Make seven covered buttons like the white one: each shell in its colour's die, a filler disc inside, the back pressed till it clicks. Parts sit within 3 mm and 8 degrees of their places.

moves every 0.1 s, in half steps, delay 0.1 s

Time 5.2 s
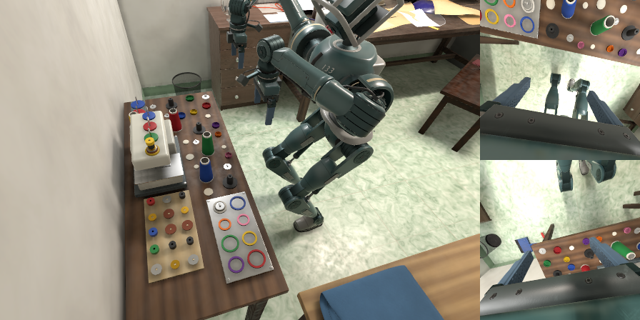C548 R503643521501600500525500403110e544578583 L525637426500600500475500597110e574593370

hold
R500494500 L500494500
R500480500e500482500 L500480500e500482500
R500464500e500464500 L500464500e500464500
R500458500e500456500 L500458500e500456500
R500466500e500460500 L500466500e500462500
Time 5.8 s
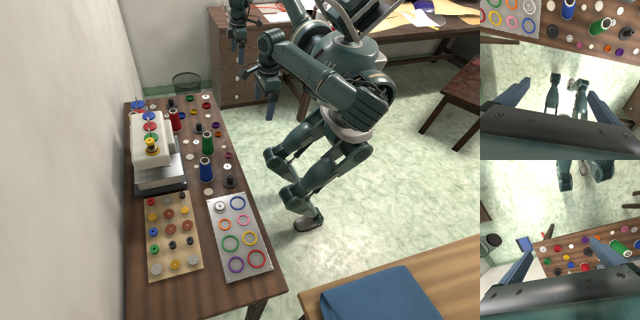C548 R503636521501600500525500403110e544572583 L525631426500600500475500597110e574587370

R500478500e500472500 L500478500e500474500
Re499490502 L500492500
hold
hold
R500498500
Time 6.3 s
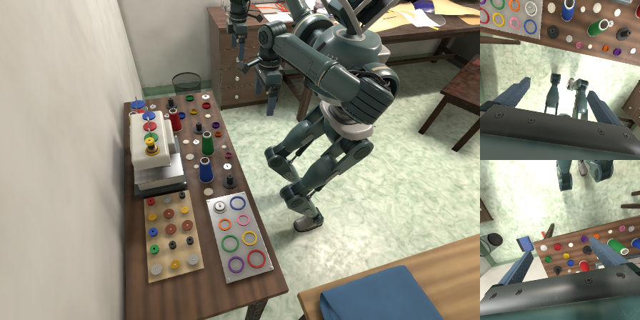C548 R503633521501600500525500403110e544568583 L525628426500600500475500597110e574584370

hold
L506500492
L519502474
L534504453500498500500
L546508437500494500500
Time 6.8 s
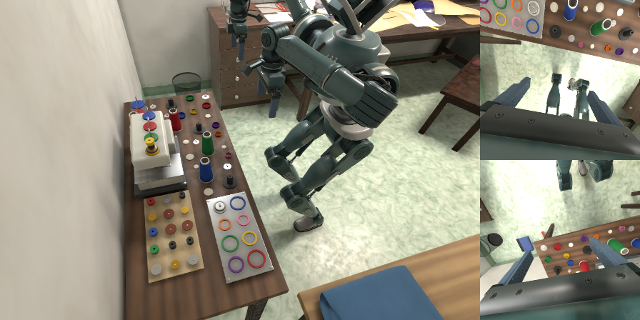C548 R503633521501600500525500403110e544568583 L528628421499600500474500597110e579586366

L555510426501488498500
L559510419500482497500e585534456
L564510413498478499500e592540459
L564510413500478500500e593550464
L560510415500478500500e589552474
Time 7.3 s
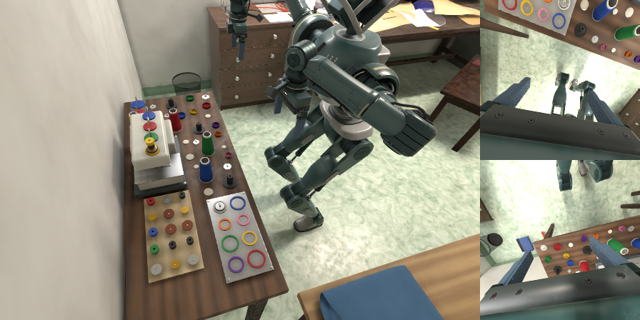C548 R503633521501600500525500403110e544568583 L544631399499600501459499591110e602597354

L559510417498480499500
L556508424498484499500
L547506436498490499500
L538506446
L529504457
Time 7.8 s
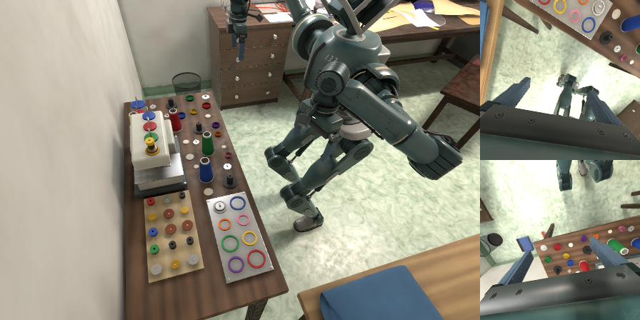C548 R503633521501600500525500403110e544569583 L558633380500600500448500585110e620610351

L523504469
L511502486
hold
L499498502500500500500
hold
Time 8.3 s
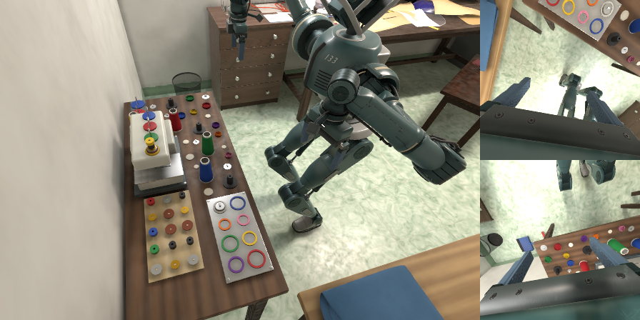C548 R503633521501600500525500403110e544568583 L561634376500600500448500585110e623613352

B501501501
B504505503
B508510505
B513516508
B517522511
B521527514
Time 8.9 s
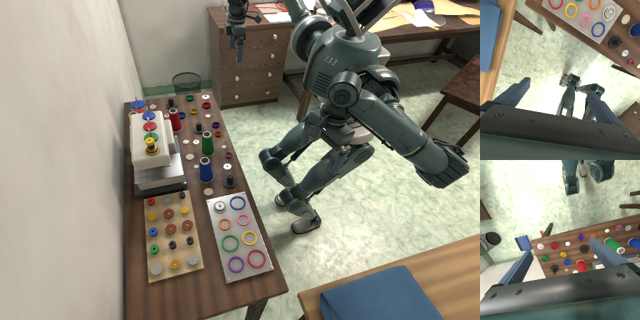C548 R500633514501600500527500404110e538568574 L560633369500600500446500584110e623613345

B524531516
B526533518
B527535519
B528537520
B528537519
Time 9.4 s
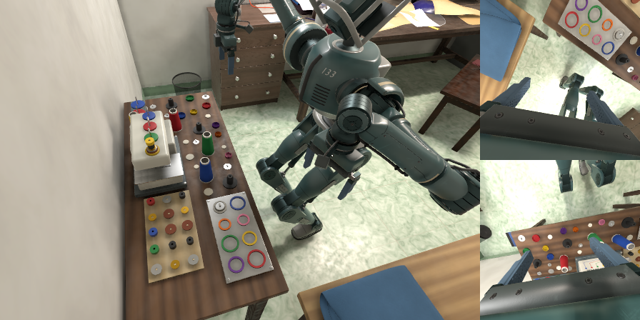C548 R490633486501600500533500406110e524568548 L560633346500600500441500581110e624613325

B528536519
B527534518
B525531517
B521527515
B518524513
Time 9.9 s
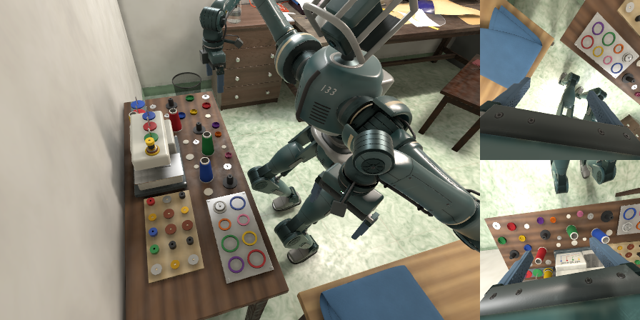C548 R482633456501600501540500408110e511568522 L560634321500600500436500576110e626613305

B515519510
B511513507
B505507504
hold
hold
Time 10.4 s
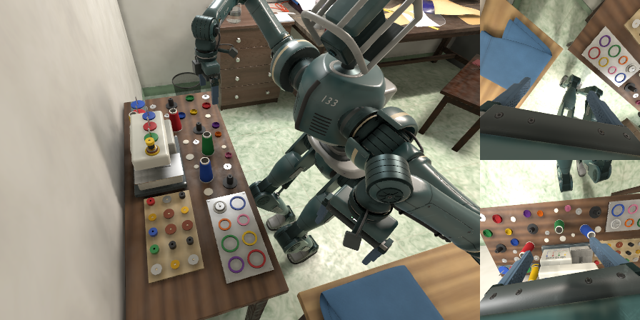C548 R479633444501600501542500409110e508568512 L561634311500600500433500575110e627613299

hold
hold
hold
R504516498500500500460
R510536497500502500460
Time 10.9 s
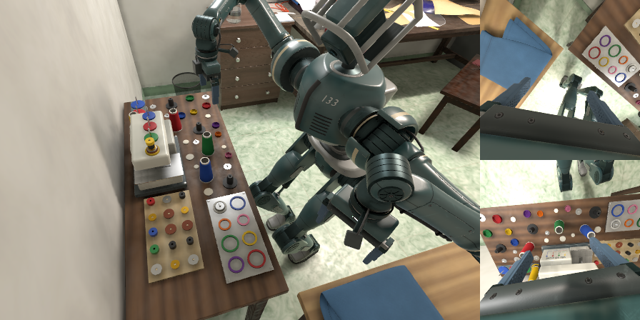C548 R479633444501600500542500409110e508569513 L562633312500600500433500575110e627613299

R515554493500512500460
R516562492500524500460
R519566491500540500460e483510490
R519562491500552500463e479514492
R520558490497556500500e477518491
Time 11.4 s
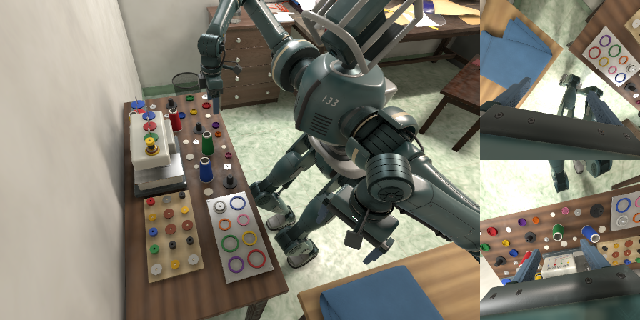C548 R483649442501600501521501402068e504571510 L562634311500600500433500575110e627613299

R523556489497558500500e477518491
R526554489500558500500e474524488
R526552489500558500500e471528486
R521554488500558500500e470526483
R516558492498558499500e474518478
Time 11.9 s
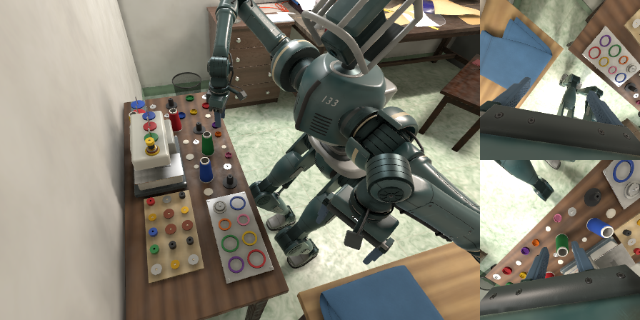C548 R490663439500600500469500405044e496577506 L561633311500600500433500575110e627613299

R515560493498558499500e473526480
R514560495499558502500e474526478
R514566495500558500500
R513570492500554500500e470528466
R512568494500536500500e467544473
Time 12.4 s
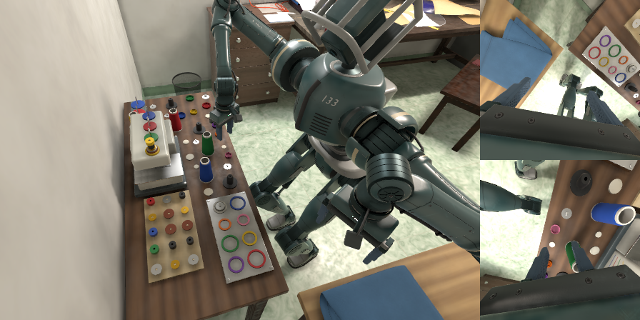C548 R494680438500600500425500434044e489583498 L562633311500600500433500575110e627613299

R508560496499516502500e474540478
R504546498
R503534500
R500520500
R500512500
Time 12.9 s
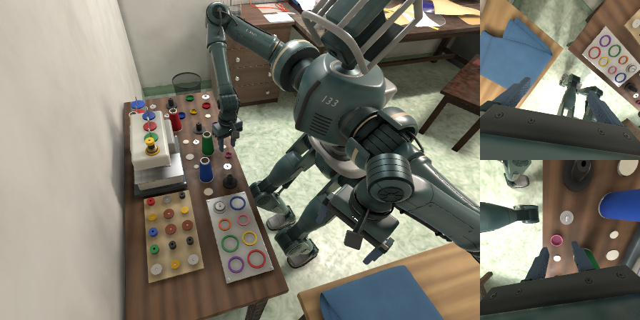C548 R495693437499600500418500443044e485590494 L561633311500600500433500575110e627613299

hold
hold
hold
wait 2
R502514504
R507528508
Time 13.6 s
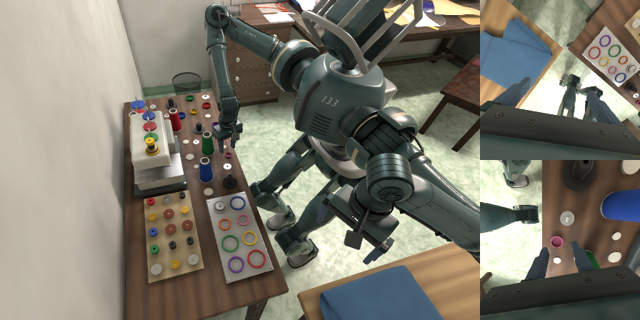C548 R495694437499600500418499443044e484591493 L561633311500600500433500575110e627613299

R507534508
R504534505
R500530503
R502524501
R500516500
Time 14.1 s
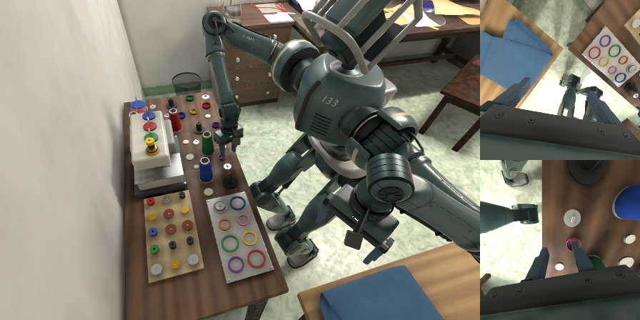C548 R497703439499600500418500443044e481596490 L561633311500600500433500575110e627613299

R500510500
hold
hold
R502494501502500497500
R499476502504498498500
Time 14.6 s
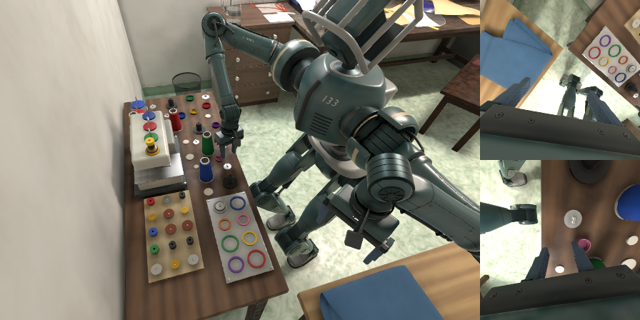C548 R497704439498600500418499443044e482596490 L562634312500600500433500575110e627613299

R493454500508490503500
R485446497514482508500e508474496
R466462485516478512500e500488480
R451488479515480513500e491508471
R457506481511488508500e488524476
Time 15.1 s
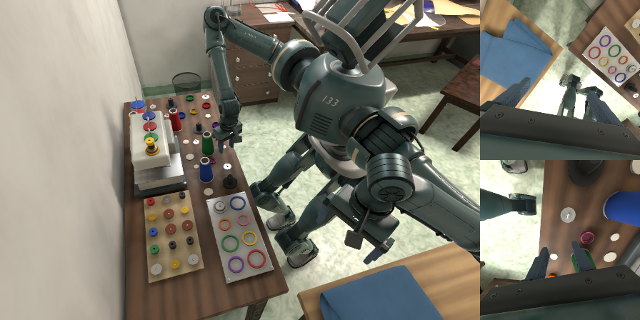C548 R491694437492599509426500433044e482592487 L562633312500600500433500575110e627613299

R472514487505494504500e490526490
R486512495
R496508499
hold
hold
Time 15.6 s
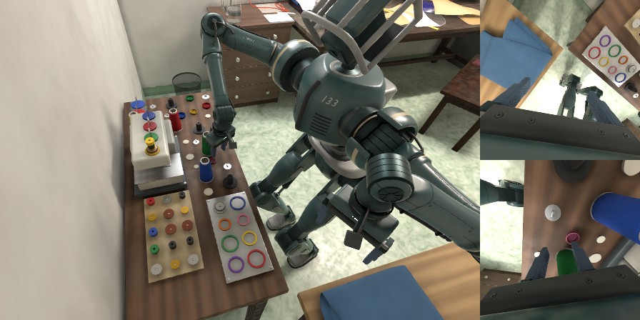C548 R486696435489599512429501430044e481595485 L561633311500600500433500575110e627613299

hold
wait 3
R500490500
R501478498499502502500
R501460498499508502500
R501448498500516500500
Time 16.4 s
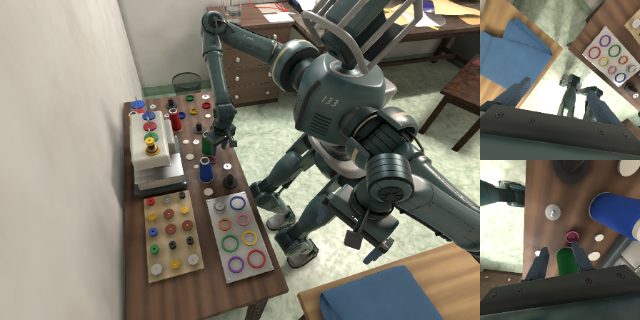C548 R486692434488599512427500432044e482592487 L561633311500600500433500575110e627613299

R501448498500534500500
R503456500500550500500
R503466500501558498500
R503470500501560498500e505490504
R504472498500562500500e504492505
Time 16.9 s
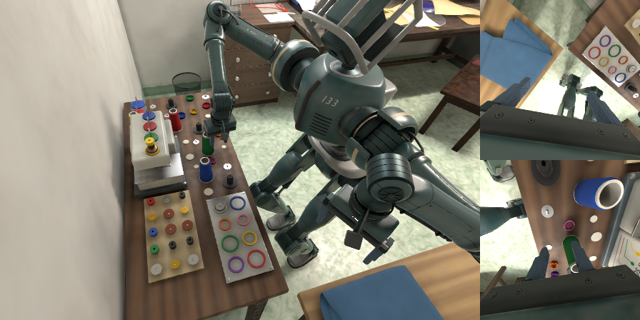C548 R487681434495599516405500469044e485587489 L561633311500600500433500575110e627613299

R506472499500562500500
R504472498500562500500
R504472498500560500500
R504472498500560500500
R501472498500560500500e508490513
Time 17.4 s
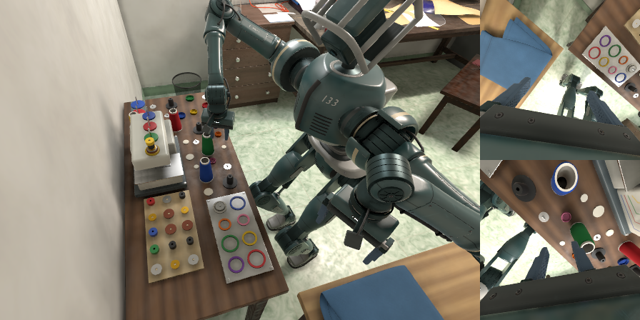C548 R488673433504599517403500526044e487582490 L561633311500600500433500575110e627613299

R501472498498560499500
R501472498498560499500
R500472497500560500500
R498472496500560500500
R492478497500560500500
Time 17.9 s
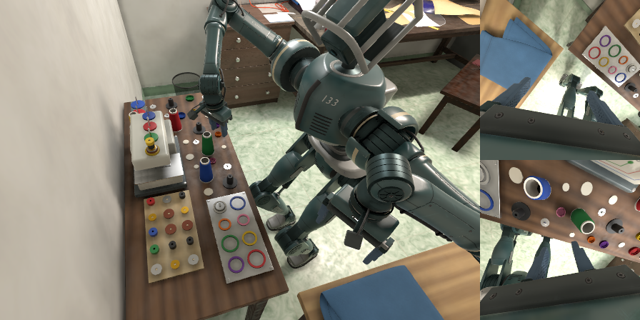C548 R488665433512599511432500573044e490579494 L561633311500600500433500575110e627613299

R486486499501560498500e501508518
R484502498501560498500e491526523
R485518497500560500500
R488526496500560500500
R492526497500560500500
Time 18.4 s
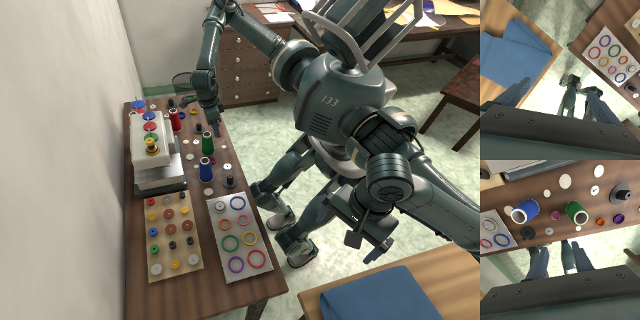C548 R484667432517598504482500598044e490581497 L561633311500600500433500575110e627613299

R494526495498560499500
R494528495498560499500e498506506
R495528496500560500500e498506503
R495530496500562500500
R496528495500562500500
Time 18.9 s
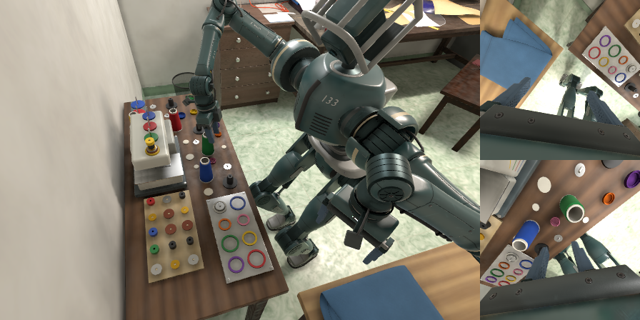C548 R483674431516598494537500593044e489582497 L561633311500600500433500575110e627613299

R496528495500560500500e495512506
R496528495500560500500e494516508
R494530495500560500500e496506499
R494534495500560500500e495506494
R494542495500558500500e489516492
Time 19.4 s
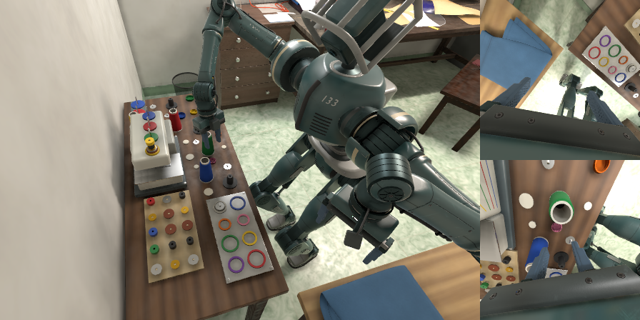C548 R482683430510599486581500559044e488584497 L562633311500600500433500575110e627613299

R495554496500540500500e485520484
R495558496499520502500
R497550498500508500500
R498534499
R500522500
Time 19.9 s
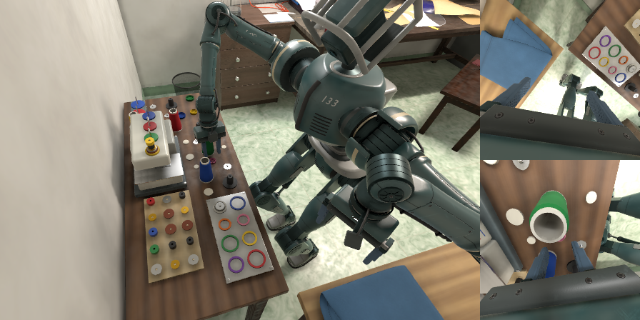C548 R481695429507599485591500541044e485589492 L561633311500600500433500575110e627613299

R499512502
R500506500
R500502500
hold
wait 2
R500494500502496501500
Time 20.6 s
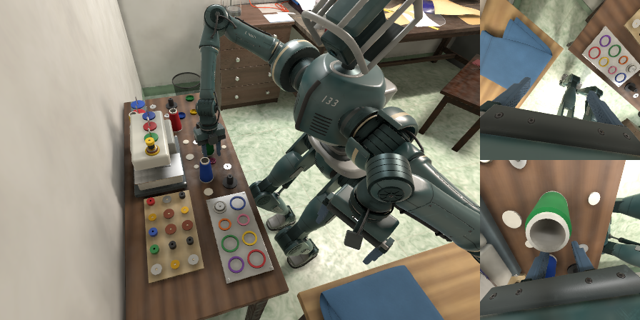C548 R481697429507599485591500541044e484590491 L561633311500600500433500575110e627613299

R499488502506492505500
R499486502514484508500e501490486
R499486504517478510500e499496482
R498490503516480509500e497502488
R498496503512486507500e496506489
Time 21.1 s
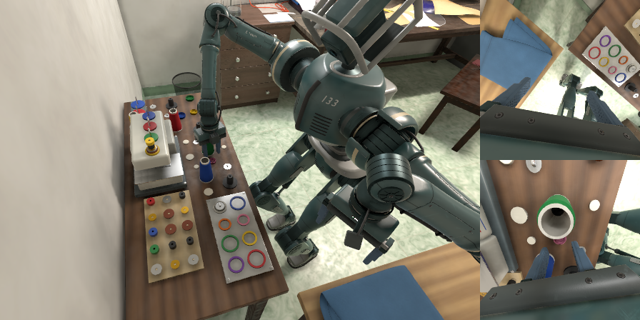C548 R480694430503600495585500553044e484588488 L561633311500600500433500575110e627613299

R499504502506494505500e494512498
R500506500503498502500
Re496510505
hold
hold
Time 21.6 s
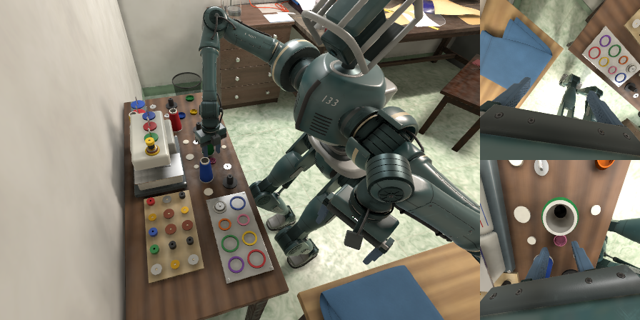C548 R480695430500600500582500557044e483591487 L562634311500600500433500575110e627613299

R500500500
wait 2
R500514500
R500526500
R500534500
R500532503e491522496
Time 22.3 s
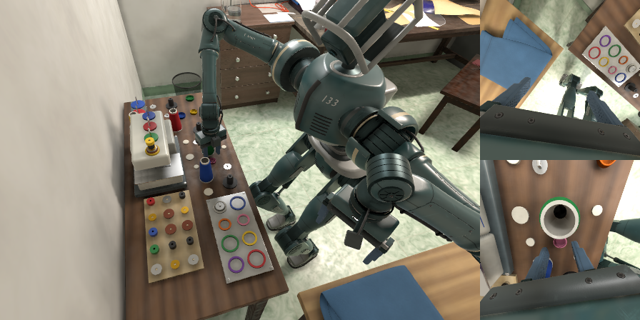C548 R480698430500600500582500557044e481593486 L561633311500600500433500575110e627613299

R500520503
hold
hold
hold
R500504500 L500504500
R500512500e502514501 L500512500e500514500
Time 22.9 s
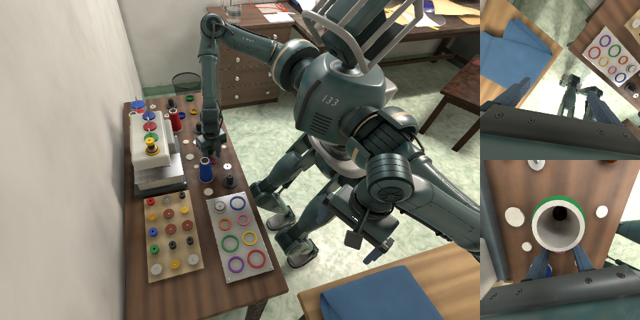C548 R480702430500600500582500557044e481595486 L561633311500600500433500575110e627613299

R500520500e500522503 L500520500e498522499
R500516500e500518503 L500516500e498518499
Re500504500
hold
hold
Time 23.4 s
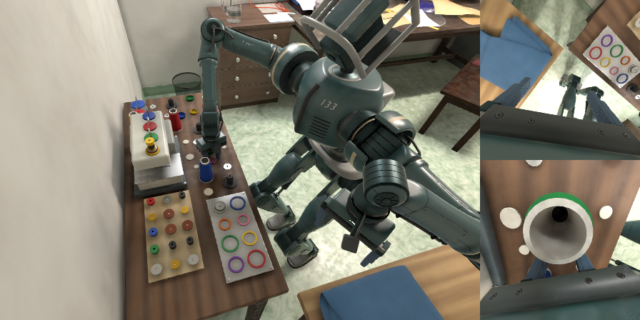C548 R480705430500600500582500557044e481599486 L562637311500600500433500575110e627616299

hold
R500500500500500500481
hold
hold
hold
hold
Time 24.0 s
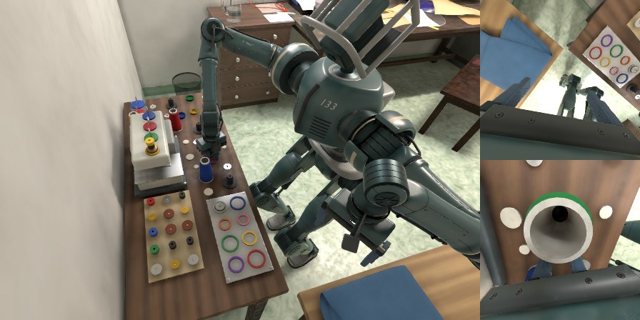C548 R480705430500600500582500557029e481599486 L562637311500600500433500575110e627616299

hold
R500496500
R500484500
R500468500
R500448500
R502428501
R502406501
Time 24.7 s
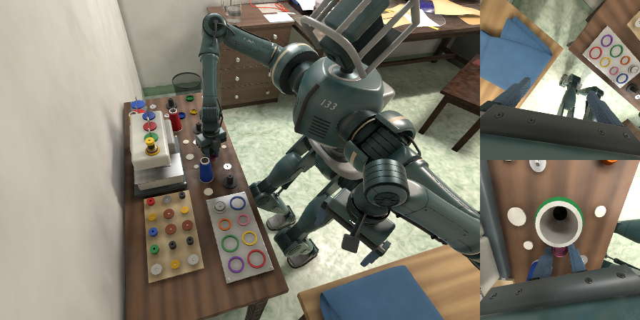C548 R480696430500600500582500557029e484593490 L561637311500600500433500575110e627616299

R500394503e531458543
R501388506e533462547
R503392520500492500500e537466554
R508404543500480500500e541478570
R514420565503470500500e544496585
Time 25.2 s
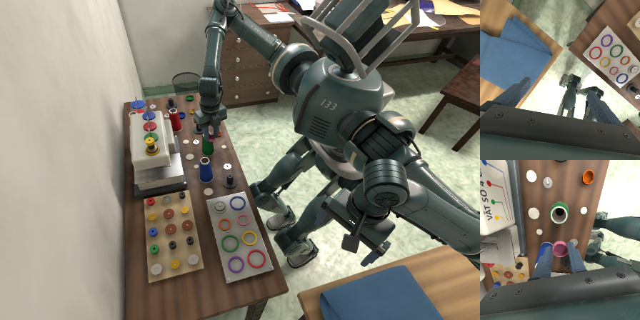C548 R481668433500600499580501560029e493583504 L561637311500600500433500575110e627616299

R515440578503466500500e544516592
R515458578502468501500
R512474568500474500500
R510484554503480500500
R506492542503488500500
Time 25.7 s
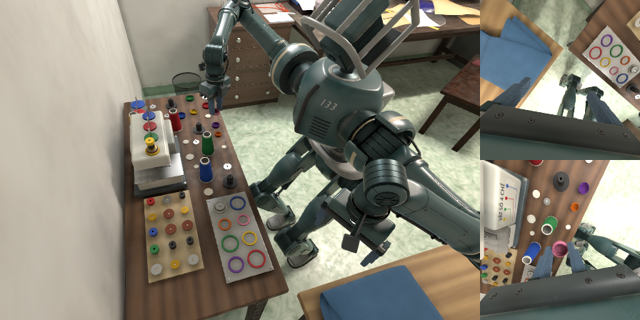C548 R485655452500600499561501579029e504590525 L562637312500600500433500575110e627616299

R504494528
R502498514
hold
hold
hold
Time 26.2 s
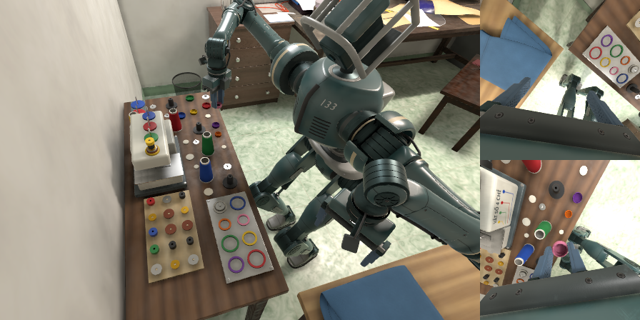C548 R485654457500600500558500581029e506592529 L561637311500600500433500575110e627616299

Re506488499
Re512470494
Re517458487
Re521454485
Re523452482
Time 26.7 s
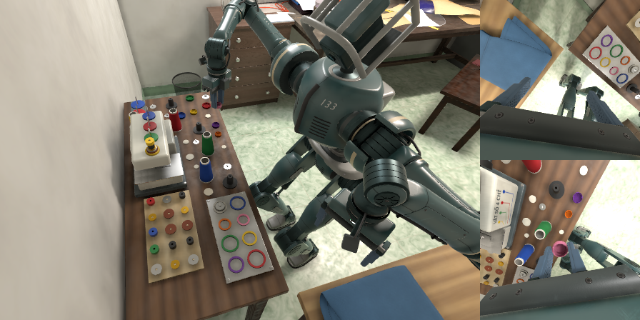C548 R485654457500600500558500581029e509584527 L562637312500600500433500575110e627616299

Re523452482
R497500515e521476498
R491502533e518508523
R484506555
R478506573
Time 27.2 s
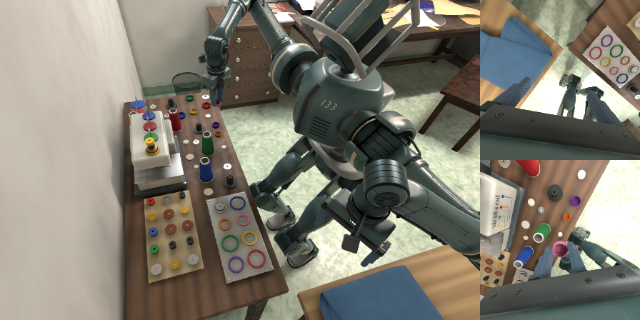C548 R484654463500600499558500581029e515582530 L561637311500600500433500575110e627616299

R476508584
R474510590502500501500
R476520589e538574550
R478530583e543530532
R483542574e542490514
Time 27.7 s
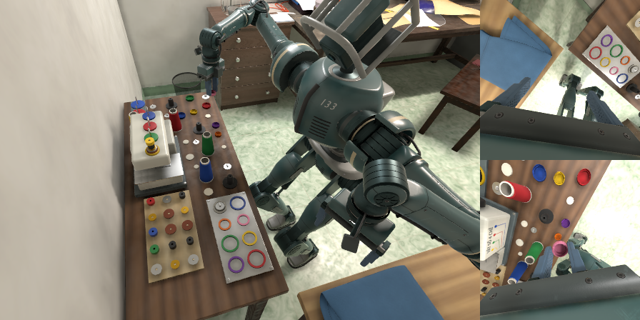C548 R478658483500600498558501582029e523599543 L561637312500600500433500575110e627616299

R493566557e530486507
R504586528
R516586485
R526572445
R530546423
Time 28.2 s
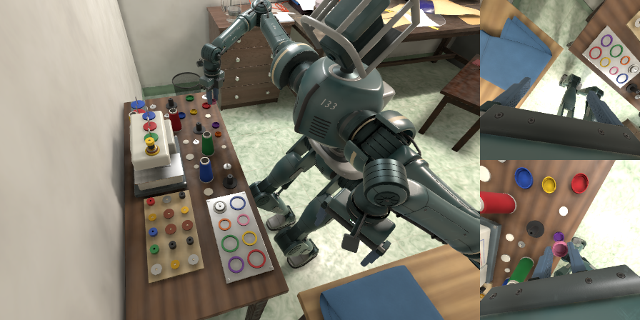C548 R480679487500600500558500582029e524604545 L562637311500600500433500575110e627616299

R529526417
R528510414500496500500e443686470
R529502407500490500500e435684437
R527496399500482500500e425636413
R531498394500474500500e422588400
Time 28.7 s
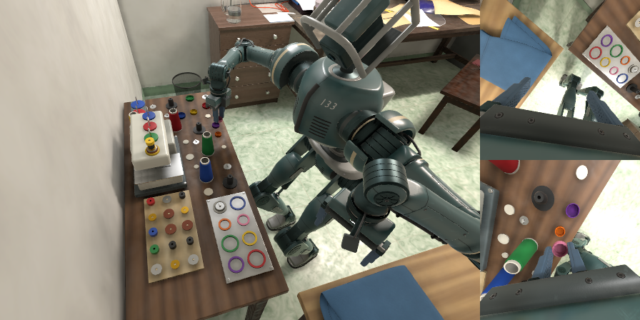C548 R487682463500600500552500586029e507644534 L561637312500600500433500575110e627616299

R531498394500470500500e427564394
R531498394498468499500
R528498394498468499500e444540384
R525500395500468500500e450518386
R527500396500470500500e456502391
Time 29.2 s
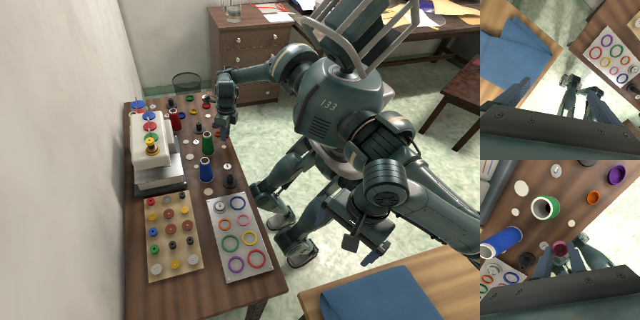C548 R495681435500600500525500597029e490657503 L561637311500600500433500575110e627616299

R528500394498470499500e463494391
R528500394498468499500e464472397
R525498395498468499500e467452403
R524500396498470499500e472440407
R525502395498470499500e479434407
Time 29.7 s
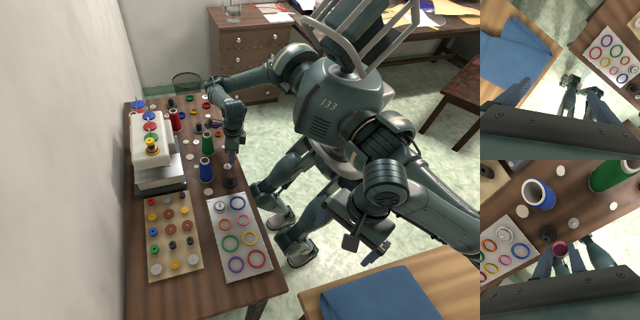C548 R502681407500600501496499600029e481648475 L561637312500600500433500575110e627616299

R525502392498468499500e488428402
R524502393497470500500e502446402
R522504392497476500500e517472403
R522506392498484499500
R523510395498492499500
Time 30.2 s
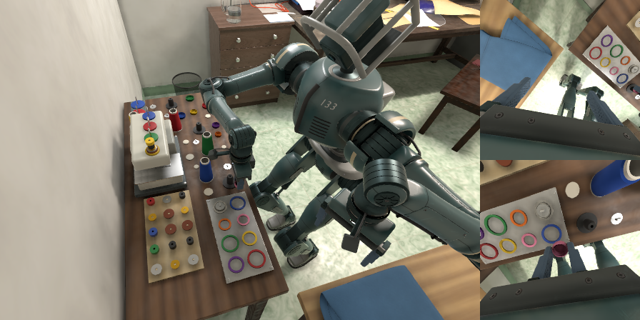C548 R508682378500600501473499596029e483636448 L561637311500600500433500575110e627616299

R523516395
R516530420
R508550456
R501554486
R500542497498500499500
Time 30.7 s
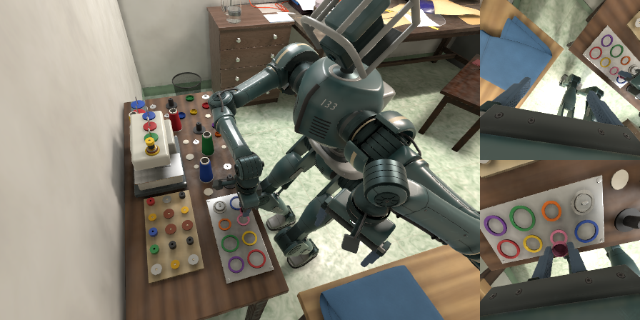C548 R512691362499600500472499596029e491638434 L562637311500600500433500575110e627616299

R500528500
R500516500
R500508500
hold
hold
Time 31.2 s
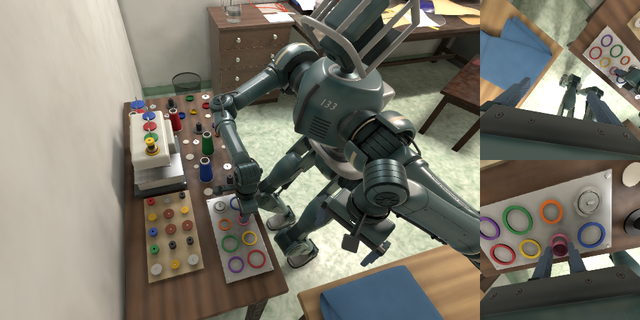C548 R512696361500600500472500596029e492641434 L562637311500600500433500575110e627616299

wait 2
R500508500
R500516500
R500520500
R500520497
R500518497
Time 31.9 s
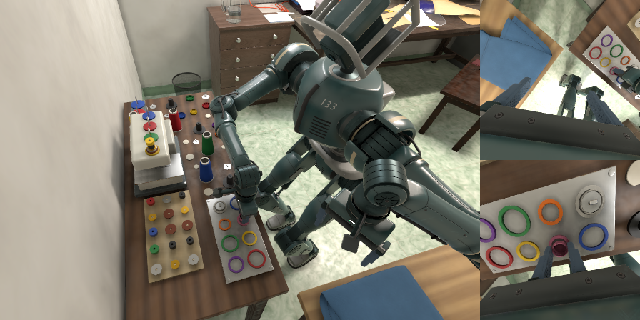C548 R512699361500600500472500596029e492642434 L562637311500600500433500575110e627616299

R500514500
R500510500
R500506500
hold
R500502500
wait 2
R500502500500500500510
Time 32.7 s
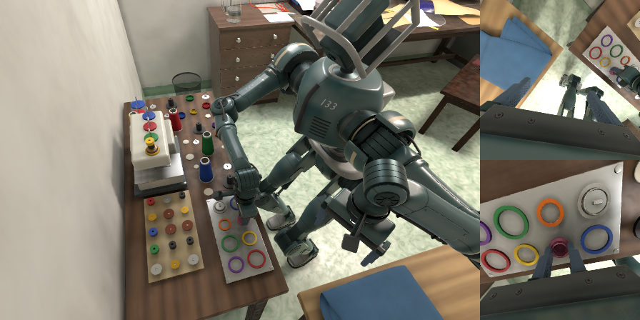C548 R512702361500600500472500596029e493644434 L562637312500600500433500575110e627616299

hold
hold
hold
R500494500
R499482502
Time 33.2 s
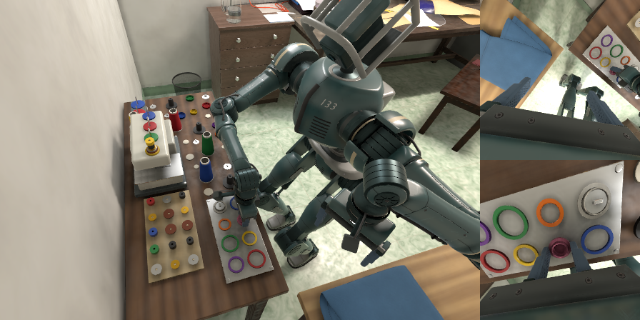C548 R512702361500600500472500596039e493644434 L562637311500600500433500575110e627616299

R496470512
R493462530
R487462555
R482466579500498500500
R479472596500496500500
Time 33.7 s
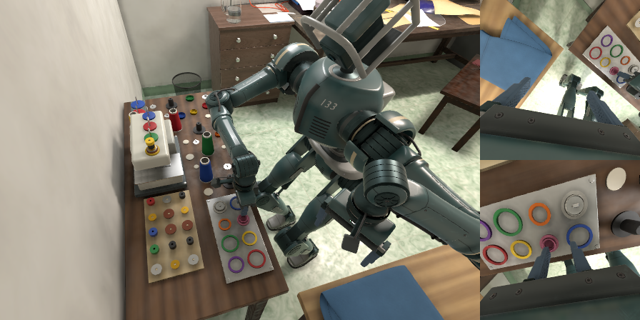C548 R509693372500600500471500596039e486640444 L562637311500600500433500575110e627616299

R477478602501494498500
R475484605501492498500
R475488605500492500500
R476490607500494500500
R476494604503494500500
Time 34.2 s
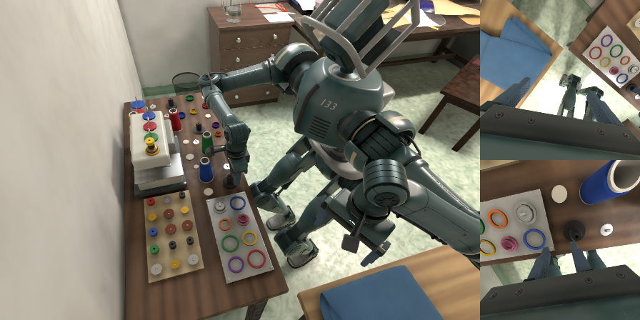C548 R503689397500600499466501594039e479639466 L561637312500600500433500575110e627616299

R472500606503494500500
R473504604501494498500
R476504607500494500500
R477504605502492501500
R477506605
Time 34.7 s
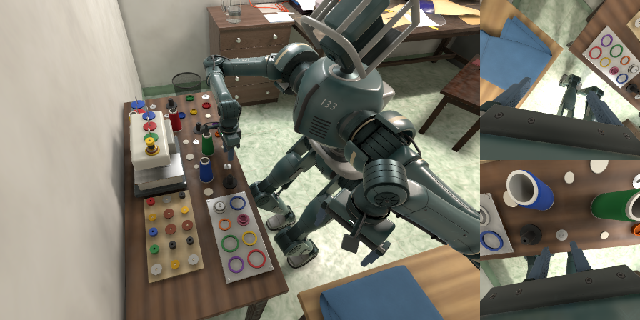C548 R496689428500600499460501592039e483636503 L561637312500600500433500575110e627616299

R479512603501496498500
R480518595
R483524577
R489526552502500501500
R493528530
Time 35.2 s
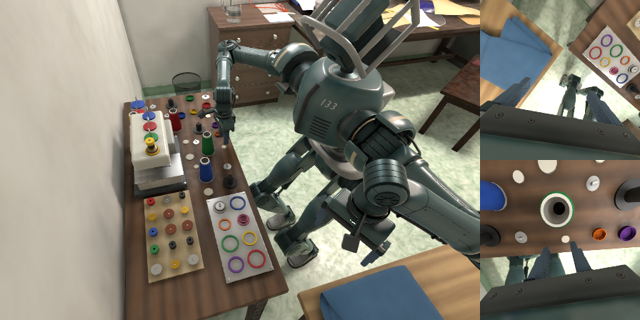C548 R492694450501600500458501591039e496633526 L562637312500600500433500575110e627616299

R496524512
R499516504
R500508500
hold
hold
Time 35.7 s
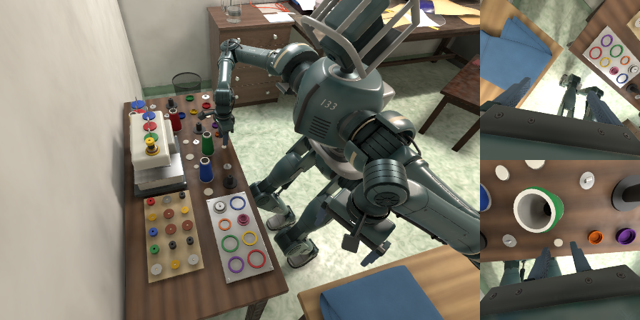C548 R491697452500600500458500591039e497634527 L561637312500600500433500575110e627616299

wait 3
R502512497
R505524496
R505530496
R504530498
R501526498
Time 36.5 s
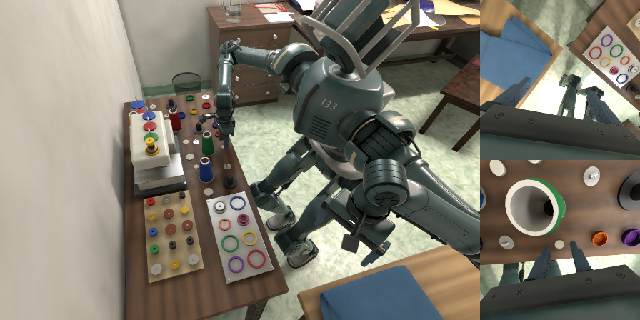C548 R492702451500600500458500591039e496636526 L561637311500600500433500575110e627616299

R500520500
R500514500
R500508500
R500504500
hold
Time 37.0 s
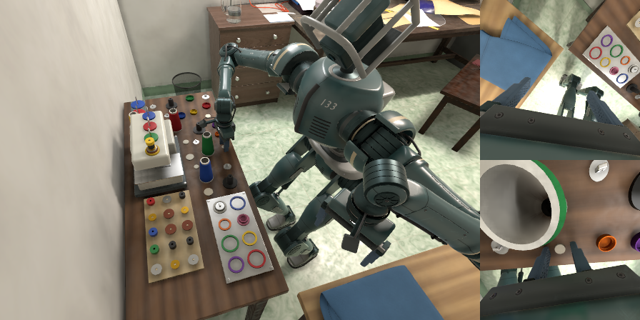C548 R492707451500600500458500591039e496638525 L561637312500600500433500575110e627616299

hold
hold
R500500500500500500476
hold
hold
hold
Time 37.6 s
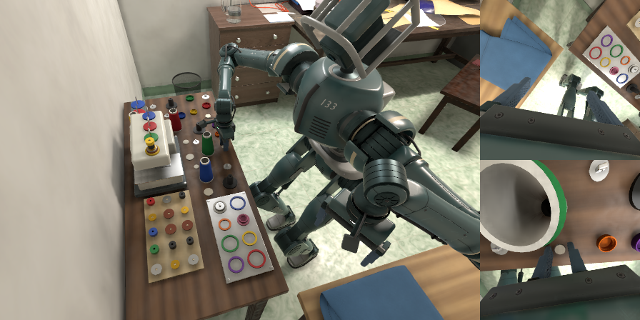C548 R492707451500600500458500591020e496638525 L562637311500600500433500575110e627616299

hold
hold
R500494500
R500482500
R503470490
R507460470e478490476
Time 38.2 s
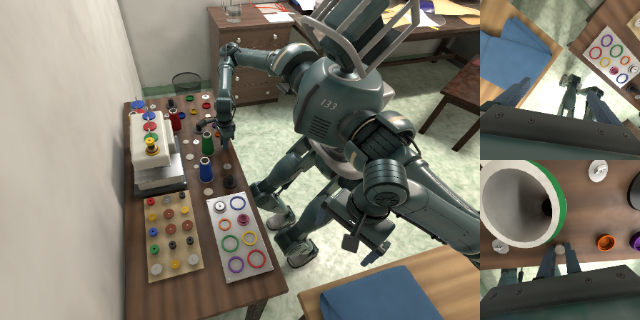C548 R492704451500600500458500591019e496637525 L561637312500600500433500575110e627616299

R512456447502490501500
R515458422502474501500
R518462404500458500500
R520466398500446500500
R521470397500440500500
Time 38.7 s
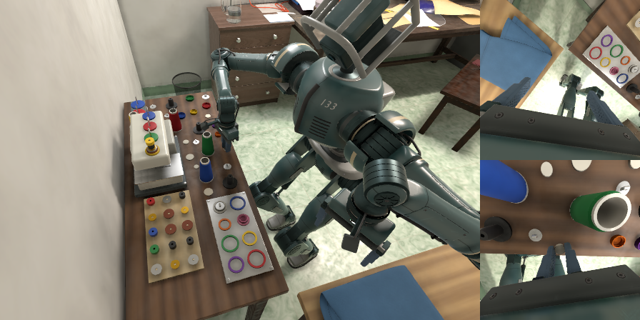C548 R495694435500600500443500582019e486637510 L561637312500600500433500575110e627616299

R522476399500438500500
R523482398500436500500e476492388
R526488397500438500500e485490389
R527494396498438499500
R527500396498438499500
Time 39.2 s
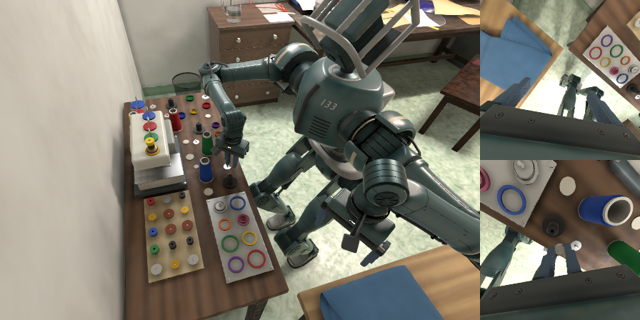C548 R501688408500600501408499538019e478637479 L561637312500600500433500575110e627616299

R524502396499438502500
R524504396499438502500
R524508396497446500500
R524512393498458499500
R518516404500474500500
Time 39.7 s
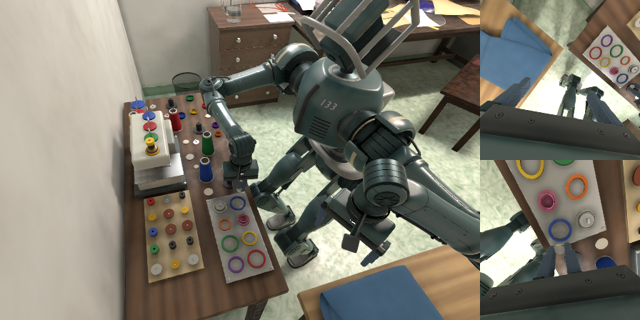C548 R509690377500600501402500479019e484636445 L561637311500600500433500575110e627616299

R515522422
R510528446497498500500
R506532472
R501526488
R498516496
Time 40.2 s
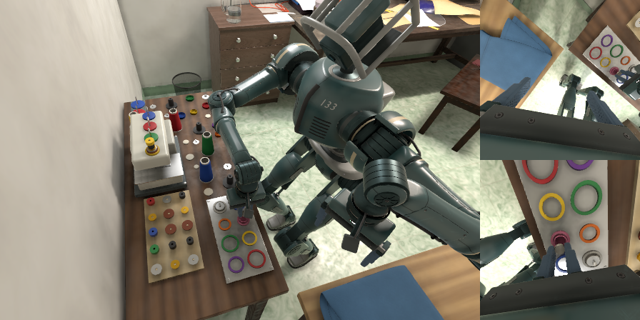C548 R512696362500600500404500471019e491638434 L561637311500600500433500575110e627616299

R500508500
R502504501
hold
hold
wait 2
R497506500
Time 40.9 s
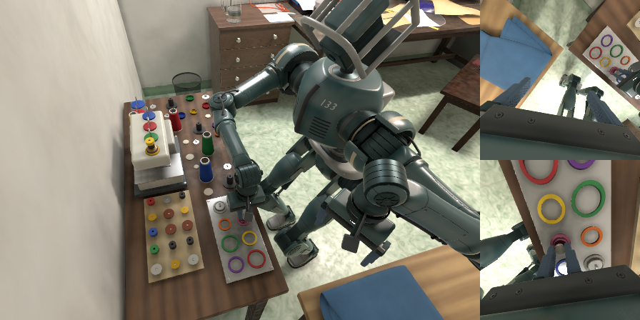C548 R512698361500600500404500471019e491639434 L562637311500600500433500575110e627616299

R496510502
R497510500
R500508500
R500508500
hold
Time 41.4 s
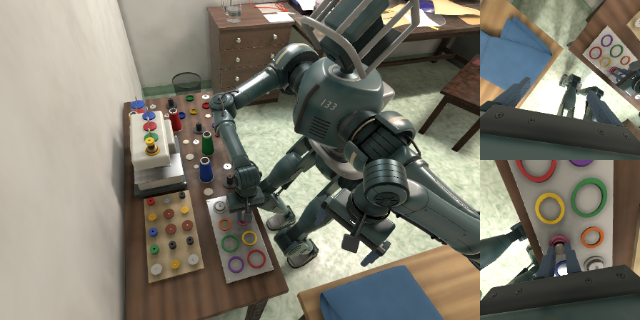C548 R512700362500600500404500471019e491640434 L562637311500600500433500575110e627616299

R498502499
hold
hold
hold
R500500500500500500510
hold
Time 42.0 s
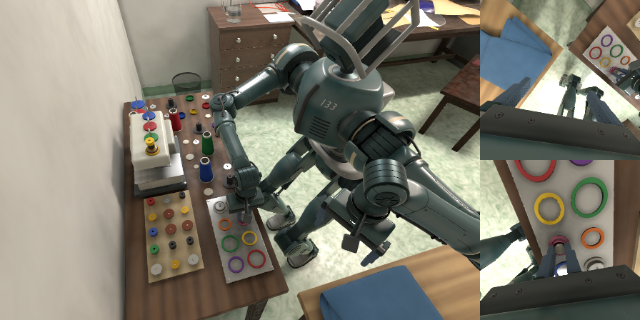C548 R512700361500600500404500471025e491640434 L561637311500600500433500575110e627616299

hold
hold
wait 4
R500488500500500500497
R498476503
R491464516
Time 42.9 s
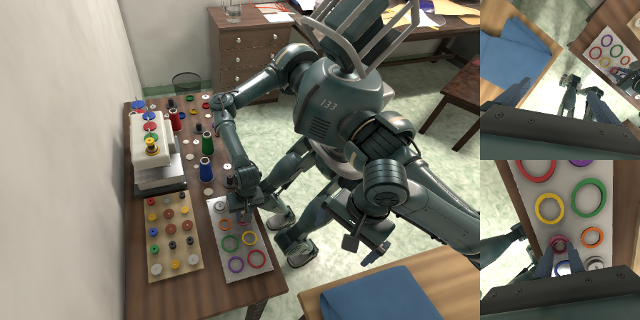C548 R512699361500600500404500471026e491640434 L561637311500600500433500575110e627616299

R481458533
R465452554
R452452572500498500500
R447456582500494500500
R446460584500490500500
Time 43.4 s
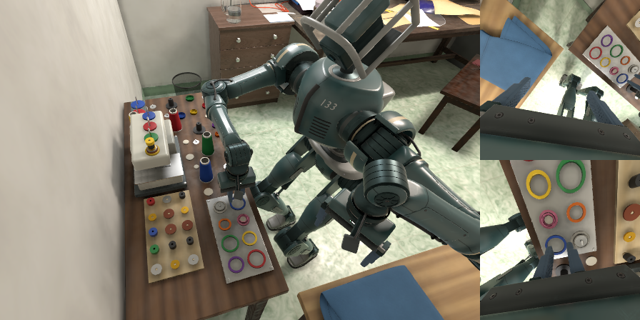C548 R503687374500600499404500470026e484634445 L561637311500600500433500575110e627616299

R446462584502486501500
R446464584502482501500
R447464585503480500500
R444464586501480498500
R446464584500480500500
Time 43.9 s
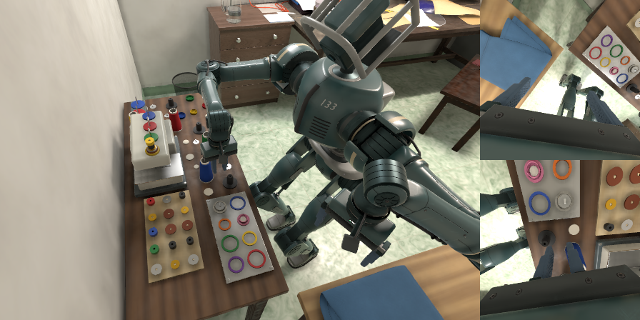C548 R489677397500600500410500456026e477628469 L561637311500600500433500575110e627616299

R444468586502478501500
R443470587502478501500
R443476587500478500500
R442482589502480501500
R442486589502480501500
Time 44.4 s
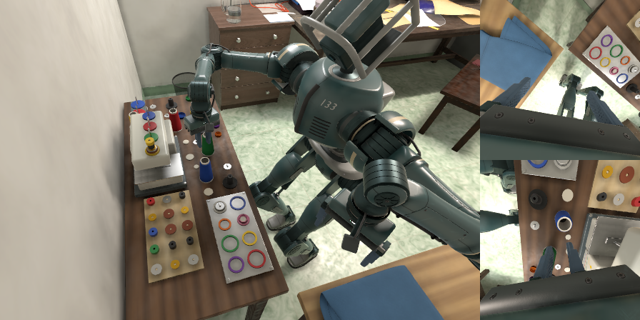C548 R473669421500600499420499439026e479625493 L561637311500600500433500575110e627616299

R442494589500478500500
R442498589500478500500
R441500591502478501500
R442500592502478501500
R442500592503480500500
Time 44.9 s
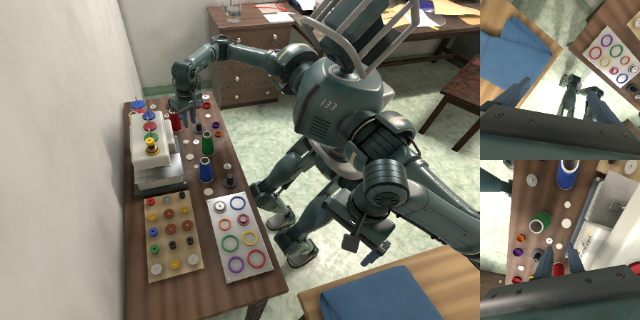C548 R458668445500600499434499425026e486624512 L562637312500600500433500575110e627616299

R441500591502480501500
R442500589502478501500
R441500591502478501500
R441500591500478500500
R441500591500478500500e513490519
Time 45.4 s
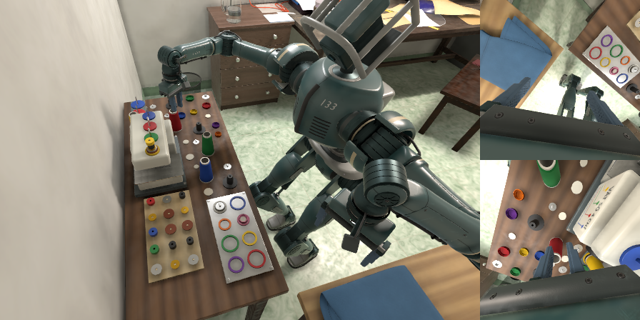C548 R442668469500600500450500414026e492624523 L562637312500600500433500575110e627616299

R442506589502480501500
R442514589502484501500
R446536580502490501500
R451556573502492501500
R459576562
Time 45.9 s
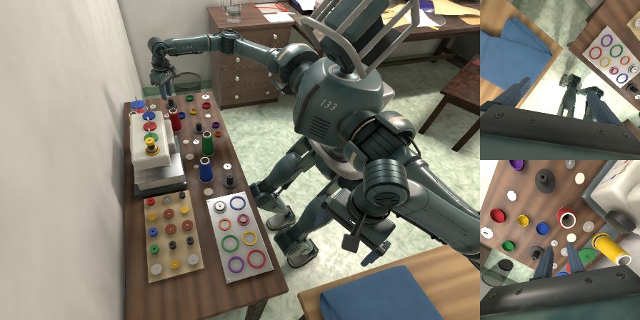C548 R427673492500600500462500407026e494624525 L562637312500600500433500575110e627616299

R467586548
R476580532
R485568521
R492550511
R496536505
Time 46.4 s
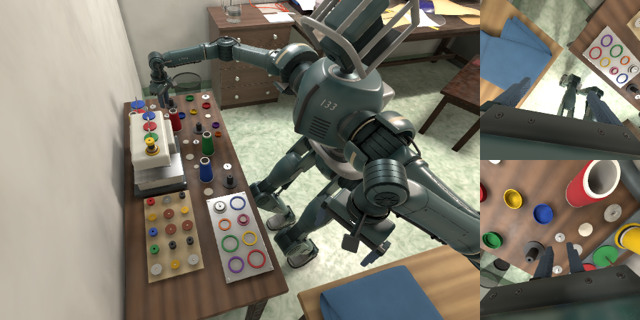C548 R420694503500600500464500407026e492630522 L561637311500600500433500575110e627616299

R498522499
R500512500
R500504500
hold
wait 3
R501512498500500500488
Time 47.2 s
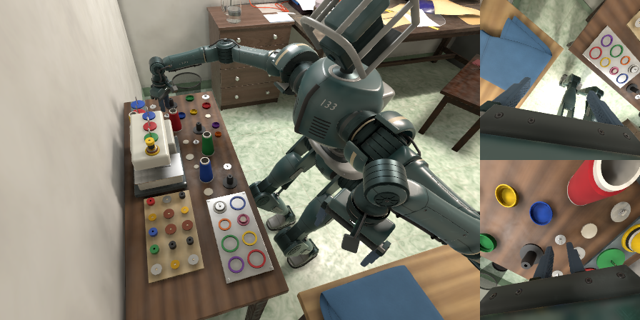C548 R420697503500600501464500407026e492631522 L561637311500600500433500575110e627616299

R502526497
R502534497
R501532498
R498526499
R500522500
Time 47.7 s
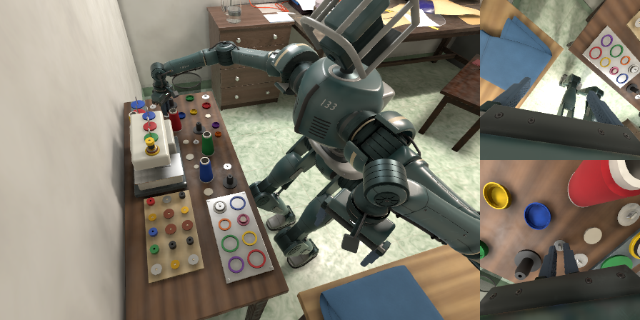C548 R420704502500600501464500407014e492634520 L562637312500600500433500575110e627616299

R500514500
R500508500
hold
R500502500
hold
hold
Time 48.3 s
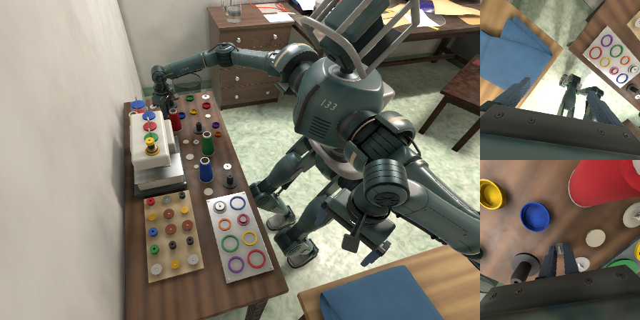C548 R420706502500600501464500407014e492635520 L562637311500600500433500575110e627616299

R500502500500500500486
hold
hold
hold
R500496500
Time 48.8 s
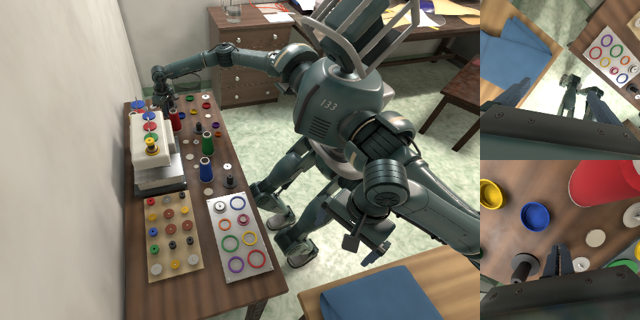C548 R420706502500600501464501407005e492635520 L562637311500600500433500575110e627616299

R500484497497500500500
R501464496
R506446492
R511428486
R518410476500502500500
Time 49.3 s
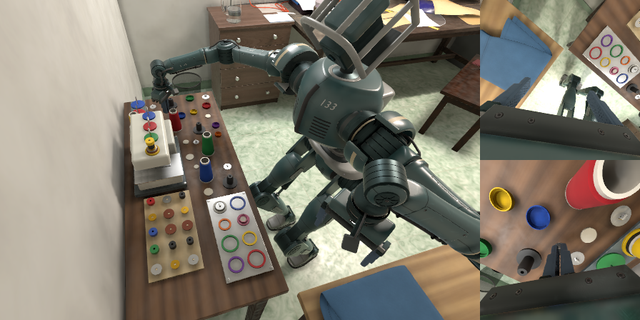C548 R421698501500600499464499407005e493632522 L561637311500600500433500575110e627616299

R523402465500504500500
R528402459500508500500
R535414449500512497500
R543428435500516497500e500476503
R550452422498518499500
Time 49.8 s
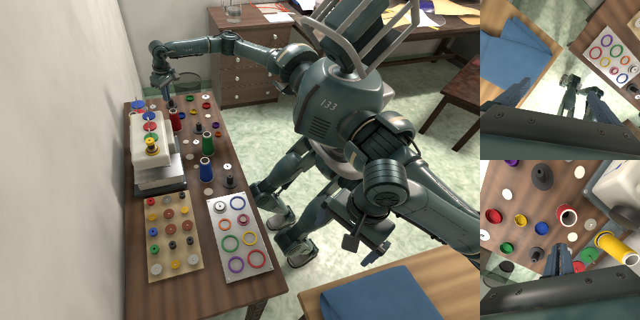C548 R428673490499600500457499410005e495625526 L562637312500600500433500575110e627616299

R558472411498520499500
R559490409498522499500
R560498405500522497500
R559502407500522497500
R560502405500522500500
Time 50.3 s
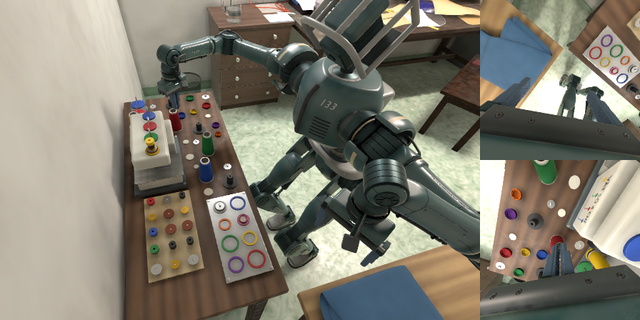C548 R444668466500600500441500419005e493623524 L562637312500600500433500575110e627616299

R560500408500522500500
R560500408498522499500
R559500407498522499500e471498451
R559500407498522499500e470496443
R559500407498522499500e471496439
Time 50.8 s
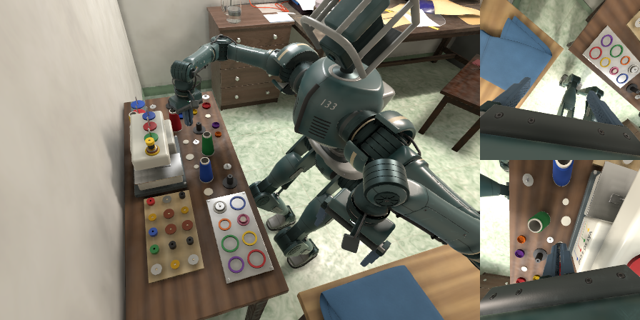C548 R462668438499600500424499434005e484624510 L561637312500600500433500575110e627616299

R560502408498520499500
R560506405498520499500
R559512407500522500500
R558518408500522500500
R559524409498522499500
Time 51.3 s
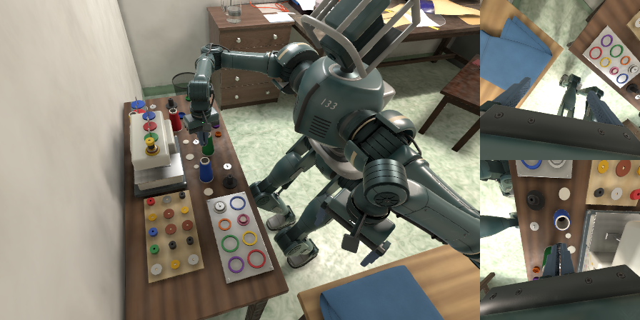C548 R478670413499600500413499450005e478625488 L561637311500600500433500575110e628616299

R558528411498522499500
R555530411498522499500
R555532411498520499500
R558534411500518500500
R555534411500514500500
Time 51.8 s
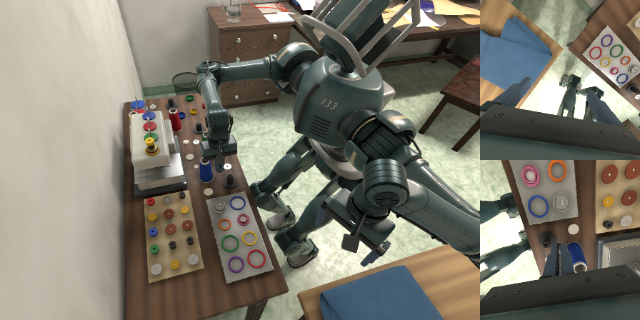C548 R493678390500600500405500468005e478629463 L561637311500600500433500575110e628616299

R558534411498508499500
R558536411498504499500
R555540411
R547542423
R539542440
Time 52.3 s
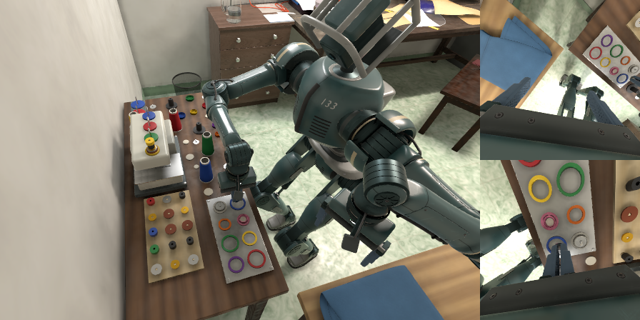C548 R506688368500600500404500472005e485633443 L562637311500600500433500575110e628616299

R525538459
R515534476
R504526491
R500516497
R500508500
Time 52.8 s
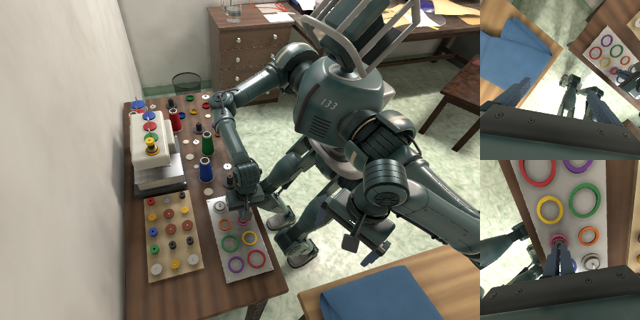C548 R511697361500600499404500472005e491638434 L561637312500600500433500575110e628616299

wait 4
R500500500
hold
hold
R502508501
R504514505
R502516504
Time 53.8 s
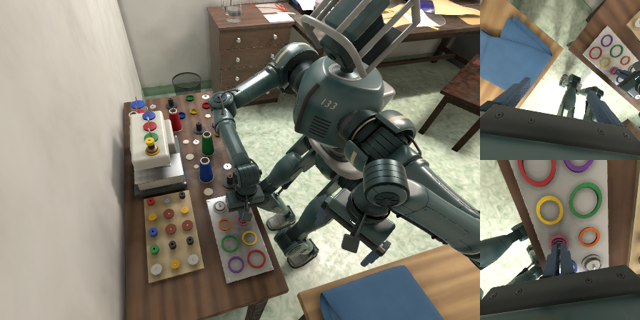C548 R512698361500600500404500471005e491639434 L562637311500600500433500575110e628616299

R500512500
R500508500
R500506500
hold
hold
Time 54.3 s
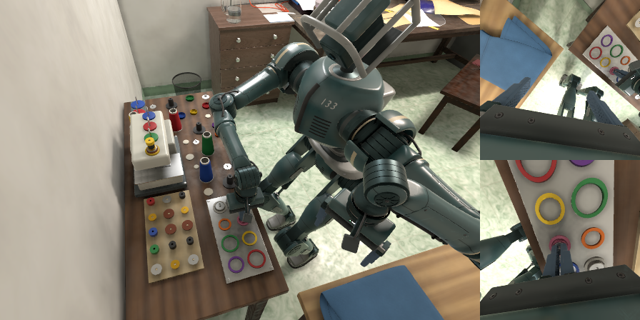C548 R512701361500600499404500471005e491640434 L562637312500600500433500575110e628616299

hold
hold
R500500500500502500510
R500500500500502500507
hold
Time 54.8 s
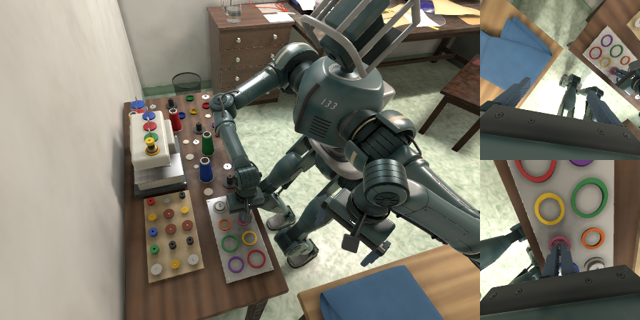C548 R512701361500600499404500472014e491640434 L561637311500600500433500575110e628616299

hold
R500492500
R500478500
R504476501
R512486504
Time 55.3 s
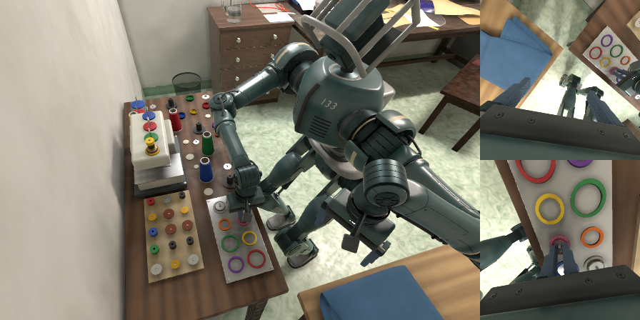C548 R512698361500600499404500472012e491638434 L561637311500600500433500575110e628616299

R514498505
R509504504
R504510501
R502516501
R500518500
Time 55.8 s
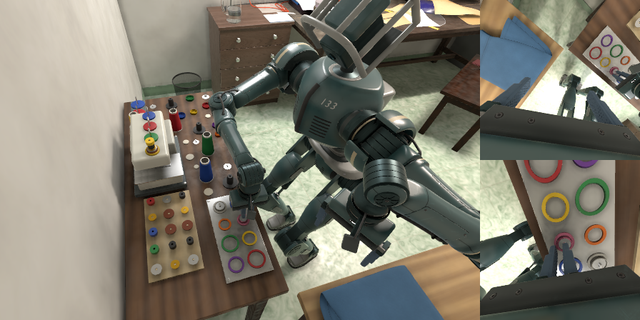C548 R514698362500600499404500472012e491639434 L562637312500600500433500575110e628616299

R500522500
R500526500
R500528500
hold
hold
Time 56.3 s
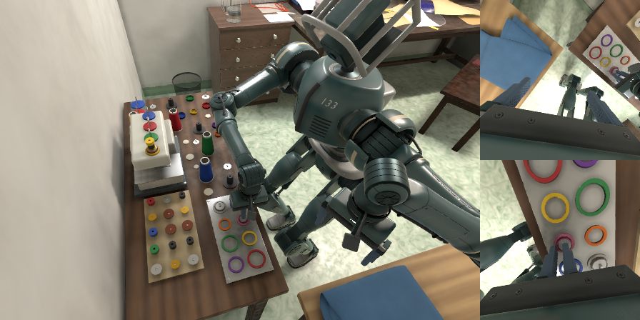C548 R514698362499600499404499472012e491639434 L562637312500600500433500575110e628616299

R500536503
R500544503
R499546502
hold
hold
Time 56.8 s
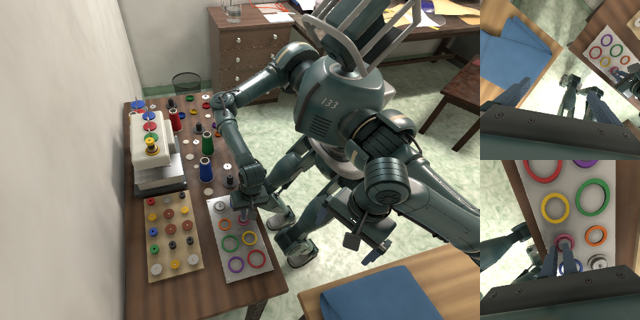C548 R514699362498600498404498472011e491639434 L562637312500600499433500575110e628616299

R500542503
R500528503
R500512503
R500498503
R500488503
R500488500
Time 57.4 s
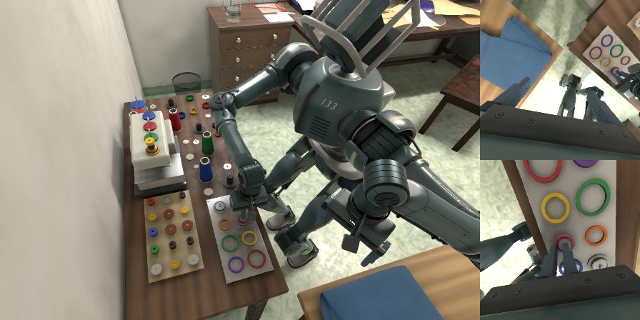C548 R514698362499600500404499472012e491639434 L561637311500600500433500575110e628616299

hold
hold
R500500500
R500498500500498500532
R500488500
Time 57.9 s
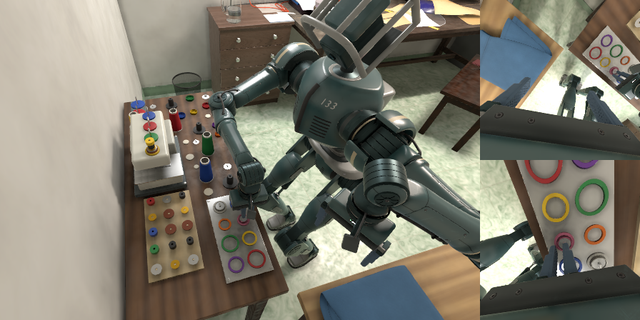C548 R514697362500600499404500472012e491638434 L561637311500600500433500575110e628616299

R499478504500500500500
R496466519
R491458536
R483454560
R478456581
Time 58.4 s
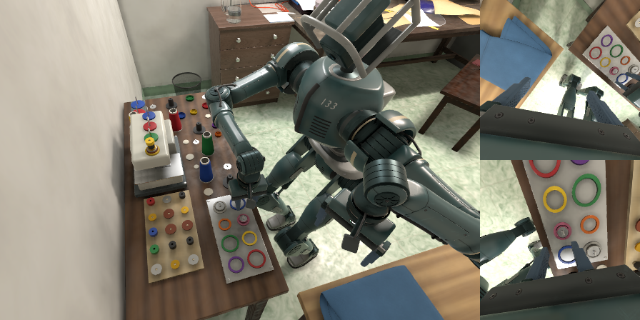C548 R512687370500600499404500472044e486634441 L562637311500600500433500575110e628616299

R472458591
R473462597
R472466599
R472468599
R473472601502502501500
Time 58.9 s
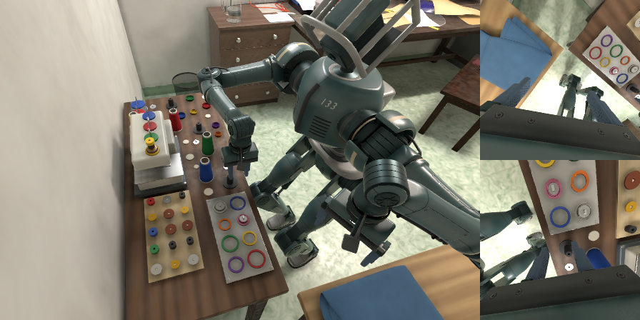C548 R506678392500600499404500472044e479630460 L562637311500600500433500575110e628616299

R471478603
R473484601
R471490603
R471496603
R469498603
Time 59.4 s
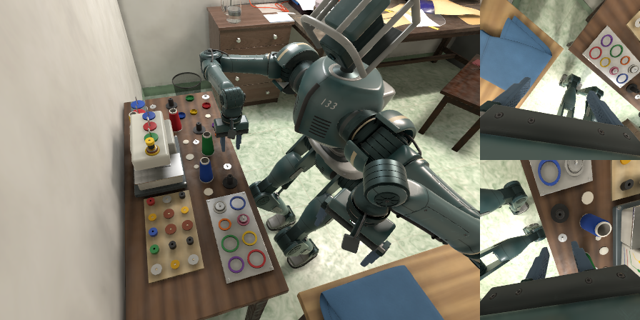C548 R498673419500600499404499473044e478628489 L561637311500600500433500575110e628616299

R467500602503502500500
R467500602
R465502601
R465504601
R467516600
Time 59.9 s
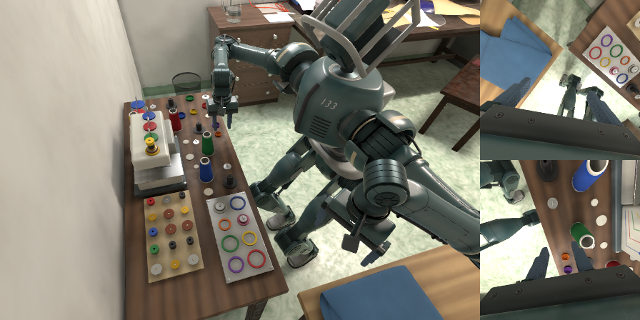C548 R489673450500600500404500474044e494626524 L561637311500600500433500575110e628616299

R470532595
R479556579502502501500
R489576562
R496578542
R498566526
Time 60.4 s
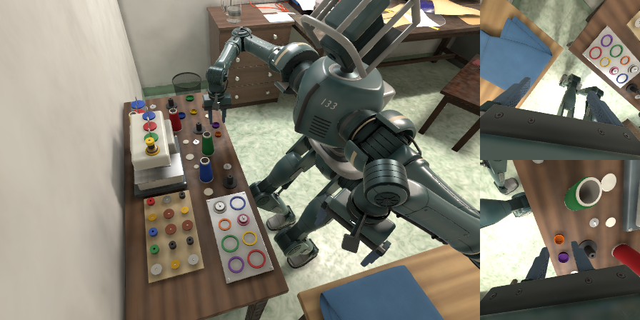C548 R484688469500600500403500474044e509625539 L562637312500600500433500575110e628616299

R499550512
R499534504
R500522500
R500512500
hold
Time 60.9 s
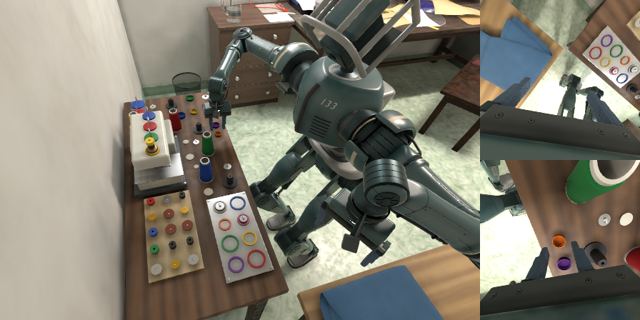C548 R484697470500600500403500474044e510627539 L561637311500600500433500575110e628616299

hold
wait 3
R501510498
R501520498
R501526498
R503526500
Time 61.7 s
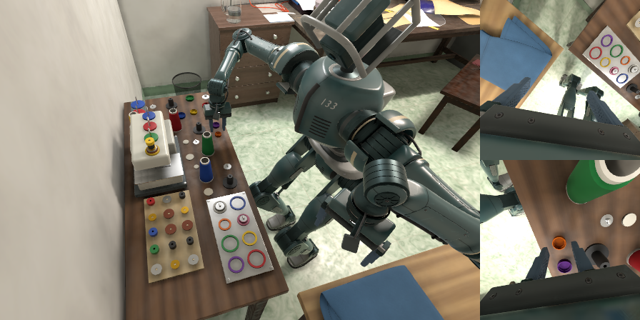C548 R484699470500600500403500474044e510627539 L562637311500600500433500575110e628616299

R503522500
R500518500
R498512499
R500508500
hold
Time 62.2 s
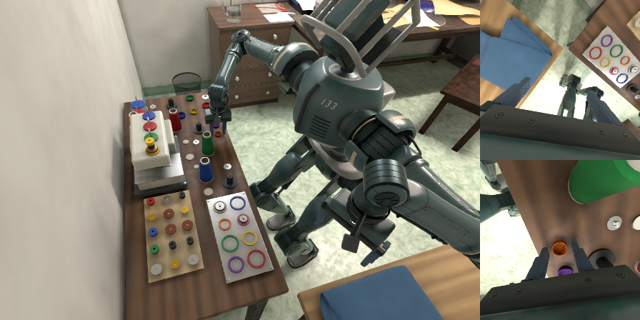C548 R484705470500600500403500474044e509629538 L561637311500600500433500575110e628616299

hold
hold
R500500500500500500482
hold
hold
hold
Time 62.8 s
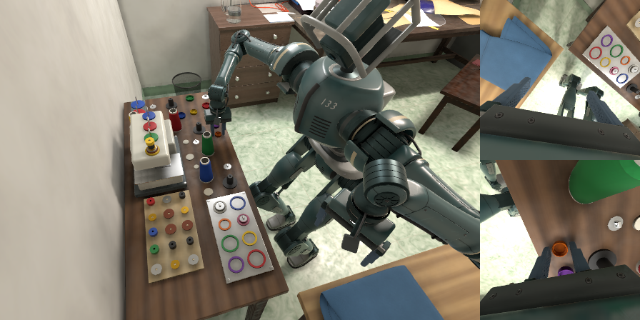C548 R485705470500600500403500474029e509629538 L562637311500600500433500575110e628616299

hold
hold
R500494500
R500482500
R500466497
R500448493
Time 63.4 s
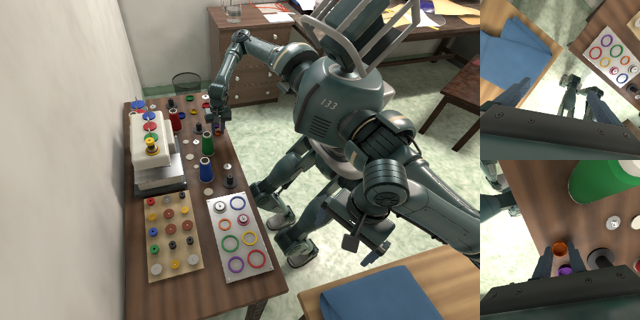C548 R485701470500600500403500474029e509628539 L561637312500600500433500575110e628616299

R502428484
R500408473
R503402455
R506410438e445490457
R508432419500498497500
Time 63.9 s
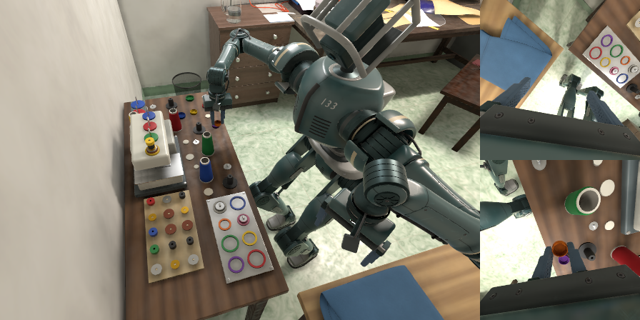C548 R485681462500600500403500474029e506626536 L562637312500600500433500575110e628616299

R511458401
R513480391
R515494389
R514498386499498502500
R513500388
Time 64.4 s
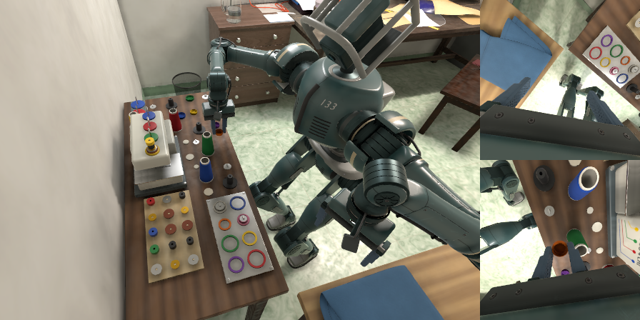C548 R488673432500600501404500473029e483627506 L561637312500600500433500575110e627616299

R513502388
R513504385e473498381
R513508388498498499500
R512514389
R512524389
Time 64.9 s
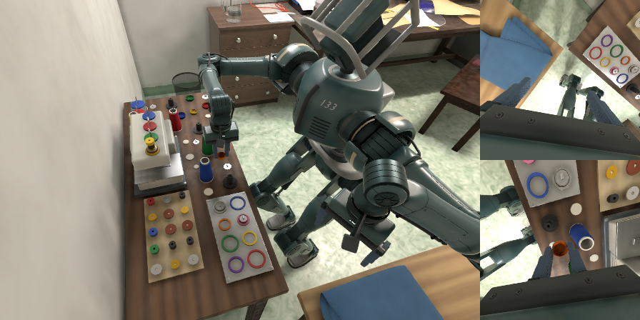C548 R492674402501600501404501472029e477628475 L562637311500600500433500575110e627616299

R511532391
R511536391
R510538396497498500500
R510544396
R509548397
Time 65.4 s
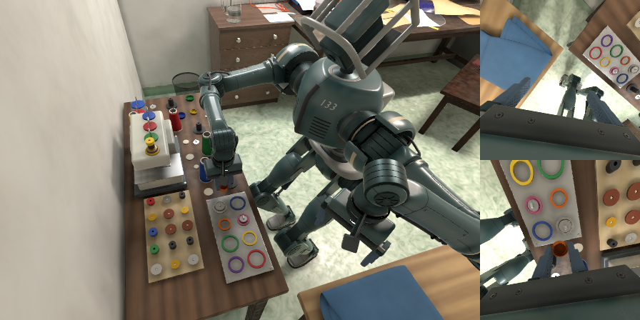C548 R495684374501600500404501471029e482632448 L561637312500600500433500575110e627616299

R508550412
R506550428
R503544452
R499538474
R498528489
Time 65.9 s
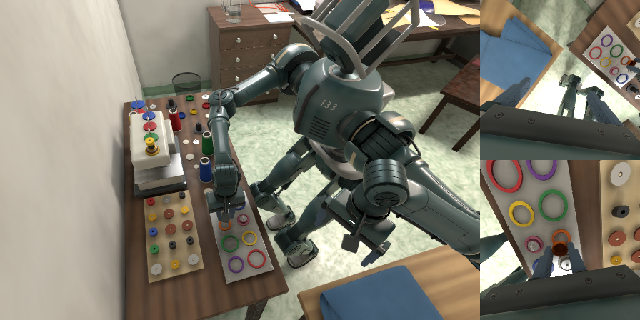C548 R497696357500600500404500471029e492636432 L562637311500600500433500575110e627616299

R500518497
R498508499
hold
hold
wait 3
R499508502
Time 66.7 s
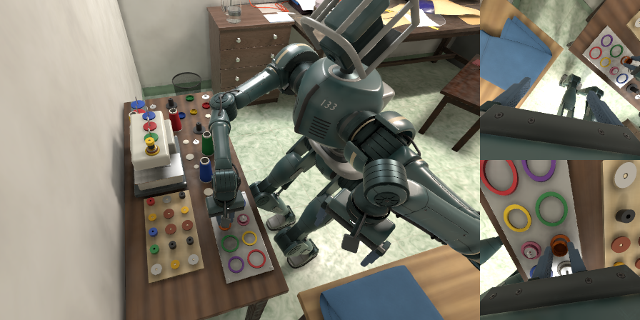C548 R496698356500600500404500471029e492638432 L561637311500600500433500575110e627616299

R498516503
R498518503
R499516502
R500512500
R500508500
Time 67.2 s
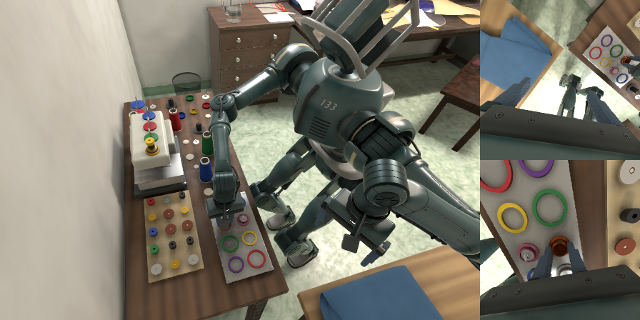C548 R496702357500600500404500471029e492639432 L562637312500600500433500575110e627616299

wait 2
R500504500
R501502498
R500502497
hold
R501504498
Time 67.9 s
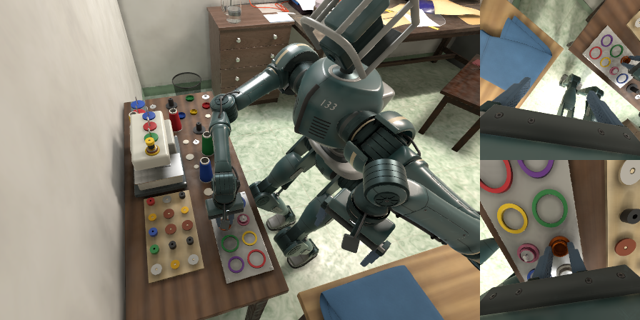C548 R496702357500600500404500471029e493639432 L562637312500600500433500575110e627616299

R502504501
hold
hold
R499502502500500500510
hold
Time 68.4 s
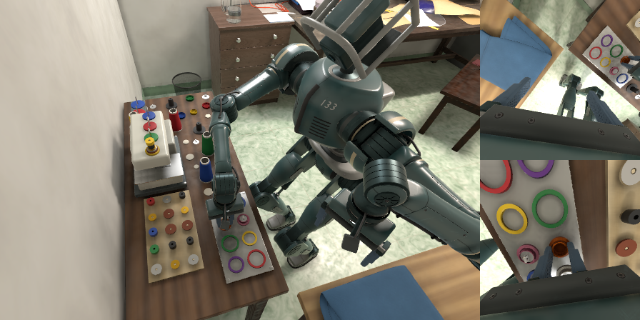C548 R496702357500600499404500471034e492640432 L562637311500600500433500575110e627616299

R500502500
hold
R500498500
R500486500
R499472502
R494456511
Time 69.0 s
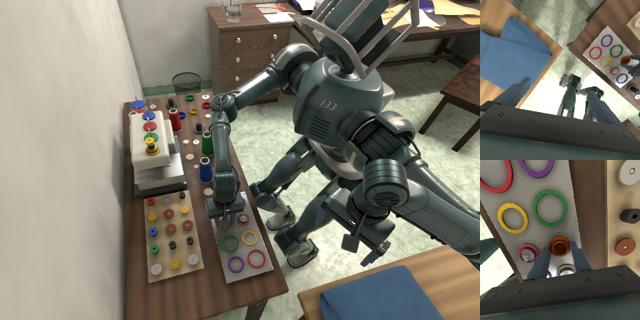C548 R496700357500600499404500471039e492638432 L561637311500600500433500575110e627616299

R489444524500498500500
R481430543500488500500
R473422560500478500500
R464422573502468501500
R461432580503458500500
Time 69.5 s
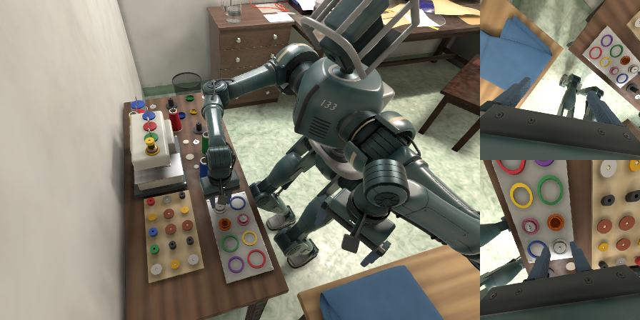C548 R490681369500600499409499458039e483629445 L561637312500600500433500575110e627616299

R459448589503454500500
R456464597500454500500
R454482600500456500500
R450494605503454500500
R450500602503454500500
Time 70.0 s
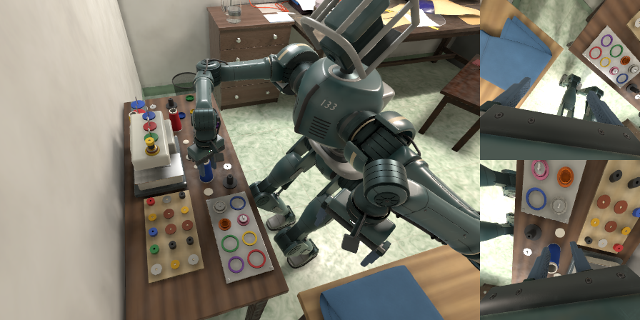C548 R480673392500600499432499427039e477625465 L561637312500600500433500575110e627616299

R451502600502456501500
R451506603502456501500
R454518596500458500500
R464550573500466500500
R478580543502476501500
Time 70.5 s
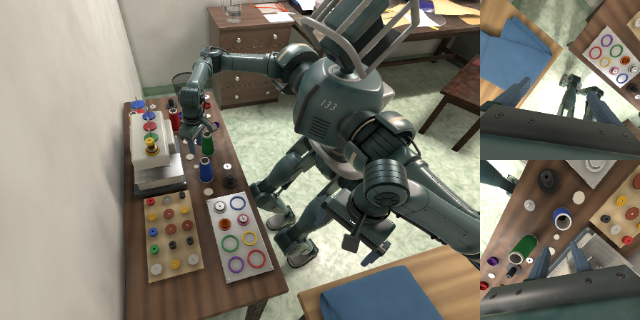C548 R466678420500600499468499405039e479628494 L562637312500600500433500575110e627616299

R490588520
R497576508
R500554500500500500500
R501538498
R498522499
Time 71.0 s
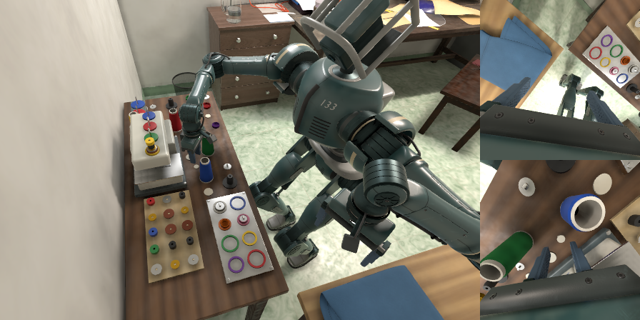C548 R465695423500600500473500404039e480635496 L561637311500600500433500575110e627616299

R498514499
hold
hold
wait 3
R500512500
R500524500
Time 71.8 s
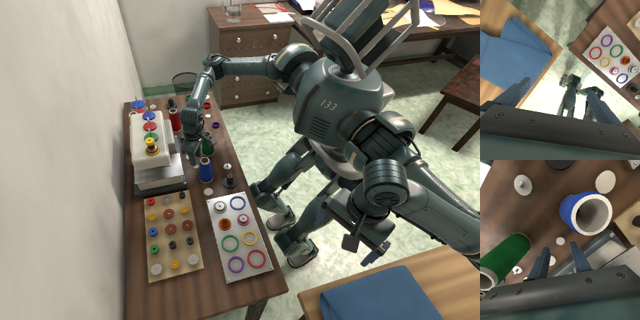C548 R465697422500600500473500404039e480636496 L561637311500600500433500575110e627616299

R500532500
R498532499
R498530499
R500522500
R500514500
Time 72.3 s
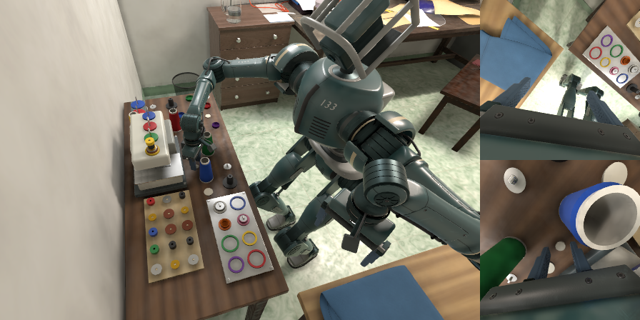C548 R465705422500600500473500404039e481639495 L561637311500600500433500575110e627616299

R500508500
hold
hold
R500500500
hold
R500500500500500500476
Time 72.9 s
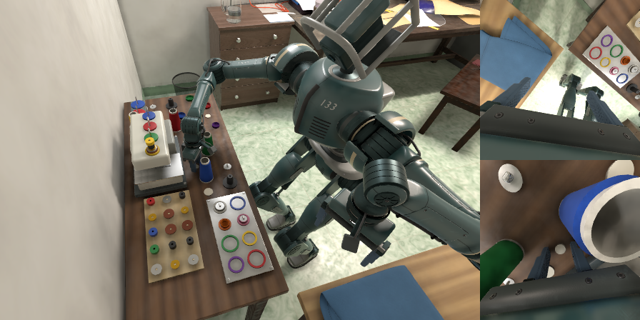C548 R465707422500600500473500404039e481640495 L561637311500600500433500575110e627616299

hold
hold
hold
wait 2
R500498500
R500490500
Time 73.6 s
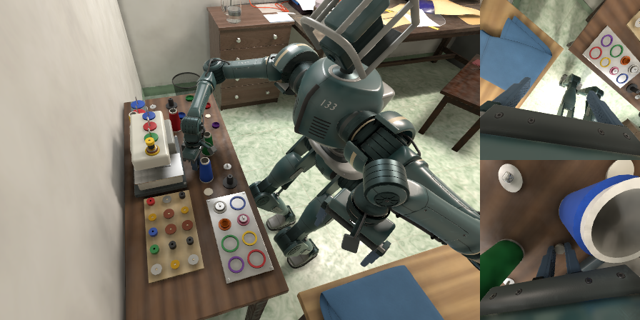C548 R465707422500600500473500404019e481640495 L561637311500600500433500575110e627616299

R500476500
R501456498
R504440495
R506420489500508500500
R508404486500516500500
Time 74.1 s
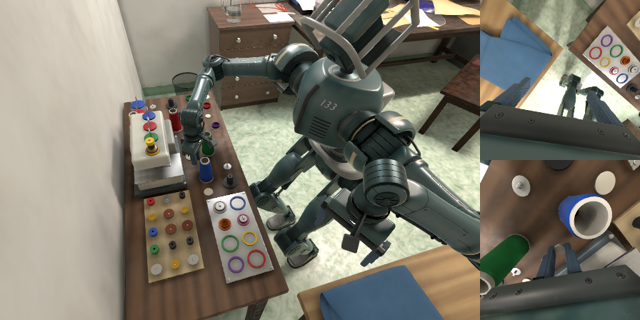C548 R465694421500600500471500404019e480635495 L561637312500600500433500575110e627616299

R512398477500528500500
R518404466501536498500
R526420445501540498500
R535440429500540500500
R541464414498540499500e492478420
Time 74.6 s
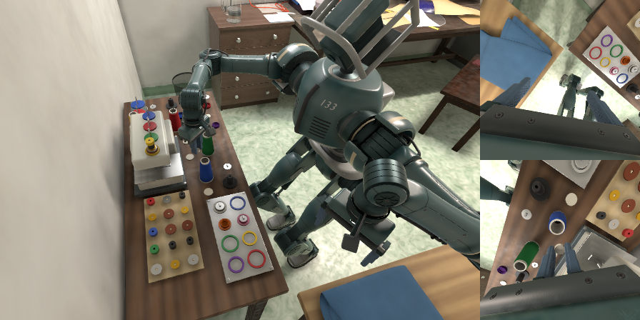C548 R470672412500600501446500416019e478627488 L562637312500600500433500575110e627616299

R544482406498540499500
R547502403500540500500
R546514404500540500500
R544524406498542499500
R543534408498542499500
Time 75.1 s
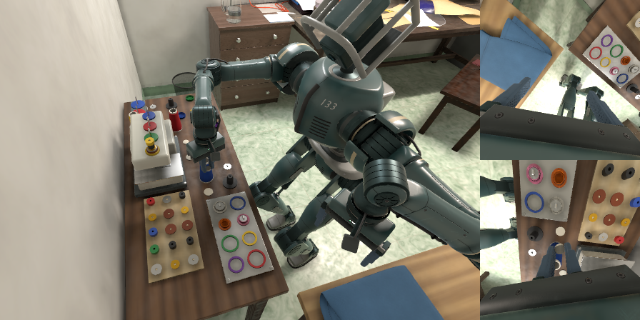C548 R483671384500600501416501445019e479625458 L562637312500600500433500575110e627616299

R540546415499538502500
R540556418499536502500
R537564423498528499500
R533568428498516499500
R524564443
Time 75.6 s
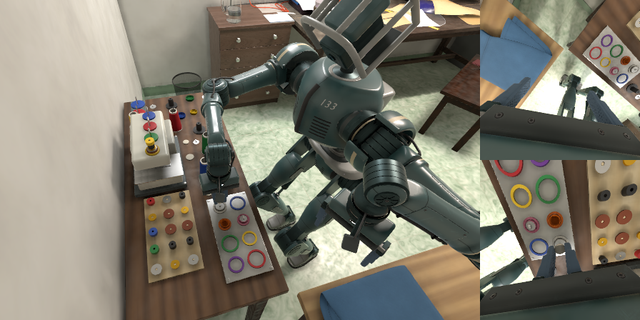C548 R494686363501600501404501471019e487631437 L561637311500600500433500575110e627616299

R518556459499502502500
R509546477
R504534491
R500522497
R501512498
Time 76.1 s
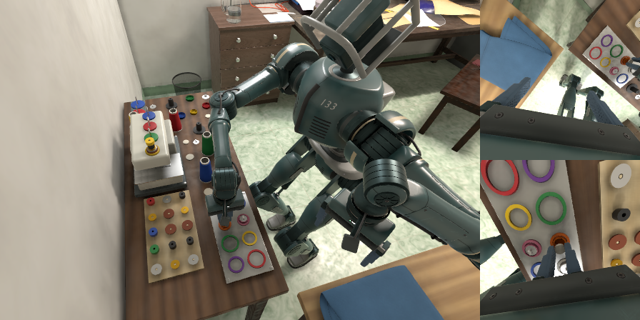C548 R496697357500600500404500472019e492637431 L561637312500600500433500575110e627616299

hold
hold
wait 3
R499506502
R498510503
R499512502
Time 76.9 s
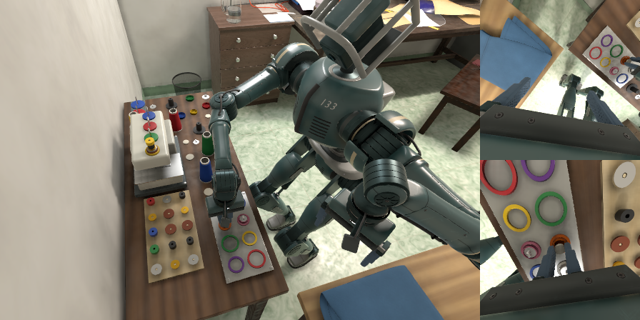C548 R496699357500600500404500471019e492637432 L562637311500600500433500575110e627616299

R500510500
R500508500
hold
R500502500
R500502500
hold
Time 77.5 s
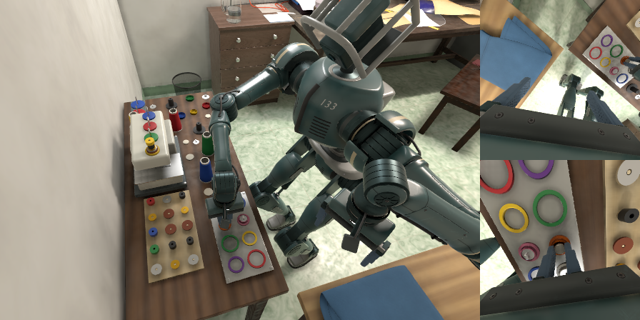C548 R496700357500600500404500471019e492638432 L561637311500600500433500575110e627616299

hold
R500500500500500500510
hold
hold
hold
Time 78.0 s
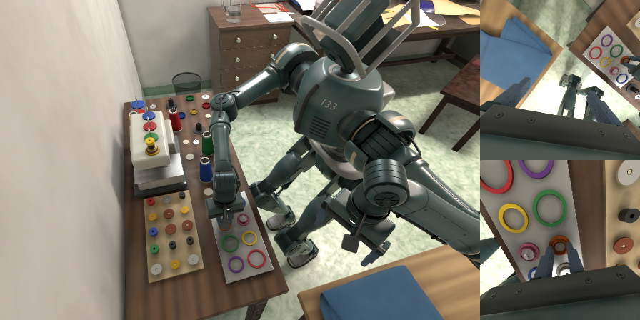C548 R496701357500600500404500471029e493638432 L561637311500600500433500575110e627616299

hold
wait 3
R500488500500500500497
R499474504
R494460518
R487452538
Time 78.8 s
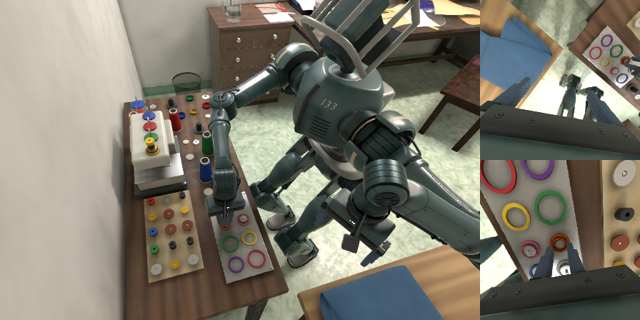C548 R496697358500600500404500471026e492637432 L562637311500600500433500575110e627616299

R478448561
R470446582500498500500
R468448593
R467450600501496498500
R467456600501494498500
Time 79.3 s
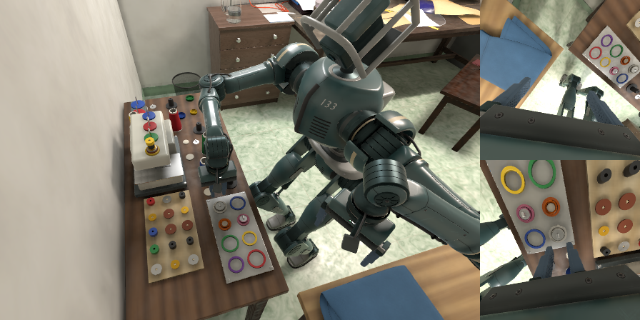C548 R489683377500600499404499470026e482631450 L561637312500600500433500575110e627616299

R464460600
R464466603503496500500
R462472606502494501500
R463482607500494500500
R462492606
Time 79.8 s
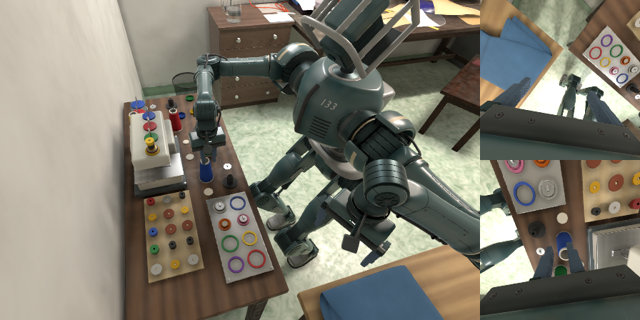C548 R478673407500600499406499465026e477626483 L562637311500600500433500575110e627616299

R461498608501496498500
R463500607503496500500
R462500609502496501500
R462502606500494500500
R462512606
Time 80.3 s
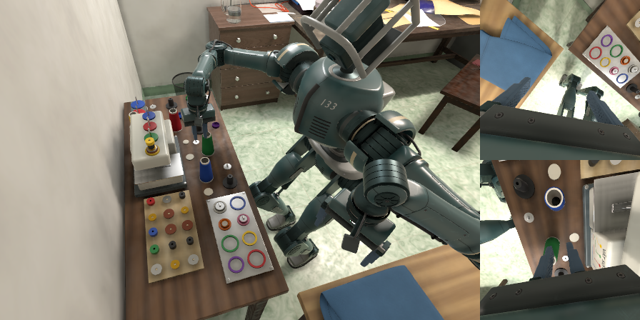C548 R468673436500600499408500462026e484626509 L562637311500600500433500575110e627616299

R464528603502496501500
R468554588502498501500
R476576567
R484580545
R491570526
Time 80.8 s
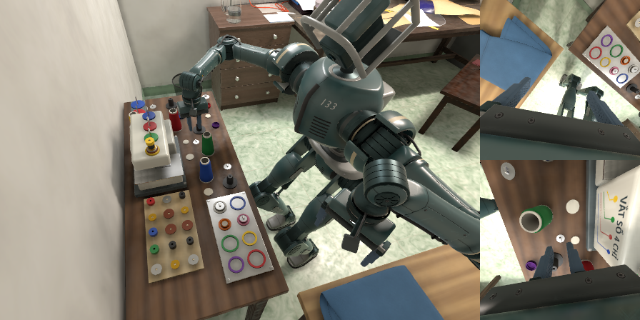C548 R461688457500600500408500460026e494629524 L561637312500600500433500575110e627616299

R494552511
R496538505
R500522500
R501512498
R501506498
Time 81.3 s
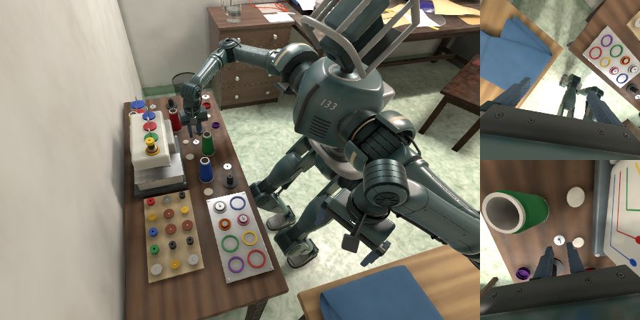C548 R460697458500600500408500460026e495632525 L562637311500600500433500575110e627616299

R500502500
hold
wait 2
R500512500500500500488
R502524501
R503530500
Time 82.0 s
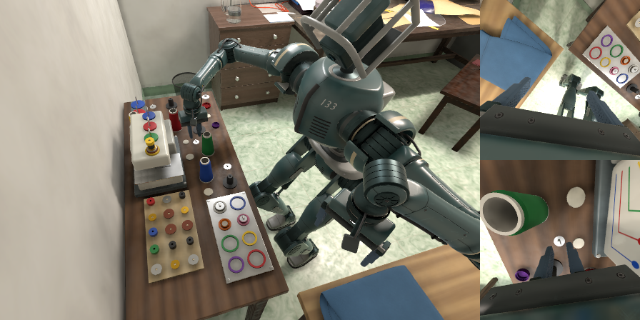C548 R460698458500600500408500460021e495632525 L562637311500600500433500575110e627616299

R501528498
R500524500
R500520500
R500514500
R500508500
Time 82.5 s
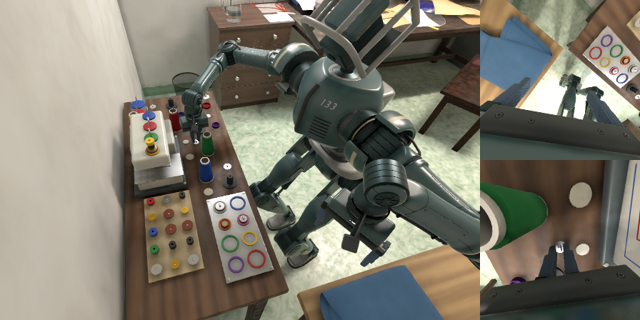C548 R461706458500600500408500460014e494635524 L561637312500600500433500575110e627616299

R500504500
hold
hold
R500502500500500500486
hold
hold
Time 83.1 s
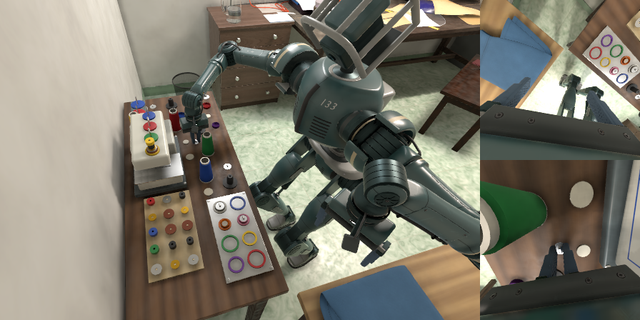C548 R461706458500600500408500460005e494635524 L562637311500600500433500575110e627616299

hold
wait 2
R500496500
R500484500
R501462498e499480504
R504444495
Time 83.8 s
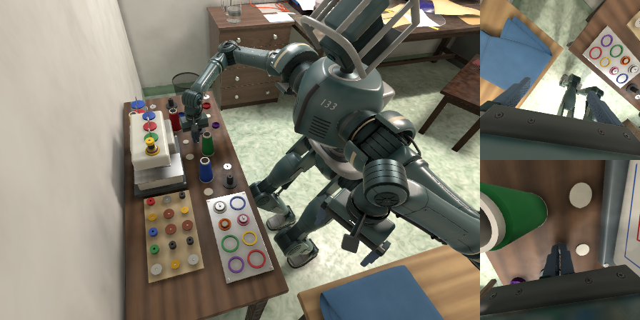C548 R461702458500600500408500460005e494633524 L561637312500600500433500575110e627616299

R504426488
R507406480501500498500
R511396471
R515396459500502500500
R520410443500504500500
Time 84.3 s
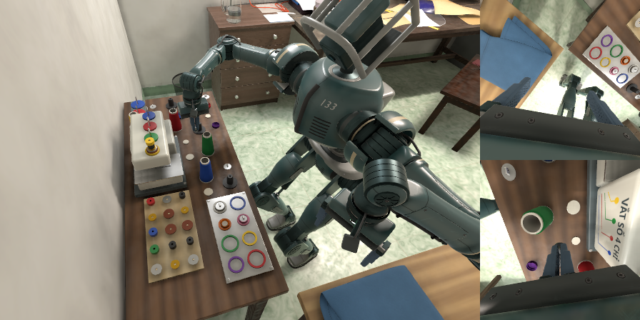C548 R463678452500600500408500461005e492627521 L562637312500600500433500575110e627616299

R527432423501504498500
R534458406501504498500
R537480396498504499500e459490418
R537496393498504499500
R537502393500504500500
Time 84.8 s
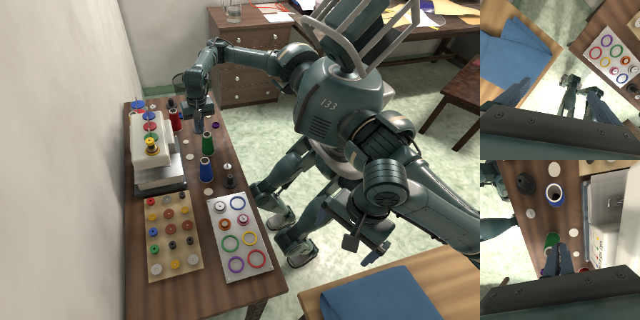C548 R472668427501600500407501464005e481624501 L561637311500600500433500575110e628616299

R538504391500504500500
R538502394499504502500
R537508396497504500500
R537518396498504499500
R536530397500504500500
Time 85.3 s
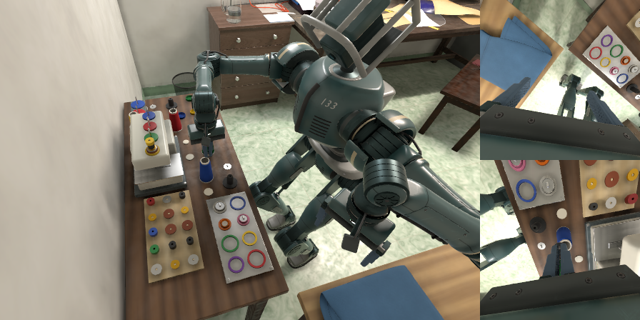C548 R481669401500600500405500468005e477624478 L562637312500600500433500575110e628616299

R535538399500504500500
R535544399497504500500
R534548403497504500500
R533552408
R532556409
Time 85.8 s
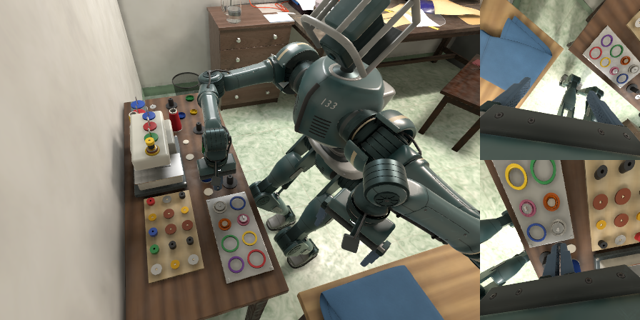C548 R491682372500600500404501471005e483630447 L561637312500600500433500575110e628616299

R526556420
R521556434
R512546457
R505538479
R502526491500500500500
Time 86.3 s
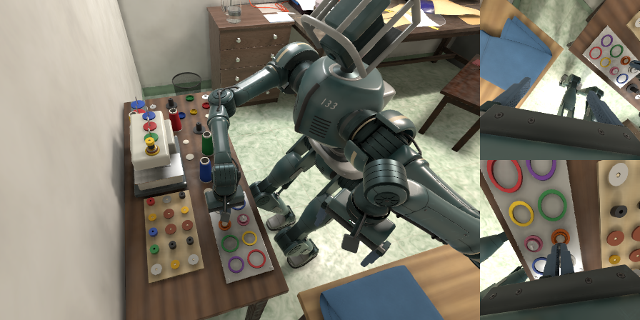C548 R496694357500600500404500471005e491635433 L562637311500600500433500575110e628616299

R500518497
R498508499
R500504500
hold
hold
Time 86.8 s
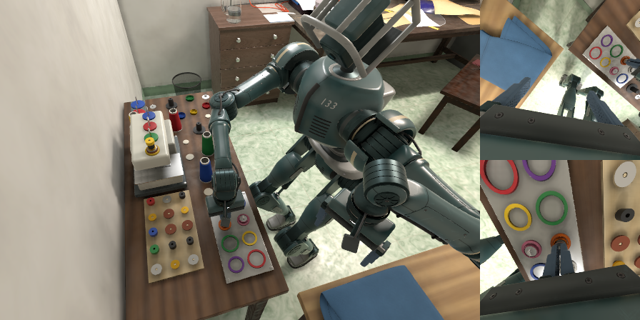C548 R497698357500600500404500471005e492637432 L561637312500600500433500575110e628616299

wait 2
R497504500
R497510500
R498512499
R500510500
R500508500
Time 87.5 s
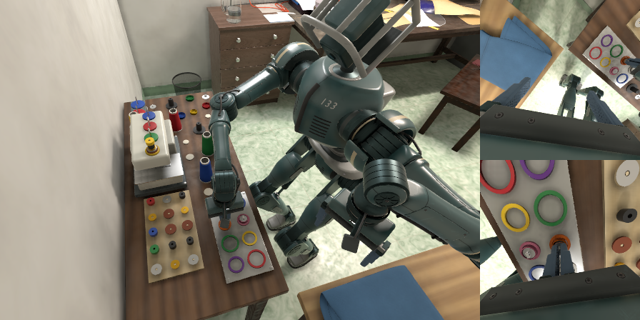C548 R496700357500600500404500471005e493638431 L562637311500600500433500575110e628616299

R500506500
hold
hold
hold
R500500500500500500510
R500500500500500500507
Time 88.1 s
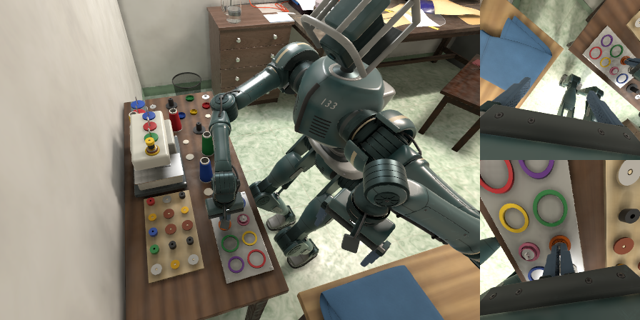C548 R496700357500600500404500471005e493638431 L562637311500600500433500575110e628616299

hold
hold
R500494500
R500482500
R504478501
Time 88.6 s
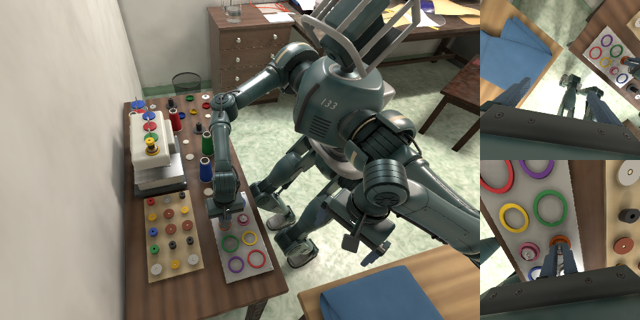C548 R496700357500600500404500471012e493638431 L561637311500600500433500575110e628616299

R512488504
R514498505
R508502503
R503512500
R503524500
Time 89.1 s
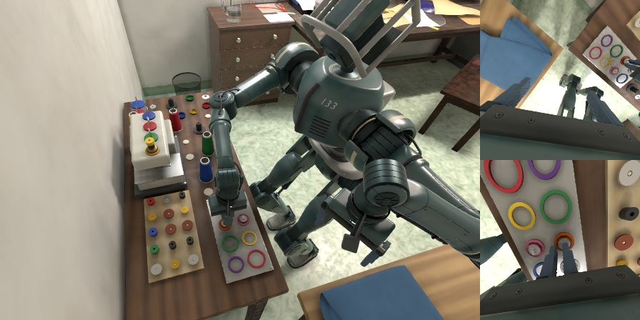C548 R498698357500600500404500471012e492637432 L562637312500600500433500575110e628616299

R502530501
R502540501
R502546501
R502550501
R502552501
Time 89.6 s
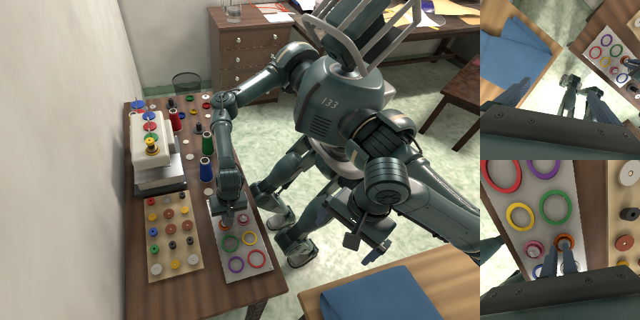C548 R498699357498600499404498471011e492637432 L562636312500600499433500575110e628616299

hold
hold
R502534501
R502516501
R502502501
R502490501
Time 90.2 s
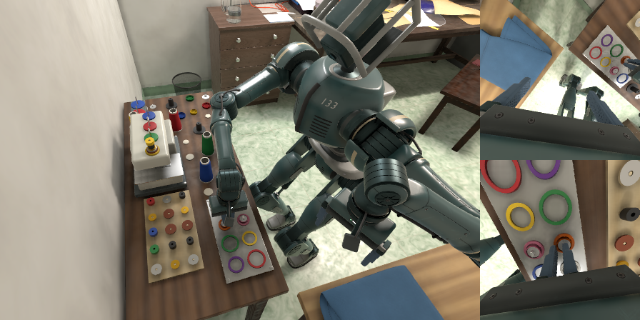C548 R498698357499600500404499471012e492637432 L562637312500600500433500575110e628616299

R502488501
hold
hold
hold
R500490500500500500540
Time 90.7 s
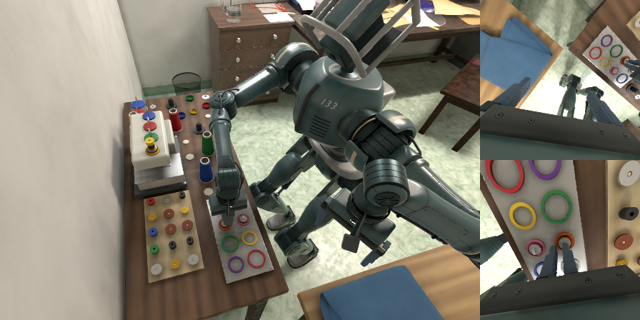C548 R499697357500600500404500471012e492636432 L561637311500600500433500575110e628616299

R498478503500500500540
R493464517500500500540
R486458537500500500535
R476456559
R466456580
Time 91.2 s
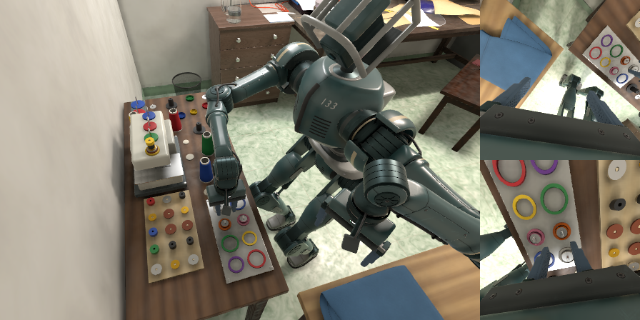C548 R496688365500600500404500471049e486632439 L562637311500600500433500575110e628616299

R462460592
R460464595500498500500
R461466593
R460466595500496500500
R460466595
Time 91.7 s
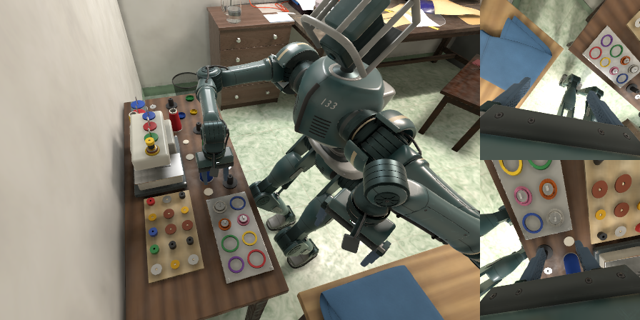C548 R486678387500600499405500470057e479628459 L561637311500600500433500575110e628616299

R461468593503496500500
R460472595503496500500
R460474598
R460478598500498500500
R459482596500496500500
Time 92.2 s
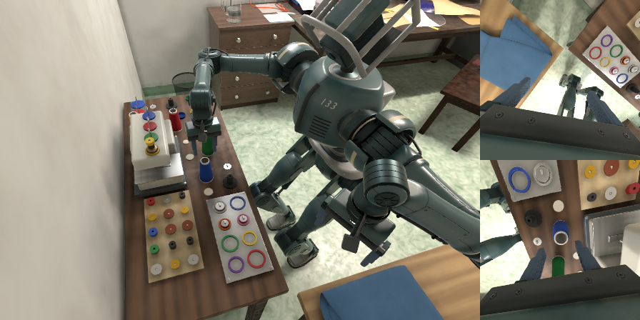C548 R475670415500600500406500467057e478624490 L561637312500600500433500575110e628616299

R458490598500496500500
R459496599
R459500599503496500500
R459500599
R458502598500496500500
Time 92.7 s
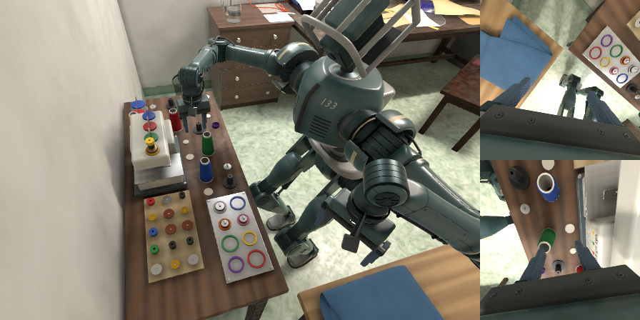C548 R463668442500600500407500464057e486624513 L562637311500600500433500575110e628616299

R457502600
R458500598500498500500
R460500598502496501500
R459500599502496501500
R458502598
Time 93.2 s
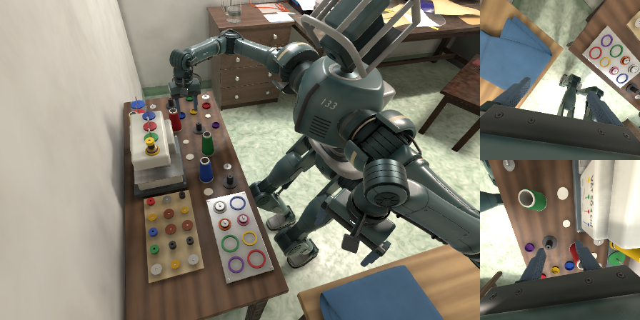C548 R452669468500600500408500461057e497624528 L562637311500600500433500575110e628616299

R458506598500498500500
R459514596500496500500
R464534590
R466556580502498501500
R471576566
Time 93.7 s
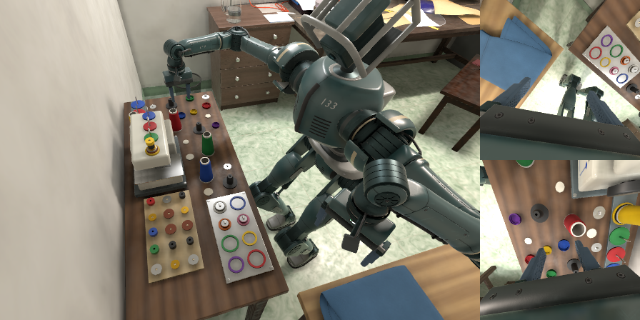C548 R442676493501600499409500459057e504624535 L562637312500600500433500575110e628616299

R478586551
R484582538
R489568524
R494550511
R498534503
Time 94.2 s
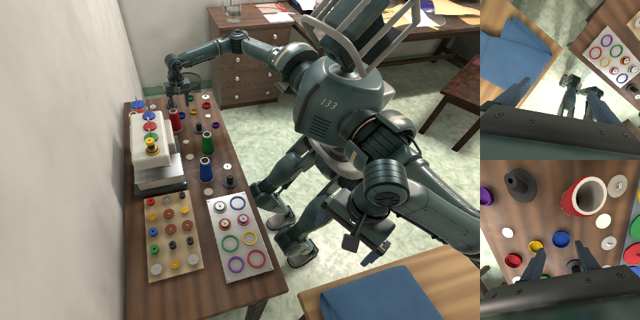C548 R438695502501600500409500458057e504627535 L561637312500600500433500575110e628616299

R500522500
R500512500
R500504500
hold
hold
hold
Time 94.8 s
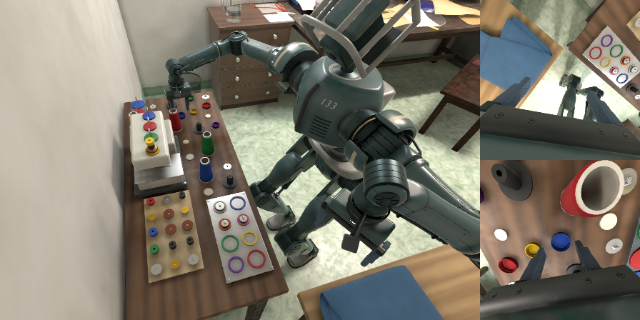C548 R438698502500600500409500458057e504628535 L561637311500600500433500575110e628616299

hold
R498510499
R497518498
R498524499
R498524499
R500520500
R498516499
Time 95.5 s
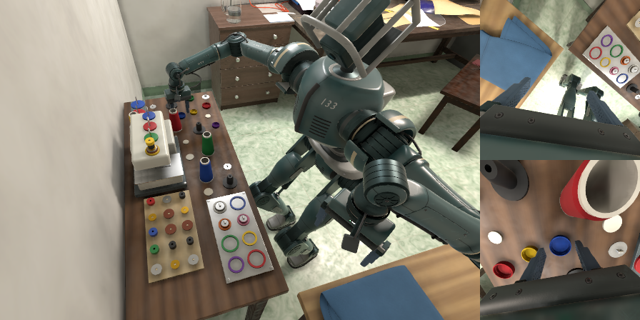C548 R438703502500600500409500458057e503630534 L561637312500600500433500575110e628616299

R500512500
R500508500
hold
hold
hold
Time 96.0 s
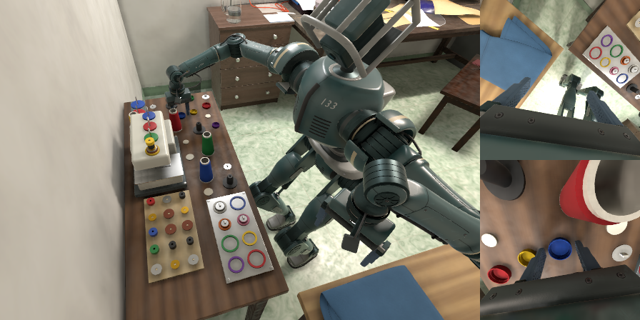C548 R438705502500600500409500458057e503630534 L561637311500600500433500575110e628616299

R500500500500500500482
hold
hold
hold
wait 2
R500494500
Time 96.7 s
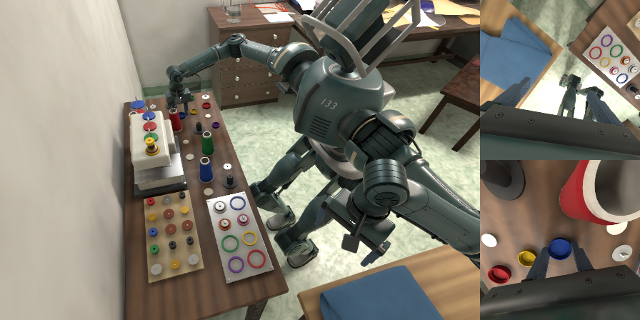C548 R438705502500600500409500458043e503630534 L562637311500600500433500575110e628616299

R500484500
R501466498
R504450495
R508430489
R511412481
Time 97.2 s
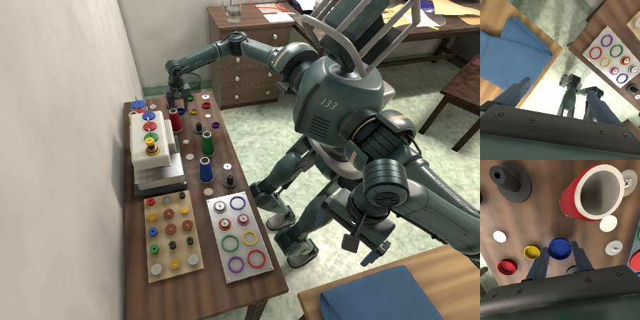C548 R438695501500600500409500458043e504628535 L561637312500600500433500575110e628616299

R515402473
R517400470500502500500
R523404462e498478499 Le499500502
R530412450500504500500
R537432436
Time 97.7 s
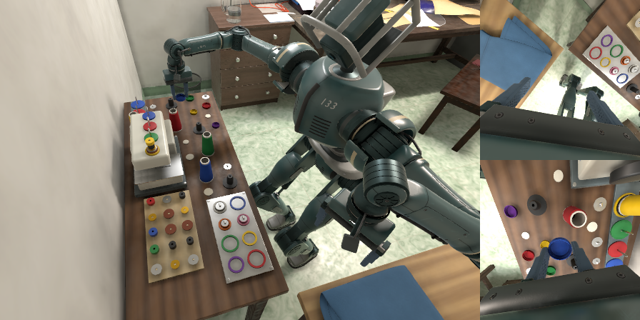C548 R444669491499600500408499460043e504623535 L562637312500600500433500575110e628616299

R544460420500504497500
R548480411
R552492406498502499500
R553500408500504500500e471496471 Le499500502
R553502405
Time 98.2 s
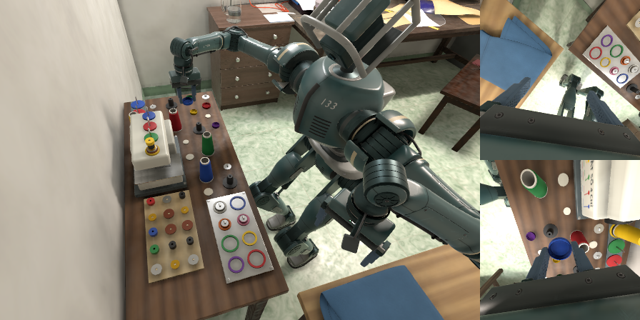C548 R457663468500600500407500463043e498622529 L562637312500600500433500575110e628616299

R552500406498504499500
R550500408498504499500
R552500406
R553500405500504500500
R553504405e461496429 Le500502500
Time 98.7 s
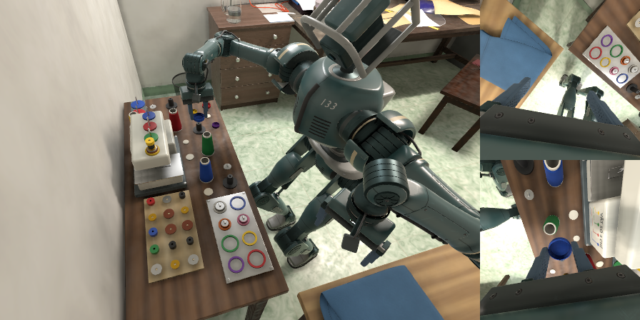C548 R469663445500600500406500465043e489622519 L561637312500600500433500575110e628616299

R550510408498504499500e465494427
R552518409498504499500
R550526408
R548536411500504500500
R546542414
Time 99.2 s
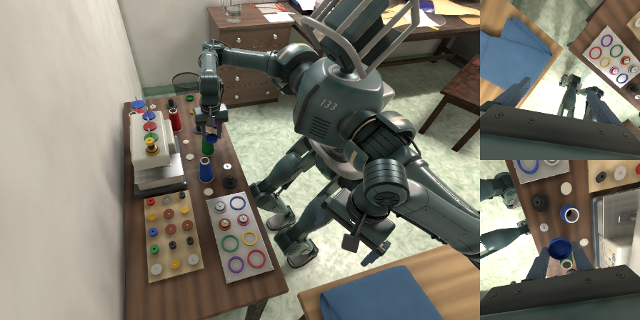C548 R484669418500600501405500469043e478623492 L562637311500600500433500575110e627616299

R547544416498504499500
R547546416
R547546416
R546546417500502500500
R546550417
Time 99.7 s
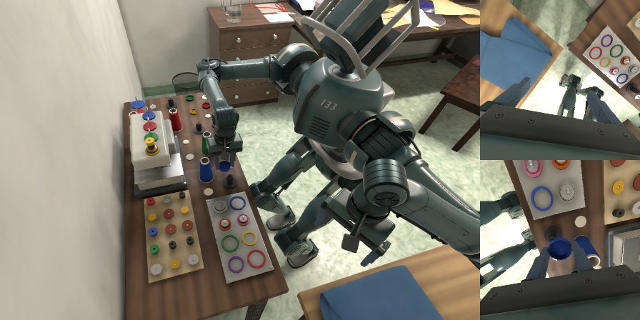C548 R496680398500600500404500471043e477629473 L561637311500600500433500575110e627616299

R543554418
R538552428
R531550444
R520544463
R510534480
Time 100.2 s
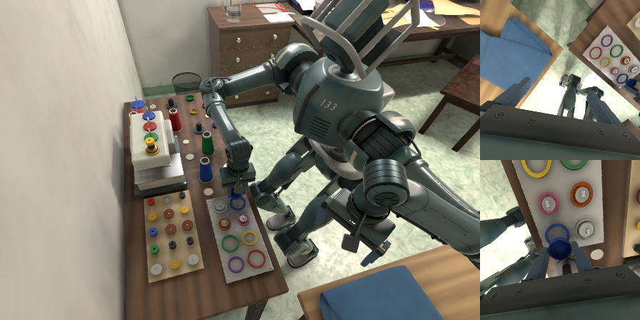C548 R506695379500600501404500472043e483637450 L562637311500600500433500575110e627616299

R505524494
R500516500
R500510500
hold
R500500500
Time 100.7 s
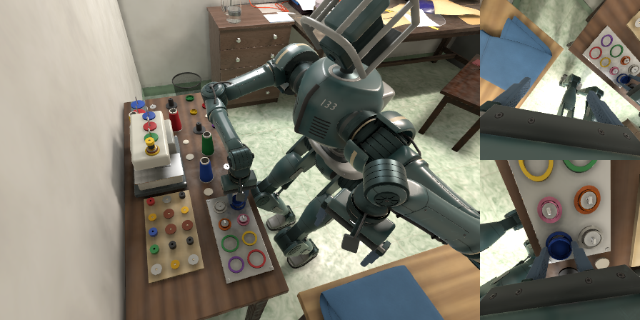C548 R507699378500600500404500472043e483639449 L561637311500600500433500575110e627616299

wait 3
R502506501
R500514503
R500516503
R500512500
R500508500
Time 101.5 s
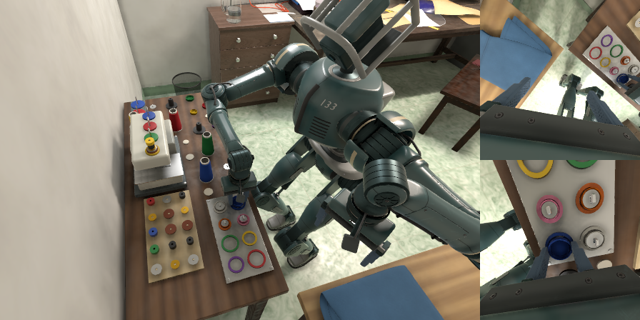C548 R507701378500600500404500472043e483640449 L561637311500600500433500575110e628616299

R500506500
R500504500
hold
hold
R500500500500500500510
hold
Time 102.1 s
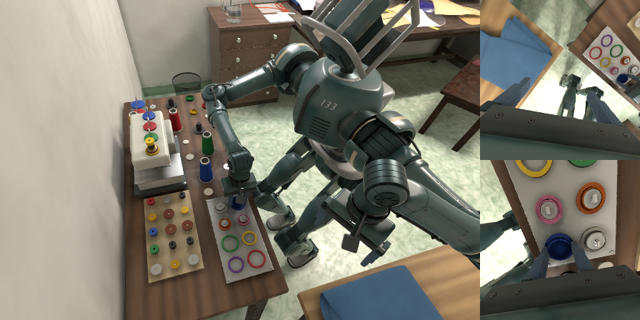C548 R507702378500600500404500472043e484641449 L562637311500600500433500575110e627616299

hold
hold
R500498500
R500488500
R498474503
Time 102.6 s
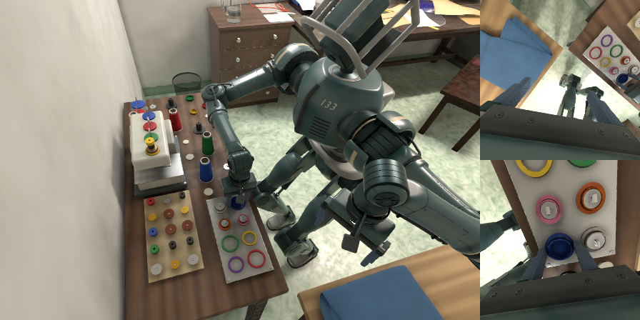C548 R507702378500600500404500472053e484641449 L561637311500600500433500575110e627616299

R489458512
R478446526
R465436544
R453430557500498500500
R445430564500496500500
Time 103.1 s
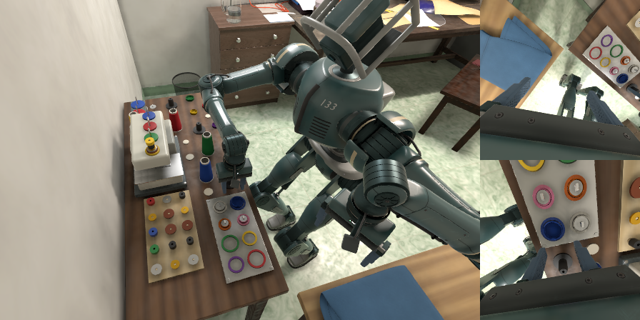C548 R501688385500600500404500472053e480635456 L562637311500600500433500575110e628616299

R443432567500494500500
R442434569500492500500
R442434572502490501500
R443436570502488501500
R442436569500488500500
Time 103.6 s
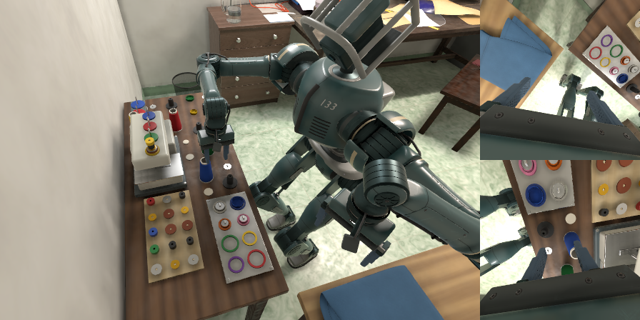C548 R484669405499600500407499464053e477623480 L562637311500600500433500575110e628616299

R439438572500488500500
R438442574502488501500
R436452577502488501500
R432462582500488500500
R431478583500488500500
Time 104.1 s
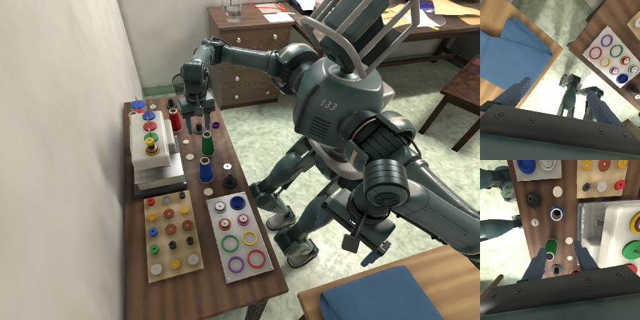C548 R469655423499600499411499454053e479619494 L562637311500600500433500575110e628616299

R427488585502488501500
R428496584502486501500
R426500587502486501500e522494548
R426502587500488500500
R427500585500488500500
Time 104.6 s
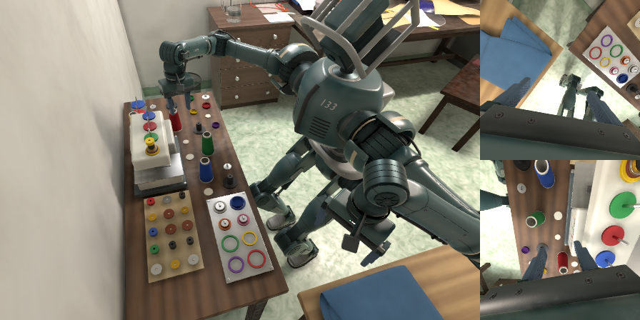C548 R448653448500600499418499443053e485618511 L562637312500600500433500575110e627616299

R427500585502488501500
R426500587502488501500
R428504584502488501500
R431514583502488501500
R437542575502488501500
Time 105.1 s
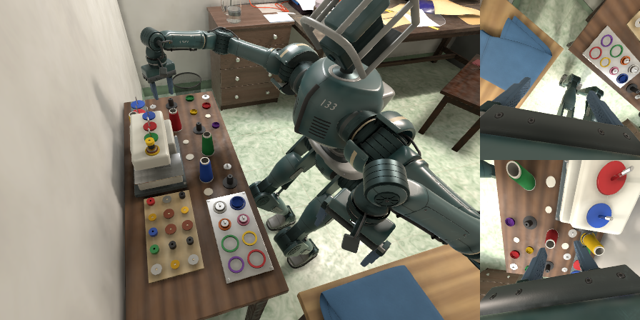C548 R429654471500600500424500435053e487618515 L562637311500600500433500575110e627616299

R445568561499488502500
R458590546
R470600535502496501500
R475606527
R477606521
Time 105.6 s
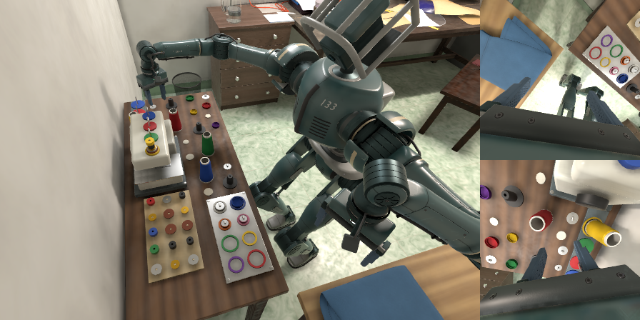C548 R419674483500600500428500430053e487624515 L562637312500600500433500575110e627616299

R484594515
R490576510
R494552505
R498536503
R500522500
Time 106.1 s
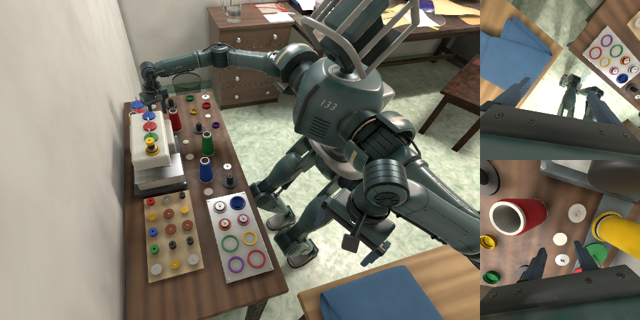C548 R416696487500600500429500430053e486632512 L561637311500600500433500575110e627616299

R498512499
R498506499
hold
hold
hold
hold
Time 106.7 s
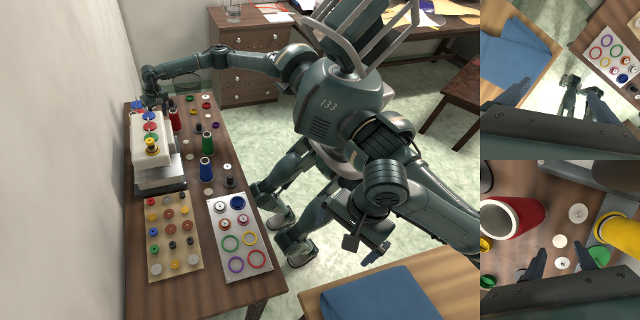C548 R416698487500600500429500430053e486633512 L562637311500600500433500575110e627616299

R500510500
R500524500
R500532500
R500530500
R500526500
R500522500
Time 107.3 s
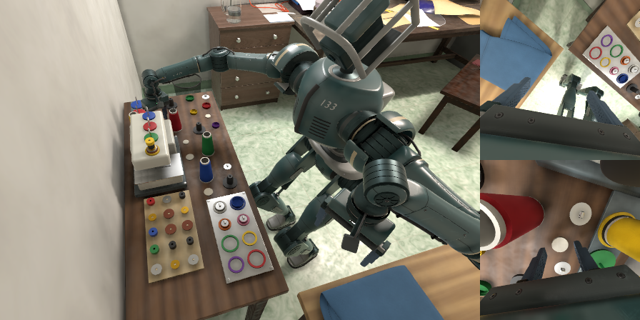C548 R416704487500600500429500430053e486636510 L561637311500600500433500575110e627616299

R500514500
R500508500
hold
hold
hold
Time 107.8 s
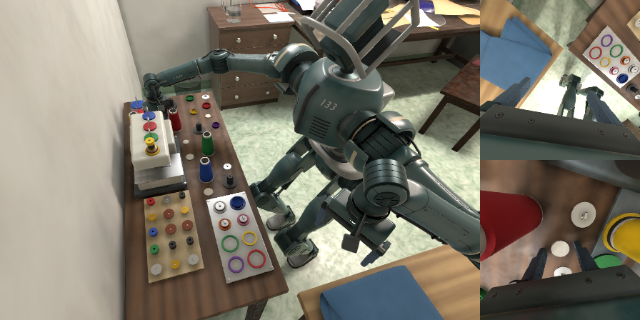C548 R416707487500600500429500430053e486637510 L561637311500600500433500575110e627616299

R500500500500500500476
hold
hold
hold
hold
hold
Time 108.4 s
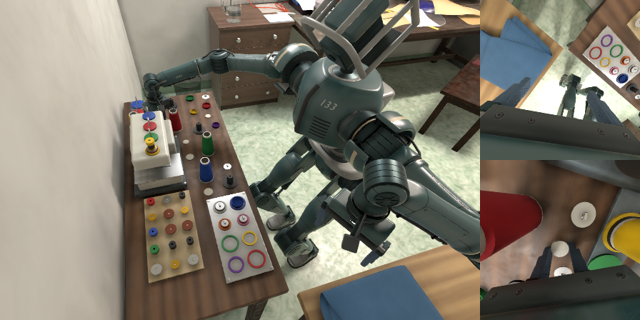C548 R416707487500600500429500430033e486637510 L562637311500600500433500575110e627616299

R500494500
R500484500
R501466498
R504448495
R509428492
R512410487
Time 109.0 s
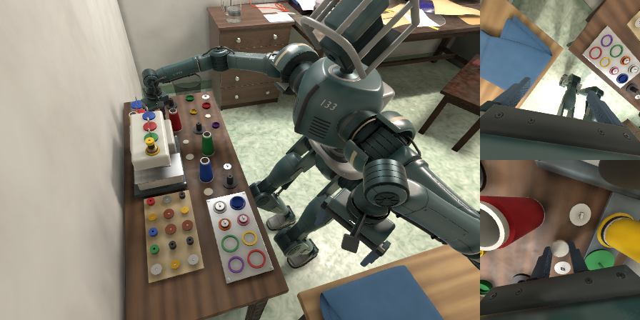C548 R416698486500600500429500430033e487633513 L561637311500600500433500575110e627616299

R516398482
R517396483501504498500e504460511
R520394480501506498500e501460506
R522396474498508499500e498464503
R529406467498510499500e500468500
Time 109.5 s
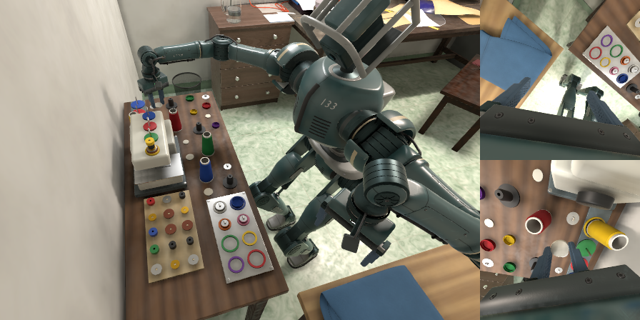C548 R420673482500600500427500432033e487624515 L561637312500600500433500575110e628616299

R538414456500512500500
R550432442501512498500
R561460428501510498500
R566486420498510499500
R570498415498512499500
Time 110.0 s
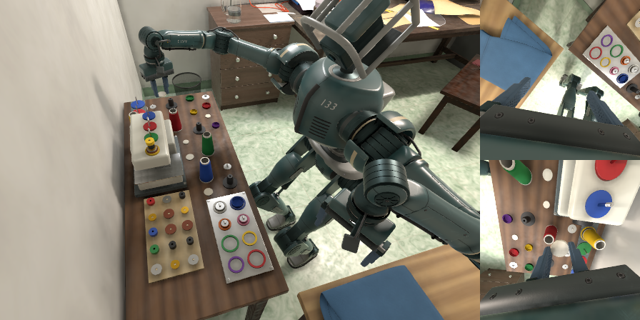C548 R431654468500600501420500439033e487618515 L562637311500600500433500575110e627616299

R570500418498512499500
R572502416498512499500
R572502416498512499500
R570500415501512498500
R569500417501512498500e480492453
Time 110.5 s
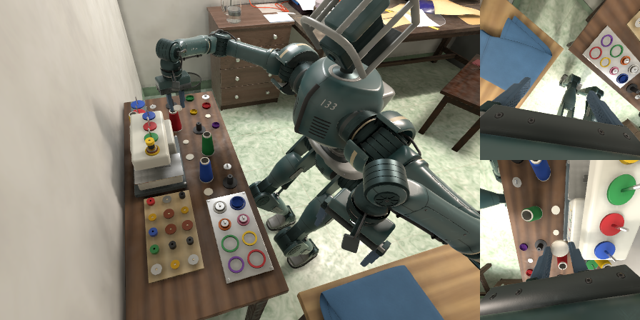C548 R452653444499600500414500449033e483619508 L561637312500600500433500575110e627616299

R569502417498512499500e481490451
R570508418498510499500e484480451
R570518418498510499500e485482447
R565530421500512500500e485494439
R563542425498512499500
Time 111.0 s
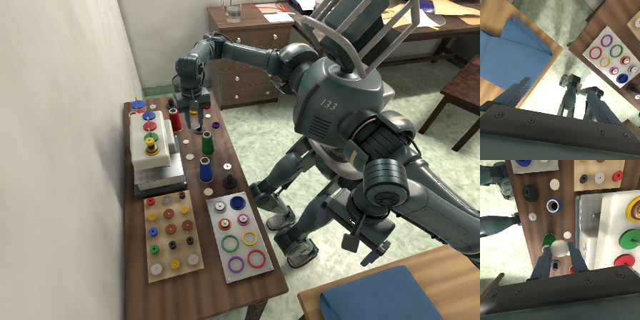C548 R471656422500600500409500458033e479615493 L562637311500600500433500575110e627616299

R562550426498512499500
R562554426498512499500
R558556428500510500500
R558560431500510500500
R558560431500508500500
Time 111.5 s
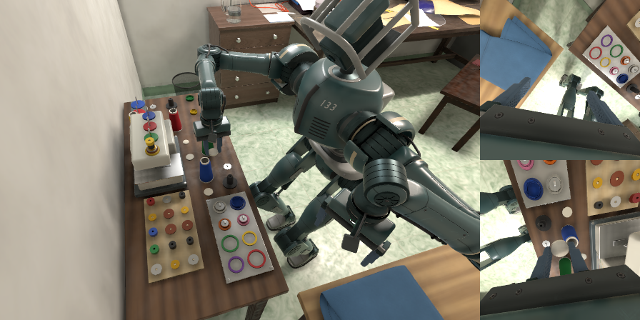C548 R487670402500600501405500468033e477621474 L561637311500600500433500575110e627616299

R559560429
R557560433498502499500
R555564431
R548564441
R539558454
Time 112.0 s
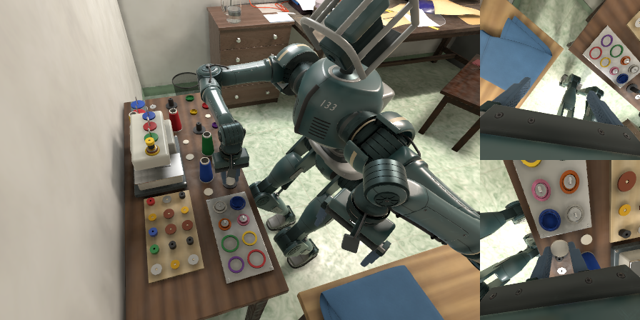C548 R503687384500600500404501471033e480630454 L561637312500600500433500575110e627616299

R524548471
R512538484
R505526494
R501516498
hold
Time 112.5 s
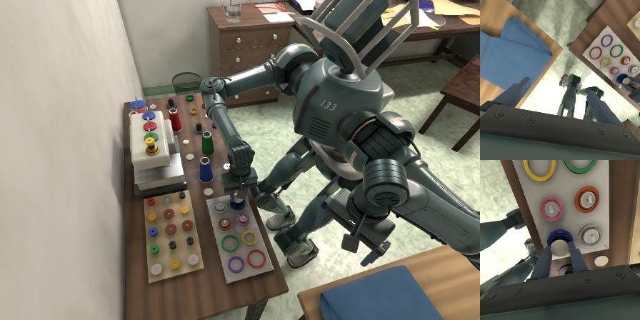C548 R507697378500600500404500471033e482635449 L561637311500600500433500575110e627616299

R500502500
hold
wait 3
R499506502
R496512502
R496512502
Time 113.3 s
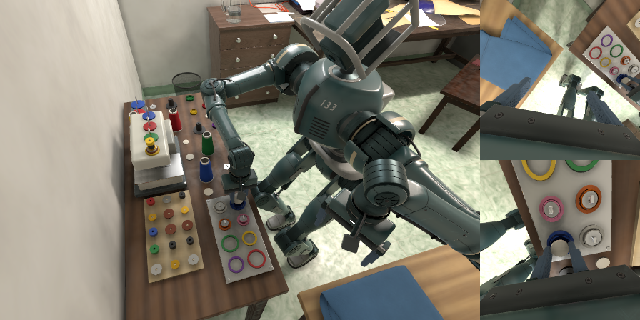C548 R507699378500600500404500471033e482636449 L562637311500600500433500575110e627616299

R497510500
R500506500
R500504500
hold
hold
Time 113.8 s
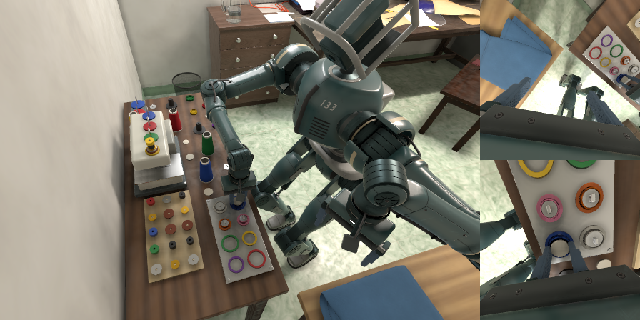C548 R507700379500600500404500471033e483637449 L561637311500600500433500575110e627616299

hold
R500500500500500500510
hold
hold
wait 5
R500490500500500500483
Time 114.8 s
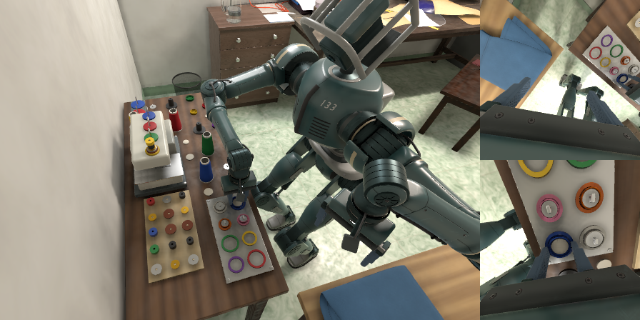C548 R507700379500600500404500471043e483637449 L561637311500600500433500575110e627616299

R499476504
R496464519
R490458540
R484458565500502500500
R477460585502504501500
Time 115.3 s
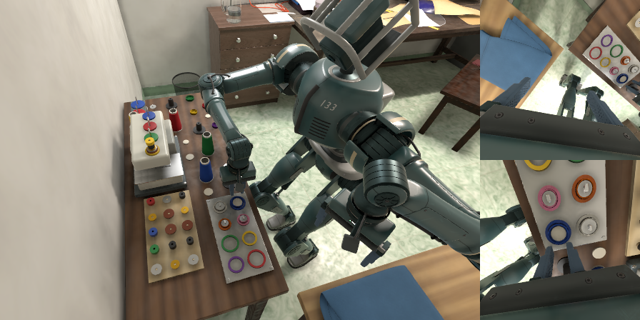C548 R505692384500600500404500471026e480633454 L561637311500600500433500575110e627616299

R475464598502512501500
R475466601500522500500
R474470600500530500500
R473470601501538498500
R473470604501542498500e515478611
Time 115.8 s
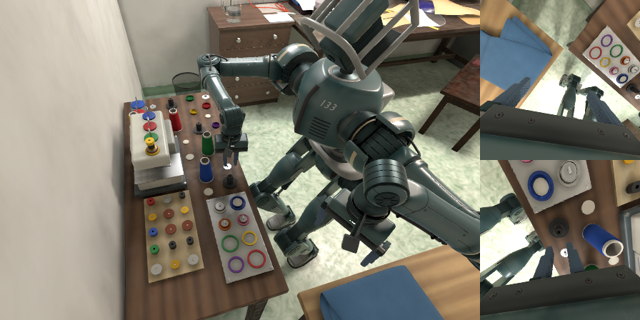C548 R498682413500600500400500493026e477627486 L561637311500600500433500575110e627616299

R473470604500544500500e526480613
R474474603500542500500e535480615
R473476604501542498500
R473478604501542498500
R473480604502544501500
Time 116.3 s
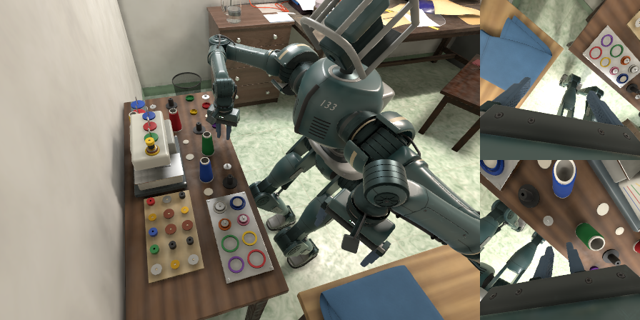C548 R491676438500600499404500529026e485623511 L562637311500600500433500575110e627616299

R473488604502542501500
R473492604501542498500
R473498607501544498500
R472502606500542500500
R472508606500542500500
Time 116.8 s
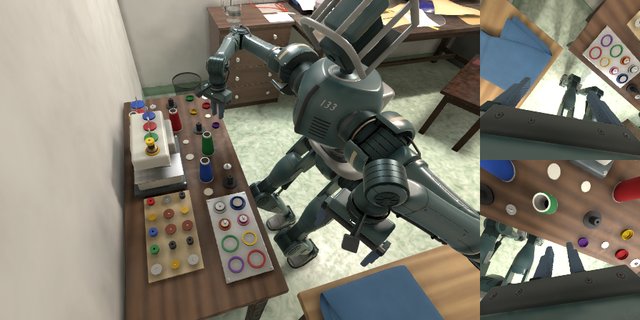C548 R483673469500600500426500567026e510622540 L561637311500600500433500575110e627616299

R473512604502542501500
R473516604502542501500
R473518604500542500500
R471522603500542500500
R471524603500542500500
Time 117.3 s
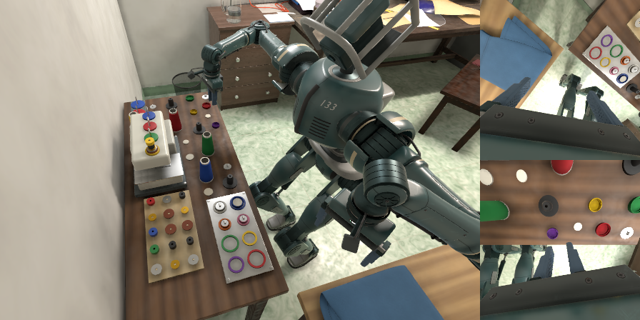C548 R477677494500600500454500589026e527621549 L562637311500600500433500575110e627616299

R473524601500540500500e542500514
R474526603500536500500e533504509
R474526603502526501500e525502506
R474526603502516501500e518498503
R474530600e506500502
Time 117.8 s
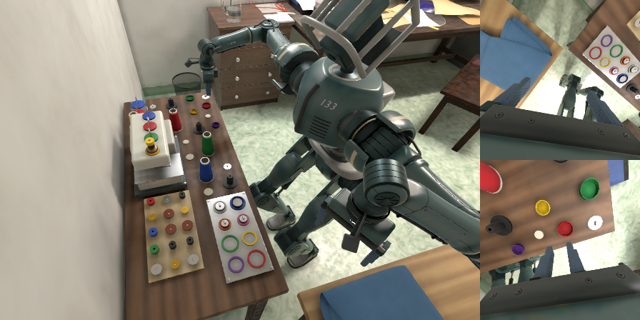C548 R469685525500600500484500599026e539621552 L562637312500600500433500575110e628616299

R473534597
R479536579
R483536560
R488534536
R494530518
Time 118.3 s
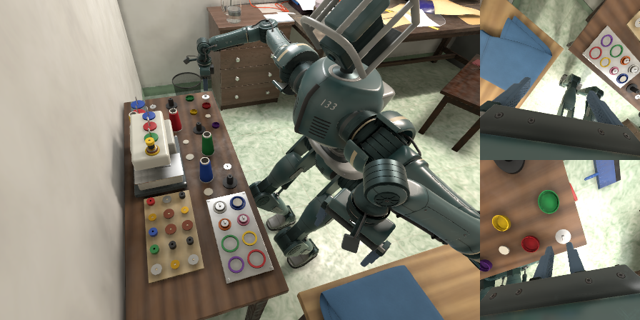C548 R464694544500600500485500599026e537621552 L561637312500600500433500575110e628616299

R498520506
R500512500500502500500
hold
hold
hold
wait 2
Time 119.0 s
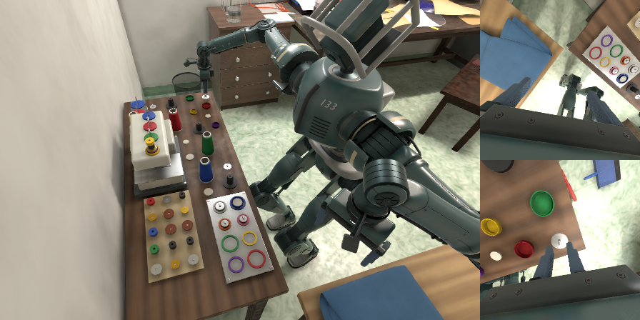C548 R464697544500600500485500599026e536621551 L562637311500600500433500575110e628616299

R500512500500500500488
R501524498
R500530497
R498530499
R500526500
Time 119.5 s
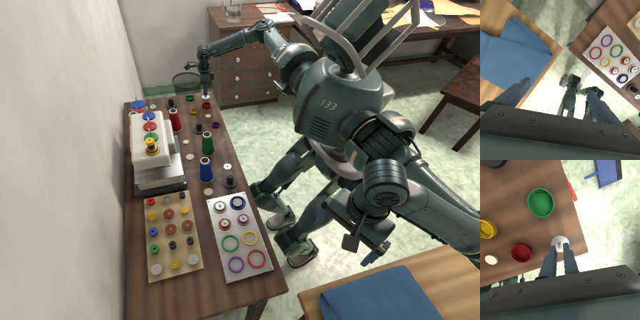C548 R464702544500600500485500599014e535621551 L562637312500600500433500575110e628616299

R500520500
R500514500
R500510500
hold
hold
R500504500500500500486
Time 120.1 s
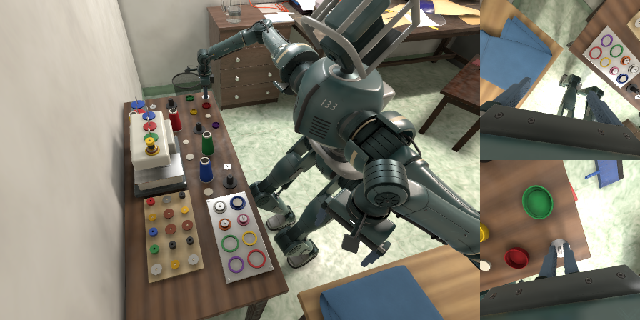C548 R464706544500600500485500599014e533621551 L562637311500600500433500575110e628616299

hold
hold
hold
R500496500
R500484500
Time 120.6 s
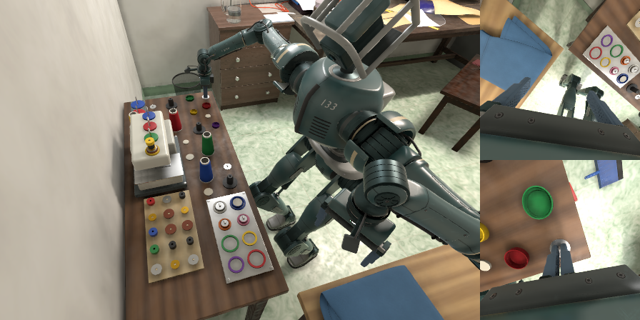C548 R464706544500600500485500599005e533621551 L562637311500600500433500575110e628616299

R503468490
R509458472e520502507
R515456449502498501500e521504505
R519458424
R523462408500492500500
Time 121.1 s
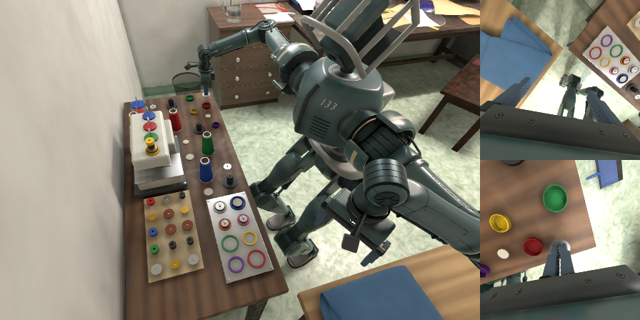C548 R467696534499600501485499599005e538621552 L561637312500600500433500575110e628616299

R526466400500484497500
R527468399500474497500
R529470397498464499500
R527470399500460500500
R526470400500458500500e463510493
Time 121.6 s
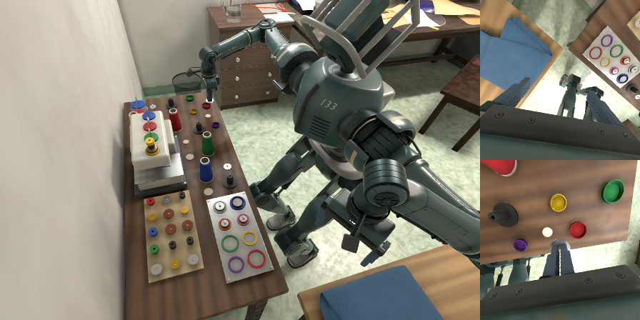C548 R473688510499600501463499593005e536620551 L562637311500600500433500575110e628616299

R527472399498458499500
R526474397498458499500
R527476396501456498500
R527480396501456498500
R527484396498458499500
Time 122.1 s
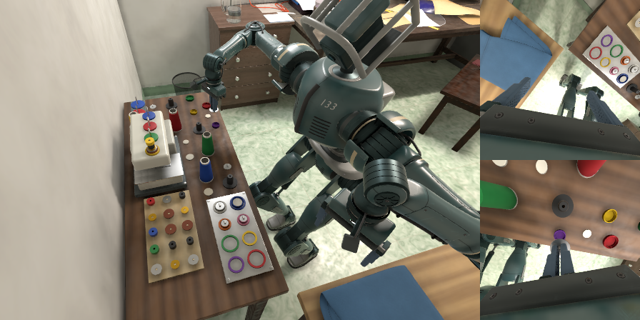C548 R481680479500600501427499568005e518622545 L561637311500600500433500575110e627616299

R529490397498458499500
R528494394500458500500
R528498394500458500500e410498424
R527502396500458500500
R526506397498458499500
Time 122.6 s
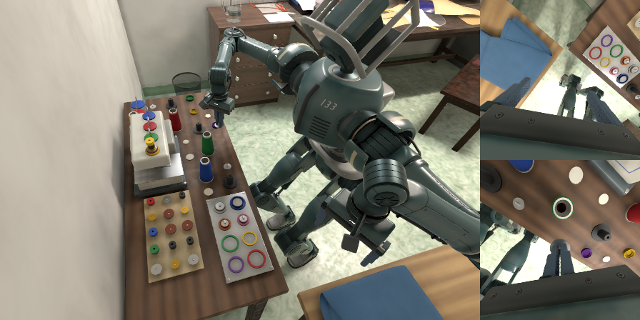C548 R488679454500600501408499539005e499623531 L561637311500600500433500575110e627616299

R527512396498458499500
R528514394500458500500
R528514394500458500500
R527516396498458499500e460504389
R527518396498458499500
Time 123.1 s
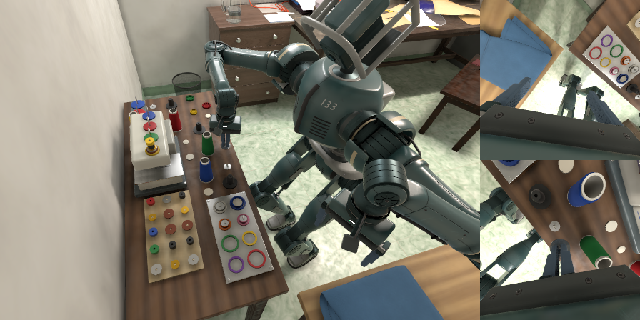C548 R496682423500600501400500497005e479625497 L561637312500600500433500575110e627616299

R527518396499462502500
R526518397499470502500
R526520397498478499500
R527522396498486499500
R527524399
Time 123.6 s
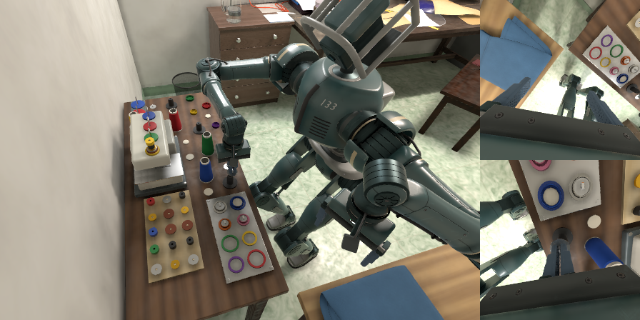C548 R503688396500600501404500471005e477629466 L561637311500600500433500575110e627616299

R525528409
R519532427
R511532451
R505530474
R501524488
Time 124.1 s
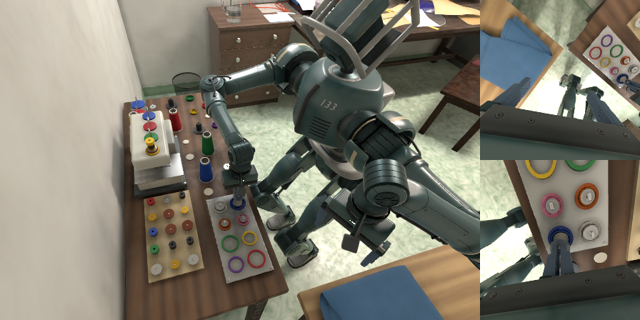C548 R507696379500600500404500471005e482634449 L562637311500600500433500575110e627616299

R500516497
R500510500
hold
hold
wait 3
R497504500
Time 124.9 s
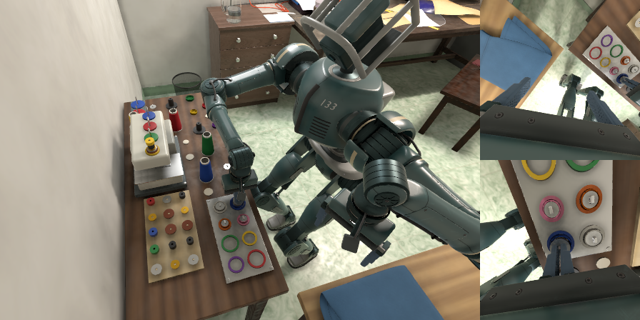C548 R507698378500600500404500471005e483635449 L562637311500600500433500575110e627616299

R497508500
R497508500
R498506499
R500506500
hold
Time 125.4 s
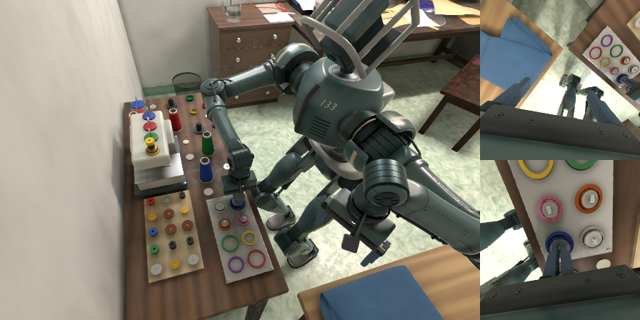C548 R507700378500600500404500471005e483636449 L562637311500600500433500575110e628616299

hold
hold
R500500500500500500510
R500500500500500500507
hold
hold
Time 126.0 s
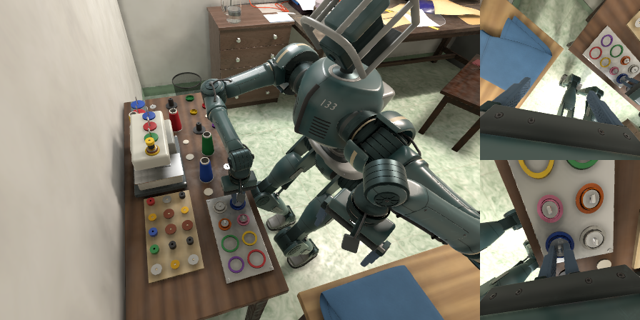C548 R507700378500600500404500471012e483636449 L562637311500600500433500575110e627616299

R500494500
R500482500
R504478501
R510488503
R514498505
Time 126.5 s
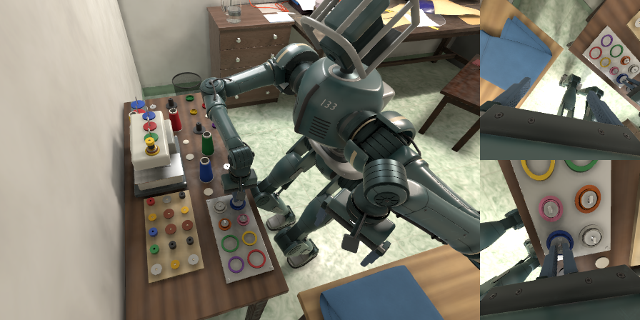C548 R508697378500600500404500471012e482634449 L562637311500600500433500575110e627616299

R510504503
R504510501
R502520501
R500526500
R500532500
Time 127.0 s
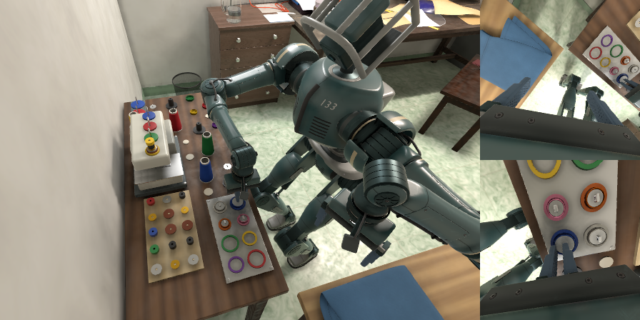C548 R509698379499600500404499471012e483635449 L562637312500600500433500575110e627616299

R500536500
R500538500
R502540501
hold
hold
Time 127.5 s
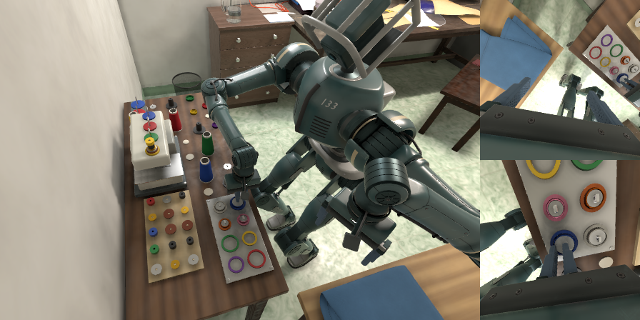C548 R509699379498600499404498471011e483635449 L562637312500600500433500575110e628616299

R500526503
R500510503
R502498501
R502490501
R500488500
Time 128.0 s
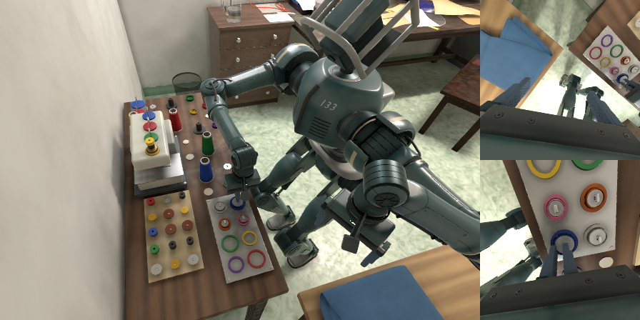C548 R509698379499600500404500471012e483635449 L561637311500600500433500575110e627616299

hold
R500498500
hold
hold
R500494500
R500484500
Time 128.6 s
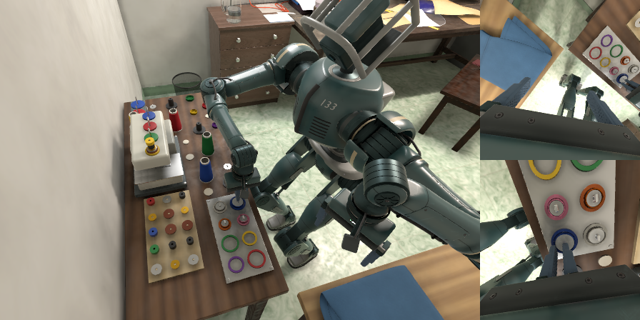C548 R509697379500600500404500471012e482634449 L561637311500600500433500575110e627616299

R500470500
R500462500
R500462500
R500470500
R500482500
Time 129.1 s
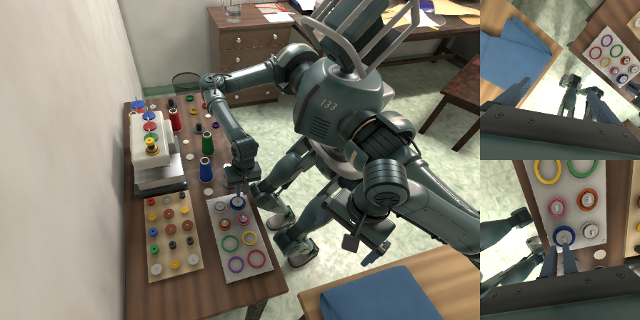C548 R509688379500600500404500471012e482630449 L562637311500600500433500575110e627616299

R500494500
hold
hold
B500502502
B501508508
B502517516
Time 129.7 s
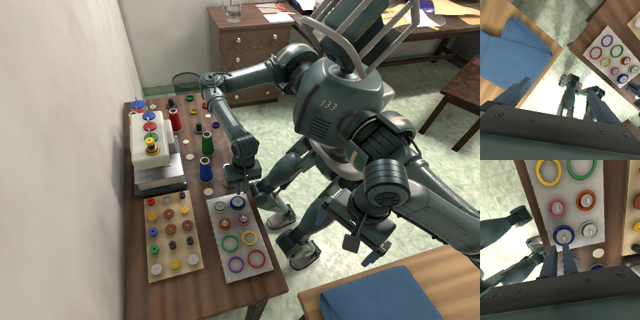C548 R510687377500600500405500470012e482629447 L563637310500600500433500574110e629616298

B502525524
B503529527
B503529528
B503526525
B502520520
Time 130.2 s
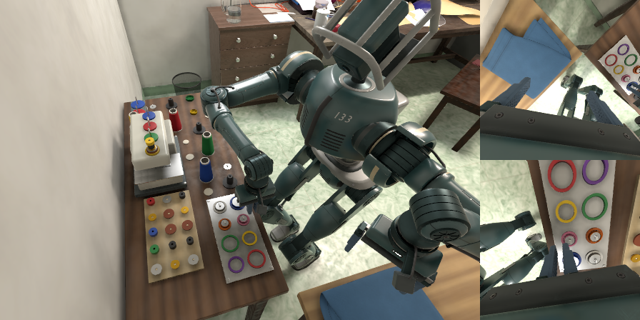C548 R520687356500600500408500461012e486629423 L579637295500600500426500567110e646616289

B501512512
hold
hold
hold
hold
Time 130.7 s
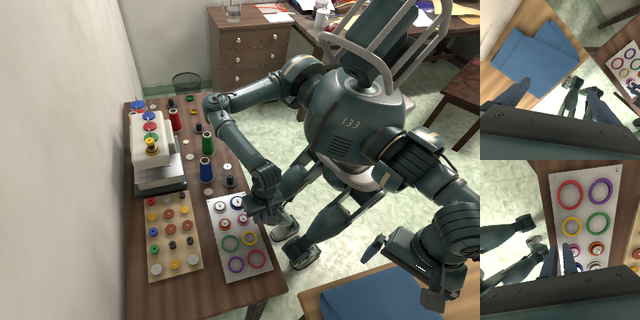C548 R523687352500600500409500460012e487629418 L583637292500600500425500566110e650616287

hold
hold
R498482506500500500538
R497464515
R488456536
R481458560
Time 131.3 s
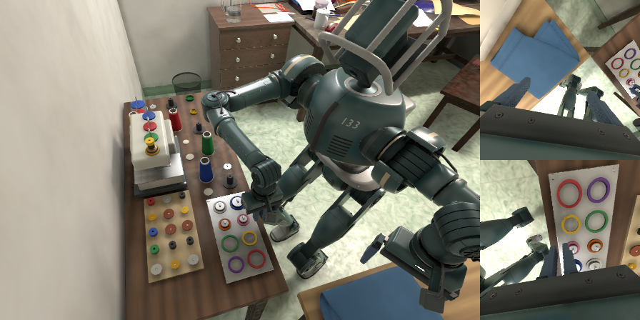C548 R522682354500600500409500460012e485626422 L583637292500600500425500566110e650616287

R474464583
R470472597
R466480604
R463486604
R462492606
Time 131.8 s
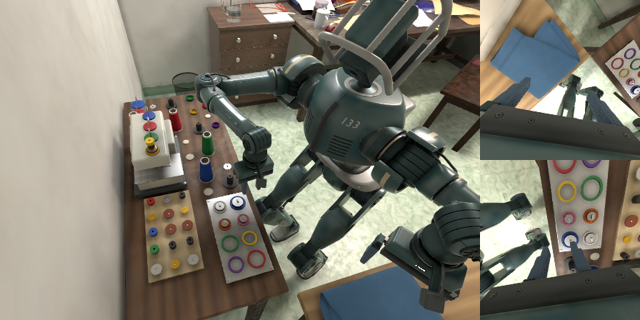C548 R516674375500600500409500460044e479623441 L583637292500600500425500566110e650616287

R460496605
R456500604
R453500602
R449500599
R446500597502498501500
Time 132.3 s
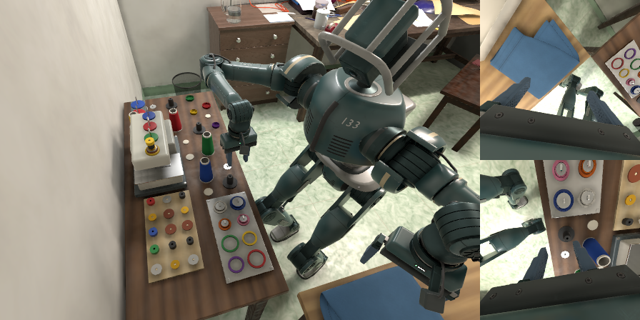C548 R503673406500600500409500460050e483624481 L583637292500600500425500566110e650616287

R445502599
R447500600
R455500601
R463500604
R472502606
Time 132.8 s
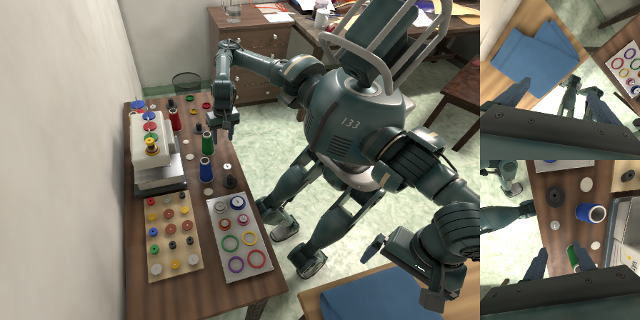C548 R491673430500600500409500459050e497623505 L583637292500600500425500566110e650616287

R477504609
R482510609
R485518608e596494556
R486530604e590496544
R485542601e581500535
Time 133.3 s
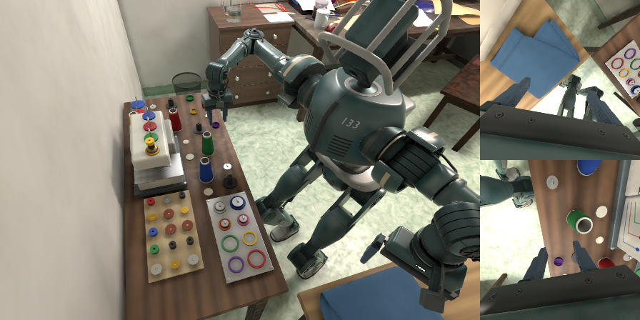C548 R485676461500600500409500459050e527621526 L583637292500600500425500566110e650616287

R486554597e569494524
R488560588
R491560573
R493554550
R497544528
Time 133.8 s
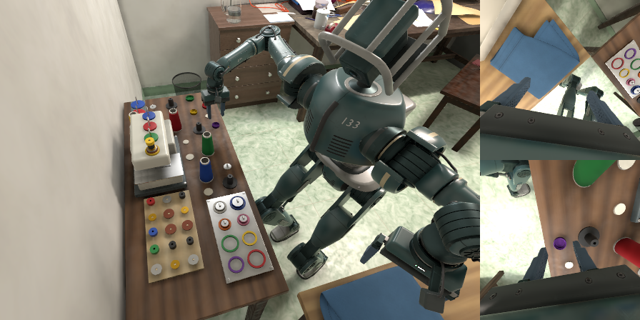C548 R482691484501600500409500459050e539619530 L583637292500600500425500566110e650616287

R496532512
R498520503
R500512500
hold
hold
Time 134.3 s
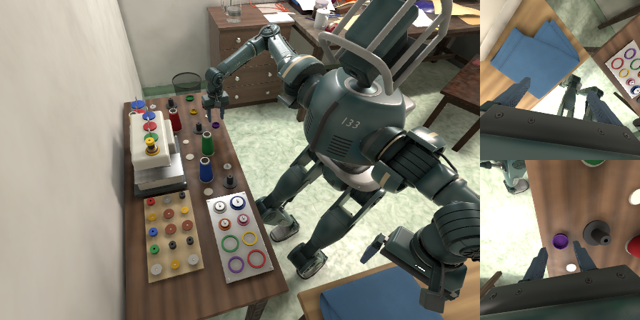C548 R481697486500600500409500459050e538618530 L583637292500600500425500566110e650616287

R500500500
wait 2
R500510500
R498520499
R498526499
R500524500
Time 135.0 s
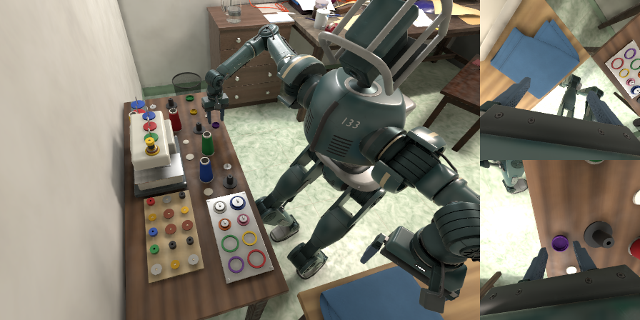C548 R481700486500600500409500459050e537618529 L583637292500600500425500566110e650616287

R500522500
R500518500
R498512499e496508499
R500506500
R500502500
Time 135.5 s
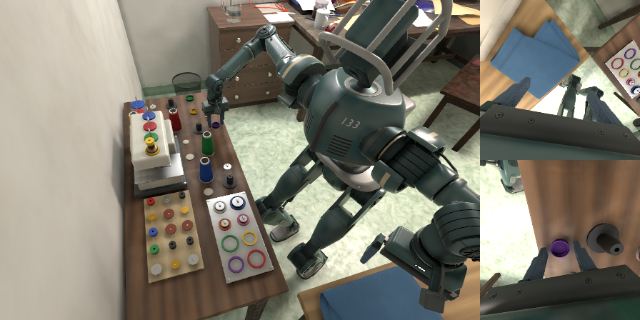C548 R481705486500600500409500459050e535619529 L583637292500600500425500566110e650616287

hold
hold
R500500500500500500482
hold
hold
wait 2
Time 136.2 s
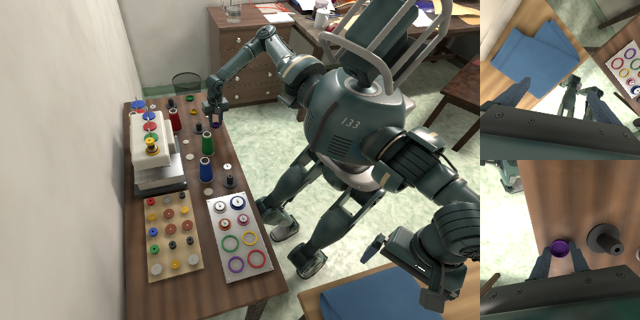C548 R481705486500600500409500459035e535619529 L583637292500600500425500566110e650616287

hold
R500494500
R501484498
R501466496
R503448490
R504430478
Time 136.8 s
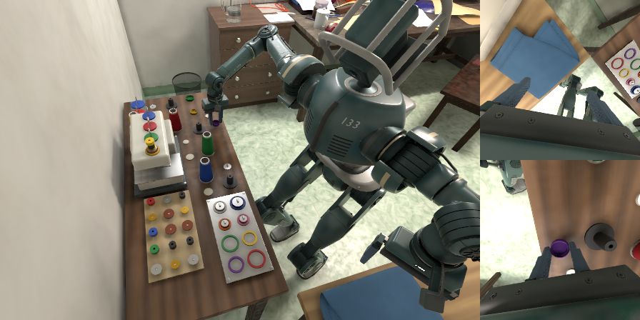C548 R481698485500600500409500459035e537619529 L583637292500600500425500566110e650616287

R506414462
R508408449e490508497
R511414434500500500500e470516493
R510432418500502500500
R508454402
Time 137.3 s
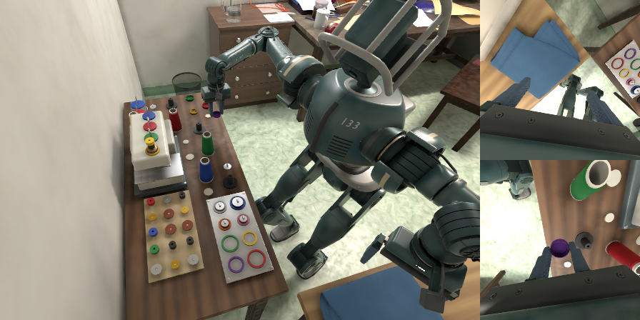C548 R483676470499600500409499459035e532621528 L583637292500600500425500566110e650616287

R509476390498504499500
R511490387498504499500
R515500389
R516502390500504500500
R519500390
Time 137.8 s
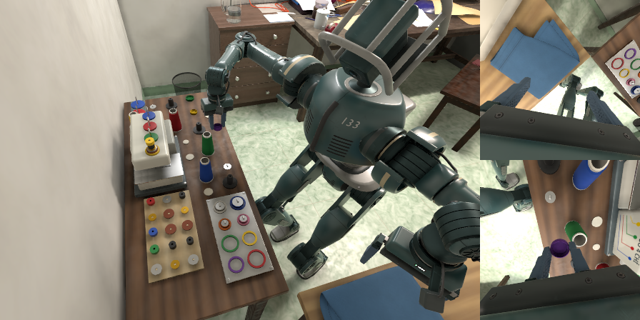C548 R486673444500600500408500461035e511622517 L583637292500600500425500566110e650616287

R523500391498504499500
R525500389498504499500e419502401
R525500389e428496395
R522500389499504502500
R520500388
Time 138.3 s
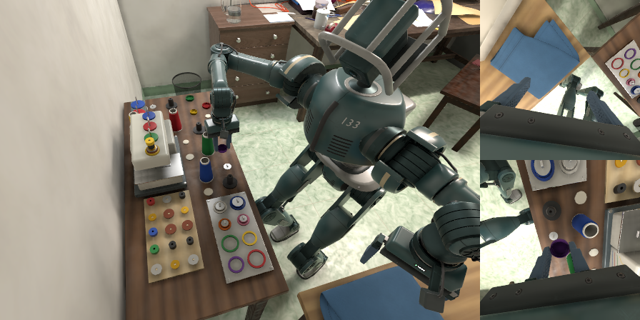C548 R493673411500600501406500465035e485623486 L583637292500600500425500566110e650616287

R520502388498504499500
R519506390
R516510390498504499500
R516514390
R517520393499502502500
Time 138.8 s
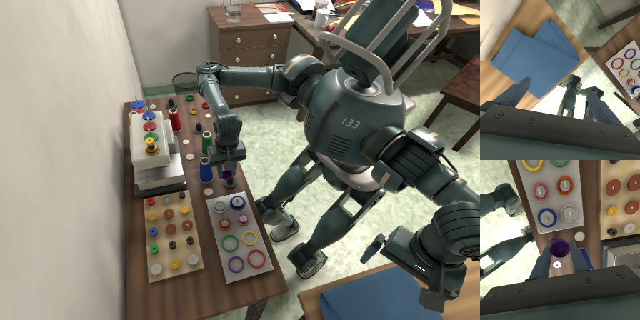C548 R498675382500600501405501468035e478625454 L583637292500600500425500566110e650616287

R517524393499504502500
R516526390
R516526390498502499500
R517526393498502499500
R515526392
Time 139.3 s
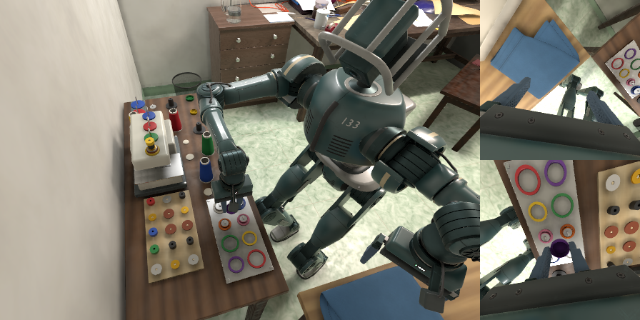C548 R502682353501600501404501471035e484628425 L583637292500600500425500566110e650616287

R515530392
R514534393499500502500
R512536407
R510538426
R505538449
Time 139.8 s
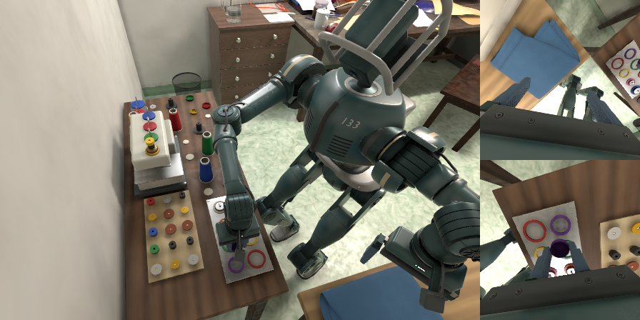C548 R507691327500600501404500472035e499632401 L583637292500600500425500566110e650616287

R500534473
R497526488
R498518496
hold
R499504502
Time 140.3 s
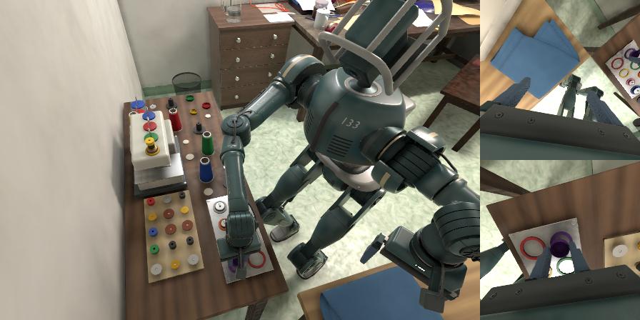C548 R507697323500600500404500471035e503634398 L583637292500600500425500566110e650616287

hold
hold
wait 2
R498506499
R496514499
R496518499
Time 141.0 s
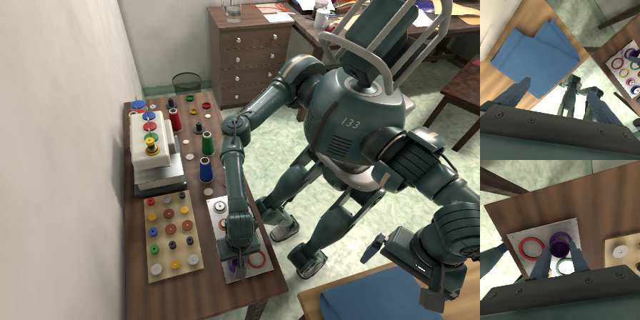C548 R506698323500600500404500471035e503635398 L583637292500600500425500566110e650616287

R497518500
R497514500
R500512500
R500508500
R500506500
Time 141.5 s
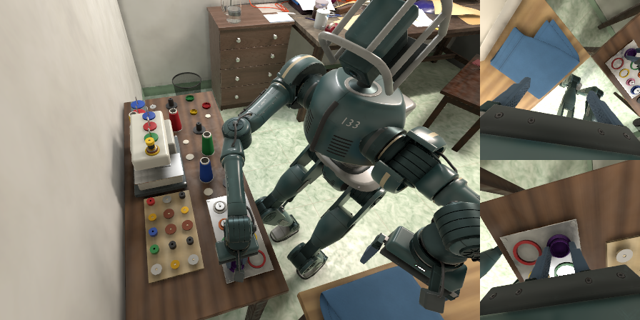C548 R506702323499600500404499471035e504637398 L583637292500600500425500566110e650616287

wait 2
R503504500
R503500500
hold
R503500500
R502502501
R500506500
hold
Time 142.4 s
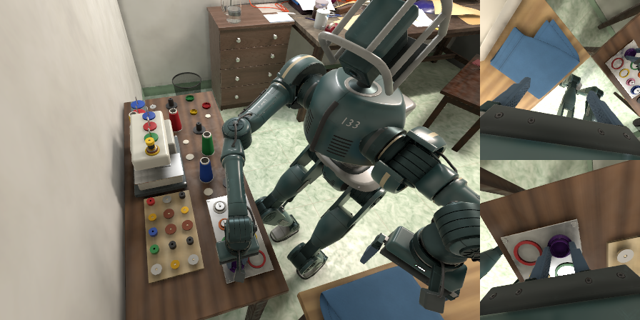C548 R506702323500600500404500471035e504637398 L583637292500600500425500566110e650616287

hold
hold
R500500500500500500510
hold
hold
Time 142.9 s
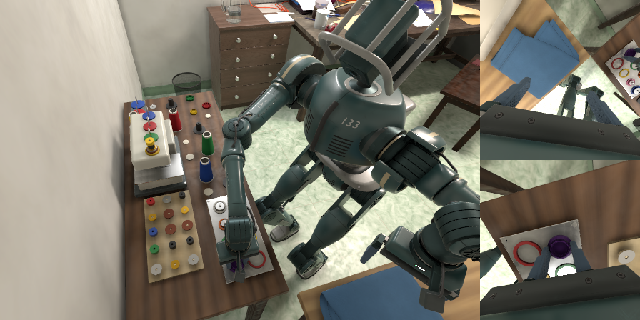C548 R506702323500600500404500471044e504637398 L583637292500600500425500566110e650616287

hold
R497494500
R499484502
R497470510
R494458528
R489452552
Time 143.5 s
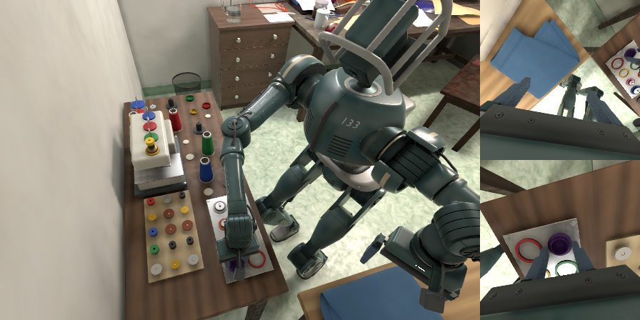C548 R506698325500600500404500471045e500634401 L583637292500600500425500566110e650616287

R485452578
R483456594
R481458600
R480460605
R479462606
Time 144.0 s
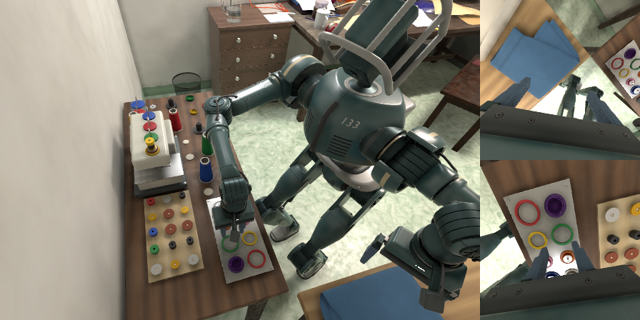C548 R502687344500600500404499471045e487630418 L583637292500600500425500566110e650616287

R480464605501502498500
R479464603
R479462606
R480464605
R480468605
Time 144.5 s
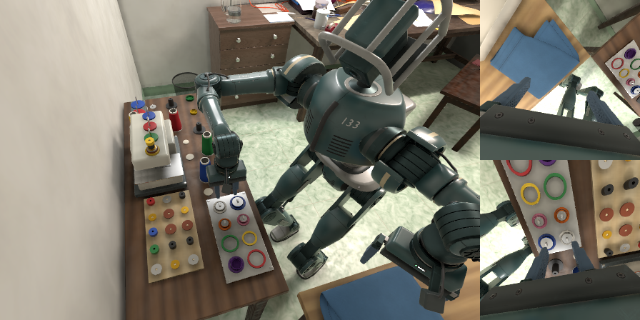C548 R496676375500600499404500472045e478625451 L583637292500600500425500566110e650616287

R478472608502502501500
R478476608e513484611
R478480608e524486612
R478486611e534490612
R479494609
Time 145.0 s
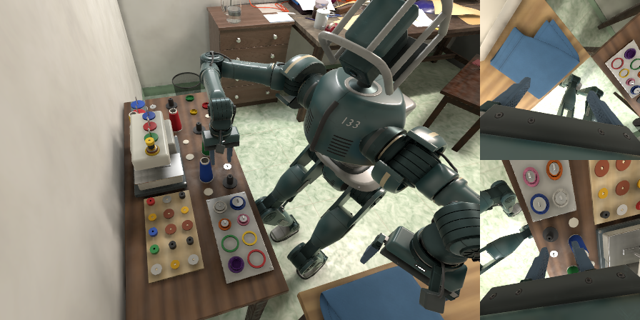C548 R491669401499600499404499473045e481622475 L583637292500600500425500566110e650616287

R478500611
R478506608
R478512608503502500500
R477516609
R479522609
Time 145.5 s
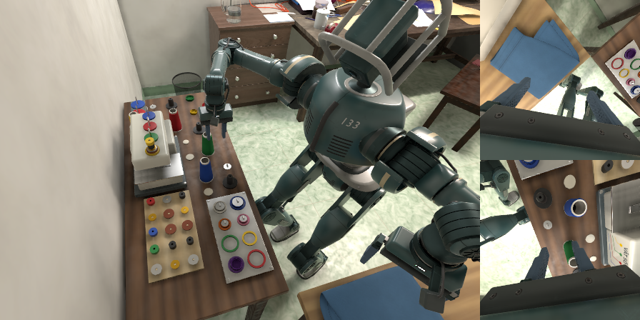C548 R485669430500600500404500473045e496622504 L583637292500600500425500566110e650616287

R478526608500502500500
R479528606
R479530606
R479530606
R479532606e569494531
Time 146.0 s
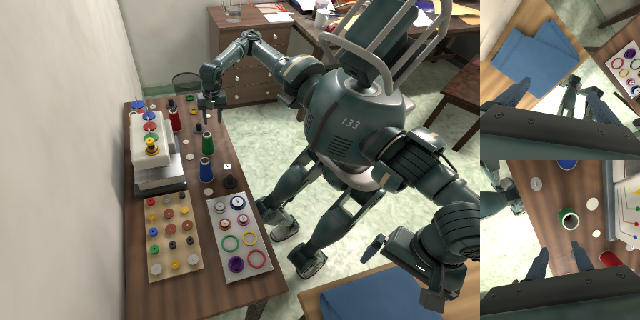C548 R479677461500600500403500475045e523620525 L583637292500600500425500566110e650616287

R479532603502500501500e561500525
R477532605
R479532603
R479536603
R481540593
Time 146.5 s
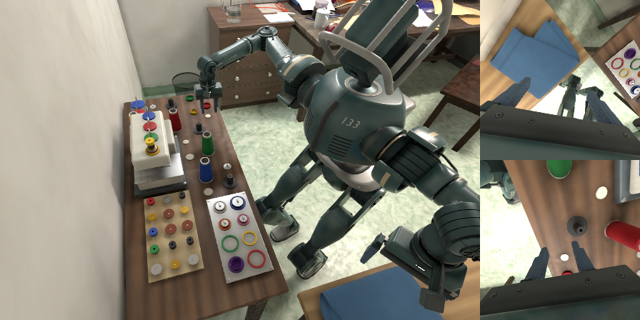C548 R473686489500600500403500475045e537619529 L583637292500600500425500566110e650616287

R487540572
R490538550
R494532525e496508499
R496526509
R499516502
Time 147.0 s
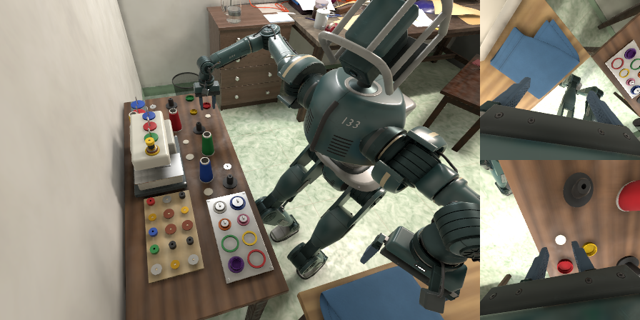C548 R470696504500600500403500475045e538619529 L583637292500600500425500566110e650616287

R500508500
hold
hold
hold
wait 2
R500512500
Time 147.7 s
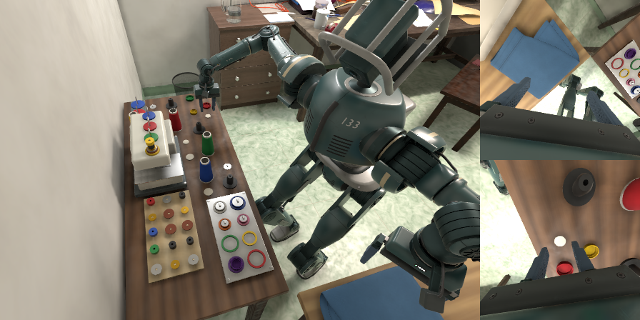C548 R470697504500600500403500475045e537619529 L583637292500600500425500566110e650616287

R500524500
R500530500
R498530499
R498526499
R500520500
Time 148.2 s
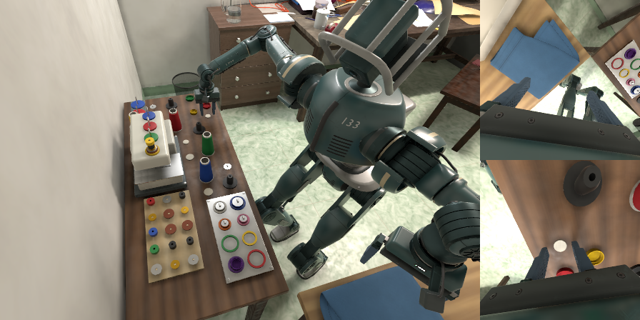C548 R470704504500600500403500475045e535619529 L583637292500600500425500566110e650616287

R500514500
R500508500
R500504500
hold
hold
R500500500500500500476
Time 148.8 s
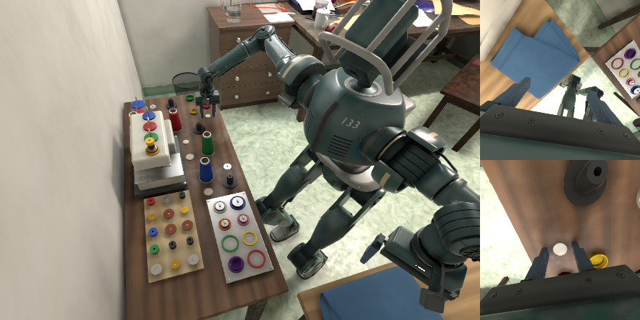C548 R470707504500600500403500475045e534619528 L583637292500600500425500566110e650616287

hold
hold
hold
hold
hold
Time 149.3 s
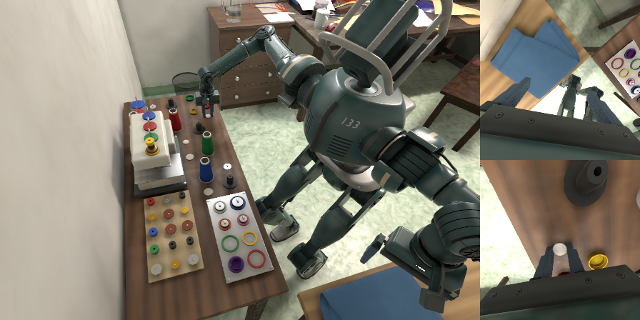C548 R470707504500600500403500475025e534619528 L583637292500600500425500566110e650616287

R500498500
R500488500
R501476496
R503462485
R507450470
R511440448e506504502
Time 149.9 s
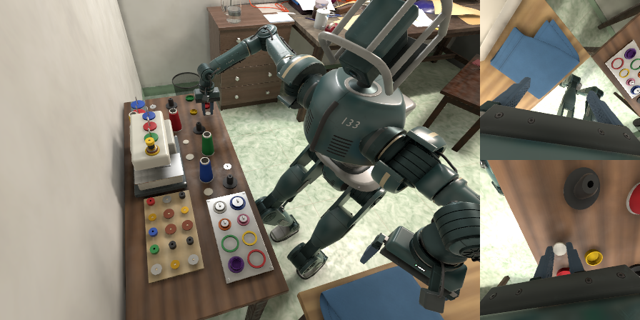C548 R471699501500600500403500475025e536618529 L583637292500600500425500566110e650616287

R514434431e498510499
R515434419
R518438414
R518442411
R519446407
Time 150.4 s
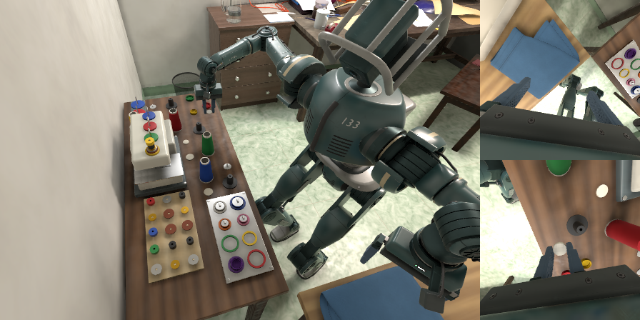C548 R475682480500600500403500475025e532620528 L583637292500600500425500566110e650616287

R518454404
R518464401
R519476397498498499500
R520486395
R521494394
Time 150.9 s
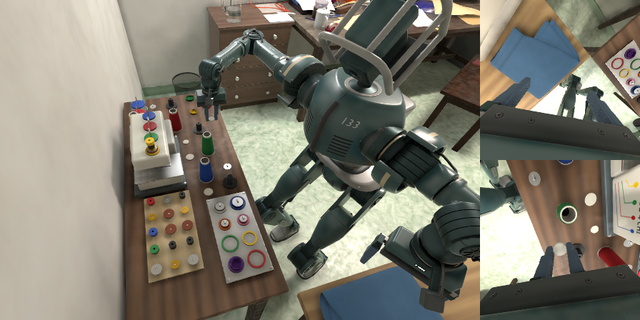C548 R480673453500600500403500474025e514621520 L583637292500600500425500566110e650616287

R521498394
R520500395
R520500395e420504419
R519500393e425500410
R521500394e432500403
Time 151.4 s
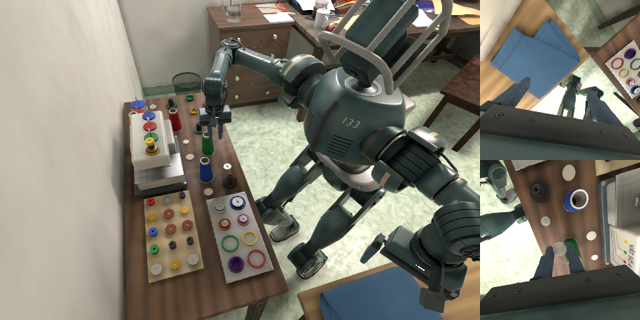C548 R485673424500600501403500474025e492623499 L583637292500600500425500566110e650616287

R523500395498498499500e442502400
R520500395e451500394
R518500394
R520500395
R521498394
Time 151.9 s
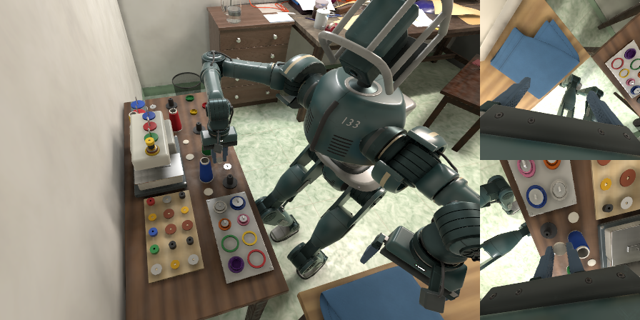C548 R491673396500600500404500473025e480623470 L583637292500600500425500566110e650616287

R521498394
R520500395
R520502395
R520506395498498499500
R520512395
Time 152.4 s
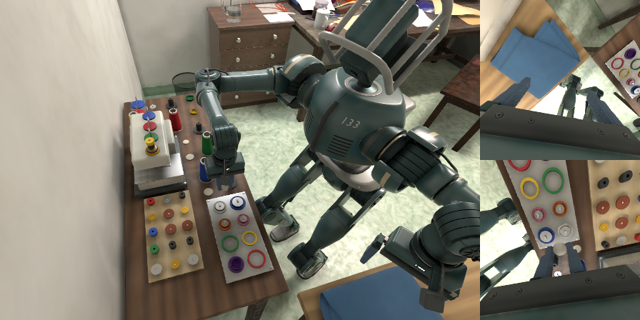C548 R497673368501600500404501473025e479624440 L583637292500600500425500566110e650616287

R520522398
R519528400
R518536401
R517542403
R517548406
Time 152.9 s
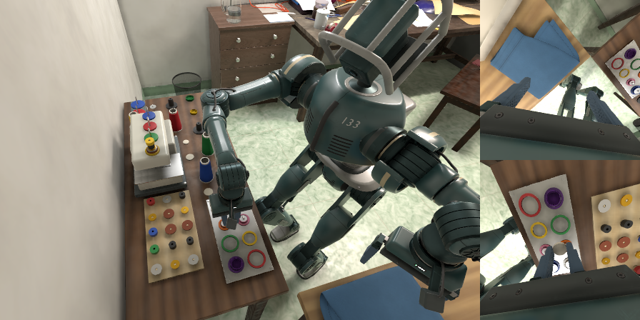C548 R502681341501600500404501473025e489627415 L583637292500600500425500566110e650616287

R515552412
R511552428
R506550448
R503542470
R502534484
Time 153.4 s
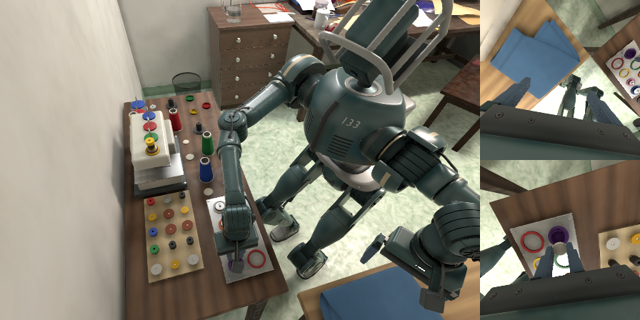C548 R505694324500600500404500472025e502633399 L583637292500600500425500566110e650616287

R499520494
R500512500
R499506502
hold
hold
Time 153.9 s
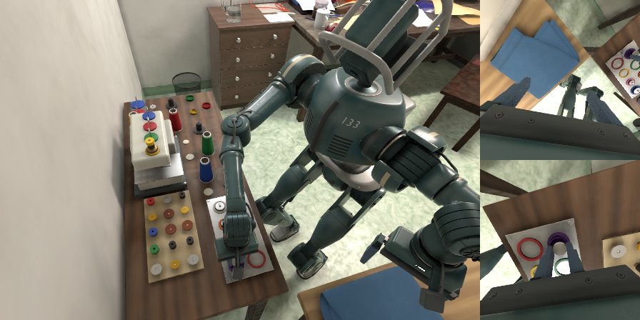C548 R505697323500600500404500472025e503634398 L583637292500600500425500566110e650616287

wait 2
R502506501
R504512501
R504514501
R503510500
R500508500
R500506500
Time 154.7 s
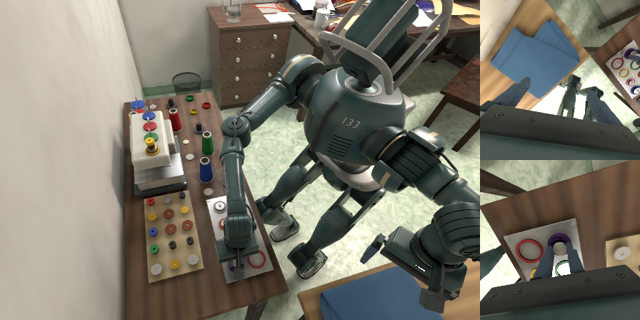C548 R506700323500600500404500472025e503636398 L583637292500600500425500566110e650616287

hold
hold
hold
R500500500500500500510
hold
hold
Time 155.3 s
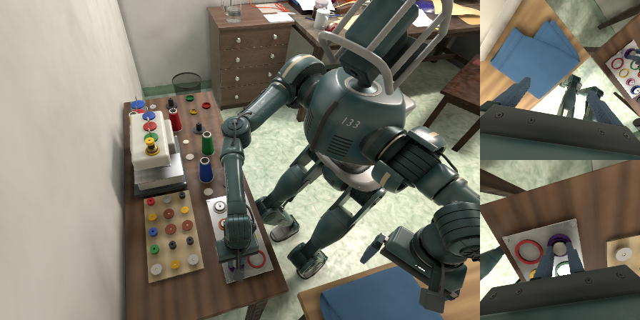C548 R506700323500600500404500472032e504636398 L583637292500600500425500566110e650616287

hold
hold
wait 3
R500488500500500500491
R500478503
R499468519
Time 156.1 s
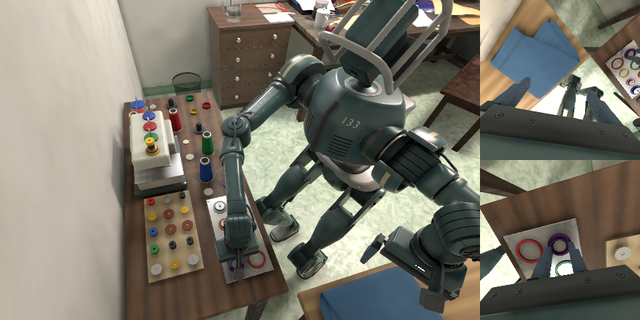C548 R506699323500600500404500472027e503635398 L583637292500600500425500566110e650616287

R496464542
R492466568
R492474588
R490480602502502501500
R490486604502504501500
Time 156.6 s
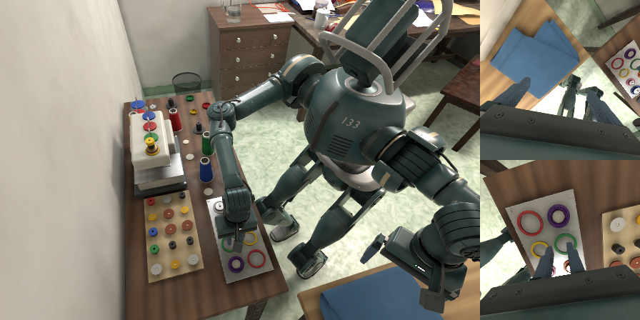C548 R504690342499600499404499473026e488631416 L583637292500600500425500566110e650616287

R490490604
R490492604501504498500
R490494604
R490496604501504498500
R490500604
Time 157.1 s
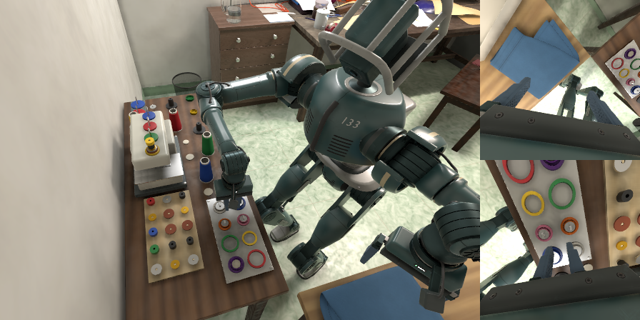C548 R501688370499600499403499476026e479630442 L583637292500600500425500566110e650616287

R491502607503502500500
R491504607503504500500
R489504603
R489506603500504500500e516488606
R490506602
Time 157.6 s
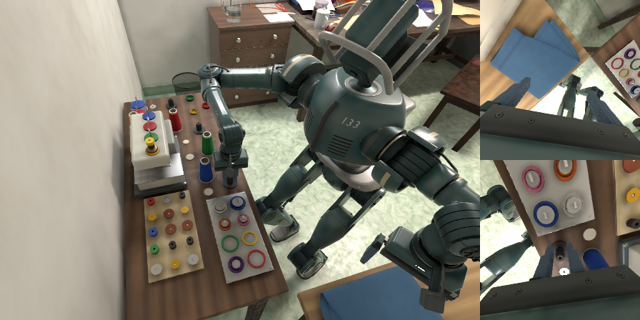C548 R499689398500600499402499479026e480629471 L583637292500600500425500566110e650616287

R490510604
R491514600
R493520584503502500500
R494526562
R494528538
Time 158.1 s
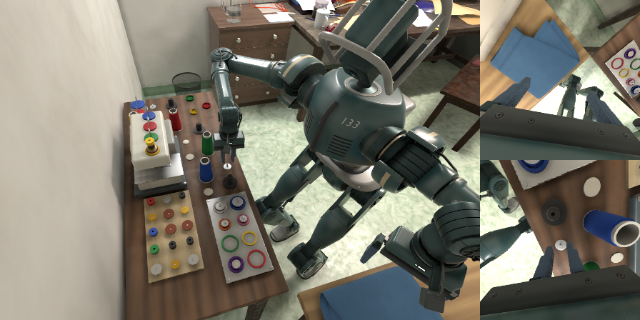C548 R497692420500600500402500480026e489628493 L583637292500600500425500566110e650616287

R496526519
R500520507
R499512502
hold
hold
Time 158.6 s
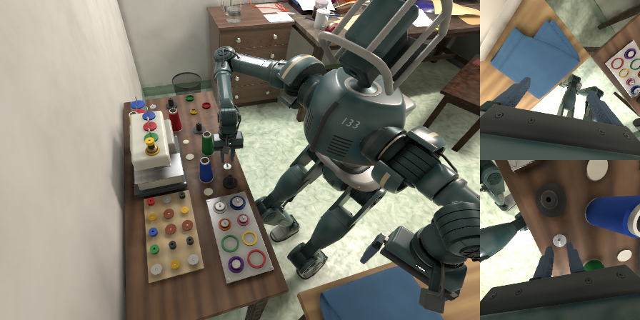C548 R496697424500600500402500480026e492629498 L583637292500600500425500566110e650616287

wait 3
R501512498500500500488
R501524498
R501530498
R501528498
R500526500
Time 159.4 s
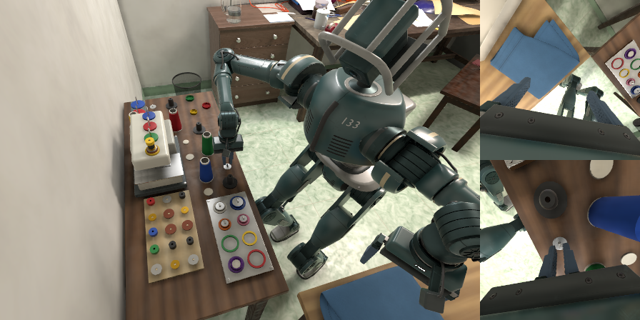C548 R497702424500600500402500480014e491631497 L583637292500600500425500566110e650616287

R500520500
R500514500
R500508500
hold
hold
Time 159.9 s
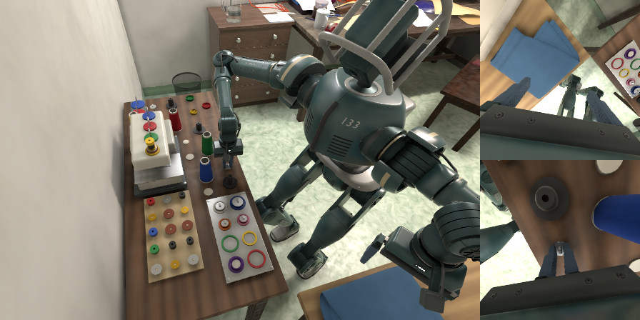C548 R497706424500600500402500480014e491632496 L583637292500600500425500566110e650616287

R500504500500500500486
hold
hold
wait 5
R497496500
R498484499
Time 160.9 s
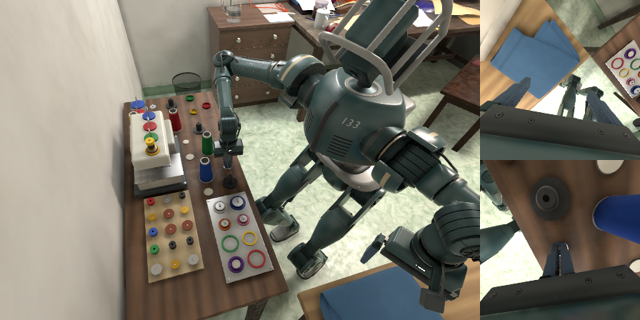C548 R497706424500600500402500480005e491633496 L583637292500600500425500566110e650616287

R501466496
R502448487
R501438468
R501434441500498500500e465482442
R504446416e454486417
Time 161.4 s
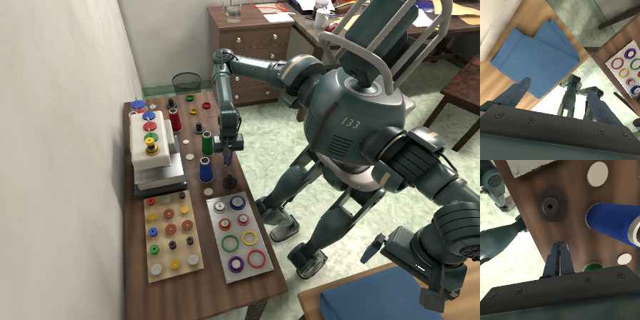C548 R497694419500600500402500480005e487629491 L583637292500600500425500566110e650616287

R510468403500498500500e455496395
R514486393500496500500e461500384
R515496389498496499500
R515500389498496499500
R513500391
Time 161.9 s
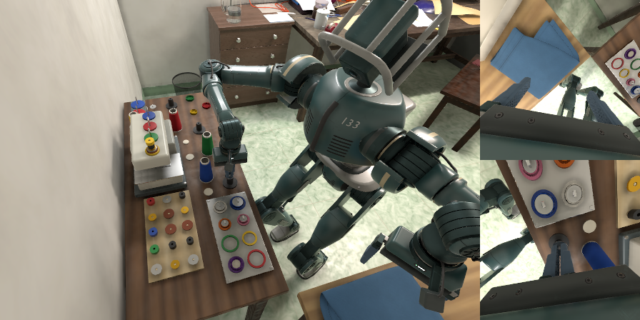C548 R500688391500600500403500477005e478629460 L583637292500600500425500566110e650616287

R512500392499496502500
R511502391
R509502390498496499500
R509502390498496499500
R509504390499496502500
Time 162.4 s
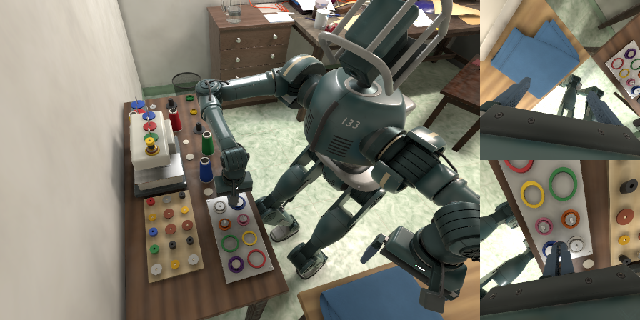C548 R502688365500600501403500474005e480630437 L583637292500600500425500566110e650616287

R508504392499496502500
R509506393
R508510392497498500500
R507518403
R505524419
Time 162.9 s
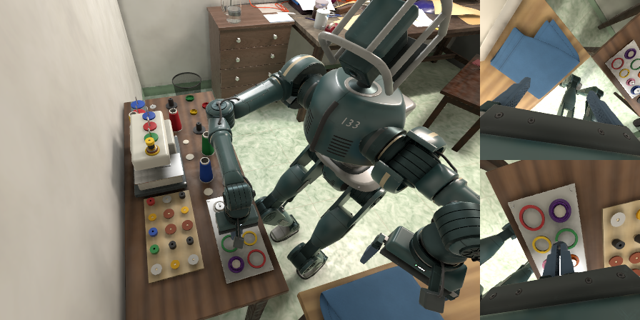C548 R506690333500600501404501472005e496631405 L583637292500600500425500566110e650616287

R502528447
R500530470
R497526488
R498518496
R498510499
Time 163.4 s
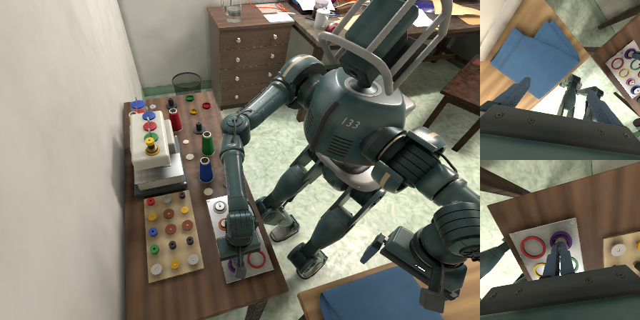C548 R506696323500600500404500471005e503634398 L583637292500600500425500566110e650616287

hold
hold
R499500502
hold
hold
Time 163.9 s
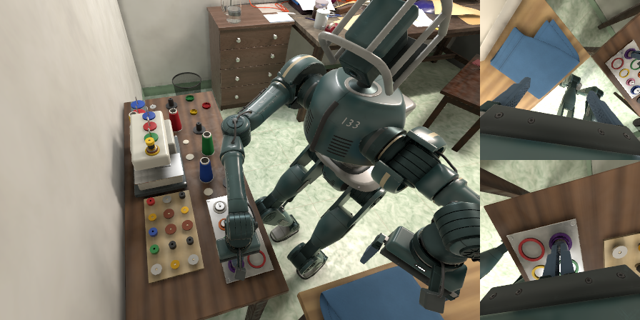C548 R506697323500600500404500471005e503634398 L583637292500600500425500566110e650616287

hold
R500506500
R499512502
R499514502
R498510499
R498506499
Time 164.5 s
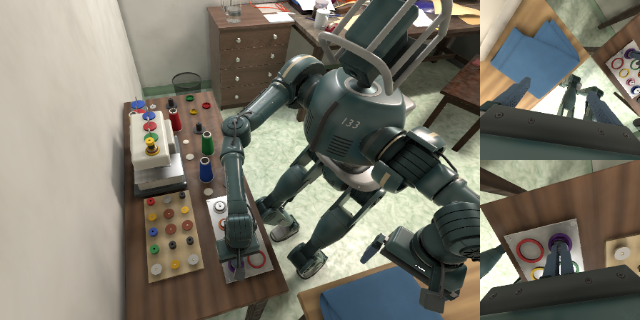C548 R506700323500600500404500471005e503635398 L583637292500600500425500566110e650616287

R500504500
hold
R500502500
hold
hold
R500500500500500500510
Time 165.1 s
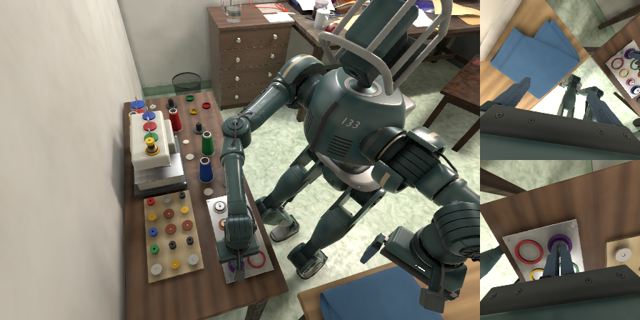C548 R506700323500600500404500471005e504636398 L583637292500600500425500566110e650616287

R500500500500500500507
hold
hold
R500498500
R500488500
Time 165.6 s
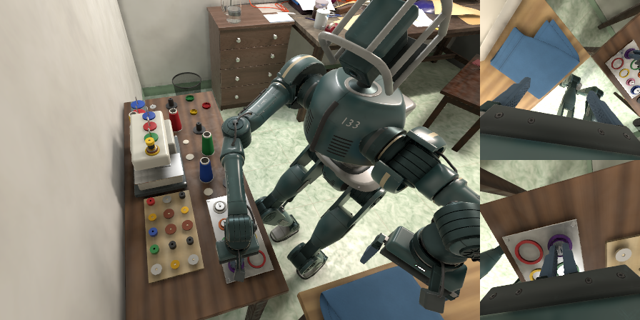C548 R506700323500600500404500471012e504636398 L583637292500600500425500566110e650616287

R502476501
R508480503
R514492505
R514502505
R508508503
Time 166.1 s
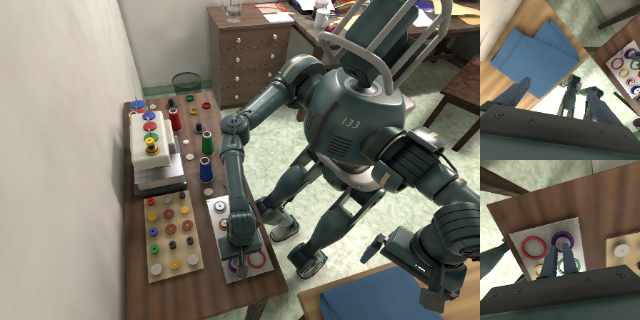C548 R508697324500600500404500471012e502634399 L583637292500600500425500566110e650616287

R503518500
R500528500
R500534500
R500544500
R500550500
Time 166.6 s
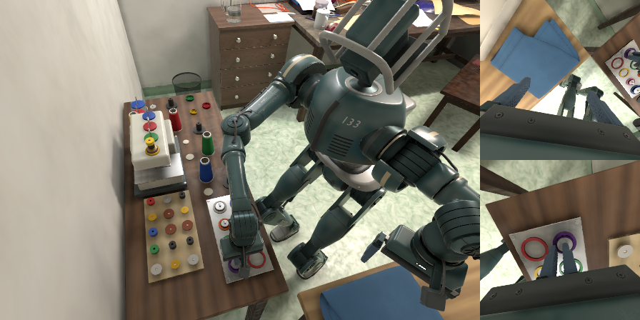C548 R508699324499600499404498472011e503635398 L583636292500600499425500566110e650616287

R500552500
hold
hold
R500532500
R500514500
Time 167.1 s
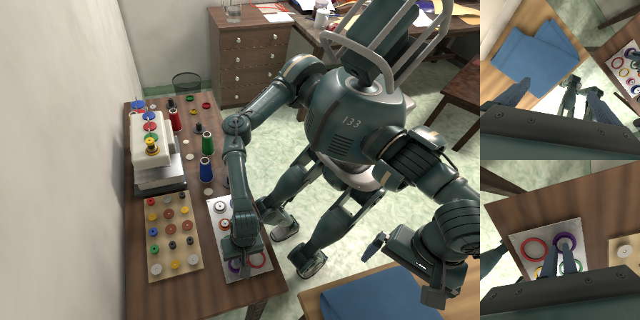C548 R508699324498600499404498472011e503635398 L584637292500600500425500566110e650616287

R500500500
R502490501
R500488500
R500492500
hold
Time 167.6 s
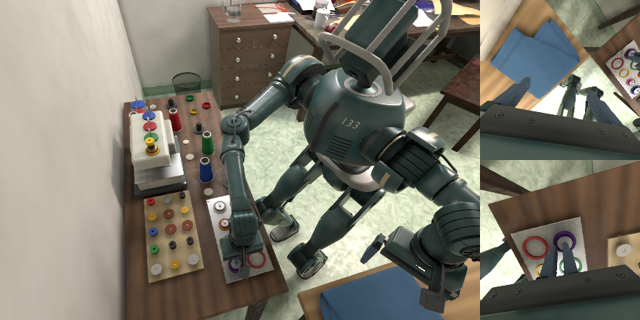C548 R508697324500600500404500471012e502634399 L583637292500600500425500566110e650616287

hold
R500490500501500498538
R499478504
R496464519
R489458539
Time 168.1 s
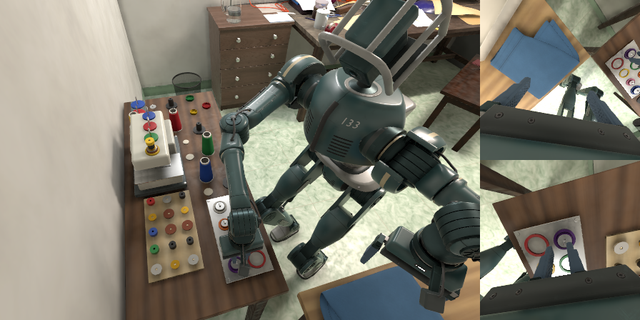C548 R508694325500600500404501471030e502633399 L583637292500600500425500566110e650616287

R480458565
R473462587
R470466597
R469468599
R468472601500500500500
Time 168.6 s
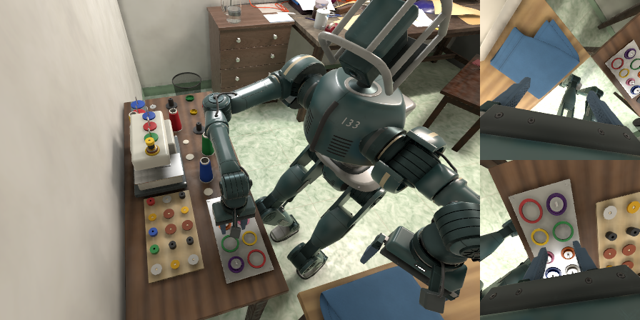C548 R502683345500600500404500471050e488628416 L583637292500600500425500566110e650616287

R469472603
R470472605
R471472600
R469472603503502500500
R469474603
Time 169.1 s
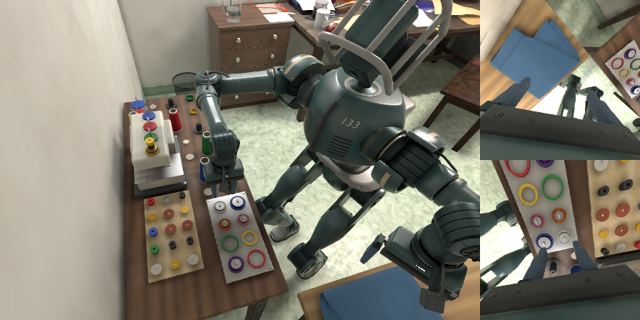C548 R493675375500600500404500472050e478624449 L583637292500600500425500566110e650616287

R468476601
R468478601
R469482603
R469486606500502500500
R469490603
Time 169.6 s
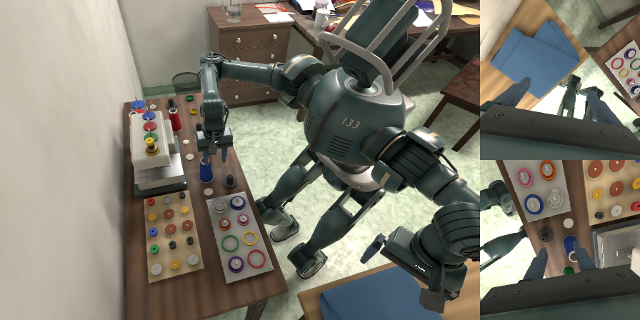C548 R485669403500600500404500473050e482622478 L583637292500600500425500566110e650616287

R469494603
R467500605
R467504605
R467508605
R469512603502502501500
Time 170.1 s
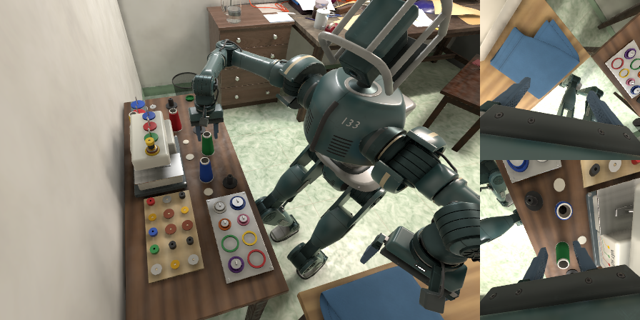C548 R476669431501600499404500473050e495623503 L583637292500600500425500566110e650616287

R469518603
R469522603
R470524602
R469526599
R469530599
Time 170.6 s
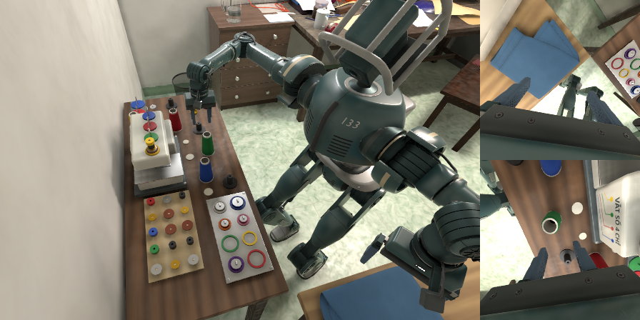C548 R469674455500600499403500474050e510622517 L583637292500600500425500566110e650616287

R470530602
R470530602502502501500e542500524
R469528599e536502519
R468530601e527500515
R468530601e520496510
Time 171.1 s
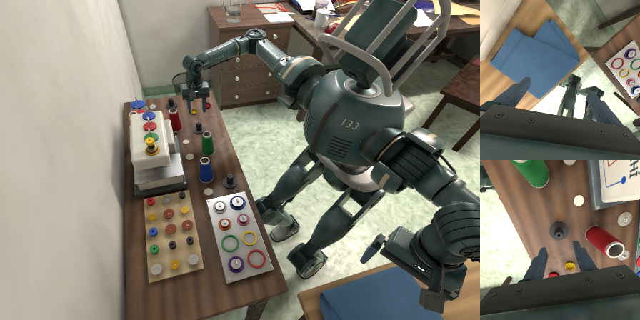C548 R460683485500600500403500475050e523621525 L583637292500600500425500566110e650616287

R469534599e511500506
R470538595
R476540579
R483538557
R490534534
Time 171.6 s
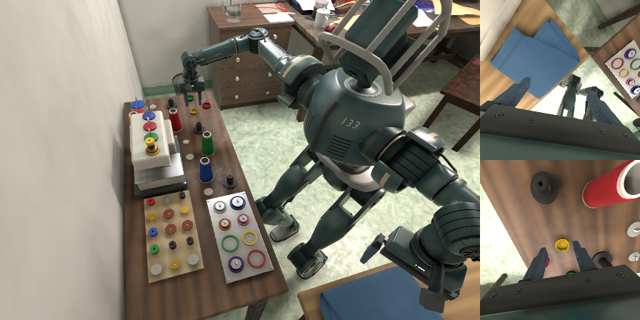C548 R453693508500600500403500475050e524621525 L583637292500600500425500566110e650616287

R494528515
R499520504
R499512502
R500506500
hold
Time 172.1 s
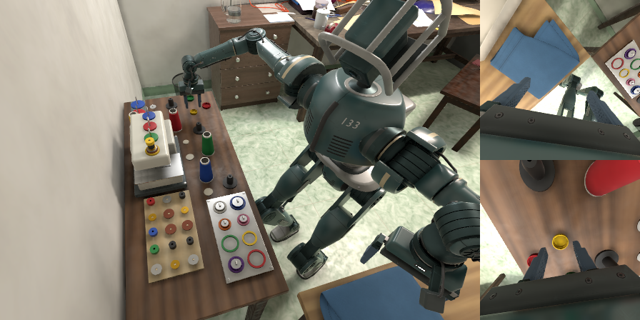C548 R452698510500600500403500475050e523621524 L583637292500600500425500566110e650616287

hold
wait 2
R498508499
R498518499
R498524499
R500526500
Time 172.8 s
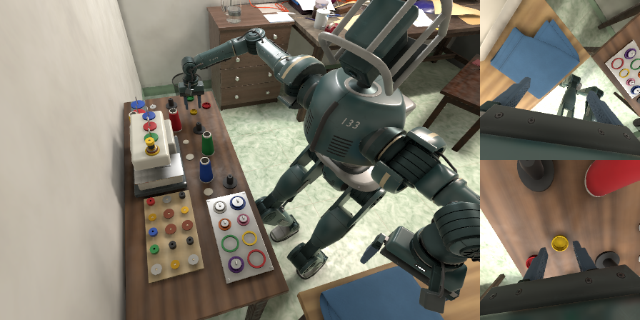C548 R452700510500600500403500475050e522621524 L583637292500600500425500566110e650616287

R500522500
R500516500
R500510500
R500506500
hold
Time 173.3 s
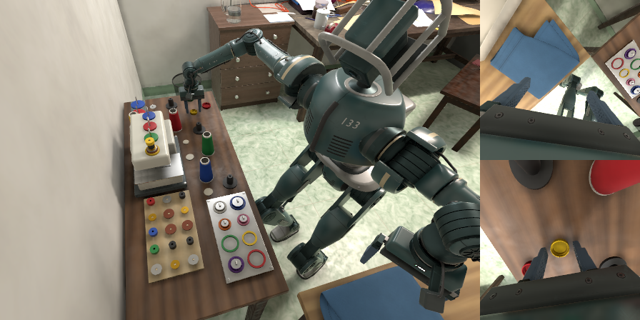C548 R452705510500600500403500475050e521621523 L583637292500600500425500566110e650616287

hold
hold
R500500500500500500482
hold
hold
hold
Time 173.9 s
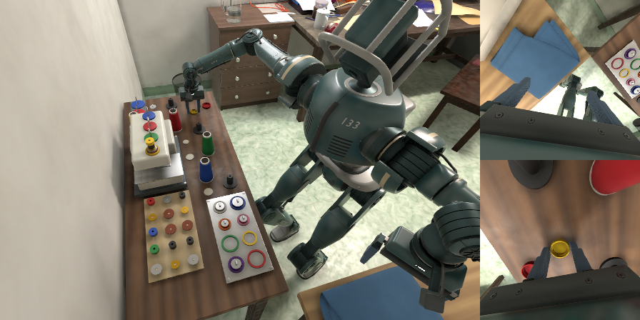C548 R452705510500600500403500475035e520621523 L583637292500600500425500566110e650616287

R500494500
R501484498
R503470490
R511460476
R519452454
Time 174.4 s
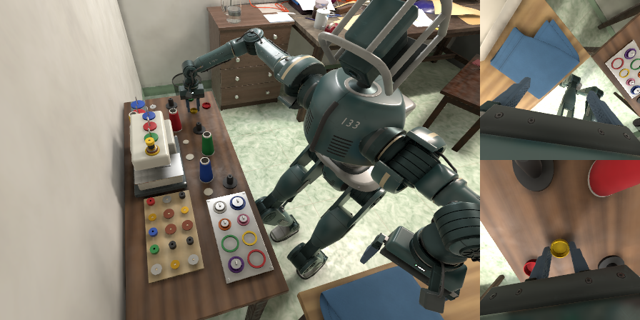C548 R453701508500600500403500475035e523621524 L583637292500600500425500566110e650616287

R528450431
R533450415e508504506
R536454410
R536458407
R536462407
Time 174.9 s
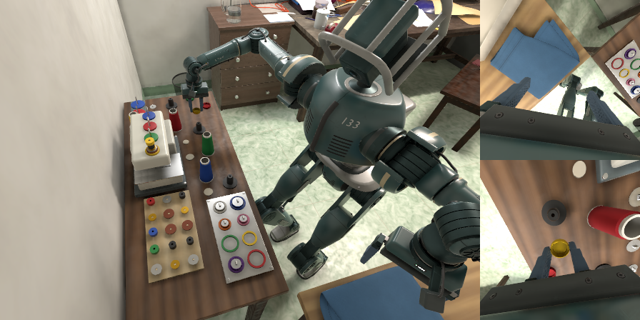C548 R460689490500600500403500475035e525621525 L583637292500600500425500566110e650616287

R536460407498498499500
R536458407
R537460406
R537462406
R537464406
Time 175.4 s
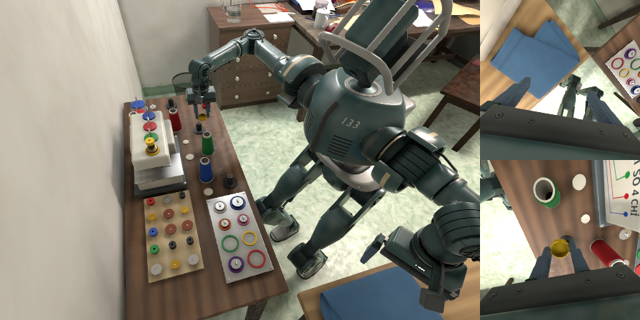C548 R469678465500600500403500474035e519621522 L583637292500600500425500566110e650616287

R538466404
R540472402498498499500
R538478401
R539486400e428496432 Le500502500
R540492398
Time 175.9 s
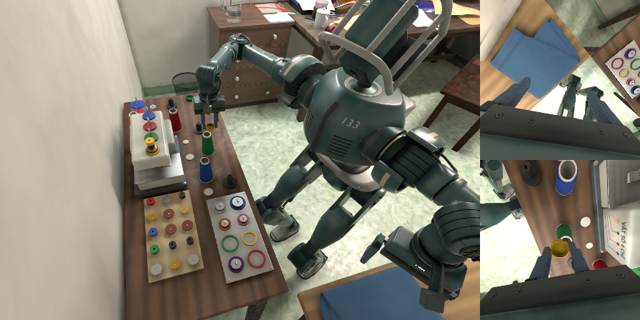C548 R481669437500600500404500473035e499622507 L583637292500600500425500566110e650616287

R539498400
R539506400
R539512400498498499500
R538516401
R539522400e461504394
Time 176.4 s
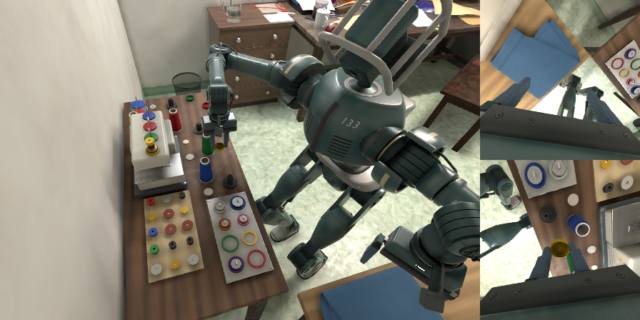C548 R491670410500600500404500473035e483623481 L583637292500600500425500566110e650616287

R538526401500500500500
R537528403
R538532404
R538534404
R536532404498498499500
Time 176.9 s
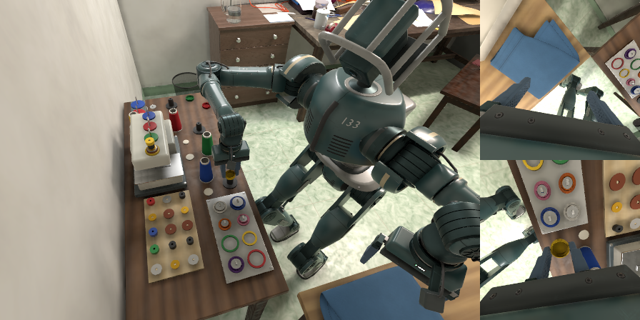C548 R502678383500600501404500472035e478626452 L583637292500600500425500566110e650616287

R537532403
R538534401
R537536406
R536538407
R532540417
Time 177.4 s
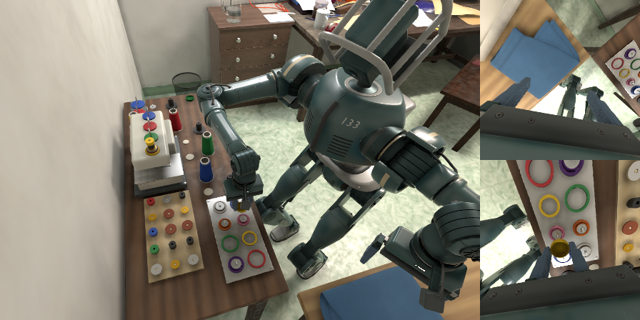C548 R512687358501600500404501472035e484632425 L583637292500600500425500566110e650616287

R524542433
R515538456
R507534478
R503526490
R500516497
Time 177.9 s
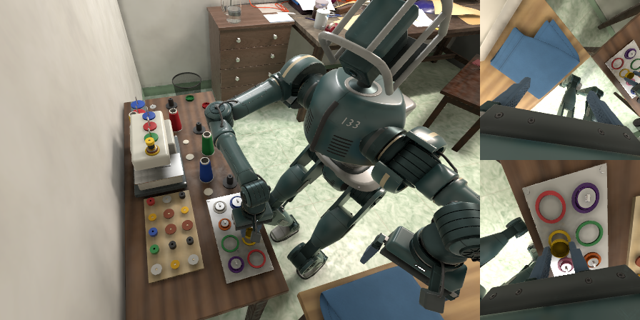C548 R517696345500600500404500472035e490636415 L583637292500600500425500566110e650616287

R500508500
hold
hold
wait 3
R500506503
R502514504
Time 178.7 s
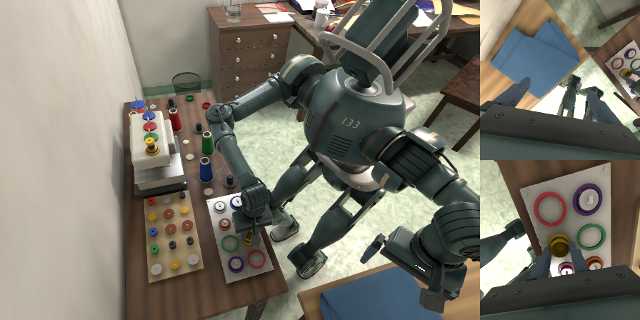C548 R517699344500600500404500472035e490637415 L583637292500600500425500566110e650616287

R500516503
R500514500
R500510500
R500508500
hold
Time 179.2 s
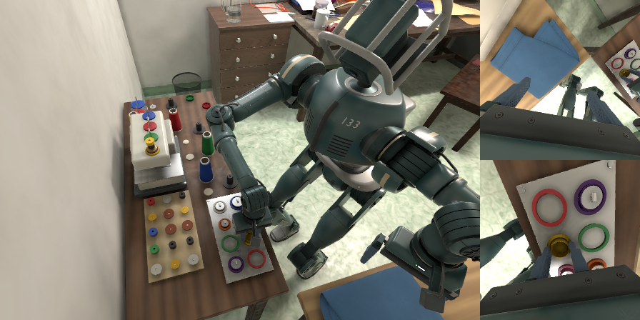C548 R517701345500600500404500472035e490638415 L583637292500600500425500566110e650616287

hold
R500504500
R501500498
hold
hold
R500504500
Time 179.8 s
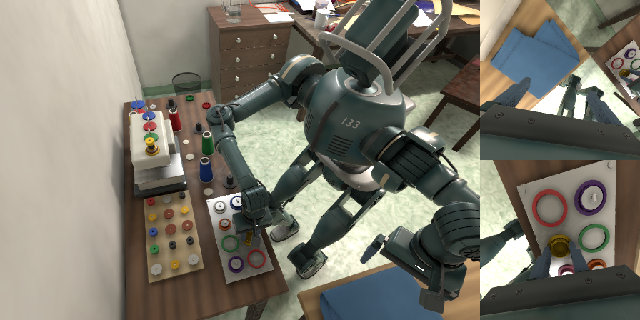C548 R517701345500600500404500472035e490638415 L583637292500600500425500566110e650616287

R499506502
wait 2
R502502501
hold
R502502501502500501510
hold
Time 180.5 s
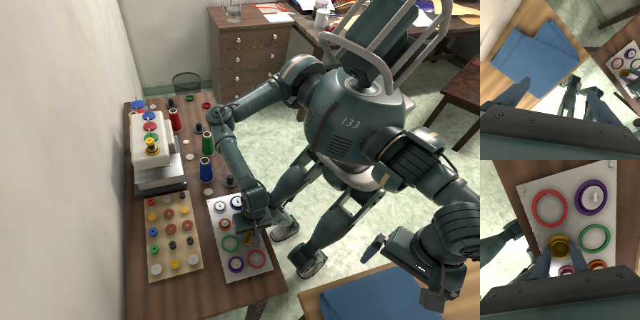C548 R517702345500600499404500472035e490639415 L583637292500600500425500566110e650616287

hold
hold
R500492500
R500480500
R494468508498500499500
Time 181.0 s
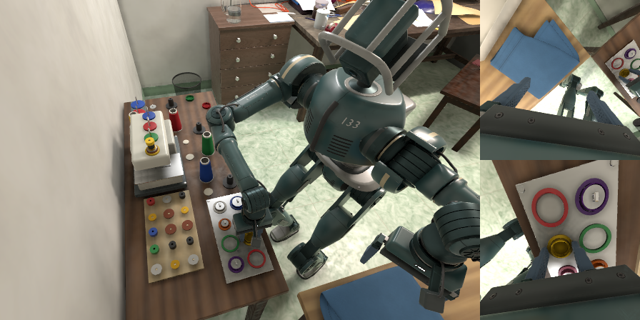C548 R517701345500600500404500472045e490638415 L583637292500600500425500566110e650616287

R486456522
R474448543500502500500
R464442563500506500500
R457444575496514499500
R452446582491526498500
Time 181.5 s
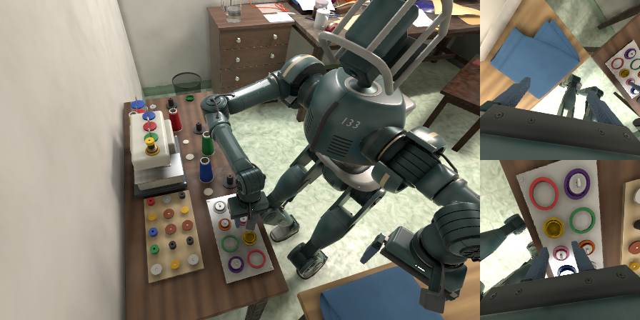C548 R512690353500600499404500473045e485632424 L583637292500600500425500566110e650616287

R450450582490536497500
R450452582490542497500
R448452584490544500500
R448454584489544502500e499476613
R447460585489542502500e509480613
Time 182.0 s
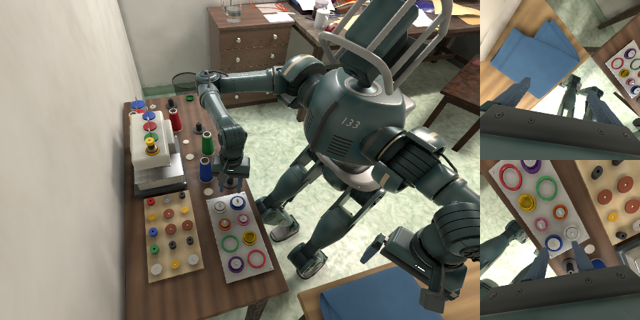C548 R499676375499599489400500506045e478627453 L583637292500600500425500566110e650616287

R443466587488544503500e518484620
R443476587488544503500
R444484590489544504500
R441498593491542506500
R440510595491542506500
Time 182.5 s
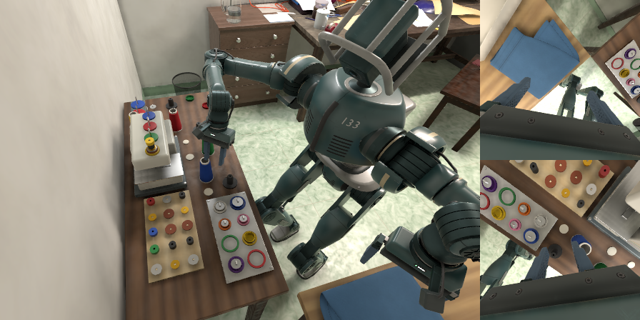C548 R482668401488597479413500549045e487624490 L583637292500600500425500566110e650616287

R440520592490544507500
R440528592491544508500
R442532592493544510500
R444536590493544510500
R445540589493540510500
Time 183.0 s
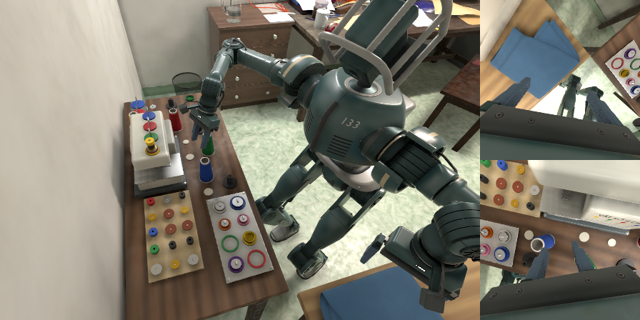C548 R467674426473594479439500579045e503624512 L583637292500600500425500566110e650616287

R444542590496534509500
R446542587498522506500
R449546586499512504500
R455550578
R465548561
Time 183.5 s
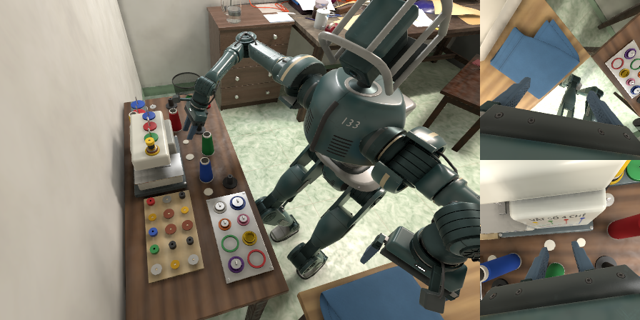C548 R452686449463591484458500591045e515621520 L583637292500600500425500566110e650616287

R476542539500500500500
R486534522
R494526508
R499516502
R500508500
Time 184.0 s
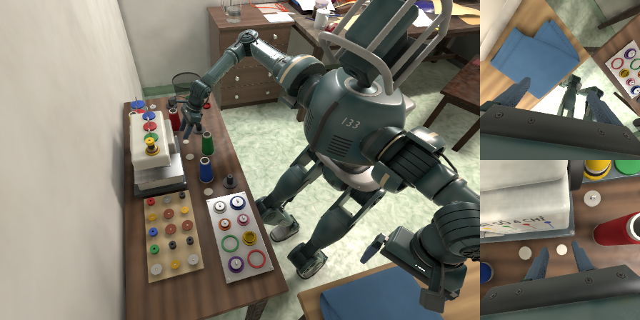C548 R448696457463591483458500591045e515621520 L583637292500600500425500566110e650616287

hold
hold
hold
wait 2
R501514498
R500526497
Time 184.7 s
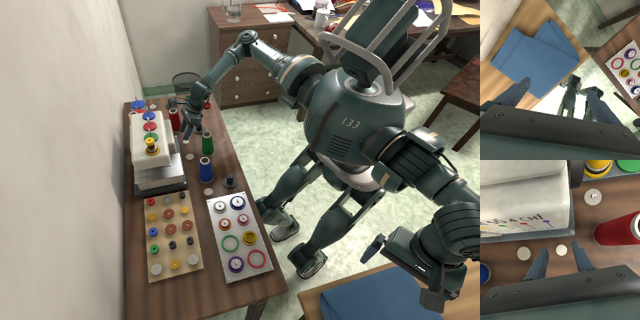C548 R448697457463591483458500591045e515622520 L583637292500600500425500566110e650616287

R500534497
R501534498
R502532501
R499524502
R500516500
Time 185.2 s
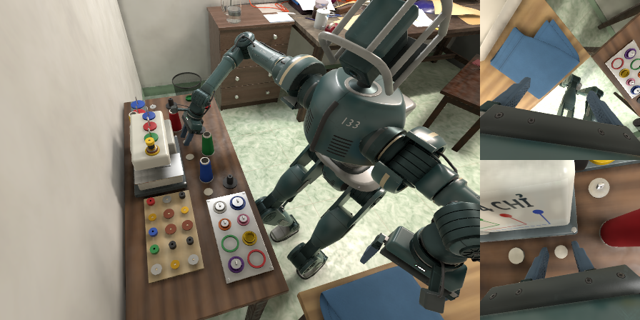C548 R448706457463591483458500591045e512623518 L583637292500600500425500566110e650616287

R501510498
hold
hold
R500506500500500500476
hold
hold
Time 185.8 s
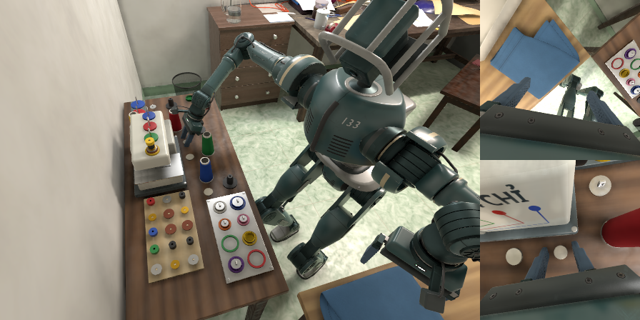C548 R448706457462591483458499591043e512623518 L583637292500600500425500566110e650616287

hold
hold
hold
R499504502
R499492502
R500474500498500499500
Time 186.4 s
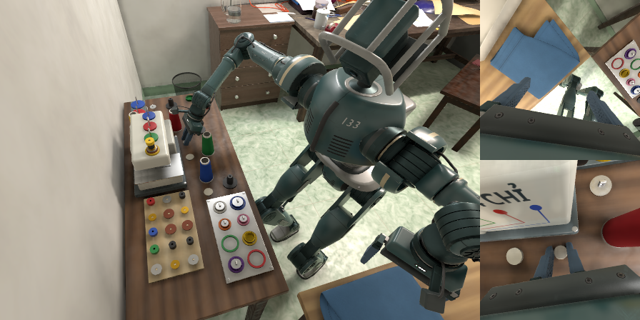C548 R448706457462591483458499591025e512623518 L583637292500600500425500566110e650616287

R504452501
R509434504
R515416506500498500500e535486523
R522402507500494500500e542490524
R535400493500484500500e539496521
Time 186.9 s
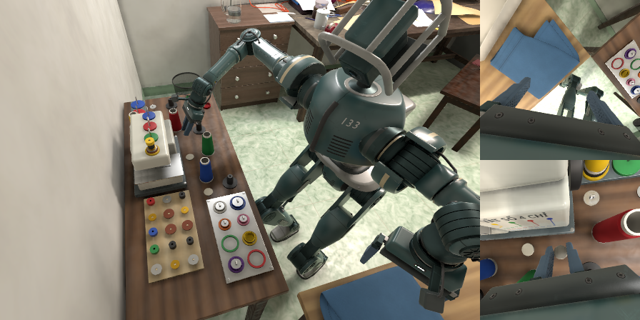C548 R451686458463591482457500590025e520620523 L583637292500600500425500566110e650616287

R542408474501474498500e524496511
R550438442501464498500
R556472414500460500500
R556492397500458500500
R554500396500460500500
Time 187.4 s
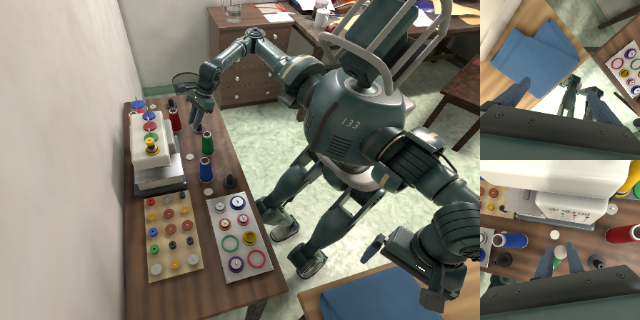C548 R463672444469591473434500575025e521620523 L583637292500600500425500566110e650616287

R555502394500460500500
R556500397500460500500
R556500397500460500500
R557500398500460500500e429512435
R557500395500458500500
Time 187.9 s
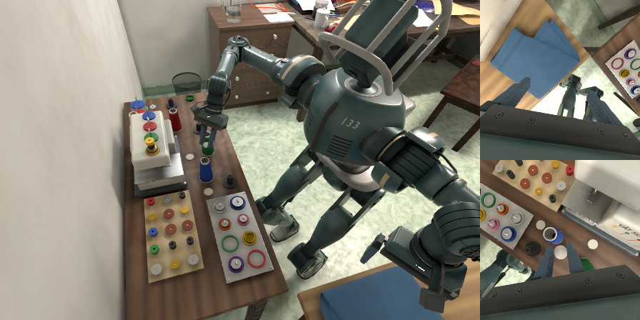C548 R478673416481591464411500545025e504624512 L583637292500600500425500566110e650616287

R555500399500458500500
R556500400498460499500
R557500398498460499500
R556506400500460500500e450510399
R553516400500460500500
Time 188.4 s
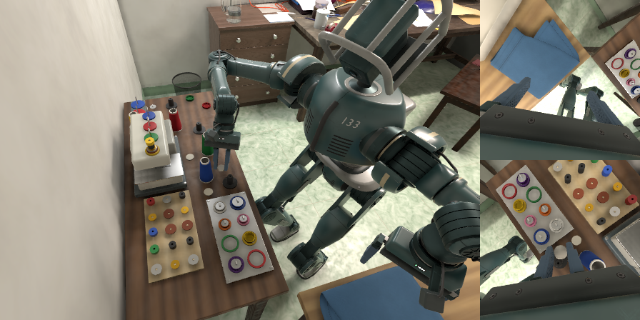C548 R495673386498591460400500505025e484629483 L583637292500600500425500566110e650616287

R552522402500460500500
R554530403500462500500
R552536406500468500500
R549540407497476500500
R546546407497488500500
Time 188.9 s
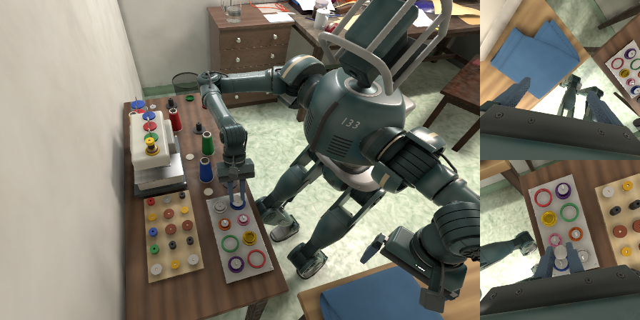C548 R509681360511591461404500473025e479635453 L583637292500600500425500566110e650616287

R542550412e513524405
R535548429500500500500
R526544447
R514540468
R505532484
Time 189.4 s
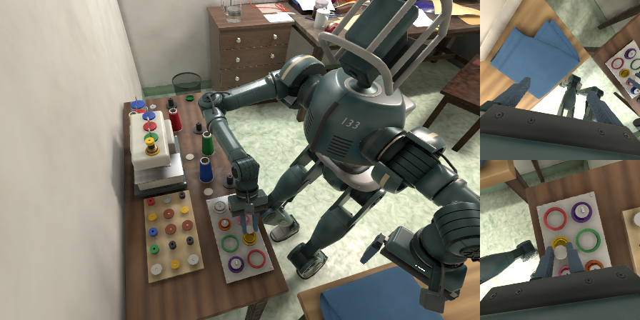C548 R517694343511592461404500471025e483641434 L583637292500600500425500566110e650616287

R501522496
R501512498
hold
hold
hold
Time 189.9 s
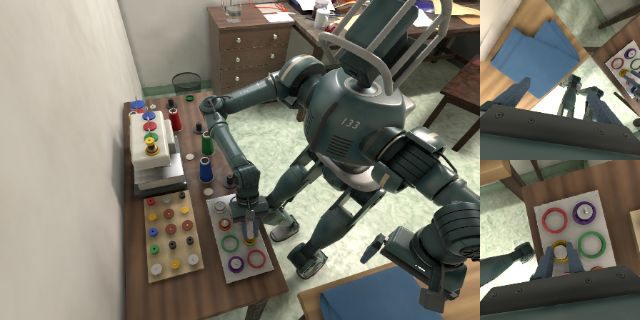C548 R517697343511591461404500472025e483643434 L583637292500600500425500566110e650616287

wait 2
R499506502
R499510504
R500512503
R500510500
hold
R500504500
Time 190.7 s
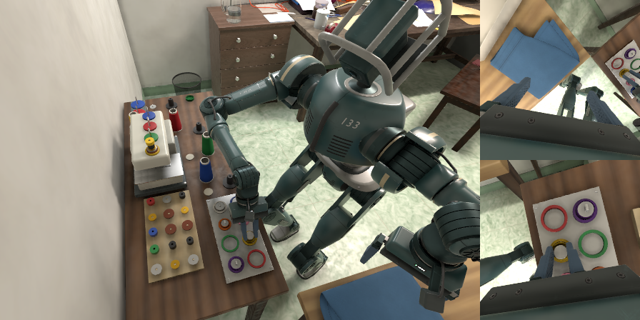C548 R517699343511591461404500472025e484644434 L583637292500600500425500566110e650616287

hold
hold
hold
R500500500500500500510
hold
hold
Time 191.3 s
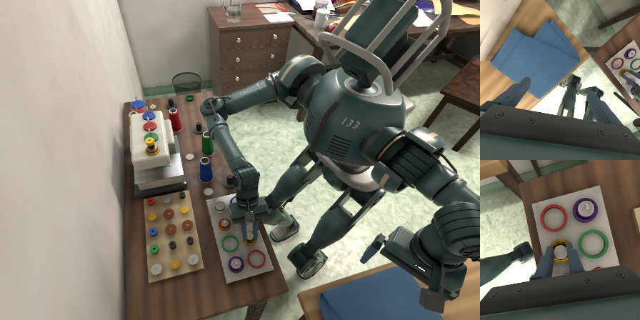C548 R517700343511591461404500472030e484644434 L583637292500600500425500566110e650616287

hold
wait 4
R500488500500500500523
R499476504
R493464520
R488460541
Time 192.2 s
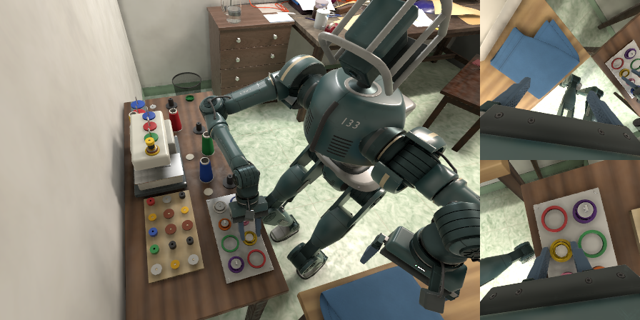C548 R517697343511591461404500472045e483643435 L583637292500600500425500566110e650616287

R479460566
R472462586
R468468598503500500500
R468474601504500501500
R469474603506500502500e503468604
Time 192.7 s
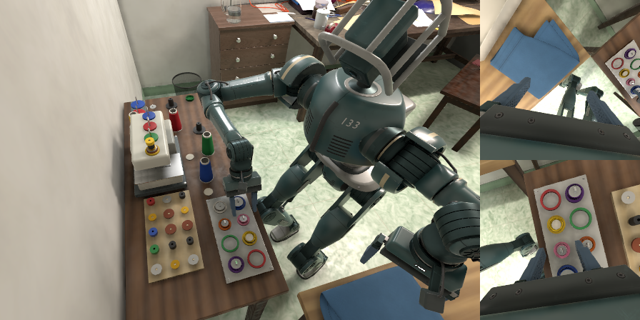C548 R511687362511592461404500472058e479637454 L583637292500600500425500566110e650616287

R467474605509500502500
R467476605510500503500
R469476603510500503500
R469476603510500503500
R467476605510500503500
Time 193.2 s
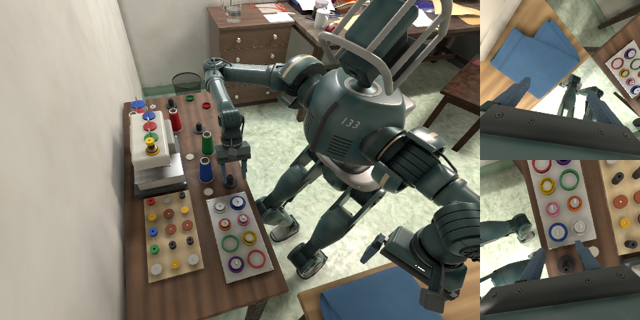C548 R502679392509594468404500473058e485629486 L583637292500600500425500566110e650616287

R467478605512500501500
R467482605512502501500
R468486608510502503500
R469488606510500503500
R471494607510500503500
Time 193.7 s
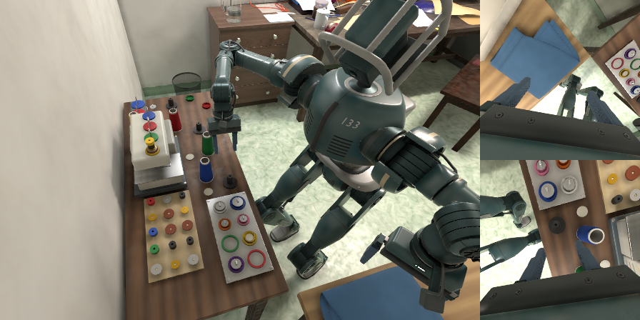C548 R493674421506597477404500473058e502624510 L583637292500600500425500566110e650616287

R471498607510500503500
R471502610510500503500
R471506607510502503500
R471510607512502504500e569492538
R473514607512500504500e565496530
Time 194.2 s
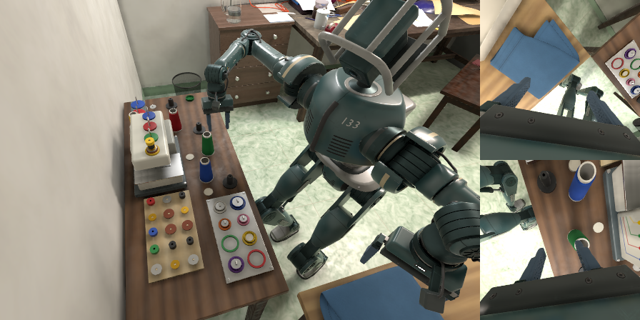C548 R486674447504599484403500474058e518620522 L583637292500600500425500566110e650616287

R472516606510500503500e559494524
R472520609510502503500e556494521
R473524607510502503500
R472526606510500503500
R473526604509500502500
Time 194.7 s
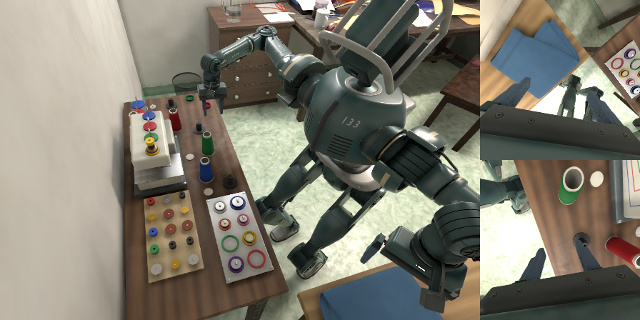C548 R478679478502600494403500475058e536618529 L583637292500600500425500566110e650616287

R473524604508502503500
R473524607506502502500
R473526604504500501500e513500502
R474530603e504506501
R476534597e496508499
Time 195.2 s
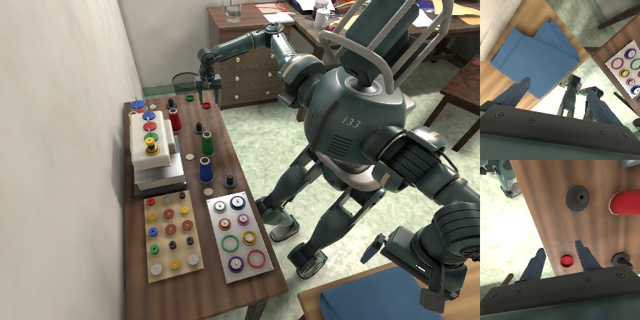C548 R471686506501600499403501475058e541617530 L583637292500600500425500566110e650616287

R478536581
R483536560
R490532534
R494530518
R498520506
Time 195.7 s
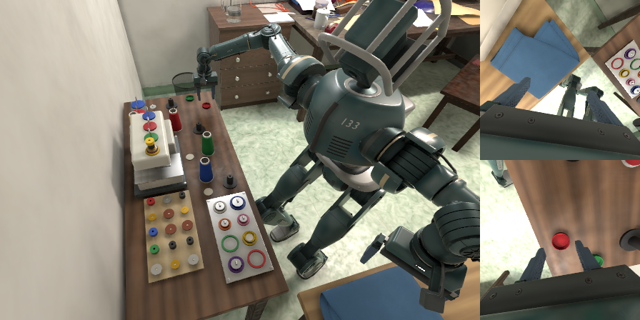C548 R467695523501600499403501475058e539618530 L583637292500600500425500566110e650616287

R500512500
hold
hold
R500500500
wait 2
R500508500
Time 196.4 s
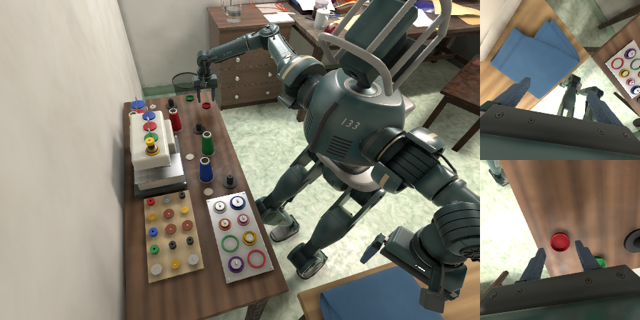C548 R467698523501600500403500475058e537618529 L583637292500600500425500566110e650616287

R500518500
R500524500
R500524500
R498520499
R498516499
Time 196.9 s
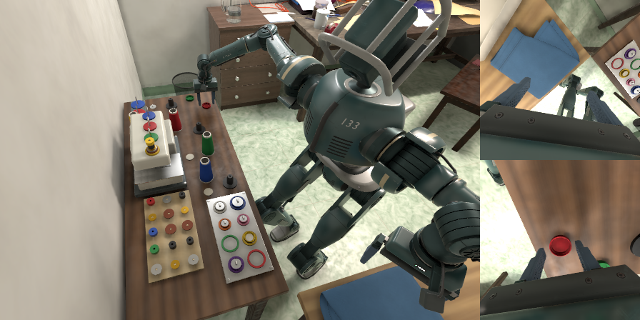C548 R467703523501600500403500475058e535619529 L583637292500600500425500566110e650616287

R500512500
hold
R500502500
hold
hold
hold
R500500500500500500481
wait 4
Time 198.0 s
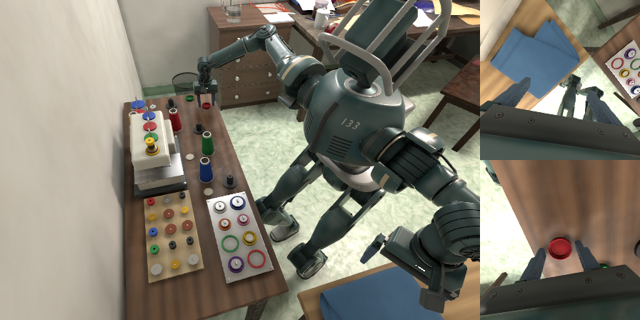C548 R467705523501600500403500475058e535619529 L583637292500600500425500566110e650616287

hold
hold
hold
R500494500
R500484500
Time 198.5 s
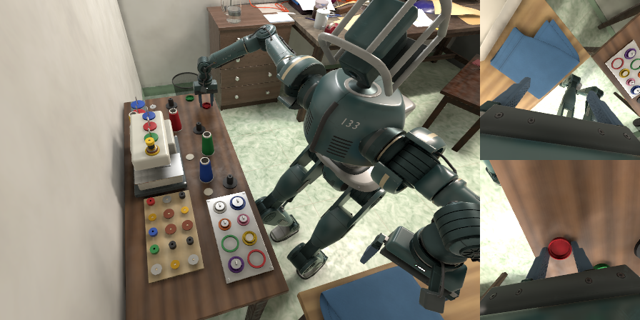C548 R467705523501600500403501475043e535619529 L583637292500600500425500566110e650616287

R503470490500500503500e516500505
R507460473e521498505
R512454449500500500500e519496504
R517452426e515498503
R520454408
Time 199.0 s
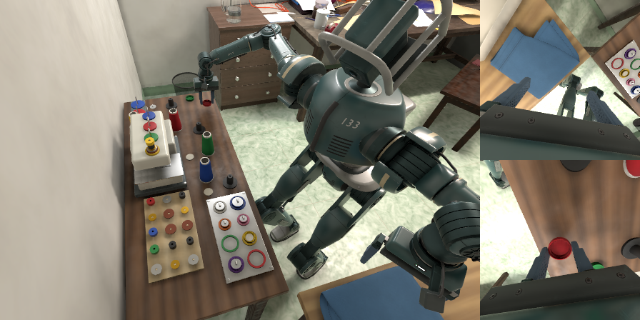C548 R469696516500600500403500475043e539618530 L583637292500600500425500566110e650616287

R522460402
R522464402
R523462398
R525464399e476506495
R523466401498498499500e464514491
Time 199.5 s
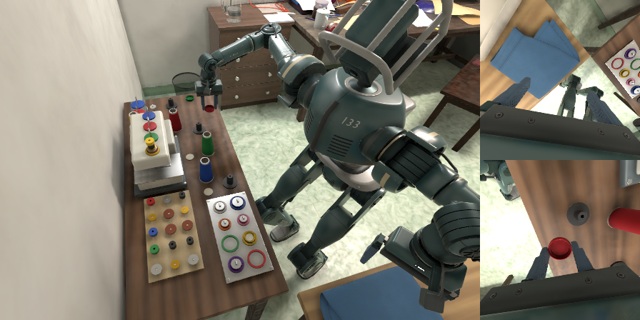C548 R475684486499600500403499475043e537617529 L583637292500600500425500566110e650616287

R523464401
R522462399
R523466401
R525466399
R526470400
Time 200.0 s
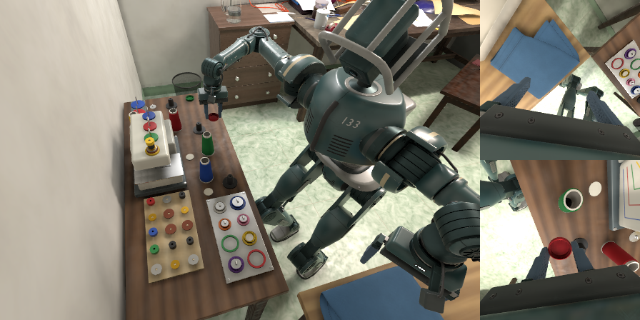C548 R482674460499600500403500474043e521620524 L583637292500600500425500566110e650616287

R529474397
R530478395498498499500
R531484397
R535490399
R539494397
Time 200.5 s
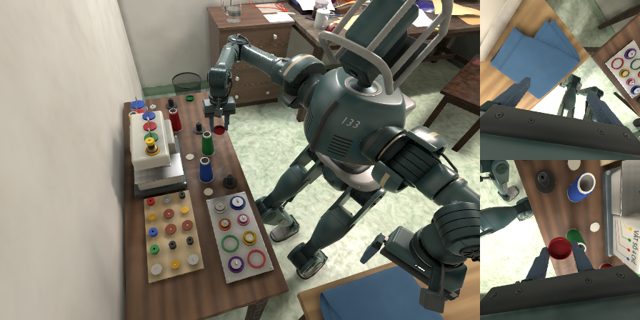C548 R490669432500600500404500473043e498623507 L583637292500600500425500566110e650616287

R538498394e423504396
R536504397e434500394
R536508397e444502387
R536512397500498500500e454504384
R534518396
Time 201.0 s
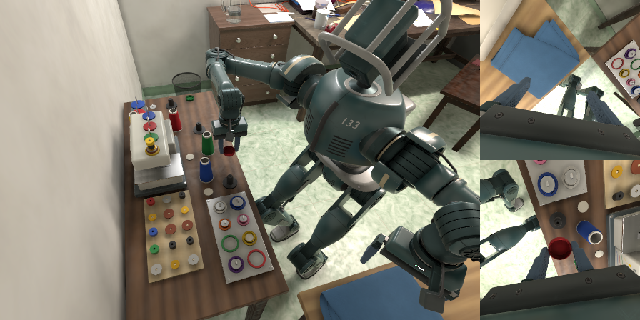C548 R500670404499600500404500473043e481624477 L583637292500600500425500566110e650616287

R533522398
R530526398498500499500
R529526397
R527528399
R530530398
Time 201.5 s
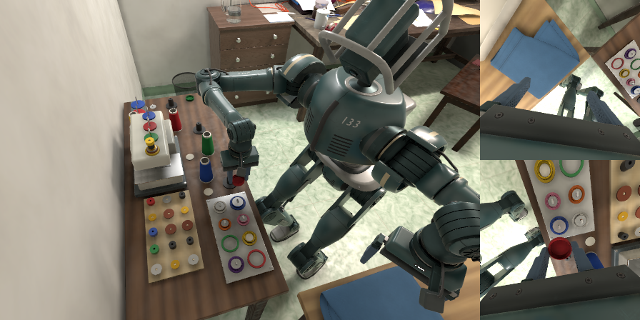C548 R507676380500600500404500473043e478627452 L583637292500600500425500566110e650616287

R527530399
R527530399498498499500
R527530399
R527530399
R526532397
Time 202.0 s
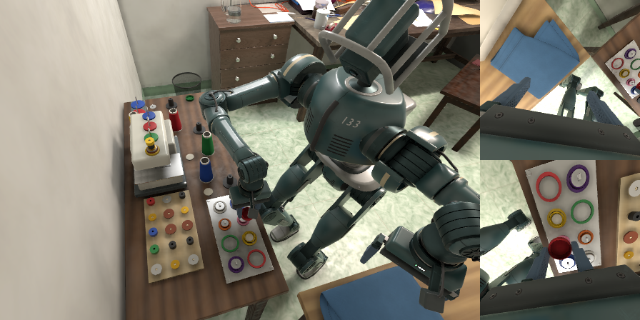C548 R516685350500600501404500472043e487632419 L583637292500600500425500566110e650616287

R526536400
R524538411
R518540429
R510538453
R502534474
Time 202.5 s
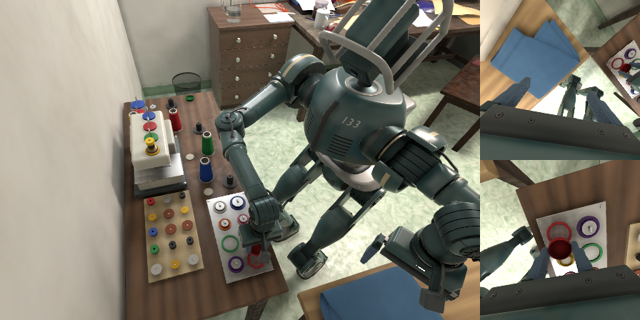C548 R522695329500600500404500472043e500635401 L583637292500600500425500566110e650616287

R500526490
R500516497
R498508499
hold
hold
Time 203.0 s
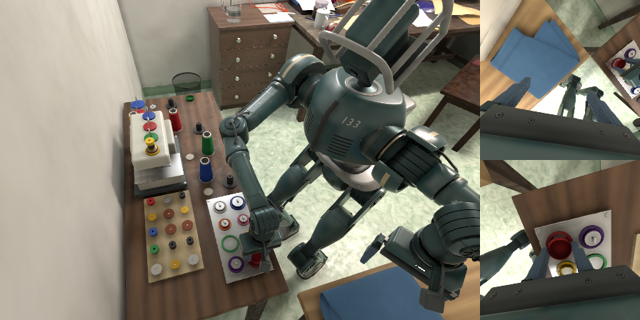C548 R522699328500600500404500472043e502637400 L583637292500600500425500566110e650616287

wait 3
R502506501
R502514501
R502516501
R500512500
R500508500
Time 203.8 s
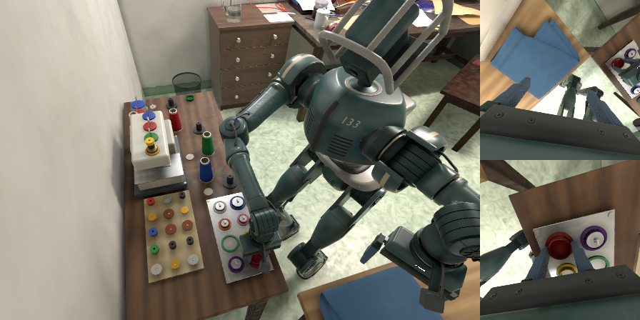C548 R522701328500600500404500472043e502638400 L583637292500600500425500566110e650616287

R500506500
hold
hold
R500502500500500500510
hold
hold
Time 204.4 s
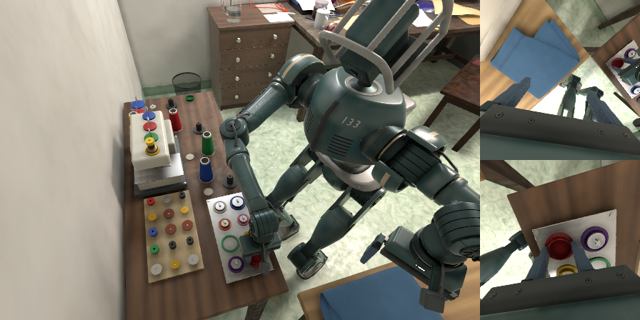C548 R522702328500600500404500472049e502639400 L583637292500600500425500566110e650616287

hold
R500496500
R500488500
R498476503
R489468519500504500500
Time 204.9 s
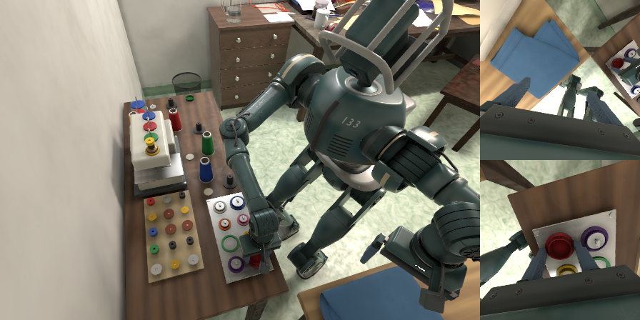C548 R522701328500600500404500472053e501638401 L583637292500600500425500566110e650616287

R477464535500512500500
R467472548500532500500
R466484550500552500500
R468494546501562498500
R472496541501564498500
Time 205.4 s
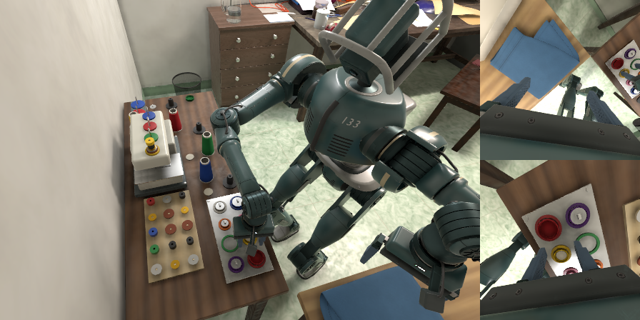C548 R515694338499600499400499499053e492636412 L583637292500600500425500566110e650616287

R476498539501564498500
R474498538500564500500
R474500538500562500500
R473498540500564500500
R473498540501564498500
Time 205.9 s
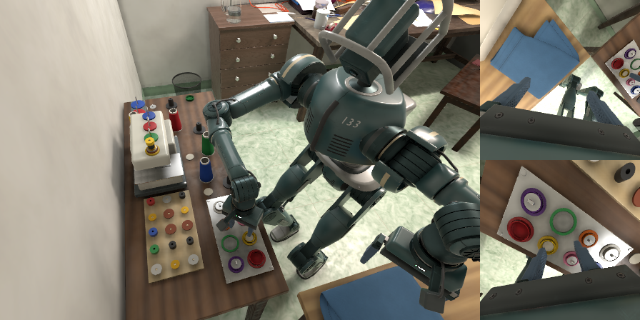C548 R508693349500600499417500555053e486637423 L583637292500600500425500566110e650616287

R474500538503564500500
R474500538500564500500
R474498538500564500500
R473500540500564500500
R474502538500564500500
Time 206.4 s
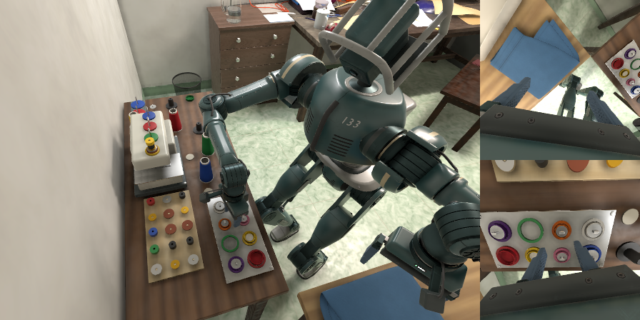C548 R501693360500600500462500593053e483639434 L583637292500600500425500566110e650616287

R474502538500564500500
R473502540501564498500
R473504540501564498500
R473504540500564500500
R474504538500564500500
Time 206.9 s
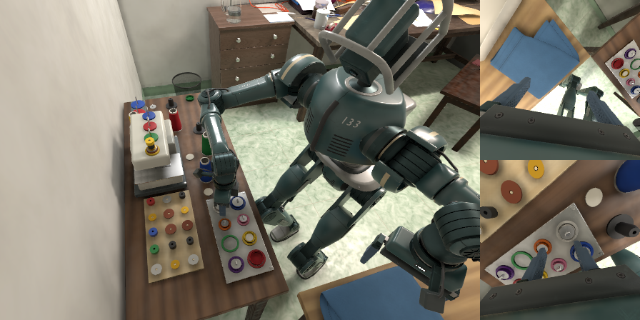C548 R494694370500600500521500598053e481641445 L583637292500600500425500566110e650616287

R473504540500564500500
R470504547500562500500
R463506557500558500500
R461506560500538500500
R461506556
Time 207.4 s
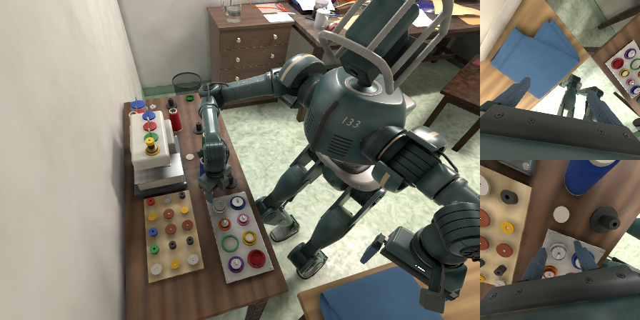C548 R485695383499600500569500572053e481642459 L583637292500600500425500566110e650616287

R470506545500502500500
R480506530
R491508513
R496508505
hold
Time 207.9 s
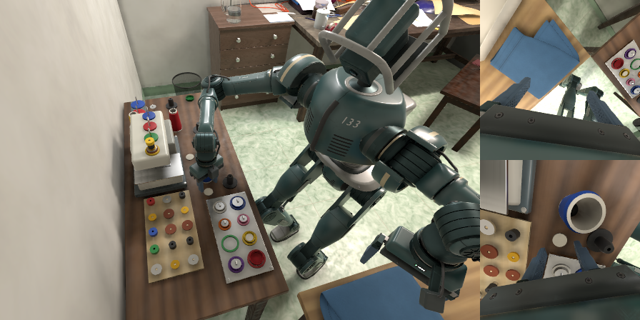C548 R480697391500600500571500570053e482642467 L583637292500600500425500566110e650616287

R500502500
hold
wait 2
R500512500
R501526498
R501532498
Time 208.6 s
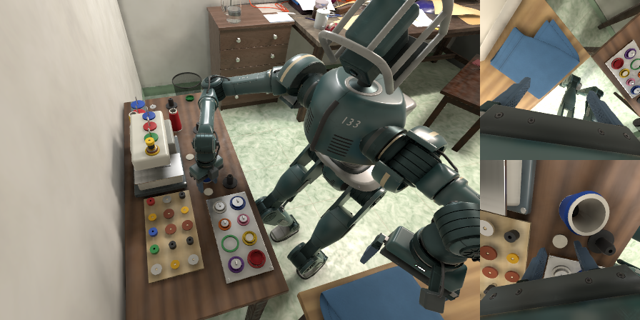C548 R480698391499600500571500570053e482642467 L583637292500600500425500566110e650616287

R500530497
R500526500
R500524500
R499516502
R500508500
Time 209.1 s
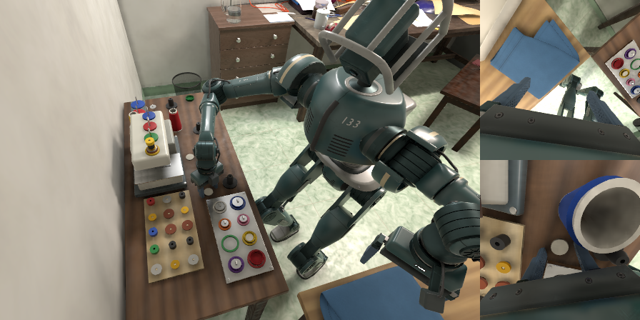C548 R480706391500600500571500570053e483646466 L583637292500600500425500566110e650616287

R500504500
hold
hold
R500500500500500500476
hold
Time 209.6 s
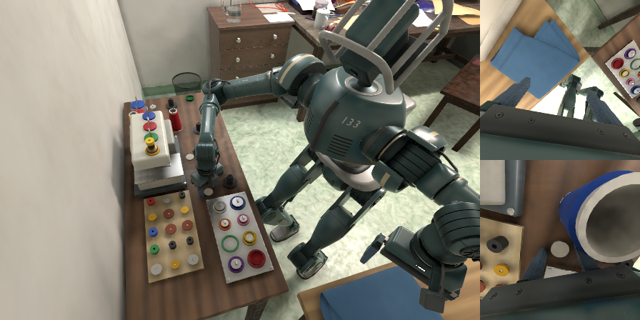C548 R480707391500600500571500570048e483646466 L583637292500600500425500566110e650616287

hold
hold
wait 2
R500498500
R500490500
R502478497
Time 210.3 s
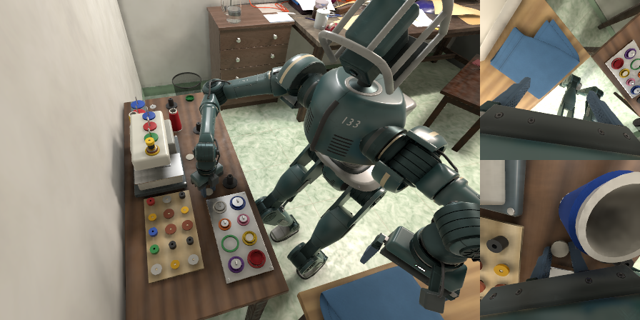C548 R480707391500600500571500570033e483646466 L583637292500600500425500566110e650616287

R509462487e491482486
R516452475500494500500
R526452462501474498500
R532454454501454498500
R530464455500444500500
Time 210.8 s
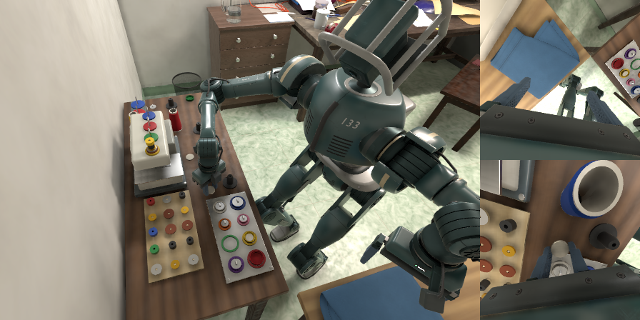C548 R484696385500600500562500579033e480641459 L583637292500600500425500566110e650616287

R527472460500442500500
R523478465500442500500
R523478462500440500500
R524480463499440502500
R526480462499438502500
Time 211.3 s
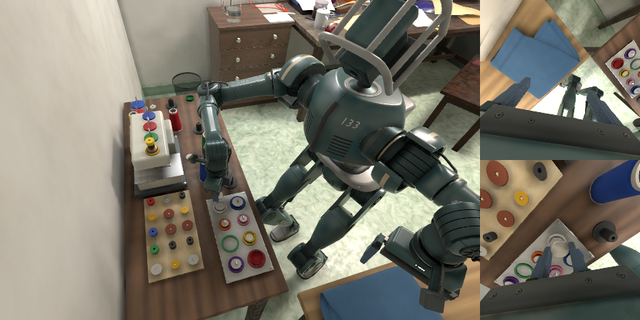C548 R491689374500600500512500599033e480638448 L583637292500600500425500566110e650616287

R526482462500440500500
R524482461500442500500
R526484462500440500500
R526488462500440500500
R526492462500440500500
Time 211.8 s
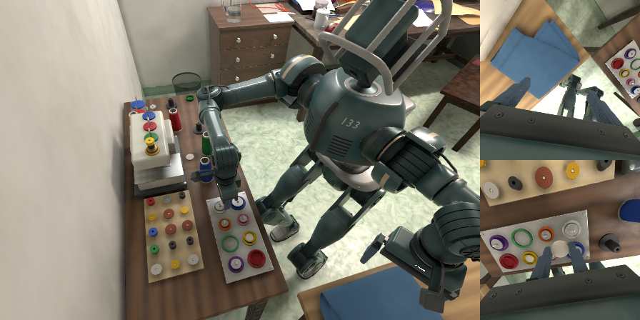C548 R498684364500600500457500590033e481635436 L583637292500600500425500566110e650616287

R527496460498440499500
R527500460498440499500
R526504457499440502500
R526506457499440502500
R527506460499440502500
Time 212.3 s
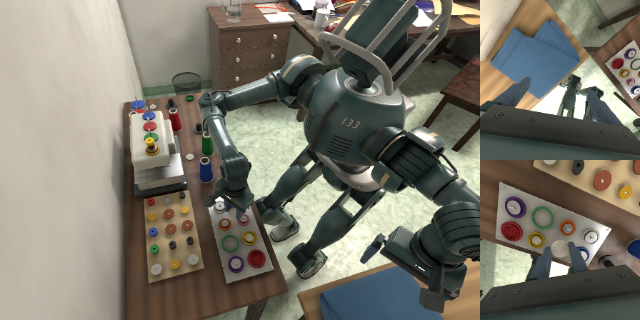C548 R505684353500600500416500554033e485634425 L583637292500600500425500566110e650616287

R527508460500438500500
R527508460500438500500
R527510460500440500500
R528512459499442502500
R535516446499444502500
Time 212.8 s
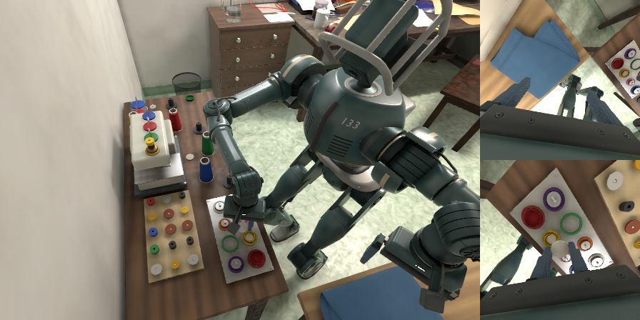C548 R511686344500600500400500506033e489633416 L583637292500600500425500566110e650616287

R541522438500452500500
R538530441500470500500
R529536454
R519534471
R508530486
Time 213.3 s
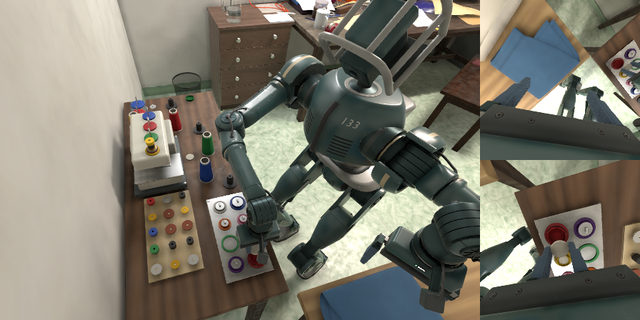C548 R520693329500600500404500472033e500635402 L583637292500600500425500566110e650616287

R502520497
R500512500
hold
hold
hold
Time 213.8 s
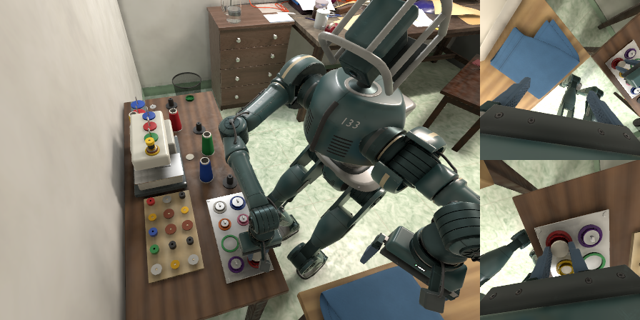C548 R521698328500600500404500472033e501637400 L583637292500600500425500566110e650616287

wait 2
R502506501
R503512502
R502514501
R500510500
R500508500
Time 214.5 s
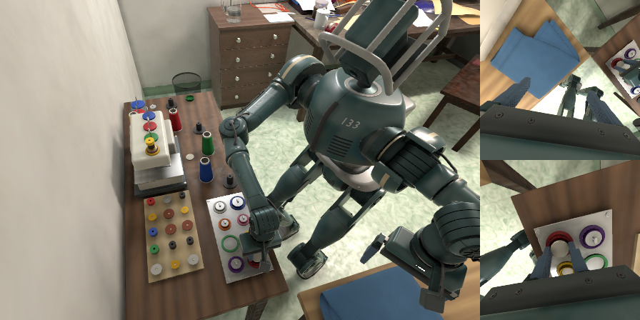C548 R522700328500600500404500472033e502638400 L583637292500600500425500566110e650616287

hold
hold
hold
R500500500500500500510
R500500500500500500509
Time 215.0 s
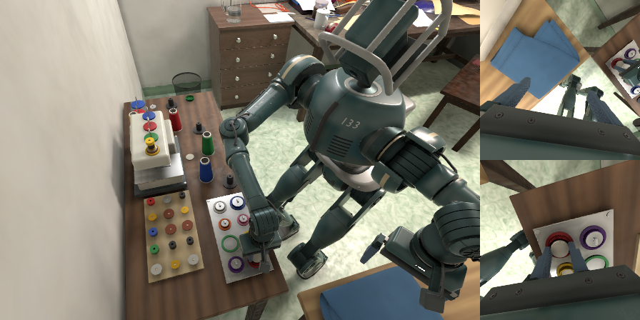C548 R522700328500600500404500472033e502639400 L583637292500600500425500566110e650616287

hold
hold
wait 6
R500490500500500500516
R499476504
R491462516
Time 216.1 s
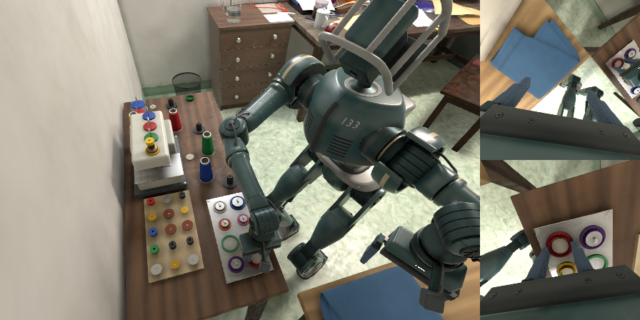C548 R522698328500600500404500472051e501638401 L583637292500600500425500566110e650616287

R482452531
R469446552
R461446570
R454446580
R453448584
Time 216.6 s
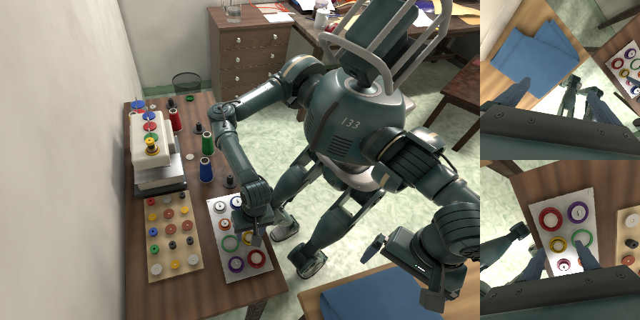C548 R513684343500600499404500472058e489631415 L583637292500600500425500566110e650616287

R452452586
R450452588
R450452588
R452452586
R452452586
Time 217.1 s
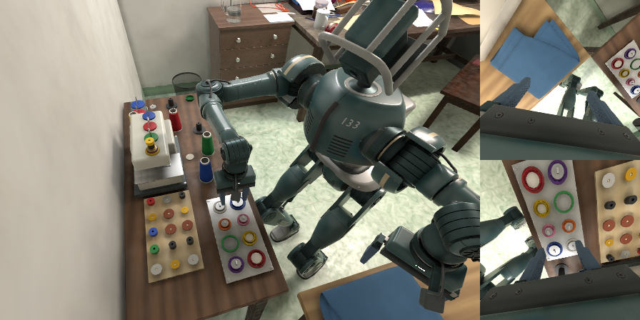C548 R500671366500600499404500472058e480625438 L583637292500600500425500566110e650616287

R450454588503502500500
R450456588
R449460589
R448468591500500500500
R447476592
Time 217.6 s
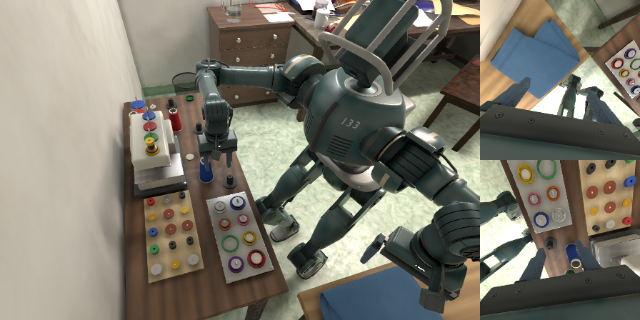C548 R487660389500600500404500473058e478621463 L583637292500600500425500566110e650616287

R447486592
R448494594
R447500595
R446500597502502501500
R446500594
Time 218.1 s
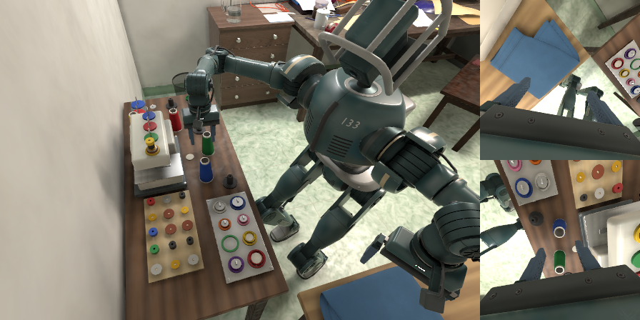C548 R473658415500600500404500474058e485622487 L583637292500600500425500566110e650616287

R446500594
R444500596
R446500594
R446500594
R447500595
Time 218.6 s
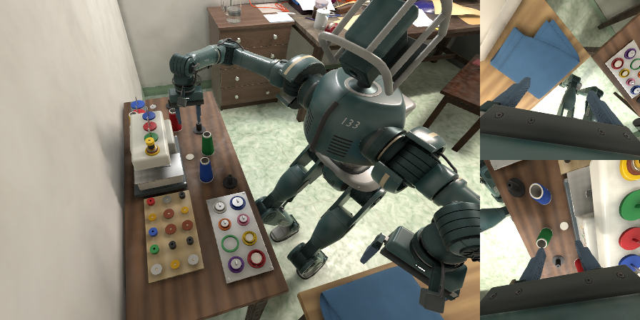C548 R458658440500600500403500474058e495622503 L583637292500600500425500566110e650616287

R447500595500502500500
R444502596
R446506594
R447514592502500501500
R449530589
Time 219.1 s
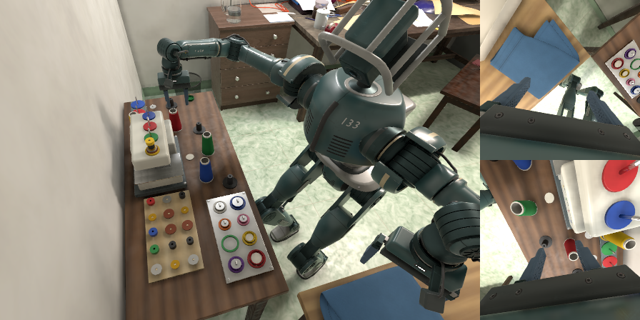C548 R444660466501600500403501475058e502622510 L583637292500600500425500566110e650616287

R455546578
R465556561
R476556539
R489544519
R497532508
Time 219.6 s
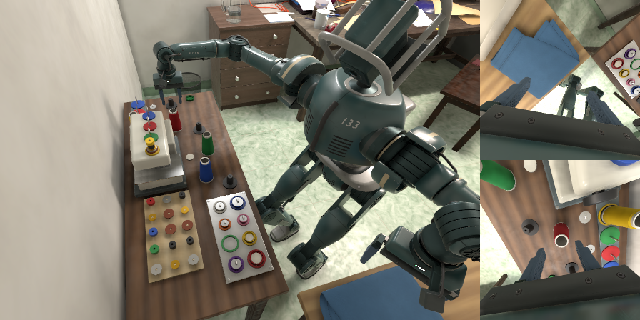C548 R436672480501600500403501475058e503623511 L583637292500600500425500566110e650616287

R499522502
R500514500
hold
hold
hold
hold
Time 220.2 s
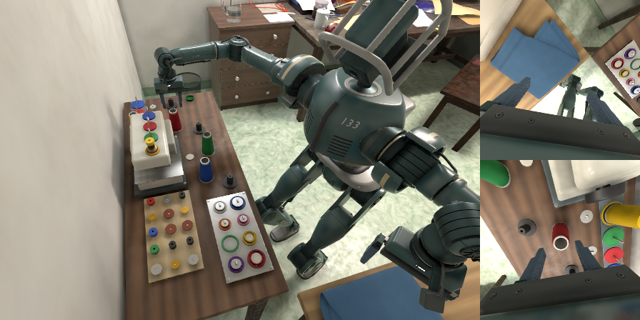C548 R436676480500600500403500475058e504624512 L583637292500600500425500566110e650616287

hold
R498514499
R497528498
R497536498
R498536499
R500532500
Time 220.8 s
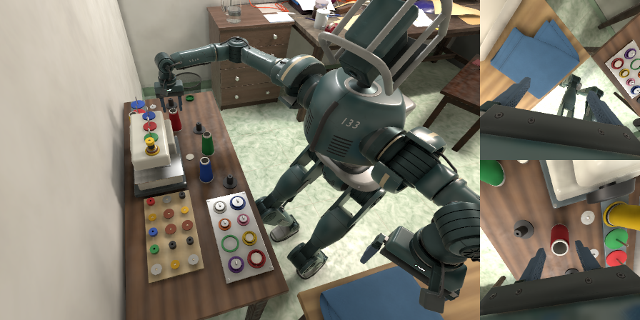C548 R435682480500600500403500475058e503625511 L583637292500600500425500566110e650616287

R500526500
R500518500
R498510499
R498504499
hold
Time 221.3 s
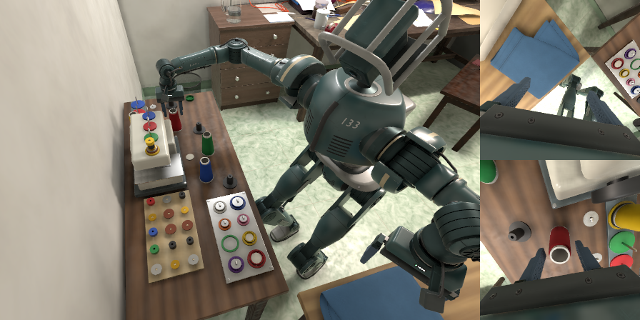C548 R435687480501600500403501475058e503626511 L583637292500600500425500566110e650616287

hold
hold
R500500500500500500477
hold
hold
hold
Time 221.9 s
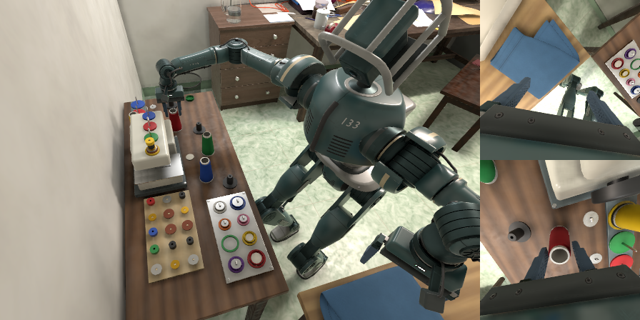C548 R435687480500600500403501475042e503626511 L583637292500600500425500566110e650616287

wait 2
R500496500
R500490500
R505488504
R513490509
R525492516
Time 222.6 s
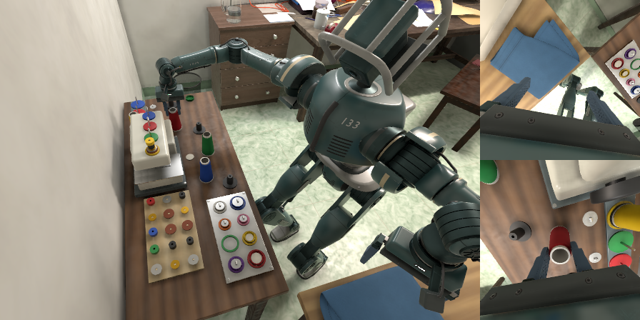C548 R435686480500600500403500475040e503625511 L583637292500600500425500566110e650616287

R533496522
R535500523
R529504521
R521508515
R510510507
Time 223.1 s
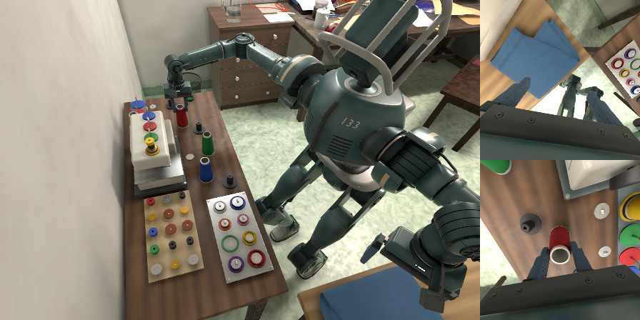C548 R443685486500600500403500475040e511622518 L583637292500600500425500566110e650616287

R502508501
R498506499
R500504500
R500502500
hold
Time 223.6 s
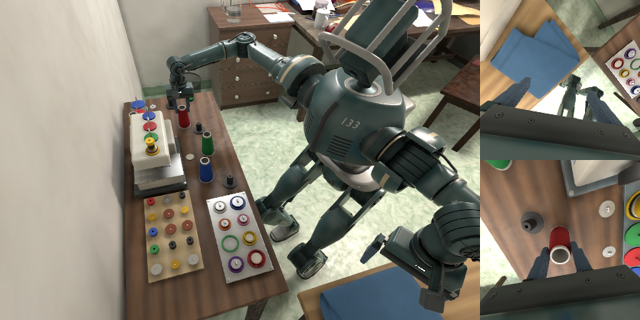C548 R444687486500600500403500475040e511622518 L583637292500600500425500566110e650616287

hold
R500500500500500500517
hold
hold
hold
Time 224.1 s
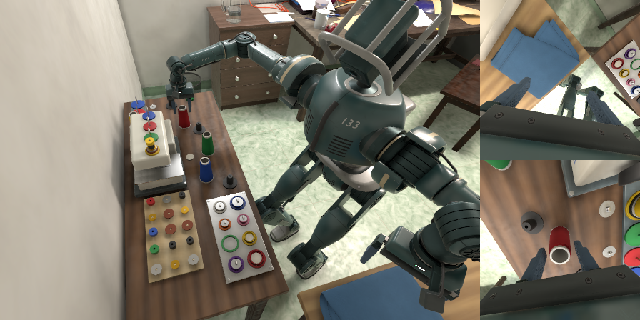C548 R444687486500600500403500475057e511622518 L583637292500600500425500566110e650616287

R500494500
R500484500
R500464500
R500440500
R500444500
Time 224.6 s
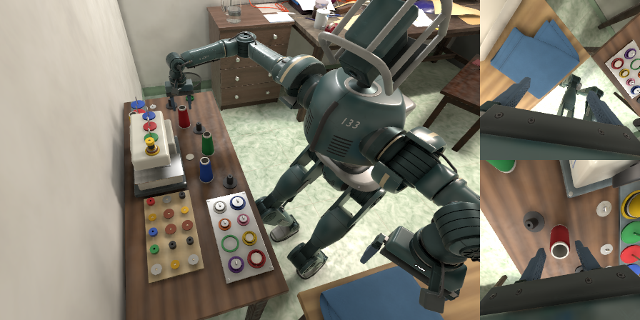C548 R444680486500600500403500475057e512622518 L583637292500600500425500566110e650616287

R500472500
R500494500
hold
hold
R485492494500500500468
R467484488497502500500
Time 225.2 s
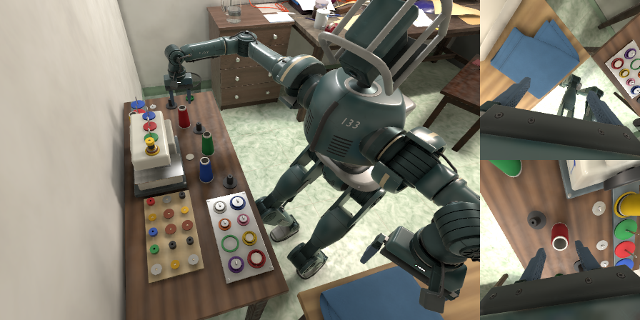C548 R444676486501600500403501475057e511622518 L583637292500600500425500566110e650616287

R447488481487510498500
R431498472474520495500
R427518461464530496500
R426536453455534497500
R432554450451538499500
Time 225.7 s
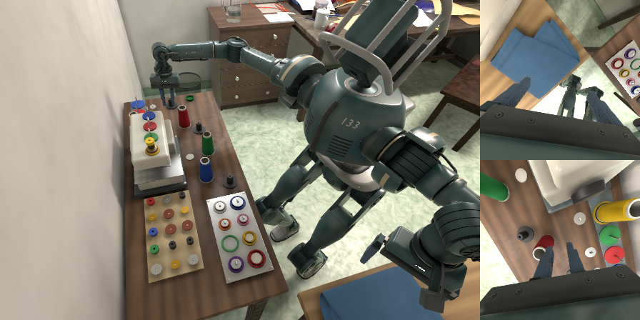C548 R428676479502598479400500492025e499627507 L583637292500600500425500566110e650616287

R443564453454536501500
R454566464465528504500
R468560476478518503500
R484548488490508503500
R494536495
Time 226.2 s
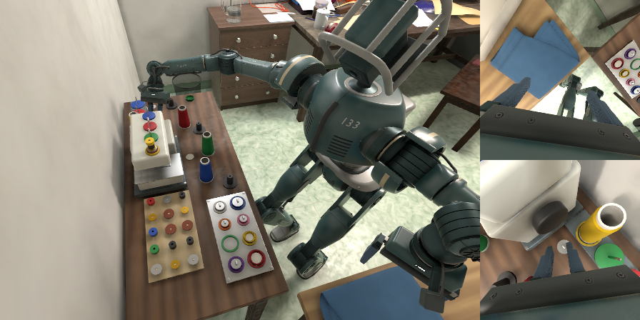C548 R416691469493587451401501515025e494634501 L583637292500600500425500566110e650616287

R497522498
R498512499
R500506500
hold
hold
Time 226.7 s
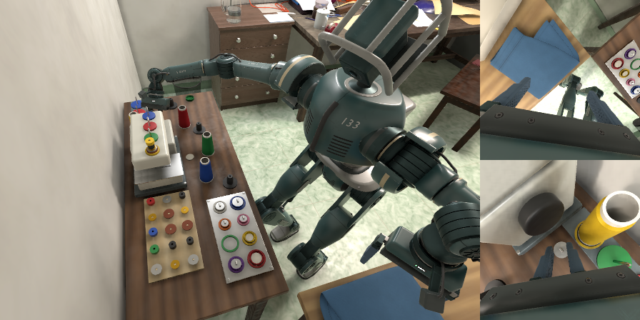C548 R415697468492586450401500516025e494636499 L583637292500600500425500566110e650616287

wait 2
R502510501500500500488
R503522500
R501530498
R500532500
R500528500
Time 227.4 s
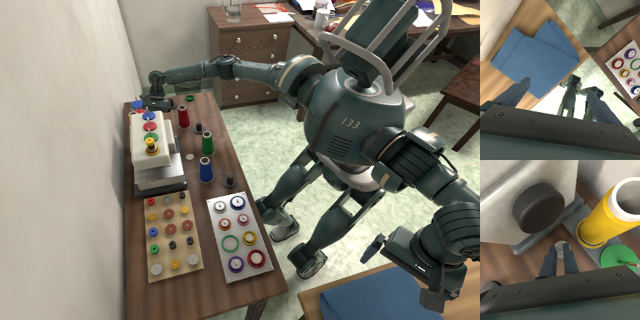C548 R415701468492586450401500516013e493638498 L583637292500600500425500566110e650616287

R500522500
R500514500
R498508499
hold
hold
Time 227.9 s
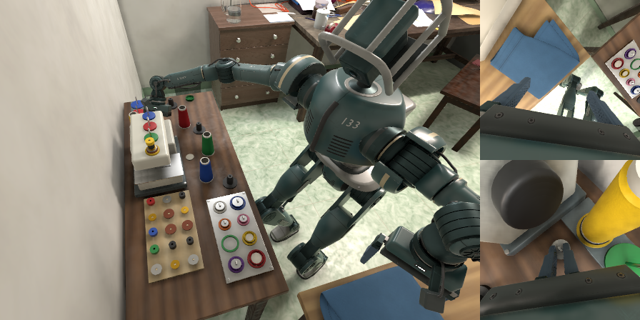C548 R415705468492586450401500516014e493640496 L583637292500600500425500566110e650616287

hold
R500504500500500500486
hold
hold
hold
hold
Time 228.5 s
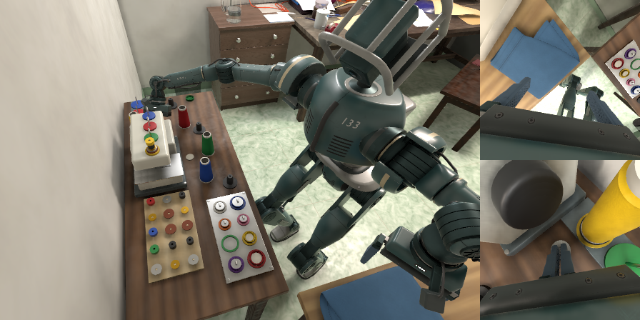C548 R415705468492586449401500516005e493640496 L583637292500600500425500566110e650616287

hold
R500496500
R502484501
R504464508
R507446518
R510428527
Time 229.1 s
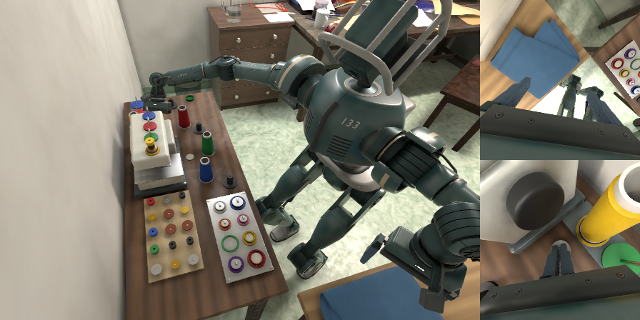C548 R416698470491586450401500516005e495637500 L583637292500600500425500566110e650616287

R516410532
R522398531
R528394523498498499500
R536396509498496499500
R546398494500494500500
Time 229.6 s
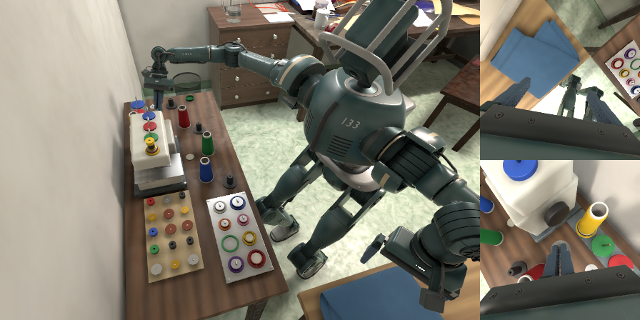C548 R422672476492586449401500515005e502627510 L583637292500600500425500566110e650616287

R554412470500492500500
R561436443500492497500
R564460420500490497500
R564482410498490499500
R561496403498490499500
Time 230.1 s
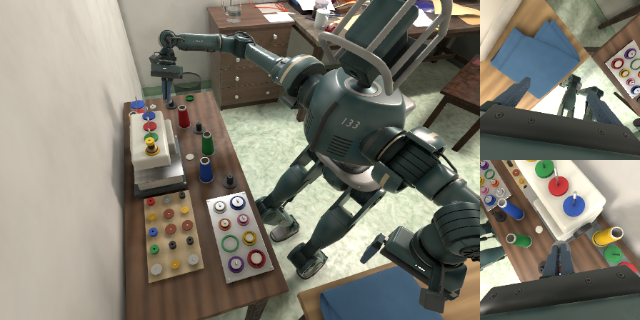C548 R437657463496586449400500508005e508622516 L583637292500600500425500566110e650616287

R560500402498490499500
R561500401500490500500
R562500402500492500500
R561500403498492499500
R558502404498490499500
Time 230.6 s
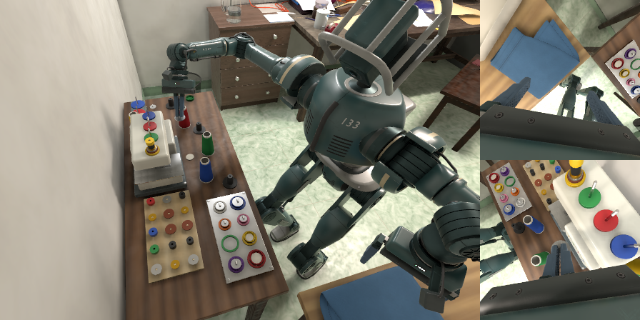C548 R455657435501586449400500500005e507623515 L583637292500600500425500566110e650616287

R558500404497490500500e467508473
R561500401499490502500e462506467
R561498403500492500500
R562500402500492500500
R560500405498490499500
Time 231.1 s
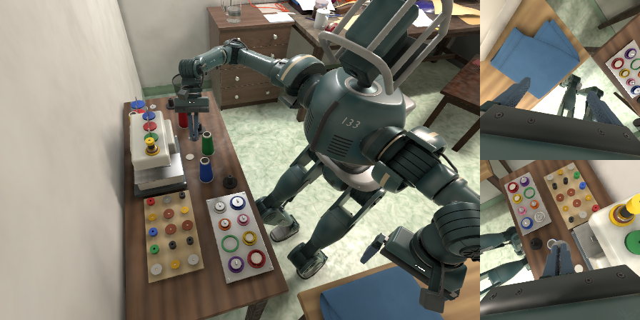C548 R469657411504586449400500492005e499625507 L583637292500600500425500566110e650616287

R560502405498490499500
R560506405500492500500
R561512403500492500500e455510420
R561514403498490499500
R557516405498490499500
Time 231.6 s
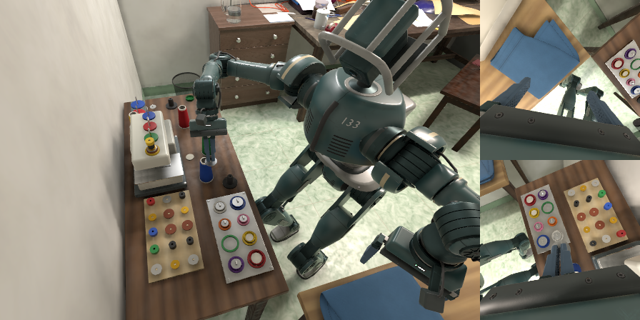C548 R487659383509586449402500483005e484630484 L583637292500600500425500566110e650616287

R558518404500492500500
R560520405500492500500
R560520405499492502500
R560522405498492499500
R559520407498492499500
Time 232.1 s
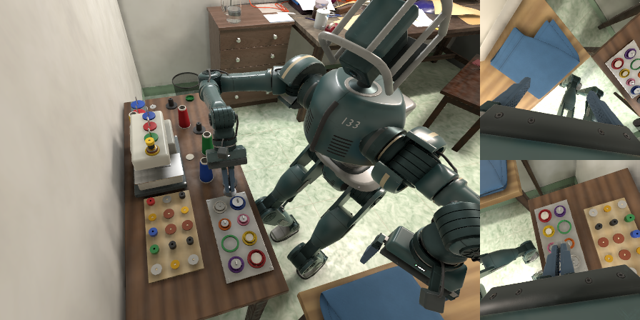C548 R502664360513586450403500476005e479634462 L583637292500600500425500566110e650616287

R559522407
R556528407499496502500
R552540412
R547560423e525520422
R538580438
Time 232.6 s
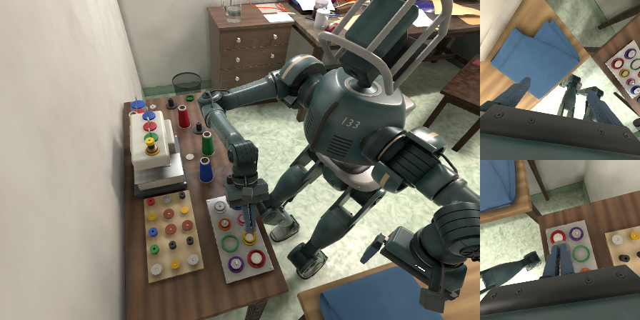C548 R517672335515586451404500471005e482637434 L583637292500600500425500566110e650616287

R525586456
R512580477
R503566492
R501548498
R500530500
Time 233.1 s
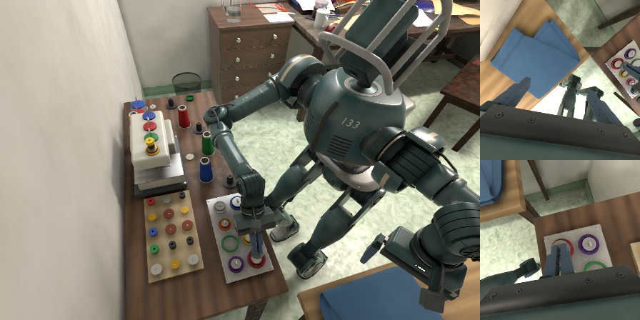C548 R522693327515586450404500471005e488648425 L583637292500600500425500566110e650616287

R500518500
R497510500
hold
hold
hold
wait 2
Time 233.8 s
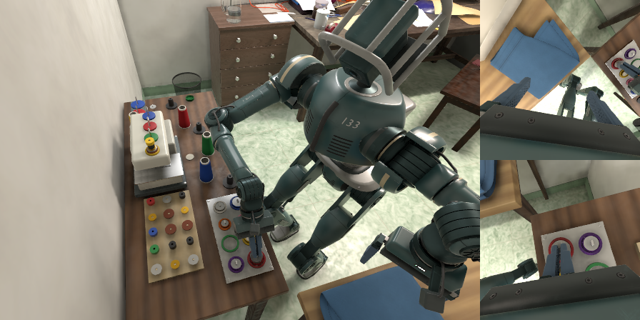C548 R522696327515586450404500472005e488649426 L583637292500600500425500566110e650616287

R501506498
R504514498
R504516498
R501512498
R500508500
R500506500
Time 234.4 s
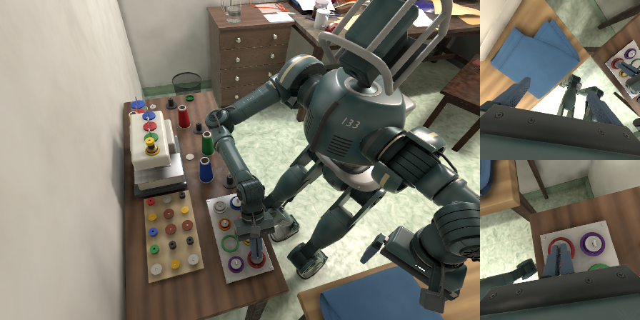C548 R522699327515586450404500472005e489650425 L583637292500600500425500566110e650616287

hold
hold
hold
R500500500501500498510
R500500500501500498507
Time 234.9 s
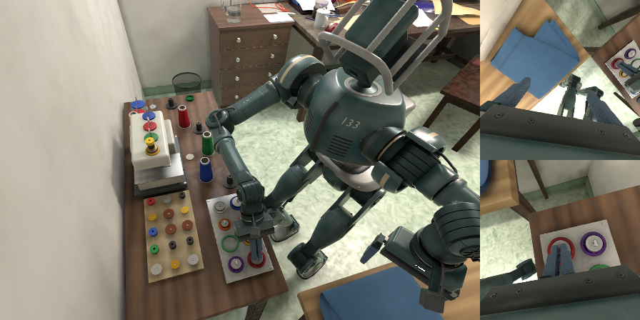C548 R522699327515586450404500471005e489651425 L583637292500600500425500566110e650616287

hold
hold
R500494500
R500482500
R504478501
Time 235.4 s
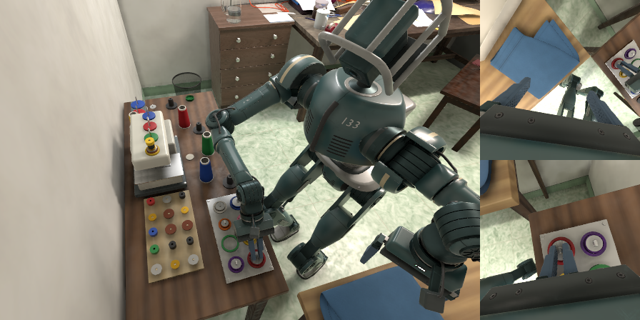C548 R522698327515586451404501471012e489650425 L583637292500600500425500566110e650616287

R513488499
R517498497
R511504498
R506512499
R503522500
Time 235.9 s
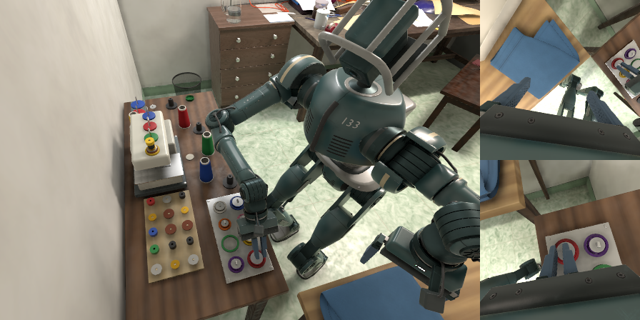C548 R525696327515586451404500472012e489649424 L583637292500600500425500566110e650616287

R500526500
R500536500
R500540500
R500544500
hold
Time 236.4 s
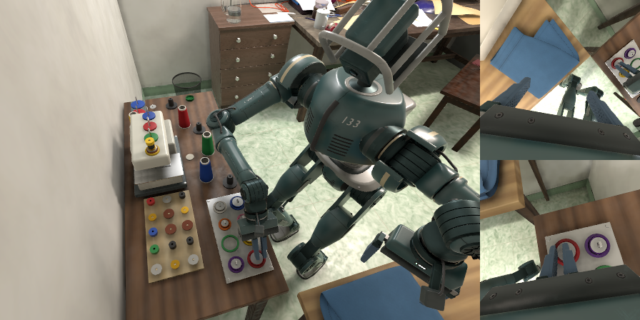C548 R525697326515584448404499472011e490651425 L583636292500600499425500566110e650616287

R500546500
hold
hold
R500528500
R500514500
R500500500
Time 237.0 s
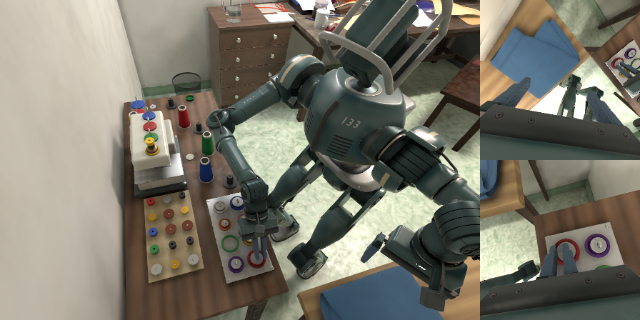C548 R525697326514585449404499471012e489650424 L583637292500600500425500566110e650616287

R500490500
R501488498
R501494498500500500500
R500500500
hold
hold
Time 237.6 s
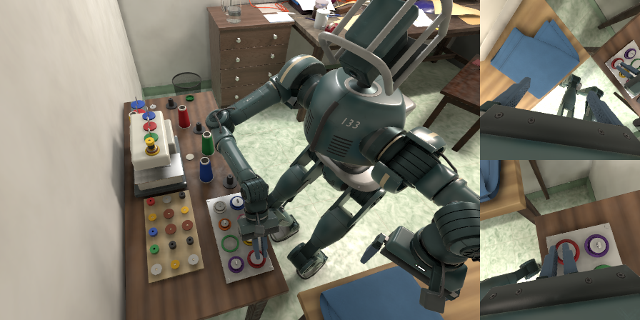C548 R525696326515586451404500472012e489649424 L583637292500600500425500566110e650616287

hold
R500488500500500500540
R499476504499500502540
R493464520499500502540
R486456539500500500532
R475454564
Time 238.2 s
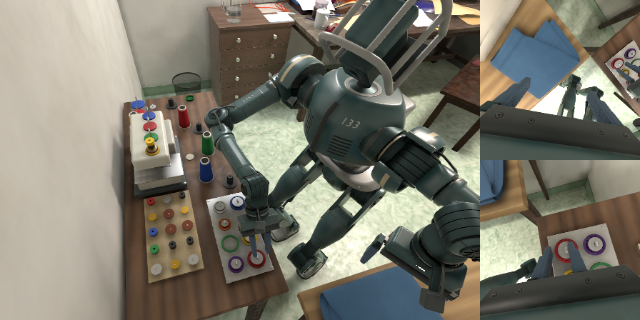C548 R524690329514586450404500472039e487646428 L583637292500600500425500566110e650616287

R468456583
R464460596502500501500
R463464602504500501500
R464468600506500502500
R463470602509500502500e489466599
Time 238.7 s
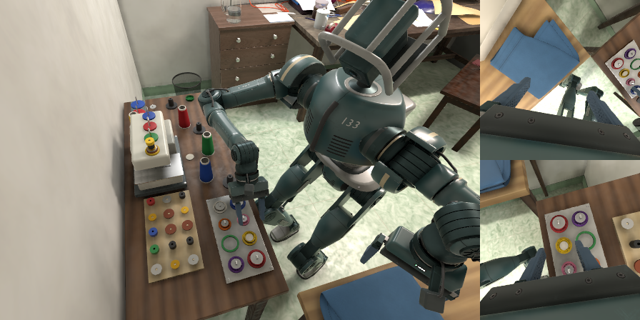C548 R516680350514586451404500472058e481642446 L583637292500600500425500566110e650616287

R460474605509500502500
R460478605510500503500
R459484606512500504500
R459490606512502504500
R459496606510502503500
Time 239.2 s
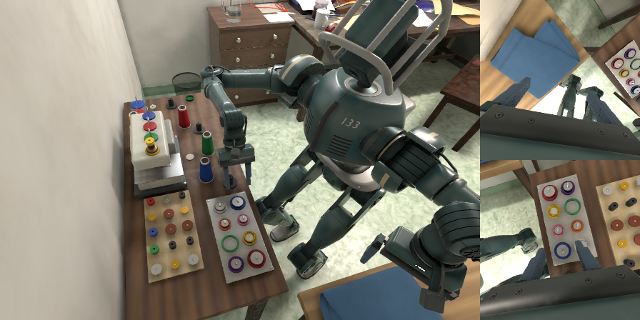C548 R506673378511590458404499472058e481634473 L583637292500600500425500566110e650616287

R459500609512500501500
R461502608512500501500
R459502606512500504500
R458502608512500504500
R459502606510500503500
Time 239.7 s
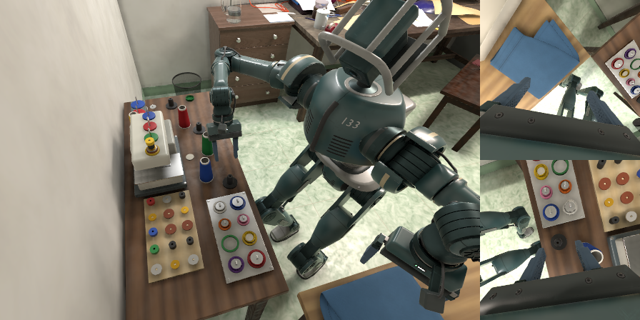C548 R494673409508594468404499473058e496627504 L583637292500600500425500566110e650616287

R458504608510502503500
R459502606512502504500
R459500606513500502500
R459500606513500502500
R459502606510502503500
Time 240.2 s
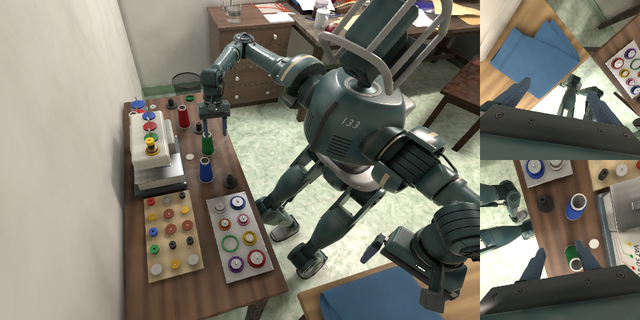C548 R484673435506597476404500474058e511622517 L583637292500600500425500566110e650616287

R458502608510502503500e553486532
R459502609512500504500e548494526
R458500608512500504500
R459500606512500504500
R458500608512500504500
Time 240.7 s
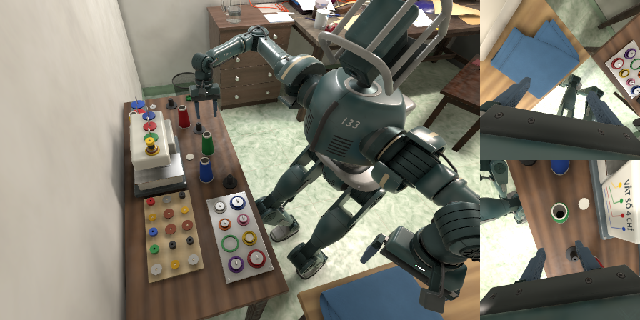C548 R472673467503599486403500474058e526617526 L583637292500600500425500566110e650616287

R459502606510502503500
R459504606510502503500
R459510606510500503500
R459516606510500503500
R459524606510500503500e494502498
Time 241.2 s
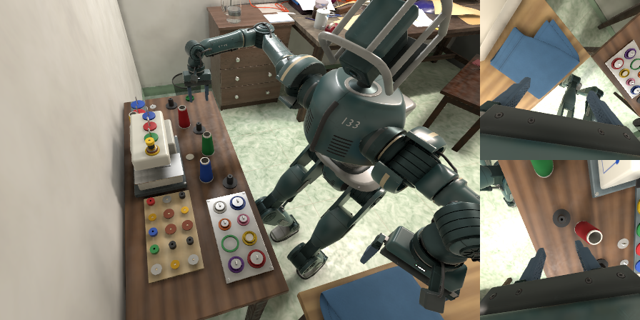C548 R462674493501600494403500475058e530615527 L583637292500600500425500566110e650616287

R461530600e488506496
R460536598503500502500e482510494
R460540598e474512491
R461544593
R464548590502500501500
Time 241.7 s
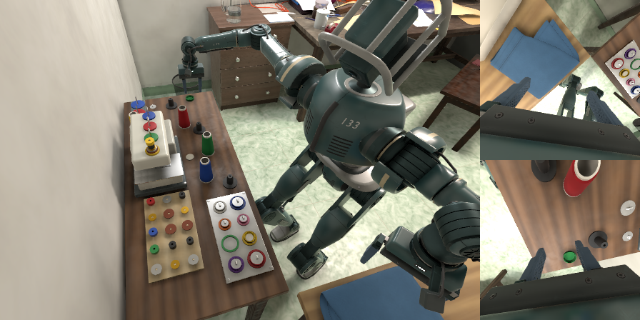C548 R450683523500600499403500475058e524618525 L583637292500600500425500566110e650616287

R471548573
R477546555
R485540531
R491532516
R496522505
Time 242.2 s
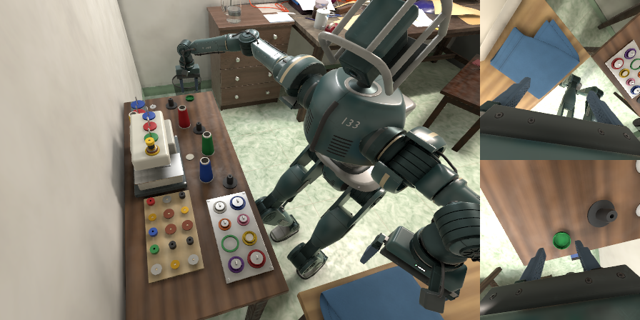C548 R445695538500600499403500475058e515622520 L583637292500600500425500566110e650616287

R497512500
hold
hold
hold
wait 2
R501510498
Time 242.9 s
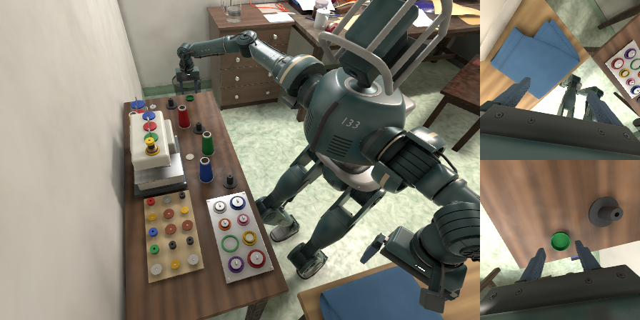C548 R444697538500600500403500475058e514622520 L583637292500600500425500566110e650616287

R500520497
R497526498
R498526499
R500522500
R500518500
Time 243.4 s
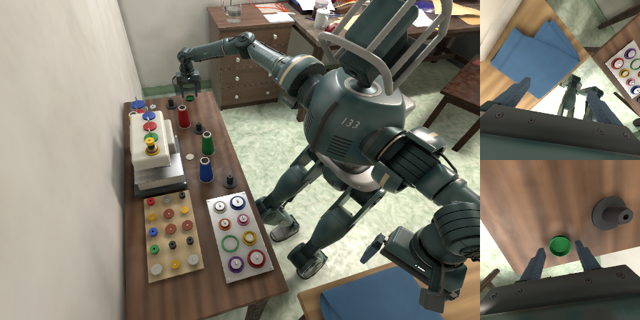C548 R444703538500600500403500475058e513623519 L583637292500600500425500566110e650616287

R500512500
R500506500
R500502500
hold
hold
R500500500500502500481
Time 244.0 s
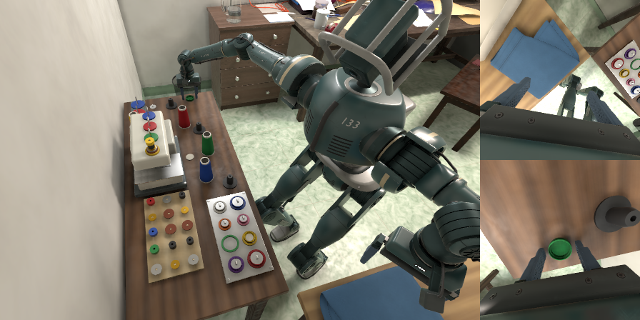C548 R444705538500600500403500475058e512624518 L583637292500600500425500566110e650616287

hold
hold
hold
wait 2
R500494500
R502482501
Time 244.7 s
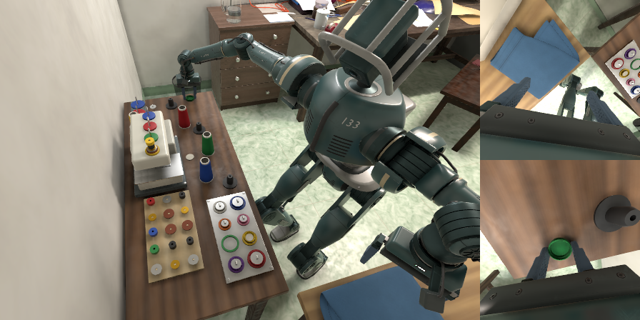C548 R444705538500600500403500475043e512624518 L583637292500600500425500566110e650616287

R503468492
R506456475
R513446452501500498500
R520438433
R524436416
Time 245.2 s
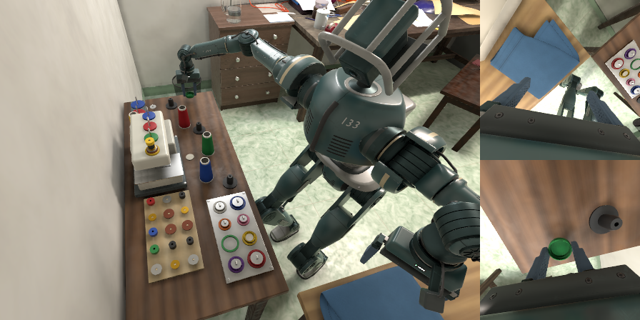C548 R446694531500600500403500475043e519619523 L583637292500600500425500566110e650616287

R526440410e537490517
R527444406498498499500
R528450404
R528456401
R527460399
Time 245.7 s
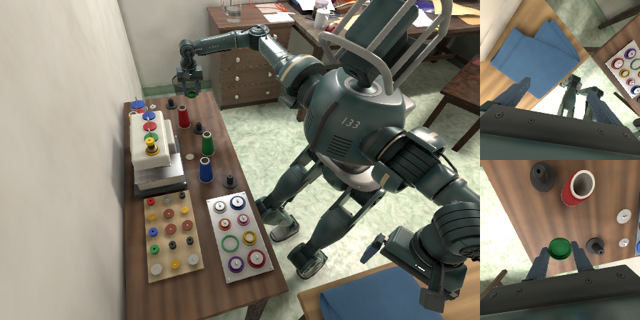C548 R453679506500600501403500475043e526617525 L583637292500600500425500566110e650616287

R530470395
R531482394
R531494394
R531500391
R529500393
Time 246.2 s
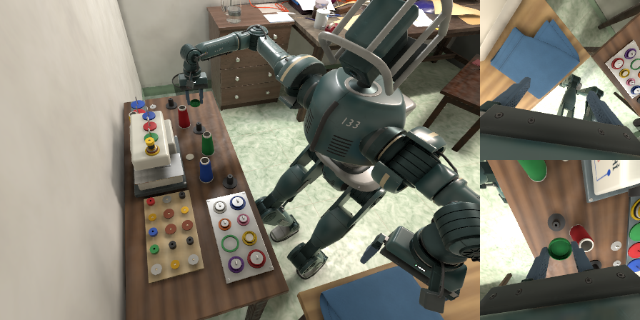C548 R461673478500600501403500475043e520618523 L583637292500600500425500566110e650616287

R529500393498498499500
R531502391
R531502391
R531500391
R531500391e431520439
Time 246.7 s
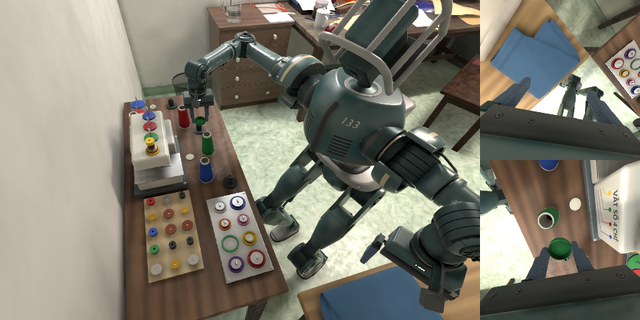C548 R469674449500600500404500474043e505624513 L583637292500600500425500566110e650616287

R531500391
R531500391
R531502391500498500500
R529500393
R531500394
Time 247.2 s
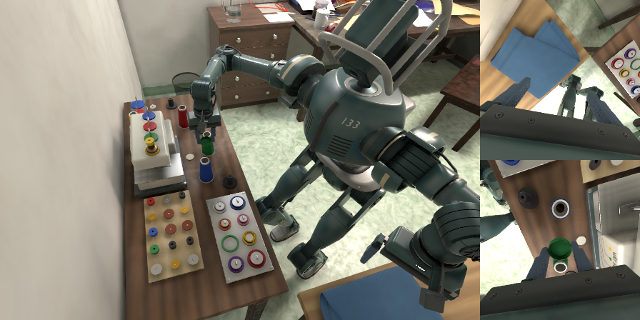C548 R477674420500600501404500473043e488629491 L583637292500600500425500566110e650616287

R532500392e456508401
R531500391
R531500391
R529506393498498499500
R530514395
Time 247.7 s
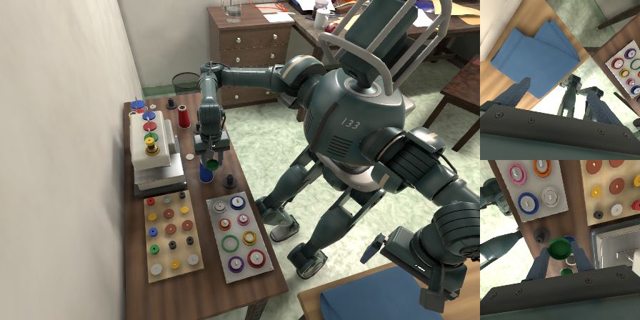C548 R485674394500600501404500473043e480631468 L583637292500600500425500566110e650616287

R530522395
R530528395
R529536397
R528540401
R527546403
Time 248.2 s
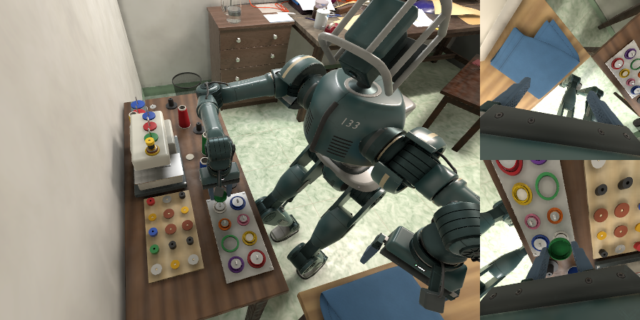C548 R494681363500600501404500472043e482635434 L583637292500600500425500566110e650616287

R527552403
R524552416
R519550434
R510546456
R505538476
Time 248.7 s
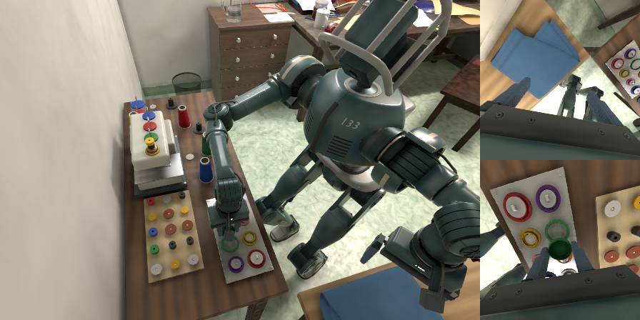C548 R500694342500600501404500472043e490640415 L583637292500600500425500566110e650616287

R502526491
R500516497
R498510499
R500504500
hold
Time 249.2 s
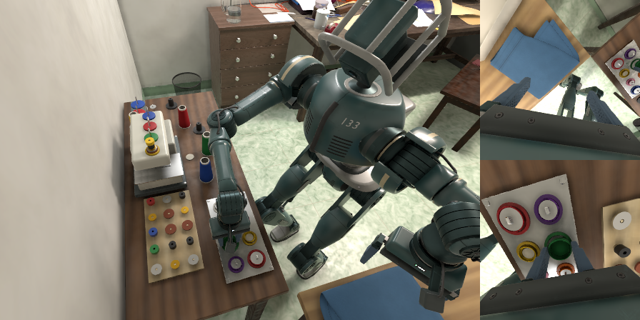C548 R500700340500600500404500472043e492642414 L583637292500600500425500566110e650616287

hold
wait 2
R502504501
R504510501
R504512501
R503510500
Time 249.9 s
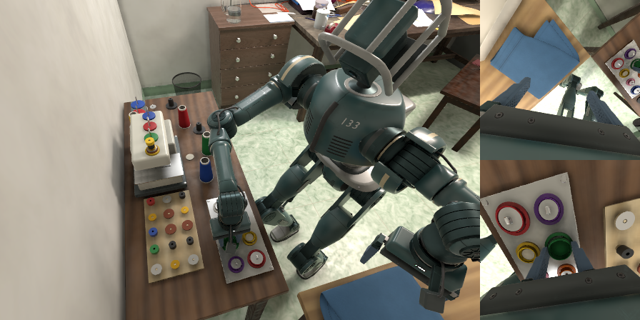C548 R501701340500600500404500472043e492643414 L583637292500600500425500566110e650616287

R500508500
R500506500
hold
hold
R500500500501500498510
hold
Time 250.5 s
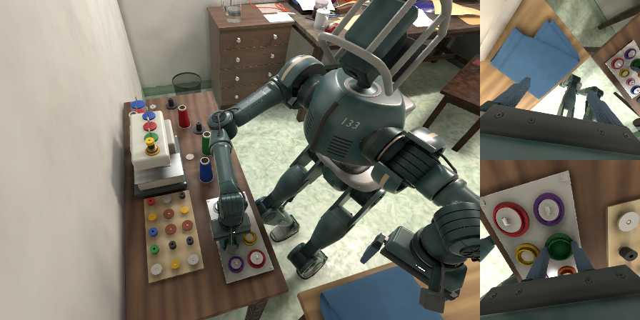C548 R501702340500600500404500472043e492643414 L583637292500600500425500566110e650616287

hold
hold
hold
R500490500
R500476503
R494460515
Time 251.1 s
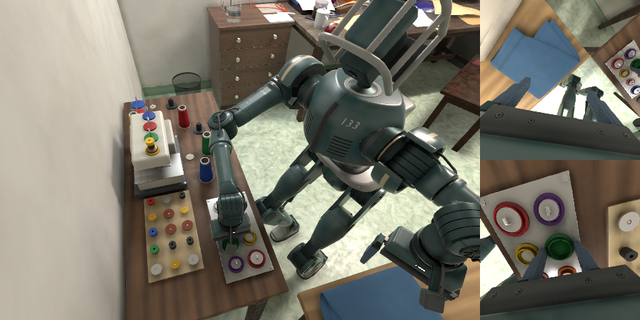C548 R501701340501600501404501472053e492642414 L583637292500600500425500566110e650616287

R485450531
R474440553502492501500
R468436571504484501500
R462436582506470502500
R462438586508458503500
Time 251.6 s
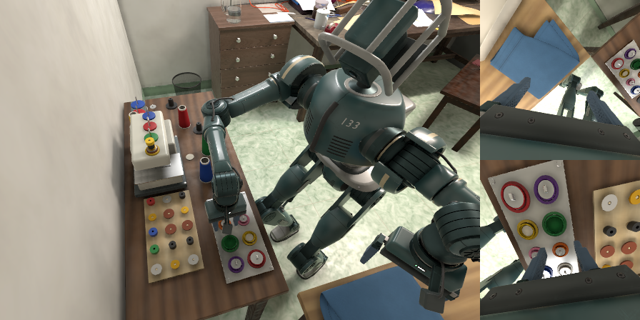C548 R495686352500600502407500464053e483635428 L583637292500600500425500566110e650616287

R459442589511452506500
R458446588510450507500e478454573
R456450590510450507500e482444579
R456458594510450507500
R454472596508450509500
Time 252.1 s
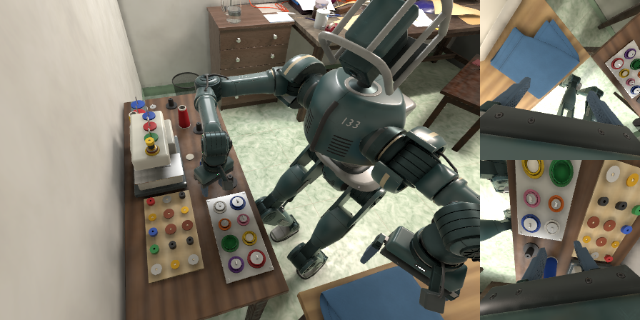C548 R484671376492599508431500427053e478623449 L583637292500600500425500566110e650616287

R450486598506450509500
R450504598506452509500
R452522596507450510500
R454536593506450512500
R455540588503452510500
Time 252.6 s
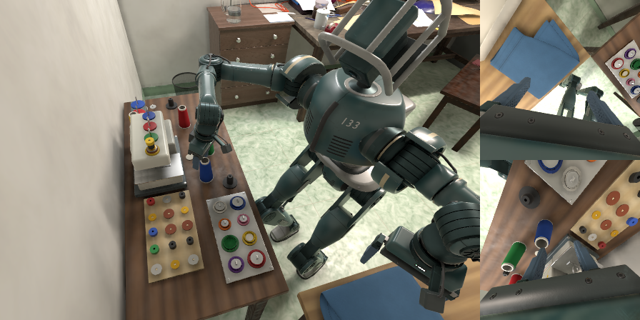C548 R471672402479598506472500404053e481623477 L583637292500600500425500566110e650616287

R456546587503454510500
R455550588503458510500
R459554586500470507500
R462556582499484504500
R469554566
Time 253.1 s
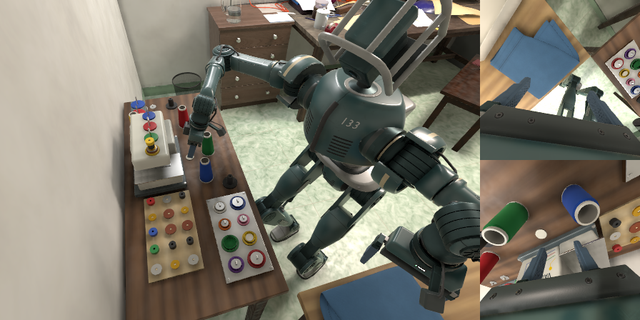C548 R461684423472596499505500400053e491626498 L583637292500600500425500566110e650616287

R476550549502498501500
R486540529
R492530514
R498520506
R502512501
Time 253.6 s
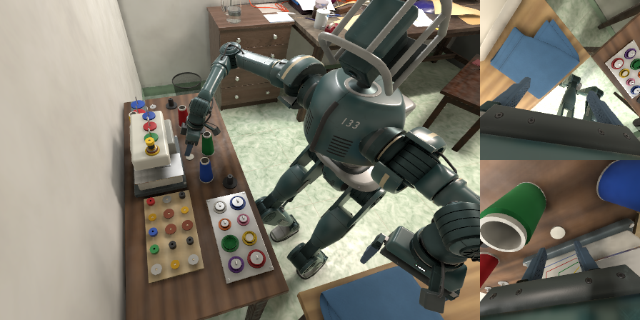C548 R455696435471596498508501400053e497628505 L583637292500600500425500566110e650616287

R500506500
hold
hold
hold
hold
R498512499
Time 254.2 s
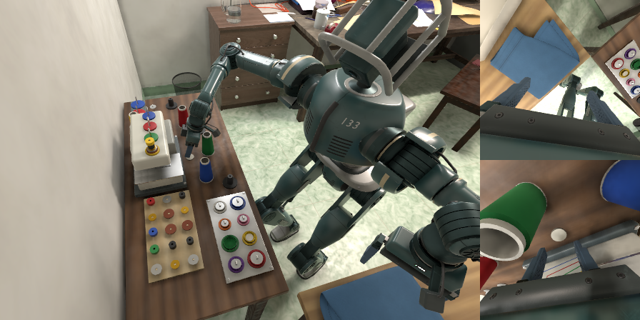C548 R455697435471596498508501400053e497628505 L583637292500600500425500566110e650616287

R498524499
R498532499
R498532499
R498528499
R500522500
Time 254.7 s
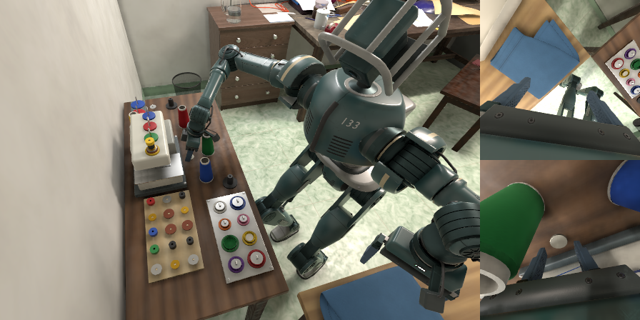C548 R455705435471596498508501400053e496630503 L583637292500600500425500566110e650616287

R500514500
R502508501
R500504500
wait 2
R500504500498500499476
hold
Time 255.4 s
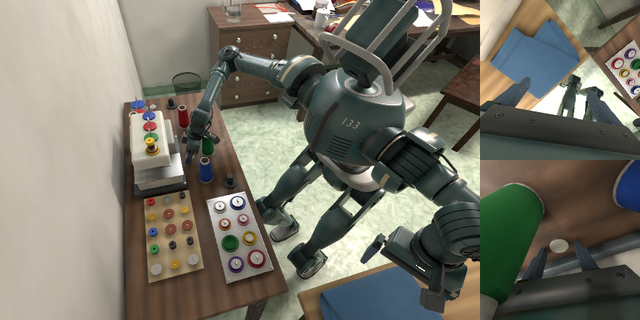C548 R455706435471596499508501400053e496631503 L583637292500600500425500566110e650616287

hold
hold
hold
hold
R501498498
R502484497
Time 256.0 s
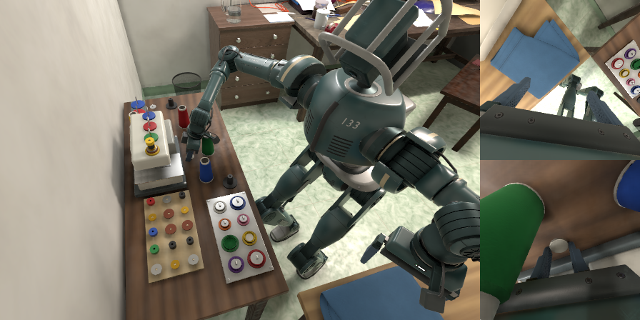C548 R455706435471596499508501400033e496631503 L583637292500600500425500566110e650616287

R503464500
R508446503
R514428498500502500500
R521412488500506500500
R529408474500514500500
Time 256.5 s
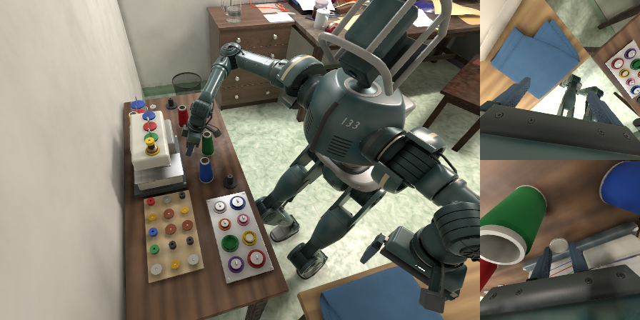C548 R457693434471596498507500400033e498627506 L583637292500600500425500566110e650616287

R535414456500524500500e471482469
R539426440500534500500
R542438426501540498500
R543450418500542497500
R542454412498542499500
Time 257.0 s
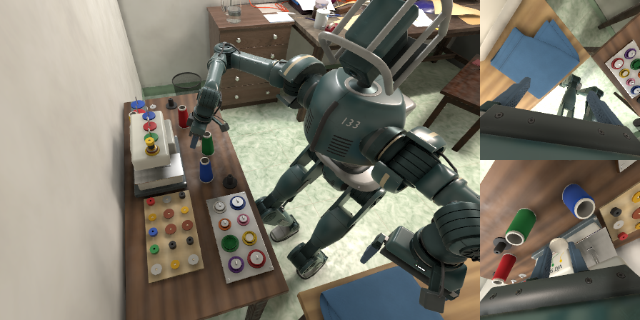C548 R467672420472596506479500402033e486624489 L583637292500600500425500566110e650616287

R544462410500542500500e455474385 Le500502500
R545468409500542500500e468450382
R544474406498542499500e481434384
R544484403498542499500e495428382
R541496404498542499500e505448382
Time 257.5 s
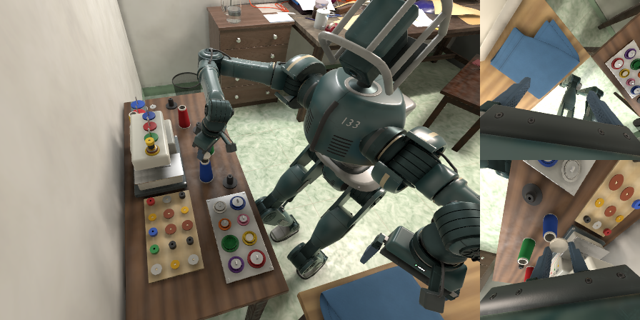C548 R479663396476596517444500417033e479611457 L583637292500600500425500566110e650616287

R541504401498542499500e513464381
R540512402498542499500e520476388
R541516401498542499500e527492386
R541520401498540499500
R541526401500540500500
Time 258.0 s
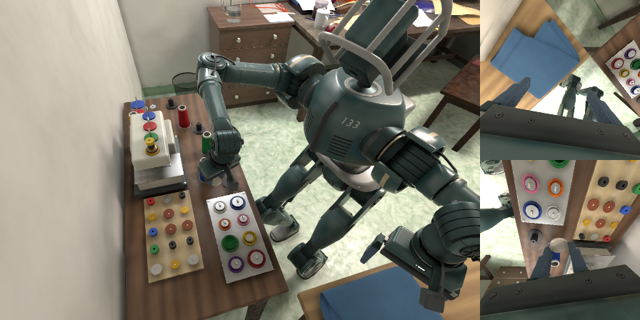C548 R489666369485596525416501446033e485606426 L583637292500600500425500566110e650616287

R539534407499538502500
R535548412499532502500
R529566424498522499500
R522584439498510499500
R515586459
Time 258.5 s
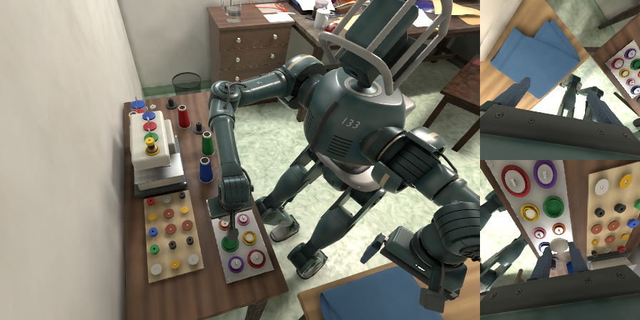C548 R499678346492596529404501472033e497617403 L583637292500600500425500566110e650616287

R509580477499500502500
R503564490
R500546497
R500530500
R499516502
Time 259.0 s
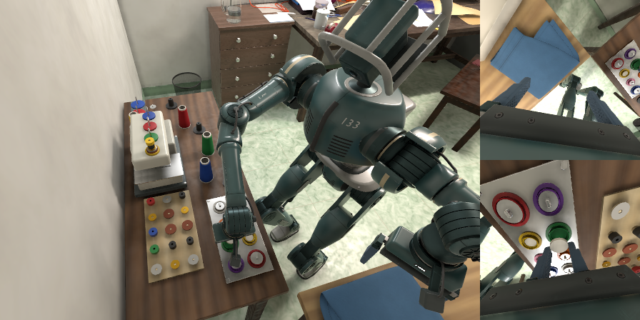C548 R501695341492596528404500472033e501626399 L583637292500600500425500566110e650616287

R499508502
R500504500
hold
hold
hold
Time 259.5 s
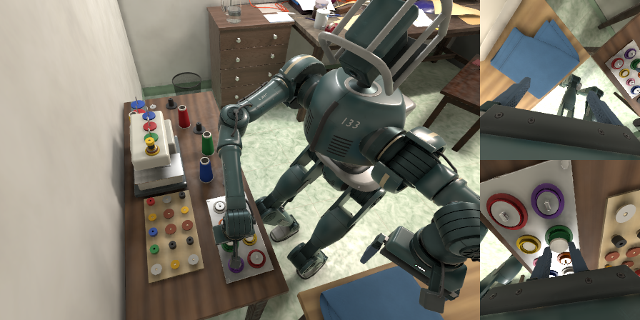C548 R501697342492596528404500472033e501626399 L583637292500600500425500566110e650616287

hold
R497504500
R494510501
R497512500
R500508500
R500506500
hold
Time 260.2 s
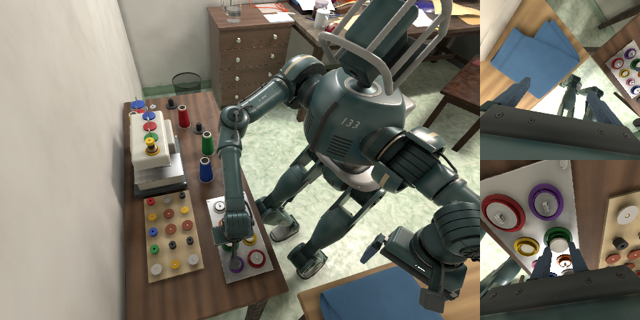C548 R500699342492596528404500472033e501628399 L583637292500600500425500566110e650616287

R500502500
hold
hold
R500500500500500500510
hold
hold
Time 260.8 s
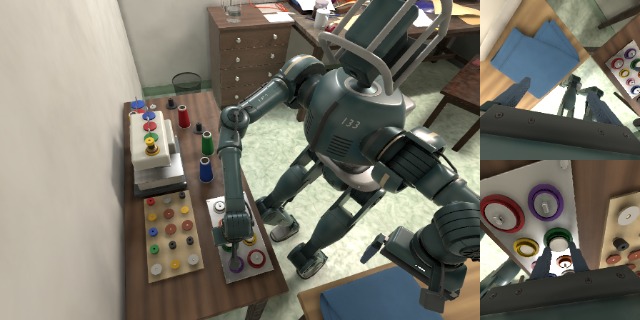C548 R500699342492596528404500472039e501628399 L583637292500600500425500566110e650616287

hold
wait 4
R500492500
R500480500
R500462500
R500450500
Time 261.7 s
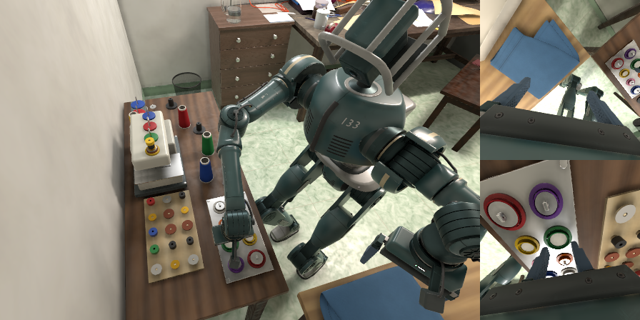C548 R500695342492596528404500472043e500625400 L583637292500600500425500566110e650616287

R500450500501500498500
R500460500
R502476501
hold
hold
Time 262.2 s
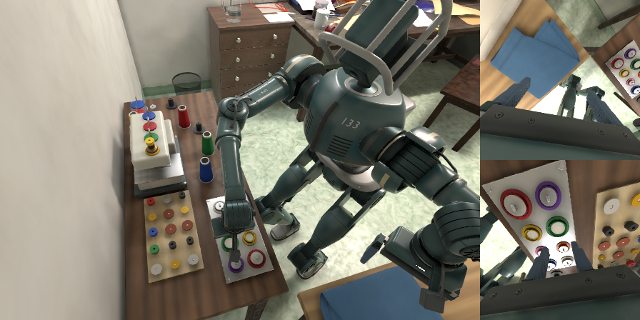C548 R500687342492596528404501472043e500621400 L583637292500600500425500566110e650616287

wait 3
B500496502
B501489507
B502480512
B503474516
B503470518
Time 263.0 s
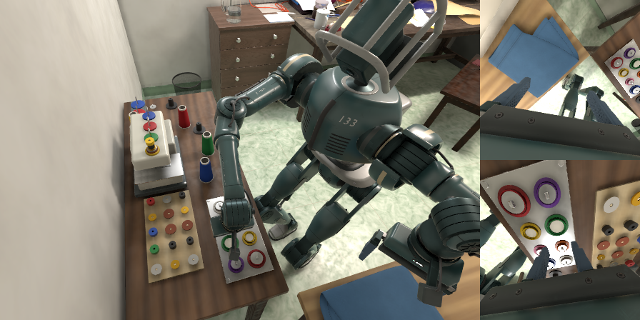C548 R499687343492596528405501470043e497621402 L583637295500600500423500564110e650616292

B504468520
B504468520
B503470519
B503474517
B502480513
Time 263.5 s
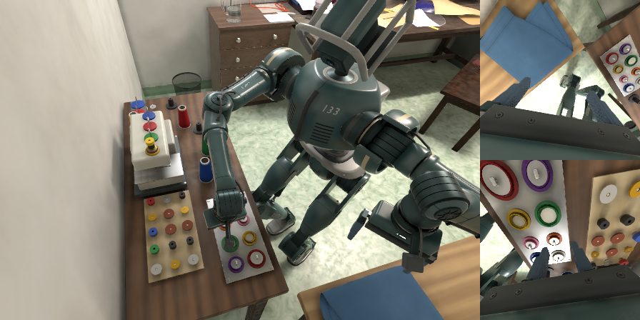C548 R493687350490596528407501463043e486621408 L580637308500600500419500558110e647616311

B501487508
hold
hold
hold
hold
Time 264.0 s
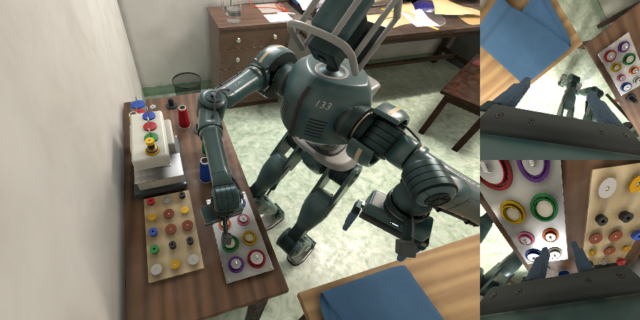C548 R492687352489596527408501461043e484621410 L580637312500600500418500557110e647616315

hold
R496482505500500500483
R492464514499500502500
R482450534
R472446551
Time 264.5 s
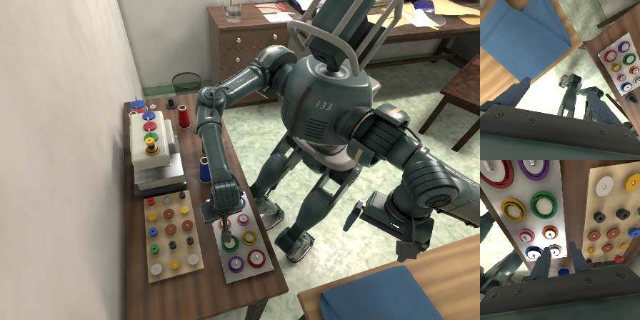C548 R491683353488596527408500461031e482618411 L580637311500600500418500557110e647616315

R462446569
R455450581
R451452590498500499500
R451456590
R448456591497502498500
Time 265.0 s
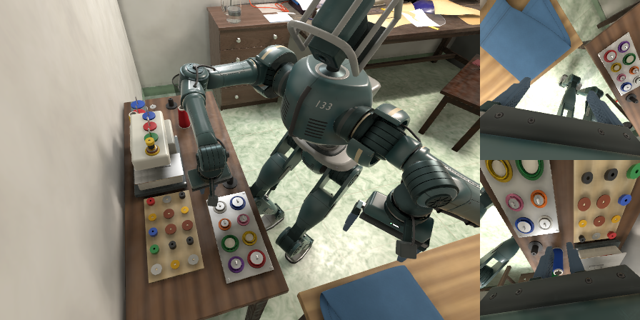C548 R479668374489596525408499461026e465608435 L580637312500600500418500557110e647616315

R449456589497502498500
R451456590495502496500
R452458589495502496500
R449458589494502498500e489482606
R448460591496502499500e501472607
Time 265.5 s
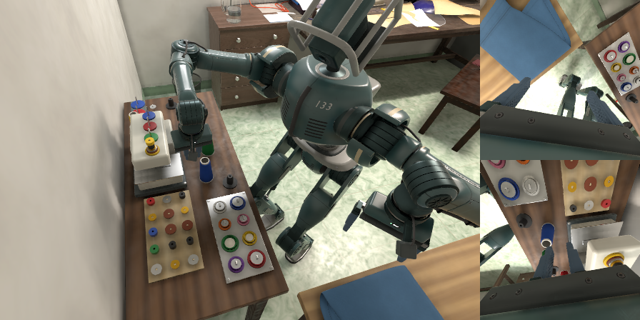C548 R466657398491597521407500462026e458603464 L580637312500600500418500557110e647616315

R450466592497502498500e507480605
R450472592495502496500e510500602
R447478595495504496500e514510602
R447486595496502499500
R446492597496502499500
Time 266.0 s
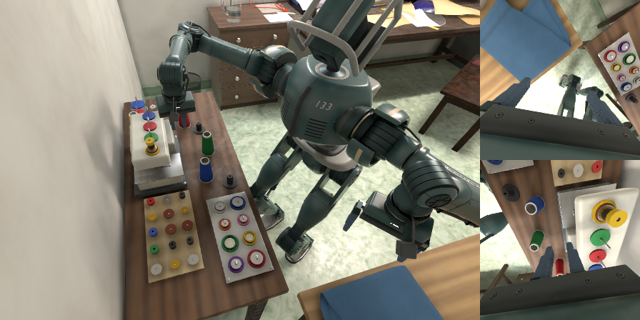C548 R453649421494599516407500464026e460602487 L580637312500600500418500557110e647616315

R448498598494502498500
R446508597494502498500
R447516595496502499500
R447526595497502498500
R448532594496502499500
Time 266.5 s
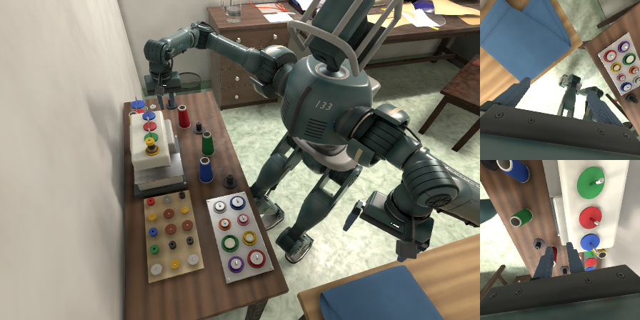C548 R438650449496599510406500466026e470613513 L580637312500600500418500557110e647616315

R451538590494502498500
R452544589494504498500
R450550588496504499500
R450552588496502499500
R452552586494502498500
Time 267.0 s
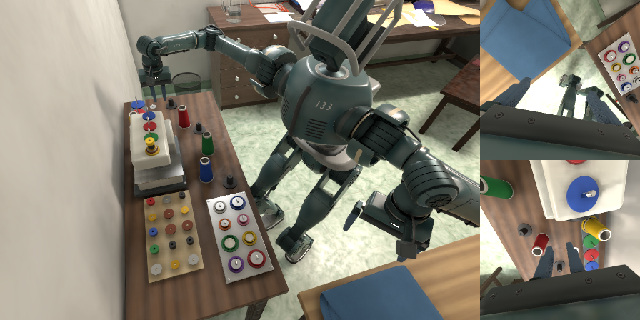C548 R425662473498600505405500468026e478620524 L580637312500600500418500557110e647616315

R453552584494502498500
R452552586496502499500
R453550584
R453552587499500502500
R452554586499500502500
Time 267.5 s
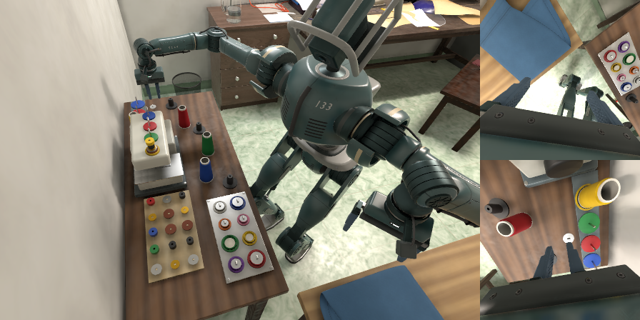C548 R412676496500600501405500470026e481622526 L580637312500600500418500557110e647616315

R453556584
R455558578
R464554563
R471550546
R483542527e478502476
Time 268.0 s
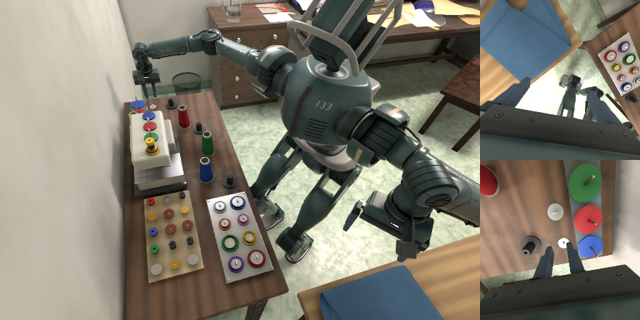C548 R401691517500600500405500470026e474623520 L580637312500600500418500557110e647616315

R491532513e485502484
R496520505e493500492
R498512499
hold
R500502500
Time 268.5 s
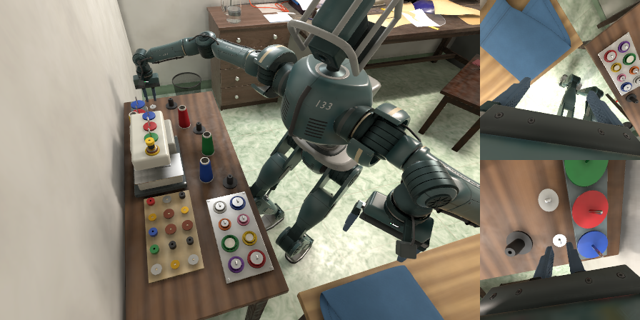C548 R399697520500600500405500470026e472623517 L580637312500600500418500557110e647616315

hold
R500500500
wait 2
R501512498500500500488
R501524498
R500530500
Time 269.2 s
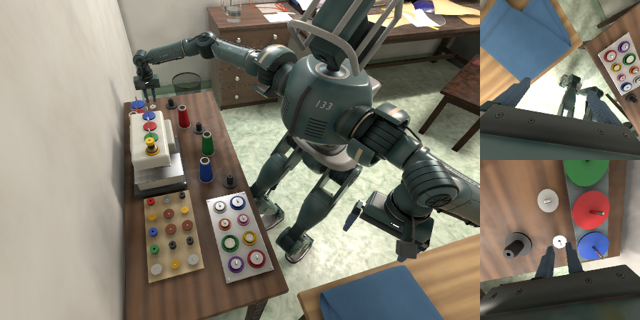C548 R399700520500600500405500470014e472624517 L580637312500600500418500557110e647616315

R500528500
R500524500
R500520500
R500514500
R500510500
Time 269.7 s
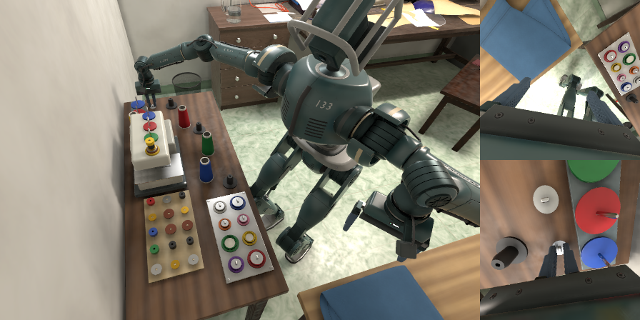C548 R400706520500600500405500470014e471626515 L580637312500600500418500557110e647616315

hold
hold
hold
R500502500500500500486
hold
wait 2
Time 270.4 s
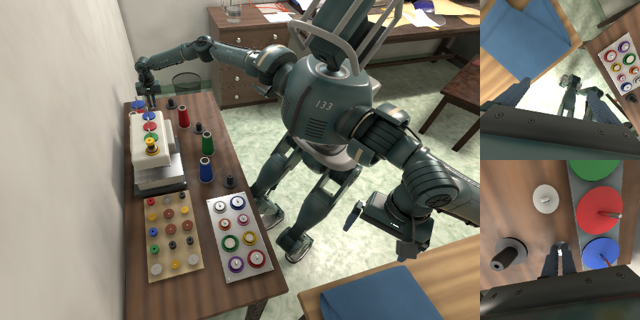C548 R400706520500600500405500470006e470626515 L580637312500600500418500557110e647616315

hold
hold
R500496500
R501486498
R506468492
R514454481
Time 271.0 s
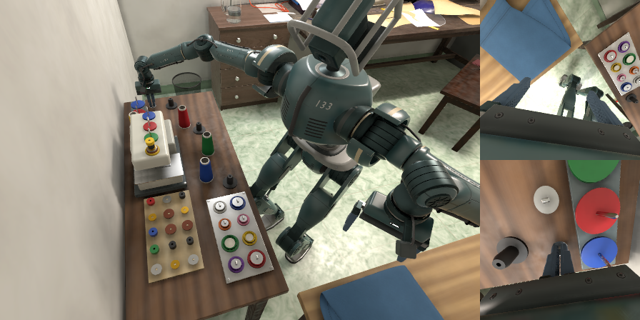C548 R400704519500600500405500470005e471626515 L580637312500600500418500557110e647616315

R526444462
R537438443
R545438432498500499500
R552440426
R554442423
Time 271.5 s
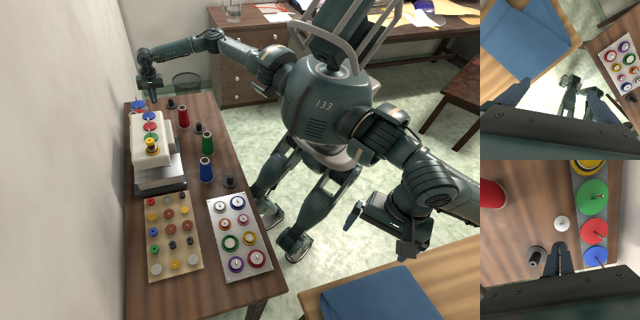C548 R410687504499600500405499470005e481623527 L580637312500600500418500557110e647616315

R552444422
R554446420
R554446420
R552446422
R552446422500500497500
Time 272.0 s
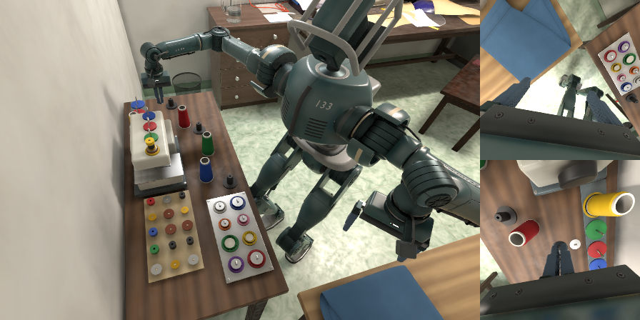C548 R424672483499600500405499470005e484622529 L580637312500600500418500557110e647616315

R554444420
R554444420
R552446422
R554448420
R555452419e468476466 Le499500502
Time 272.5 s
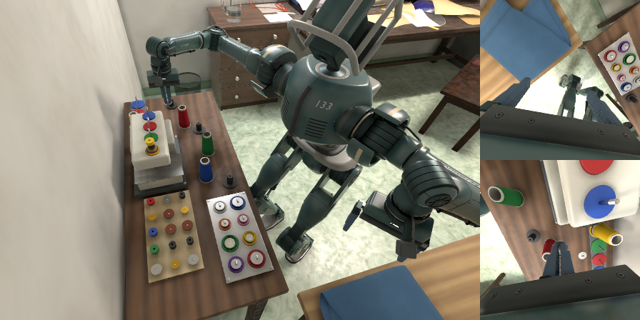C548 R438657462500600500405500470005e478619524 L580637312500600500418500557110e647616315

R554458416e467472461
R556466414498502499500e468466456
R560472412e465468447
R561478411e464470441
R561490411e464472434
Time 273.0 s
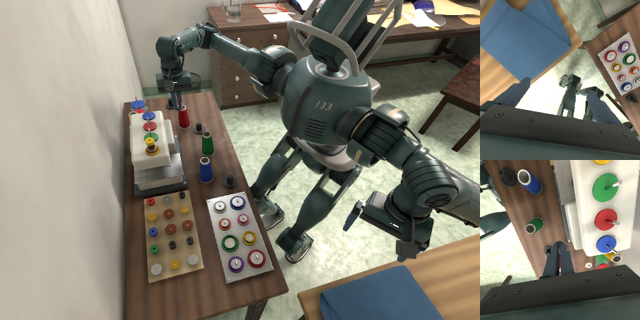C548 R453648439500600500404500471005e469611511 L580637312500600500418500557110e646616315

R560498408e466468428
R560504408e470470423
R559512409e473474415
R561518411e476478411
R560524412e480484409
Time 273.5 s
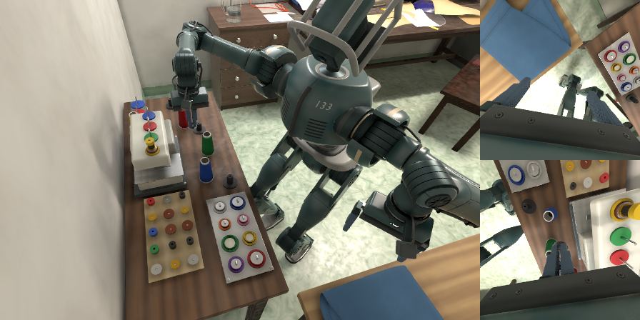C548 R469650415500600500404500471005e461604489 L580637312500600500418500557110e647616315

R558532414e486488405
R556536414
R556542414498502499500
R553544418
R552544419
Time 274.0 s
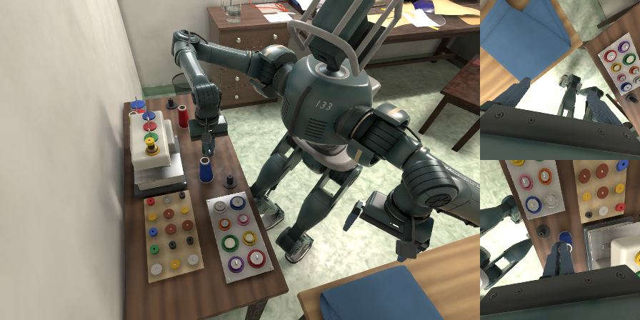C548 R483659394500600500404500472005e458602468 L580637312500600500418500557110e647616315

R555546419
R553546418e522510402
R554546416
R553544418
R554546420
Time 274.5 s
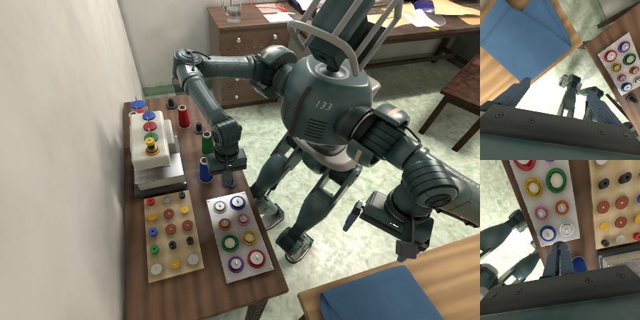C548 R500673370500600500404500472005e465607436 L580637312500600500418500557110e647616315

R552546419
R552548419500500500500
R552552419
R547552430
R535550446
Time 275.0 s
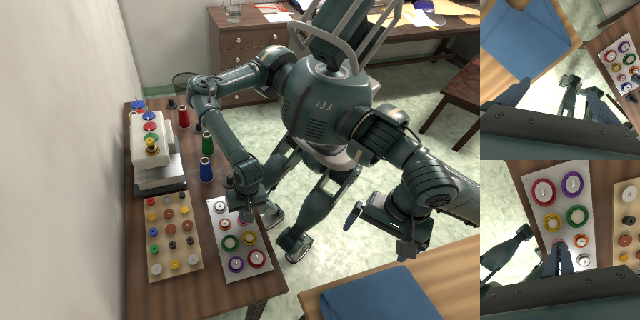C548 R512685351500600501404500472005e476614418 L580637312500600500418500557110e647616315

R522544464498500499500
R510536480
R503526492
R501516498
hold
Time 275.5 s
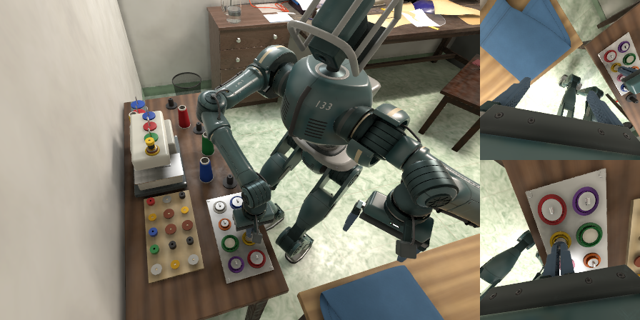C548 R517694344500600500404500472005e484622410 L580637312500600500418500557110e647616315

R500502500
hold
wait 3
R497508500
R496514502
R496518505
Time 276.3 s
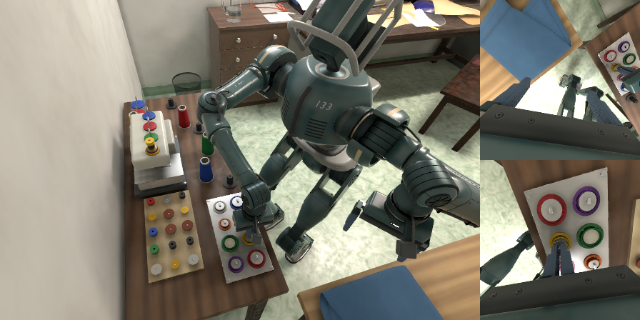C548 R517696344500600500404500472005e484622410 L580637312500600500418500557110e647616315

R498518503
R499518502
R500514500
R500508500
R500504500
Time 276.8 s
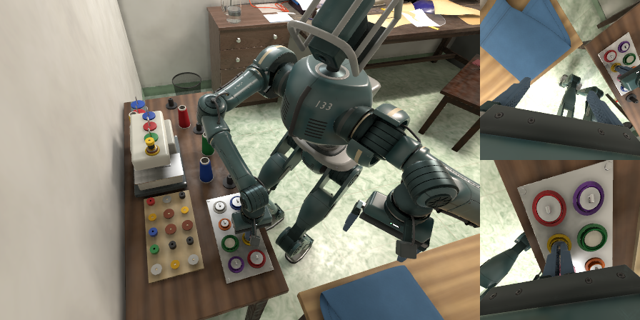C548 R516700345500600500404500472005e484625410 L580637312500600500418500557110e647616315

hold
hold
R500504500500500500510
R500504500500500500507
R500502500
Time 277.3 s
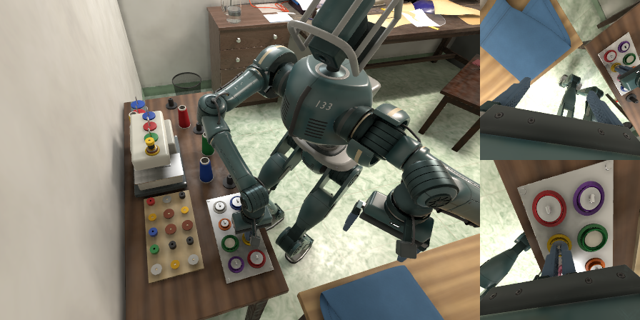C548 R516701345500600500404500472012e484625410 L580637312500600500418500557110e647616315

hold
R500492500
R500480500
R503478502
R512488504
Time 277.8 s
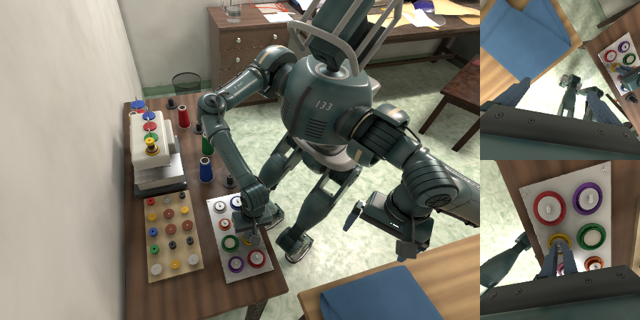C548 R517698345500600499404500472012e483623410 L580637312500600500418500557110e647616315

R514498505
R510502503
R504510501
R502522501
R500528500
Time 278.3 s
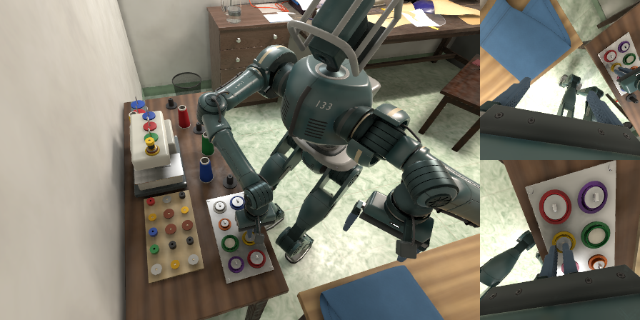C548 R519698345500600499404500472012e484624410 L580637312500600500418500557110e647616315

R500536500
R500540500
R500544500
hold
R499546502
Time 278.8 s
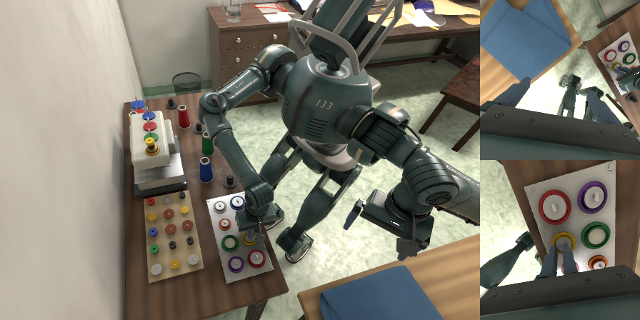C548 R519699345499600499404498472012e484624409 L580637312500600499418500557110e647616315

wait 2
R499528502
R500512503
R502500501
R502490501
R500488500
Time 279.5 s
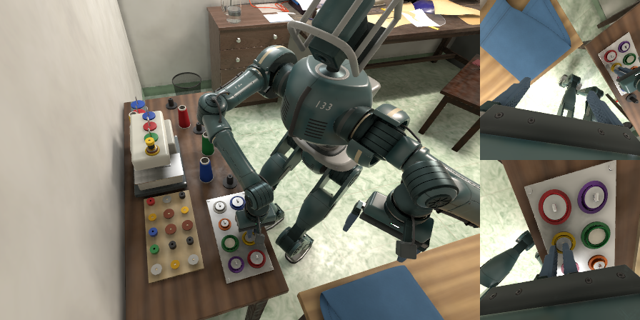C548 R519698345499600500404499472012e484624410 L580637311500600500418500557110e647616315

hold
hold
hold
R500490500500500500514
R498476503
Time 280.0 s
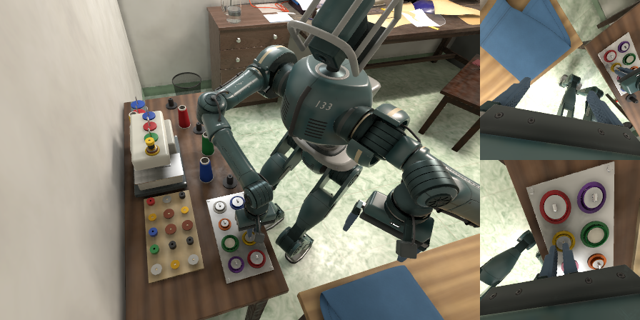C548 R519696345500600500404500472017e484623410 L580637312500600500418500557110e647616315

R488462516
R476454532
R461450553
R449450569
R442452579501506498500e443462577
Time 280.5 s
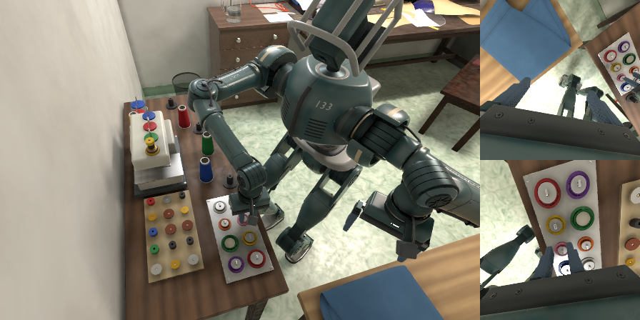C548 R511684356500600499404500472026e474615421 L580637312500600500418500557110e647616315

R441456583501510498500e446462587
R440458585500516500500
R438460584502522501500
R437460585503528500500
R437460585503530500500
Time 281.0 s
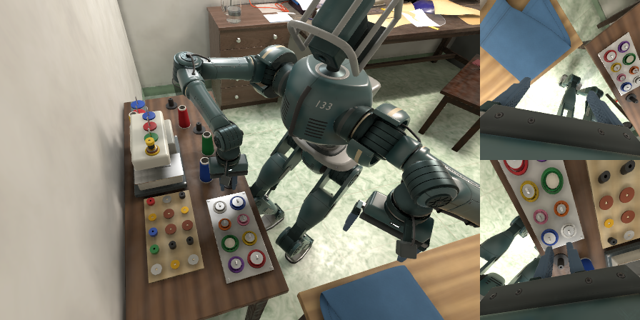C548 R495673378500600499401500488026e461606446 L580637312500600500418500557110e647616315

R437458585502530501500
R438458584500530500500
R438462584501530498500
R437466585503530500500e502490606
R437470585502530501500
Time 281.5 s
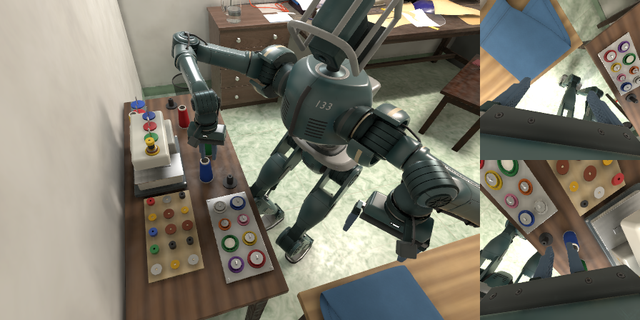C548 R478662401501600500401501516026e458603474 L580637312500600500418500557110e647616315

R436476587502532501500
R435486589500530500500
R434494590501530498500
R434498590503530500500
R434500590502530501500
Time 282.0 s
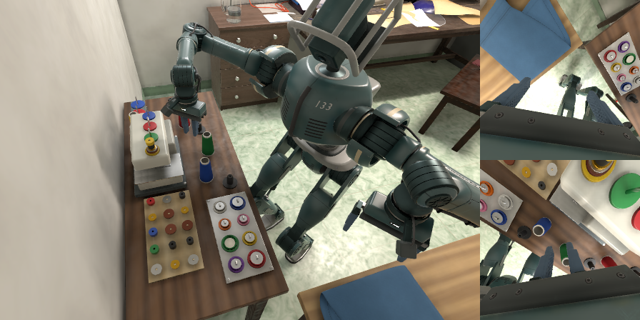C548 R462658423501600500409501541026e462607496 L580637312500600500418500557110e647616315

R434500590502530501500e534522575
R432500592500530500500e538520570
R432500592500530500500
R435500589502530501500
R434500590502530501500
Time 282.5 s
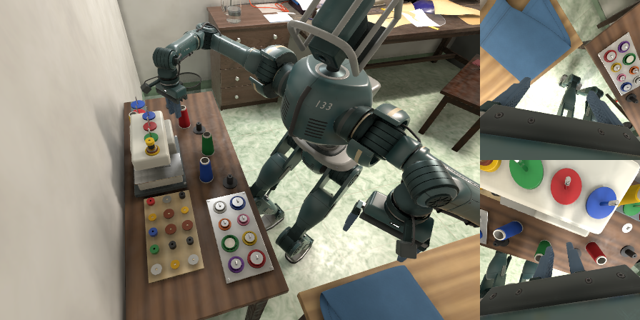C548 R445658447501600499424501565026e471614515 L580637312500600500418500557110e647616315

R434500590502530501500
R434500590502532501500
R435500589500530500500
R435502589500528500500
R435508589502528501500
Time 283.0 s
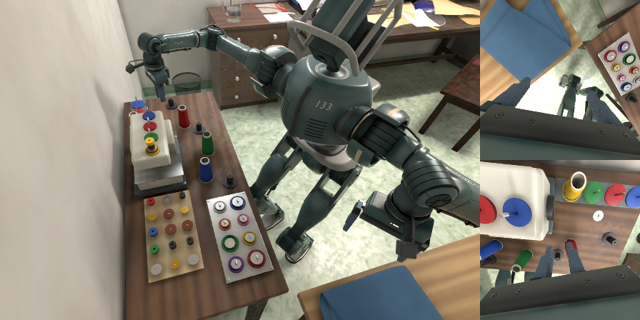C548 R425658473501600499447501585026e479619524 L580637312500600500418500557110e647616315

R437526585502524501500
R443550577500518500500
R451572566502512501500
R459588552502506501500
R468596541
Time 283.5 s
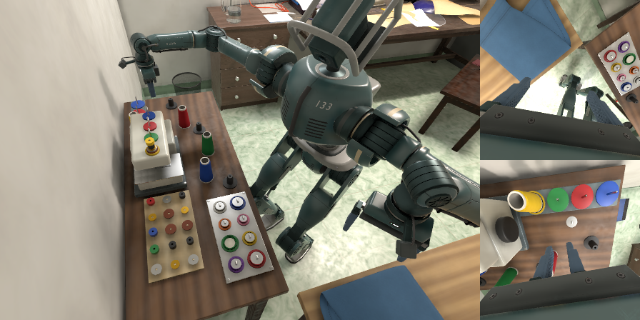C548 R411673493501600500460500592026e479621525 L580637312500600500418500557110e647616315

R472600534
R478588526
R485572517
R491552508
R496536505
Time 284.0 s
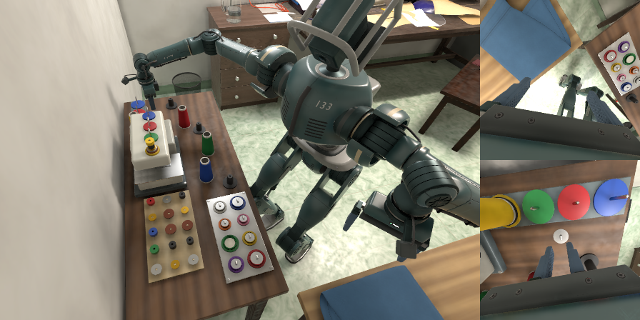C548 R406694500501600500460500592026e476623522 L580637312500600500418500557110e647616315

R500522500
R500512500
hold
R500502500
hold
hold
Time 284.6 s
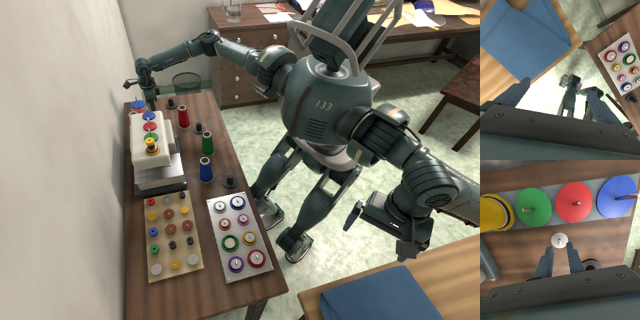C548 R406697500500600500460500592026e476623521 L580637312500600500418500557110e647616315

hold
R498510499500500500488
R498524499
R498532499
R500532500
R500526500
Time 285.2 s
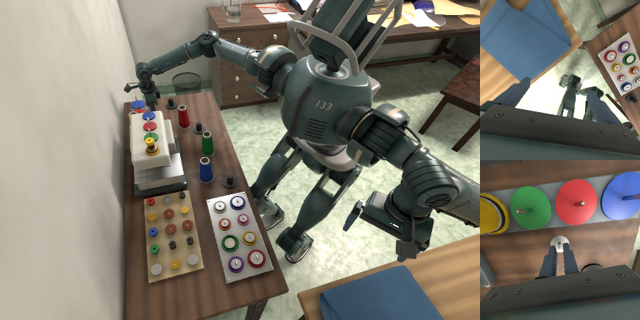C548 R406703500501600500460500592014e474624520 L580637312500600500418500557110e647616315

R500520500
R498512499
R500508500
R500504500
hold
hold
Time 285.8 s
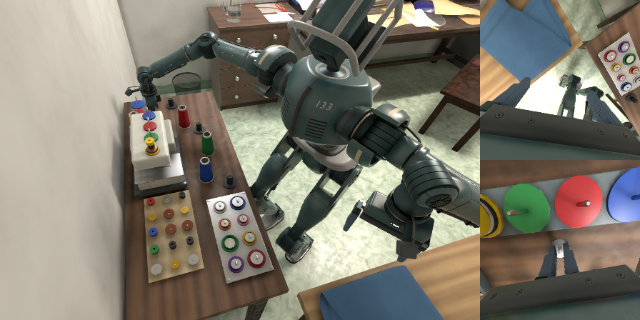C548 R406706499500600500460500592014e474624519 L580637312500600500418500557110e647616315

R500504500500500500486
hold
hold
hold
R501496498
R501484498
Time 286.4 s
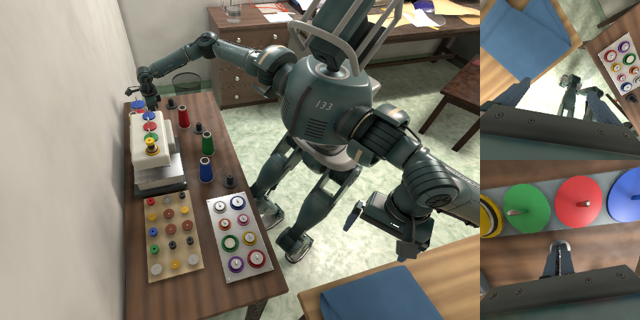C548 R406706499500600500460500592005e474624519 L580637312500600500418500557110e647616315

R502464494
R508448486
R515436473
R524424461
R532414449500498500500
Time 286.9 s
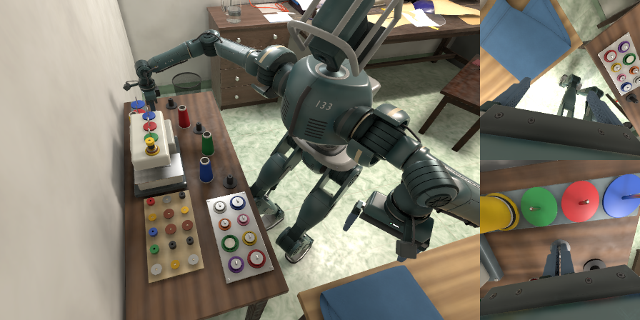C548 R408696496500600500460500592005e476623522 L580637312500600500418500557110e647616315

R536412444500494500500
R535416442500490500500
R535418442500484497500
R538420438500478497500
R539420434500474500500
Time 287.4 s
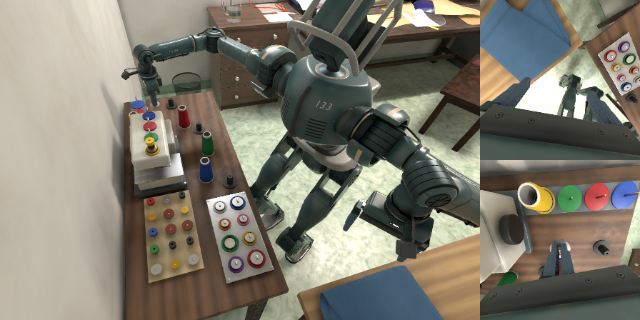C548 R418671480500600500451500587005e478621524 L580637312500600500418500557110e647616315

R541428431500472500500
R545438426500470500500
R548452418500472500500e479480472
R552470412501472498500e475476467
R555484409500472497500
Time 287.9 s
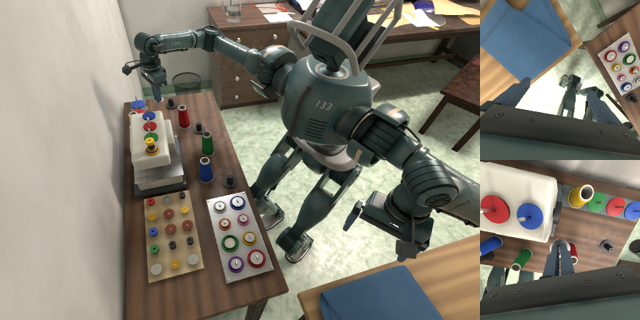C548 R428655462499600500432499574005e474618519 L580637312500600500418500557110e647616315

R554496406498470499500
R554500406498470499500
R556502407500472500500
R557500405500472500500
R556500404500472500500e471474434
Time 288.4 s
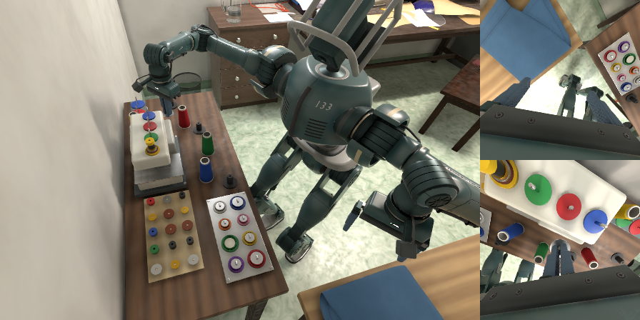C548 R444653435500600501414499551005e465612504 L580637312500600500418500557110e646616315

R554500406498472499500e473476428
R554500406498472499500e475484422
R556500407500470500500e479484417
R556500407500470500500e484484411
R554500406500472500500e489484410
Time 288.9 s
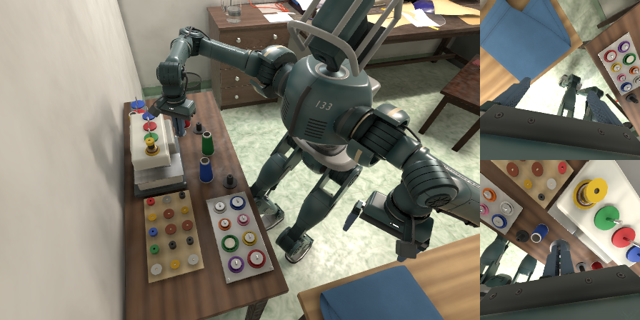C548 R458653412500600501404499529005e459607487 L580637312500600500418500557110e647616315

R554500406498472499500
R554500406497472500500
R556500407499472502500
R556506407500472500500
R556516407500470500500
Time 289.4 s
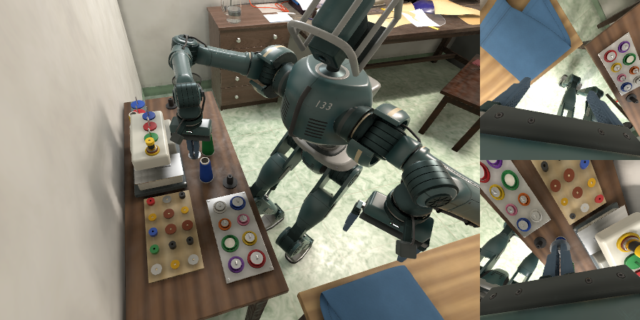C548 R474653385499600501400499500005e459604455 L580637312500600500418500557110e647616315

R551532411498472499500
R548546418498474499500
R544558423500478500500
R542568426499482502500
R539574430497488500500
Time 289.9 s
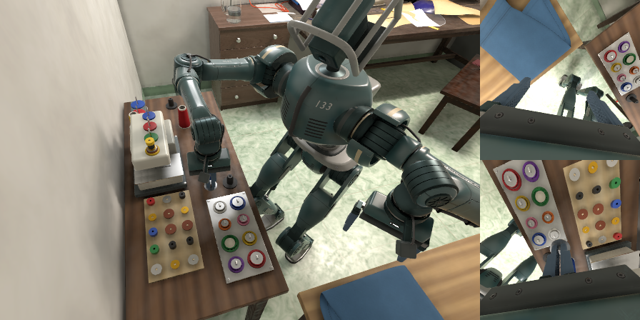C548 R486663364500600501402500478005e465608436 L580637312500600500418500557110e647616315

R539574434497494500500
R537578436
R536582434500500500500
R530578445
R522568459
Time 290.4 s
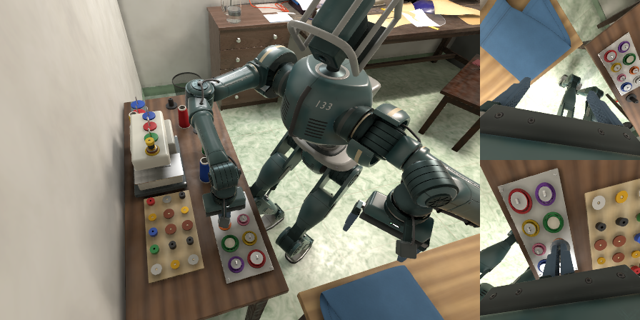C548 R497683346500600501404500472005e476620418 L580637312500600500418500557110e647616315

R513554475
R506540485
R502528494
R498516499
R500508500
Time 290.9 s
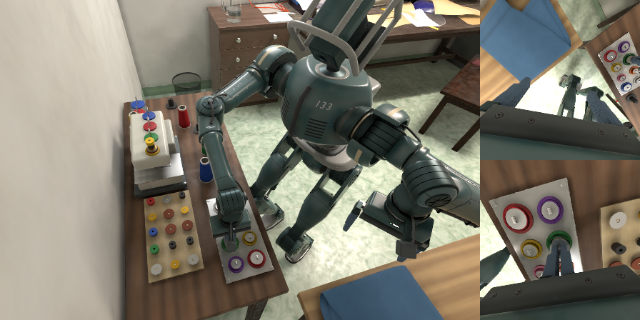C548 R501697339500600500404500472005e483628411 L580637312500600500418500557110e647616315

R500502500
hold
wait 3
R499504502
R500510503
R500512503
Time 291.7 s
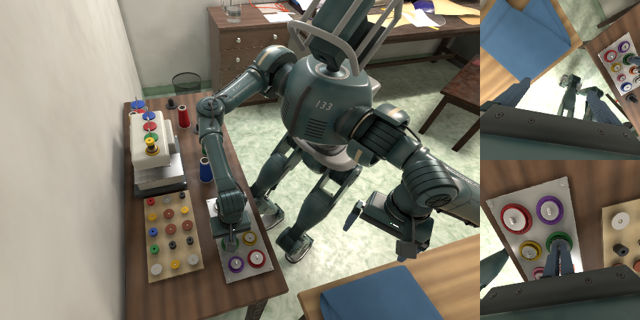C548 R501698340500600500404500472005e483629411 L580637312500600500418500557110e647616315

R500510503
R500506500
R500504500
hold
R500502500
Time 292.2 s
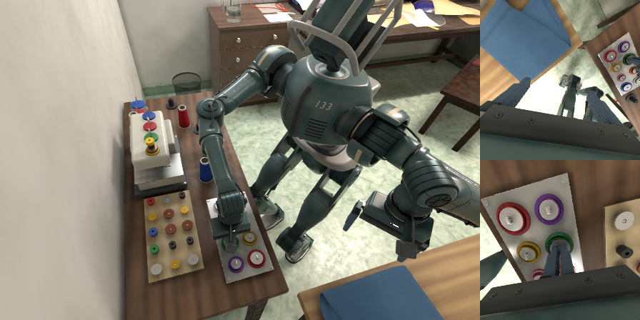C548 R501700340500600500404500472005e483630411 L580637312500600500418500557110e647616315

hold
hold
hold
R500502500500500500510
R500502500500500500507
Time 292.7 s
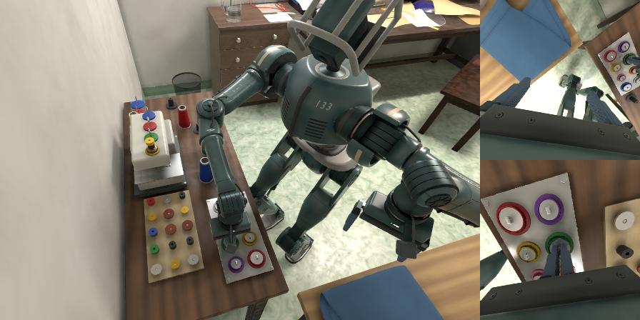C548 R501700340500600500404500472005e483630411 L580637312500600500418500557110e647616315

R500500500
hold
R500492500
R500480500
R503478502
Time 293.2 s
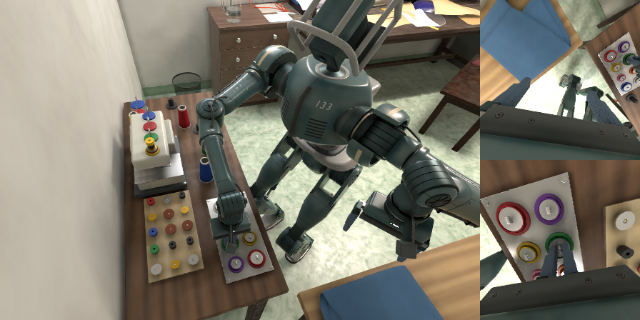C548 R501699340500600500404500472012e482629411 L580637312500600500418500557110e647616315

R511486506
R514496505
R510504503
R504512501
R502522501
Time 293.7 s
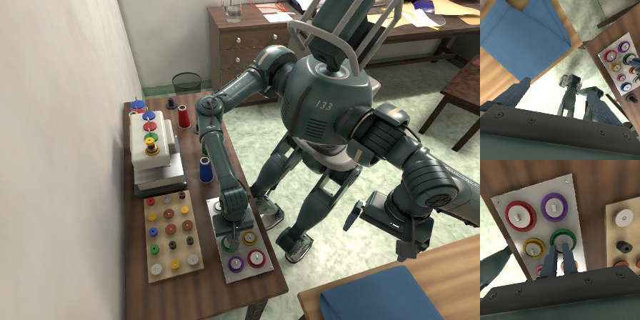C548 R503698341500600500404500472012e482628412 L580637312500600500418500557110e647616315

R500528500
R500536500
R500542500
R500544500
R499546502
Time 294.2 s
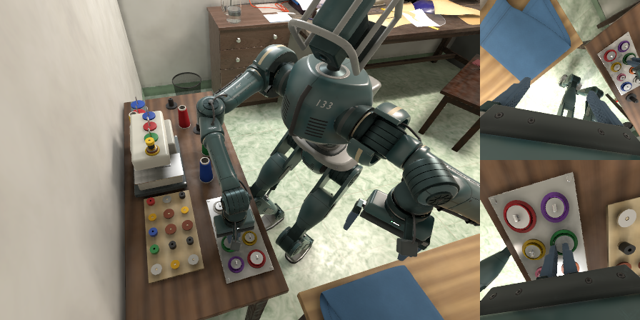C548 R503699341498600499404498472011e483629411 L580636312500600499418500557110e647616315

hold
hold
R499530502
R500512500
R500500500
R500490500
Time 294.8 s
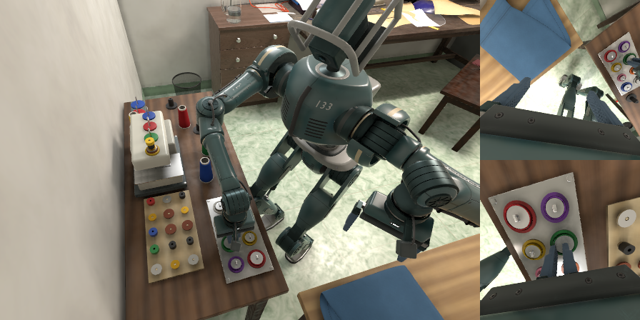C548 R503698341499600500404499472012e482628411 L580637312500600500418500557110e647616315

R500488500
hold
R500498500
hold
R500498500500500500540
R500492500500500500540
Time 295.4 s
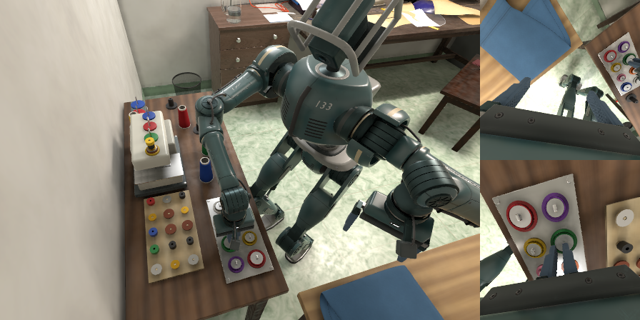C548 R503697341500600500404500472012e482628412 L580637312500600500418500557110e647616315

R500480500500500500540
R500464503500500500540
R501450506500500500536e492466504
R502434511
R506422519
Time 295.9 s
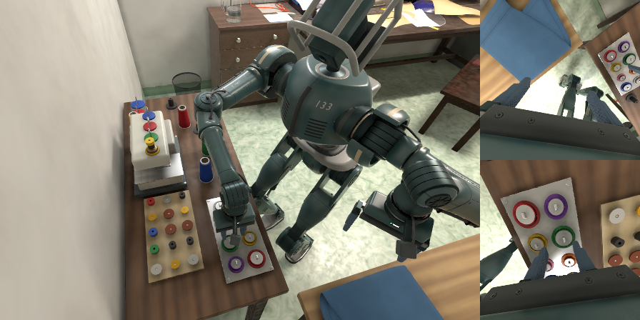C548 R503688342500600500404500472056e480621413 L580637312500600500418500557110e647616315

R510420534
R511428545
R511442555
R513454559
R512468554
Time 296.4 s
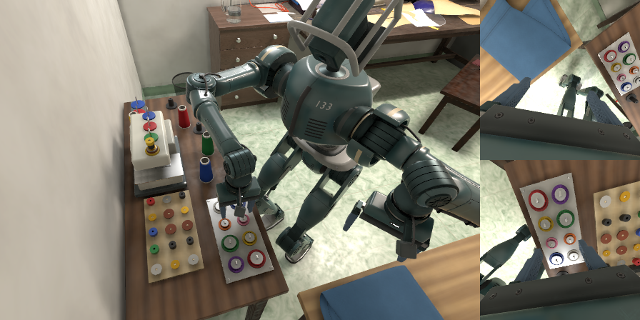C548 R505670351500600500404499472070e475612420 L580637312500600500418500557110e647616315

R511480545
R510488534
R505492526
R504496515
hold
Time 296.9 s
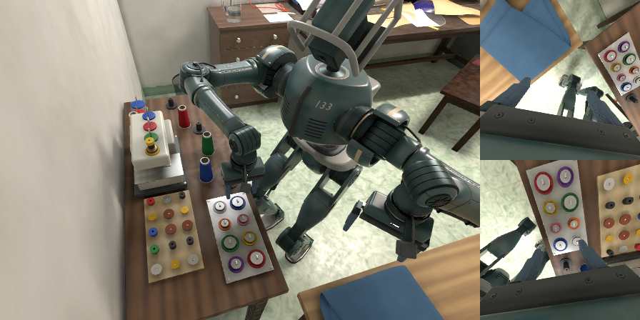C548 R508665362500600500404500472070e470608427 L580637312500600500418500557110e647616315

hold
hold
hold
hold
hold
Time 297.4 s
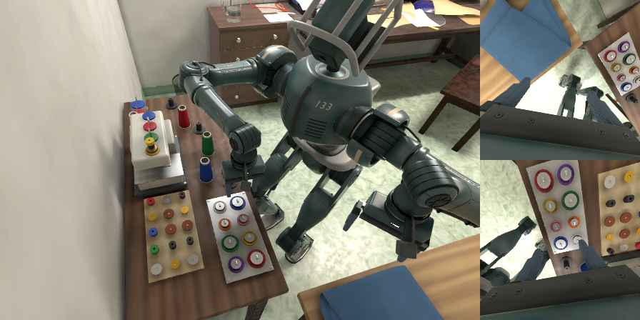C548 R508664363500600500404500472070e470608427 L580637312500600500418500557110e647616315

hold
hold
hold
hold
hold
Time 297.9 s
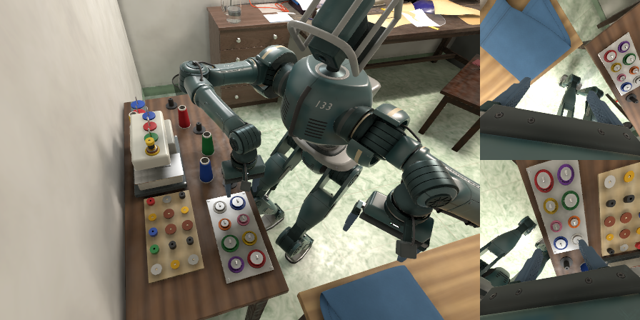C548 R508664363500600500404500472070e470608427 L580637312500600500418500557110e647616315

done
